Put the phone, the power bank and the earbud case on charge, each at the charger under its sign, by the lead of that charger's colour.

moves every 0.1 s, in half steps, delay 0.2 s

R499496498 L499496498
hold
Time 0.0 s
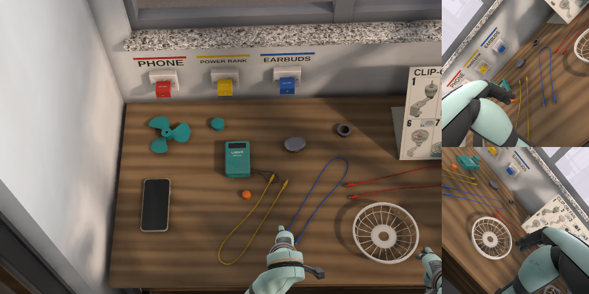C560 R598857364500600500499500600081t513490603i518589604m503590605e589872301 L518860382500600500501500400081t513510603i518411604m503411605e475863321

Li501500500
R501498497 L501498497m501500500
Li502500500m502500500
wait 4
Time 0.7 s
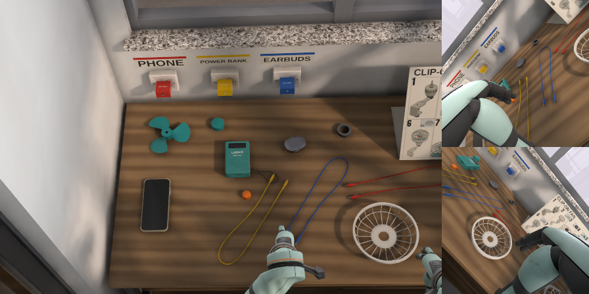C560 R598857364500600500499500600081t513490603i518589604m503590605e589872301 L518860382500600500501500400081t513510603i520411604m505411605e476863321

hold
hold
Ri501500500
Rm501500500
Ri502500500m502500500
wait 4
R494494501501498502500i500499500 L496502502502500499500i500501500
R463482520505492507500t500506501i500491501m500494500e517496519 L481532521512502502500t500494501i500509501m500506500
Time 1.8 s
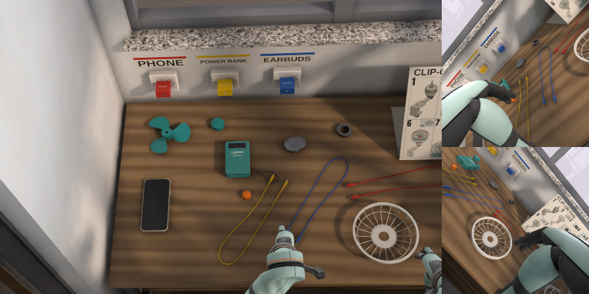C560 R598857364500600500499500600081t513490603i520589604m505590605e589872301 L518860382500600500501500400081t513510603i520411604m505411605e476863321

R429470541508484514500t500511501i500486501m500488500e542492537 L464560544521504504500t500489501i500514501m500512500
R411464547508480518500t500512501i500487500m500488500e552488550 L454566555528510503500t500488501i500514501m500512500
R407460542508480518500t500512500i500488500m500488500e556482554 L452556555531516502500t500488500i500512500m500512500
R405458537508480518500t500511500i500488500m500488500e556474559 L456542549532522504500t500489500i500511500m500512500
R404458530506478519500t500512500i500488500m500488500e552466560 L461530541530526504500t500488500i500510500m500512500
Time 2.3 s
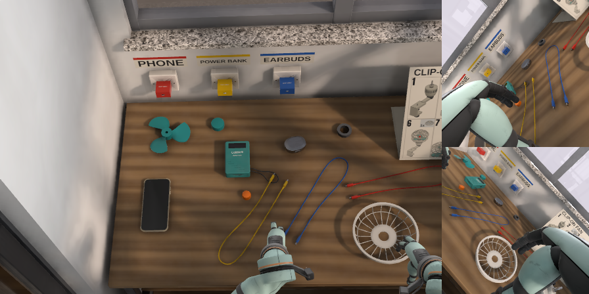C560 R585852372491600504489495599065t513499605i520576605m505579605e595870308 L512871391498599513497513401065t513501605i520424606m505421605e459860319

R405458521503478518500t500512500i500489500m500488500e545458564 L467520534528528503500t500488500i500511500m500512500
R402458514501478517500t500511500i500495500m500489500e535452566 L471512528526528504500t500489500i500506500m500511500
R399460508500476515500t500505500i500496500m500495500e521450565 L475508524524530505500t500495500i500505500m500505500
R399460502499476513500t500503500m500496500e504448561 L479504518521532504500t500497500m500504500
R397460494497478512500t500502499m500498499e487448556 L481502512519532505500t500498499i500503499m500502499
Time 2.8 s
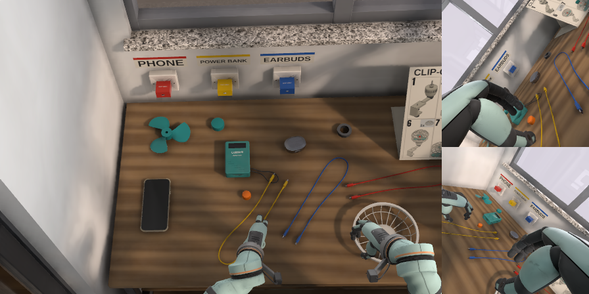C560 R558842380476597504471489595031t513516605i520559605m505561605e607860325 L502879403500592539474538411031t513484605i520440606m505439605e441853315

R396462486494478511500t501513497i499493499m500493498e479446553 L484498509518534506500t501488497i499507498m500507498
R397468477492476508500t500503500i500498500m500499500e476442550 L491496504513536505500t500498500i500501500m500501500
R398472470492476506500t501509498i500496499m500496499e468442546 L494496501511536506500t500492498i500503499m500503499
R400476465492478501500t499495501i501504500m500503501e465434545 L497496497511536506500t499504501i501496501m500497501
R400484460489480496500e466422547 L497496493509536505500
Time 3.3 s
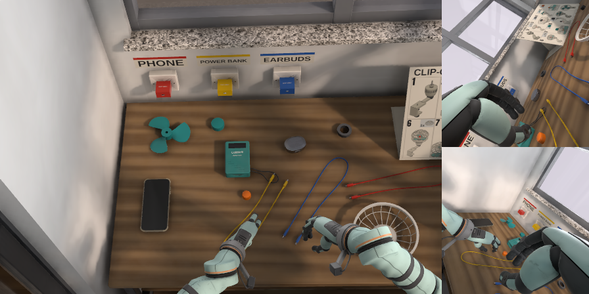C560 R526832377468595492451491586017t513525604i519554605m505555605e602842343 L497880408511584553444549434018t513476604i519446605m505445604e429840316

R409498461490482487500e461416541 L498494490507536506500
R431510466494484481500e464420533 L497494488505536507500i500499500
R496508491507482482500e508442523 L498494486503536507500
R558502512517480484500 L501494482501536508500
R576496511518482490500 L504492483499538509500
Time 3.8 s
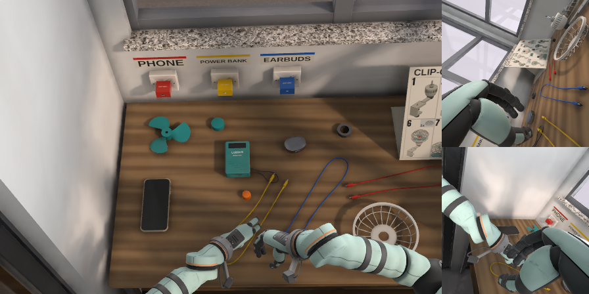C560 R505832368480596481437503578024t512521604i520558605m505557605e594824352 L496880406523581554424550458023t512478604i520443605m505443605e425828321

R564494501511486495500 L503492481498538510500
R535496496506490498500 L498492479498536510500
R509498496 L495492478495536509500
L493490479493536509500
L494488481492536512500
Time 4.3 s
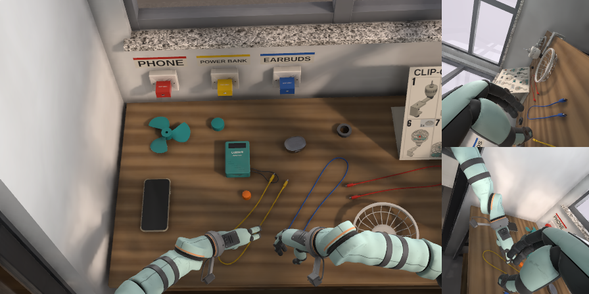C560 R519832370490599490427499568024t512521604i520558605m505558605e606822353 L496879401534583544411543487023t512479604i520443605m505443605e427812330

L497486482493534514500
L499482483491534515500
L499480483489534515500
L498476486489532515500
L497472488487532516500
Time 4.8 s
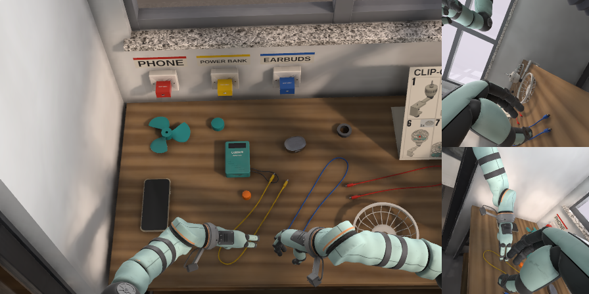C560 R518832370491599490427500568024t512521604i520558605m505558605e606822353 L494877396536589527407533515023t512479604i520443605m505443605e432802337

L498468490486530519500
L499462494487528521500
L504456498488528523500
L508448499487526525500
L512440502485524526500
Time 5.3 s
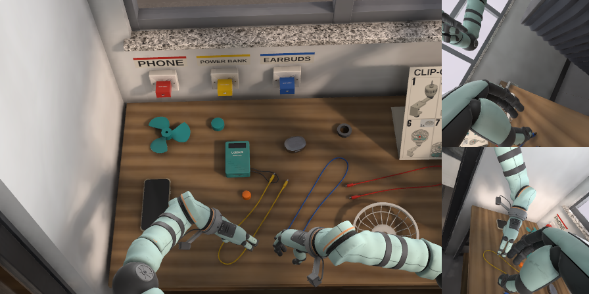C560 R518832370491599490427500568024t512521604i520558605m505558605e606822353 L492870393526596507410521539023t512479604i520443605m505443605e441793344

L517434504486522528500
L521428504488520529500
L520436502493516525500
L518450501494510518500
L511472500496504511500
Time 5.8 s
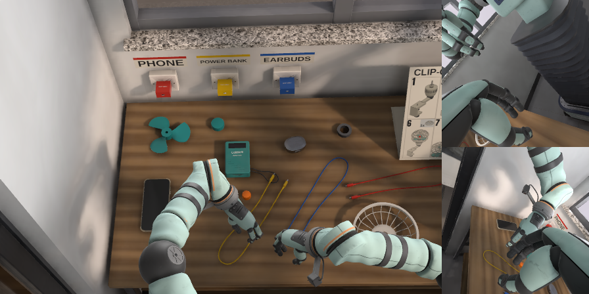C560 R518832371490599490427500568024t512521604i520558605m505558605e606822353 L494854394501600491418506556023t512479604i520443605m505443605e456782350

hold
hold
hold
hold
hold
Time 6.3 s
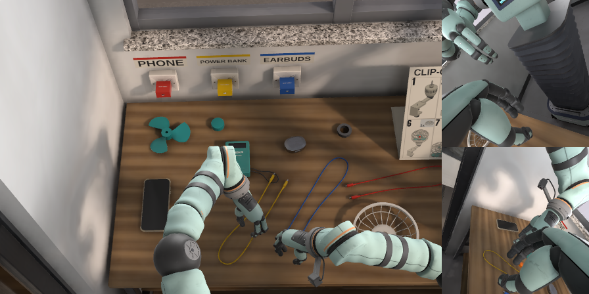C560 R519832370490599490427500568024t512521604i520558605m505558605e606822353 L496847394491599489420500560023t512479604i520443605m505443605e462778351

R503494497 L502494495
R505494496 L504494494
hold
R501496497
R501496497
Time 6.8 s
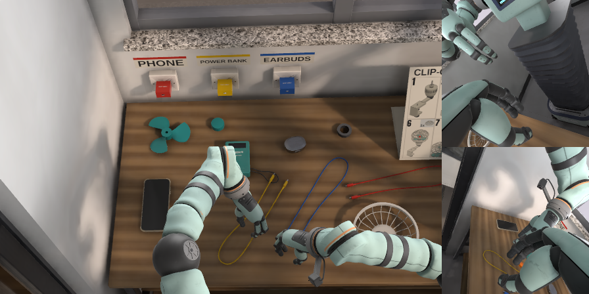C560 R519832370490599490427500568024t512521604i520558605m505558605e607822353 L496847394492599489420500560023t512479604i520443605m505443605e462778351

hold
Re508486503
Re525442513
Re538404517
R501496497e532390513
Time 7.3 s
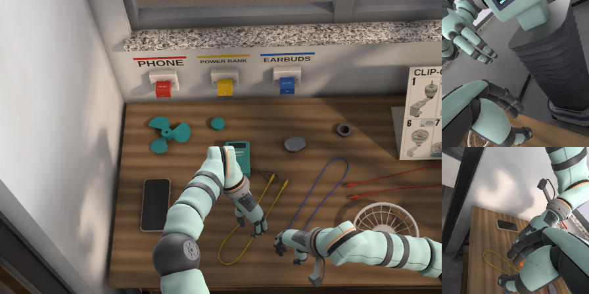C560 R519832370491599490427500568024t512521604i520558605m505558605e609816355 L496847394492599489420500560023t512479604i520443605m505443605e462778351

Re524386505
Re512386497 L500496496
Re504386489
Re493392483
Re484398478
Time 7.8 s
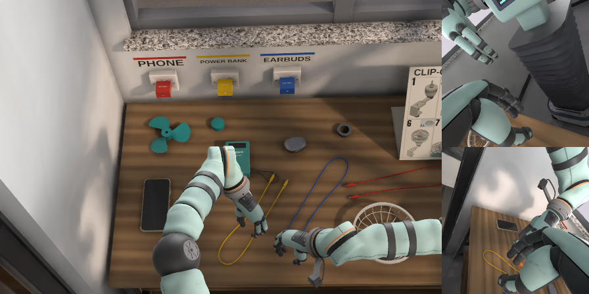C560 R519832370491599490427500568024t512521604i520558605m505558605e614791356 L496847394492599489420500560023t512479604i520443605m505443605e462778351

Re480418478
hold
Re494488496
R504498498
hold
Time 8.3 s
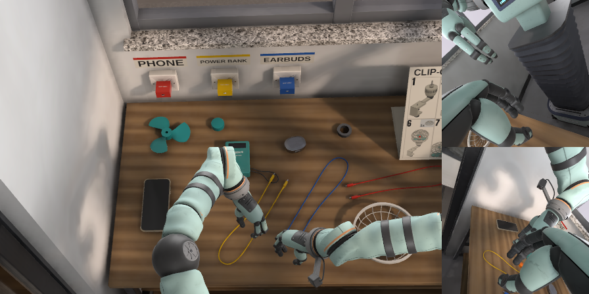C560 R519832370490599490427500568024t512521604i520558605m505558605e611768351 L496847394492599489420500560023t512479604i520443605m505443605e462778351

hold
B503501495
B510502484
R500498500 B518504471
B526506459
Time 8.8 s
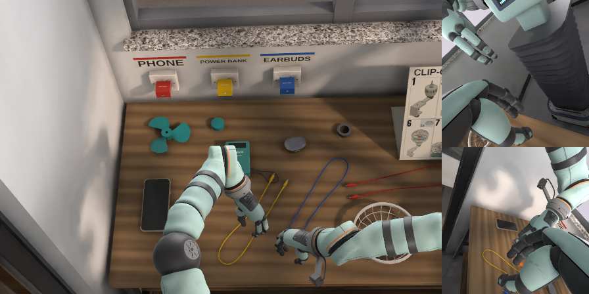C560 R520832371490599491428499569024t512521604i520558605m505558605e612767351 L498847395492599489421500561023t512479604i520443605m505443605e462778352

B533507448
B539508439
B543508432
B546509427
B547509426
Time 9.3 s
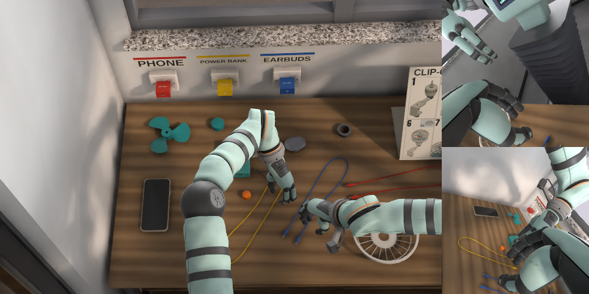C560 R536832391489599492442500581024t512521604i520558605m505558605e621767353 L519847419490599490434500575023t512479604i520443605m505443605e475778380

B547508426
B545508428
B542508434
B537508441
R499496494500500500500 B531506451
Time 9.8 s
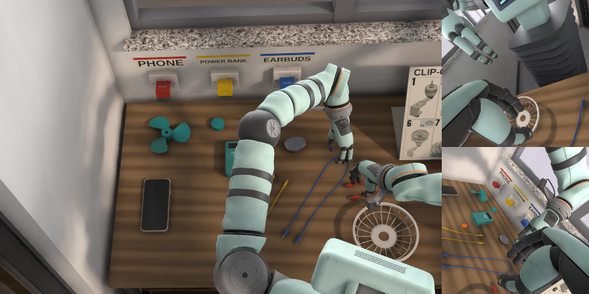C560 R567832413487599496466500594024t512521604i520558605m505558605e638767353 L558847445487599493457500590023t512479604i520443605m505443605e504778419

B524505462
B516504475
B507502488
hold
hold
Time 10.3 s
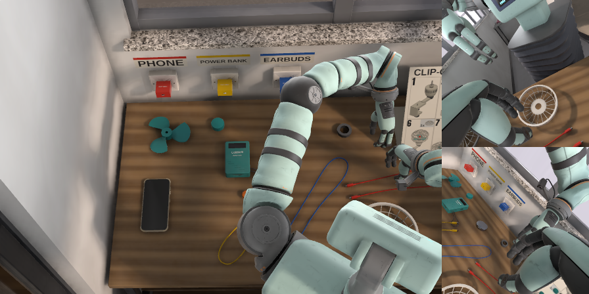C560 R586832422486599497481500598024t512521604i520558605m505558605e648767351 L581847454486599495471500596023t512479604i520443605m505443605e527777439

hold
hold
hold
hold
hold
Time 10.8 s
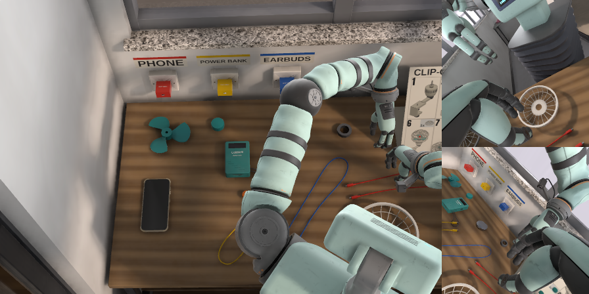C560 R585832421486599497481500598024t512521604i520558605m505558605e648767351 L581847453487599496471500596023t512479604i520443605m505443605e528778439

hold
R498496494
R498502496 L498502496
R501512497e506526504 L499512498e501526506
R502524499e511542506 L501524497e496538511
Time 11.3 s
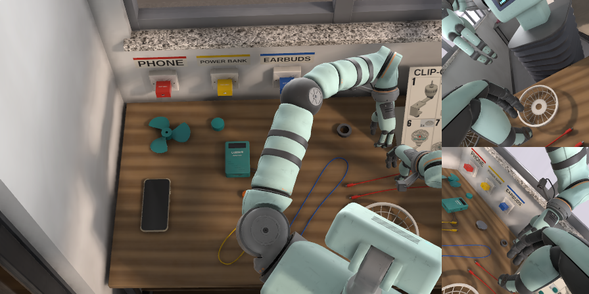C560 R585832421486599497481500598024t512521604i520558605m505558605e648767351 L581847453487599496471500596023t512479604i520443605m505443605e528778439

R503534501e510550509 L502536499e497546512
R500540500e510552509 L500540500e495550513
R498550496498500501500e512562512 L498548496498500501500e496558515
R499538498e510550509 L498536496e497546512
R499536498e510548509 L498536496e497544512
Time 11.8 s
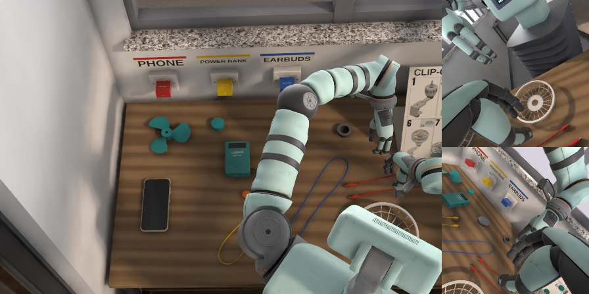C560 R585843421486599497481501598024t512521604i520558605m505558605e651781354 L581859454486599495471501596023t512479604i520443605m505443605e526790443

R498534496e510548509 L498534496e497542512
R498534496e510546509 L499534498e495544513
R501538497e511548511 L500538496e497548514
R501534497e510544509 L498532496e499540513
R498534496e511544511 L498534496e499542513
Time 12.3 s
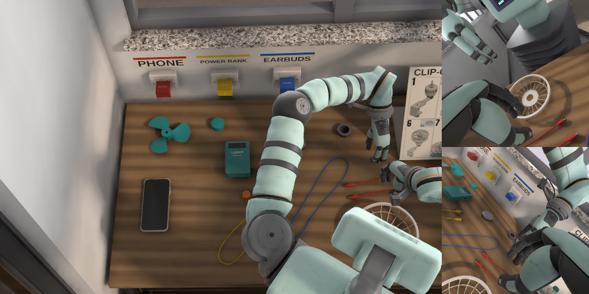C560 R585853421486599497481501598024t512521604i520558605m505558605e653791356 L581869454486599495471501596023t512479604i520443605m505443605e524799446

R498532496e509544511 L498532496e499542513
R499526498e508536509 L499526498e498536512
R499528498e508538509 L501528497e499538513
R501536497e512548512 L498536496e498548516
R501536497e512548512 L499534498e496548517
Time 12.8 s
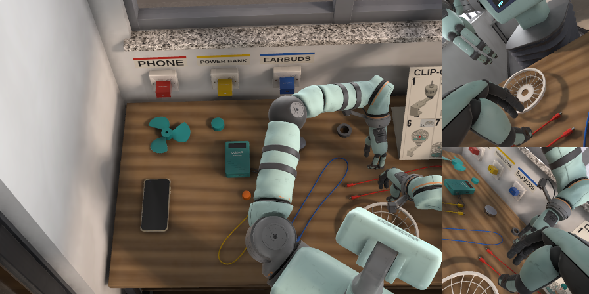C560 R585863422486599497481501598024t512521604i520558605m505558605e656802358 L581878454486599495471501596023t512479604i520443605m505443605e522809449

R499534498e512548512 L499534498e496548517
R498532496e510546513 L500534496e496548517
R498534496e511548515 L500534496e496550517
R498536496e511550515 L498534496e494554518
R498530496e510544513 L498528496e494550516
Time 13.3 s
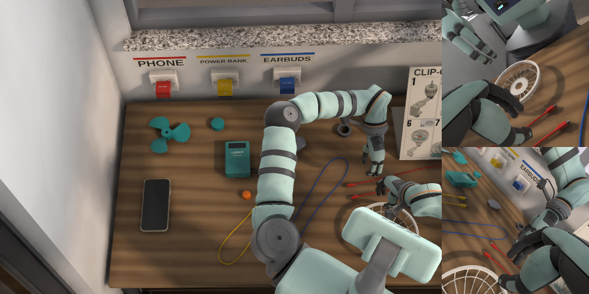C560 R585874421486599497481501598024t512521604i520558605m505558605e659816362 L581890454486599495471501596023t512479604i520443605m505443605e519824455

R498522496e509536511 L498520496e493542514
R498512494502500499500e508530509 L498510494502500499500e493538514
L498500496e495524509
R498494496 Le503510503
hold
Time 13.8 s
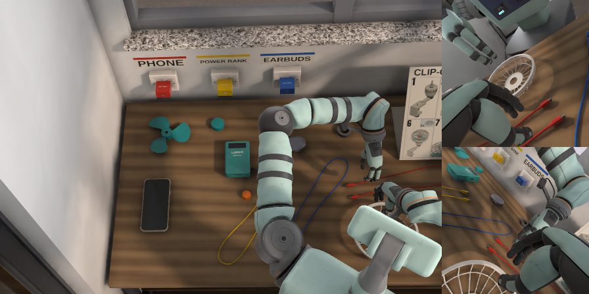C560 R585880421486599497481500598024t512521604i520558605m505558605e661824365 L581895454487599496471500596023t512479604i520443605m505443605e516833458

hold
R501502497
L495508498500502500500
L471536493500508500500
L451562488500514500500
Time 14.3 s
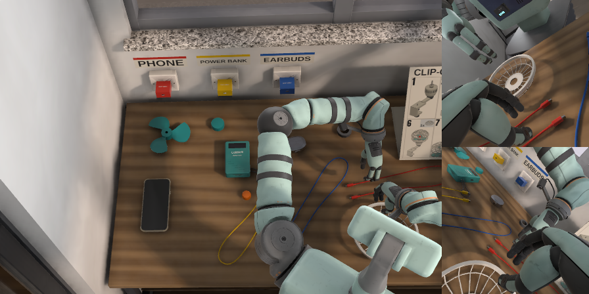C560 R585880421486599497481500598024t512521604i520558605m505558605e661824365 L581895453487599496471500596023t512479604i520443605m505443605e515834458

L460562489500512500500
L482548493
L496528495
L501514497
L501506497
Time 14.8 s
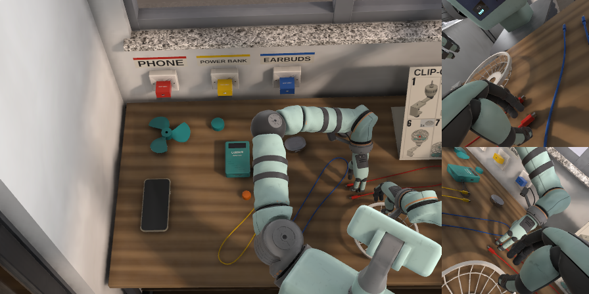C560 R585880421486599497481500598024t512521604i520558605m505558605e661824365 L573909452486599497478500598023t512479604i520443605m505443605e511840459

hold
L499500498
hold
L499500498
Lm500499501
Lt500497500i500503500m500502501
Lt500495500i500505500m500504501
hold
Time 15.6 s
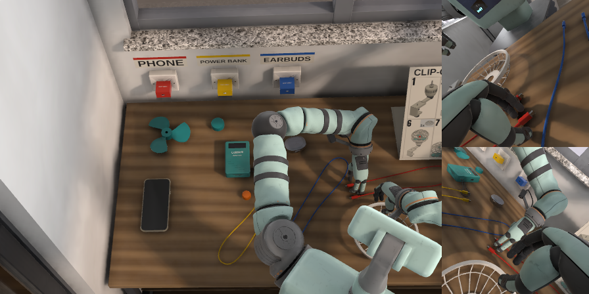C560 R585880421486599497481500598024t512521604i520558605m505558605e661824365 L573910452486599497478500598023t512479604i520443605m505443605e511840459

Lt500496500i500505500m500505500
Lt500496500i500505500m500505500
Li500505500m500505500
Lt500496500i500505500m500505500
Lt500496500i500505500m500505500
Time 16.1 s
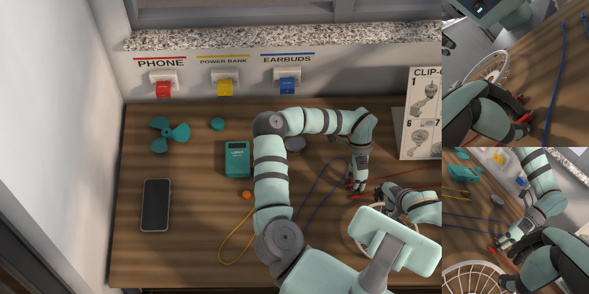C560 R585880421486599497481500598024t512521604i520558605m505558605e661824365 L573910452487599497478500598010t513472604i520450605m505449605e511840459

Lt500496500i500506500m500504500
Lt500501500i500501499m500504500
Lt500498499i499503499m499500500
Lt502486495i498507497m499504498
Lt503475489i497512495m499508495
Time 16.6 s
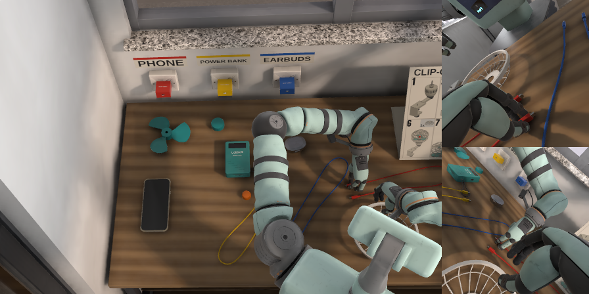C560 R585880421486599497481500598024t512521604i520558605m505558605e661824365 L573910451486599497478500598004t512471605i521455606m505454605e511840459

Lt504471486i496515493m499512494
hold
hold
hold
Lt506473486
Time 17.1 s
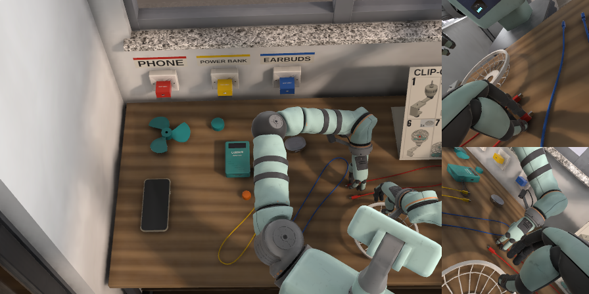C560 R585880421486599497481500598024t512521604i520558605m505558605e661824365 L573910452486599497478500598000t512468604i518455606m501456604e511840459

hold
Lt507474486i499516492
hold
Lt506474487
L499500498500500500500
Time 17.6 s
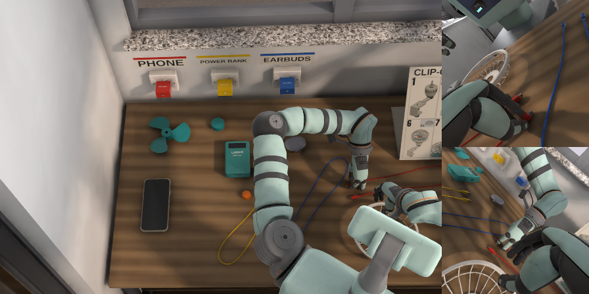C560 R585880421486599497481500598024t512521604i520558605m505558605e661824365 L573910452486599497478500598000t513467604i518454606m501456604e511840459

hold
hold
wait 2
L499460507
R500502504 L500422520500498500500
R495518535 L497414538500496500500
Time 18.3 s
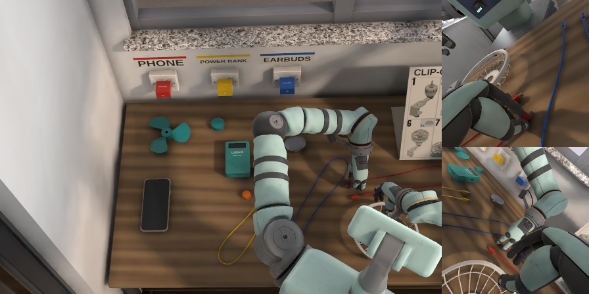C560 R585880421486599497481500598024t512521604i520558605m505558605e661824365 L573910452486599497479500598000t513467604i518454606m501456604e512840459

R491538569 L496422556500492500500t504474487
R491552585500498500500 L497430569500492500500
R491558580 L497434569500492500500t503474487
R493554560 L497444554501494502500
R493542535 L497458534501496502500
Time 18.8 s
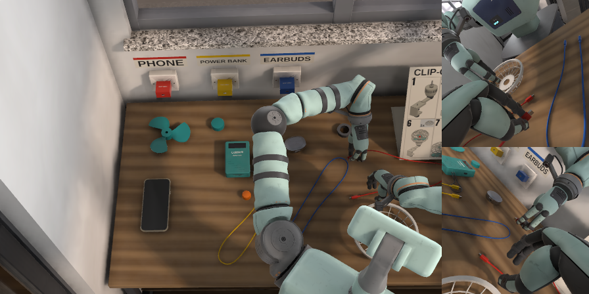C560 R583889436486599496480501598024t512521604i520558605m505558605e656832373 L572889467487599496473501596000t514468604i518454606m501457604e511832458

R497520512 L499478513
R500504500 L501492502
hold
hold
R499498498
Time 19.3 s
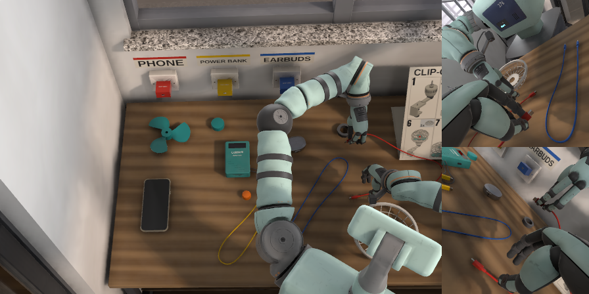C560 R582897443486599497480500598024t512521604i520558605m505558605e652840378 L572882474487599495471501596000t513467604i518454606m501457604e515829457

hold
R487512495
R463540490
R457554490
R473550492 L498496496
R489534496
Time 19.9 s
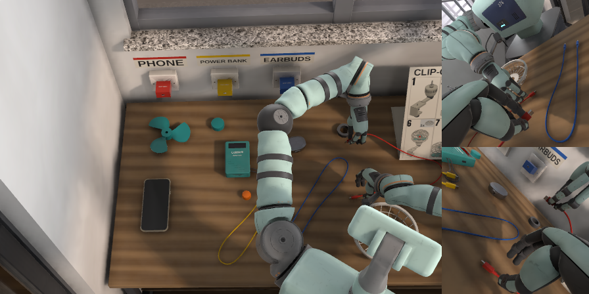C560 R576905442486599497480500598024t512521604i520558605m505558605e648845381 L572882474486599495471500596000t513467604i518454606m501457604e515829457

R498518496
R500508496
R500504496
hold
hold
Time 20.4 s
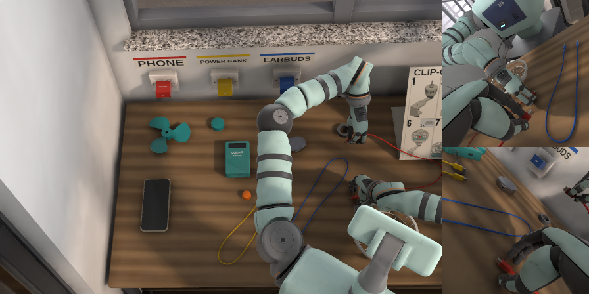C560 R575910442486599497480500598024t512521604i520558605m505558605e647849382 L572882474486599495471500596000t513467604i518454606m501457604e515829457

Rt500503500i500498500m500498500
Rt500505500i500496500m500496501
hold
Rt500504500i500496500
Rt500504500i500496500m500496500
Ri500496500m500495500
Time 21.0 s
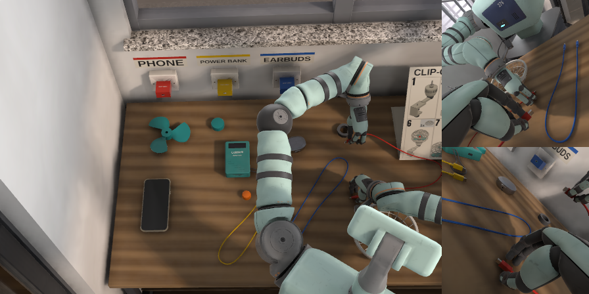C560 R575910442486599498480500598017t513525604i520554605m505556605e647849382 L571882474486599495471500596000t513467604i518454606m501457604e515829457

Rt500504500i500496500
Rt500504500i500496500m500496500
Rt500504500i500496500m500496501
Rt500504500i500495500
Rt500501500i500498500m500497501
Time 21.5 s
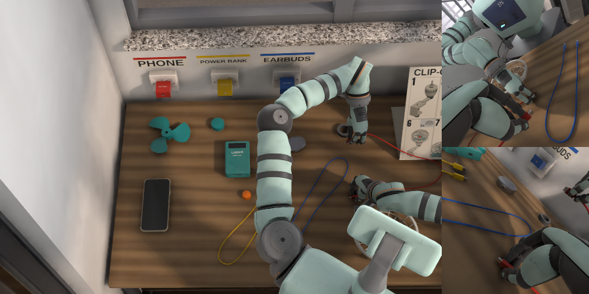C560 R575910442486599497480500598006t513531604i520548605m505550604e647849382 L571882474486599495471500596000t513467604i518454606m501457604e515829457

Rt500499500i499501500m500496501
Rm500498501
Rt501512496i498493498m500497498
Rt503524490i498487495m499493495
Rt504530485i497484493m499489493
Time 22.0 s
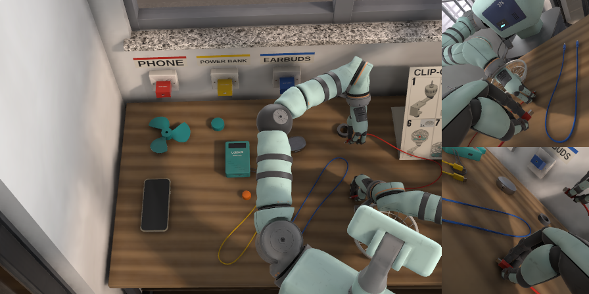C560 R575910442486599497480500598005t513530605i520548606m506547605e647849382 L571882474486599495471500596000t513467604i518454606m501457604e515829457

hold
Rt504527486i495486494
hold
Rt504528486
hold
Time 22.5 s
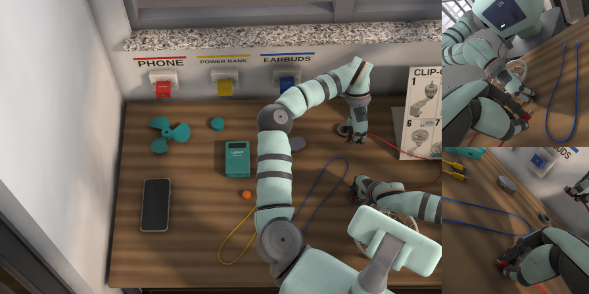C560 R575910442486599497480500598000t512533604i523544605m507547604e647849382 L571882474486599495471500596000t513467604i518454606m501457604e515829457

Rt506528485m497488494
hold
hold
Rm502491496
Rt504527486
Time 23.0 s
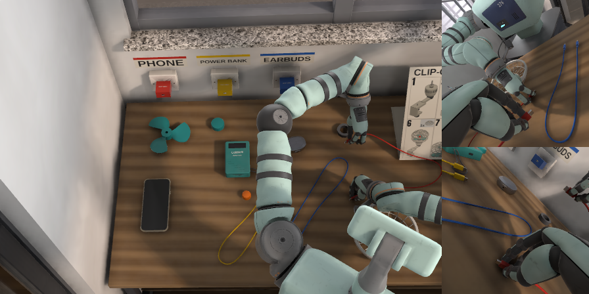C560 R575910442486599497480500598000t513533604i523544605m501547604e647849382 L571882474487599495471500596000t513467604i518454606m501457604e515829457

Rm503493497
hold
hold
hold
hold
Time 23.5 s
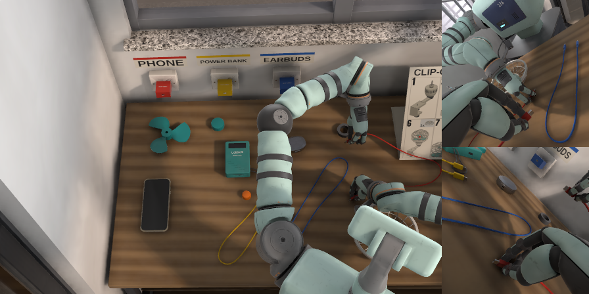C560 R575910442486599497480500598000t514534604i524544605m504547604e647849382 L571882474486599495471500596000t513467604i518454606m501457604e515829457

Rt498491501i495505500m501505502
Rt498487501i493513500m501509502
Rt498487500i494514499m502510502
Rt498489500i498508500m502510502
Rt499492499i501501500m502509502
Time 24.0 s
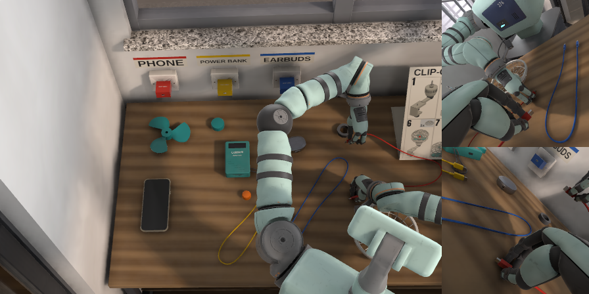C560 R575910442486599497480500598011t513527604i519552605m505550604e647849382 L571882474486599495471500596000t513467604i518454606m501457604e515829457

Rt500499500i502502501m501505502
Rt501512498i501498499m499498500
Rt503525494i500493498m499492498
Rt504535485i499485495m499486494
Rt504528485m499487494
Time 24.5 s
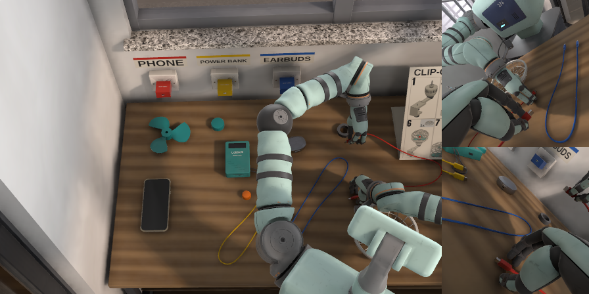C560 R575910442486599497480500598016t512526603i519556605m506553604e647849382 L571882474486599495471500596000t513467604i518454606m501457604e515829457

Rt502516492i499492497m499491496
Rt500508497i499495499m499494499
Rt499501500i499498500m500497500
Rt499495503i500501501m500500502
Rt499494502
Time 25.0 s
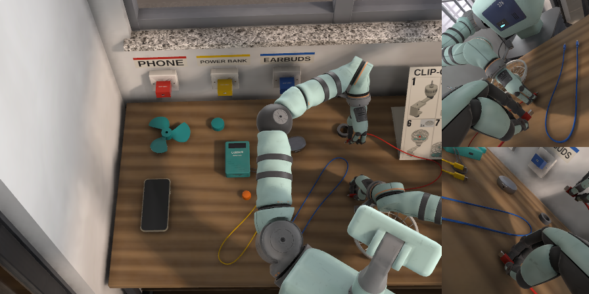C560 R575911442486599497480500598001t514538601i520553604m505549603e647850382 L571882474487599495471500596000t513467604i518454606m501457604e515829457

Rt499496502i500501500
hold
R498500496t499499501
R498500494t499493501i501501501m500507502
R497500493m500508502
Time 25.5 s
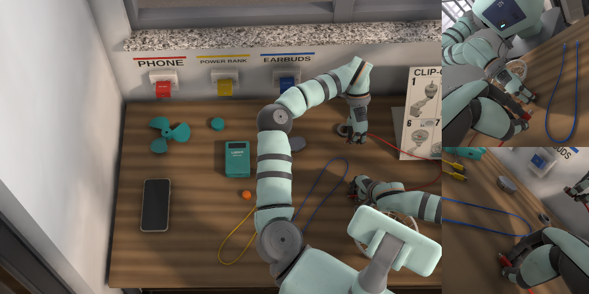C560 R575910442486599497480500598007t513531604i519554605m505548604e647849382 L571882474486599495471500596000t513467604i518454606m501457604e515829457

Rt500494500m500509501
Rt500495500m501508502
Rm501507502
Rt500500501i500497500m501504502
Rt500504501i500494500m500498502
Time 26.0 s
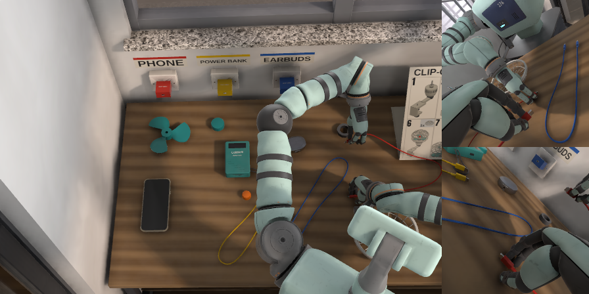C560 R574910442486599497480500598017t512525604i520555606m505554604e647849382 L571882474486599495471500596000t513467604i518454606m501457604e515829457

Rt500505500i500494499
R499502498t500507500i499493500m500496501
Rt500507499i499494500m500495500
Rt500506500i500494500m500495500
Rt500501499i500499499m500496500
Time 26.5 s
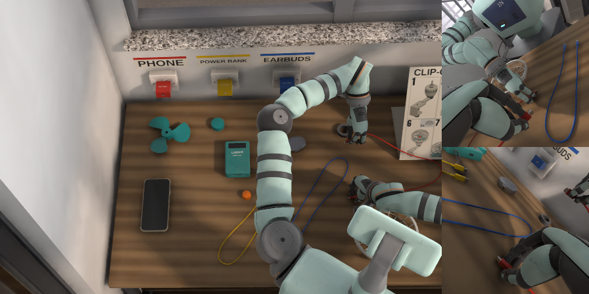C560 R574910442486599497480500598008t512529605i520548606m505551605e647849382 L571882474486599495471500596000t513467604i518454606m501457604e515829457

Rm500496501
Rt501505499i499496499m499500500
Rt502516495i498491497m499496498
Rt503525490i497486495m499492496
Rt504528486i496484493m499489494
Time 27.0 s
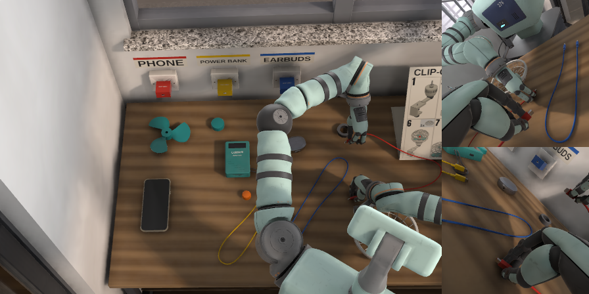C560 R574910442486599497480500598003t512531605i520546606m505547605e647849382 L571882474486599495471500596000t513467604i518454606m501457604e515829457

hold
hold
Rt505526487
hold
hold
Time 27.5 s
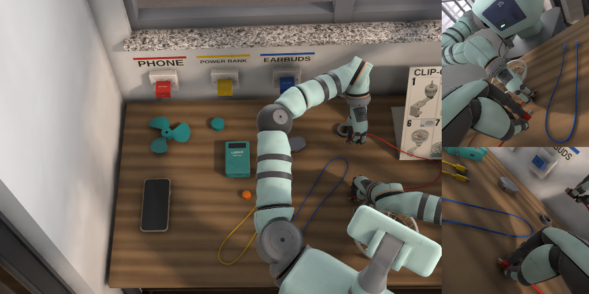C560 R574910442486599497480500598000t511534604i516546606m503547604e647849382 L571882474487599495471500596000t513467604i518454606m501457604e515829457

Rt507526487i501486494m502490495
Rt508525487i501488495
Rt509525487
hold
Rt506525488
Ri498490497
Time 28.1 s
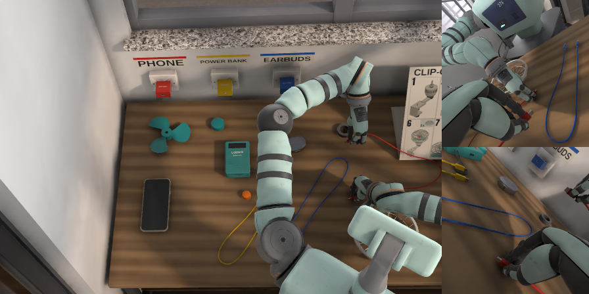C560 R574910442486599497480500598000t513534604i519547606m506547604e647849382 L572882474486599495471500596000t513467604i518454606m501457604e515829457

hold
hold
hold
R500470500t505525488 L498486501507512497500
R500438500 L496476502515526496500
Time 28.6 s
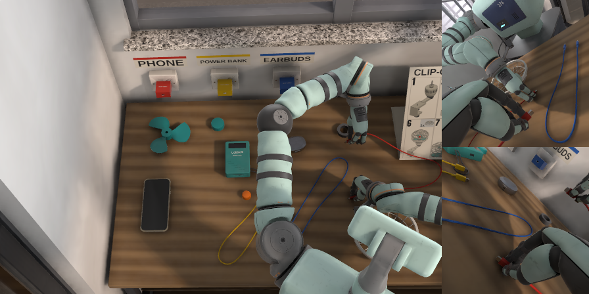C560 R574910441486599497480500598000t514535604i519547607m507547604e647849382 L571882474486599495471500596000t513467604i518454606m501457604e515829457

R500422496t503523489i498487496 L495470498517532495500
R499418494t501523489 L495470498517532495500
R500420496t500523489 L496472500517530495500
R501426497498502501500t499523488i498487496 L494472501517530495500
R507448497493512505500e499462492 L494472501517532495500
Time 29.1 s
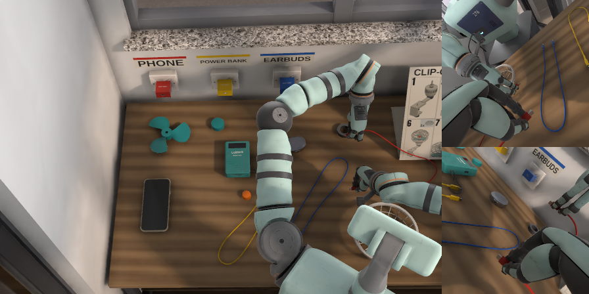C560 R574893442486599497480500598000t515535604i519549607m507547604e647839381 L571876475492599512495488599000t513467604i518454606m501457604e514824456

R513470494487522510500 L494472501517532495500
R517480493484526513500 L494472501517530495500
R517480495484528513500 L496472502517530495500
R515476496484530513500 L496472502517532495500
R516474497486530513500 L494472501517532495500
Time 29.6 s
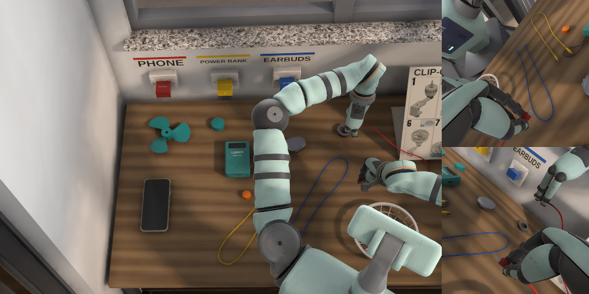C560 R577882441476596489499511599000t513535604i519548607m507547604e648828378 L569868477505595530525470592000t513467604i518454606m501457604e511816453

R516472497486528513500 L492472501519530494500
R518472497487528514500 L492474501517530495500
R519470498488530514500 L494474502517530495500
R520468500488530514500 L494472502517530495500
R518466501489528515500 L493472503517532495500
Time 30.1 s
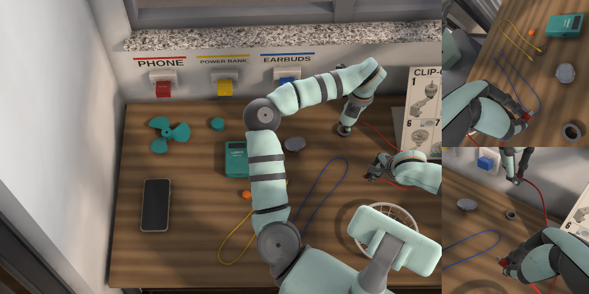C560 R581876441461591486521524595000t513535604i519548607m507547604e649824376 L568862479519589541546455577000t513467604i518454606m501457604e507813450

R518462501489528515500 L494474502517532495500e480486489
R520460500489530515500 L494474502517530495500
R520460500491530515500 L493472503517530495500
R520458500492530517500 L493472503517532495500
R520456500490528517500 L493472505517532495500
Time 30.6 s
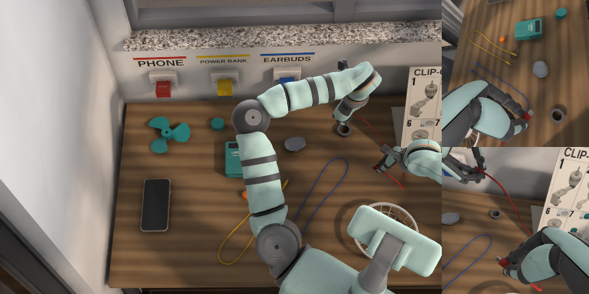C560 R585866442445583490542538582000t513535604i519548607m507547604e651819372 L567855481537580547562441551000t513467604i518454606m501457604e500809447

R522454501491528519500 L495472504517530495500
R522452501493528518500 L493474503519530494500
R523450499493528518500 L493474503519530494500
R522448499493528518500 L493472505517530495500
R524446501493528520500 L493472505517532495500
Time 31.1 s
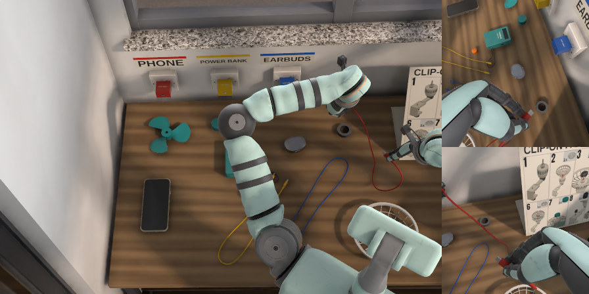C560 R591854443430572500555553565000t513535604i519548607m507547604e653813367 L565848483555570546570431520000t513467604i518454606m501457604e491809445

R523448499493526520500 L495474504517532493500
R521454498496522515500 L495474504517530493500
R514466496497516512500 L493472505517530495500
R507482497 L494476502514524496500
L496484502509516496500
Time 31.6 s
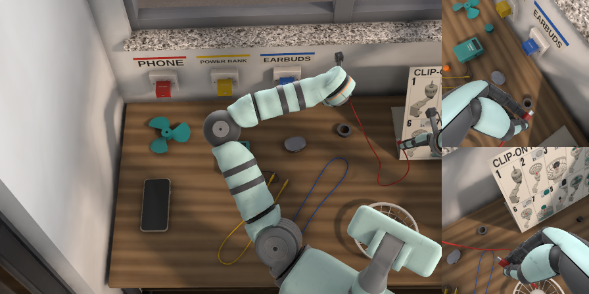C560 R596841444421560515558566548000t512535604i519548607m507547604e654809362 L564842484571559537567427488000t513467604i518454606m501457604e482811442

L498490501506510498500
hold
hold
R500496496
hold
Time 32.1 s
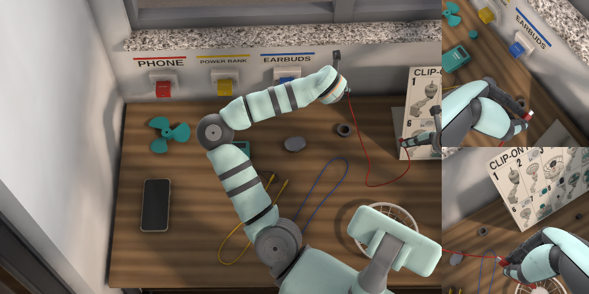C560 R597840444420558516558567546000t512535604i519548607m507547604e655808361 L564839485577556532563427476000t513467604i518454606m501457604e478813441

hold
hold
L503498497
R503498497500502500500 L505496496 B500500501
R507498495 L507496495 B500500503
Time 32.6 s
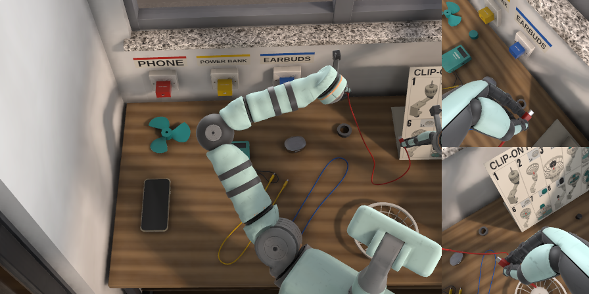C560 R597840444420558516558567547000t512535604i519548607m507547604e655808361 L564839485577556532563426476000t513467604i518454606m501457604e478813441

R508496492 L509496496500502500500 B500501504
R509496492500502500500 L514496496 B500501505
R514496492500504500500 L517496495500504500500 B500501507
R518496490 L521496493 B499501508
R519498488500504500500 L523496492500504500500 B499501509
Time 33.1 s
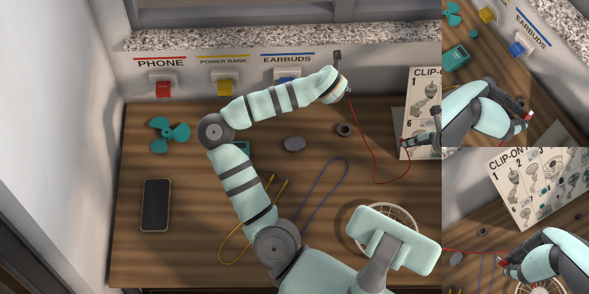C560 R597840444420558516558567546000t512535604i519548607m507547604e655808361 L564839485576556532564427476000t513467604i518454606m501457604e479812441

R518498486500504500500 L525496492500504500500 B500501511
R522496486500504500500 L529496492502504499500 B500501512
R525498487500506500500 L534498494502506499500 B499501513
R528498484500506500500 L534496494500506500500e531486506 B499502514
R529496481500506500500 L537496491500506500500 B499502516
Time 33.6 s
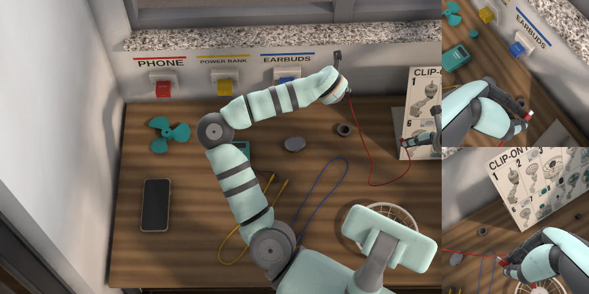C560 R597840444420558516558567546000t512535604i519548607m507547604e657808362 L564839485577556532564427476000t513467604i518454606m501457604e478811440

R530496483500506500500 L539496490500508500500 B499502517
R532498482500506500500 L542496491500508500500 B499502518
R535498481500508500500 L544498492500508500500 B499502518
R538498482500508500500 L546496491502508499500 B499502519
R537496480500508500500 L550496489502508499500 B499503520
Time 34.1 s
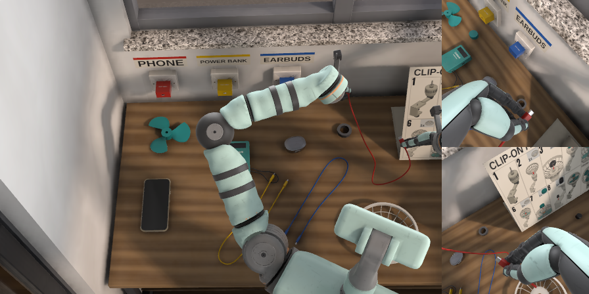C560 R597840444420558516558567546000t512535604i519548607m507547604e658808363 L564839485576556532564427476000t513467604i518454606m501457604e478808439

R538496477499508498500 L552496489500508500500 B499503521
R539496479499508498500 L552498489500508500500 B499502522
R541498478500508500500 L552496489499508498500 B499502523
R543498477500510500500 L556496489499510498500 B499503523
R543498477500510500500 L556496489502510499500 B499503523
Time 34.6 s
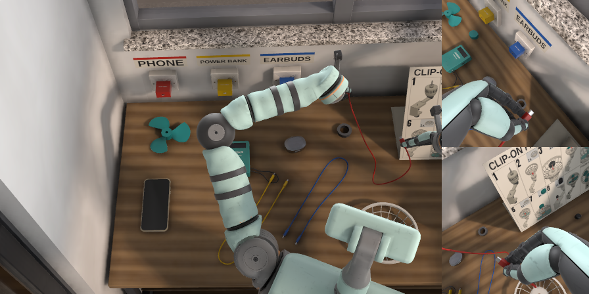C560 R597840444420558516558567546000t512535604i519547607m507547604e660809364 L564839485576556532564427476000t513467604i518454606m501457604e479806437

R541496478500508500500 L554496490502510499500 B499503524
R542496476500508500500 L556498489500510500500 B499503524
R544498477499510498500 L556498489500510500500 B499503524
R544498477499510498500 L558496488502510499500 B499503524
R542496476500510500500 L558496488502510499500 B499502524
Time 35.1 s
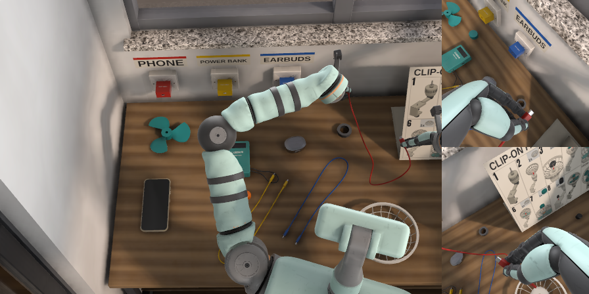C560 R597840444420558516558567546000t512535604i519547607m507547604e661810365 L564839485576556532564427476000t513467604i518454606m501457604e480805435

R543496477500510500500 L558496488500510500500 B499502525
R544498477500510500500 L558496488499510498500 B499503525
R543498477500508500500 L556498489501510497500 B499503524
R540496476499508498500 L553498491502508499500 B499503523
R541496478499510498500 L552496489500508500500 B499503523
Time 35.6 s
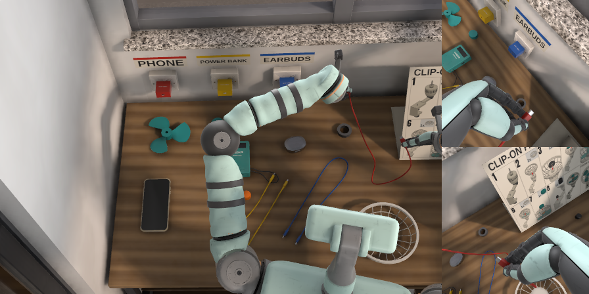C560 R597840444420558516558567547000t512535604i519547607m507547604e663813367 L565839485577556532563427476000t513467604i518454606m501457604e482806431

R541496478500510500500 L554496488500510500500 B499503523
R539496479500508500500 L554498488500510500500 B499503523
R538498477500508500500 L552498489502508499500 B499502522
R536498478499508498500 L548496490501508497500 B499502522
R535496481499508498500 L548496490499508498500 B499502521
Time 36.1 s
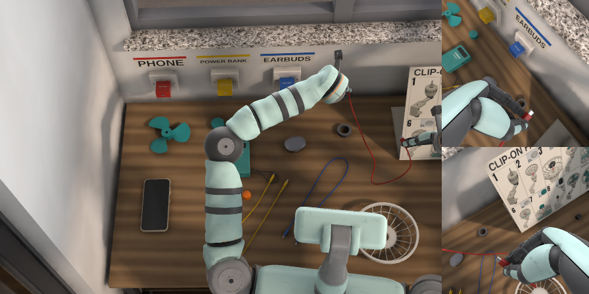C560 R597840444420558516558567547000t512535604i519547607m507547604e662815367 L564839485576556532564427476000t513467604i518454606m501457604e483806428

R533496481500508500500 L544498492500508500500 B499503520
R532496482500508500500 L542498491502508499500 B499503519
R530496483500506500500 L539496490502508499500 B499502518
R528496484500506500500 L537496491500508500500 B499502517
R528498484499506498500 L538498492500506500500 B499502516
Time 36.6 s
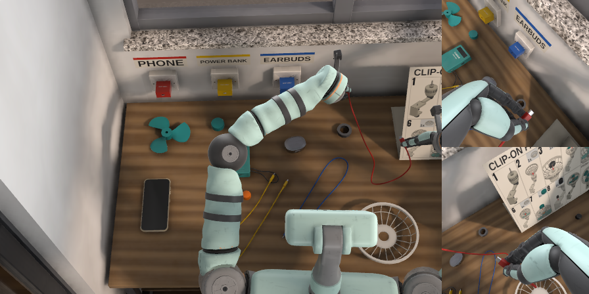C560 R597840444420558516558567547000t512535604i519547607m507547604e662819368 L564839485576556532564427476000t513467604i518454606m501457604e486808423

R524498485499506498500 L534498492502506499500 B499501515
R522496486500506500500 L530496494502506499500 B499501514
R520496487500506500500 L527496493499504498500 B499502513
R519496488 L525496492499504498500 B500502511
R515496489500504500500 L519496494502504499500 B500501510
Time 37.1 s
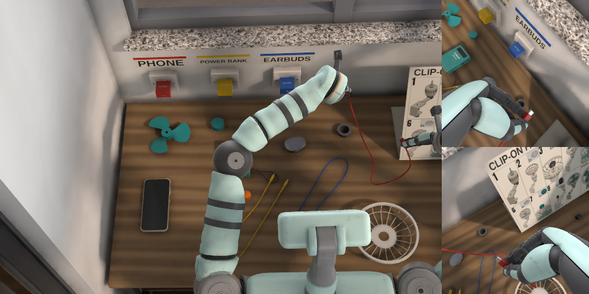C560 R597840444420558516558567546000t512535604i519547607m507547604e661821368 L564839485576556532564427476000t513467604i518454606m501457604e488810420

R514498492 L518498497502504499500 B500501509
R511498491500502500500 L517498495 B499501508
R509496492500502500500 L511496495500502500500 B499501506
R506494493 L507494495 B500500504
R502496495499502498500 L504496494 B500500503
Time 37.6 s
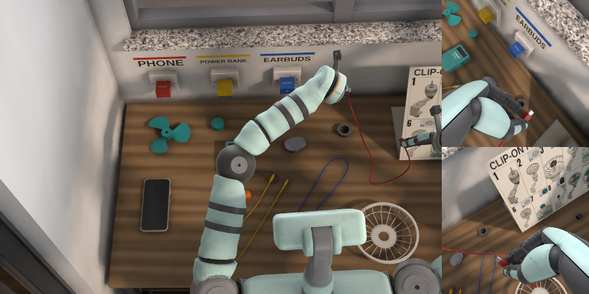C560 R597840444420558516558567547000t512535604i519547607m507547604e660823369 L564839485576556532564427476000t513467604i518454606m501457604e490811417

R501498497 L503498497
L499498498
R498496496
L498498494500502500500
hold
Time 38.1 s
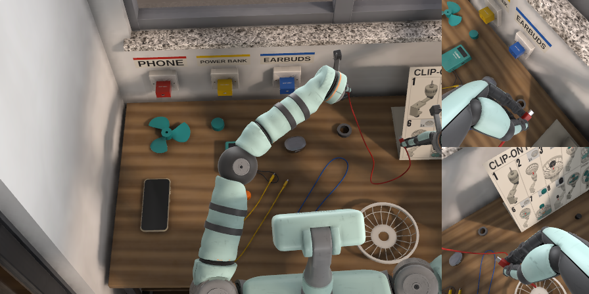C560 R597840444420558516558567546000t512535604i519547607m507547604e660823369 L564839485576556533564427476000t513467604i518454606m501457604e491811417

L497496497
hold
hold
hold
hold
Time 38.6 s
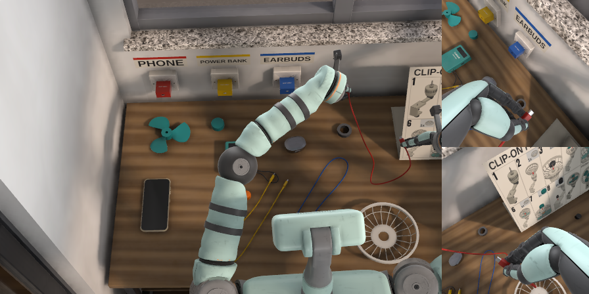C560 R597840444420558516558567546000t512535604i519547607m507547604e660823369 L564839485577556532564427476000t513467604i518454606m501457604e491811417

B501503505
B504512518
B507522533
B509531547
B510539558
B512544566
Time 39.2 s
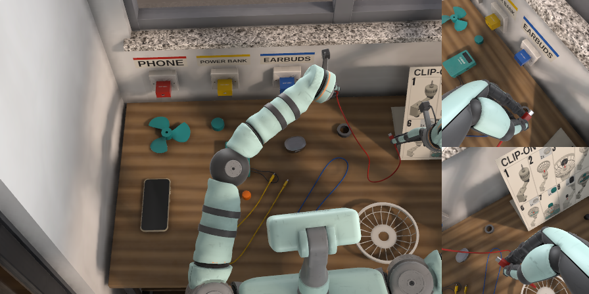C560 R587840448419558512555567549000t512535604i519547607m507547604e652823378 L553839488574556536565427479000t513467604i518454606m501457604e481811416

B512546569
B512545569
B511543565
B510537556
B508530545
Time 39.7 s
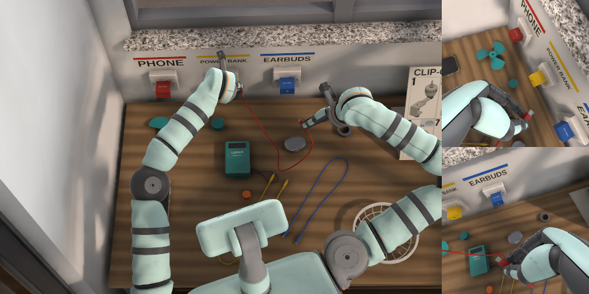C560 R530840462419559491542567561000t512535604i519547607m507547604e613823409 L486839492564556553568426496000t513467604i518454606m501457604e437811405

B506520531
B503510515
hold
hold
hold
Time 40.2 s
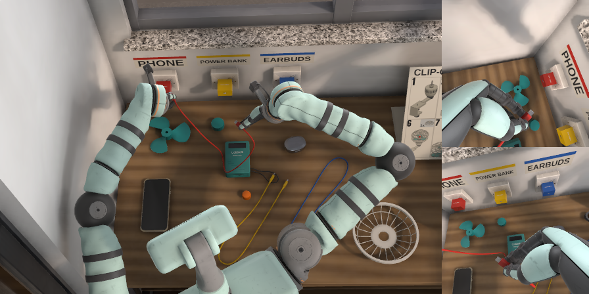C560 R495840463422559480533567567000t512535604i519547607m507547604e586823422 L447839485556555562567426506000t513467604i518454606m501457604e412811393

hold
hold
hold
hold
hold
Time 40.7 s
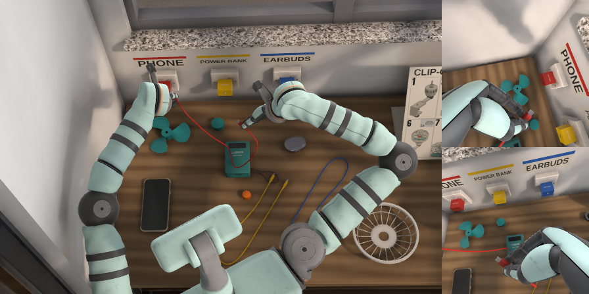C560 R496840463421558480533567567000t512535604i519547607m507547604e585823423 L449839486555556562568427506000t513467604i518454606m501457604e412811393

hold
hold
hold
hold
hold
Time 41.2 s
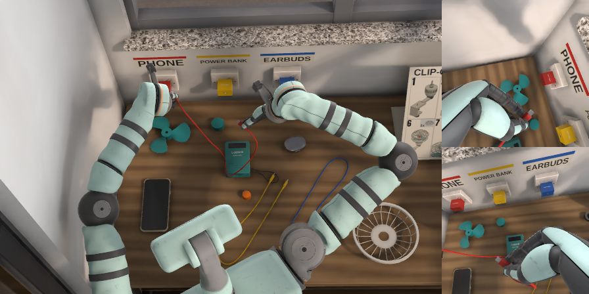C560 R496840463421558480533567567000t512535604i519547607m507547604e586823422 L449839486555556562568427506000t513467604i518454606m501457604e413811393

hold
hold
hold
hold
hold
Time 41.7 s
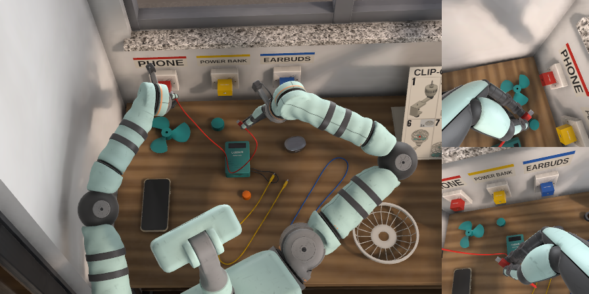C560 R496840463421558480533567567000t512535604i519547607m507547604e586823422 L449839486555556562568427506000t513467604i518454606m501457604e413811393

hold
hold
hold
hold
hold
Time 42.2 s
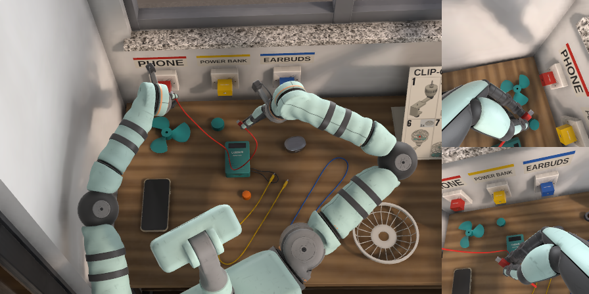C560 R496840463421558480533567567000t512535604i519547607m507547604e586823422 L449839486555556562568427506000t513467604i518454606m501457604e413811393

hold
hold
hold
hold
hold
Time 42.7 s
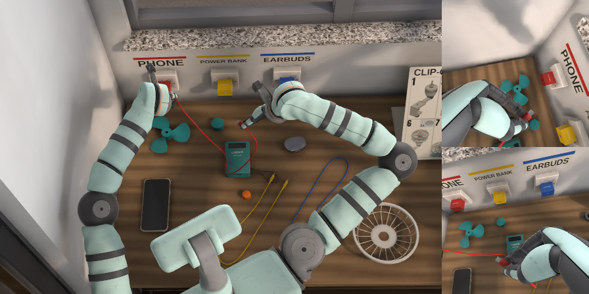C560 R496840463421558480533567567000t512535604i519547607m507547604e586823422 L449839486555556562568427506000t513467604i518454606m501457604e413811393

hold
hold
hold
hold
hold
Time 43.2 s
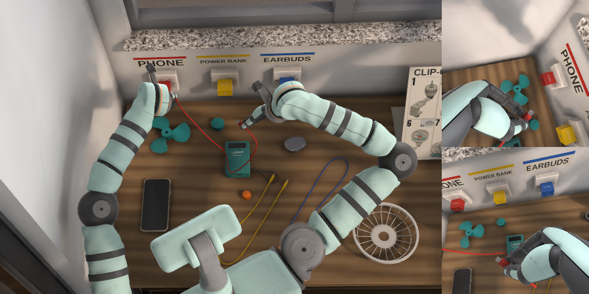C560 R496840463421558480533567567000t512535604i519547607m507547604e586823422 L449839486555556562568427506000t513467604i518454606m501457604e413811393

R468520518492510506500 L483510505501508513500
R437544542484520513500 L467524514500518526500
R424556552480524515500 L462530518500522530500
R426556551480524515500 L462530518501522532500
R427554549481524517500 L463528516503520532500
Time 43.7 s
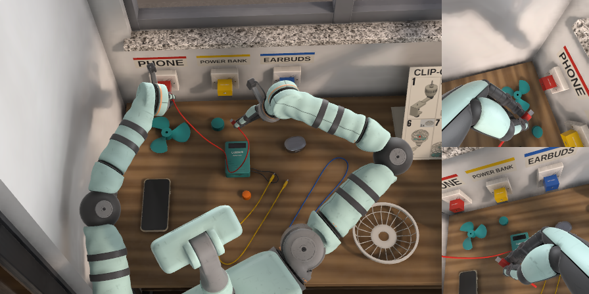C560 R488846469416552483534574558000t512535604i519547607m507547604e579822430 L445843488553563557577436499000t513467604i518454606m501457604e414814394

R428552546481524517500 L467526514503520532500
R428552546481526517500 L467528514503520532500
R427554549481526517500 L465530515503520532500
R425556549481524517500e429520548 L463530516501522532500
R425554549481526517500e426524545 L464528518501522532500
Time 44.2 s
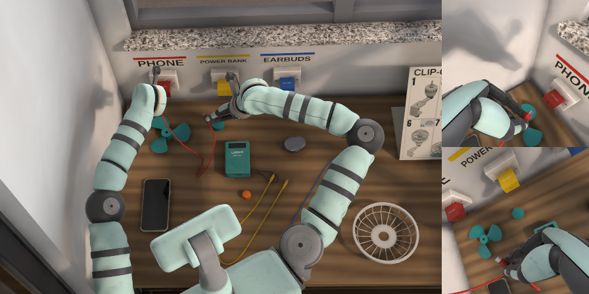C560 R470860482408538492533587537000t512535604i519547607m507547604e567823440 L436851493544575549589459483000t513467604i518454606m501457604e415817396

R425552549481526517500e425526543 L466528517503520532500
R426552547481524517500e421538538 L469528513502518530500
R426552547483524516500e417546535 L473520509501516523500
R428552546482526514500e419552528 L480516504501512517500
R440542537484522513500e430544519 L487506501
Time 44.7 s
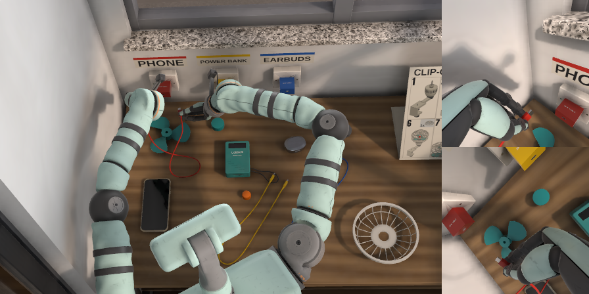C560 R447877498403523509524597511000t512535604i519547607m507547604e544832453 L425861499528587542592488463000t513467604i518454606m501457604e416824399

R458528524489516511500 L497498497502502504500
R479514511
hold
hold
hold
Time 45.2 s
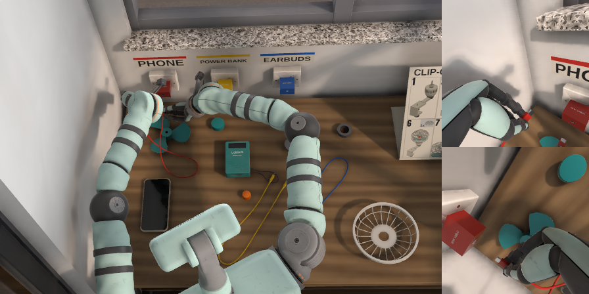C560 R436885507403516520516599498000t512535604i519547607m507547604e533839456 L423863501524588541591494459000t513467604i518454606m501457604e416825399

hold
hold
R498496494 L497498493
R495494493 L494498492
L496496491
hold
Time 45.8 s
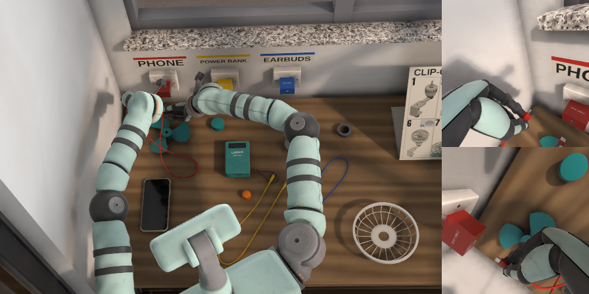C560 R435885506403516520516599498000t512535604i519547607m507547604e533839456 L423863500524588541591494459000t513467604i518454606m501457604e415824399

hold
hold
R500498515499506503500
R502498530497510503500
R503498527497510503500 L498498494
R502496519499508503500
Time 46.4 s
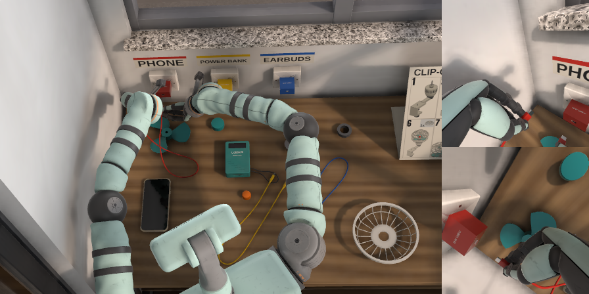C560 R435885508404515522515599497000t512535604i519547607m507547604e532839456 L422863500524588541591494459000t513467604i518454606m501457604e415824399

R499496509
R500496500
hold
hold
R499496503501502502500
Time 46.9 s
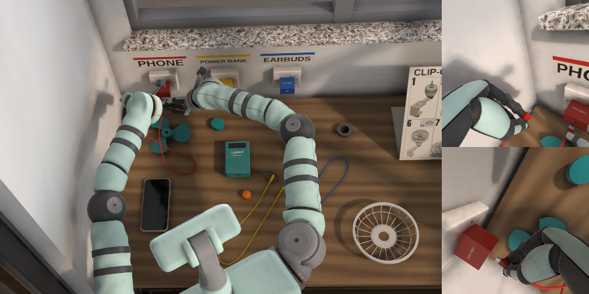C560 R435885513405514527513599495000t512535604i519547607m507547604e530841456 L422863500524588541591494459000t513467604i518454606m501457604e414824399

R499496507
R499496507501502502500
R500496504
R501496502
R500494500
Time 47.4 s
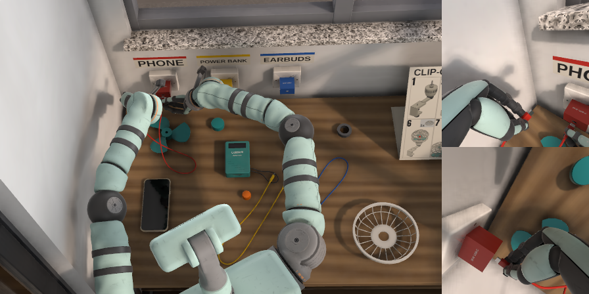C560 R435885515405513528512599495000t512535604i519547607m507547604e530842456 L422863500524588541591494459000t513467604i518454606m501457604e414824399

R498494501
R499496503
R499496503
R499496503t505523488
hold
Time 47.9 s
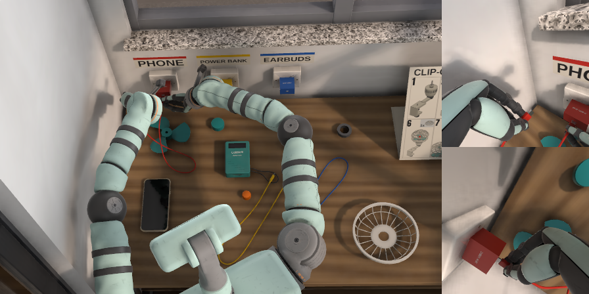C560 R435885517405513528512599495000t512535604i519547607m507547604e529843457 L422863500524588541591494459000t513467604i518454606m501457604e414824399

R501496502t506523489
hold
Rt506523489
hold
hold
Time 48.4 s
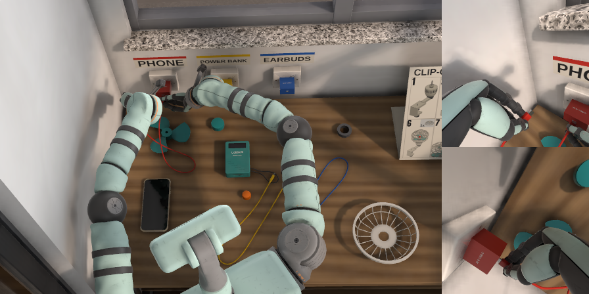C560 R435885517405513528512599495000t513535604i519547607m507547604e528843457 L422863500524588541591494459000t513467604i518454606m501457604e415824399

R500496500501500497500
R500496500500500489500
R500494500499500483500
R500492500499502478500
R498492501499502478500
R500494500501502487500
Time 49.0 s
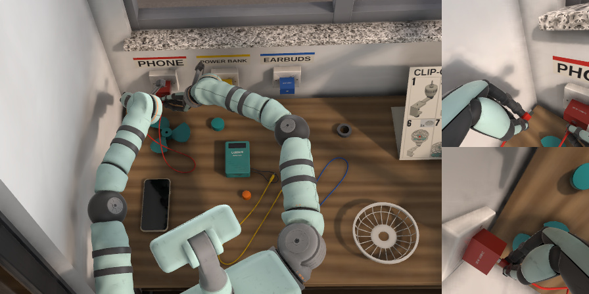C560 R435885517406519528518598495000t513535604i519547607m507547604e526841456 L422863500524588541591494459000t513467604i518454606m501457604e415824399

hold
R501498502501500506500
R501498502500500511500
R503498501501500508500
hold
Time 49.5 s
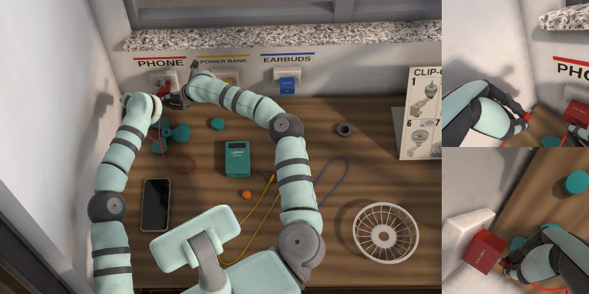C560 R435885517408526528526596494000t513535604i519548607m507547604e523839456 L422863500524588541591494459000t513467604i518454606m501457604e415824399

R500498500
hold
hold
R503498503504496498500
R504500505506490499500
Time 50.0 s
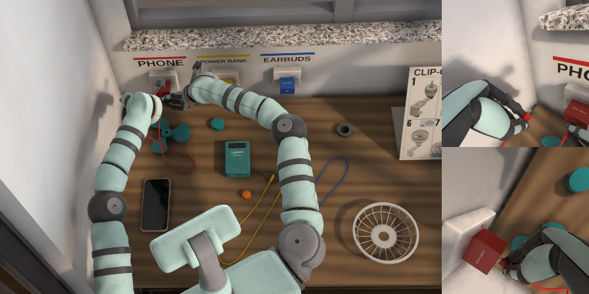C560 R435885517407523528522597495000t513535604i519548607m507547604e525840456 L422863500524588541591494459000t513467604i518454606m501457604e415824399

R502500506504492500500
hold
R502498504502500499500
hold
hold
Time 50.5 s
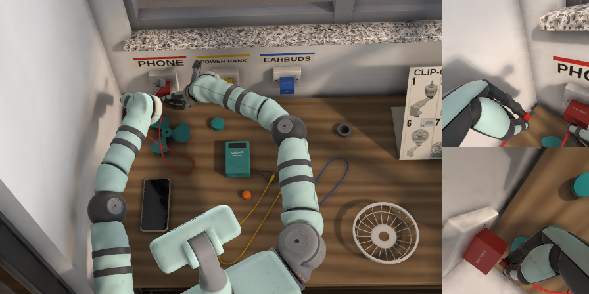C560 R435885517405522524523597499000t513535604i519547607m507547604e525842456 L422863500524588541591494459000t513467604i518454606m501457604e415824399

R500494504494512501500
R499492503487522501500
R499494503491518499500
R500496504
R501496506
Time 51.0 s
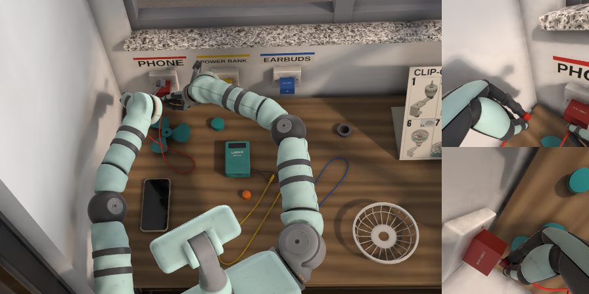C560 R435885517407523530522597493000t513535604i519548607m506547604e524840456 L422863500524588541591494459000t513467604i518454606m501457604e415824399

R501496506500502500500
hold
hold
R504498509509490501500t502515494i499486495m498494498
R505500511513480501500t505529483i496478490m498487493
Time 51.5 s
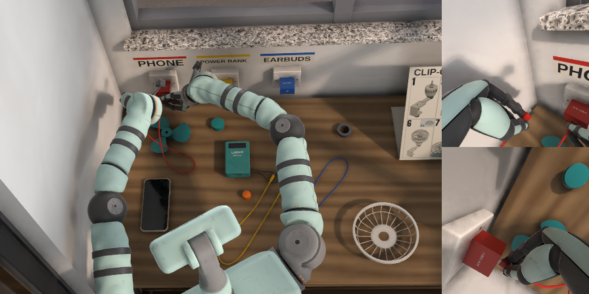C560 R435885517408524532522597490000t512535604i519548607m506547604e524839456 L422863499524588541591494459000t513467604i518454606m501457604e415824399

R505500511511484504500t508540471i493471485m498480488
R504498509506494508500i492473485
R504496509503500507500
R503494507i491473485
hold
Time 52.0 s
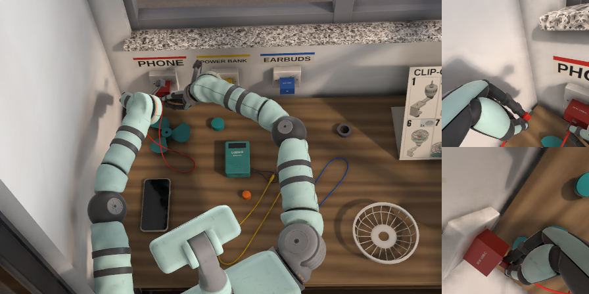C560 R435886518405520523520598499000t510536604i521546607m505548605e525843457 L422863500524588541591494459000t513467604i518454606m501457604e415824399

hold
R502490506494512501500
R501488506489522500500
R501488508492518491500
R501488508497510484500
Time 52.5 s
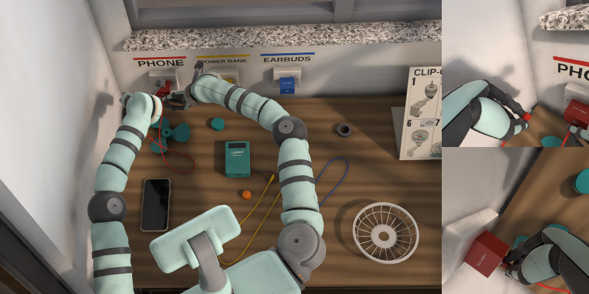C560 R435886518406520527519598494000t509536603i521546607m505548605e525843457 L422863500524588541591494459000t513467604i518454606m501457604e415824399

R501488508501504487500
hold
hold
R506490513509490501500
R506490515514480503500
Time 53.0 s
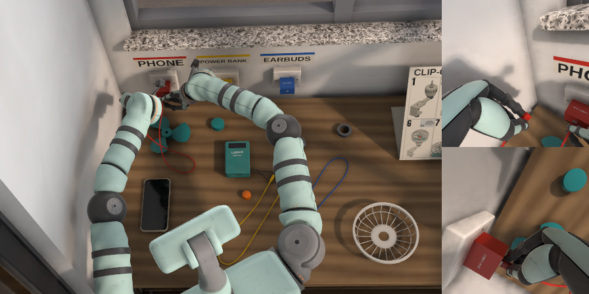C560 R435885518409529531527596489000t509537603i521546607m504549605e522839456 L422863500524588541591494459000t513467604i518454606m501457604e415824399

R506490515513486510500
R506492515508496518500
hold
R506490513505502507500
R506490513503502503500
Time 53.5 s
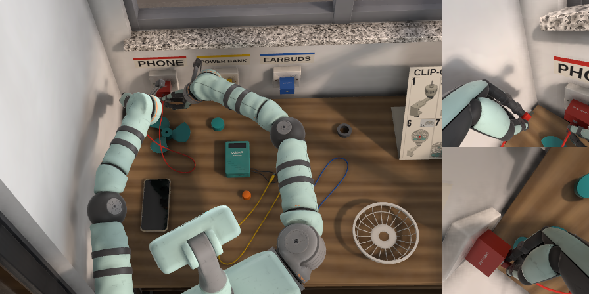C560 R435885518405520523520598498000t509537603i522547607m504549605e524843457 L422863499524588541591494459000t513467604i518454606m501457604e415824399

Re489498500
hold
hold
R504488514501508497500
R503486512497514493500
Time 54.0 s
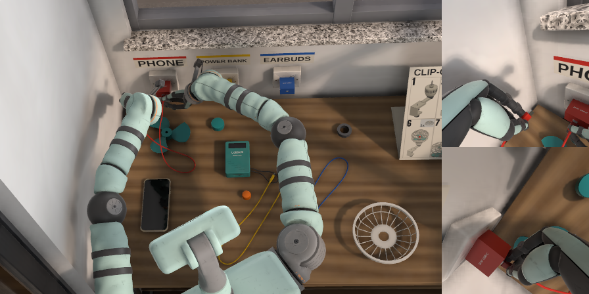C560 R435885518404519522519598498000t509537603i522547607m504549605e525843457 L422863499524588541591494459000t513467604i518454606m501457604e415824399

R503486512498512494500
R503488512
R503492503
R502494495
R499494494
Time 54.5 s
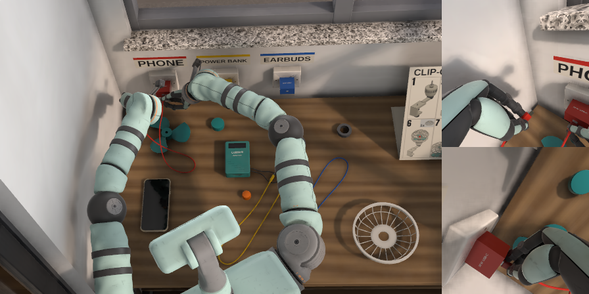C560 R435885518407524527523597494000t509537603i522547607m504549605e524841456 L422863500524588541591494459000t513467604i518454606m501457604e415824399

hold
hold
hold
R502492499486498502500
R503492501474496505500
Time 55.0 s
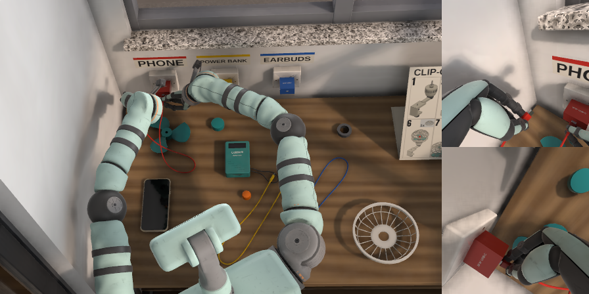C560 R435885518407523528522597494000t510537603i522546607m505549605e524840456 L422863500524588541591494459000t513467604i518454606m501457604e414824399

R503494501484492503500
R503494503498490501500
R502494504504492500500
hold
hold
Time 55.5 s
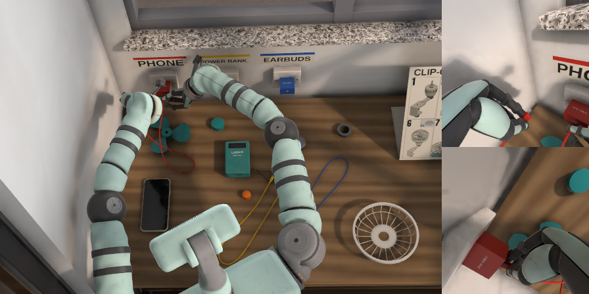C560 R435885518405525519522596484000t508537603i522546607m505549606e520844456 L422863500524588541591494459000t513467604i518454606m501457604e414824399

hold
R501492502494512501500
R499490503489522500500
R500490504492518501500
hold
hold
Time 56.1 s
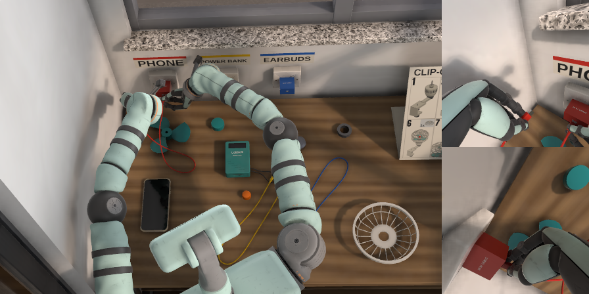C560 R435885518406526524521595479000t508538602i522545607m505550606e520843456 L422863500524588541591494459000t513467604i518454606m501457604e414824399

R503490507509492501500
R505490511516482502500
R505490511513486505500
R505490511507496510500
hold
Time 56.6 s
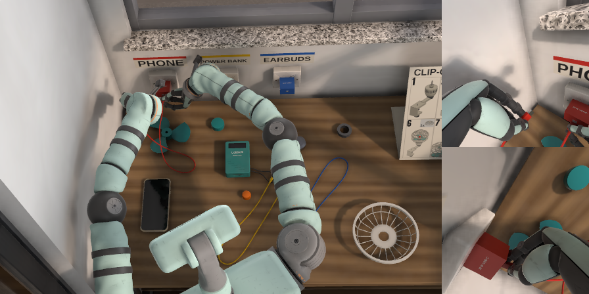C560 R435885519405525520521596483000t507538602i522546607m504550606e519844456 L422863500524588541591494459000t513467604i518454606m501457604e415824399

hold
R502490504499508498500
R501490497497512493500
R500492496498508494500
R499494494
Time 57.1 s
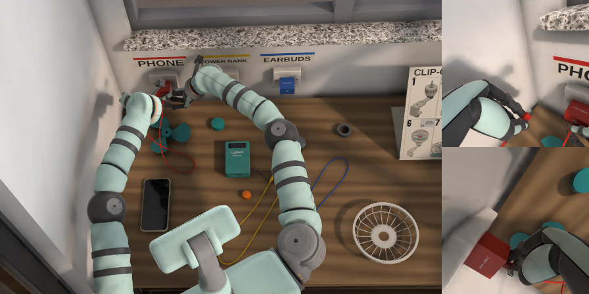C560 R435885519404522520519597483000t507538602i522546607m504550606e520845456 L422863500524588541591494459000t513467604i518454606m501457604e415824399

hold
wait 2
Rt511536475i490474486m499477486
Rt509527484i493481491m499482490
Rt506507497i497496498m500493496
Rt504491502i498505499m500501499
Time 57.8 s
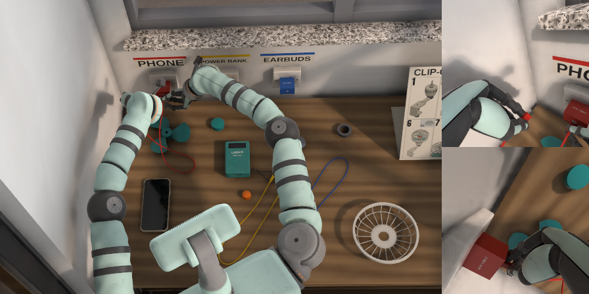C560 R435885518406525523520596481000t508538603i522546607m505550606e521844456 L422863500524588541591494459000t513467604i518454606m501457604e414824399

Rt504489502i499506499m499502500
Rt504489501i499505498m500502500
Rt502494501
Rt500499500i499501500
hold
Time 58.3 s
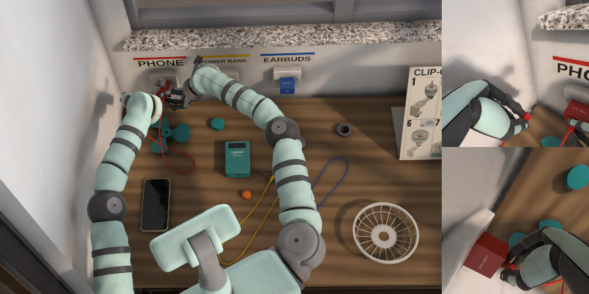C560 R435885518406524523520596481013t513526604i520552605m505552605e521844456 L422863500524588541591494459000t513467604i518454606m501457604e414824399

hold
Ri500499500
hold
R501496493
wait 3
R499500494507498512500
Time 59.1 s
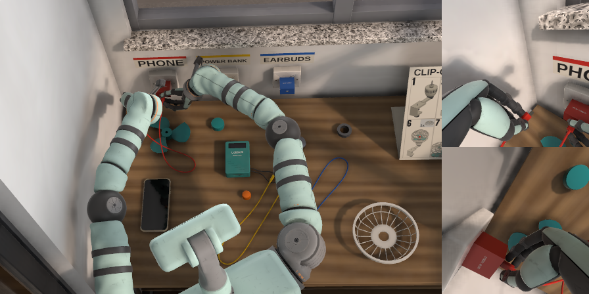C560 R436885518406525523520596481013t513527604i520552605m506552605e521843456 L422863500524588541591494459000t513467604i518454606m501457604e414824399

R501504493515496524500
R501502493515496524500
R501500493512498517500
R499498494506500508500
R498496494502500504500
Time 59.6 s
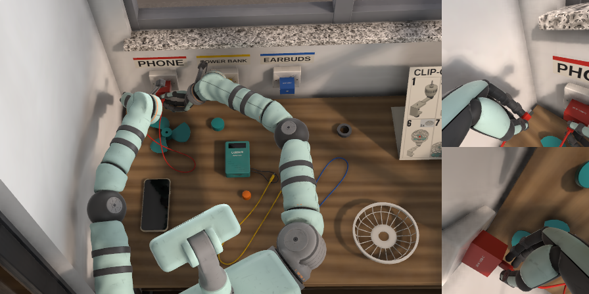C560 R436886517403510522508599489013t513527604i520552605m506552605e528847457 L422863500524588541591494459000t513467604i518454606m501457604e414824399

hold
R501496497
Rt500503500i500498500m500497500
Rt500505500i500495500m500495500
Rm500495500
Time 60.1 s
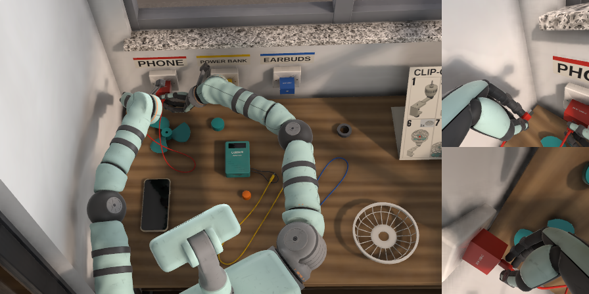C560 R435886517403506522504600492013t513527604i520552605m506552605e530849457 L422863500524588541591494459000t513467604i518454606m501457604e414824399

Rt500505500i500495500m500494500
Rt500505500i500495500m500494500
Rt499500500m500500499
Rt501515494i498493497m499493496
Rt504530484i497487493m498486491
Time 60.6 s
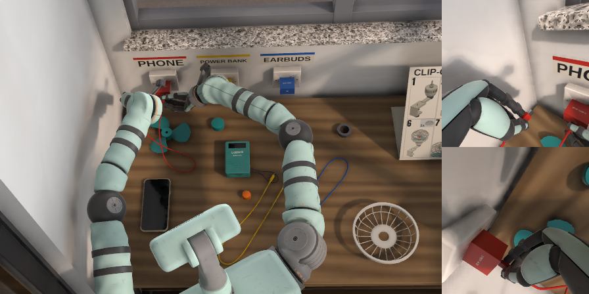C560 R436886517403506522504600492003t513531605i520547606m506546606e530849457 L422863500524588541591494459000t513467604i518454606m501457604e414824399

Rt506538475i496482489m498481488
Rt506536476
Rt506536476i495481490
Rt506536477m498481488
hold
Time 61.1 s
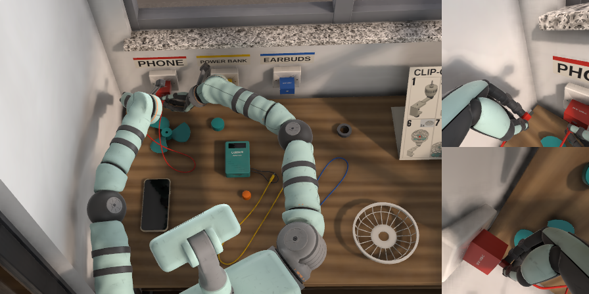C560 R435886517403506522504600492000t513534604i519546605m505546605e529849457 L422863500524588541591494459000t513467604i518454606m501457604e414824399

Rt507535477
hold
hold
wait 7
R502496499504494500500t507535477
R502496504508490499500
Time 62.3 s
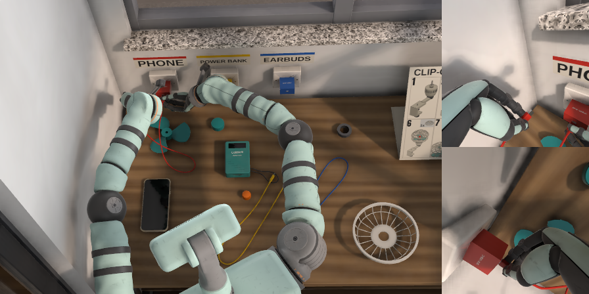C560 R435886517403506522504600492000t513534604i520546605m506546605e529849457 L422863500524588541591494459000t513467604i518454606m501457604e414824399

R502496506506494499500
R502498504503498501500
hold
hold
hold
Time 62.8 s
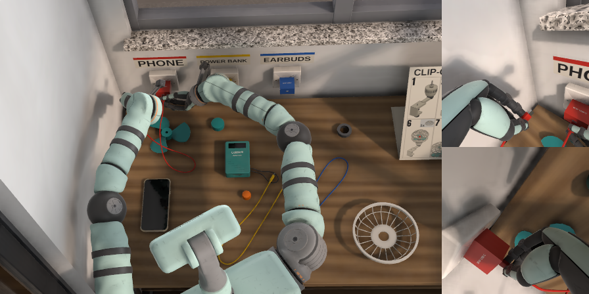C560 R436886518402505517505600496000t513534604i520546605m505546605e529850457 L422863499524588541591494459000t513467604i518454606m501457604e414824399

hold
R499494503492512501500
R497492503485520500500e488482498
R497492503489516500500
R500494504496508500500
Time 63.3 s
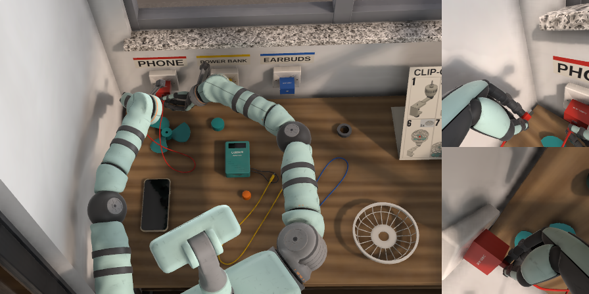C560 R436886518402505520504600493000t512534604i520546605m505546605e529850457 L422863500524588541591494459000t513467604i518454606m501457604e415824399

hold
R501496506
hold
hold
R504498509509492501500
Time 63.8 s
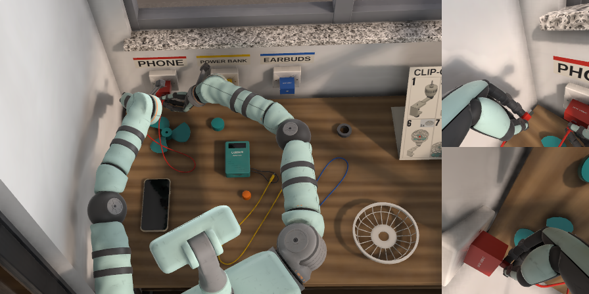C560 R435885518404507526504599487000t512534604i520546605m505546605e528847457 L422863499524588541591494459000t513467604i518454606m501457604e415824399

R505500511516482502500
R503500512511486506500
R503498512506496508500
R502496510503500507500
hold
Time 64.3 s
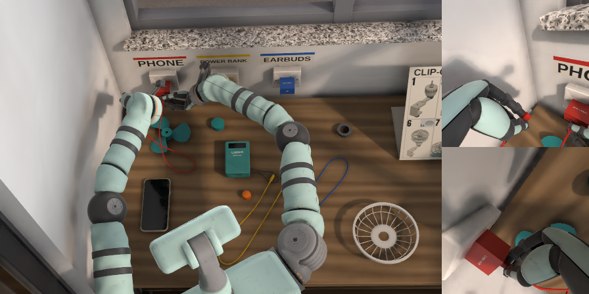C560 R435886518402504517503600495000t512534604i520546605m505546605e527851457 L422863499524588541591494459000t513467604i518454606m501457604e415824399

hold
R501494508492514501500
R501494508485522500500
R501492508487516490500
R502492510495508483500
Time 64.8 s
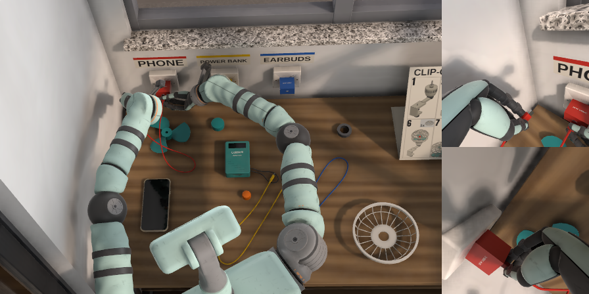C560 R435886518402502522500600491000t512534604i520546605m505546605e528850457 L422863499524588541591494459000t513467604i518454606m501457604e415824399

R502492510499504487500
hold
hold
R502496510504496505500
R503498512508492509500
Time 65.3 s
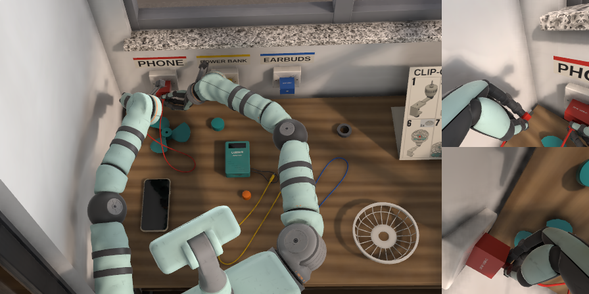C560 R435885519404511526508599487000t512534604i520546605m505546605e526847457 L422863499524588541591494459000t513467604i518454606m501457604e415824399

R504498509508496508500
hold
R501496502
R500496496
R500496496
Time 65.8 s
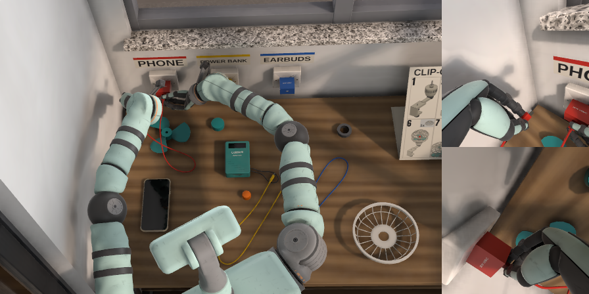C560 R436886519403506522504600491000t512534604i520546605m505546605e527849457 L422863499524588541591494459000t513467604i518454606m501457604e415824399

hold
hold
Rt504517492i499496498m499496497
R501496497t500489501i500510500m500509500
Rt500484500i501514499m500514499
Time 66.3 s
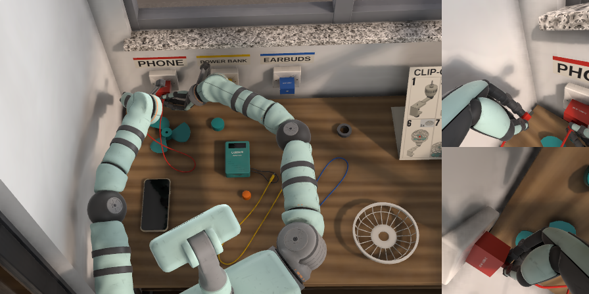C560 R436886519403506523504600491000t513534604i520546605m505546605e528849457 L422863500524588541591494459000t513467604i518454606m501457604e414824399

Rt500483500i500514499m500513499
Rt500492500i500505500m500505500
Rt500500501i500499501m500499501
hold
Rt500503500
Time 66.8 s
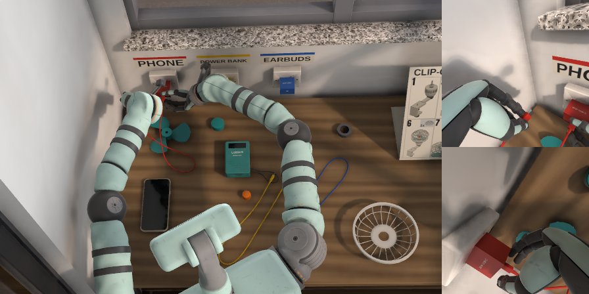C560 R436886519403506523504600491028t513519604i520560605m505559605e528849457 L422863500524588541591494459000t513467604i518454606m501457604e414824399

Rm500499500
hold
hold
R532492484
R565486468
R572474456
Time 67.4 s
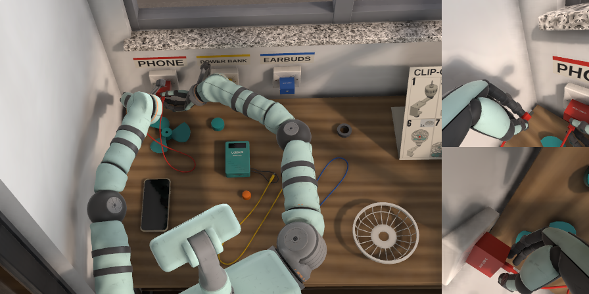C560 R436886518403506523504600491022t513522604i520557605m505557605e528848457 L422863500524588541591494459000t513467604i518454606m501457604e414824399

R564466451500498500500
R546466456
R529474466
R514484481
hold
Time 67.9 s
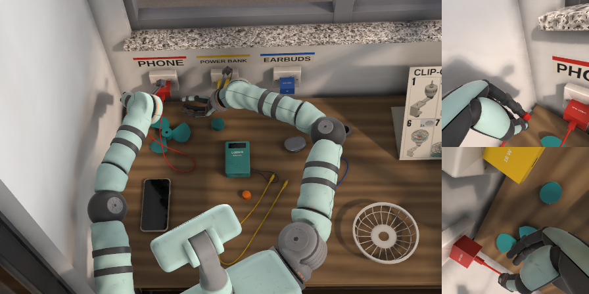C560 R453879508403506523504600492022t513522604i520557605m505557605e549841453 L422863500524588541591494459000t513467604i518454606m501457604e414824399

R500496496
hold
B499500501
B494495505
B485487514
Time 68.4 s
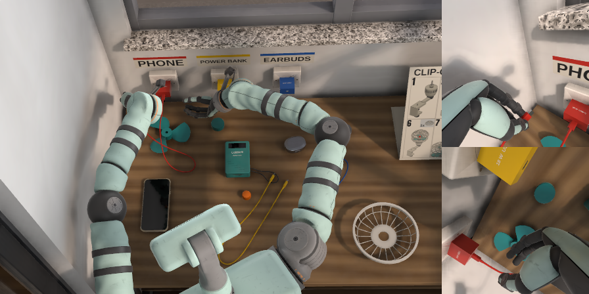C560 R454878507403506522504600491022t513522604i520557605m505557605e552840452 L422863500524588541591494459000t513467604i518454606m501457604e414824399

B475478524
B466470532
B459464538
B456461541
B455460542
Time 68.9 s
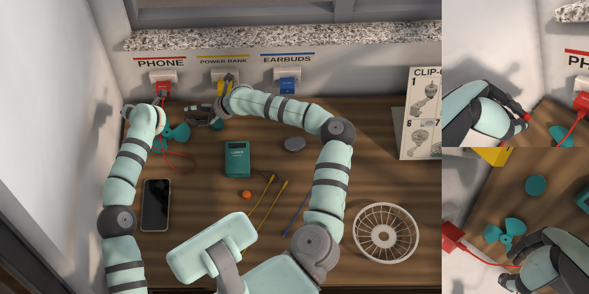C560 R455878495401506513505600492022t513522604i520557605m505557605e559840451 L424862485520588543595494468000t513467604i518454606m501457604e426823384

B457462541
B461466537
B467472531
B476479522
B487488512
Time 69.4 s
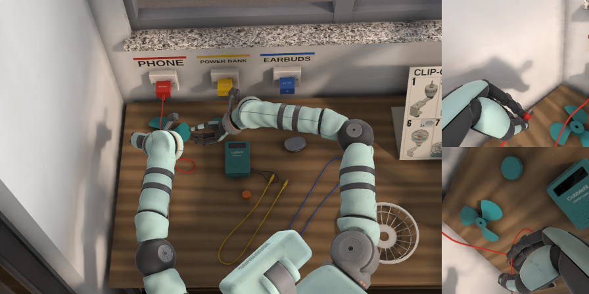C560 R459878480400506499506600493022t513522604i520557605m505557605e566840450 L430863466514588545598494481000t513467604i518454606m501457604e444824368

hold
hold
hold
hold
hold
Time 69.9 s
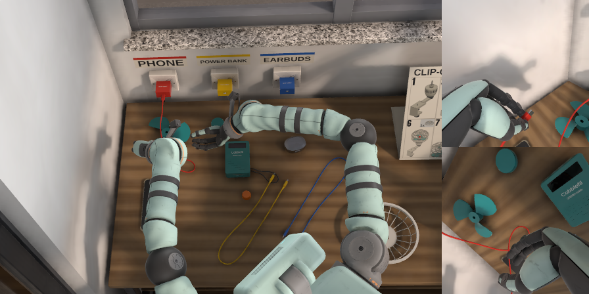C560 R459879477400506496506600493022t513522604i520557605m505557605e569840450 L431864462513588546599494485000t513467604i518454606m501457604e450825362

hold
hold
hold
hold
hold
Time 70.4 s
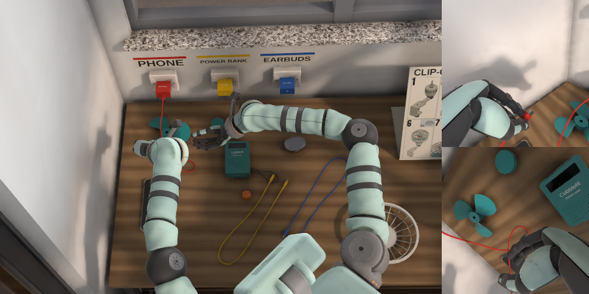C560 R460878477400506496506600493022t513522604i520557605m505557605e569840450 L432863462512588546599494485000t513467604i518454606m501457604e450824362

hold
R507494480511488500500t500494500i500505500m500505500 L502494490504500485500
R510494463521476498500t500489500i500511500m500511500 L503494486509498470500
R512496456523474499500t500484500i500515500m500516500 L502492484510498463500
R512496456523472499500t500482500i500517500m500517500 L504492485508500464500
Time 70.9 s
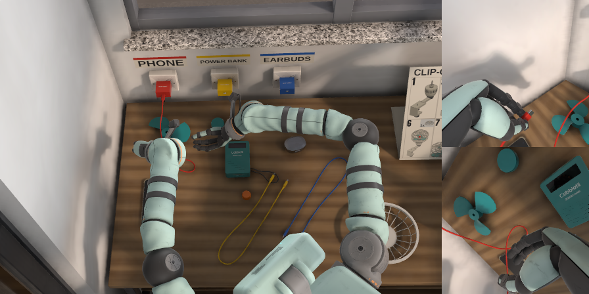C560 R461878474401506490507600498028t513519604i520560605m505559605e570840450 L432862462519586548598487485000t513467604i518454606m501457604e449824362

R512496456523472499500t500481500i500518500m500518500 L508492488508498464500
R510496457523472499500t500483499i499514500m500517500 L507490491508498464500
R507496456523472499500i499510498 L507490491508498464500
R505496456522470499500 L507490491508498464500
R504496455522470499500i500503499 L507490491508498464500
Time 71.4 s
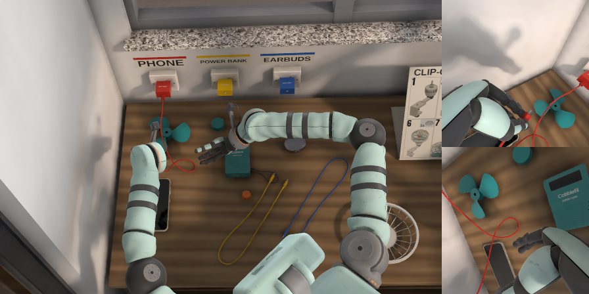C560 R464878462406512467505597522081t513493604i520586605m505586606e574839450 L435860460545570555588456484000t513467604i518454606m501457604e440825357

R504498453522470499500t500499500 L508492492507496465500
R502498454522470499500 L508492492507496465500
R502496454520470500500 L508494494506496463500
R499496452520470500500 L507496497506494463500
R497498453522470499500 L507498497507494465500
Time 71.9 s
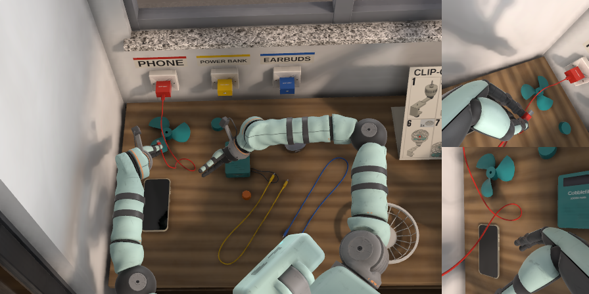C560 R465879450419522446496591542081t512489603i520589604m505589606e575839449 L437858459563548561569430483000t513467604i518454606m501457604e433829354

R497496453522470499500 L507498497507492465500
R497494453520470500500 L507500497506492463500
R498494455520472502500 L506502498507492465500
R498492460522472501500 L506504498505492465500
R499492461522470501500 L506504498505490465500
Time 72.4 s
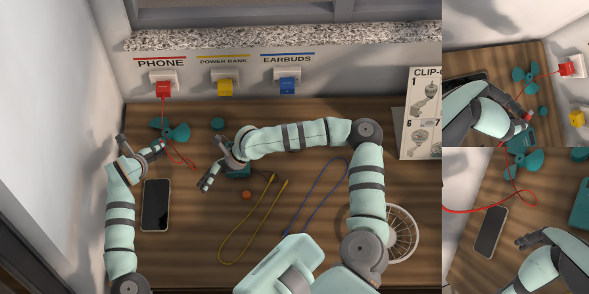C560 R466879437437534431482581556081t512489603i520589604m505589606e573839450 L439858460571520568542411483000t513467604i518454606m501457604e429836352

R499492463522470501500 L506504498507490465500
R502492469522472501500 L505504496507490465500
R502490473522474501500e485492500 L505504496507490465500
R501490478523474503500e485494500 L505504496507490465500
R502492484525474502500e485496500 L505504496505492465500
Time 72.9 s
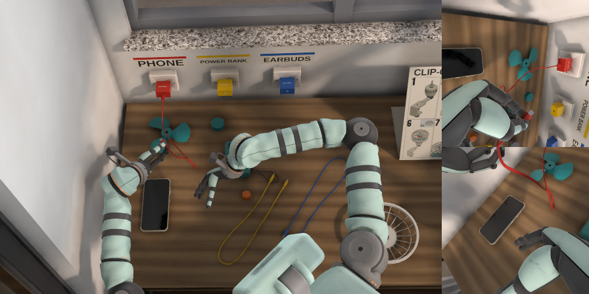C560 R466878428456549425464567565081t512489603i520589604m505589606e569838450 L440859461566494575513403481000t513467604i518454606m501457604e425845350

R502494488525474502500e485498500 L507502497505492465500
R501494491525474502500 L507500497507490465500
R499494492525474502500 L505500496506490463500
R495496493526474504500 L503498497504492463500
R492498497528476503500 L504496498505492465500
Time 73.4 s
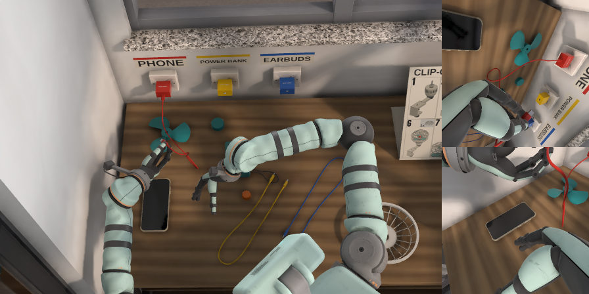C560 R467877425473566430446550568081t512489603i520589604m505589606e567836450 L441859461553469579481405475000t513467604i518454606m501457604e423856347

R490498498527476502500 L502494499505490465500
R488500498525476502500 L499490498502490464500
R484502498525476502500 L499488498502490464500
R480504498527476502500 L498484501502490464500
R475506498527476502500 L496482502502490464500
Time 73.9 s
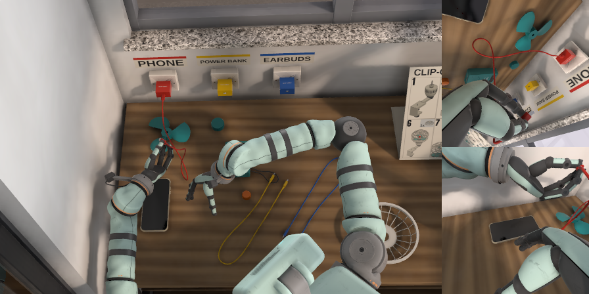C560 R464879425487582445428530562081t513489603i520589604m505589606e560836450 L440858462530451582451419469000t513467604i518454606m501457604e423867345

R472508497527476502500 L494480502500490465500
R471508497527474502500 L490478502500490465500
R466510497527474502500 L488472503498488466500
R462512497525476502500 L485470504497488467500
R462512497525476502500 L481468506495486467500
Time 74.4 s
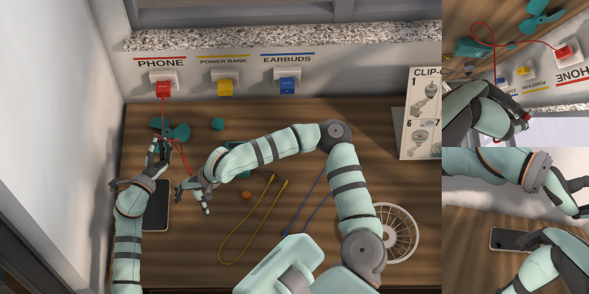C560 R457881426497593463415517550081t513489603i520589604m505589606e553837449 L437853464506446584431437464000t513467604i518454606m501457604e424871345

R460514498527474502500 L476466506494486466500
R455514497527474502500 L474464505492484466500
R454514498524474501500 L470464506491482469500
R453516496524474501500 L467462505489482470500
R451518497525474502500 L463464505487482471500
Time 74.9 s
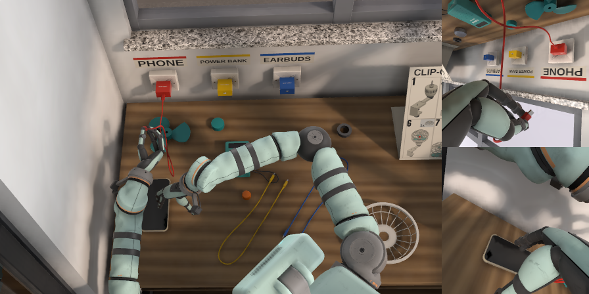C560 R445886427502599486405506530081t513489603i520589604m505589606e540840446 L430845466478453586420458457000t513467604i518454606m501457604e423866345

R448518501526474504500 L461466506488480472500
R446518501525476502500 L461468506487480475500
R452516501520480502500 L466474502489482479500
R464512502514486503500 L475480498491486484500
R481506502 L490488498
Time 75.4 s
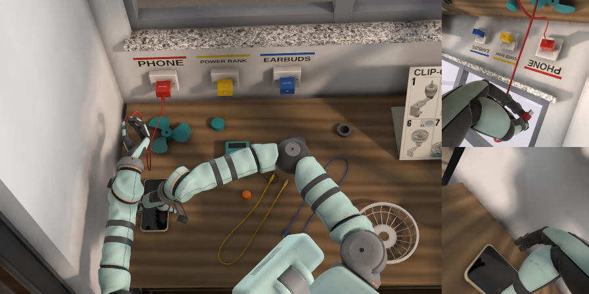C560 R430893428502599511400501505081t513489603i520589604m505589606e524846439 L417837469451473583420475445000t513467604i518454606m501457604e422844346

R496498500503498501500 L499494498499498498500
hold
hold
hold
hold
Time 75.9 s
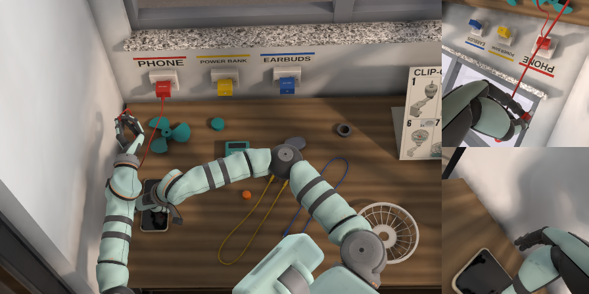C560 R427894428501599514400500502081t513489603i520589604m505589606e522847438 L415837469448477582421477443000t513467604i518454606m501457604e422840346

R504498498 L506494498
R504498500 L508494499
hold
R502496499
hold
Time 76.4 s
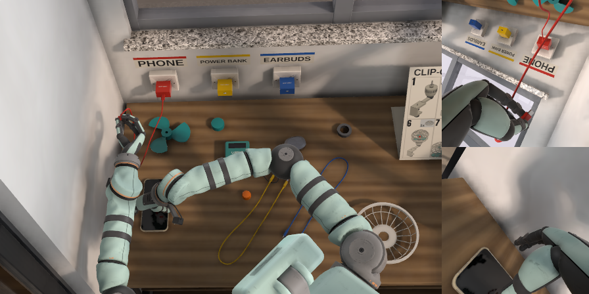C560 R427894429501599514400500502081t513489603i520589604m505589606e523847438 L415836469448477582421477443000t513467604i518454606m501457604e422840346

hold
hold
hold
hold
hold
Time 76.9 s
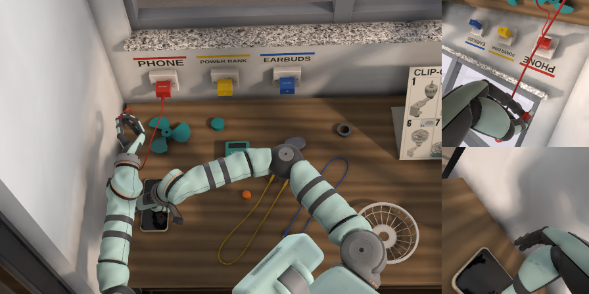C560 R427894429501599514400500502081t513489603i520589604m505589606e523847438 L415836469448477582421477443000t513467604i518454606m501457604e422840346

hold
hold
R503528512
R505556522
R505554517
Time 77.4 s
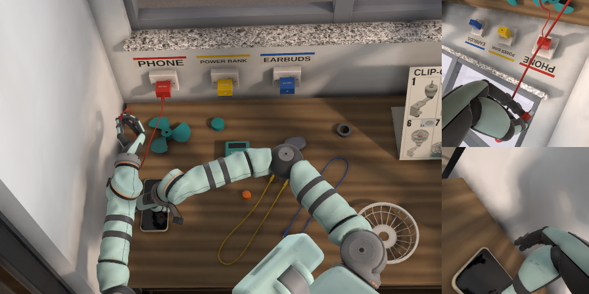C560 R427894429500599514400500502081t513489603i520589604m505589606e523847438 L415836469448477582421477443000t513467604i518454606m501457604e422840346

R504540509
R503528501
R501520497
R502518499e496510495
R502516499e497508497
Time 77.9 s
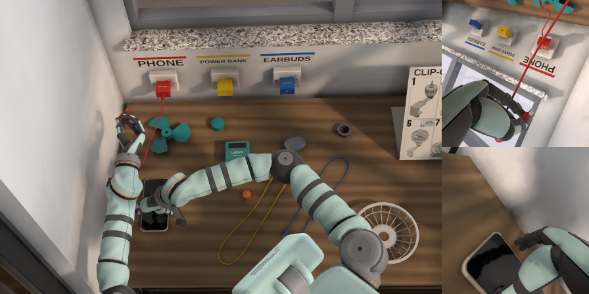C560 R428907433501599514400500502081t513489603i520589604m505589606e523855439 L416836469448477582421477443000t513467604i518454606m501457604e422840346

R501508497
hold
hold
hold
hold
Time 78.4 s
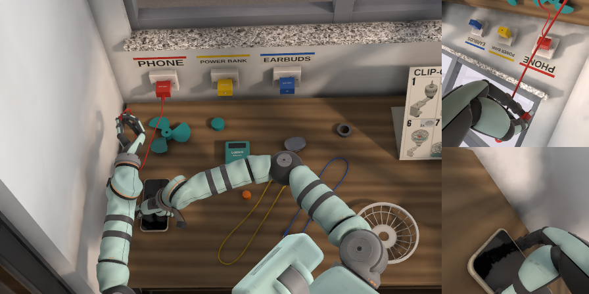C560 R427910433501599514400500502081t513489603i520589604m505589606e523857438 L415836469448477582421477443000t513467604i518454606m501457604e422840346

Rt500503501i500498501m500499500
Rt500506501i500495501m500495500
Rt500506501
Rt500506501i500496501m500496500
Rt500500501i500501500m500496500
Rm500500499
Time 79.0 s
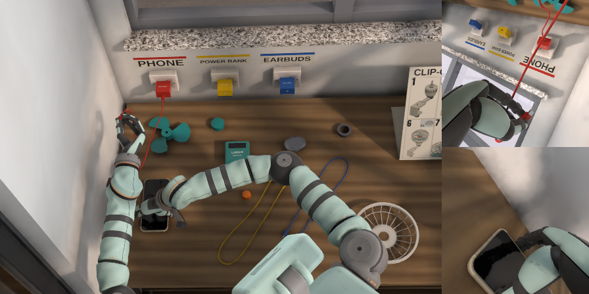C560 R427910433501599514400500502079t513494604i520586605m505586605e523857438 L415836469448477582421477443000t513467604i518454606m501457604e422840346

Rt500515502i500492502m500494500
Rt501534500i499482502m500486500
Rt502549495i499474502m500477499
Rt502547494
Ri499475501m499477498
hold
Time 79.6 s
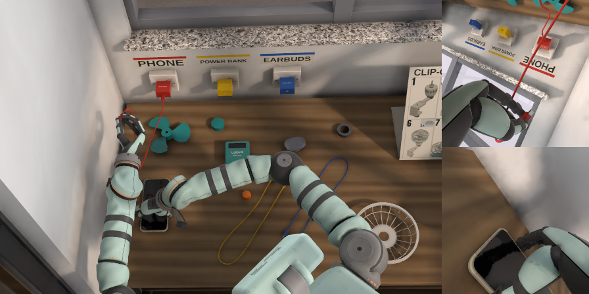C560 R427910433501599514400500502075t513497605i520584605m506584605e523857438 L415836469448477582421477443000t513467604i518454606m501457604e422840346

Rm499476498
Rt506546493
Rt506546494i499479502
hold
Ri499478502
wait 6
R504466500484502503500
R507436501468506503500
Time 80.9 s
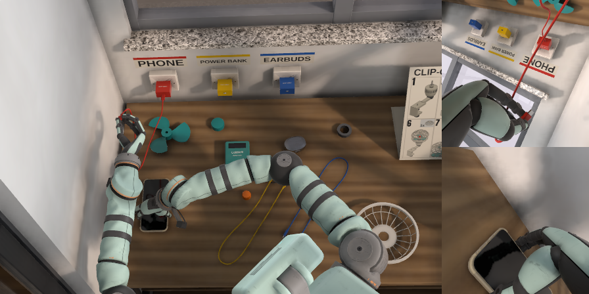C560 R427910433501599514400501502075t513497605i520585605m505584605e523856438 L415836469448477582421477443000t513467604i518454606m501457604e422840346

R510424502462508503500t503546494
R511428500462508503500t502546494
R513438499465510504500t501546494
R513448499465512504500t500546494
R515454500465514504500
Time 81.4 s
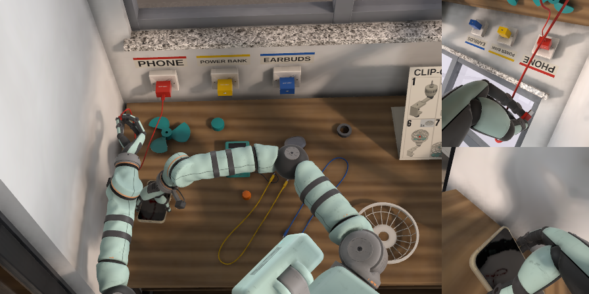C560 R429894432498598481400499509074t516497605i520585605m505584605e528852441 L416836469448477582421477443000t513467604i518454606m501457604e422840346

R520458500466514506500
R522462499467516505500
R523466499467516505500 L508494492499498498500
R526472500466516508500 L527500476501492491500
R529474501467516510500 L547506458499486483500
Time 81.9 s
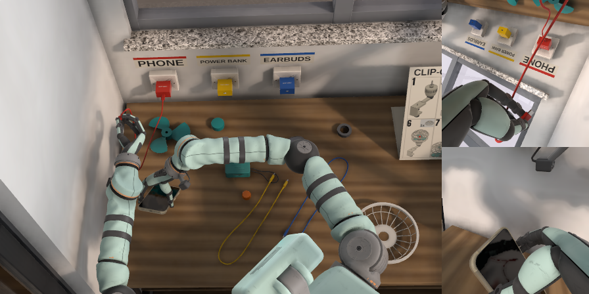C560 R433884432490588454402500521074t515497605i520585605m505584605e534853444 L416837469448477582421477443000t513467604i518454606m501457604e422840346

R532478504468514512500 L554512449497484477500
R533482506468514512500 L553514445497482477500
R534490507468514512500e545524509 L551514447497482477500
R533496510468514512500 L552514449497482477500
R533500512467512514500 L551516447497482477500
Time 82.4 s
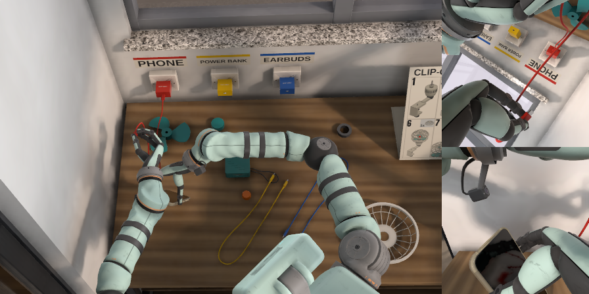C560 R441878432474568432407499536074t514497605i520585605m505584605e546857449 L427840457434488574427489433000t513467604i518454606m501457604e420827340

R532506514467510514500 L553514447499482477500
R531516517467508514500 L554514449499482477500e505500507
R528522520468506516500 L552520449498484479500
R522520517475506513500 L551524452497488484500
R515516511482504510500 L548532454499490487500
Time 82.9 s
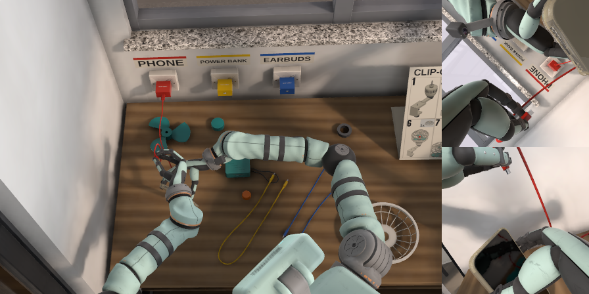C560 R449880437459540418411500545074t514497605i520585605m505584605e559868449 L441846443422505562438502421000t513467604i518454606m501457604e420825338

R509506505 L536530463501494493500
R502500499496500502500 L524526475
L513512486e500508504
hold
hold
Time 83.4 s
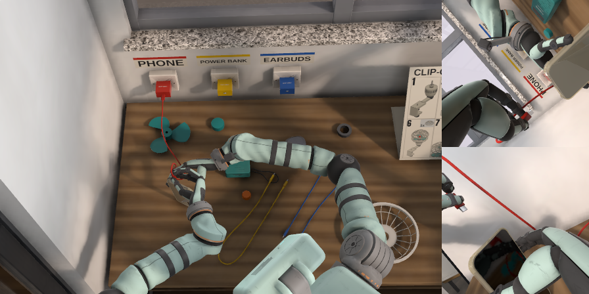C560 R452883439454527415412500547074t514497605i520585605m505584605e563878446 L451855434419512557443505418000t513467604i518454606m501457604e421830341

L499496498
hold
hold
L497498497
hold
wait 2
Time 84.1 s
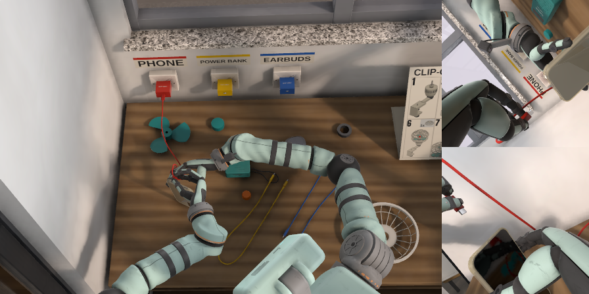C560 R452883439455527415412500547074t514497605i520585605m505584605e563878446 L450855433419511557443505418000t513467604i518454606m501457604e421830341

L499516503491502495500
L501534506483502492500
L501532506484502494500
L502522504488502497500
L503510501492502497500
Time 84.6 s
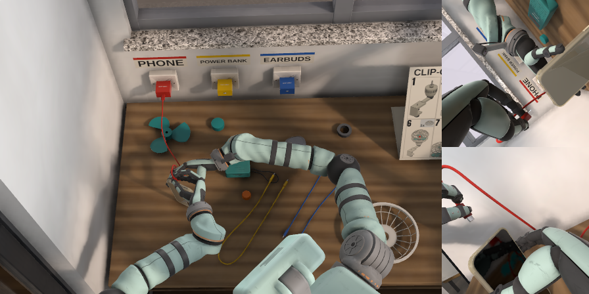C560 R452883439455527415412500547074t514497605i520585605m505584605e563878446 L450859434420517557443502418000t513467604i518454606m501457604e421830342

hold
hold
hold
L499504498503500501500
L499510498
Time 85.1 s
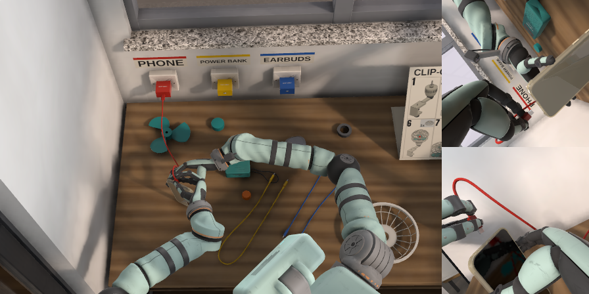C560 R452883439455527415412500547074t514497605i520585605m505584605e563878446 L451863435421523557442498419000t513467604i518454606m501457604e421831342

L501508497
L501504497
L501502497
L501502497
L501502497e501500502
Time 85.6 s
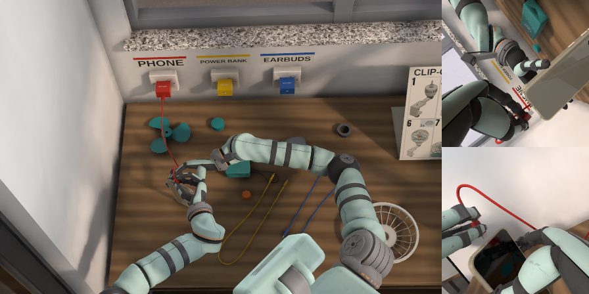C560 R452883439455527415412500547074t514497605i520585605m505584605e563878446 L451865436421522557442499419000t513467604i518454606m501457604e421833343

L499502498e501500502
L499504498e501504502
L499506498
hold
hold
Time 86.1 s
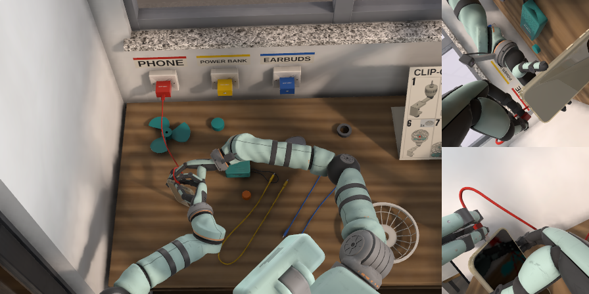C560 R452883439455528415412500547074t514497605i520585605m505584605e563878446 L451866436421522557442499419000t513467604i518454606m501457604e421833343

hold
L501506497502500506500
L503508497505500511500
L501506497503500507500
L501506497502500504500
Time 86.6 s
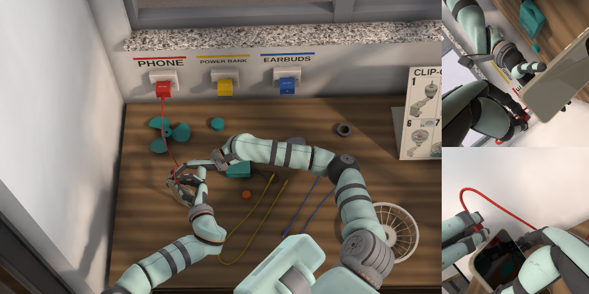C560 R452883439455528415412500547074t514497605i520584605m505584605e563878446 L451866435420518557442499419000t512467604i518454606m501457604e422834343

hold
L499504498
hold
hold
L497504497493500488500
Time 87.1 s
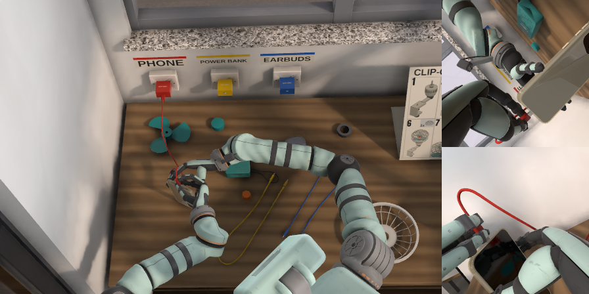C560 R452883439455527415412500547074t514497605i520584605m505584605e563878446 L451867435419515557442498419000t512467604i518454606m501457604e422835344

L495502498489502479500
L497504499491502484500
hold
L499506498
hold
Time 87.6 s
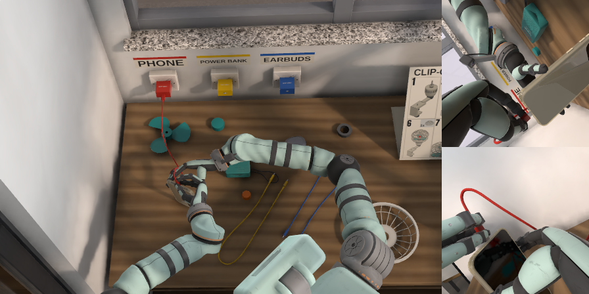C560 R452883439455528415412500547074t513497605i520584605m505584605e563878446 L451867435422525557441500419000t512467604i518454606m501457604e421833343

hold
hold
L501508497503498507500
L502512495508498514500
L500512496505502511500
L498510496500506504500
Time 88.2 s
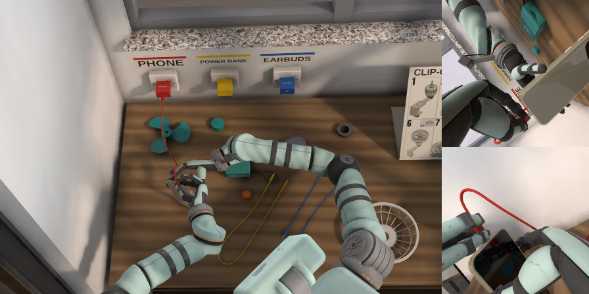C560 R452883439455528415412500547074t513497605i520584605m505584605e563878446 L451867435420521557442499419000t512467604i518454606m501457604e421834343

hold
L499508498
hold
hold
L497508499494502492500e498492496
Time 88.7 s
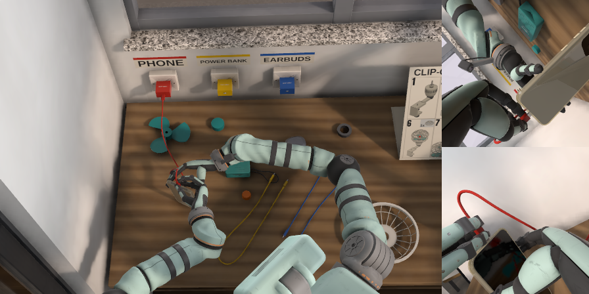C560 R452883439455528415412500547074t513497605i520584605m505584605e563878446 L451867435421516559440499420000t511467604i518454606m501456604e421835343

L496508500491502484500
L496510500492494486500
L498510501494488492500
L500512500
hold
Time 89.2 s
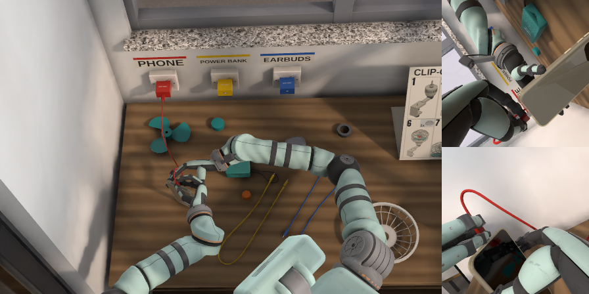C560 R452883439455528415412500547074t513497605i520584605m505584605e563878446 L451867435421524557441500419000t511467604i518454606m501456604e421833342

hold
Lt507475487
Lt508475487
L499510498500502504500t509475488
L500512496501504508500
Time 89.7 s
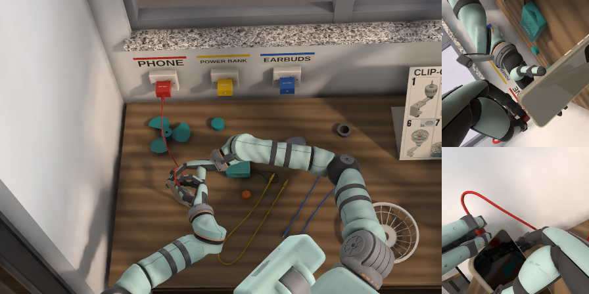C560 R452883439455528415412500547074t513497605i520584605m505584605e563878446 L451868435421525555443500418000t511467604i518454606m501456604e422834344

hold
L499508498500502500500
L498502501
L499496503
L498496501
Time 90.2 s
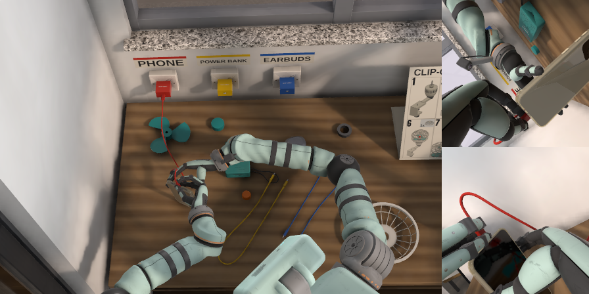C560 R452883439455528415412500547074t513497605i520584605m505584605e563878446 L451868435421521557441500419000t512467604i518454606m501457604e421834343

hold
hold
Lt501494498i500503498m502503498
Lt498511500i502490499m506486501
Lt498514500i503486499m507482501
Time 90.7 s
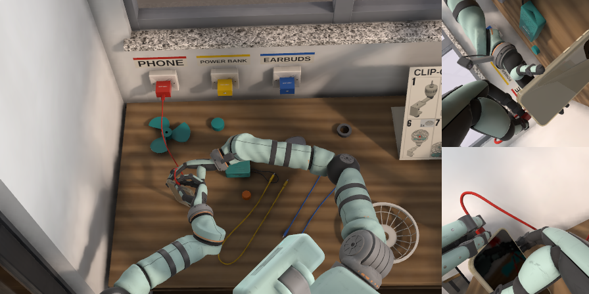C560 R452883439455528415412500547074t514497605i520584605m505584605e563878446 L451867436421522557441499419000t514467604i518454606m501457604e421834343

Lt499515500i502487499m506484501
Lt500505500i501495500m501495500
Lt501499501i499501501m498502501
Li499503501
Lm499503500
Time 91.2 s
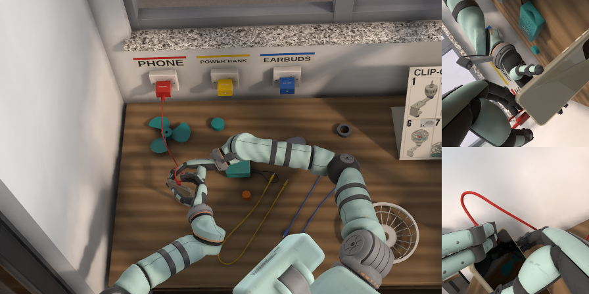C560 R452883439455527415412500547074t514497605i520584605m505584605e563878446 L451868436421522557441499419028t512481604i521440605m507440605e421834343

Lt500499500
hold
hold
L526484469501506506500
L552472443498514512500e496474486
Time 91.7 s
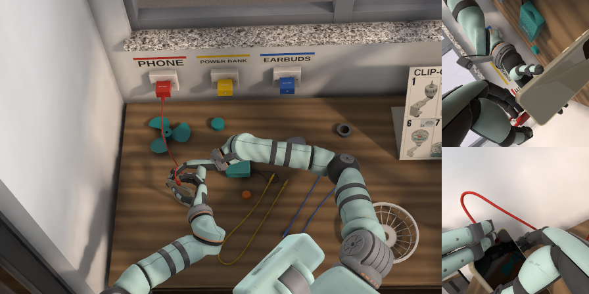C560 R452883439455527415412500547074t514497605i520584605m505584605e563878446 L451868436421522557441499419022t513478605i520443605m506443605e421834343

L548474438498522516500e492470477
R499496494504500498500 L531484445501528522500e483476466
R489496485514498492500 L525492461501530523500
R481494476527496486500 L528498473499530522500
R478496475532496484500 L532504484499530522500
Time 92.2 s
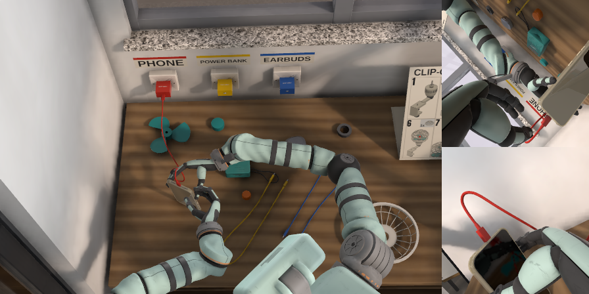C560 R451883439455530416412500547074t514497605i520584605m505584605e563878446 L461863423431511571428490431022t513478605i520443605m506444605e419828338

R479498476534496483500 L535506491501530523500
R480502478534494483500 L535506496501530523500
R481504482532492484500 L536506498501530523500
R480508485533492486500 L536506498501530523500
R481512486533492486500 L536508498499530522500e504484500
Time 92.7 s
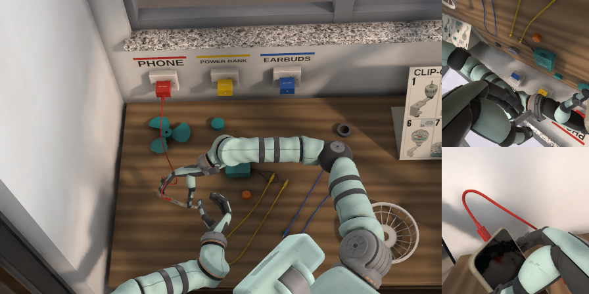C560 R446885433466560428409500542075t515497605i520584605m505584605e557864449 L471864421452498588416472454022t513478605i520443605m506444605e418826335

R482514488533490486500 L536506498499530522500e511484504
R485514491534490488500 L536506498501530523500e509488505
R487516490535490489500 L537506495501530523500
R488520492535490489500 L535506491501530523500
R489520494535490489500 L533506486501530523500
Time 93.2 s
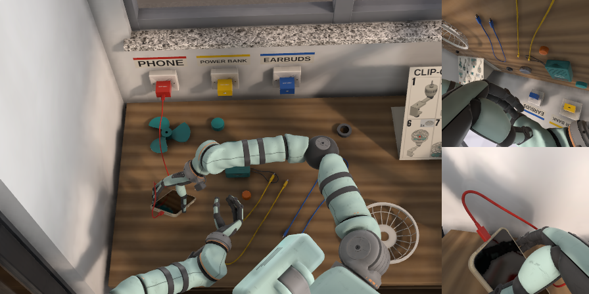C560 R441891431482585451406500533075t515497605i520584605m505584605e545855448 L483867421484489598415451480022t513478605i520443605m506444605e421821336

R491522495535490489500 L530506478501530523500
R494526496535490489500 L527506471501530523500
R494526496535490491500 L527506467501530523500
R495528493535492491500e471490488 L526508465501530523500
R497530493535492491500 L526506465502530525500
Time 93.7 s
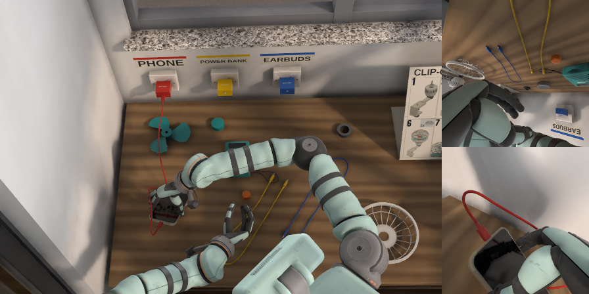C560 R439898431494597477403500525074t515497605i520585605m505584605e538852446 L491869416512487599424435501022t513478605i520443605m506444605e421819335

R498532494535494491500 L526506465502528525500
R499532494534496492500 L525506467503528523500
R499526494528496494500 L521504473502524519500
R500518496520496496500 L515502480501516513500
R501508497512498497500 L511500489501508506500
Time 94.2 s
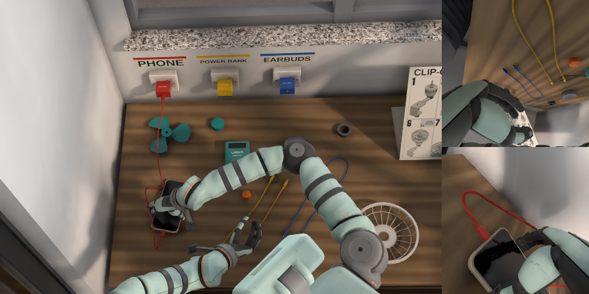C560 R438908431502600509402501519074t515497605i520584605m505584605e531851443 L498872407540491591443420517022t513478605i520443605m506444605e422814333

R501500497
hold
hold
hold
L504498498
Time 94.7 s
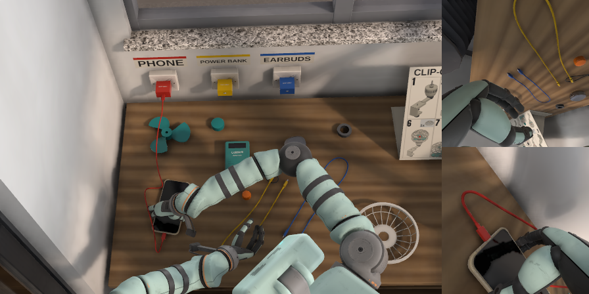C560 R438910431504599517402501518074t515497605i520584605m505584605e529852442 L500872405545493589448417520022t513478605i520443605m506444605e423813333

hold
L504496498
L504496498
hold
hold
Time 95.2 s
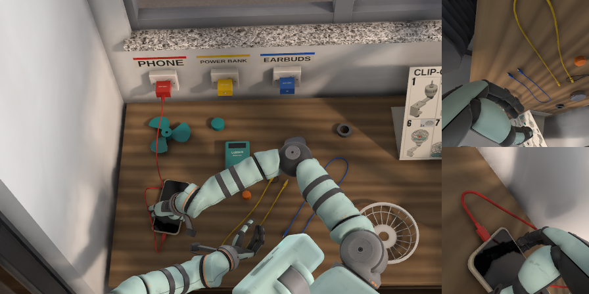C560 R438910431504599516402501518074t515497605i520584605m505584605e529852442 L500872406545493589447417520022t513478605i520443605m506444605e423813333

Rt499527501i500499501m500497501
Rt497491498i500506499m501507500
Rt497488497m501507500
Rt497486496
Rt499494498m500501500
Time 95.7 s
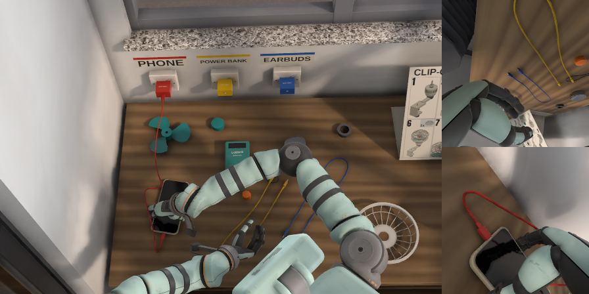C560 R438910431504599516402501518081t514496605i520590604m505589605e529852442 L500872406545493589447417520022t513478605i520443605m506444605e423813333

Rt500501500m500499500
Ri501500500m500498500
hold
hold
hold
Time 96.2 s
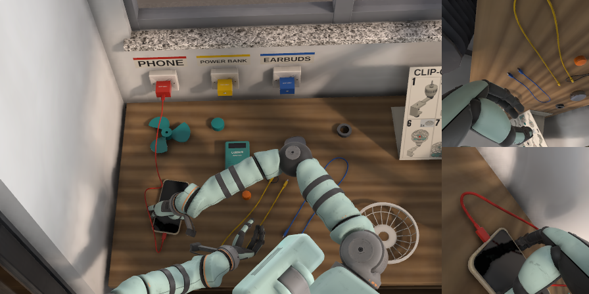C560 R438910431504599516402501518081t512489603i520589604m506590605e529852442 L500872406545493589447417520022t513478605i520443605m506444605e423813333

hold
Ri499501500
hold
hold
hold
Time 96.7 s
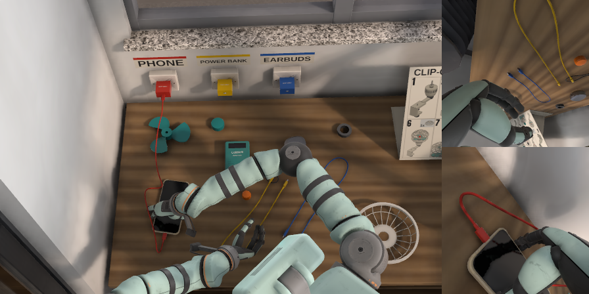C560 R438910431504599516402501518081t512489603i520589604m506590605e529852442 L500872406545493589447417520022t513478605i520443605m506444605e423813333

hold
hold
hold
hold
hold
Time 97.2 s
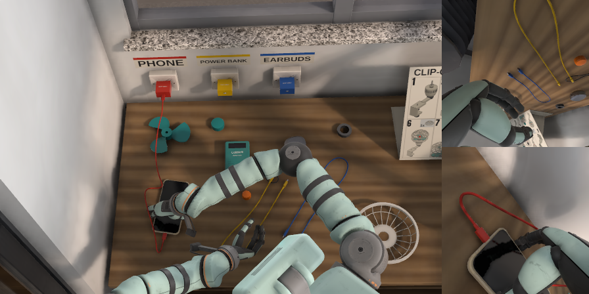C560 R438910431504599516402501518081t512489603i520589604m506590605e529852442 L500872406545493589447417520022t513478605i520443605m506444605e423813333

hold
hold
hold
hold
hold
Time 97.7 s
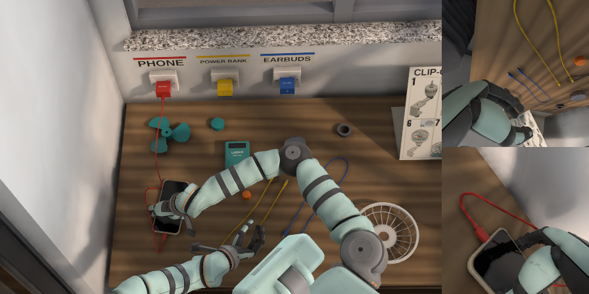C560 R438910431504599516402501518081t512489603i520589604m506590605e529852442 L500872406545493589447417520022t513478605i520443605m506444605e423813333

hold
hold
hold
R504456498497498508500
R504416498494496516500
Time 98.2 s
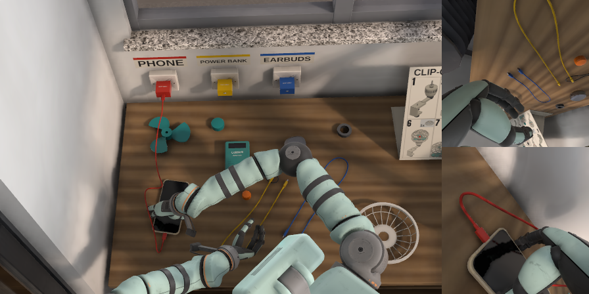C560 R438910431504599516402501518081t512489603i520589604m506590605e529852442 L500872406545493589447417520022t513478605i520443605m506444605e423813333

R506414498491494524500
R506428499489492531500
R507436501488492533500
R507442501488492533500
R504452500490492528500
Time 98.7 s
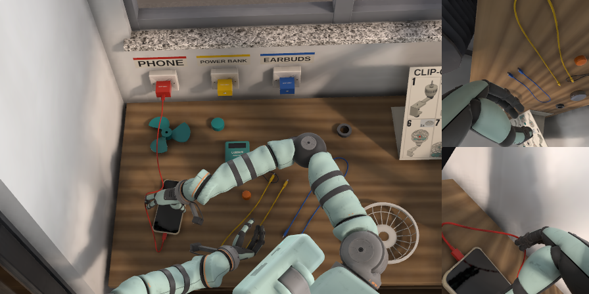C560 R438892431483598509403482514081t512489603i520589604m506590605e538847446 L500872405545493589447417520022t513478605i520443605m506444605e423813333

R502464499493494520500
R502480499
R501494497499500503500
hold
hold
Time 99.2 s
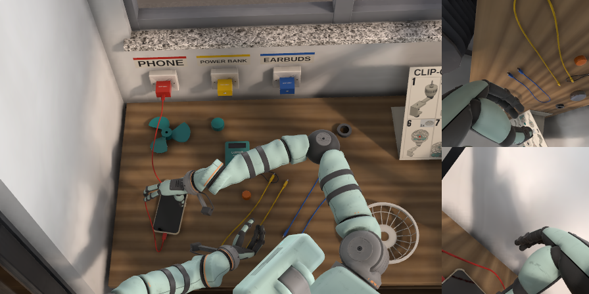C560 R438883431465594501407465511081t512489603i520589604m506590605e546849449 L500872406545493589447417520022t513478605i520443605m506444605e423813333

hold
hold
hold
hold
B501498494
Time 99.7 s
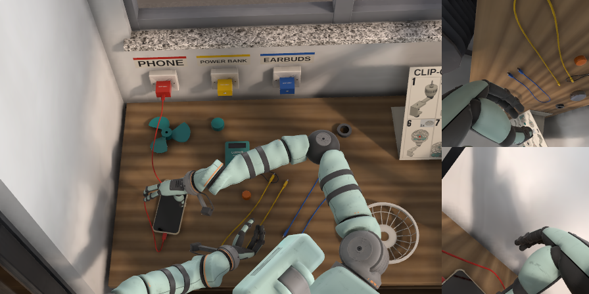C560 R438883431465594501407465511081t512489603i520589604m506590605e547849449 L500872406545493589447417520022t513478605i520443605m506444605e423813333

B502495481
B504490465
B505486450
B506483440
B507481435
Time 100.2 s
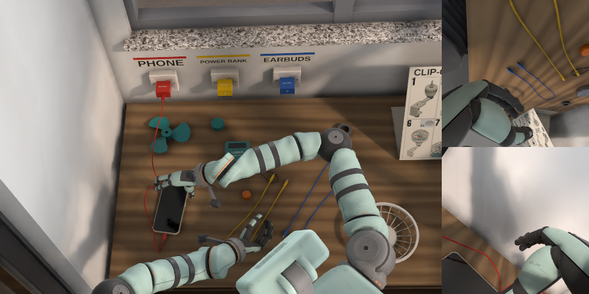C560 R448883441466594504408465518081t512489603i520589604m506590605e555849450 L508872411552492585449417524022t513478605i520443605m506444605e425813342

B507481435
B506483439
B505486448
B504489462
B503494478
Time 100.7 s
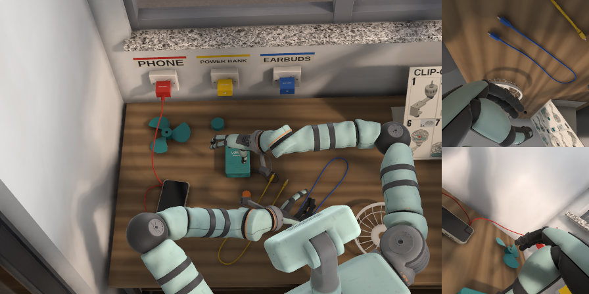C560 R487883469467594512415465539081t512489603i520589604m506590605e592849452 L538872425570493571456417535022t513478605i520443605m506444605e441813377

hold
hold
hold
hold
hold
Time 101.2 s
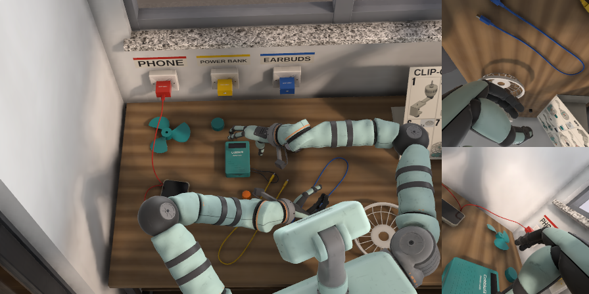C560 R496883473468594514417465544081t512489603i520589604m506590605e604849451 L545872427574493567458417538022t513478605i520443605m506444605e447813388

hold
hold
hold
hold
hold
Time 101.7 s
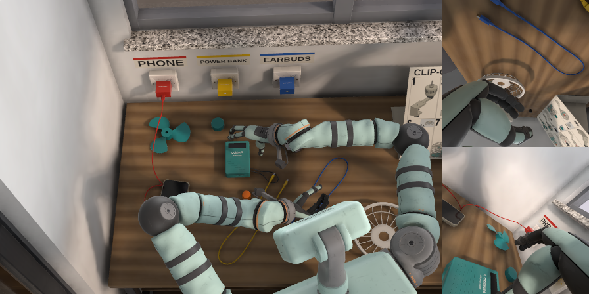C560 R496883473468594514417465544081t512489603i520589604m506590605e604849451 L545872427574493567458417538022t513478605i520443605m506444605e447813388

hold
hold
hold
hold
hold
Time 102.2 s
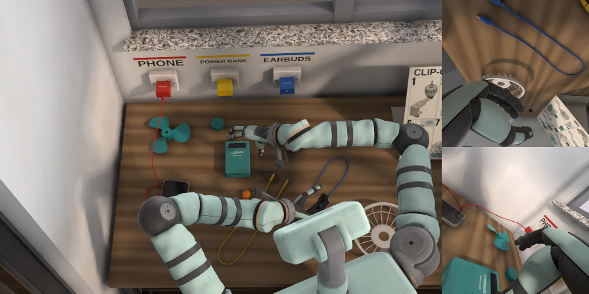C560 R496883473468594514417465544081t512489603i520589604m506590605e604849451 L545872427574493567458417538022t513478605i520443605m506444605e447813388

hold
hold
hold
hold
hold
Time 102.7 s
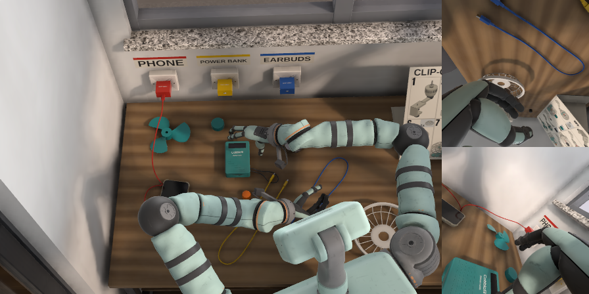C560 R496883473468594514417465544081t512489603i520589604m506590605e604849451 L545872427574493567458417538022t513478605i520443605m506444605e447813388

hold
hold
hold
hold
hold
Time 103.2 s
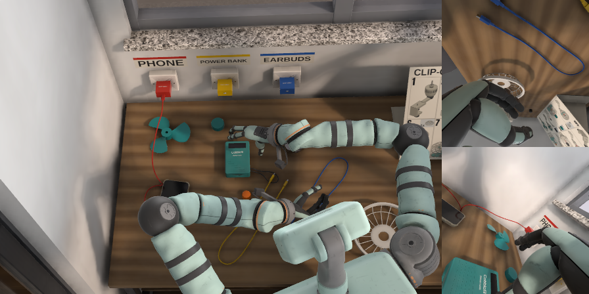C560 R496883473468594514417465544081t512489603i520589604m506590605e604849451 L545872427574493567458417538022t513478605i520443605m506444605e447813388

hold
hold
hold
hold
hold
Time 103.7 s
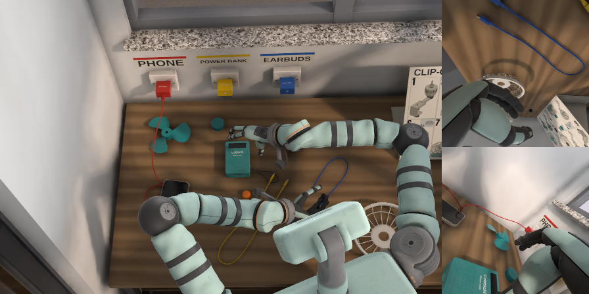C560 R496883473468594514417465544081t512489603i520589604m506590605e604849451 L545872427574493567458417538022t513478605i520443605m506444605e447813388

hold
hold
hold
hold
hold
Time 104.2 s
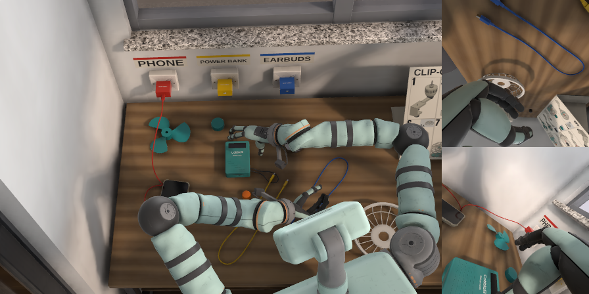C560 R496883473468594514417465544081t512489603i520589604m506590605e604849451 L545872427574493567458417538022t513478605i520443605m506444605e447813388

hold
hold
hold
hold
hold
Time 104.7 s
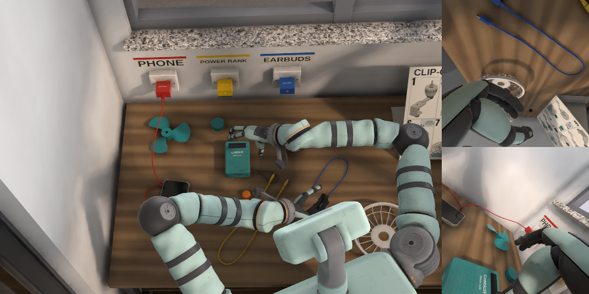C560 R496883473468594514417465544081t512489603i520589604m506590605e604849451 L545872427574493567458417538022t513478605i520443605m506444605e447813388

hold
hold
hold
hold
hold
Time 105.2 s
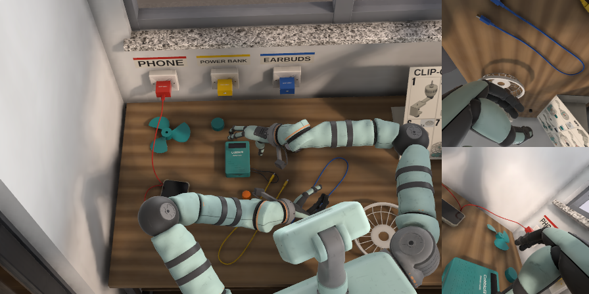C560 R496883473468594514417465544081t512489603i520589604m506590605e604849451 L545872427574493567458417538022t513478605i520443605m506444605e447813388

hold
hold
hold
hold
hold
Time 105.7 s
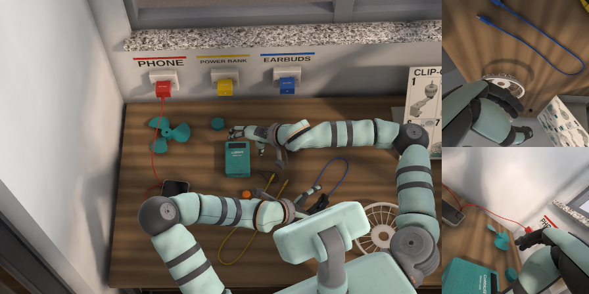C560 R496883473468594514417465544081t512489603i520589604m506590605e604849451 L545872427574493567458417538022t513478605i520443605m506444605e447813388

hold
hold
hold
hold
R517486480509494511500t500510502i500493501m500496500 L509488496504506505500t500501500i500499500m500499500
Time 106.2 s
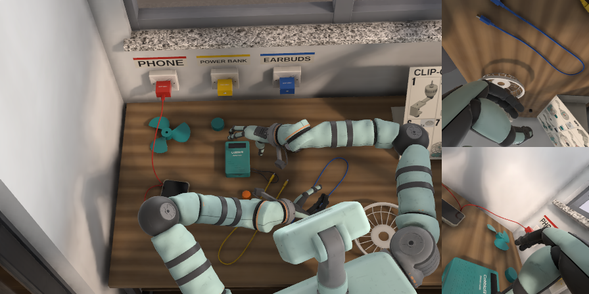C560 R496883473468594514417465544081t512489603i520589604m506590605e604849451 L545872427574493567458417538022t513478605i520443605m506444605e447813388

R535478461521488524500t500515502i500488501m500490500 L517478493507512510500
R550480455524484527500t500516501i500486501m500488500 L520474491507514512500
R557486456524482525500t500512500i501488500m500488500 L519474494507516512500
R556494459523478523500t500511500i500489500m500488500 L514476496509516511500
R553500460521474519500t500513500i500489500m500488500 L509478496509514511500
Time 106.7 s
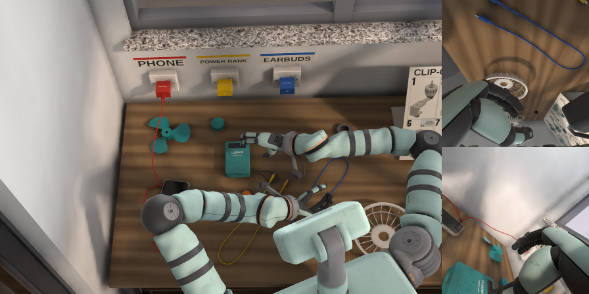C560 R504879466452585523421447530061t513504605i520576606m506579605e615854448 L548868426580495560467413537024t513479605i520442605m506443605e449809387

R549506466519470518500t500513500i500488500m500488500 L505480496509514511500
R544512470516468517500t500504500i500493500m500488500 L503482497509514511500
R535518481513466514500t500503500i500494500m500494500 L498482496509514511500
R528520488512464512500t501500500i500499500 L493484499511512511500
R522518495511464511500t501511498i500494499m499496499 L487488499511512511500
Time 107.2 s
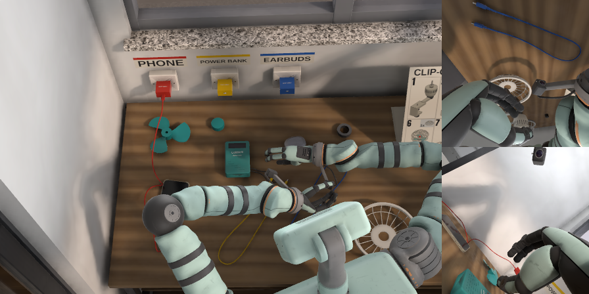C560 R517881457431569520429430496029t512518605i520560606m506560606e636859438 L550863425589501546484407532024t513479605i520442605m506443605e450805385

R517516499511464511500t500502500i500499500m500498500 L484490498511512511500
R512512502510464509500t500507499i500495499m500495499 L480492500511512511500
R507510501511462506500t499497500i500501500m501500500 L477492501512512512500
R504506500515462504500m500501500 L472494501514512512500
R502500499514464503500 L469498498513512510500
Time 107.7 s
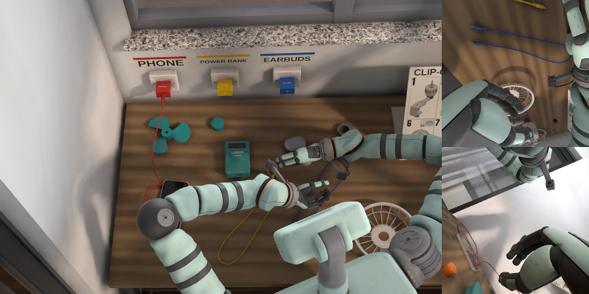C560 R522885457421561503441426469019t513524604i520555605m505556605e635854439 L547862426593506537496403524024t513479605i520442605m506443605e448805383

R497498499516466502500 L466500497513512510500
R497496499518466501500 L467500499513512510500
R497494499517466499500 L468502496514512512500
R497492497517466499500 L471504493512512512500
R498494496517466499500 L475502491511512511500
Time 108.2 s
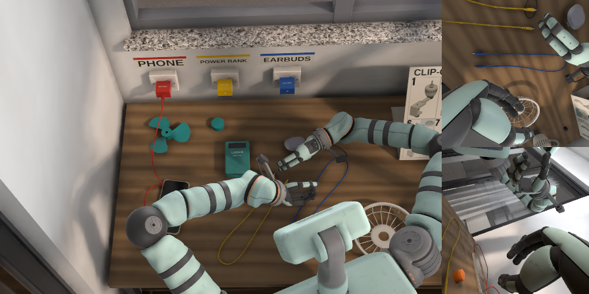C560 R522886457422560486458432440024t512521604i520557605m505558605e626852444 L538862426596511527508401512024t513479605i520442605m506443605e441807379

R499494498518466497500 L476502491511512511500
R498494496518466497500 L480500489512512512500
R498494496518466497500 L483500486512512512500
R500496496518466497500 L486500487510512513500
R498496496518466497500 L486498488510512513500
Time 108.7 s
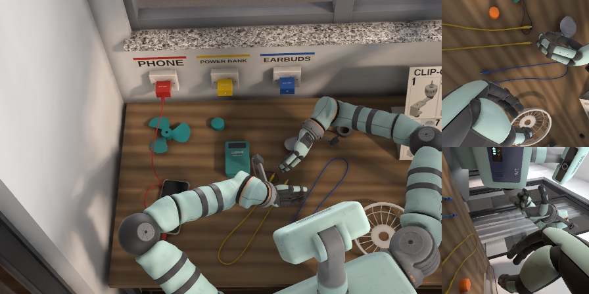C560 R522885457430565472481444419024t512521604i520557605m505558605e614850449 L532864423597519518520402499024t513479605i520442605m506443605e438807375

R499496498518466497500 L485498489510512513500
R498496496517464495500 L483500490510512513500
R498496496517466495500 L481500491510512513500
R498498496517466495500 L479498492510512513500
R500500496517466495500 L477498492510512513500
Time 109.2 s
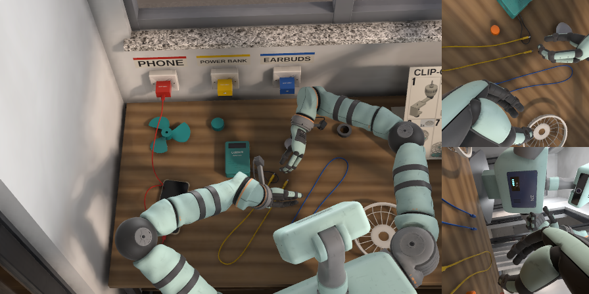C560 R522885456443573462508459409024t512521604i520557605m505558605e600847451 L527865421595530509531406487024t513479605i520442605m506443605e437805372

R498500494518466492500 L475500493510512513500
R498500494518466492500 L478500494507508512500
R496500495518468492500 L482500494507506510500
R496502495520468491500 L485500496506506508500
R496502495520468491500 L486500497505504507500
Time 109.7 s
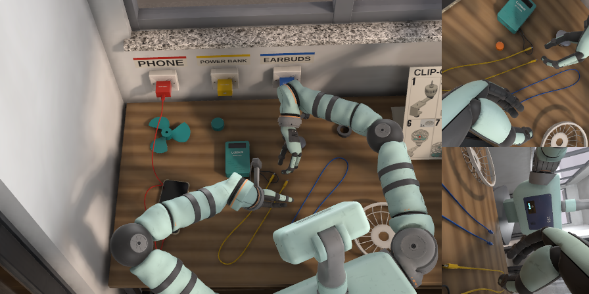C560 R522887456460582459535473411024t512521604i520557605m505558605e586842451 L520865419592540503540411476024t513479605i520442605m506443605e435804368

R496502495519468489500 L493498499504502505500
R495504493521468489500 L499498498
R492506492521470489500
R492506492521470489500
R490508491523470488500
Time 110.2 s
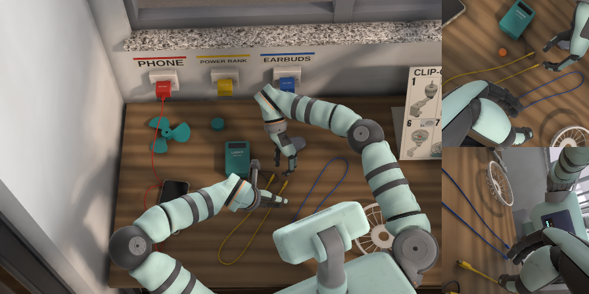C560 R521889456482593468561485423024t512521604i520557605m505558605e570835446 L518866419590544502543414472024t513479605i520442605m506443605e434803366

R487508490525472487500
R485508491525474487500
R485510489527474486500
R480512485528476488500
R477516482528476490500
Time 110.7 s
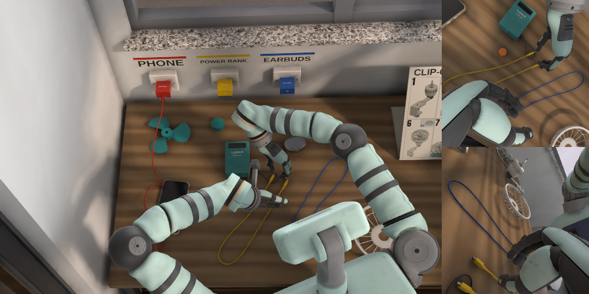C560 R517892455498599485577492437024t512521604i520557605m505558605e561832442 L518866419590544502543414472024t513479605i520442605m506443605e434803367

R472518480529476492500
R471518478526476495500
R483510486517486499500
R496500495
hold
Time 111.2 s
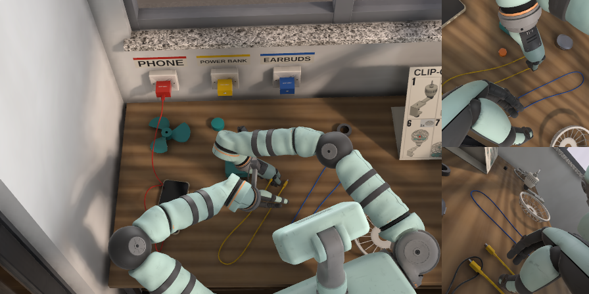C560 R510897451507599511589499455024t512521604i520557605m505558605e551831436 L518866419590544502543414472024t513479605i520442605m506443605e434803367

R504498498
hold
hold
hold
R506498498
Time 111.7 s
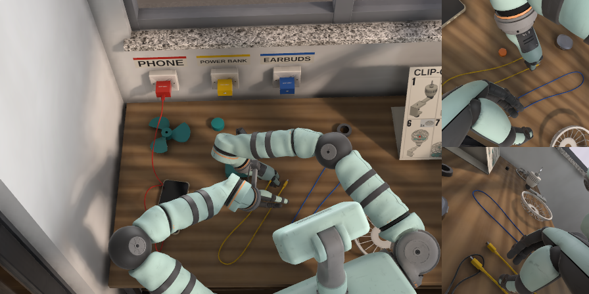C560 R510897452506599513589500455024t512521604i520557605m505558605e551831436 L518866419590544502543414472024t513479605i520442605m506443605e434803367

hold
hold
hold
R514526522500506500500
R525552544500510500500
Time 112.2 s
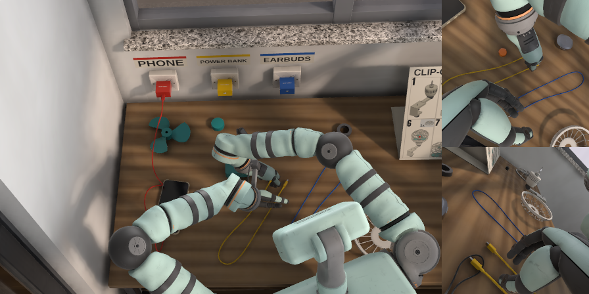C560 R510897451506599512589500455024t512521604i520557605m505558605e551831436 L518866419590544502543414472024t513479605i520442605m506443605e434803367

R521556534500508500500
R511544515
R505526502
R504510498
R504504498
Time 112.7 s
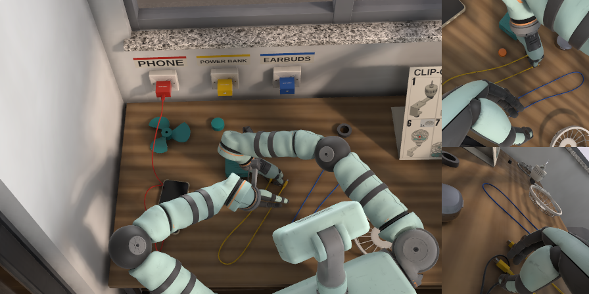C560 R514909459507599512587500450024t512521604i520557605m505558605e551840438 L518866419590544502543414472024t513479605i520442605m506443605e434803367

hold
R502502499t500500501
R502502499500502500500t501504500i500499500m500499500
Rt501509498i500496499m500496499
Rt501513497i499493499m500493499
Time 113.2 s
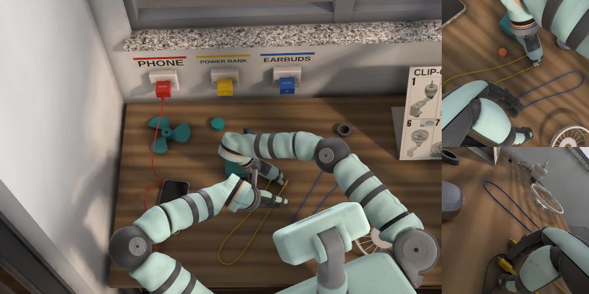C560 R514910459507599512587500450024t512521604i520557605m505558605e551841438 L518866419590544502543414472024t513479605i520442605m506443605e434803367

Rt501509498i499496499m500496499
Rt500504499i500499500m500499500
R505500496t501505499i500498500m500498500
Rt501514495i500494498m499494498
Rt503524490i499489496m499490496
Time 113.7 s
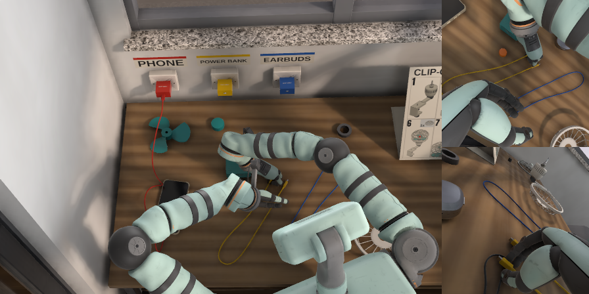C560 R513910459507599512586500449012t513528603i519552604m505553604e551841438 L518866419590544502543414472024t513479605i520442605m506443605e434803367

Rt502523490i499490496m499491496
Rt502514494i499493498m500494498
Rt502516492i498491497m500492497
Rt502518491i498489496m500491496
Rt502519491i498489496m500490496
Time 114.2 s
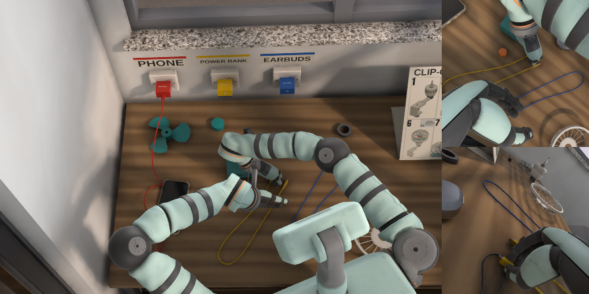C560 R514911459507599512586500449001t514535601i520549604m505548603e551841438 L518866419590544502543414472024t513479605i520442605m506443605e434803367

hold
hold
Rt502520490i498487495m498489495
Rt504520490
hold
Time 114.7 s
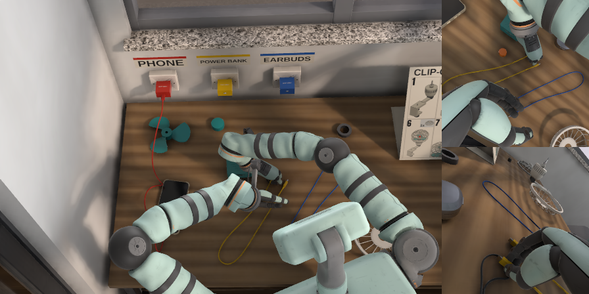C560 R514910459507599512586500449000t514536602i519548604m506548603e551841438 L518866419590544502543414472024t513479605i520442605m506443605e434803367

Ri498488495m500490495
hold
Rt503520490
Rt502520490
hold
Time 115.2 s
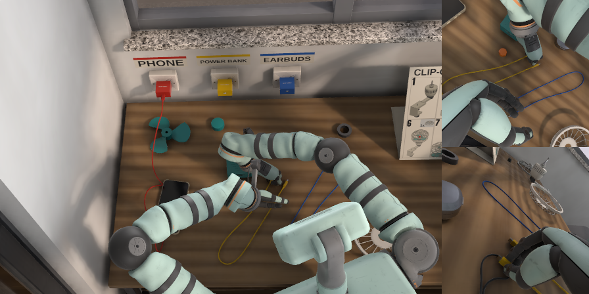C560 R514910458507599512586500449000t515535602i520548604m506547604e551841438 L518866419590544502543414472024t513479605i520442605m506443605e434803367

hold
hold
hold
R499456503503498507500t503520490 L489514505504504514500
R492418508506496515500 L476532510507506527500e524482511
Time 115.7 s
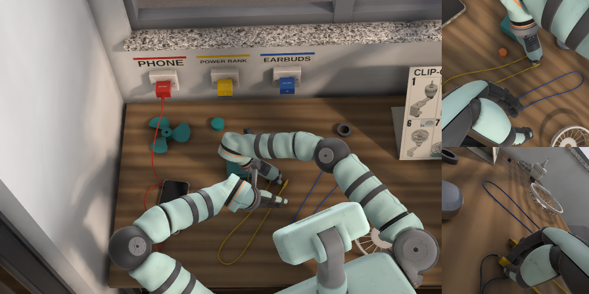C560 R514910458507599512586500449000t514535602i520548604m506547604e551841438 L518866419590544502543414472024t513479605i520442605m506443605e434803367

R487422510511496521500t502520490 L477536512507506532500
R481444512514496529500 L481536512508506534500
R478460516517494534500 L484534518510506533500
R477468518517494534500t501520490 L487532521510506533500
R476470519517494534500 L494532522508506534500
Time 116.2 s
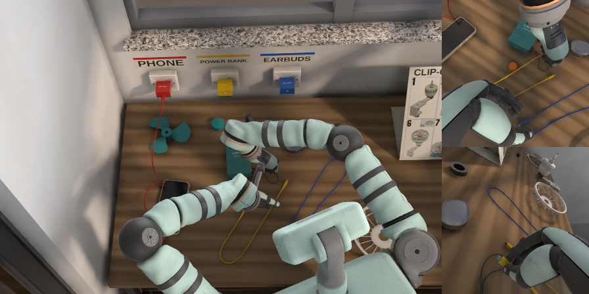C560 R509895462488597521586521454000t514535602i520548604m506547604e558830440 L511876422576565501561429464024t513479605i520442605m506443605e440799369

R476470519517494534500 L498530525508506534500
R477472518515494535500 L502530525510504533500
R477472518517492534500 L507528527510504533500
R477472518517492534500 L513526529510506533500
R477472518516494532500 L516526532510506533500
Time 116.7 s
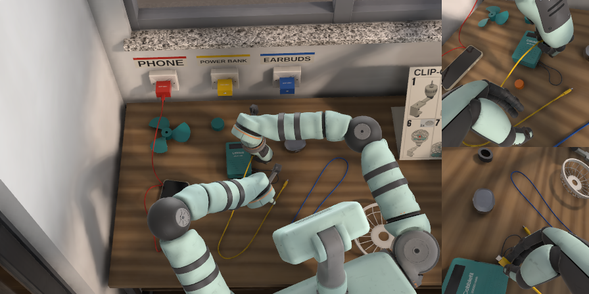C560 R501887468457584534576554464000t514535602i520548604m506547604e569827444 L509886430553585503577454455024t513479605i520442605m506443605e456794378

R480478515514496527500 L519526535510506533500e575520544
R486484508509496520500 L522524536510506533500e576526541
R493490503505498511500 L527522538510506533500
L534520540509506531500
L537514536507504525500
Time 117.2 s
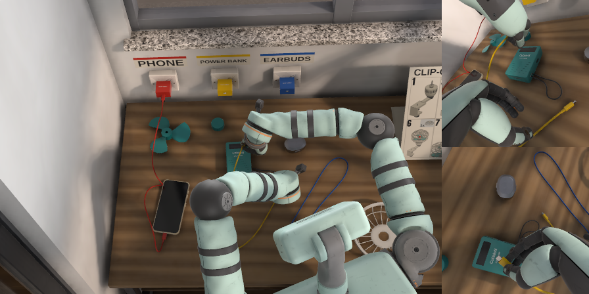C560 R495881472436566540562575475000t514535602i520548604m506547604e577829447 L513894440524597508584483448024t513479605i520442605m506443605e478797389

L535506531505502517500e552532519
L520500517504502509500e525522513
Le505510507
R498496496
hold
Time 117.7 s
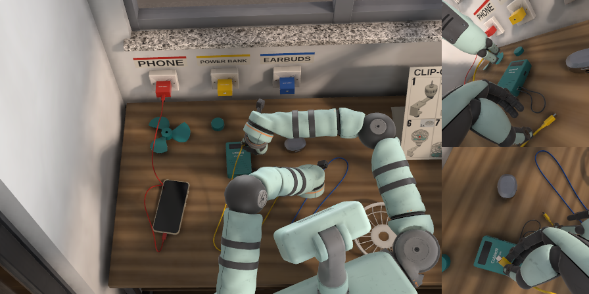C560 R495881473436565541561575476000t514535602i520548604m506547604e578829447 L521897448507599511583500445024t513479605i520442605m506443605e496803394

hold
hold
R499498498
R497498499
hold
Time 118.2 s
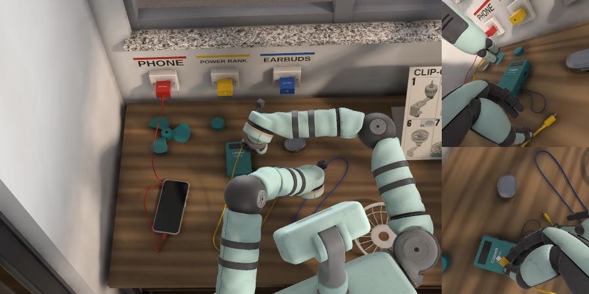C560 R495881473436565541561575476000t514535602i520548604m506547604e578829447 L520897448507599512583500445024t513479605i520442605m506443605e496803394

R498496496
hold
hold
Le481512511
Le452530525
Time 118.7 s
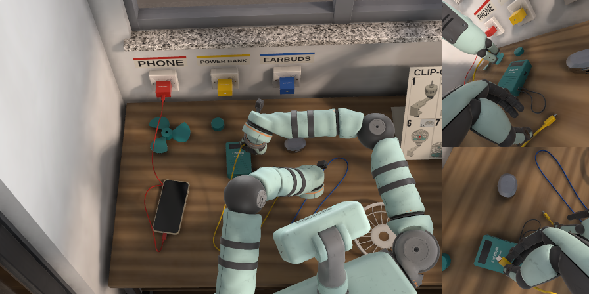C560 R494881473436565541562575476000t514535602i520548604m506547604e577829447 L520897448507599512583500445024t513479605i520442605m506443605e496803394

Le436548534
L499498498e436558534
L500504500e445558528
L510526513e482564529
L520552526
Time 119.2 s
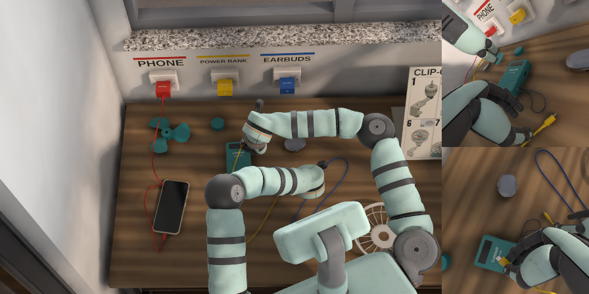C560 R494881473436566541562575476000t514535602i520548604m506547604e577829447 L520897448507599511584500445024t513479605i520442605m506443605e484812400

L518554521502502499500
L508542509
L503524501
L498512496
L498506496
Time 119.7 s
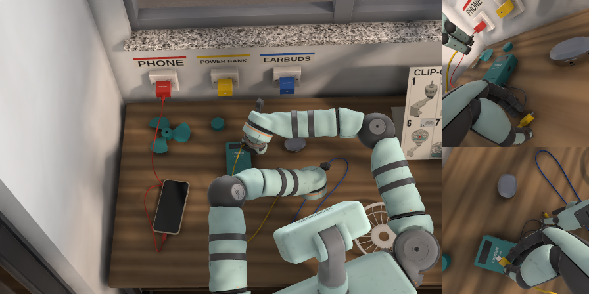C560 R494881473436565541562575476000t514535602i520548604m506547604e577829447 L524909453508599512583500444024t513479605i520442605m506443605e485826406

L501502497
hold
Lm499500501
hold
hold
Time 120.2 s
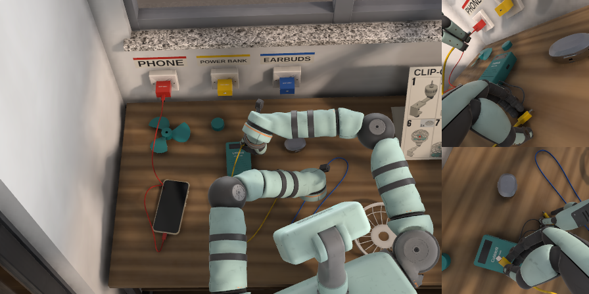C560 R494881472436565541562575476000t514535602i520548604m506547604e577829447 L524910453507599512583501444024t513479605i520442605m506442605e485826406

Lt500494500i500506500m500504501
hold
Lt500494500i500506500m500505500
Lt500495500i500506500m500506500
L501502497t500495500i500506500
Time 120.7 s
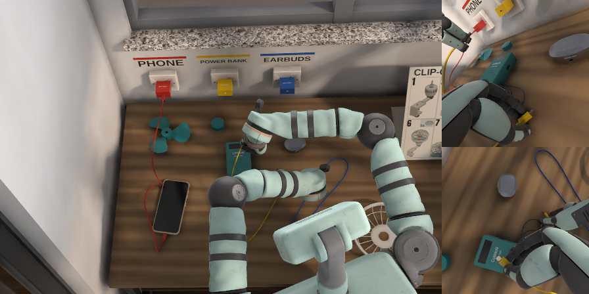C560 R494881472436565541562575476000t514535602i520548604m506547604e577829447 L523910453507599512583501444016t513475605i520447606m505444605e485826406

Lt500495500i500506500m500505500
Lt500495499i500507499m500505500
Lt500497499i500504499m500505500
Lt500500499i499501499m500504500
Lt501495499i499504499m500501500
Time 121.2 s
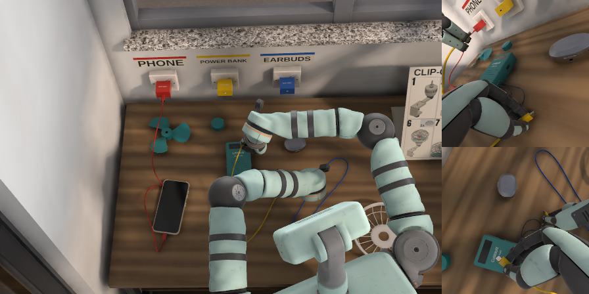C560 R494881473436565541562575476000t514535602i520548604m506547604e577829447 L523910453507599512583501444003t513469605i521454606m506451605e485826406

Lt502483494i498509497m499505498
Lt503473488i497514494m499509495
Lt504471485i495516492m499512493
Li494515493
Li493513494m498512494
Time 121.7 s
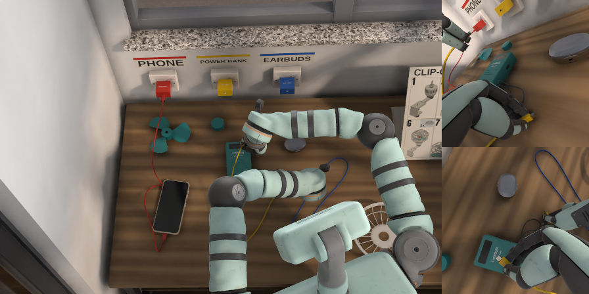C560 R494881473436565541562575476000t514535602i520548604m506547604e577829447 L523910453508599512583500444000t512467604i523457605m506453604e485827406

hold
Li495514493
hold
Lt508472486
Lm502510495
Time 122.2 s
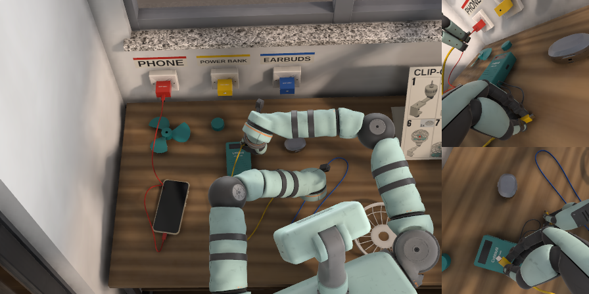C560 R494881473436565541561575476000t514535602i520548604m506547604e577829447 L524910453508599512583500444000t510467604i520456605m503453604e485827406

Lt509473486i497515493
Lt509473486
Lt509473486
Lt509473486
hold
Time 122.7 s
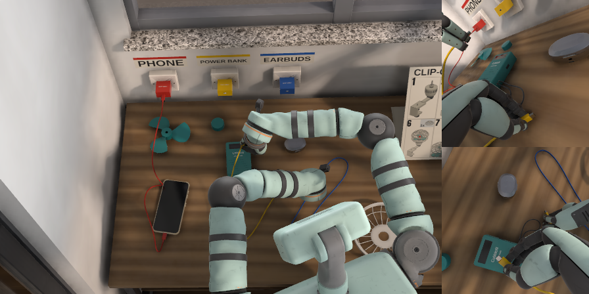C560 R494881472436565541562575476000t514535602i520548604m506547604e577829447 L524910453508599512583500444000t512467604i519455606m506453604e485827406

hold
hold
hold
R482504540501492513500 L499486498t508473486
R466512582504484524500 L497466497
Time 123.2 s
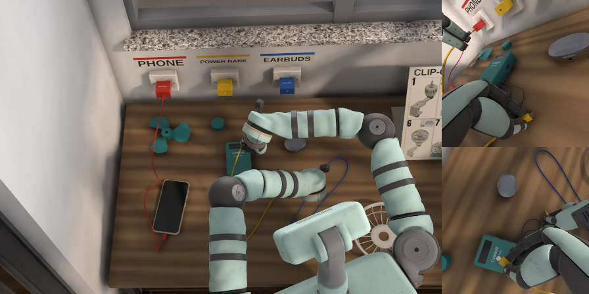C560 R494881472436565541562575476000t514535602i520548604m506547604e577829447 L524910453508599512583500444000t512467604i519455606m506453604e485827406

R462514595506482530500 L489438496498498496500
R465512587507482532500 L476416491501496491500
R471510569507482532500 L461408484502494488500
R477508553506484530500 L448410481503492486500t506473486
R486506539506484530500 L443414483501490482500
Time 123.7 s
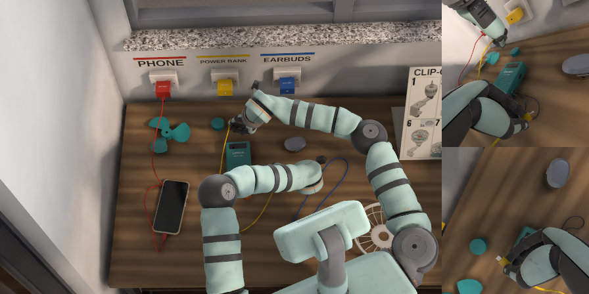C560 R485884493418548532546588486000t514535602i520548604m506547604e575839448 L520896452512598513584497446000t513467604i519455606m506454604e479818402

R491506525505482533500 L441418490502488480500
R497504514505482533500 L437426510503486477500
R502500506506484528500 L434436528502486473500
R504498500503490518500 L433448542503484471500
L434456550505484472500
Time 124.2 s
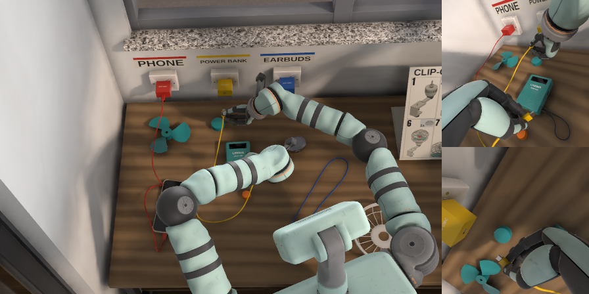C560 R481885501404521518521598495000t514535602i520548604m506547604e577852450 L504874452529594517587481455000t513467604i519455606m506454604e458807391

R500496496501500502500 L436460554505484472500
L438466553504484470500
L438480553506484469500
L437492551506484469500
L437502551504484470500
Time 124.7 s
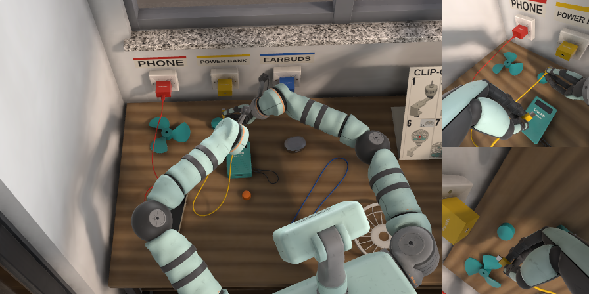C560 R482885501403516516515599497000t514535602i520548604m506547604e580855450 L486863468553580528583455468000t513467604i519455606m506454604e442814385

L437508551505484472500
L439512550505482472500
L440512548505484472500
L451510538505488476500
L466508528504490483500
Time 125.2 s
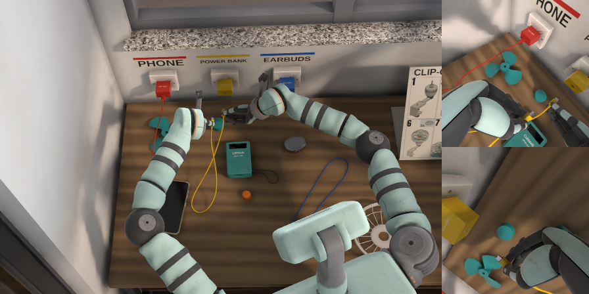C560 R482885501403516516515599497000t514535602i520548604m506547604e580855450 L470865482567563539573436477000t513467604i519455606m506454604e437824386

L486504513503494492500
hold
hold
L501496497
hold
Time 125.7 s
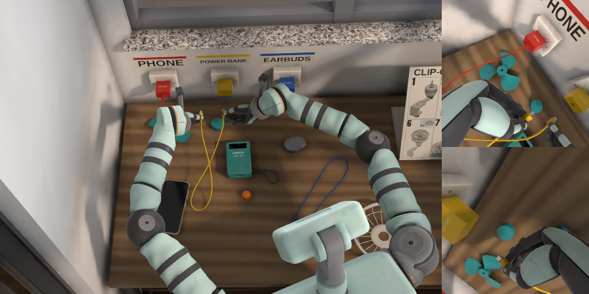C560 R482885501403516516515599497000t514535602i520548604m506547604e580855450 L464867487571555544567429480000t513467604i519455606m506454604e437830388

hold
L503496497
R510496498 L510496498 B500501502
R520496502500502500500 L519496503500502500500 B501502505
R530496504500504500500 L527496508500504500500 B502503509
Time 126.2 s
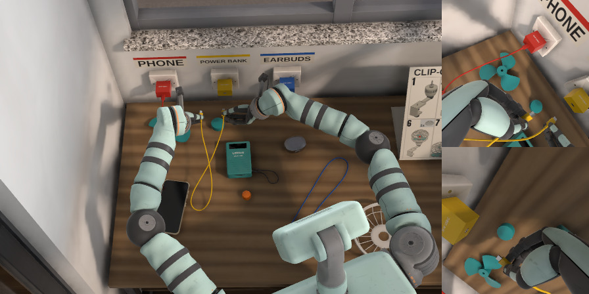C560 R482885501403516516515599497000t514535602i520548604m506547604e580855450 L464867487571555544567429480000t513467604i519455606m506454604e437830388

R540498507500506500500 L538498512500506500500 B502503512
R550498509500506500500 L546498515500506500500 B502504515
R557496511500506500500 L555496516500506500500 B502506518
R561496511500508500500 L559496516502508499500 B503507520
R564496512502508499500 L560496518502508499500 B503506521
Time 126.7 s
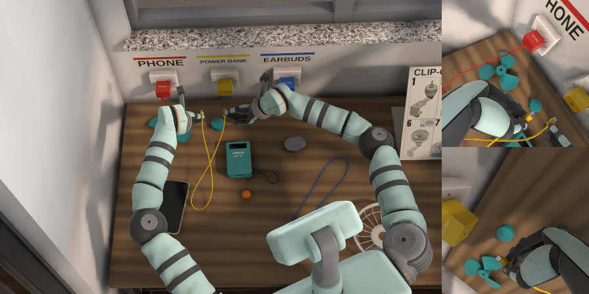C560 R483885501403516516515599497000t514535602i520548604m506547604e583855453 L465867488571555544568429480000t513467604i519455606m506454604e438831389

R566498513502508499500 L561498520500508500500 B503506521
R567496515500508500500 L565498520500508500500 B503507521
R565496514500508500500 L562496517500508500500 B503507521
R557496511500508500500 L555496516502508499500 B503506519
R550496509500506500500 L548496514502506499500 B503505517
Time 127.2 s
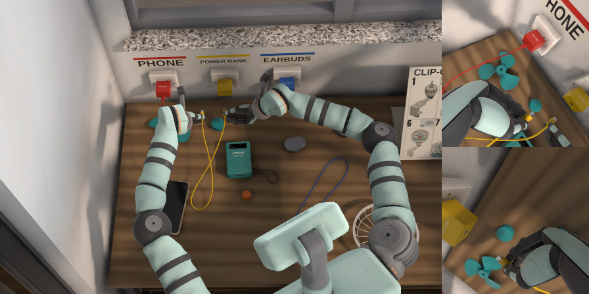C560 R482885501403516516515599497000t514535602i520548604m506547604e585854456 L465867487571555544567429480000t513467604i519455606m506454604e440831388

R544496507500504500500 L541498511500506500500 B502504514
R535498505500504500500 L534498507 B502504511
R525496502 L523496503500502500500 B501503508
R511496500 L508496499 B501501505
hold
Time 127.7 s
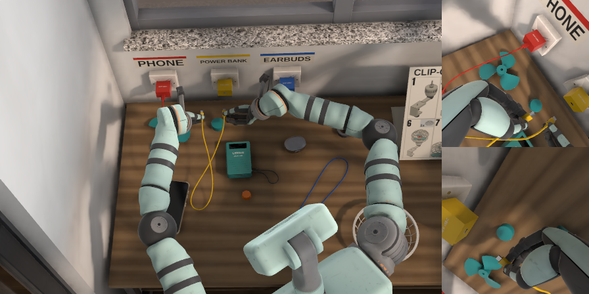C560 R482885501403515516515599497000t514535602i520548604m506547604e585854458 L464867487571555544567429480000t513467604i519455606m506454604e443832388

R501496497 L503498497
hold
L499496494
hold
hold
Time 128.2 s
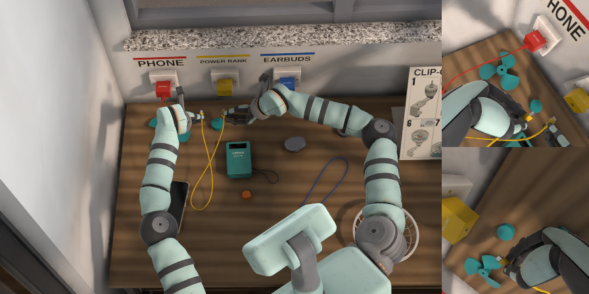C560 R482885501402515515515599497000t514535602i520548604m506547604e585854458 L464867488571555544567429480000t513467604i519455606m506454604e444833388

hold
hold
R502496514
R503494532497502499500
R503494538
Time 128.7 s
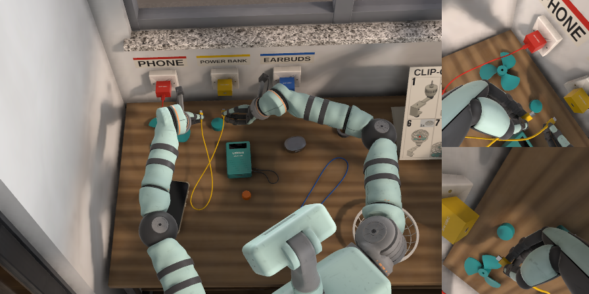C560 R482885502402516515515599498000t514535602i520548604m506547604e585854458 L464867487571555544567429480000t513467604i519455606m506454604e444832388

R504494535497504499500
R503494527497504499500
R502496519
R501496508
hold
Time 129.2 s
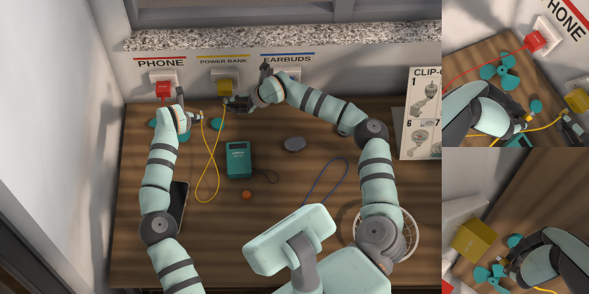C560 R483885511403517517516599494000t514535602i520548604m506547604e580854459 L464867487571555544567429480000t513467604i519455606m506454604e444832388

hold
hold
hold
hold
R498496496
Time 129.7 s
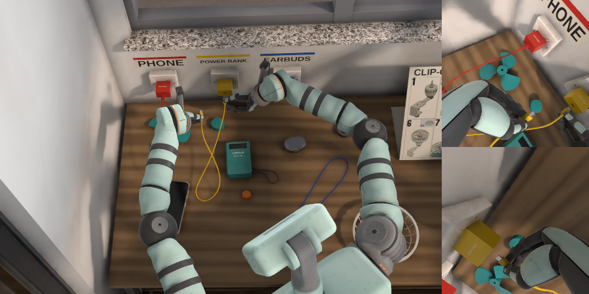C560 R483885512403517517516599494000t514535602i520548604m506547604e579854459 L464867487571555544567429480000t513467604i519455606m506454604e444832388

hold
hold
hold
R499494503499500498500
R499494509498500496500
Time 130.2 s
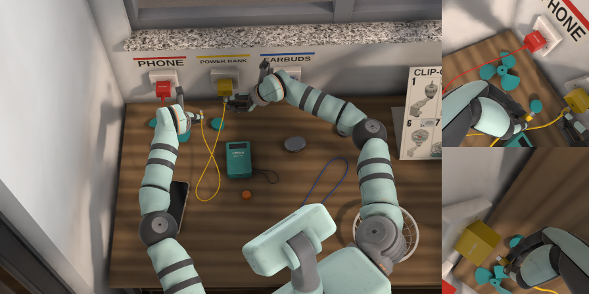C560 R483885512403517517516599494000t514535602i520548604m506547604e579854459 L464867487571555544567429480000t513467604i519455606m506454604e444832388

R501494508498500496500
R502496504
R501496502
R501496502
R499496503
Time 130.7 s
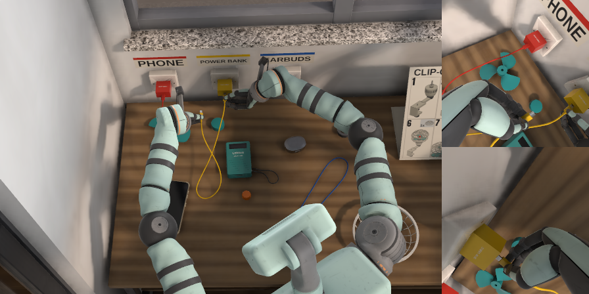C560 R483885515403519517518598493000t514535602i520548604m506547604e576853459 L464867487571555544567429480000t513467604i519455606m506454604e444832388

R499496503
R500496504
R501496506
hold
hold
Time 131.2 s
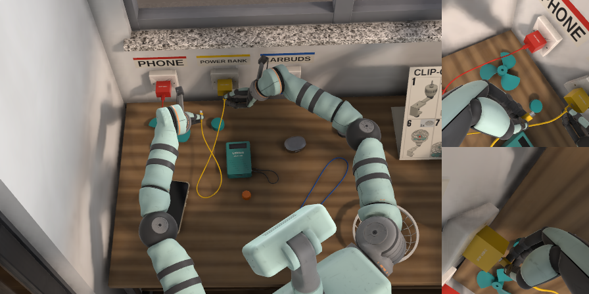C560 R483885516403519517518598493000t513535602i520548604m506547604e575853459 L464867487571555544567429480000t513467604i519455606m506454604e444832388

hold
R502498506504496500500
R505498507507490501500
Rt505519490
R501498506503498501500
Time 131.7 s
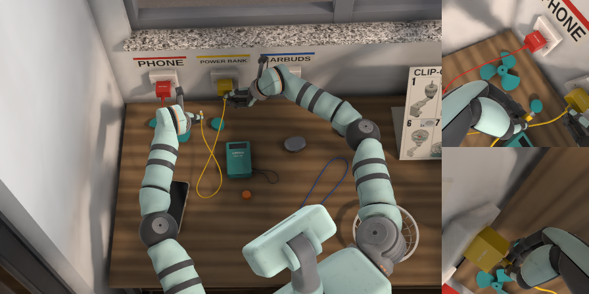C560 R483885516403519514518598495000t512535602i519548604m506548604e574854459 L464867487571555544567429480000t513467604i519455606m506454604e444833388

R500498504502498499500
R502496504502500499500t506519490
R502496504
hold
hold
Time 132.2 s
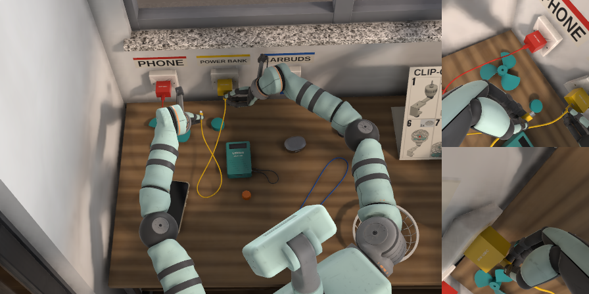C560 R483885516402519512518598497000t513535602i519548604m506547604e574854459 L464867487571555544567429480000t513467604i519455606m506454604e444833388

R500496504496510500500
R498496505491518499500
R499496507494514501500
R501496508498506501500
R501498508
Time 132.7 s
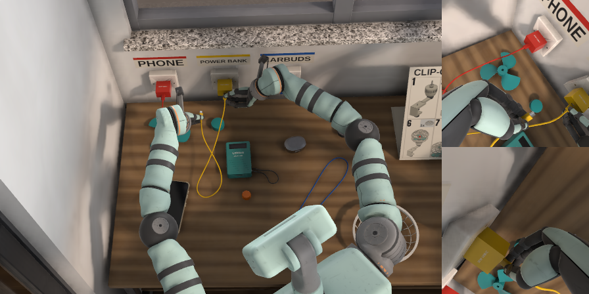C560 R483885516404519518518598491000t514535602i519548604m506547604e574853459 L464867487571555544567429480000t513467604i519455606m506454604e444833388

hold
hold
hold
hold
R504498509506494499500
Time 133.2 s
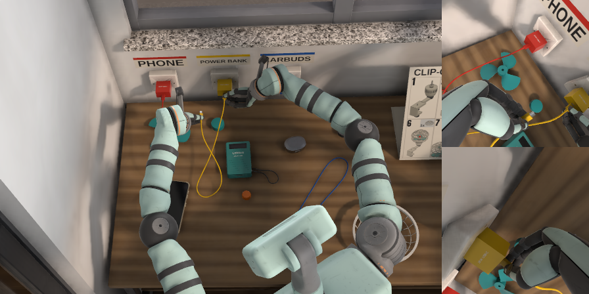C560 R482885516404519519518598490000t513535602i519548604m506547604e574853459 L464867487571555544567429480000t513467604i519455606m506454604e444833388

R506498513509486501500
R506498513508490503500
R505498511505496507500
R503498512502500506500
hold
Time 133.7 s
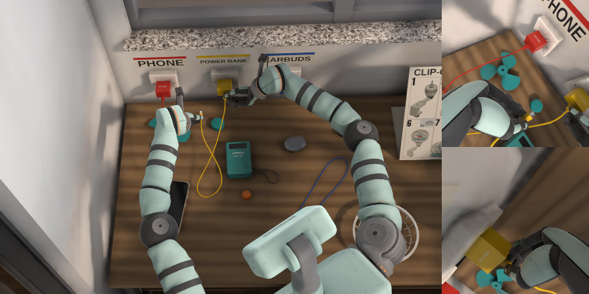C560 R483885517402517513517598496000t513535602i519548604m506547604e573854459 L464866487571555544567429480000t513467604i519455606m506454604e444833388

hold
hold
hold
hold
R502496506498506496500
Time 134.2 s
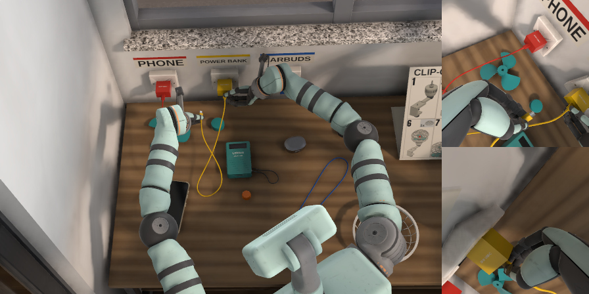C560 R483885517402516513515599496000t513535602i519548604m506547604e573855459 L464867487571555544567429480000t513467604i519455606m506454604e444833388

R502494504497510493500
R502494499498508494500
R500494496
R500496496
hold
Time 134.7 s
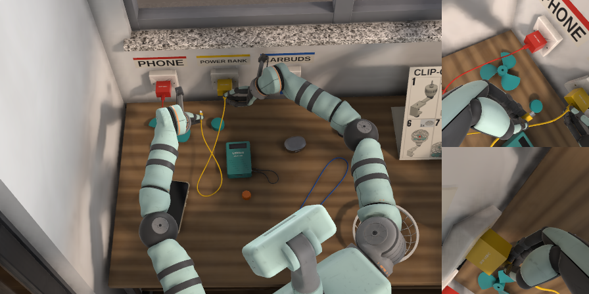C560 R483885517403519517518598493000t514535602i520548604m506547604e574853459 L464867487571555544567429480000t513467604i519455606m506454604e444833388

hold
Rt500500501i500505501m500506502
Rt498483503i500510501m500511502
Rt498481503i500511501m499512501
Ri500507500m499507500
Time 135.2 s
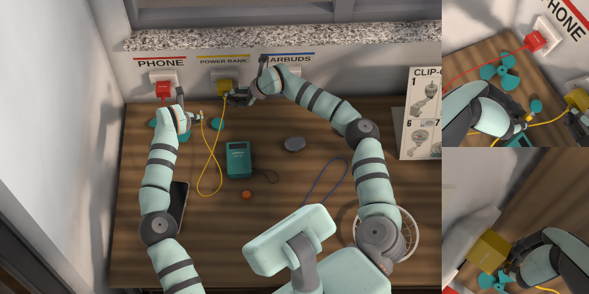C560 R483885517403519517518598493004t514534602i520551605m506550605e574853459 L464867487571555544567429480000t513467604i519455606m506454604e444832388

Rt500497500i500501500m499501500
Ri500498500m500498500
Rt500504500
Rt500502500
hold
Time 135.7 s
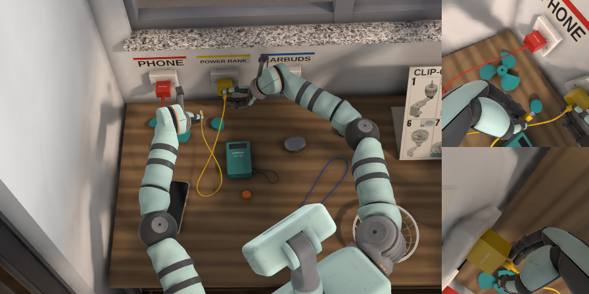C560 R483885517403519517518598493025t513520605i520558605m505558605e574853459 L464867487571555544567429480000t513467604i519455606m506454604e444832388

hold
R541482480t500495500i500505500m500505500 L497498473491496493500
R579470462t500489500i500511500m500511500 L495498452480494489500
R583468445t500484500i500516500m500516500 L496496445477494486500
R566474437499500503500t500482500i500517500m500517500 L495496443477494486500
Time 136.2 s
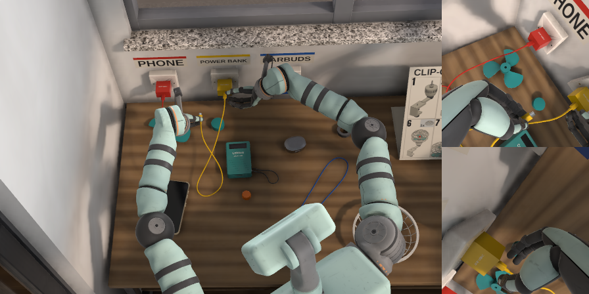C560 R489883515403519517518598493028t513519605i520559605m506560605e579853459 L463867484572555543565426485000t513467604i519455606m506454604e442832387

R538484447490500513500t500482500i500518500m500518500 L493500444476494484500
R517494462482502525500t500483498i500514499m500517499 L491500447476494484500
R508500473478506529500i500510498 L491502449477494486500
R507502475478508529500m500506500 L493500449477494486500
R509500476478508529500 L494498446476494484500
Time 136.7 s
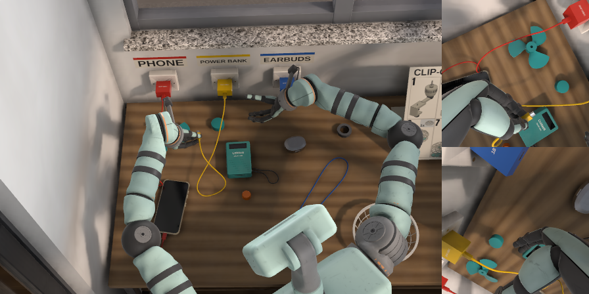C560 R501879503402509518506599484080t513493604i520585605m506586605e601851454 L462867470577553536555416507000t513467604i519455606m506454604e435830381

R511500480478510529500 L494498446476494484500
R509502481478512529500 L494500446477494486500
R507504482479512527500 L492500447475494487500
R507502482479514527500 L494500450477494486500
R508500483479516527500 L496500456479494487500
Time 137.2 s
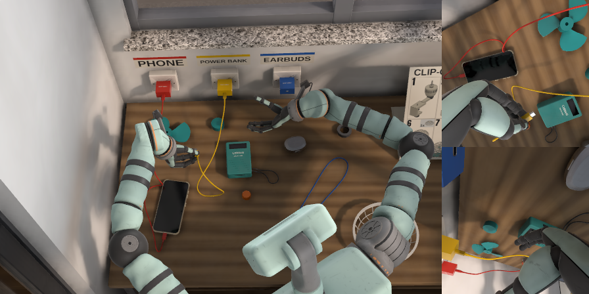C560 R504880498406486530475589463081t513490603i520589604m506590605e611861449 L460868455582549529541414531000t513467604i519455606m506454604e427829375

R508500483479516527500 L497498462483496490500
R506500484478516525500 L496498469488498492500
R504500485480518524500 L497498482
R504498483480518524500 L499498492497500499500
R502496484477518523500
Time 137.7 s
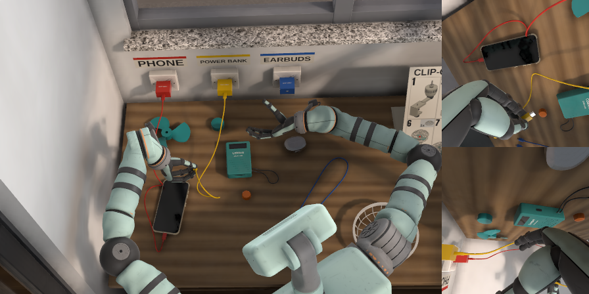C560 R506880495416474547451573453081t513490603i520589604m506590605e615868446 L460868447585546526532416544000t513467604i519455606m506454604e423829371

R500496485476520521500 L501498497
R497494484478522520500
R497494482478522520500
R495492483477520518500
R490490482477522517500
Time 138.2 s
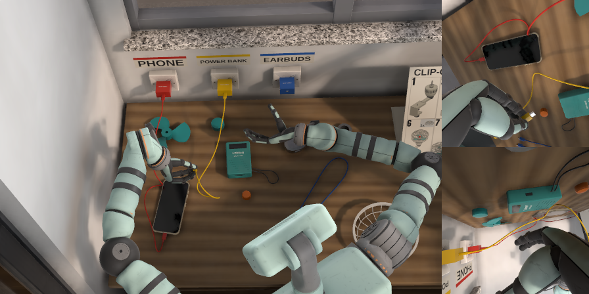C560 R507880492433470569428550452081t513490603i520589604m506590605e618873442 L460868447585546525532416544000t513467604i519455606m506454604e423829371

R488490481475522513500
R486490482472522512500
R486490482472522510500
R484490483473522507500
R482494484471522504500
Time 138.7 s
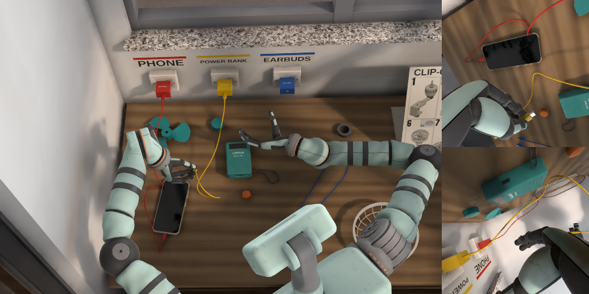C560 R504879488453482587413527459081t513490603i520589604m506590605e616868445 L460868447585546525532416544000t513467604i519455606m506454604e423829371

R481498482468520503500
R481500482468520503500
R482500484468520503500
R482504484468518503500
R482508484468518503500
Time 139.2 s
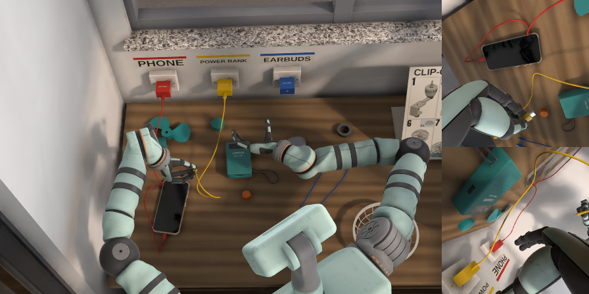C560 R500880485472507596405514472081t513490603i520589604m506590605e608866450 L459868447585546525532416544000t513467604i519455606m506454604e423829371

R485510485466518502500
R485510485466518502500
R484510483467516503500
R483512481467514503500
R485512480466514502500
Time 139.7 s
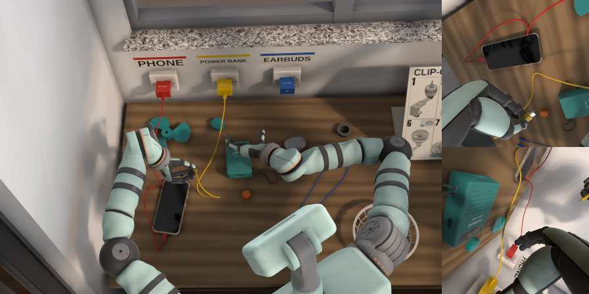C560 R496884481488537592401505485081t513490603i520589604m506590605e597869453 L459868447585546525532416544000t513467604i519455606m506454604e423829371

R486510478465514500500
R487510475465510500500
R486508473465508500500
R488506472462508499500
R487506471462506499500
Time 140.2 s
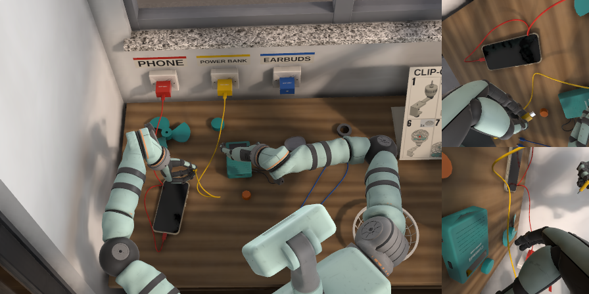C560 R492889475498565576400501496081t513490603i520589604m506590605e588870455 L459868447585546525532416544000t513467604i519455606m506454604e423829371

R489504470464502498500
R493502473465500500500
R497502482470498502500
R499500494479498502500
R501500497490500502500
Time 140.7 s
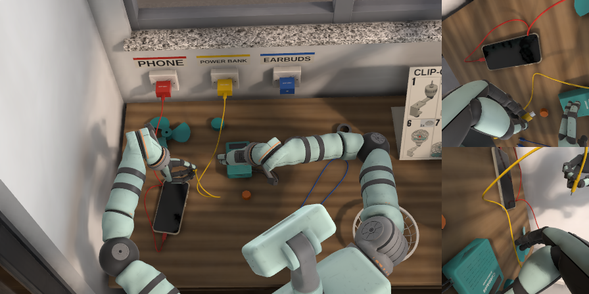C560 R489892467501586550400502499081t513490603i520589604m506590605e583868456 L459868447585546525532416544000t513467604i519455606m506454604e423829371

R501498497496500502500
hold
hold
hold
hold
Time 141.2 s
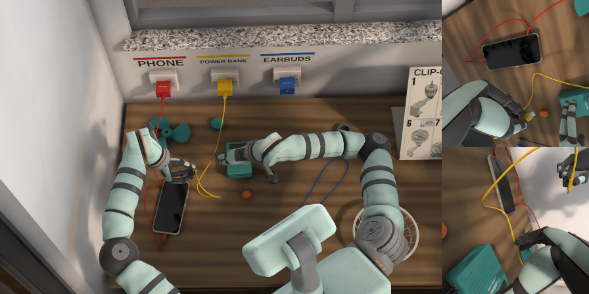C560 R489892466500590544400500498081t513490603i520589604m506590605e584868456 L459868447585546526532416544000t513467604i519455606m506454604e423829371

R502498499
hold
hold
hold
hold
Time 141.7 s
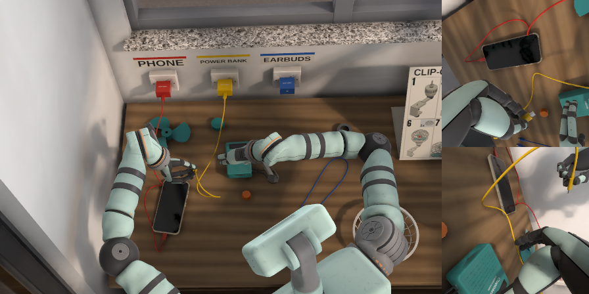C560 R490893467500590544400500498081t513490603i520589604m506590605e584868456 L459868447585546526532416544000t513467604i519455606m506454604e423829371

hold
hold
hold
hold
hold
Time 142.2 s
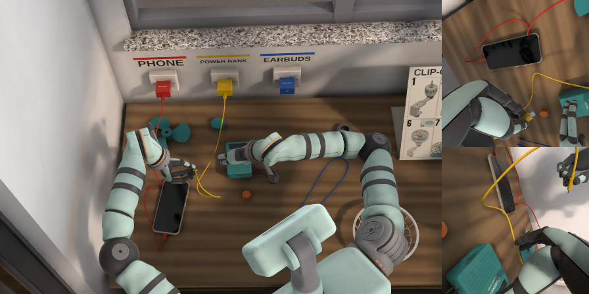C560 R490893467500590544400500498081t513490603i520589604m506590605e584868456 L459868447585546526532416544000t513467604i519455606m506454604e423829371

hold
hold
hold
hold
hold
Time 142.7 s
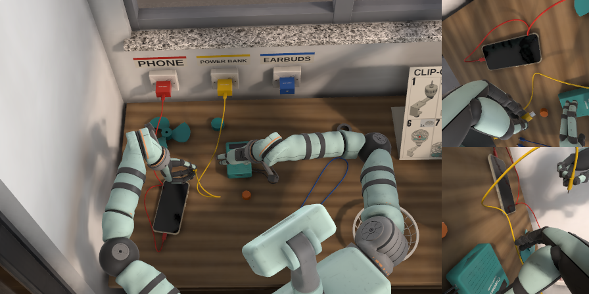C560 R490893467500590544400500498081t513490603i520589604m506590605e584868456 L459868447585546526532416544000t513467604i519455606m506454604e423829371

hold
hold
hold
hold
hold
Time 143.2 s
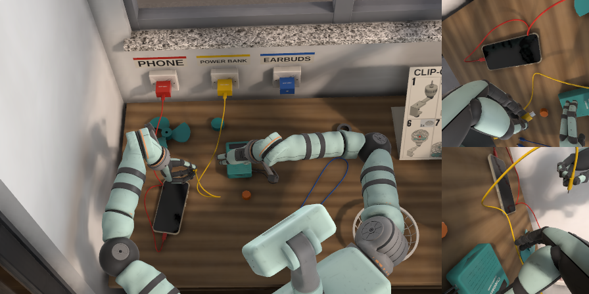C560 R490893467500590544400500498081t513490603i520589604m506590605e584868456 L459868447585546526532416544000t513467604i519455606m506454604e423829371

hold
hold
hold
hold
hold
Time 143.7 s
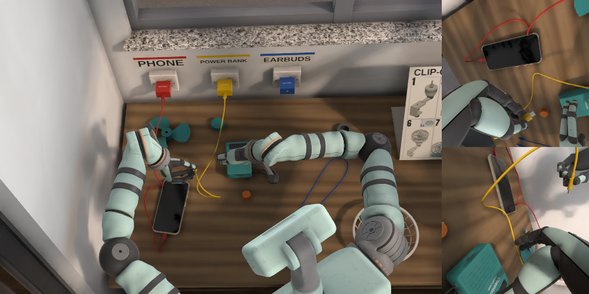C560 R490893467500590544400500498081t513490603i520589604m506590605e584868456 L459868447585546526532416544000t513467604i519455606m506454604e423829371

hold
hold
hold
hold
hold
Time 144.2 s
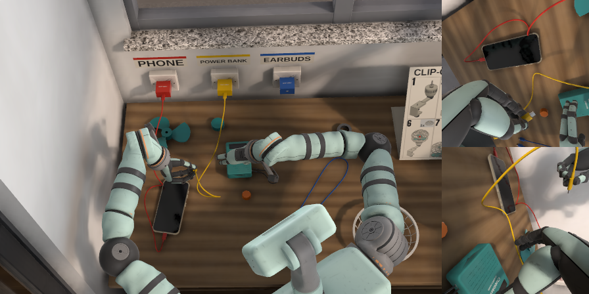C560 R490893467500590544400500498081t513490603i520589604m506590605e584868456 L459868447585546526532416544000t513467604i519455606m506454604e423829371

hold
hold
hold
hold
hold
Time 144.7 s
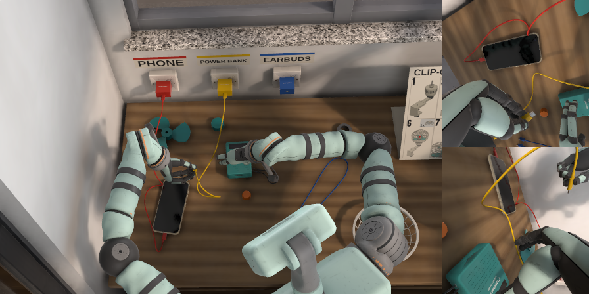C560 R490893467500590544400500498081t513490603i520589604m506590605e584868456 L459868447585546526532416544000t513467604i519455606m506454604e423829371

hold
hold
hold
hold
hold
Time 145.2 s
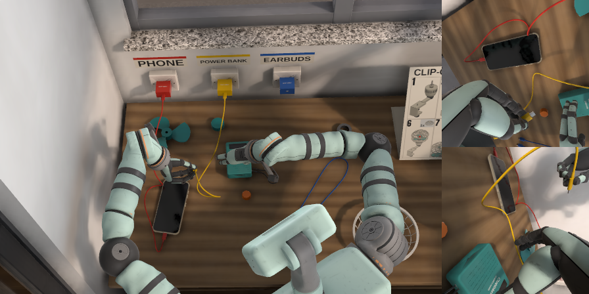C560 R490893467500590544400500498081t513490603i520589604m506590605e584868456 L459868447585546526532416544000t513467604i519455606m506454604e423829371

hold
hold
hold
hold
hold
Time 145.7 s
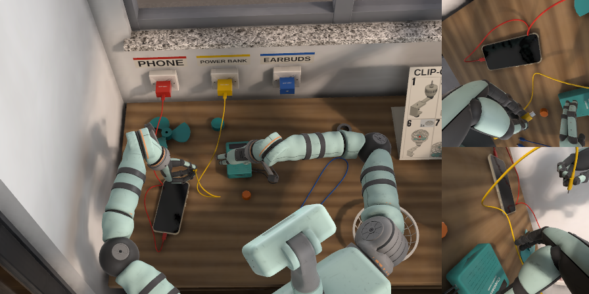C560 R490893467500590544400500498081t513490603i520589604m506590605e584868456 L459868447585546526532416544000t513467604i519455606m506454604e423829371

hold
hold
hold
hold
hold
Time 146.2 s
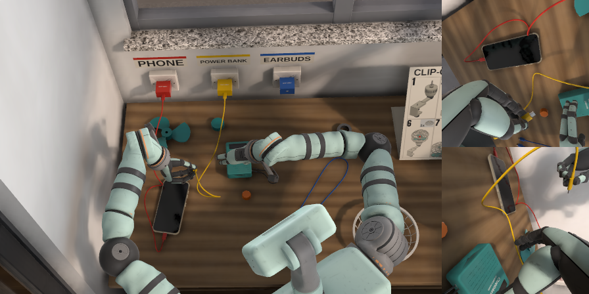C560 R490893467500590544400500498081t513490603i520589604m506590605e584868456 L459868447585546526532416544000t513467604i519455606m506454604e423829371

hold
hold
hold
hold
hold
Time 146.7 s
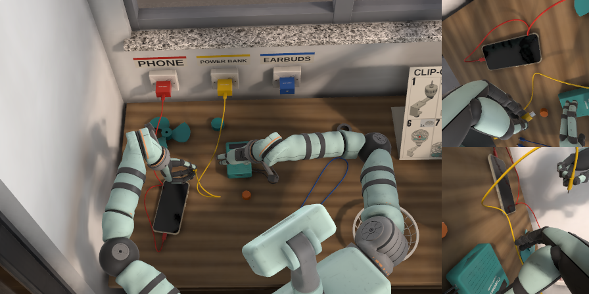C560 R490893467500590544400500498081t513490603i520589604m506590605e584868456 L459868447585546526532416544000t513467604i519455606m506454604e423829371

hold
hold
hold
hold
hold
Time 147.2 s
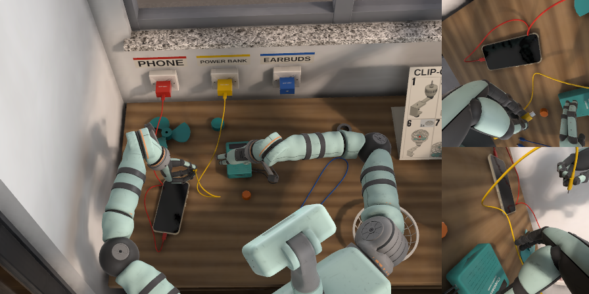C560 R490893467500590544400500498081t513490603i520589604m506590605e584868456 L459868447585546526532416544000t513467604i519455606m506454604e423829371

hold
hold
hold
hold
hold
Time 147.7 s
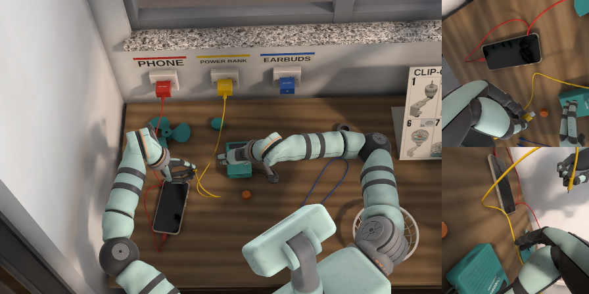C560 R490893467500590544400500498081t513490603i520589604m506590605e584868456 L459868447585546526532416544000t513467604i519455606m506454604e423829371

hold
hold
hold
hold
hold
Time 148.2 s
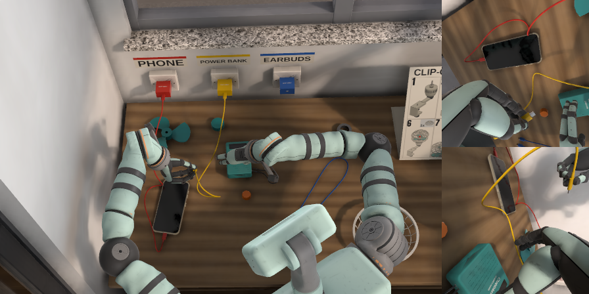C560 R490893467500590544400500498081t513490603i520589604m506590605e584868456 L459868447585546526532416544000t513467604i519455606m506454604e423829371

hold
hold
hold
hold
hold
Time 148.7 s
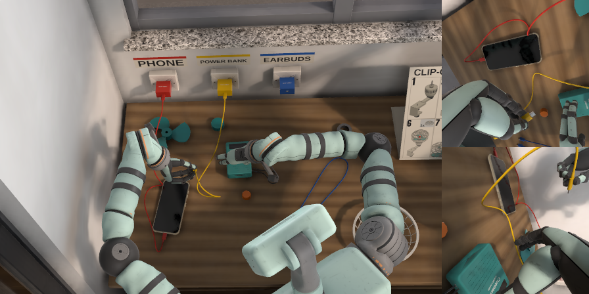C560 R490893467500590544400500498081t513490603i520589604m506590605e584868456 L459868447585546526532416544000t513467604i519455606m506454604e423829371

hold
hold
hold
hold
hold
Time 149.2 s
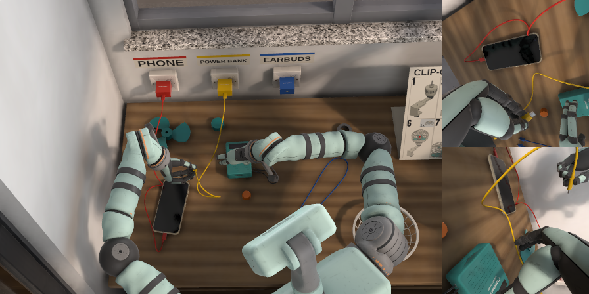C560 R490893467500590544400500498081t513490603i520589604m506590605e584868456 L459868447585546526532416544000t513467604i519455606m506454604e423829371

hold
R504512514
R508526525500498500500
R508528518
R502524506
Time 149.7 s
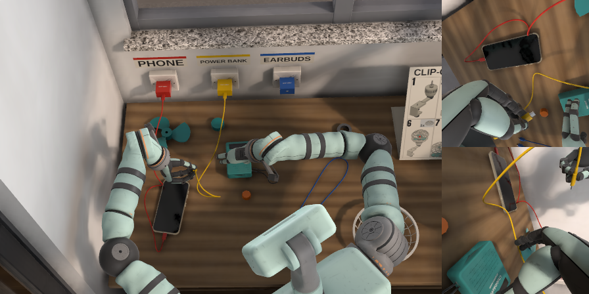C560 R490895469500590544400500498081t513490603i520589604m506590605e584869456 L459868447585546526532416544000t513467604i519455606m506454604e423829371

R500524500
R499524498
R501526497
R501524497
R500526496
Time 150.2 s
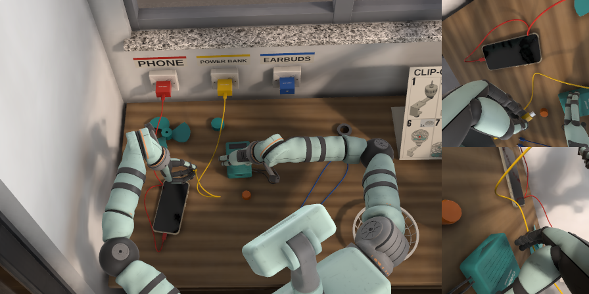C560 R490903471499590544400500498081t513490603i520589604m506590605e586874455 L459868447585546526532416544000t513467604i519455606m506454604e423829371

R501524497
R501512497
hold
hold
hold
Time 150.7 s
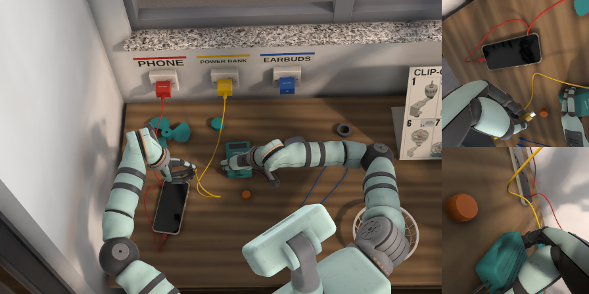C560 R491909471499590544400500498081t513490603i520589604m506590605e587877453 L459868447585546526532416544000t513467604i519455606m506454604e423829371

hold
Rt500507502i500495502m500497500
Rt500510502m500495500
Rt500509501
Rt500501500i500498501m500496500
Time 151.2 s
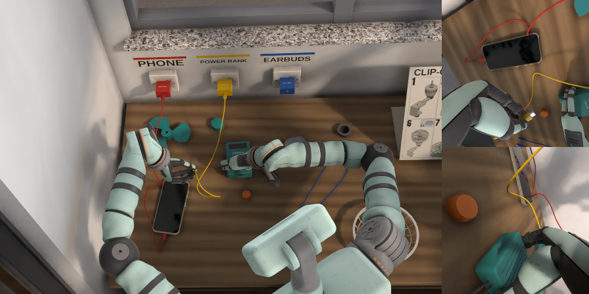C560 R490909471499590544400500498081t513493604i520588604m506588605e587877453 L459868447585546526532416544000t513467604i519455606m506454604e423829371

Rm500495500
Ri500499501
Ri501500500m500495500
Rm500495500
R499498498m500499500
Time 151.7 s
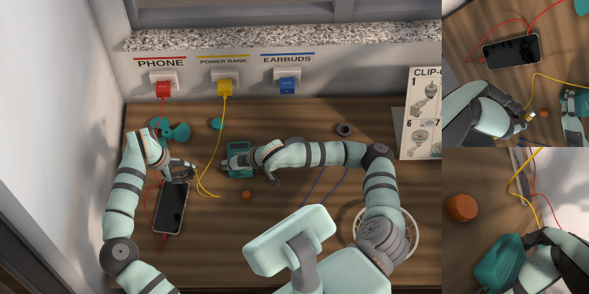C560 R491909471499590544400500497079t513493604i520588605m506581605e587877453 L459868447585546526532416544000t513467604i519455606m506454604e423829371

Rt500518503i499490503m500494500
Rt501535500i499481504m500486499
Rt503549494i498474503m499478496
Rm499478496
Rm499477496
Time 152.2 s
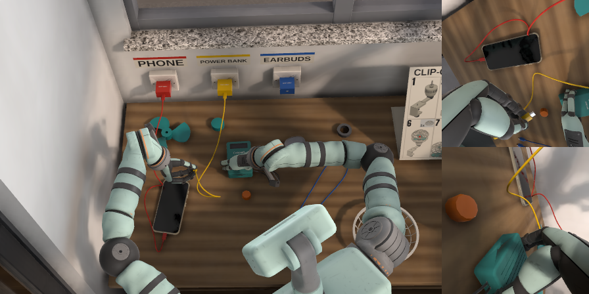C560 R491909471499590544400500498073t513498605i520586605m506579605e587877453 L460868447585546526532416544000t513467604i519455606m506454604e423829371

hold
hold
hold
hold
Rt504538497i500486502
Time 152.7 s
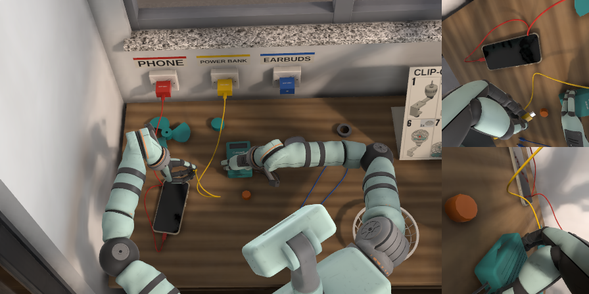C560 R490909471499590543400500497070t513499605i519582606m505579605e586877453 L459868447585546526532416544000t513467604i519455606m506454604e423829371

hold
hold
hold
hold
hold
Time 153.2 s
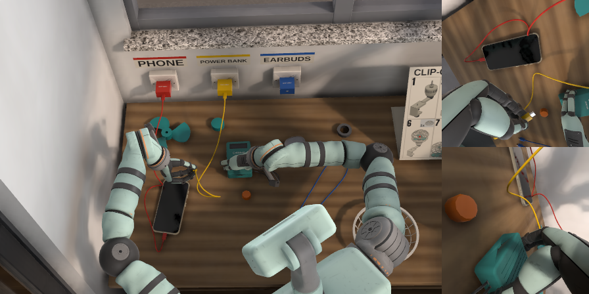C560 R490909471499590544400501497070t513499605i519583606m505579605e586877453 L459868447585546526532416544000t513467604i519455606m506454604e423829371

hold
hold
hold
R505480496487498501500
R507464491471496499500
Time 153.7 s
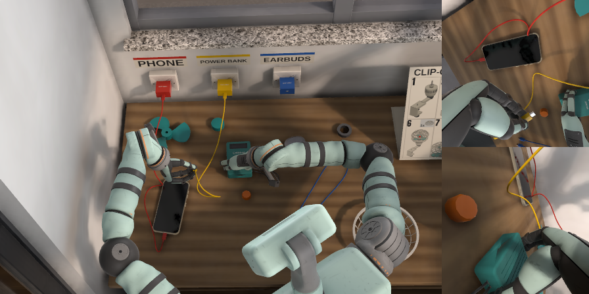C560 R490909471499590544400501497070t514499605i519583606m505579605e586877453 L459868447585546526532416544000t513467604i519455606m506454604e423829371

R507458486467496499500
R508458479467494499500t501538497
R511460476467492499500t500538497
R512466471466490497500 L507498495497500499500
R512472471466488497500 L529502492487496490500
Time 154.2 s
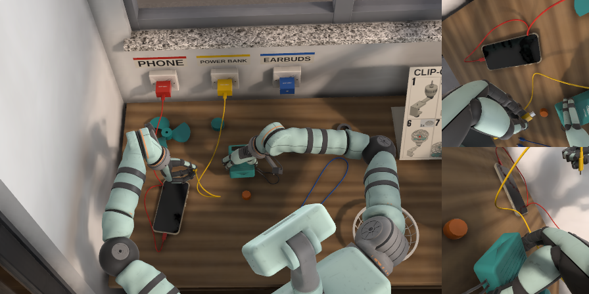C560 R492901467499598519400501493070t515498605i519583606m505579605e587871455 L459868447585546525532416544000t513467604i519455606m506454604e423829371

R513474470468488496500 L554508488476492484500
R513478468468490496500 L564510486471490482500
R510480472467490494500 L567510484468490481500
R507484475467490494500 L566510482468492481500
R507488480469490494500 L565510483470492480500
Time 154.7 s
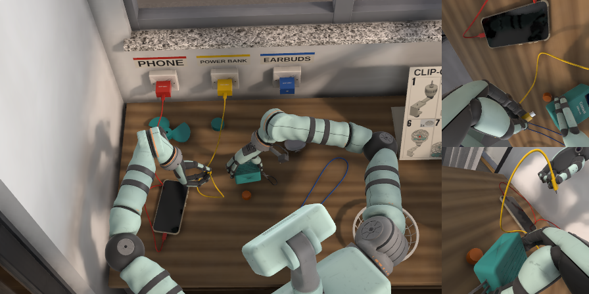C560 R496896458502599487402500483070t515498605i519583606m505579605e588867456 L471870445589541523519423561000t513467604i519455606m506454604e425832375

R503494488468492492500 L565510483470490480500
R500498496468494492500 L565510483470490480500
R500500500473496494500 L565512483470490480500
R498500501483498496500 L563510484470492480500
R499498498492500497500 L552508484476494484500
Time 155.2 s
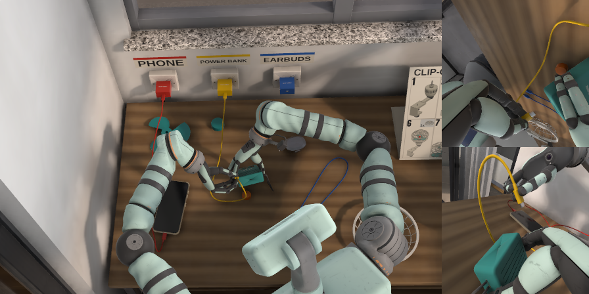C560 R497895454511590459403500475070t514498605i519583606m505579605e583867457 L489873441593530520501443582000t513467604i519455606m506454604e429840380

R501496497497500499500 L537504489484494487500
L518500492491496493500
hold
hold
hold
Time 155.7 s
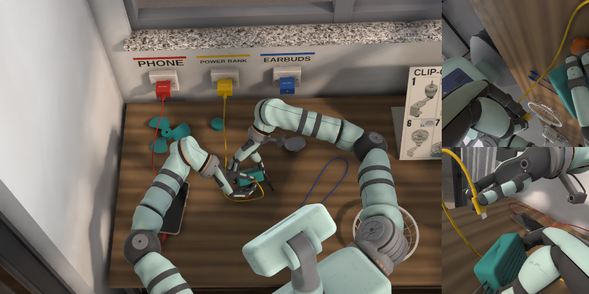C560 R497895454512587453403500474070t514498605i519583606m505579605e581868457 L500875439595524520491459591000t513467604i519455606m506454604e432848383

hold
hold
L498498494
hold
hold
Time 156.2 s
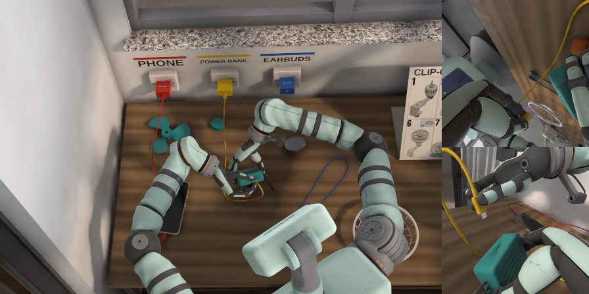C560 R497895454512588453403500474070t514498605i519583606m505579605e581868457 L499875439595524520491458590000t513467604i519455606m506454604e432848382

hold
R499500498 L499512507507496501500
R499502498 L496528517512492502500
L496528515509492501500
L498520510507494501500
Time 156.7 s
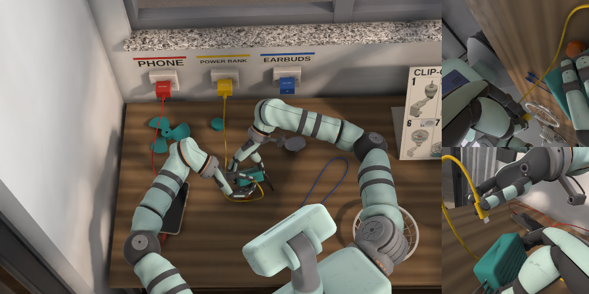C560 R497895454512588453403500474070t514498605i520583606m505579605e581868457 L499878441594523523489455589000t513467604i519455606m506454604e432849382

L500508504
L499500498
hold
hold
hold
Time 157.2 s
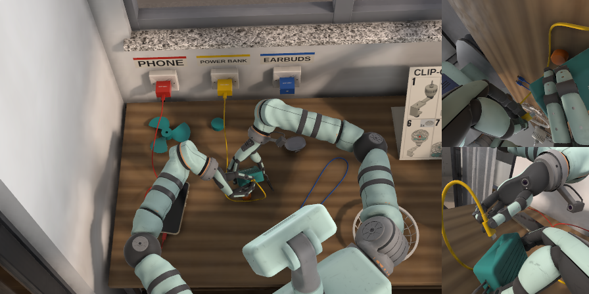C560 R497895454512588453403500474070t514498605i520583606m505579605e581868457 L499882443593523527487452587000t513467604i519455606m506454604e432851382

L500504500506496498500
L499510503510494498500
L496508502
L496504502502498499500
L498502501
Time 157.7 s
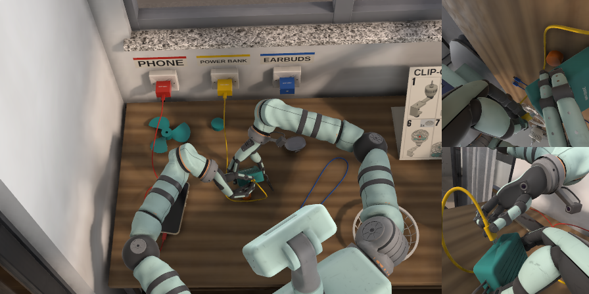C560 R497895454512588453403500474070t514498605i520583606m505579605e581868457 L498883444593521531484448584000t513467604i519455606m506454604e430853381

L500502500
L500502500
L498502501
R499500498499500498500 L499502503
L499504503
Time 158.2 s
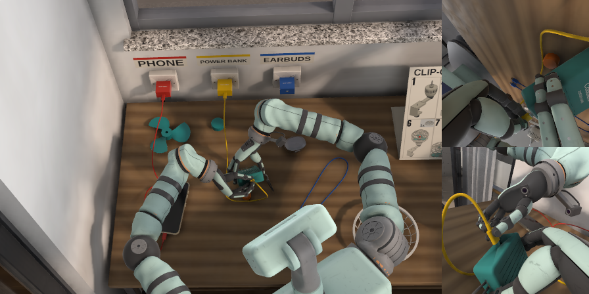C560 R497895454512588454403500474070t514498605i520583606m505579605e581868457 L498884445593520531483448584000t513467604i519455606m506454604e431854382

hold
hold
hold
hold
hold
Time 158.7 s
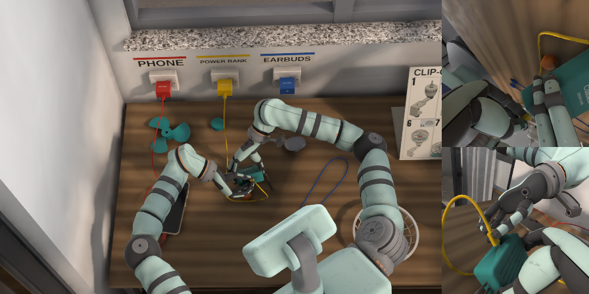C560 R497895455512588454403500474070t513498605i520582606m504579605e581868457 L498885445593520531483448584000t512467604i519455606m506454604e431854382

L501500502500496504500
L503502501499494507500
L503502501499494507500
hold
hold
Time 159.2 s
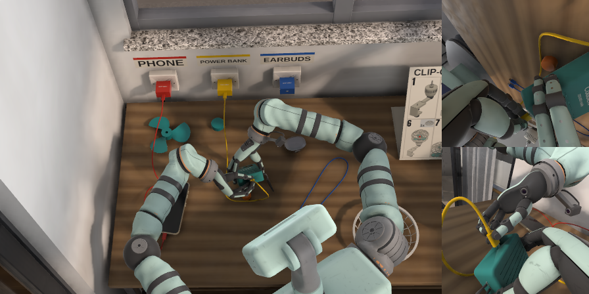C560 R497896455513588454403500474070t512498604i520582606m504579605e581868457 L498886445591523533483448584000t512466604i519454606m506454604e431854382

hold
hold
L500500500
L500496496502502499500
L500486489502504495500
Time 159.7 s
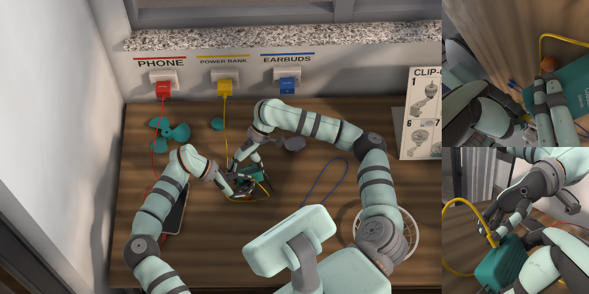C560 R497896455513588454403500474070t511498604i520582606m504579605e581868457 L498886446591524534482449584000t512466604i519454606m506454604e431853382

R509494496496502500500 L509472485501506491500
R526486495490506498500 L528464484499506494500
R546480496484508494500 L546462485492508497500
R563478490478512494500 L559462490483512496500
R563482480474516496500 L556470489476514495500
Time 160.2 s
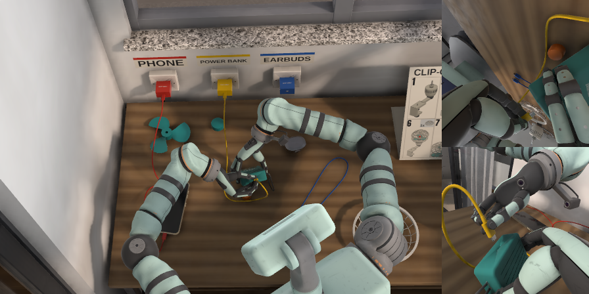C560 R501894454513585449403501477070t512498605i519582606m505579605e584868457 L502880443593520530484450585000t513467604i519454606m506454604e430852381

R546492470472516497500 L538482482474516496500
R524500464474514496500 L515496478475514498500
R506506469479512496500 L500508480481512497500
R499508478487508499500 L496510485488508497500
R500504489 L498506490
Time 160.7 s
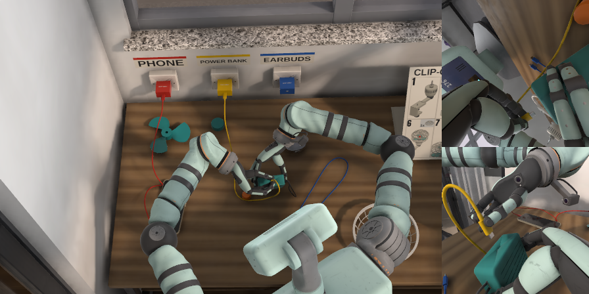C560 R513893447508571430400501490070t513498605i519582606m505579605e599868453 L512876439597522513495470595000t513467604i519454606m506454604e441851388

hold
hold
hold
hold
R500498496499500498500
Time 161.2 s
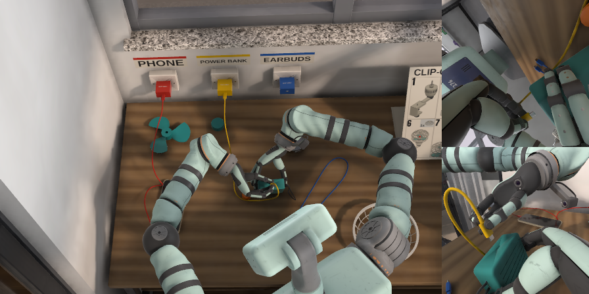C560 R512894446505568427400500493070t513498605i520582606m505579605e600869452 L512878438597522509497474596000t513467604i519454606m506454604e442852389

hold
hold
hold
hold
hold
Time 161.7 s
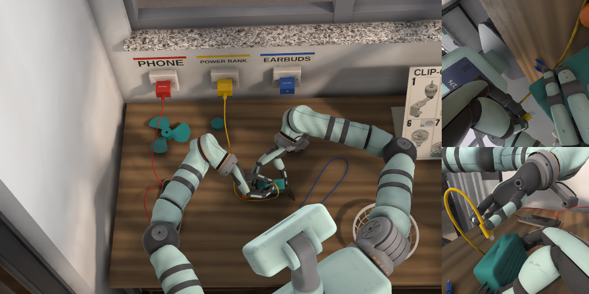C560 R512894445506568426400500493070t513498605i520582606m505579605e600869452 L512878438597522509497474596000t513467604i519454606m506454604e443852389

hold
hold
hold
hold
hold
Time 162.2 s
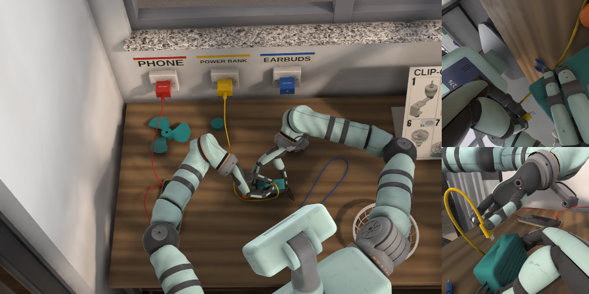C560 R512894445506568426400500493070t513498605i520582606m505579605e600869452 L512878438597522509497474596000t513467604i519454606m506454604e443852389

hold
hold
hold
hold
hold
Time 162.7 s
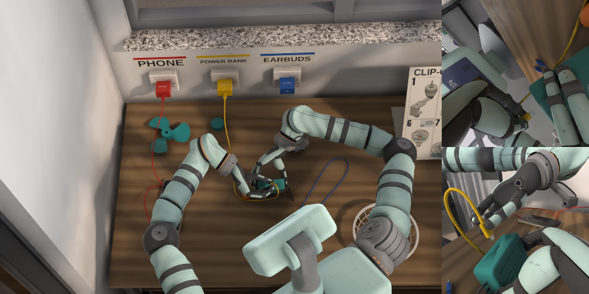C560 R512894445506568426400500493070t513498605i520582606m505579605e600869452 L512878438597522509497474596000t513467604i519454606m506454604e443852389

L500502500498502501500
L500506504496504500500
L500506504
L500504500
L498504496
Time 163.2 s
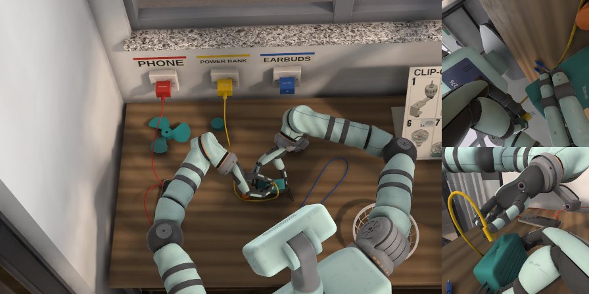C560 R512894445506568426400500493070t513498605i520582606m505579605e600869452 L512879439597522507498476597000t513467604i519454606m506454604e445853390

L498502496
L499502498
L501502497
L501504497
L499506498
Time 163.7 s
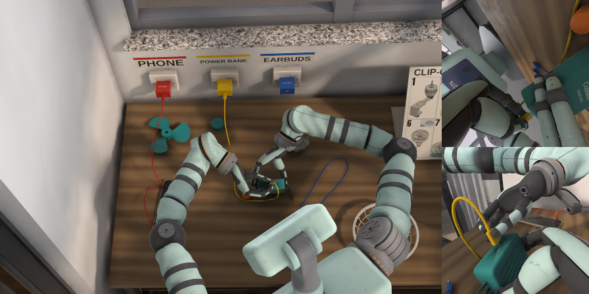C560 R512894446506568427400500493070t513498605i520582606m505579605e600869452 L511880440597522507498476597000t513467604i519454606m506454604e446853391

hold
hold
L502502499501498506500
L502504499501496513500t508474486
L502504499500496511500t509474487
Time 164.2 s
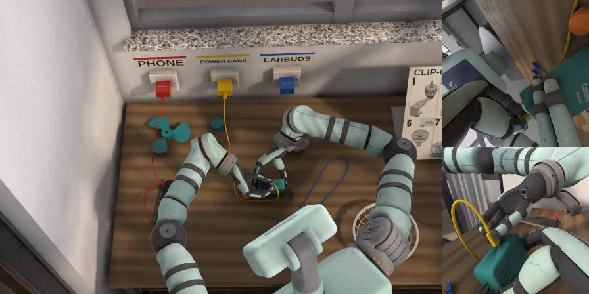C560 R512894445506568426400500493070t512498605i520582606m505579605e600869452 L511881440597522507498476597000t512466604i519455606m506453604e447854391

Lt510474487
Lt511474487
hold
hold
L498508501501502491500
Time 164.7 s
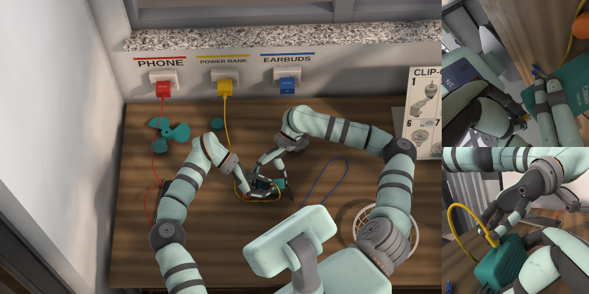C560 R513894446506568426400501493070t512498604i520582606m505579605e600869452 L512881440596527509498476597000t511466604i519455606m506453604e446852391

L497510503501506482500
L497510503503502486500
L498508501501496493500
hold
hold
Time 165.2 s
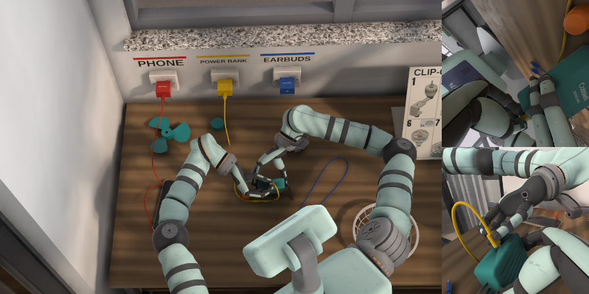C560 R513894446506568426400501493070t512498604i520582606m505579605e600869452 L511882440598518507497475597000t511466604i519455606m506453604e448855391

hold
L501506502499496509500
L503506503499494518500
L502508504500500515500
L502510504500508511500
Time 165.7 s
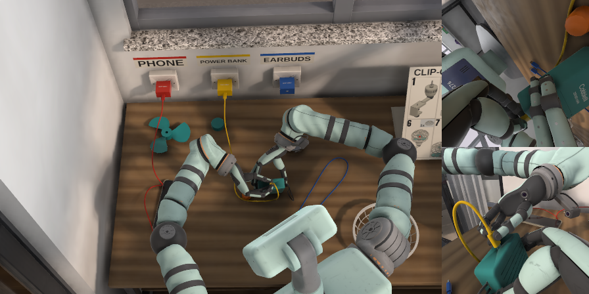C560 R513894446506568426400501493070t512498604i520582606m505579605e600869452 L511882440597521509496476597000t511466604i519455606m506453604e447855391

L502508504
hold
L501508502501500502500
hold
hold
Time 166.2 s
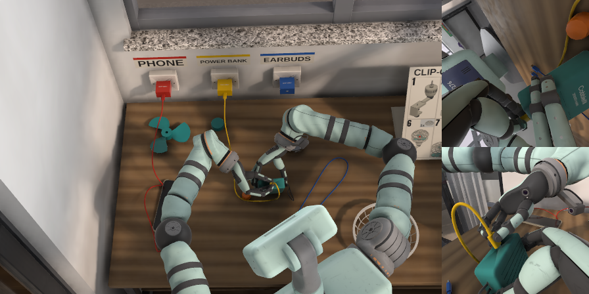C560 R513894446506567426400501493070t511498604i519582606m505579605e600869452 L512882441596526506501476597000t511466604i519454606m506453604e450853392

L499512503501502493500
L497514503503504486500
L498512501501498487500
L499510498501490493500
L499508498501492497500
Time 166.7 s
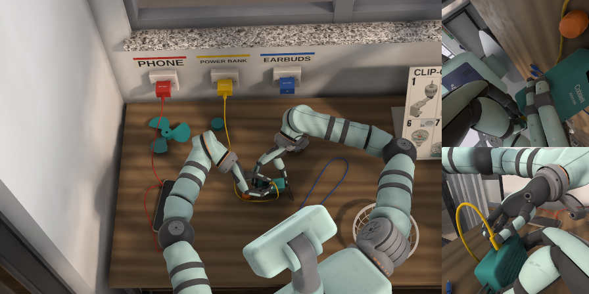C560 R513894446506567426400501493070t511498604i519582606m505579605e600869452 L511883441598520504501476597000t511466604i519454606m506453604e452854393

L500508500
hold
hold
L500508500501500506500
L500506500500500511500
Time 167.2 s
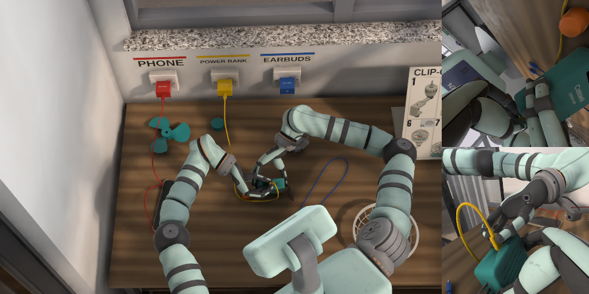C560 R513894446506568426400501493070t511498604i519582606m505579605e600869452 L511883441598517508497476597000t511466604i519454606m506453604e448856391

L501500497
L501496493502500504500
hold
hold
L500500496500500500500t506479491i498513495m499507497
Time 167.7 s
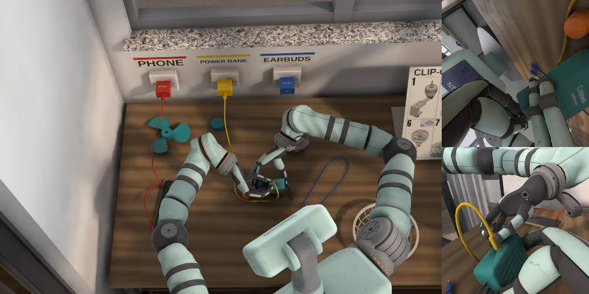C560 R513894446506567426400501493070t512498605i520582606m505579605e600870452 L511882440597522507498475597000t513466604i519454606m506453604e448854391

Lt502493498i499504499m500503499
L501500497t500501500i500499500m500499500
Lt501501500
Lt501502500i500498500m500498500
Lt501502500i499498500m500498500
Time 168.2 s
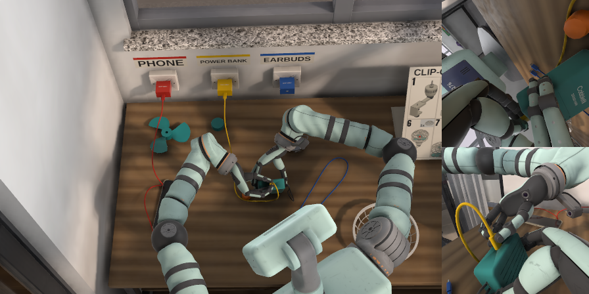C560 R513894446506568426400501493070t512498605i520582606m505579605e600869452 L511882441597522507498475597003t512468605i519453607m506452605e447854391

Lt501505500i500493499m500494500
Lt500508500i500491499m500490500
Lt500507500i501493499m500492500
Lm500497501
Li501499500m500501501
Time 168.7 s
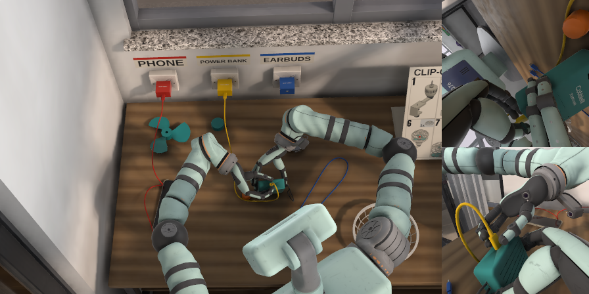C560 R513894445506568426400500493070t512498605i520582606m505579605e600869452 L512883441597522507498475597020t513476605i519444605m506442605e448854391

Lt500501500
hold
hold
L467484488496496506500e479482492
R498498496502500499500 L438472483492490512500
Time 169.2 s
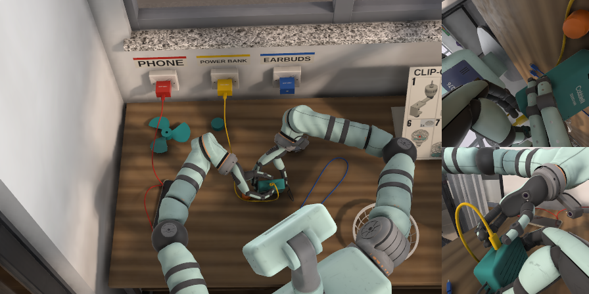C560 R513894445506568426400500493070t512498605i520582606m505579605e600869452 L511883441597522507498475597022t513477605i520443605m506443605e448854391

R497494493516500502500 L447472479486486517500
R498488490531500502500 L473478477481482521500
R497486493536500502500 L489480479481482526500
R497484497538498503500 L493480479481482526500
R493488503538498503500 L493482479482480525500
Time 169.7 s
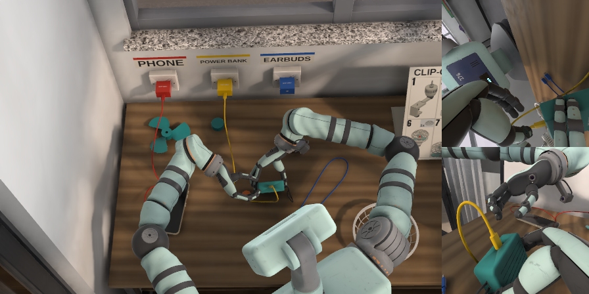C560 R512893445505578438400501493070t513498605i519582606m505579605e602867452 L501878437591538516489486598022t513478605i520443605m506443605e437848386

R488494512538498503500 L493484479482480525500
R483498520538496503500 L496484480480480524500
R481500528537494504500 L498486481480480524500
R482504534537494504500 L498486481481480526500
R482508538539496505500 L498484481481480526500
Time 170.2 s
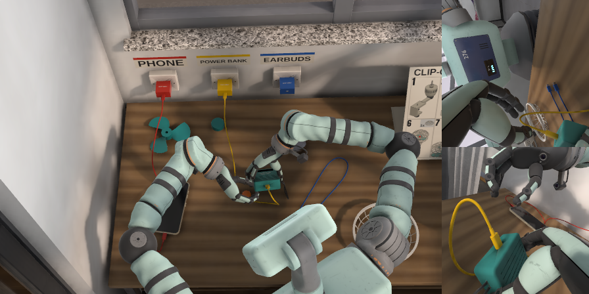C560 R509893450503595469400500490070t513498605i519582606m505579605e602863453 L499874433576561522472500596022t513478605i520443605m506443605e431840381

R482512538539496505500 L497484482480480524500e504462494
R482514538537496506500 L498484481480482524500
R483518538537496506500 L498484481481482526500
R485522535539496505500 L498484481482480525500
R486530528539496505500 L498486481482480525500
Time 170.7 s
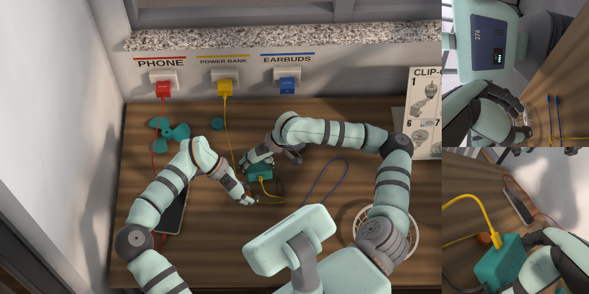C560 R503899464499600507401500485070t514498605i519582606m505579605e597866454 L498871428552583520452509587022t513478605i520443605m506443605e431827378

R489534520537498506500 L497486484482482525500
R494532511532500504500 L498488486485484520500
R496526506522500501500 L500490489488488514500
R498514501512498502500 L499494494494494507500
hold
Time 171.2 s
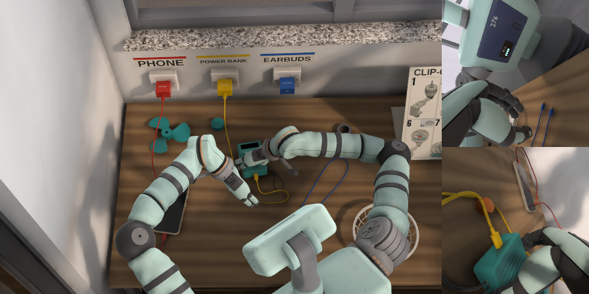C560 R501907470495594535401501484070t514498605i519582606m505579605e597873453 L497869425532594515437510577022t513478605i520443605m506443605e433821377

hold
hold
R498498496t500519501i500493501m500488499 L500498496
Rt501500500i500499500m500499500
Rt500499500i500501500m500501500
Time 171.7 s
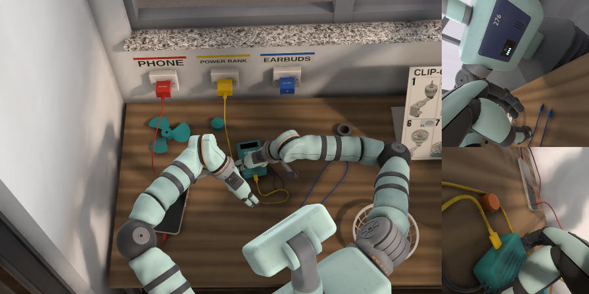C560 R500908471495592538401501483070t514498605i520582606m505579605e597874452 L497869425530594513436510576022t513478605i520443605m506443605e434820377

R501496497t500499500i500502500m500501500
Rt500499500i500502500m500502500
Rt500499501i500502500m500503500
Rt499494499i500502499m500509500
Ri500502499
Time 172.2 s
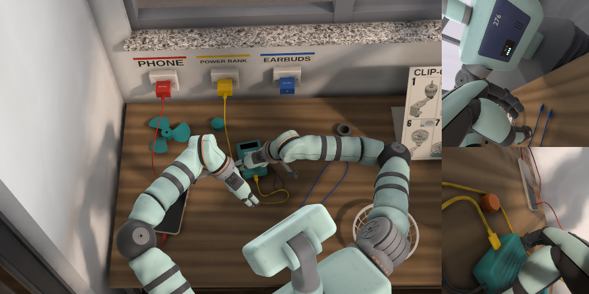C560 R500908470494592538401501483078t514494604i520587605m505582605e597875452 L497869425530594513436510576022t513478605i520443605m506443605e434820377

Rt499496499
Ri500502499
Ri500503499
Rt500502500i500504499
Rt500502501
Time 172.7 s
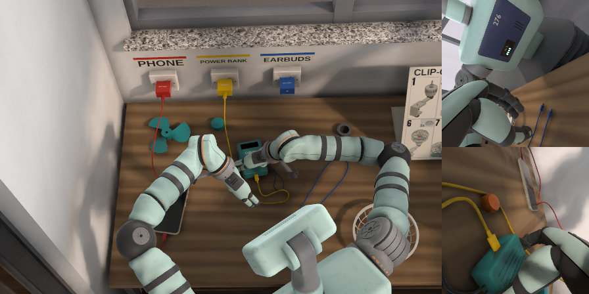C560 R500908470494592538401501483081t513486602i520587605m505590605e597874452 L497869425530594513436510576022t513478605i520443605m506443605e434820377

Rt500503501i500501500
Ri500499500
Rt500502501
Rt500502501
R499498498
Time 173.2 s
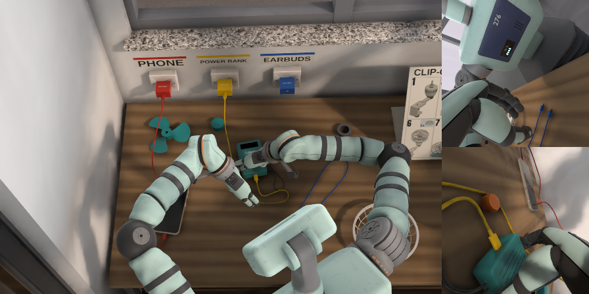C560 R500908470494592538401501483081t513488603i520589604m505590605e598874452 L497869425530594513436510576022t513478605i520443605m506443605e434820377

Rt500503501
hold
Ri500502499
hold
R498490496i500501500m500497500
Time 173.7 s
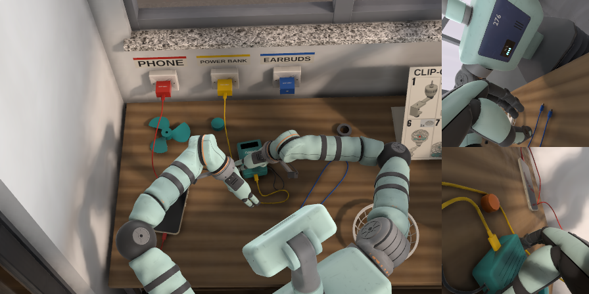C560 R500908471494592538401501483081t512489603i520588605m505590605e597875452 L497869425530594513436510576022t513478605i520443605m506443605e434820377

R499450494500502500500t500501500i501500500m500491500
R502410488496506502500m500488500
R508412473488516503500t500499500m500488500
R512434458482524503500m500488500
R514450452477528503500i499500500m500488500
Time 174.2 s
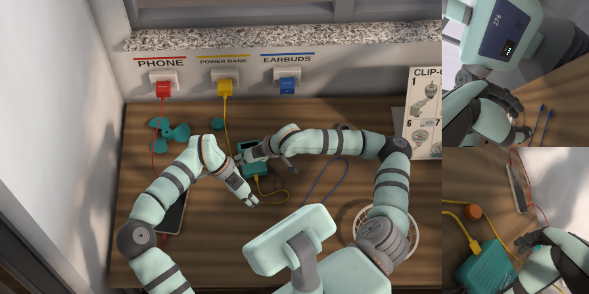C560 R501896469495593536401500487081t512490603i520588605m505580605e597869454 L497869425530594513436510576022t513478605i520443605m506443605e434820377

R514462452476528504500m500488500
R511472460480524504500m500488500
R510478472486516502500t500514503i500493502m500497499
R506488482492508501500t501537502i499482503m500490497
R501494493t500507500i500495500m501496500
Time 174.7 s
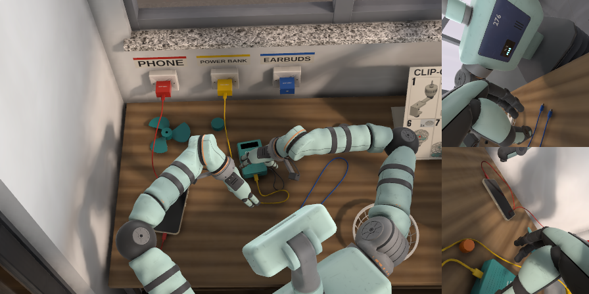C560 R505886457498598518401496511072t512490603i520587605m505562605e600859454 L497869425530594513436510576022t513478605i520443605m506443605e434820377

Rt500501498i501496498
Rt500498498i501497498
Rt500507499i500491499
Rt500511500i500488500
Rt500512500i500487500
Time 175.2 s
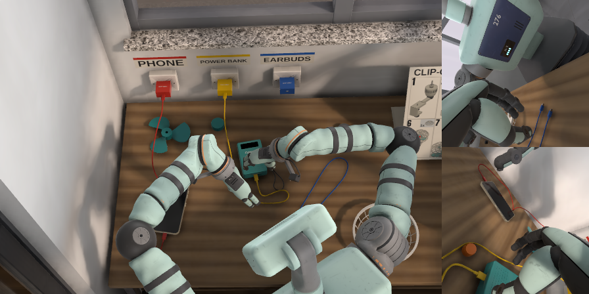C560 R505885456498599516401496514045t513508605i520574605m506558605e600858454 L497869425530594513436510576022t513478605i520443605m506443605e434820377

Rt500504500i500493500m499498500
Rt502523494i499490498m499489496
Rt500501500i500498500m500501500
Rt500506499i500496500m500499500
Rt499493502i501500501m500506502
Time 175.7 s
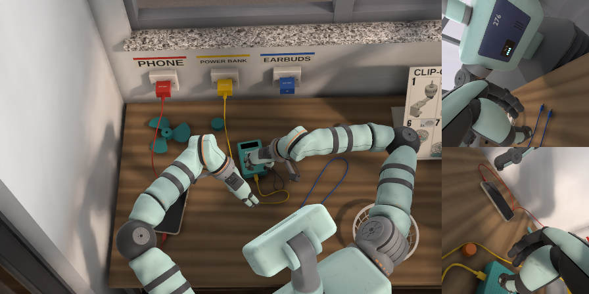C560 R505885456498599516401496514015t513527603i519558604m505552603e600858454 L497869425530594513436510576022t513478605i520443605m506443605e434820377

R497496497 L497496497 B499499500
R493496499 L494498496 B499498500
R492496497 L492498497 B498497500
R490498498 L490498498 B497496500
R488498498 L488496498 B497495500
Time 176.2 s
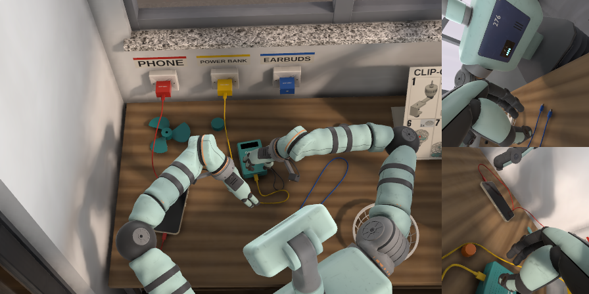C560 R505885456498599516401496514023t513522604i520557605m505557605e600858454 L497869424530594513436510576022t513478605i520443605m506443605e434820377

R486496497 L486496497 B497494500
R484496498 L484498498 B496493500
R481496497 L481498497 B494493499
R480496498 L479496496 B494492499
R477496497 L478496494 B494491500
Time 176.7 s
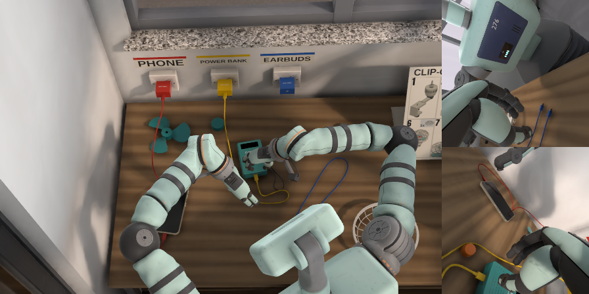C560 R505885456498599516401496514023t512521604i520557605m505557605e600859456 L496869425530594513436510576022t513478605i520443605m506443605e436820375

R475496498 L475498498 B493490500
R473498498 L474500500 B493489500
R473498498 L475498498 B493488500
R471496499 L473496498 B492488499
R471496497 L469496498 B491488499
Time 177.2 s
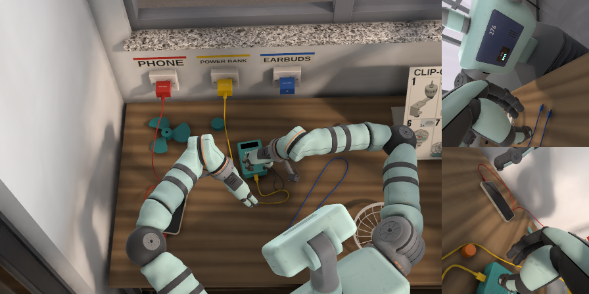C560 R504885456498599516401496514023t512521604i520557605m505557605e599860457 L496869425530594513436510576022t513478605i520443605m506443605e441821373

R470496496 L468496496 B491487500
R468496496 L470498496 B492487500
R468496501 L469498498 B491487499
R466498502 L465498500 B491486499
R466498497e461512499 L466498497 B491486500
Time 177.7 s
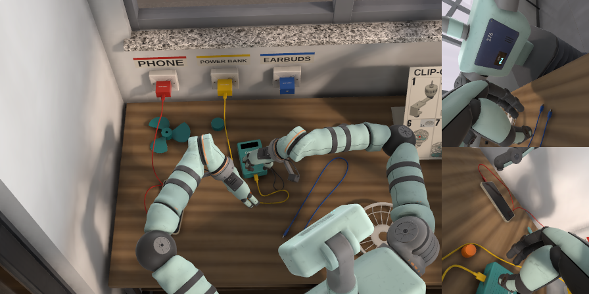C560 R505885456498599516401496514023t512521604i520557605m505557605e599861457 L496869424531594513436510576022t513478605i520443605m506443605e445821371

R468496496e462512497 L469498498 B491486500
R467496499 L467498499 B490486500
R467494499 L468496496 B491486500
R467496499 L468498496 B491486499
R467498499 L467498499 B491486499
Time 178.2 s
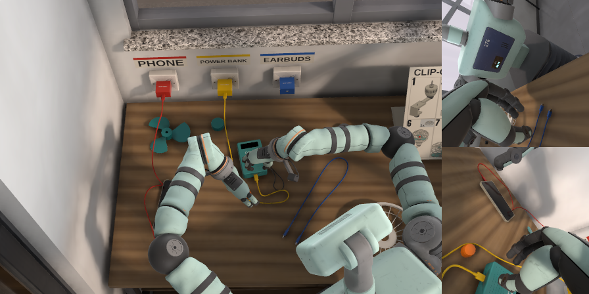C560 R504885456498599516401496514023t512521604i520557605m505557605e598862457 L496869424531594513436510576022t513478605i520443605m506443605e454821368

R469498498 L470498500 B491487500
R471496497 L471496499 B491488500
R471496497 L471496497 B492488499
R471496499 L472498497 B492488499
R474498500500498500500 L475498498 B493488500
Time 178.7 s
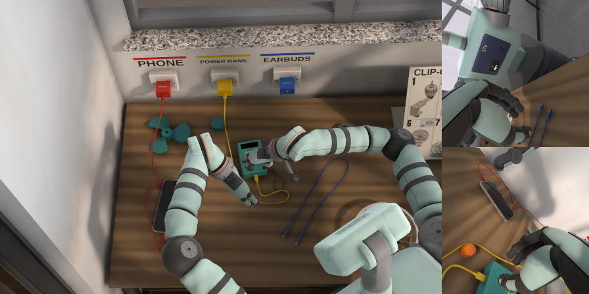C560 R504885456499599516401496514023t512521604i520557605m505557605e599862455 L496869425531594513436510577022t513478605i520443605m506443605e460822367

R477498497 L478498499 B493489500
R478496499 L478496499 B493490500
R478496499 L479498496 B494491500
R481496497 L481496495 B495492500
R482498499 L484498498 B495493499
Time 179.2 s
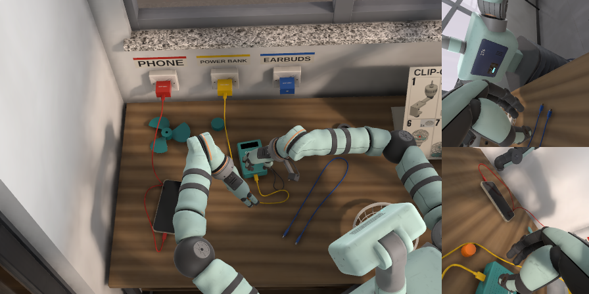C560 R504885456499599516401496513023t512521604i520557605m505557605e599861453 L496869425531594513436510577022t513478605i520443605m506443605e467822367

R485496500 L487498499498498501500 B495493499
R488496498 L488498498 B496494500
R492496497 L492498497 B497495500
R492496497 L494498496 B498497500
R493498499 L495498498 B498498500
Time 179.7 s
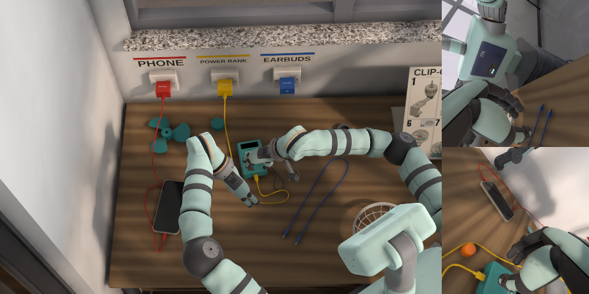C560 R505885456499599516401496513023t512521604i520557605m505557605e599861452 L496869425530594513436510576022t513478605i520443605m506443605e471823367

L497498497 B499498500
hold
L503496497
hold
R501496497
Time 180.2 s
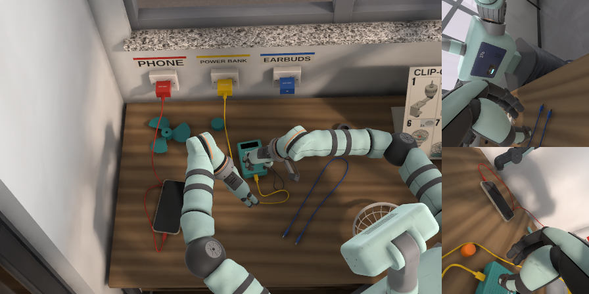C560 R505885456498599516401496514023t512521604i520557605m505557605e600861451 L496869425530594513436510576022t513478605i520443605m506443605e473823367

hold
hold
R533504466492512501500
R565510433482524503500
R576514419478528505500
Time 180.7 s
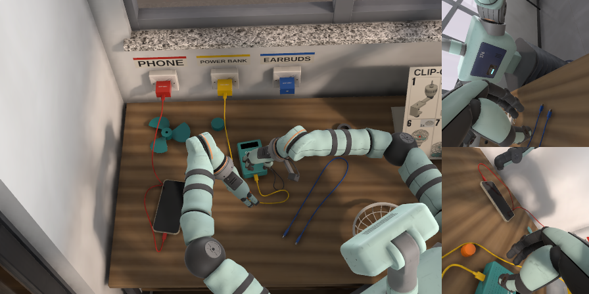C560 R507886453499599514402496517023t512521604i520557605m505557605e602861452 L496869425530594513436510576022t513478605i520443605m506443605e473823367

R573520416478528505500
R559528414477528503500
R545536413477528503500
R532534428479524502500
R519524448486516502500
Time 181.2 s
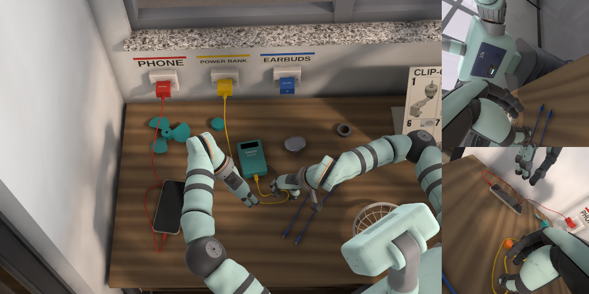C560 R523892433495600497409497541023t512521604i520557605m505557605e613864454 L496869425530594513436510576022t513478605i520443605m506443605e473823367

R509514470492508501500
hold
hold
R502496499
hold
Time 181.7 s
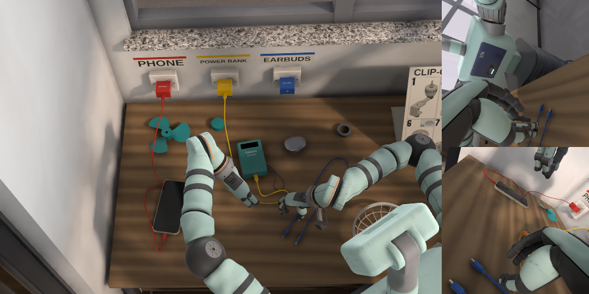C560 R526897423492599488413499550023t512521604i520557605m505557605e613868454 L496869425530594513436510576022t513478605i520443605m506443605e473823367

hold
R504498498
hold
hold
R502496499
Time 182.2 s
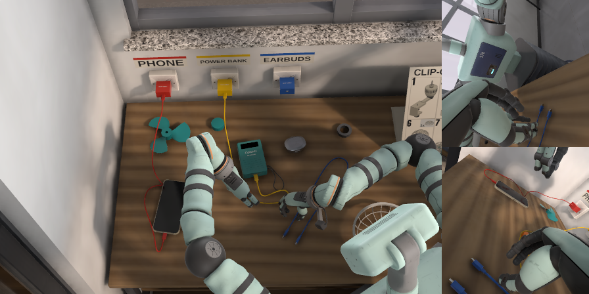C560 R527897423493599488413500550023t512521604i520557605m505557605e614868454 L496869425530594513436510576022t513478605i520443605m506443605e473823367

hold
hold
R488526477500506500500
R477552457500510500500
R481554465500508500500
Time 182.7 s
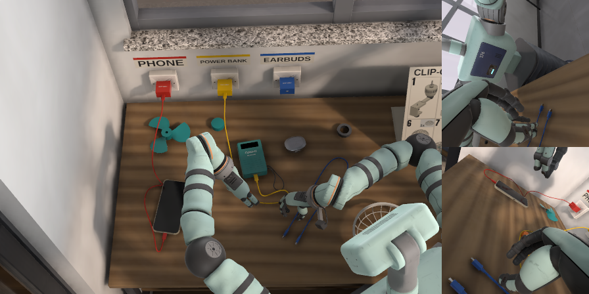C560 R526898423492599488414499551023t512521604i520557605m505557605e614868454 L496869425530594513436510576022t513478605i520443605m506443605e473823367

R493544483
R499526494
R502512499
R502504499
R502502499
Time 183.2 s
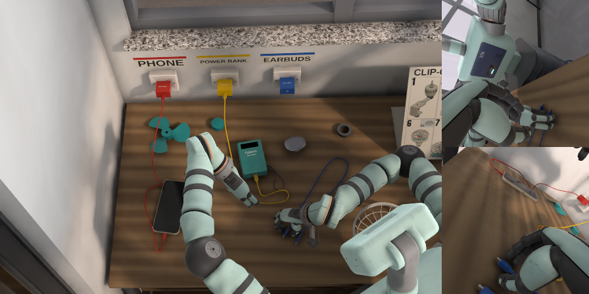C560 R523910417492599488416500555023t512521604i520557605m505557605e608877450 L496869425530594513436510576022t513478605i520443605m506443605e473823367

hold
hold
Rt500505500i500495500m500497501
hold
Rt500505500i500495500m500496501
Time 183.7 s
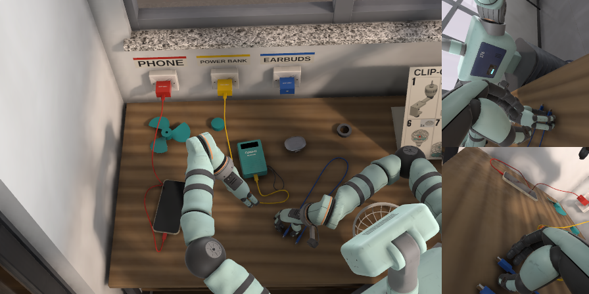C560 R523910417492599489416499554023t513521604i520557605m505557604e608877450 L496869425530594513436510576022t513478605i520443605m506443605e473823367

Rt500505500i500494500m500496500
Rt500504500i500495500m500495500
Rt500504500i499494500
R503502497t500504500i499494500m500496501
Rt500504500i500494500m500496501
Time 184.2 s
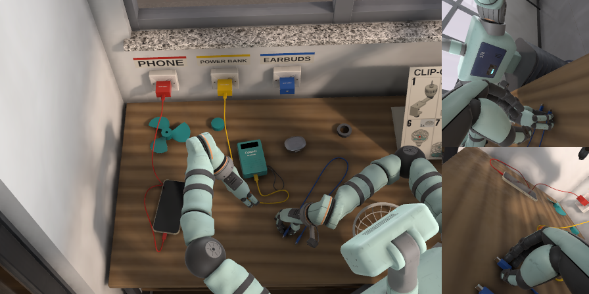C560 R523910417492599489416499554009t513529605i521549606m505553605e608877450 L496869425530594513436510576022t513478605i520443605m506443605e473823367

Rt500500499i500499500m500496501
Rt500499500i500499499m500495500
Ri499500499m500495500
Ri500501499m500495500
Rt501502499i500501499m500500501
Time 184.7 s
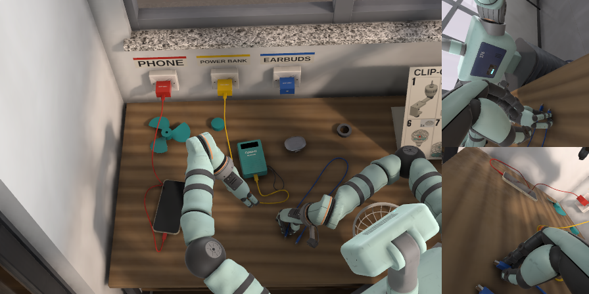C560 R523910417492599489416499555004t512529605i520544606m506547605e608877450 L496869425530594513436510576022t513478605i520443605m506443605e473823367

Rt502514496i498491497m499496498
Rt503524490i496486494m499492495
Rt504531485i495483492m499488493
hold
Ri493486493
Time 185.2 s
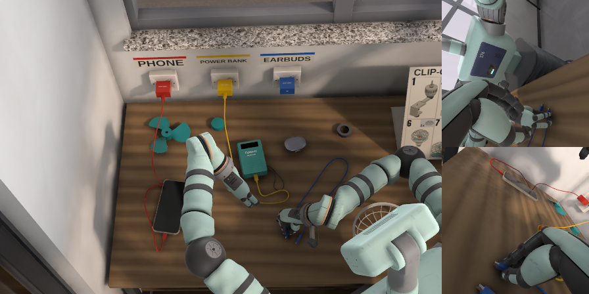C560 R523910417492599489416500554000t511530604i522540605m504545604e608877450 L496869425530594513436510576022t513478605i520443605m506443605e473823367

hold
hold
Rt508529486i495488494
Rm503489494
Rt509529486
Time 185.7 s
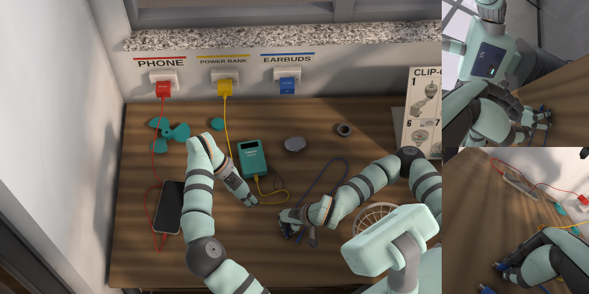C560 R523910417492599488416500554000t511530604i521540605m501544604e608877450 L496869425530594513436510576022t513478605i520443605m506443605e473823367

Ri494486493
Ri493485493m503491495
Rt507527487
hold
Rt506527487
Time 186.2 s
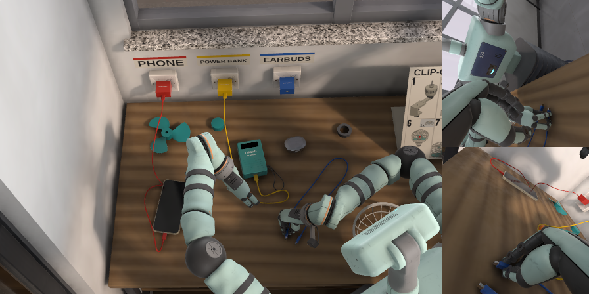C560 R523910417492599489416500554000t513532604i522542606m502544604e608877450 L496869425530594513436510576022t513478605i520443605m506443605e473823367

Ri493487494
Rt505527487
Rm501492495
hold
Rt500507498i497495497m501502501
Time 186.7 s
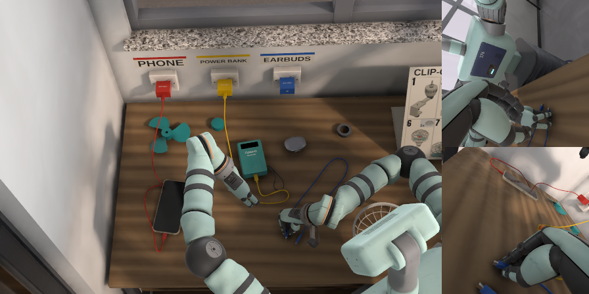C560 R523910417492599489416500555000t513532604i522542606m503544604e608877450 L496869425530594513436510576022t513478605i520443605m506443605e473823367

Rt499493500i497512498m501510502
Rt499490500i496516498m502512502
Rt499490500i497517497m502513502
Rt499491500i499506500m502511502
Ri501499502m501510502
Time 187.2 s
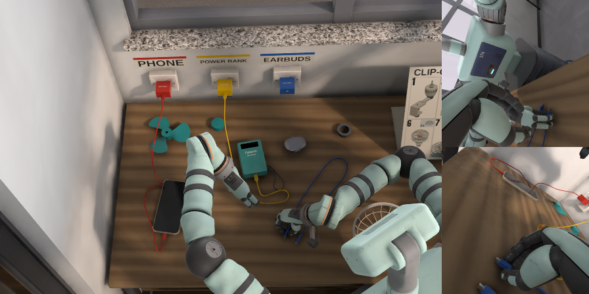C560 R523910417492599489416500555017t513525604i519556603m506552604e608877450 L496869425530594513436510576022t513478605i520443605m506443605e473823367

Rt501508499i501500502m500500501
Rt503525493i500494499m499490498
Rt505537483i499487495m498483493
Rt504531483i498486495m498483493
Rt502518491i499491497m499489496
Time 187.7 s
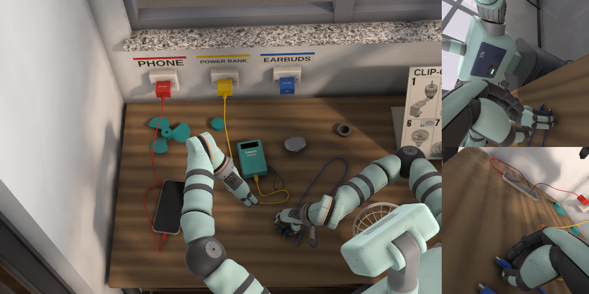C560 R523911417492599489416500555004t514536601i519554604m506551603e608877450 L496869425530594513436510576022t513478605i520443605m506443605e473823367

Rt501510496i500495498m501493497
Rt500503499i500497499m502496499
Rt499497502i500500501m501499501
Rt498492503i501503501m500502502
Ri501503501
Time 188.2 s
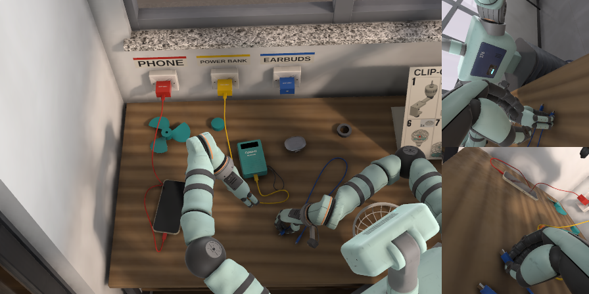C560 R523911417492599489416500555001t515538601i519555604m505549603e608877450 L496869425530594513436510576022t513478605i520443605m506443605e473823367

Rt498493502m500504502
Rt499492501m500507501
Rt499490501m501509502
Rt499491501
Rt500491501m501508502
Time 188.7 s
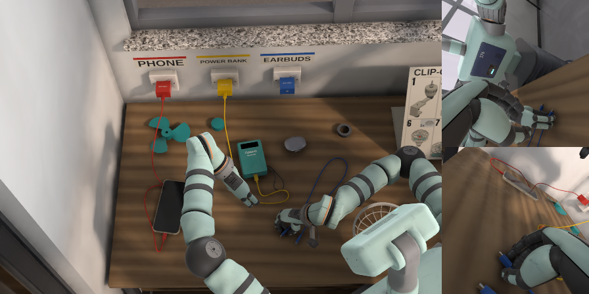C560 R523910417492599489416500555013t513529604i520558605m505551604e608877450 L496869425530594513436510576022t513478605i520443605m506443605e473823367

Rt500493501m500508502
Rt500493500
Rm500507502
R499500498
R497500497t500499500m500504502
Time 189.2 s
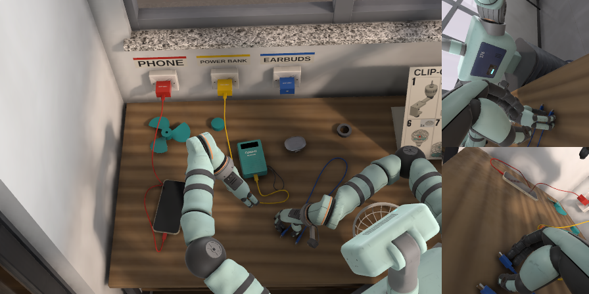C560 R523910417492599489416500555024t513520604i520558605m505556604e608877450 L496869425530594513436510576022t513478605i520443605m506443605e473823367

Rt501509499i500497499m500499500
Rt502519496i499492498m500494499
Rt502526492i498489497m500490497
R501500497t499495501i500503501m500503502
Rt499489504i501505502m500503503
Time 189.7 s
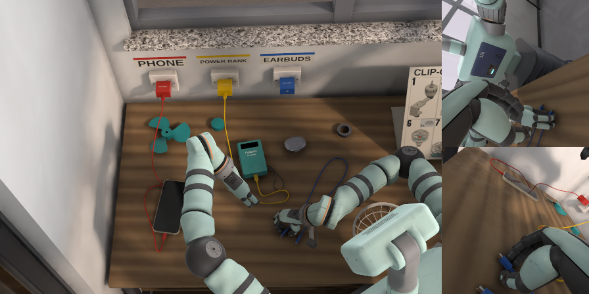C560 R522911417492599489416500555005t514534601i519551603m505551603e608877450 L496869425530594513436510576022t513478605i520443605m506443605e473823367

Rt500494502i501502501m500503502
R499500498t501512496i500493498m500497499
Rt502524490i498487496m500491496
Rt502522490i498488496m500490496
Rt502516493
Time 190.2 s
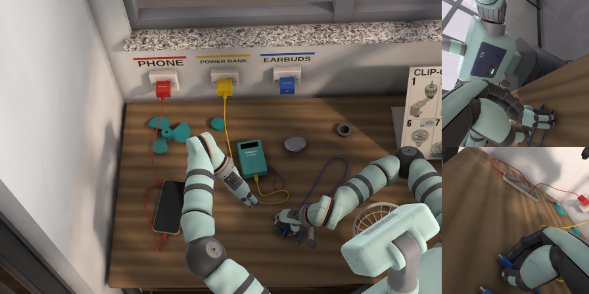C560 R522911417492599489416500555005t514533602i520551604m505550603e607877450 L496869425530594513436510576022t513478605i520443605m506443605e473823367

hold
Rt502516492i499490496m499491497
Rt502517492
Rt503517492
Ri499489496
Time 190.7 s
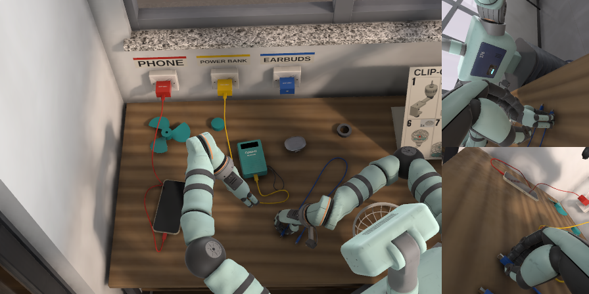C560 R522911417492599489416500555000t514536601i519550604m506548603e607877450 L496869425530594513436510576022t513478605i520443605m506443605e473823367

hold
Ri498489496
hold
hold
hold
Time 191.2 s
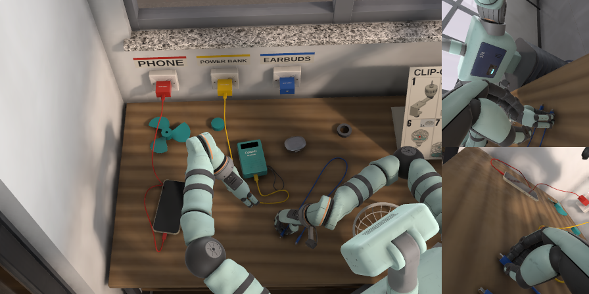C560 R522911417492599489416500555000t515536601i520550604m506548603e607877450 L496869425530594513436510576022t513478605i520443605m506443605e473823367

hold
hold
hold
R520458507489510496500 Lt500502500i500499500m500498500
R538416517480520493500 L507500497499498503500
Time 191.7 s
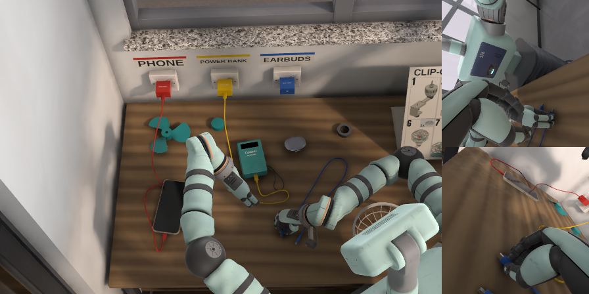C560 R522911417492599489416500555000t515536601i519550604m506548603e607877450 L496869425530594513436510576022t513478605i520443605m506443605e473823367

R550406520477524492500 L541518493493492509500
R560416518475524491500 L574540490486486519500i500499500
R568428517472524490500t501517492 L587548489482484525500
R572438515472526490500 L589550488482482525500
R572446515474526489500 L589550488483482522500
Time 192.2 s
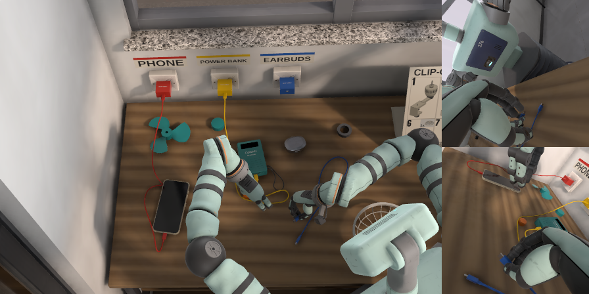C560 R534892421494596471428516568000t515536601i519550604m506548604e614863455 L506875424520598508430509571025t512479605i520442605m506441606e473823367

R571448513474526489500e572458502 L587552489483482522500
R573450512472526490500 L585554490485484520500
R571452513474524489500 L579554490487486516500
R559460510479520492500 L563546490490488513500
R541470504484514494500 L544532492493492509500
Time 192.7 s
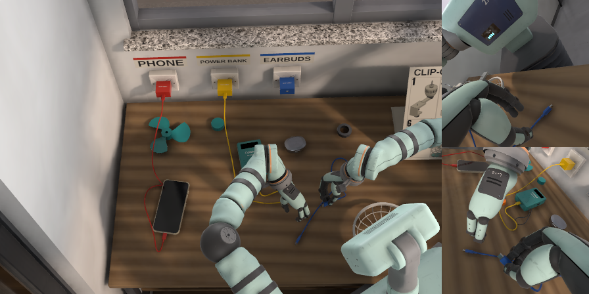C560 R553878424492586450448540576000t514536602i519550604m506548604e634849456 L529891421498600493418503558025t512479605i520442605m506441606e481826376

R520482500 L521516493
R506492499497502499500
R499496498 L498498496500500500500
hold
hold
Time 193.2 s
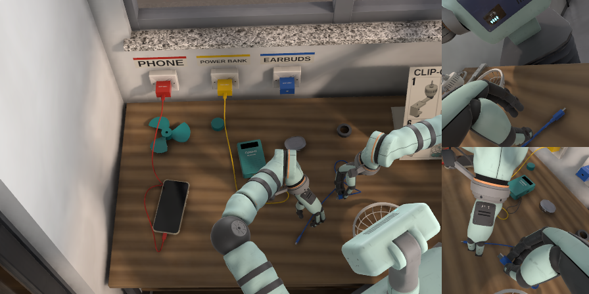C560 R560873426490581442457549576000t514536602i519550604m506548604e645843454 L537897420493599488416500554025t512479605i520442605m506441606e486830381

hold
L480524469
L464550446
L470552454500502500500
L485544476
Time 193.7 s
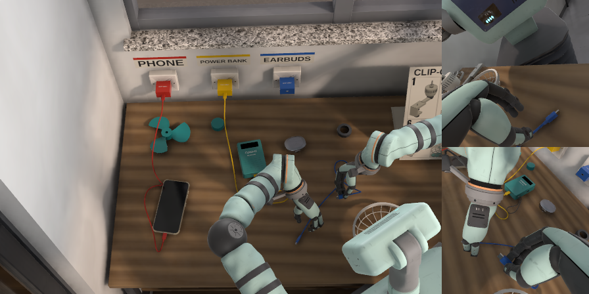C560 R561873426490581442456549576000t514536602i519550604m506548604e645842454 L534901416492599488416500554025t512479605i520442605m506441606e484831380

L496528491e499514503
L501512497e504506505
L500504500e503504503
L499502498
Lm499500500
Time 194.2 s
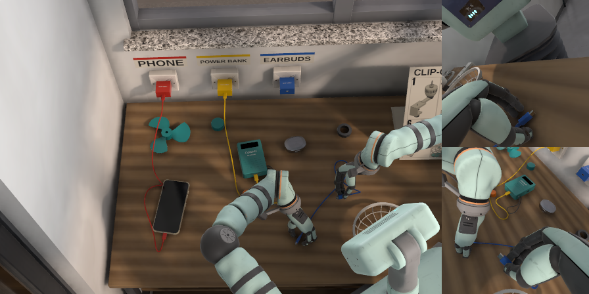C560 R560873426490581442457549576000t514536602i519550604m506548604e645843454 L531910411492599488416500555025t512479605i520442605m506442605e480835378

hold
hold
Lt500495500i500505500m500504501
hold
Lt500495500i500506500
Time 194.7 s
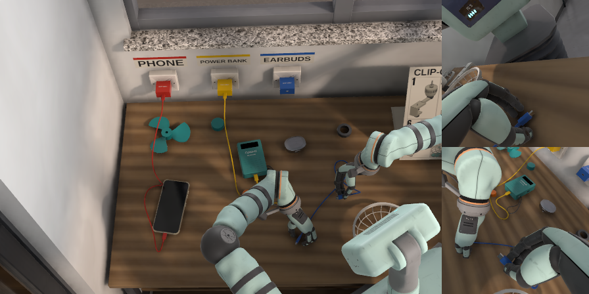C560 R560873426490581442457549576000t514536602i519550604m506548604e645843454 L531910411493599488416500555025t512479605i520442605m505442605e480835378

L497500499t500495500i500506500m500505500
Lt500496500i500506500m500505500
Lt500496500i500506500m500505500
Lt500495500i500506500m500505500
Lt500495500i500506500
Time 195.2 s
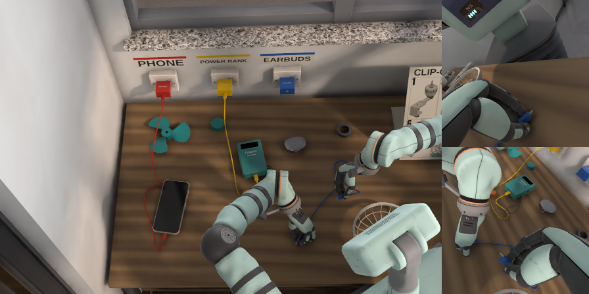C560 R560873426490581442457549576000t514536602i519550604m506548604e645843454 L531910411493599488416500555010t513472605i520451606m506447605e480835378

Lt500498500i500503500m500504501
Lt500501500i499501499m500504501
Lm500505500
Li500500499m500506500
Lt502486495i499508497m499503498
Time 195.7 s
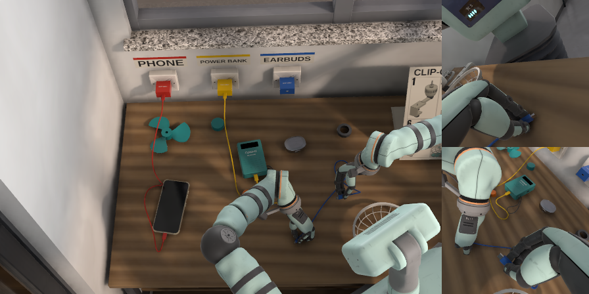C560 R560873426490581442456549576000t514536602i519550604m506548604e645843454 L531910411492599488416500555004t512471605i520456606m506453605e480835378

Lt503474490i497512495m499506496
Lt505466483i496515493m498510493
Lt506468484
Lt506469484i496516492m500511493
Lt506469485m503511494
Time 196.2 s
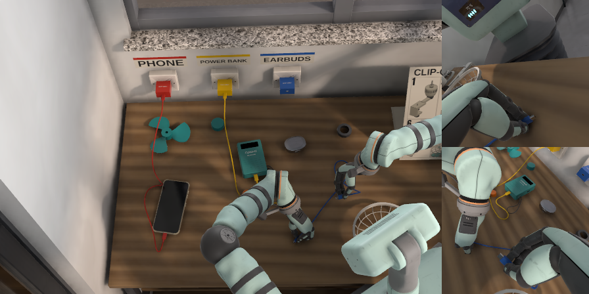C560 R560873426490581442457549576000t514536602i519550604m506548604e645843454 L531910411492599488416500555000t510469605i518458605m502456604e480835378

Lt508470485
Li495513494
Lt509470485m497512493
Lm497510494
Lt509471486
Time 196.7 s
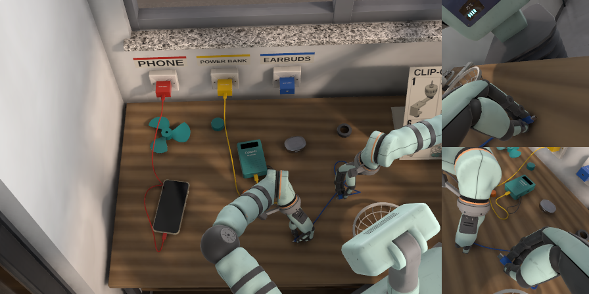C560 R560873426490581442457549576000t514536602i519550604m506548604e645843454 L531910411492599488416500555000t512469605i522459605m507455604e480835378

Li493513494
hold
hold
hold
hold
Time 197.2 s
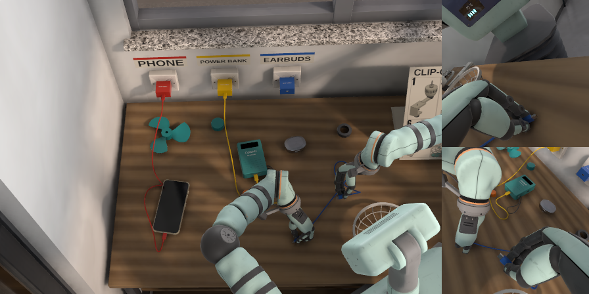C560 R560873426490581442457549576000t514536602i519550604m506548604e645843454 L531910411492599488416500555000t513469605i522459605m508455604e480835378

R491478519497514497500 L499456503509512501500t506471486
R484458539493528494500 L499414507519526503500
R482452545491532495500 L499402507521532504500
R480454544491532495500 L499404507521532504500
R477458543492532497500 L495408509521532504500
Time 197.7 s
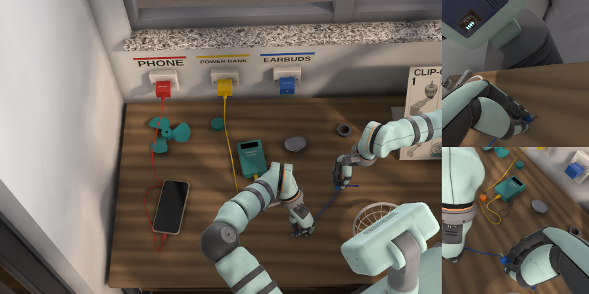C560 R557866433483579441471554579000t514536602i519550604m506548604e643837454 L531896413490599501426492567000t513469605i522459605m508455604e481824376

R474462541490532498500 L493410509520532502500m497510495
R475466539490532498500 L494416511519532503500
R475468537490532498500e470486502 L495420513519532505500
R474470535490532498500e468490503 L494426516521532504500
R472474532490532498500 L491430519521532504500
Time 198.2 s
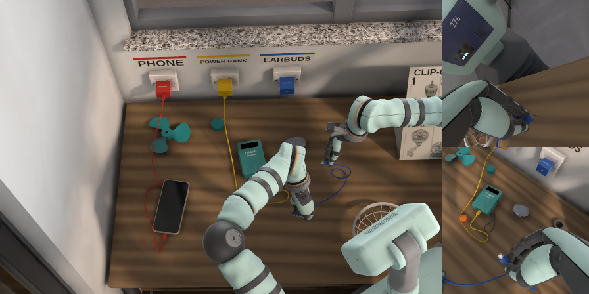C560 R551857444469574440495561579000t514536602i519550604m506548604e639832454 L529875417490597521447477582000t513469605i522459605m508455605e483812371

R471478528490532498500 L487436521521532504500
R472478525491532499500 L488442523521532504500
R475482524491532499500 L488448527521530504500
R476488521491532499500 L487454530521530504500
R478492520494534501500 L484460533521532504500
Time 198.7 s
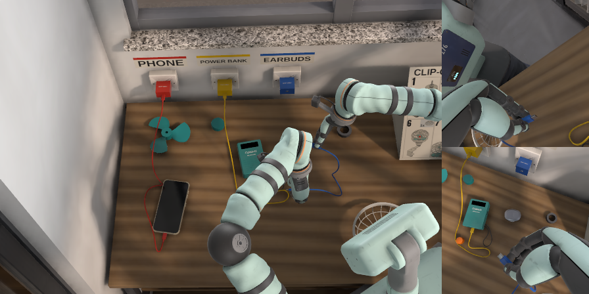C560 R542851454451568446521570569000t514536602i519550604m506548604e630827453 L526856425498590544477456587000t513469605i522459605m508455605e487802366

R480496519494534502500 L482466534521532504500
R482500519494532502500 L483472536521532504500
R485504520495532504500 L482478540521530504500
R487510521496534506500 L481484543521530504500
R487516521496534506500e501482493 L480490545521532504500e501506506
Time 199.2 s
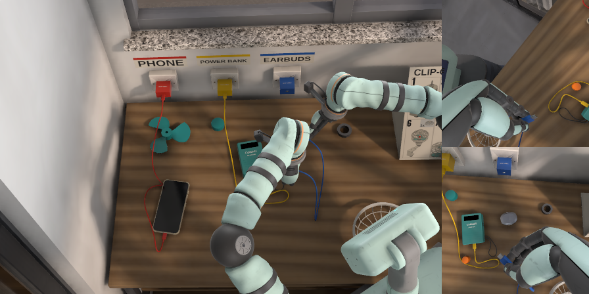C560 R536851460437565458538574556000t514536602i519550604m506548604e626825453 L522848435510581558502441581000t513469605i522459605m508455605e488800364

R488522523497532508500e505464487 L479496548523532503500
R491524525498532512500e507464486 L479500548523532503500
R493530529498532512500e505470487 L480508550521532504500
R495534535497530514500e501470487 L481514552521530504500
R495536539498530516500e498478490 L481520556523530503500
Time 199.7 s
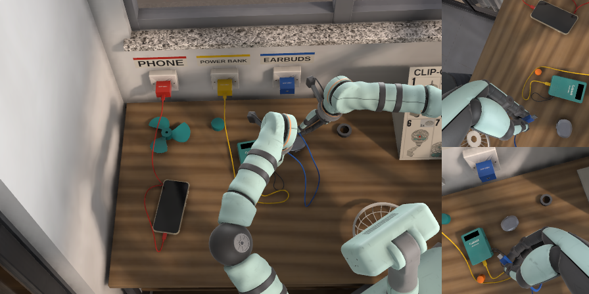C560 R532857467421558478547579539000t514536602i519550604m506548604e628819451 L517847449527569568526427563000t513469605i522459605m508455605e488802366

R496540541496530517500e491488495 L483526557523532503500
R494544546497528519500e489500500 L484530559523532503500
R493544551496526521500e488514507 L487536560523530503500
R494548557494524522500 L487542562523530503500
R494548563495522524500 L491546565523532503500
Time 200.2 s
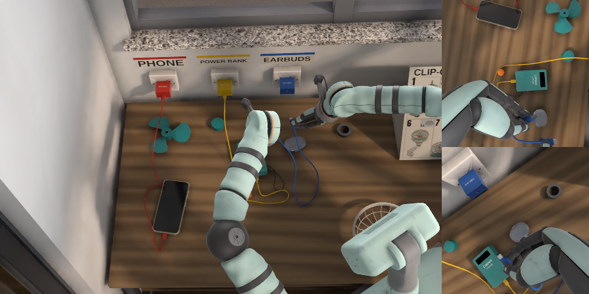C560 R530868481410543499542587524000t514536602i519550604m506548604e628814448 L513854466546556569544418537000t513469605i522459605m508455605e485811372

R495550570491520525500 L492548567521532504500
R498550572491516525500 L493548564520530502500
R504542559492510523500 L493542551518524501500
R507530541493504518500 L497530534513516501500
R506514519 L499514513509508501500
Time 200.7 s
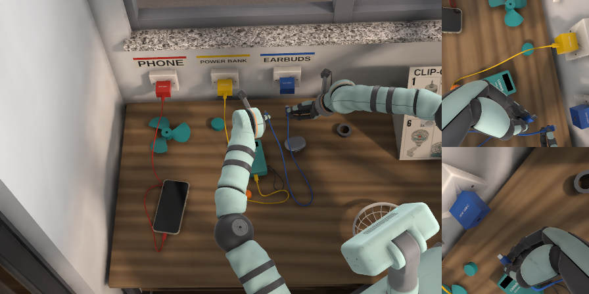C560 R529882500404523513525596511000t514536602i519550604m506548604e626827454 L511866484564545562553416506000t513469605i522459605m508455605e488827382

L500502500
hold
hold
hold
hold
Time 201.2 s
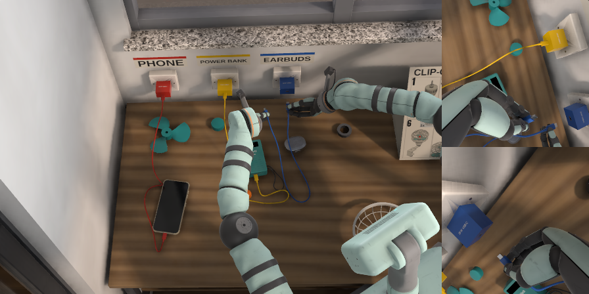C560 R530885504403518514519598508000t514536602i519550604m506548604e627835455 L511869488567542561554416499000t513469605i522459605m508455605e491833385

L502498495
R498496494
hold
hold
hold
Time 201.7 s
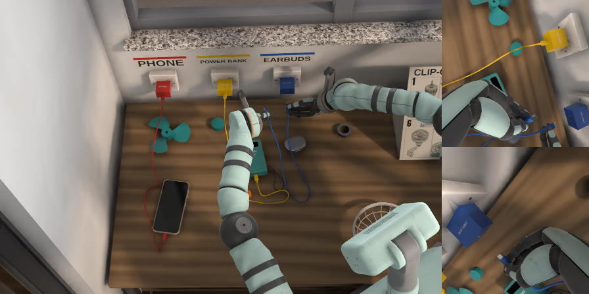C560 R529885504403518514519598508000t514536602i519550604m506548604e627835455 L511869488567542561554416499000t513469605i522459605m508455605e491833385

R502496514497502508500
R503496532496502515500
R504498531496502515500
R505498522496502511500
R504496509498502505500
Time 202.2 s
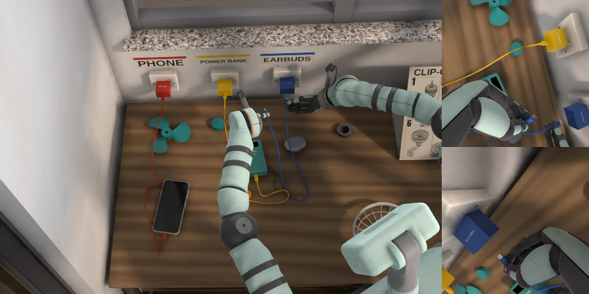C560 R530885510402510514511599505000t514536602i519550604m506548604e627841456 L511869488567542561554416499000t513469605i522459605m508455605e491833385

hold
hold
R498496496
L500498496
hold
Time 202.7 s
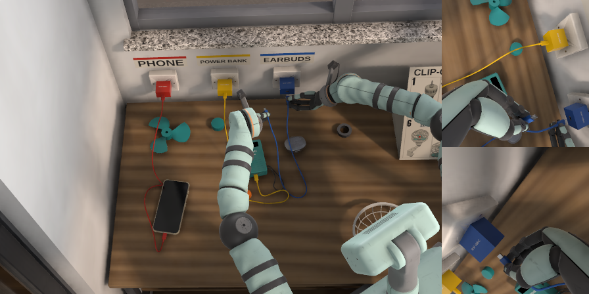C560 R530885511401508515509600504000t514536602i519550604m506548604e627842457 L511869488567542561554416499000t513469605i522459605m508455605e491833385

R499496503501498502500
R499496507
R501498508501498502500
R500498504
R501496502
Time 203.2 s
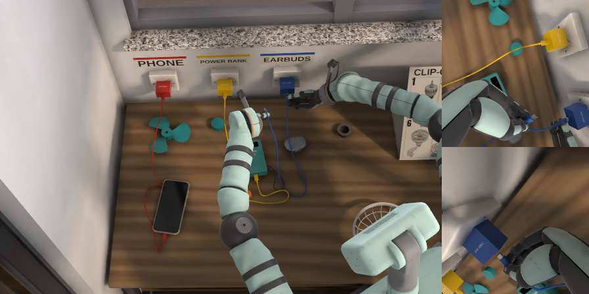C560 R530885513401507514508600504000t514536602i519550604m506548604e626844457 L511869488567542561554416499000t513469605i522459605m508455605e491833385

R501496502
R501496502
R499496503
R500496504
R501496506
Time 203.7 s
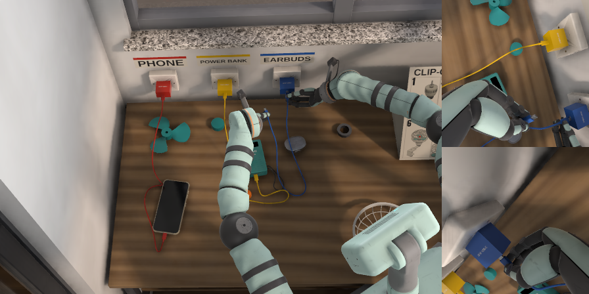C560 R530885514401507513507600505000t514536602i519550604m506548604e625845457 L511869488567542561554416499000t513469605i522459605m508455605e491833385

hold
Rt505517492
hold
Rt506517492
hold
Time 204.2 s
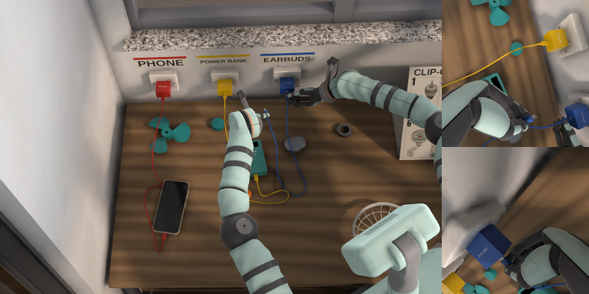C560 R530885515401507513508600504000t513536602i519549604m505548604e624846457 L511869487567542561554416499000t513469605i522459605m508455605e491833385

R501494502499502498500t507517492
R501494502499502494500
R499494503500500489500
R499494503500500485500
R499494503499500483500
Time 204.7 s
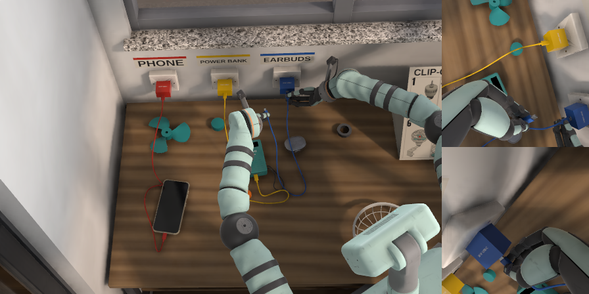C560 R530885515401510513511599504000t514536602i519549604m505548604e624845457 L511869488567542561554416499000t513469605i522459605m508455605e491833386

R501494502500502485500
R501494502500502496500
R501496502501500506500
R503498501
R503498501502500504500
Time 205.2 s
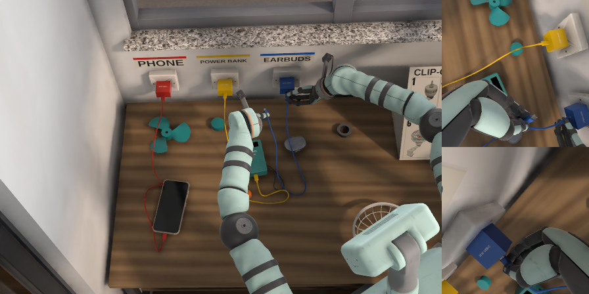C560 R530885515403519513520598503000t515536602i519550604m505548604e620841456 L511869488567542561554416499000t513469605i522459605m508455605e491833386

hold
hold
R502498504503496503500
R502500506505494507500
R505500507504496505500
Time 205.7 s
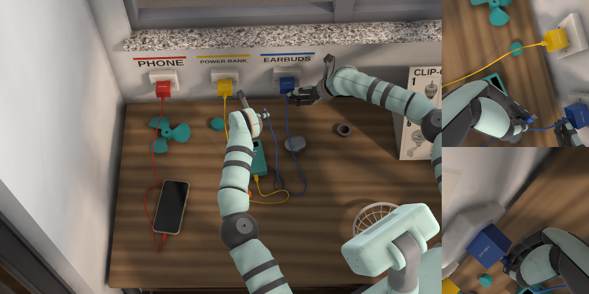C560 R530885515402516512516599505000t515536602i519550604m505547604e622843457 L511869488567542561554416499000t513469605i522459605m508455605e491833386

R503498507503498501500
hold
hold
hold
hold
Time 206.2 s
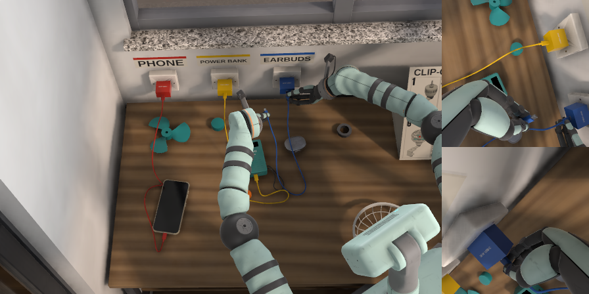C560 R530885515401514509514599507000t514536602i519550604m505547604e622845457 L511869487567542561554416499000t513469605i522459605m508455605e491833386

R500496504496508500500
R500496504492516501500
R501496506494512501500
hold
R501498508
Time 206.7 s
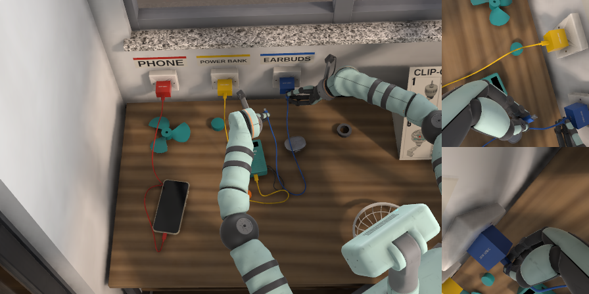C560 R530885515402514515514599502000t514536602i519550604m505548604e622844457 L511869487567542561554416499000t513469605i522459605m508455605e491833386

hold
hold
hold
R504498509504494500500
R506500513509488501500
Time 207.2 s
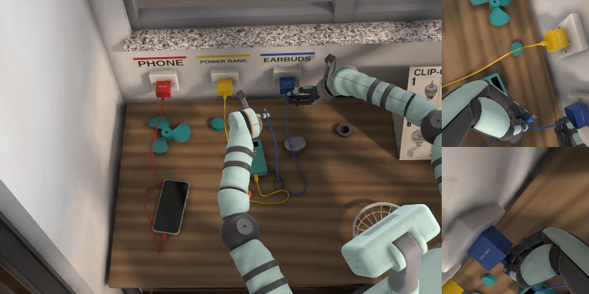C560 R530885516402514515515599501000t514536602i519549604m505548604e621844457 L511869487567542561554416499000t513469605i522459605m508455605e491833386

R506500513509490505500
R504500509503496507500e498528501
R505498507502500506500e498522501
hold
hold
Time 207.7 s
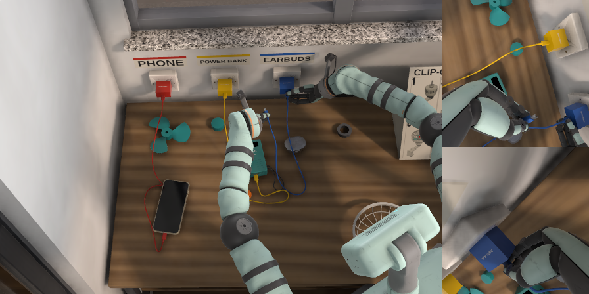C560 R530885516401511509511599507000t514535602i519549604m505547604e621847457 L511869487567542561554416499000t513469605i522459605m508455605e491833386

hold
R503496507500502500500
hold
R502496506497506497500
R500494504495510493500
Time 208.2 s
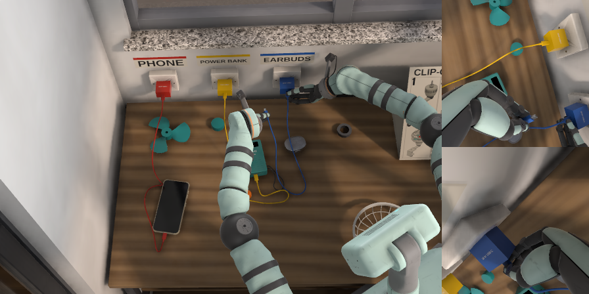C560 R530885517401510509511599507000t514536602i519549604m505547604e622848457 L511869487567542561554416499000t513469605i522459605m508455605e491833386

R500494500498508494500
R500496496499504498500
R500496496
hold
hold
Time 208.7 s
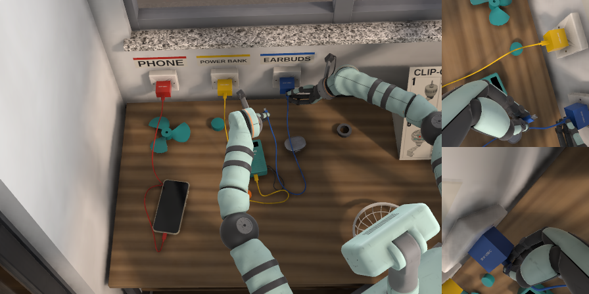C560 R530885516402514513514599504000t514535602i519549604m505548604e622846457 L511869488567542561554416499000t513469605i522459605m508455605e491833386

Rt499498501i501504502m500506502
Rt498483502i501509501m500511502
Rt497481502i501510501m500512502
Rt498486501i500506500m500506500
Rt500497500i500501500m500501500
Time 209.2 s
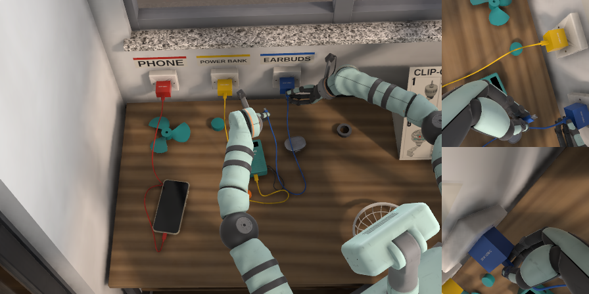C560 R530885516402514513514599504015t513528604i520555605m506555605e622845457 L511869488567542561554416499000t513469605i522459605m508455605e491833385

Rt501502500i500498500m500498500
Rm500498500
Rt500502500
hold
hold
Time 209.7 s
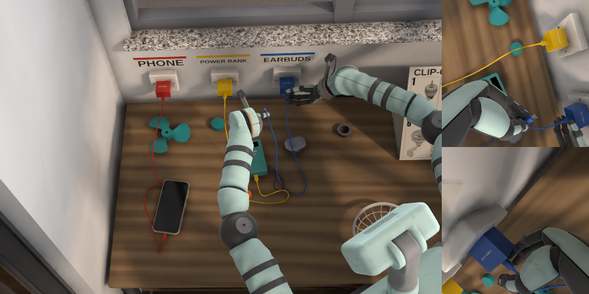C560 R530885516402514513514599504023t513521604i520557606m506557606e622845457 L511869488567542561554416499000t513469605i522459605m508455605e491833385

hold
hold
R500494496
hold
hold
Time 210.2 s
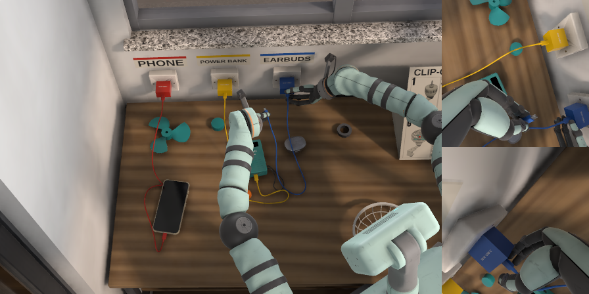C560 R530885516402514513514599504022t513522604i520557606m506557605e622845457 L511869488567542561554416499000t513469605i522459605m508455605e491833385

hold
R536492482502498499500t500494500i500506500m500505500
R567488469507494497500t500489500i500511500m500511500 L498496490499500498500
R561486465515486494500t500484500i500516500m500516500 L493492468491502495500
R538490466522480491500t500482500i500517500m500518500 L485490445482502488500
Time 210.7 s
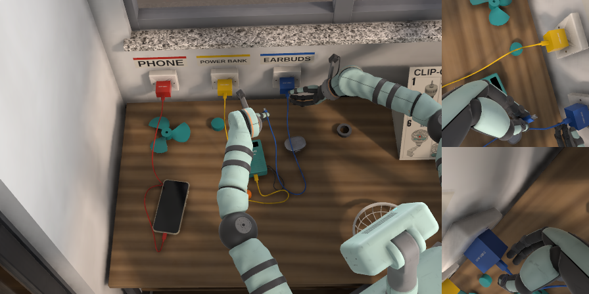C560 R535884514402514513515599505028t512519604i520560606m506559605e626844457 L510870488567542561553415499000t513469605i522459605m508455605e491833385

R523494468526478489500t500482500i500518500m500518500 L479492435478504485500
R520496470528476488500t500485499m500515500 L476494434478504483500
R522496469528474488500i500508499 L477492436478504483500
R522496471526476489500 L480490437478504483500
R520496472524476490500 L481490434478504483500
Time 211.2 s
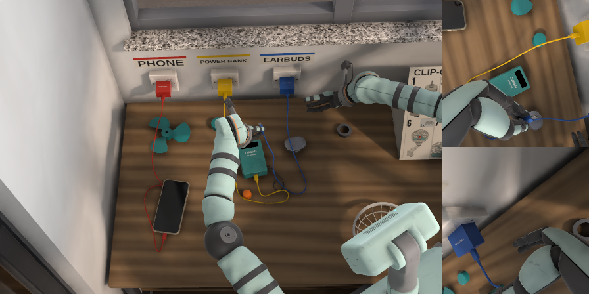C560 R545884505403523496521592534080t512493604i520586606m506586606e642839454 L505868472574543551542410514000t513469605i522459605m508455605e481830377

R519496472524474490500 L481492434478504483500
R515496474526474489500 L479492435478506483500
R513498475527476491500 L479492435476506484500
R512498477525474492500 L479494435476504484500
R511498480524474490500 L479494435478504485500
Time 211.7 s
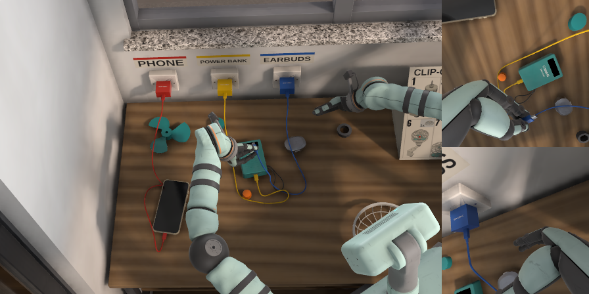C560 R550884499408534482519580557081t512492604i520587605m506587606e648838453 L501866457582541541530410530000t513469605i522459605m508455605e474829371

R507500482524474490500 L479494435478504485500
R506500482525474492500 L479492435478506483500
R504498483525474492500 L479492435478506483500
R503498486525474492500 L481494436476504484500
R500500489523474492500 L480494439478504485500
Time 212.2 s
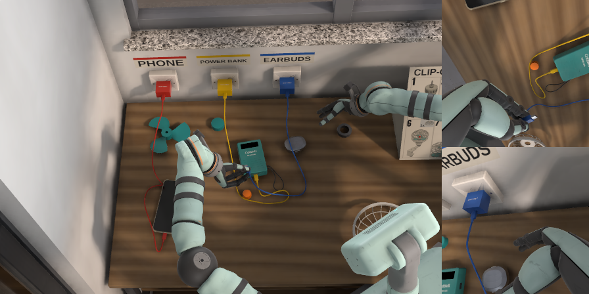C560 R553885493419549469507561579081t512492604i520587605m506587606e652838451 L495864438589535529518415549000t513469605i522459605m508454605e467828362

R498500490523472492500 L483494444481504486500
R498498490523472492500e491502504 L487494454484504487500
R497498493524474494500e491502504 L489496463487504490500
R498498494524474494500 L495496478
R498496494523472492500
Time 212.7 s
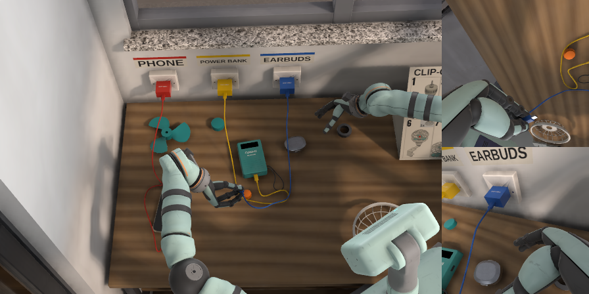C560 R553886491430561463491544589081t512492604i520587605m506587606e652838451 L491863425593528522510422561000t513469605i522459605m508454605e463828356

R496496495523472492500 L503498497498500501500
R497496497524472494500
R497494497524472494500
R498494496523472492500
R498494494523472492500
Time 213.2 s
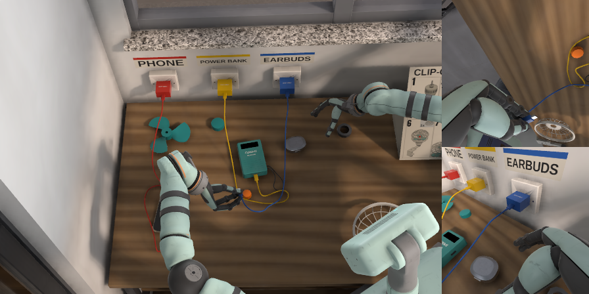C560 R552886491446575461466523591081t512492604i520587605m506587606e650840452 L490863424594528520509423563000t513469605i522459605m508454605e463828356

R498494494523472492500
R498494496523474492500
R500494496524474494500
R501496493524472494500
R501496493523472492500
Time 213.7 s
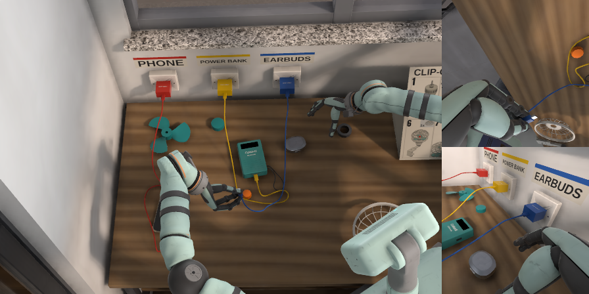C560 R552886490462586467444506583081t512492604i520587605m506587606e650841453 L490863424594528520509423563000t513469605i522459605m508454605e463828356

R499496494523472492500
R499496494523472492500
R499498492523472492500
R500500489523472492500
R498500490523472492500
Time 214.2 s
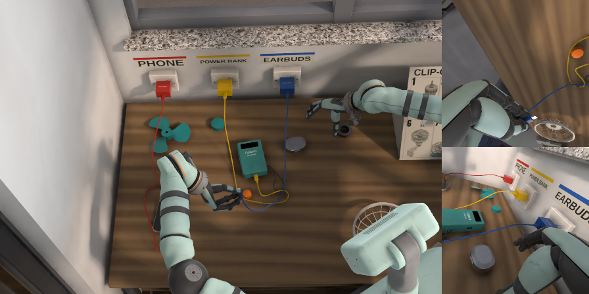C560 R553886490474594477425496567081t512492604i520587605m506587606e649842453 L490863424594528520509423563000t513469605i522459605m508454605e463828356

R498502490523472492500e488500503
R497504488520472491500e488500503
R495504489521472493500
R495508489523472492500
R493506490523472492500
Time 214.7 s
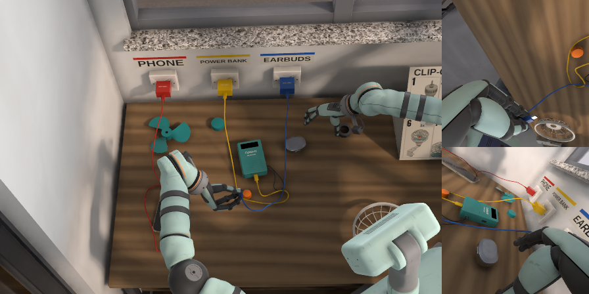C560 R552888488486599493410490542081t512492604i520587605m506588606e648842453 L490863424594528520509423563000t513469605i522459605m508454605e463828356

R493508490523472492500
R493508488521474493500
R493506490517478495500
R494504492514482496500
R498502494508490499500
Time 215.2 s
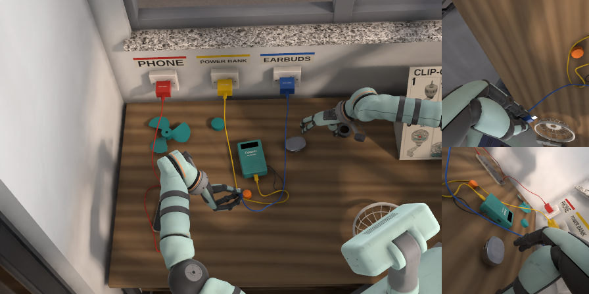C560 R550891486492599512401490514081t512492604i520587605m506588606e646845454 L490863424594528520509423563000t513469605i522459605m508454605e463828356

hold
hold
R501496497500500500500
R498498496502498499500
R487512495510488498500
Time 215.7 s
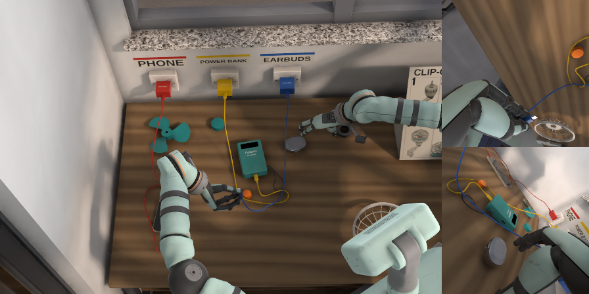C560 R550892486492599515401491509081t512492604i520587605m506588606e646846454 L490863424594528520509423563000t513469605i522459605m508454605e463828356

R476528495517478495500
R470534496519474494500
R466532493521472493500
R458524494520474496500
R453518496518478497500
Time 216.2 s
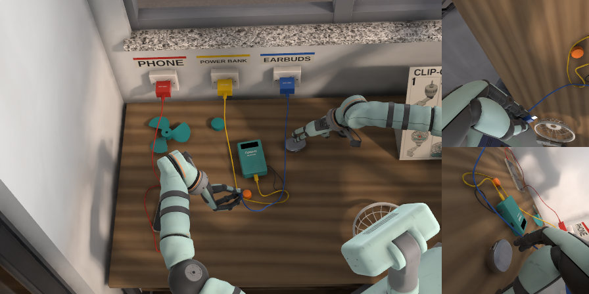C560 R544898485492596526401495491081t512492604i520587605m506588606e641850455 L490863424594528520509423563000t513469605i522459605m508454605e463828356

R461526499514484496500
R475534502507490497500
R489530500
R499520498
R501512497
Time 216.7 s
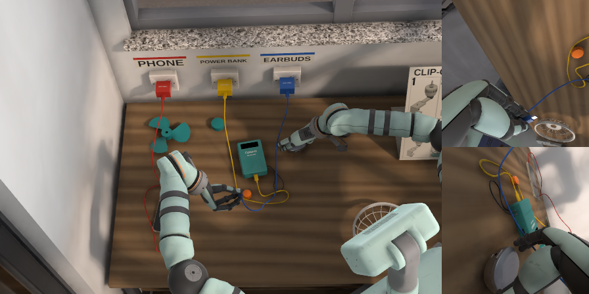C560 R534907486491593536403500475081t512492604i520587605m506588606e630856457 L490863424594528520509423563000t513469605i522459605m508454605e463828356

R501506497
hold
hold
hold
hold
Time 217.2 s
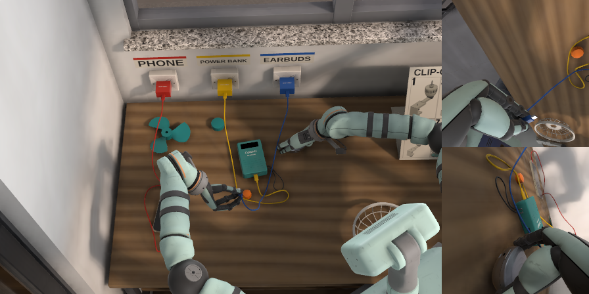C560 R534910486491593536403500475081t512492604i520587605m506588606e630858456 L490863424594528520509423563000t513469605i522459605m508454605e463828356

hold
R502496499
R503496501
hold
hold
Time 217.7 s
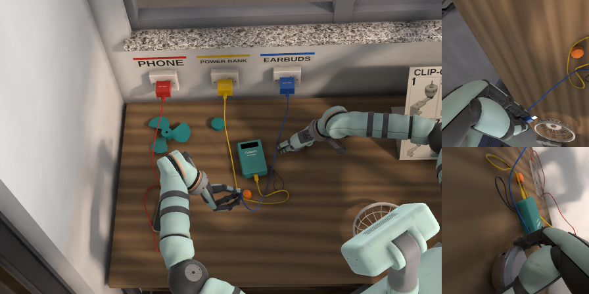C560 R534909486491593536403500475081t512492604i520587605m506588606e630858456 L490863424594528520509423563000t513469605i522459605m508454605e463828356

hold
Rt500508500i500496500m500496499
hold
Ri500496500m500496500
Rt500506500i500496500m500494500
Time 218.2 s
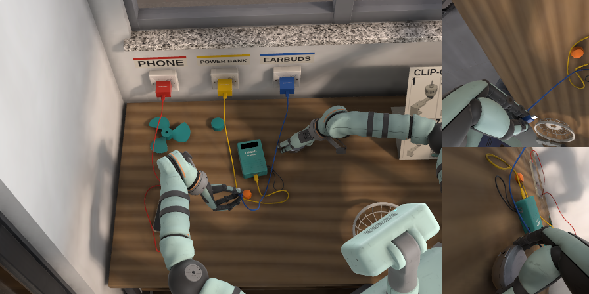C560 R534909486491593536403500475076t513496604i520584606m506585605e630858456 L490863424594528520509423563000t513469605i522459605m508454605e463828356

Rt500507500i500495500
Rt500507501i500495500m500495500
Rt500506500i500495500m500495500
Rt500501500i500499500m500499500
Rt501515500i499493501m500493500
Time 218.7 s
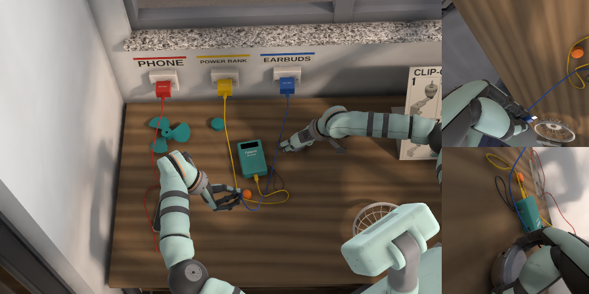C560 R534909486491593536403500475062t512504604i520578605m506579605e630858456 L490863424594528520509423563000t513469605i522459605m508454605e463828356

Rt502530496i499486500m500486499
Rt503540491i499480499m499481497
hold
Rt503539490m499481497
Ri498480499m500480497
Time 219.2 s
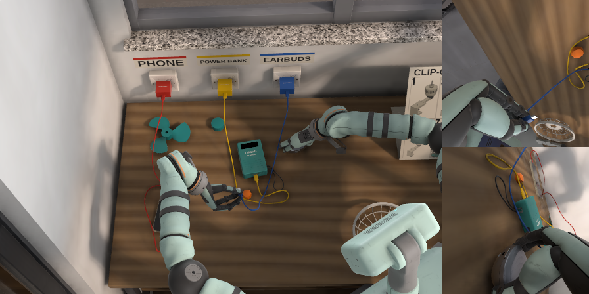C560 R534909486491593536403500475058t512506605i520577605m505577605e630858456 L490863424594528520509423563000t513469605i522459605m508454605e463828356

Rt503540488i498478498m500479496
hold
hold
Rt505540488i499477498m499478496
hold
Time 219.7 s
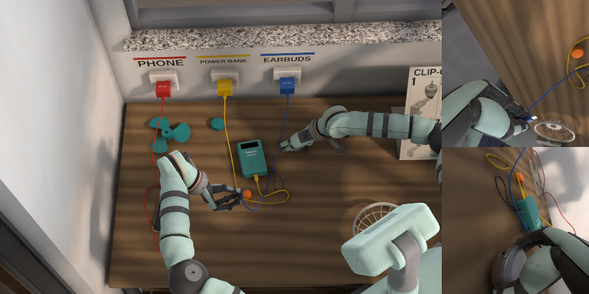C560 R534910486491593536403500475058t512507604i520577605m506577605e630858456 L490863424594528520509423563000t513469605i522459605m508454605e463828356

hold
Ri498481499
Rt504541489
hold
hold
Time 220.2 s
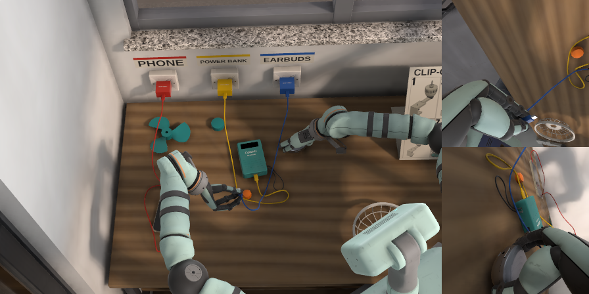C560 R534909486491593536403500475058t513507604i520577605m505577605e630858456 L490863424594528520509423563000t513469605i522459605m508454605e463828356

hold
hold
R504486485487502495500
R510474472472504490500
R514470457466504491500
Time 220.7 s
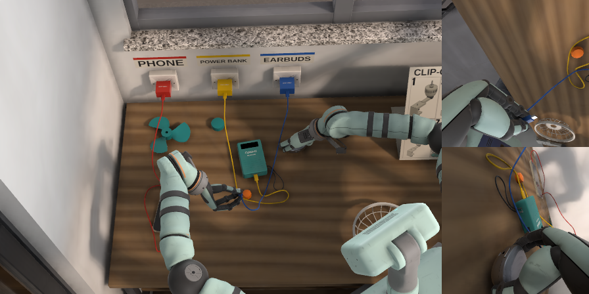C560 R535909486492593535403500475058t514507604i520577605m505577605e630858456 L490863424594528520509423563000t513469605i522459605m508454605e463828356

R519476442465506493500e505480502 L508498494
R523482427465508493500 L539510485492500497500
R525484417465510493500 L570524475482498494500
R529490409463510494500 L583530471477498492500e497516503
R531494404463510494500 L586532472475498493500e502514510
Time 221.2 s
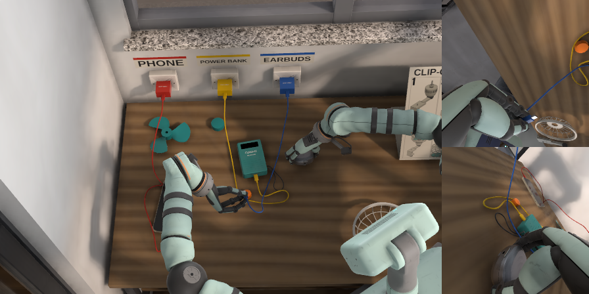C560 R539904470500600504402501481058t514507604i520577605m505577605e632853457 L496865422594528519508426567000t513469605i522459605m508454605e462829355

R532496406463510494500 L587532474475498493500
R530498409463510496500 L587534476477498492500
R528500414463510496500 L588536482476498491500
R525504422463508496500 L587538489475498491500
R521508437462506499500 L586540498475498491500
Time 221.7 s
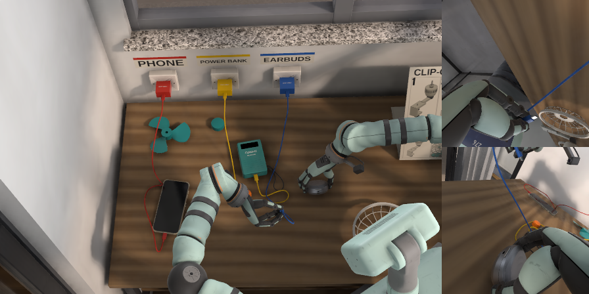C560 R547903444503596471400500490058t514507604i520577605m505577605e640851456 L519875416596525515502442582000t513469605i522459605m508454605e462833356

R516510452464506498500 L584540503475498491500
R511510469471504497500 L583542506475498493500e537540556
R506508482478502501500 L579542507475498493500
R503504492487500501500e497510499 L564532507480498493500
R500498496496500500500 L545522504487498495500
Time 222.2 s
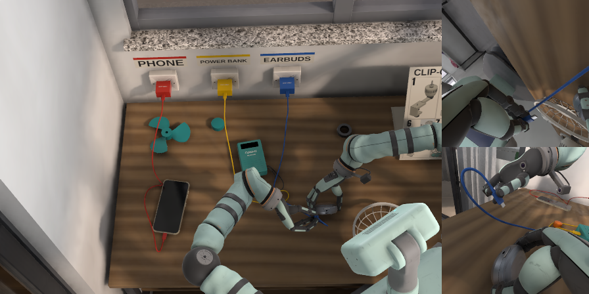C560 R552906431503582443400500496058t514507604i520577605m505577605e645857454 L542887416597521511497464593000t513469605i522459605m508454605e468844369

L523510499
L507502497
hold
hold
hold
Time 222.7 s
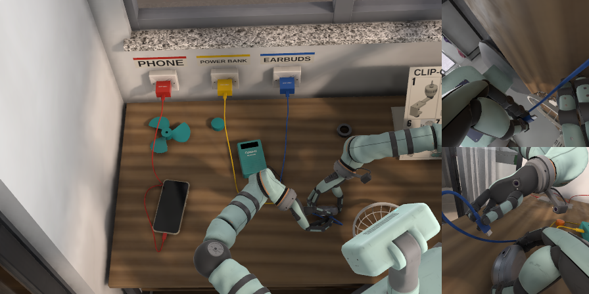C560 R552906430503580440400500496058t514507604i520577605m505577605e646857454 L551891418598519510496472596000t513469605i522459605m508454605e474850375

hold
hold
R498498496
L499496498
R501498497
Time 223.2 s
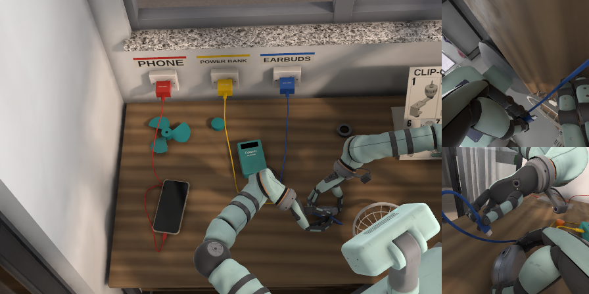C560 R552906430503580440400500496058t514507604i520577605m505577605e645857454 L551891418598519510495472596000t513469605i522459605m508454605e474850375

hold
hold
R501500497501496506500 L502508504492504501500
R501502497501494513500 L503518512483506501500
L505516511485506500500
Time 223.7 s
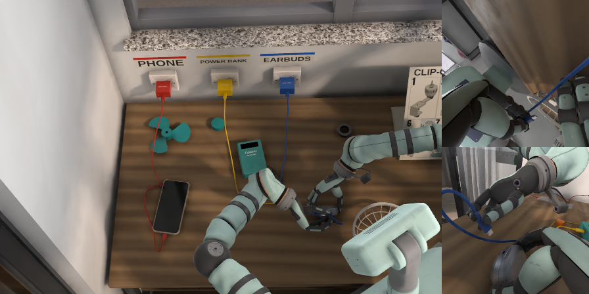C560 R552906430502580440400498494058t514507604i520577605m505577605e646858454 L551892418598519508497474597000t513469605i522459605m508454605e476850376

R499500498501498502500 L503510507490506502500
L501504502
hold
R501500497
hold
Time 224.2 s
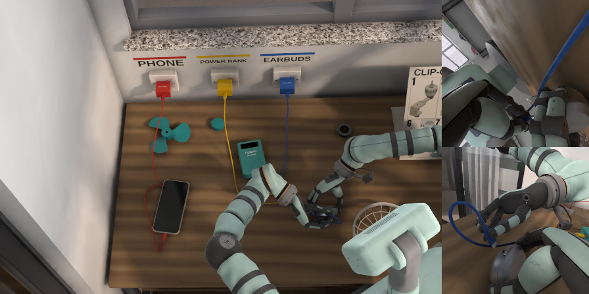C560 R552907430500580441400495492057t517507604i519577605m505576605e646860454 L551895420598521503501483599000t513469605i522459605m508454605e481853380

L499498498
L497502499500498496500
L496508502501498491500
L496508502501500493500
L498504501
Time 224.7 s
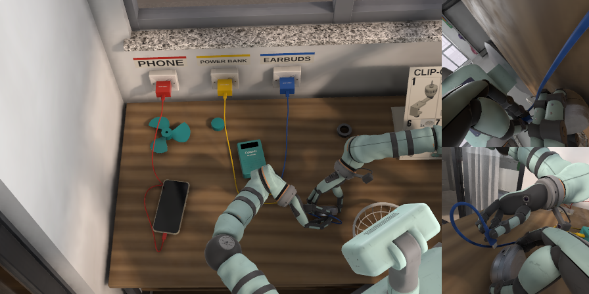C560 R552907430500581441400495492057t517507605i519577605m505576605e646860454 L551896421598518504500483598000t513469605i522459605m508454605e481854380

L500502500
L500502500
L500502500
L500502500
L500502500
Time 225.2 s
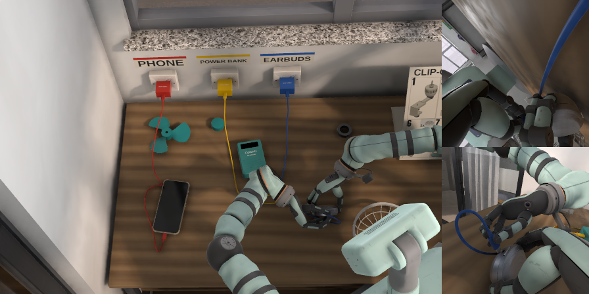C560 R552907430500581441400495492057t517507605i519577605m505576605e646860454 L550898422599516503499482598000t512469605i522459605m508454605e482857381

L500502500
hold
L500500500
hold
hold
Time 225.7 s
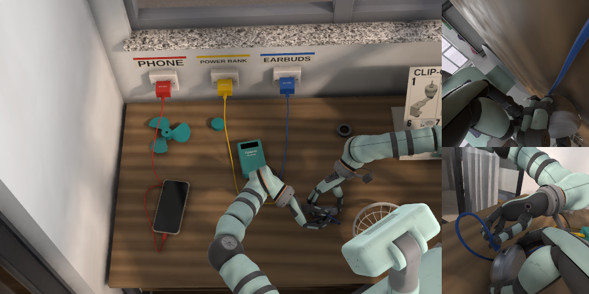C560 R552907430500581441400495492057t517507605i519577605m505576605e646860454 L550898422599516503499482598000t511468604i522459605m508454605e482857381

L503500503495500498500
L504500505488500498500
R500500496 L503502503491500499500
L501502502497500499500
hold
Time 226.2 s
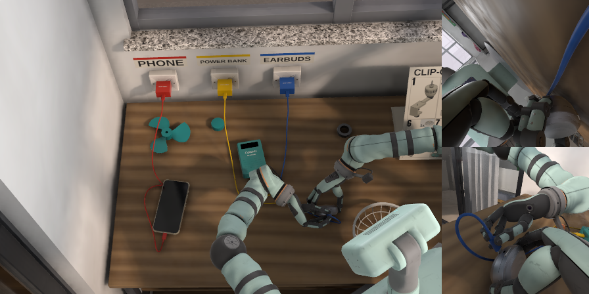C560 R552907430500581441400495492057t516507604i519577605m505576605e646860454 L551898422599515502500488599000t511468604i522459605m508453605e484858382

hold
L503500501512502503500t503493498i498504498m497505498
L502500499526502504500t503494499i497506498
L502498499531502506500t503490497i496508497m497507498
L502496499531504506500t504487496i496509496m499507497
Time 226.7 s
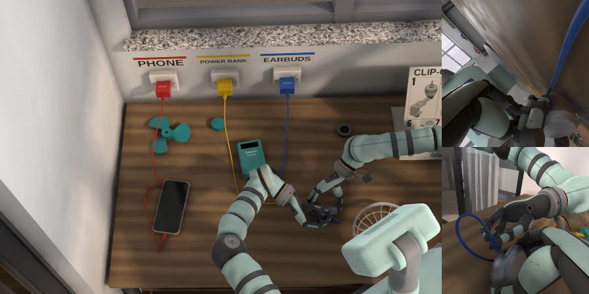C560 R552907430500581441400495492057t516507604i519577605m505576605e646860454 L550899423599516502501482598000t510468604i522458606m507453606e484858382

L502496499531504506500
L502496499531504506500
L500496500531504506500t503487495i495510496m499505498
L500496500528502505500
L500496500519500503500
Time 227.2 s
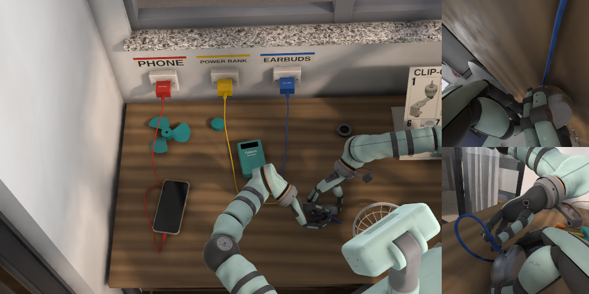C560 R552906431500580441400495493057t516507604i519577605m505576605e646860454 L551899423598521504506453588001t512469605i523456606m506454605e479852379

Lt501487496i494512495m500504498
hold
hold
Lt500489497i500497501m500503499
hold
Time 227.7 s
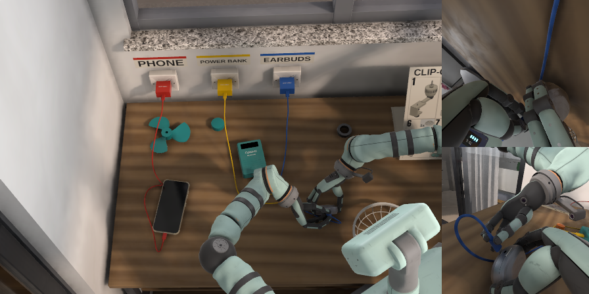C560 R552906431500580441400495493057t516507604i519577605m505576605e646860454 L551898423598522506507447584001t512469605i523456606m506455605e477851378

Li500497500
Lt500491497i500497501
Lt500492497
Li500497501
hold
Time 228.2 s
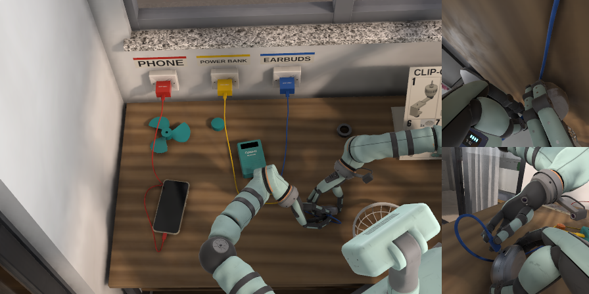C560 R552907430500581441400495492057t516507604i519577605m505576605e646860454 L550898423598521506507446584002t512467605i523451607m506453606e477851378

Li499497500
Li499497500
Li500497500
Li500499500
Li500502499
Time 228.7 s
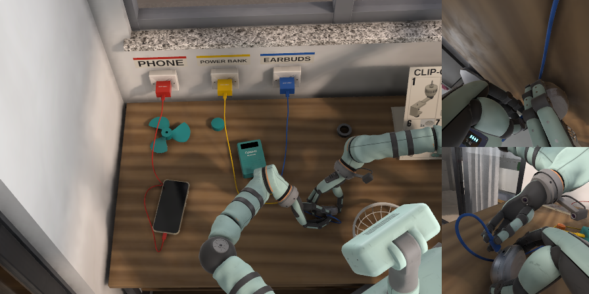C560 R552907430500581441400495492057t516507604i519577605m505576605e646860454 L551898423598521506507446584004t512466604i522447608m506453606e477851378

Lt501500500i498512498m499502499
Lt502487495i496515495m499509496
Lt504473486i495519492m498515492
Lt506462476i494521489m498519488
Li493519491
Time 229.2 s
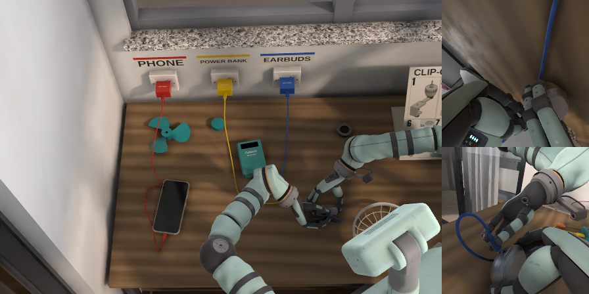C560 R552907430500581441400495492057t516507604i519577605m505576605e646860454 L551898423598521506507446584000t512467604i522454606m506454606e477851378

Li492518491
hold
Lt508464477
Lm498516490
hold
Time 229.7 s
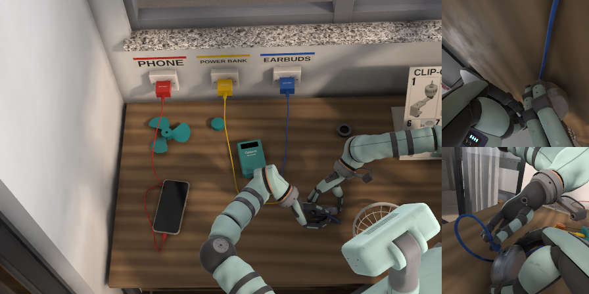C560 R552907430500580441400495492057t516507604i519577605m505576605e646860454 L551898423598522506507446584000t512466604i521453606m505454605e477851378

hold
Lt507465477i494520490m497517490
hold
hold
hold
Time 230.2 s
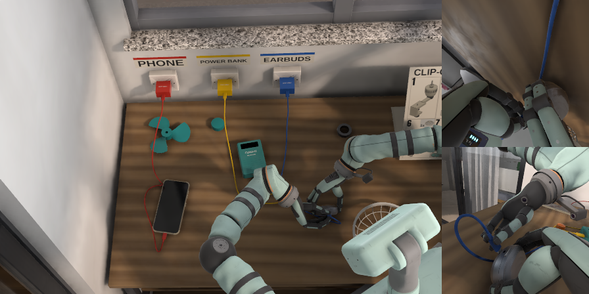C560 R552907430500581441400495492057t516507604i519577605m505576605e646860454 L551898423598521505507446584000t513465604i521453606m507454605e477851378

hold
hold
L499498503485500500500
L499496507471500499500
L501498506476498499500
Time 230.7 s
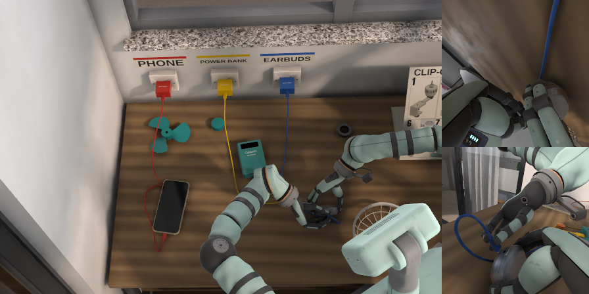C560 R552907430500581441400495492057t516507604i519577605m505576605e646859454 L551898423598522505507448585000t513465604i522453606m506453606e477851378

L500502504487498501500e517502514
L499502503496500500500
Lt508466478
hold
hold
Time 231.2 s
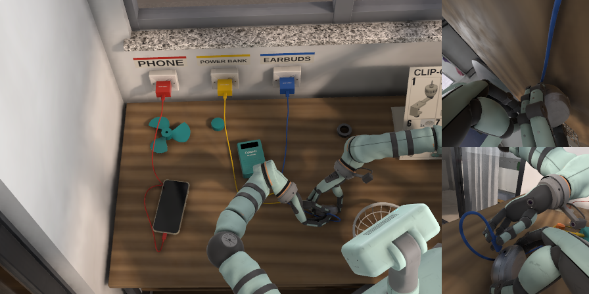C560 R552907430500581441400495493057t516507604i519577605m504576605e646860454 L550898424598521502507462592000t512465604i521453606m506453606e482852382

L502502499500498504500
L503504501501496506500
L502504504502496506500
L502504504502498504500
hold
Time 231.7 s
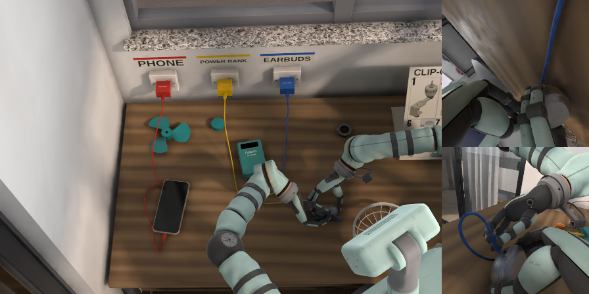C560 R552906430500581441400495493057t516507604i519577605m504576605e646860454 L551898424597524503506462592000t511465604i521453606m507453606e482851382

hold
L500506504501500497500
L500508504500502496500
L500508504501502497500
hold
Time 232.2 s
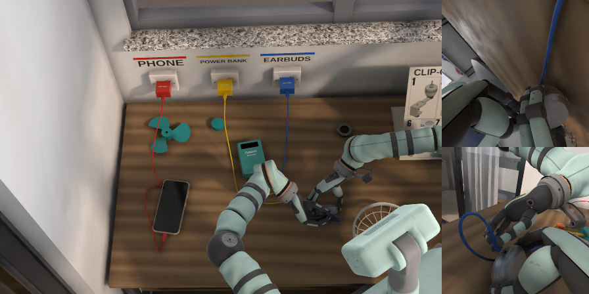C560 R552906431500581441400495493057t516507604i519577605m504576605e646860454 L550899424597523503506462592000t511465604i521453606m507452606e482852382

hold
L501506508502500504500
L502506510501502508500
L501506508501502508500
L501508508501502506500
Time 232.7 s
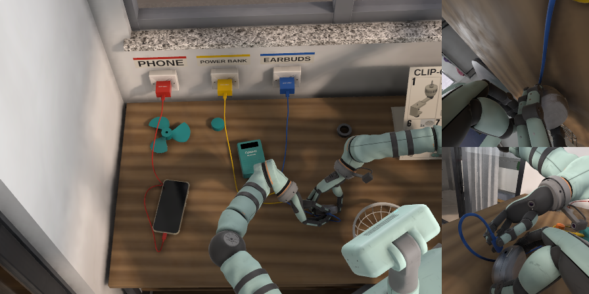C560 R552906431500581441400495493057t515507604i519577605m504576605e646860454 L550899425597523501508462592000t510464603i521454606m507452606e483852382

hold
hold
hold
L500506504496490506500
L500506504489480511500
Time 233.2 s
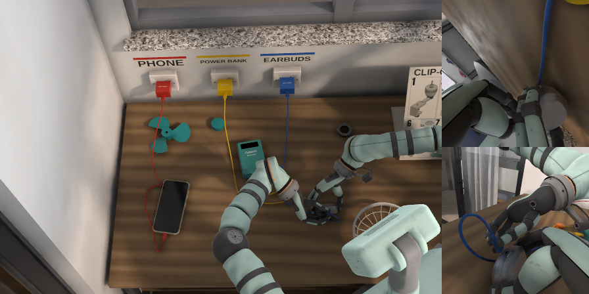C560 R552906431500581441400495493057t515507604i518577605m504576605e646860454 L551899425597526499511463592000t509464603i521454606m507452606e485851384

L501508506491484510500
L499510507496492506500
L499510507499496503500
hold
hold
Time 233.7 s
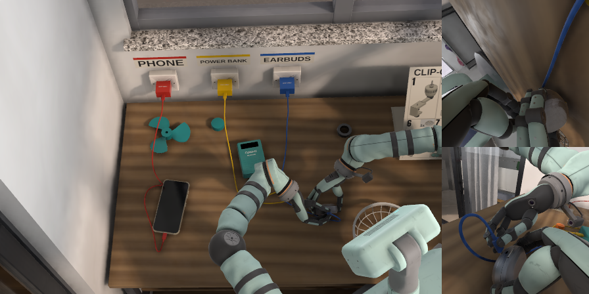C560 R552906431500581441400495493057t515507604i518577605m504576605e646860454 L551899425595531506504470595000t508463603i521454606m507451606e483851382

R501502491 L499508507
R500502489
R499504487
R501504487 L499508507
hold
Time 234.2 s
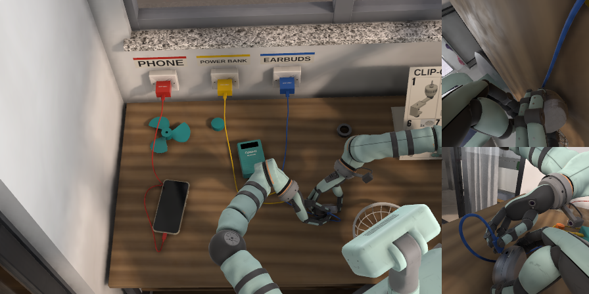C560 R552906431500581441400495493057t515507604i518577605m504576605e646860454 L551899425595531506503470595000t507463603i521454606m507451606e483851382

hold
L497508508502500499500
L495508509503500497500
L493508509503500497500
hold
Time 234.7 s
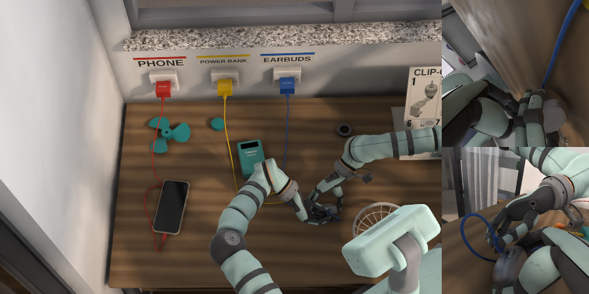C560 R552906430500581441400495493057t514507604i518577605m504576605e646860454 L550899425595530505504470595000t507463603i521453606m507451606e483851383

hold
Lt513468479
Lt514468479
Lt515468479
L495506504t516468479
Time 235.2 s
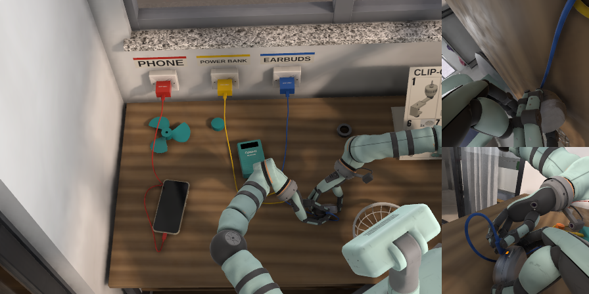C560 R552906430500581441400495493057t514507604i518577605m504576605e646860454 L550899426596528505504470595000t509463603i521453606m507451606e484852383

R501504491 L496502502502498504500t516468479
R499502494 L498498501t516468479
L499496498502498504500
R499500494 L498494496
hold
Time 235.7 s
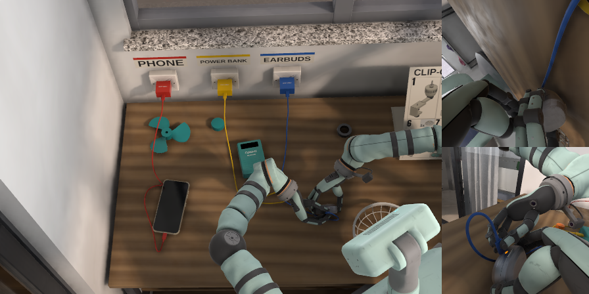C560 R552906431500580441400495493058t515507604i519577605m504576605e646860454 L550899425595530506504470595000t512464603i521453606m507451606e483851382

L499496498
hold
hold
Lt508474486i495516493m497515493
Lt503491496i498506498m499505498
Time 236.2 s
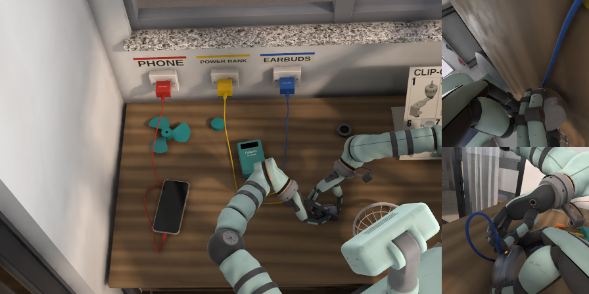C560 R552906431500580441400495493058t515507604i519577605m505576605e646860454 L550899425595530506504470595000t513464603i522452606m507451606e483851382

Lt500501500i500499500m499500500
Lt501501500i500499500m499499500
Lt501502500i500499499m500499499
Lt501502500i500499499m500499499
Lt500506500i499495499m499496499
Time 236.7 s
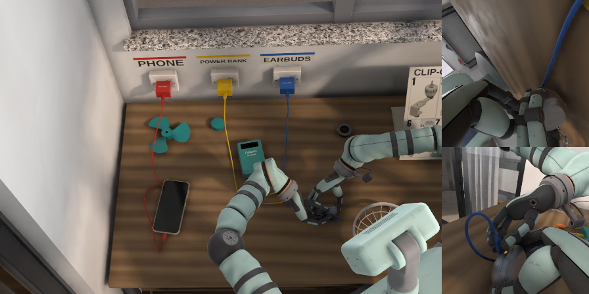C560 R552906431500580441400494492058t515507604i519577605m505576605e646860454 L550899425595530506503470595004t513465604i522449607m508448607e483851382

Lt500511501i499492499m499493499
Li498493499m498494498
Lt500508501i499497499m498496498
R501500497 Lt500507501i499501500m498501500
Lt500506500
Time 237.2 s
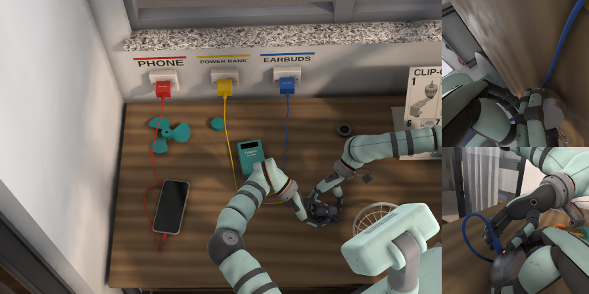C560 R552906430500580441400495493058t516507605i519577605m505576605e646860454 L550899425595530506503470595020t513474604i520441605m507441605e483851382

Lt500506500
Lm500502500
Lt501504500
hold
hold
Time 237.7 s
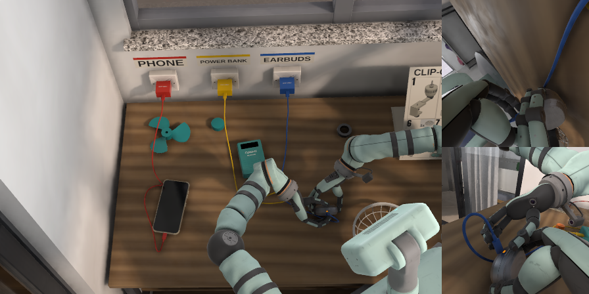C560 R552906431500580440400495493057t516507605i519577605m505576605e646860454 L550899425595530506503470595023t512479604i520443605m505443605e482851382

L465478489t501503501
L429458481
L416450473t501500501
L419450467t500497500
R499496498514500496500 L421448464e462462457
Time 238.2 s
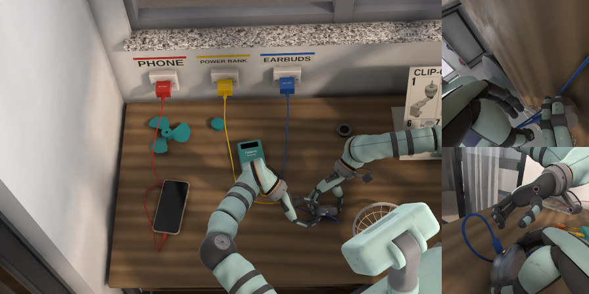C560 R552907430500580440400495493057t517507605i519577605m505576605e646860454 L540893423595530507503470595026t513482605i520443605m505443605e478847378

R499492498527502491500 L422446466504502498500e466462456
R500490500533502490500 L423442468511502500500e469460452
R502490504534502494500 L426438471518502501500
R502492506534502498500 L432434473525502502500
R501494508535502500500 L435432476530504504500
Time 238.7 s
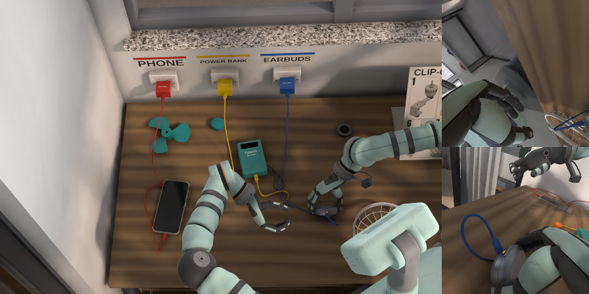C560 R552906431504590457400502493057t516507605i519577605m505576605e645853455 L519879415595530508503464593023t513479605i520443605m505443605e467837365

R503496512535502500500 L435432480532504504500
R504498514535502500500 L437436481530502504500
R504500514535500500500 L452448484525502502500
R502498514535500500500 L467462488518502501500
R504500514532502499500 L484480494509502501500
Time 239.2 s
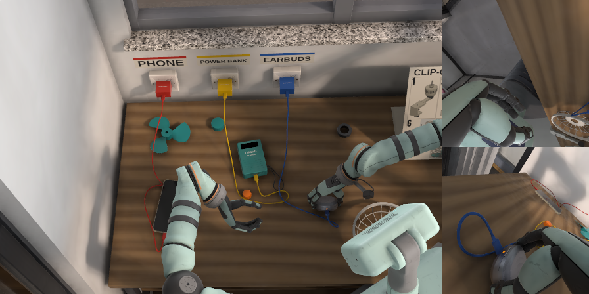C560 R553906436504599488400503496057t516507605i519577605m505576605e645846454 L500862410594530515506440580023t513479605i520443605m505443605e460826349

R503502512532502499500 L497492497
R502504510535502500500
R503504507535502500500
R504506505534500498500
R503508501534500498500
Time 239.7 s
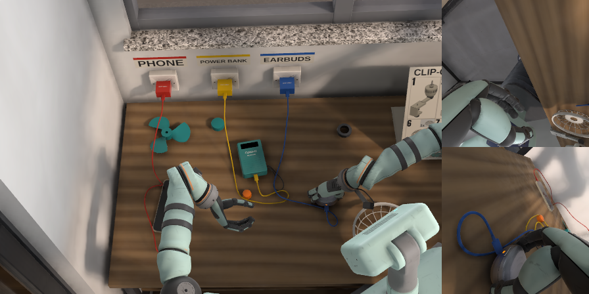C560 R553907441504598520400504499057t516507605i519577605m505576605e643846455 L497858409594529516507435576023t513479605i520443605m505443605e459824345

R502506499528500499500
R501504497520500500500
hold
hold
hold
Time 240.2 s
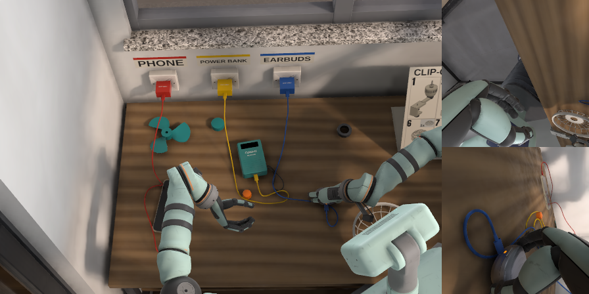C560 R553909442504590544400505500057t516507605i519577605m505576605e639850456 L497858409594529516507435576023t513479605i520443605m505443605e459824345

hold
hold
L504498498
hold
hold
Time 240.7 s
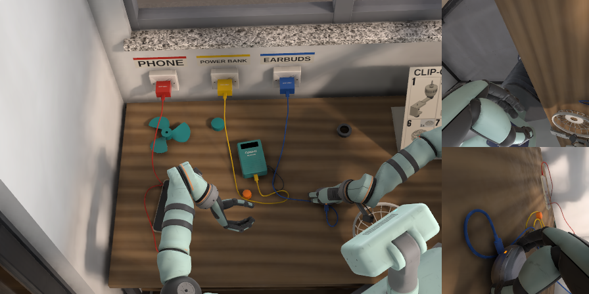C560 R553909442504590544400505500057t516507605i519577605m505576605e639850456 L497858409594529516507435576023t513479605i520443605m505443605e459824345

L502496499
hold
Rt501532494i499485500m500484498
Rt500511500i500495501m500494500
Rt500499500i500501500m500501500
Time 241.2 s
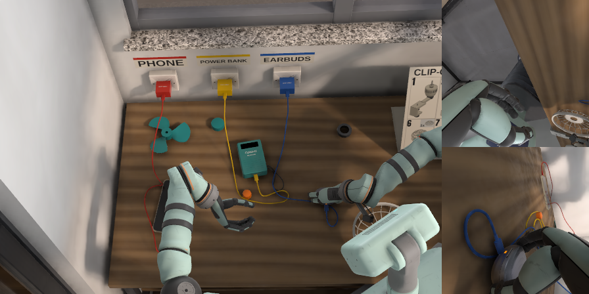C560 R553909442504590544400505500058t516507605i519577605m505576605e639850456 L497858409594529516507435576023t513479605i520443605m505443605e459824346

Rt500499500i500501500m500501500
Rt500499500i500502500m500502500
Rt500499500i500502500m500502500
Rt500495499i500506500m500506500
Rt499488499i501511499m500510500
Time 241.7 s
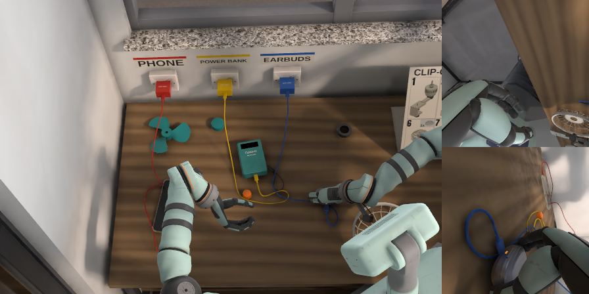C560 R553909442504590544400505500063t516503605i519580605m505579605e639850456 L497858409594529516507435576023t513479605i520443605m505443605e459824346

Rt498486499i501511498
Rt498490499
Rt498496499i500501500
Ri500498501
Rt499500500m501501500
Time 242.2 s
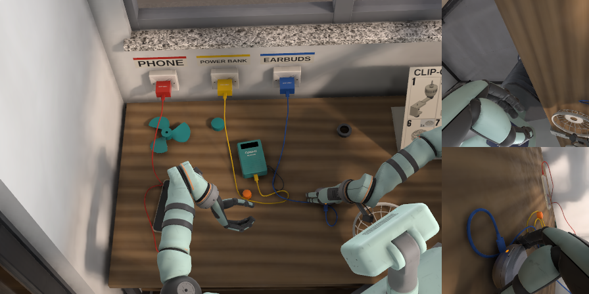C560 R553909442504590544400505500081t514489603i520592603m505589606e639850456 L497858409594529516507435576023t513479605i520443605m505443605e459824346

Ri500498501
hold
hold
R500482500 Lt500505500i500495500m500494500
R501464502 Lt500510500i500489500m500489500
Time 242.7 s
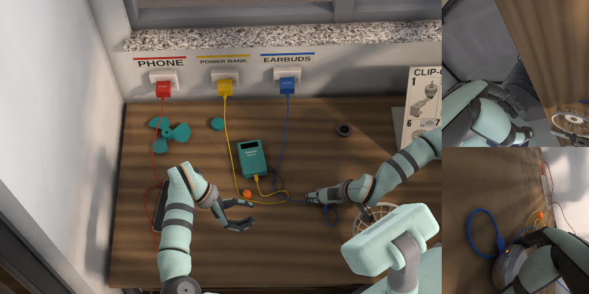C560 R553909442504590544400505500081t513489603i520589604m506590606e639850456 L497858409594529516507435576023t513479605i520443605m505443605e459824346

R503450501492500501500e508458494 Lt500515500i500485500m500484500
R505440502483500501500 Lt500517500i500483500m500483500
R514426503478500499500 Lt500519500i500482500m500482500
R529414503474500500500 Lt500518498i500486499m500483500
R538408501474500500500 Li500490498
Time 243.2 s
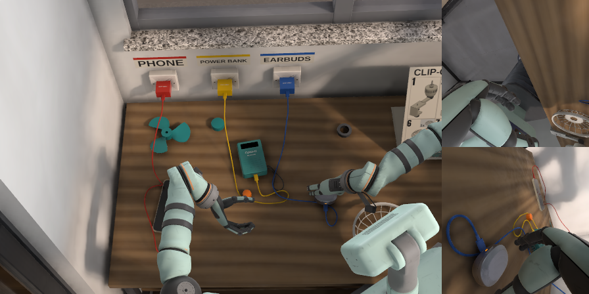C560 R555896443505594534400505500081t513489603i520589604m506590606e644838454 L497858409594529516507435576065t513499605i520421606m505422606e459824346

R542410502474500500500
R542412502474500500500
R539414501476500499500
R534428498480500500500 Li500499500
R526448500485500500500
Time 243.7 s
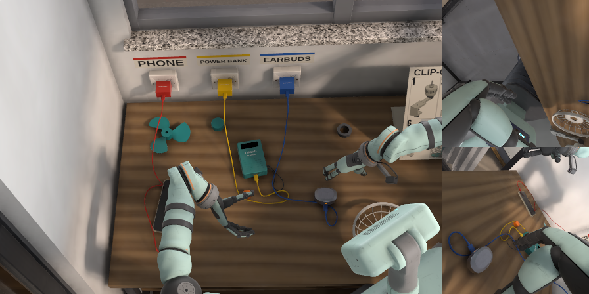C560 R564874443504599513400504499081t513489603i520589604m506590606e657828447 L497858409594529516507435576081t513510603i520412604m505411605e459824346

R513474501
R504490498
hold
L501498497
hold
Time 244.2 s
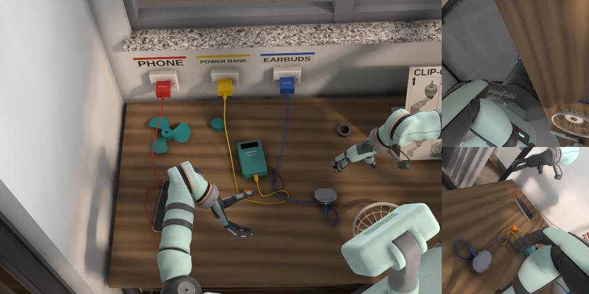C560 R568865442504600504400504498081t513489603i520589604m506590606e663825442 L497858409594529516507435576081t513511603i520411604m505411605e459824346

hold
hold
hold
hold
hold
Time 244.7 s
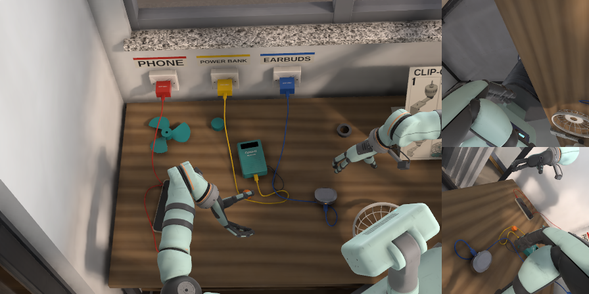C560 R568865442504600504400504498081t513489603i520589604m506590606e663825442 L497858409594529516507435576081t513511603i520411604m505411605e459824346

hold
hold
hold
hold
hold
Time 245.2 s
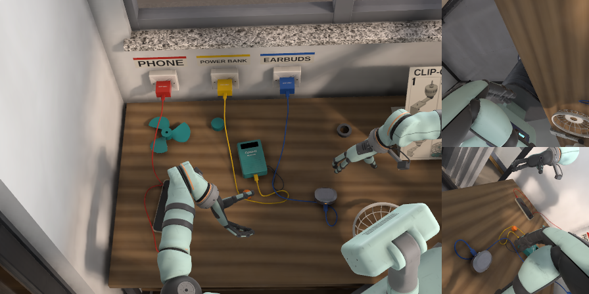C560 R568865442504600504400504498081t513489603i520589604m506590606e663825442 L497858409594529516507435576081t513511603i520411604m505411605e459824346

hold
hold
hold
hold
hold
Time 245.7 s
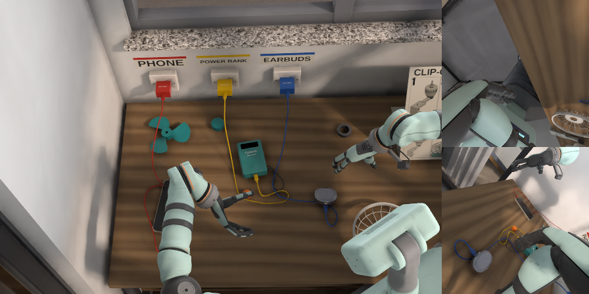C560 R568865442504600504400504498081t513489603i520589604m506590606e663825442 L497858409594529516507435576081t513511603i520411604m505411605e459824346

hold
hold
hold
hold
hold
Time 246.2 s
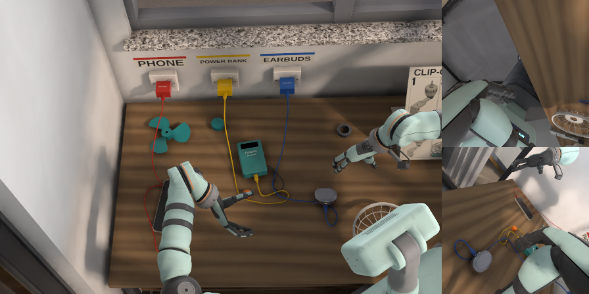C560 R568865442504600504400504498081t513489603i520589604m506590606e663825442 L497858409594529516507435576081t513511603i520411604m505411605e459824346

hold
hold
hold
hold
hold
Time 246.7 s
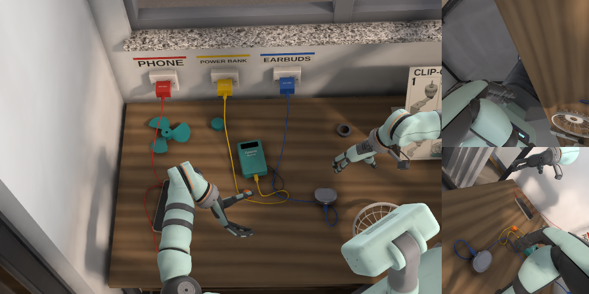C560 R568865442504600504400504498081t513489603i520589604m506590606e663825442 L497858409594529516507435576081t513511603i520411604m505411605e459824346

hold
hold
hold
hold
hold
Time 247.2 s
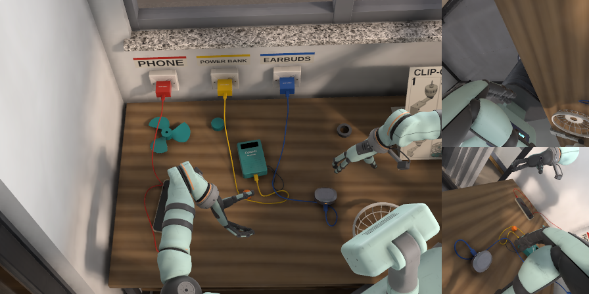C560 R568865442504600504400504498081t513489603i520589604m506590606e663825442 L497858409594529516507435576081t513511603i520411604m505411605e459824346

hold
hold
hold
hold
hold
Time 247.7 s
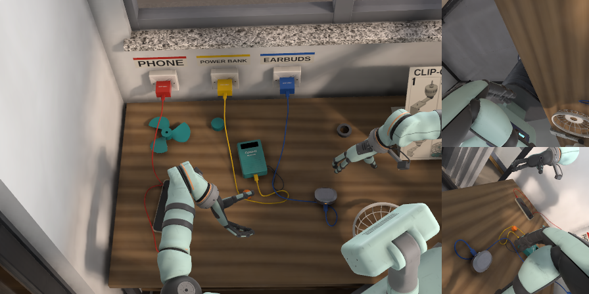C560 R568865442504600504400504498081t513489603i520589604m506590606e663825442 L497858409594529516507435576081t513511603i520411604m505411605e459824346

hold
hold
hold
hold
hold
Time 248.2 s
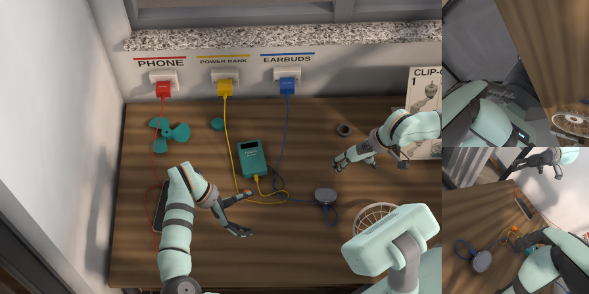C560 R568865442504600504400504498081t513489603i520589604m506590606e663825442 L497858409594529516507435576081t513511603i520411604m505411605e459824346

hold
hold
hold
hold
hold
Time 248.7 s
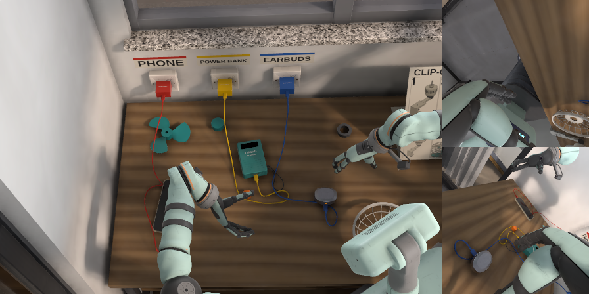C560 R568865442504600504400504498081t513489603i520589604m506590606e663825442 L497858409594529516507435576081t513511603i520411604m505411605e459824346

hold
hold
hold
hold
hold
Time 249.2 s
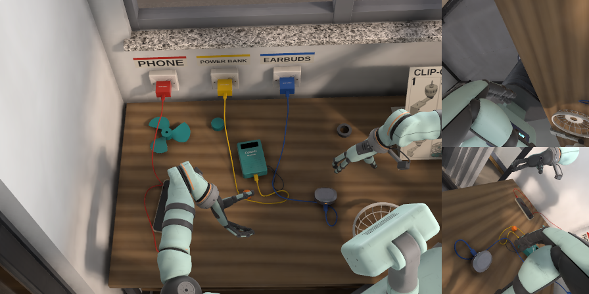C560 R568865442504600504400504498081t513489603i520589604m506590606e663825442 L497858409594529516507435576081t513511603i520411604m505411605e459824346

hold
hold
hold
hold
hold
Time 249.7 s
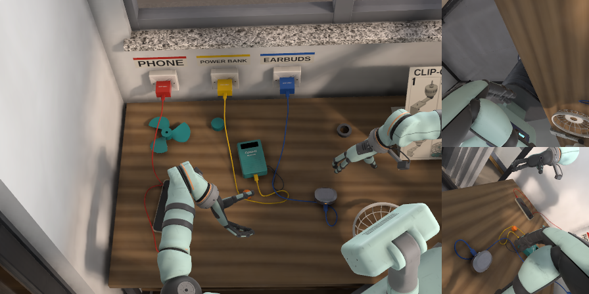C560 R568865442504600504400504498081t513489603i520589604m506590606e663825442 L497858409594529516507435576081t513511603i520411604m505411605e459824346

hold
hold
hold
hold
hold
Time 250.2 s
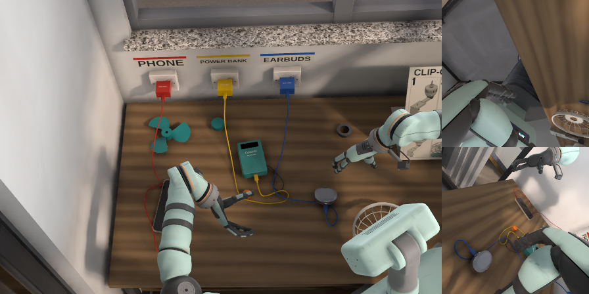C560 R568865442504600504400504498081t513489603i520589604m506590606e663825442 L497858409594529516507435576081t513511603i520411604m505411605e459824346

hold
hold
hold
hold
hold
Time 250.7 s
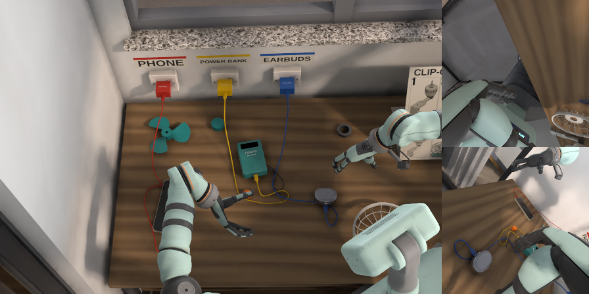C560 R568865442504600504400504498081t513489603i520589604m506590606e663825442 L497858409594529516507435576081t513511603i520411604m505411605e459824346

hold
hold
hold
hold
hold
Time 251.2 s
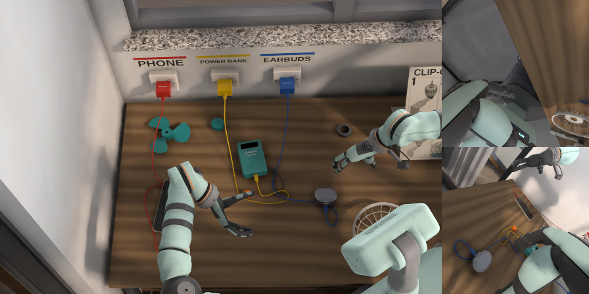C560 R568865442504600504400504498081t513489603i520589604m506590606e663825442 L497858409594529516507435576081t513511603i520411604m505411605e459824346

hold
hold
hold
hold
hold
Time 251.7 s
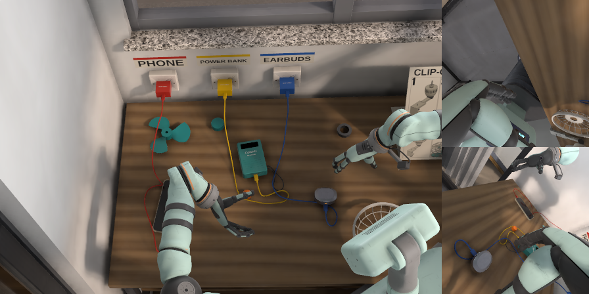C560 R568865442504600504400504498081t513489603i520589604m506590606e663825442 L497858409594529516507435576081t513511603i520411604m505411605e459824346

hold
hold
hold
hold
hold
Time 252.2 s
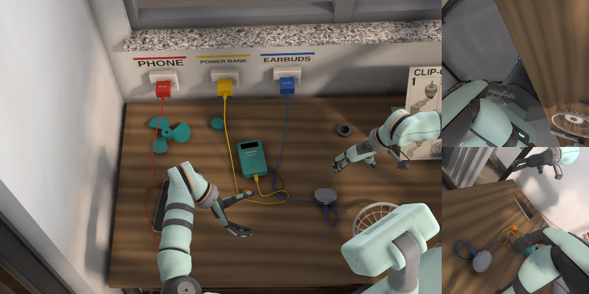C560 R568865442504600504400504498081t513489603i520589604m506590606e663825442 L497858409594529516507435576081t513511603i520411604m505411605e459824346

hold
hold
hold
hold
hold
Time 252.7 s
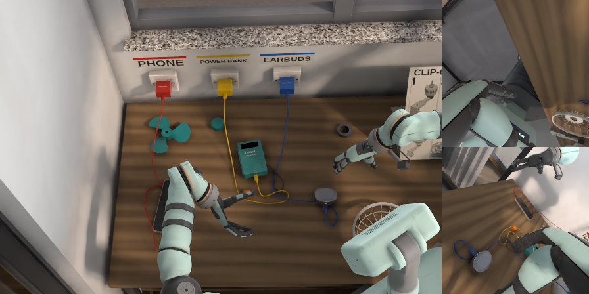C560 R568865442504600504400504498081t513489603i520589604m506590606e663825442 L497858409594529516507435576081t513511603i520411604m505411605e459824346

hold
hold
hold
hold
hold
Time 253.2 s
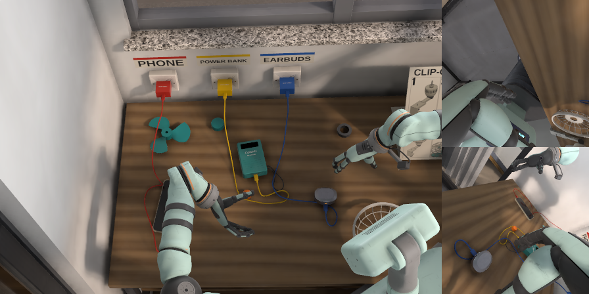C560 R568865442504600504400504498081t513489603i520589604m506590606e663825442 L497858409594529516507435576081t513511603i520411604m505411605e459824346

hold
hold
hold
hold
hold
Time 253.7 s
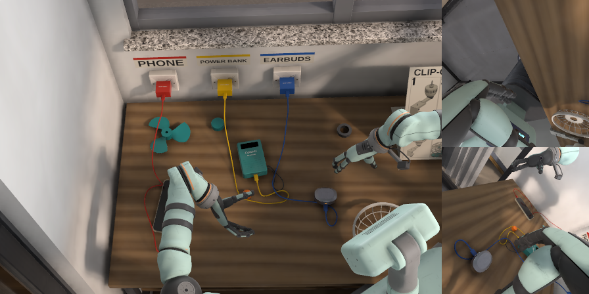C560 R568865442504600504400504498081t513489603i520589604m506590606e663825442 L497858409594529516507435576081t513511603i520411604m505411605e459824346

hold
hold
hold
hold
hold
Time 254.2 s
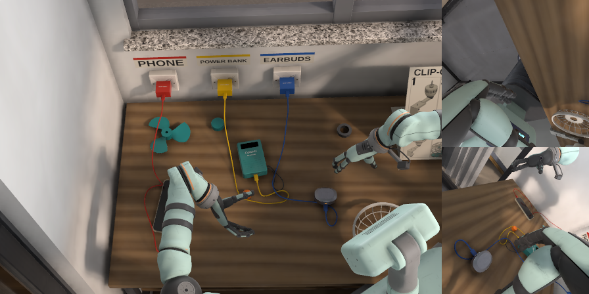C560 R568865442504600504400504498081t513489603i520589604m506590606e663825442 L497858409594529516507435576081t513511603i520411604m505411605e459824346

hold
hold
hold
hold
hold
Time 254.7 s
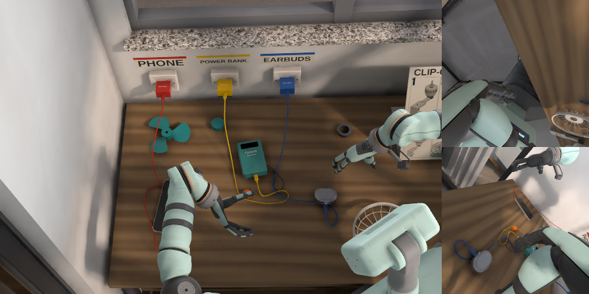C560 R568865442504600504400504498081t513489603i520589604m506590606e663825442 L497858409594529516507435576081t513511603i520411604m505411605e459824346

hold
hold
hold
hold
hold
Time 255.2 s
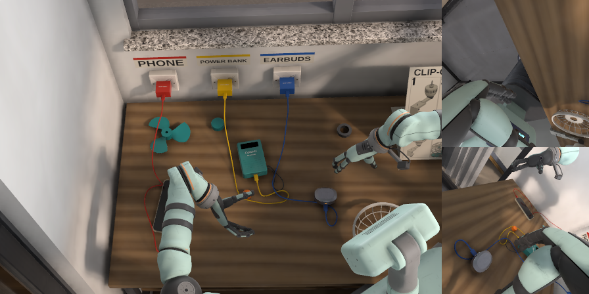C560 R568865442504600504400504498081t513489603i520589604m506590606e663825442 L497858409594529516507435576081t513511603i520411604m505411605e459824346

hold
hold
hold
hold
hold
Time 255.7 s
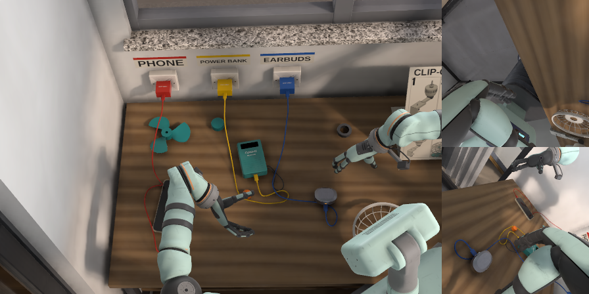C560 R568865442504600504400504498081t513489603i520589604m506590606e663825442 L497858409594529516507435576081t513511603i520411604m505411605e459824346

hold
hold
hold
hold
hold
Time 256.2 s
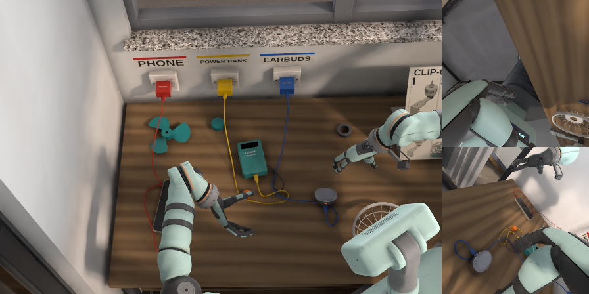C560 R568865442504600504400504498081t513489603i520589604m506590606e663825442 L497858409594529516507435576081t513511603i520411604m505411605e459824346

hold
hold
hold
hold
hold
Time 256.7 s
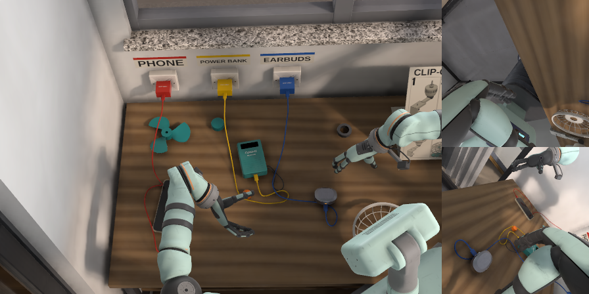C560 R568865442504600504400504498081t513489603i520589604m506590606e663825442 L497858409594529516507435576081t513511603i520411604m505411605e459824346

hold
hold
hold
hold
hold
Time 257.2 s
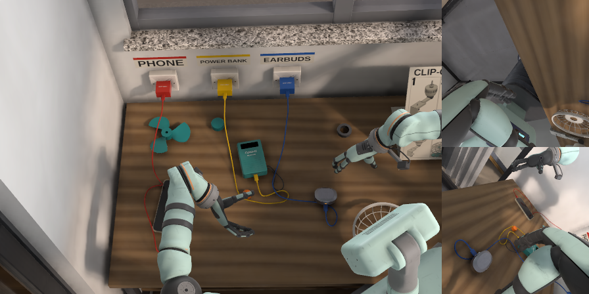C560 R568865442504600504400504498081t513489603i520589604m506590606e663825442 L497858409594529516507435576081t513511603i520411604m505411605e459824346

done
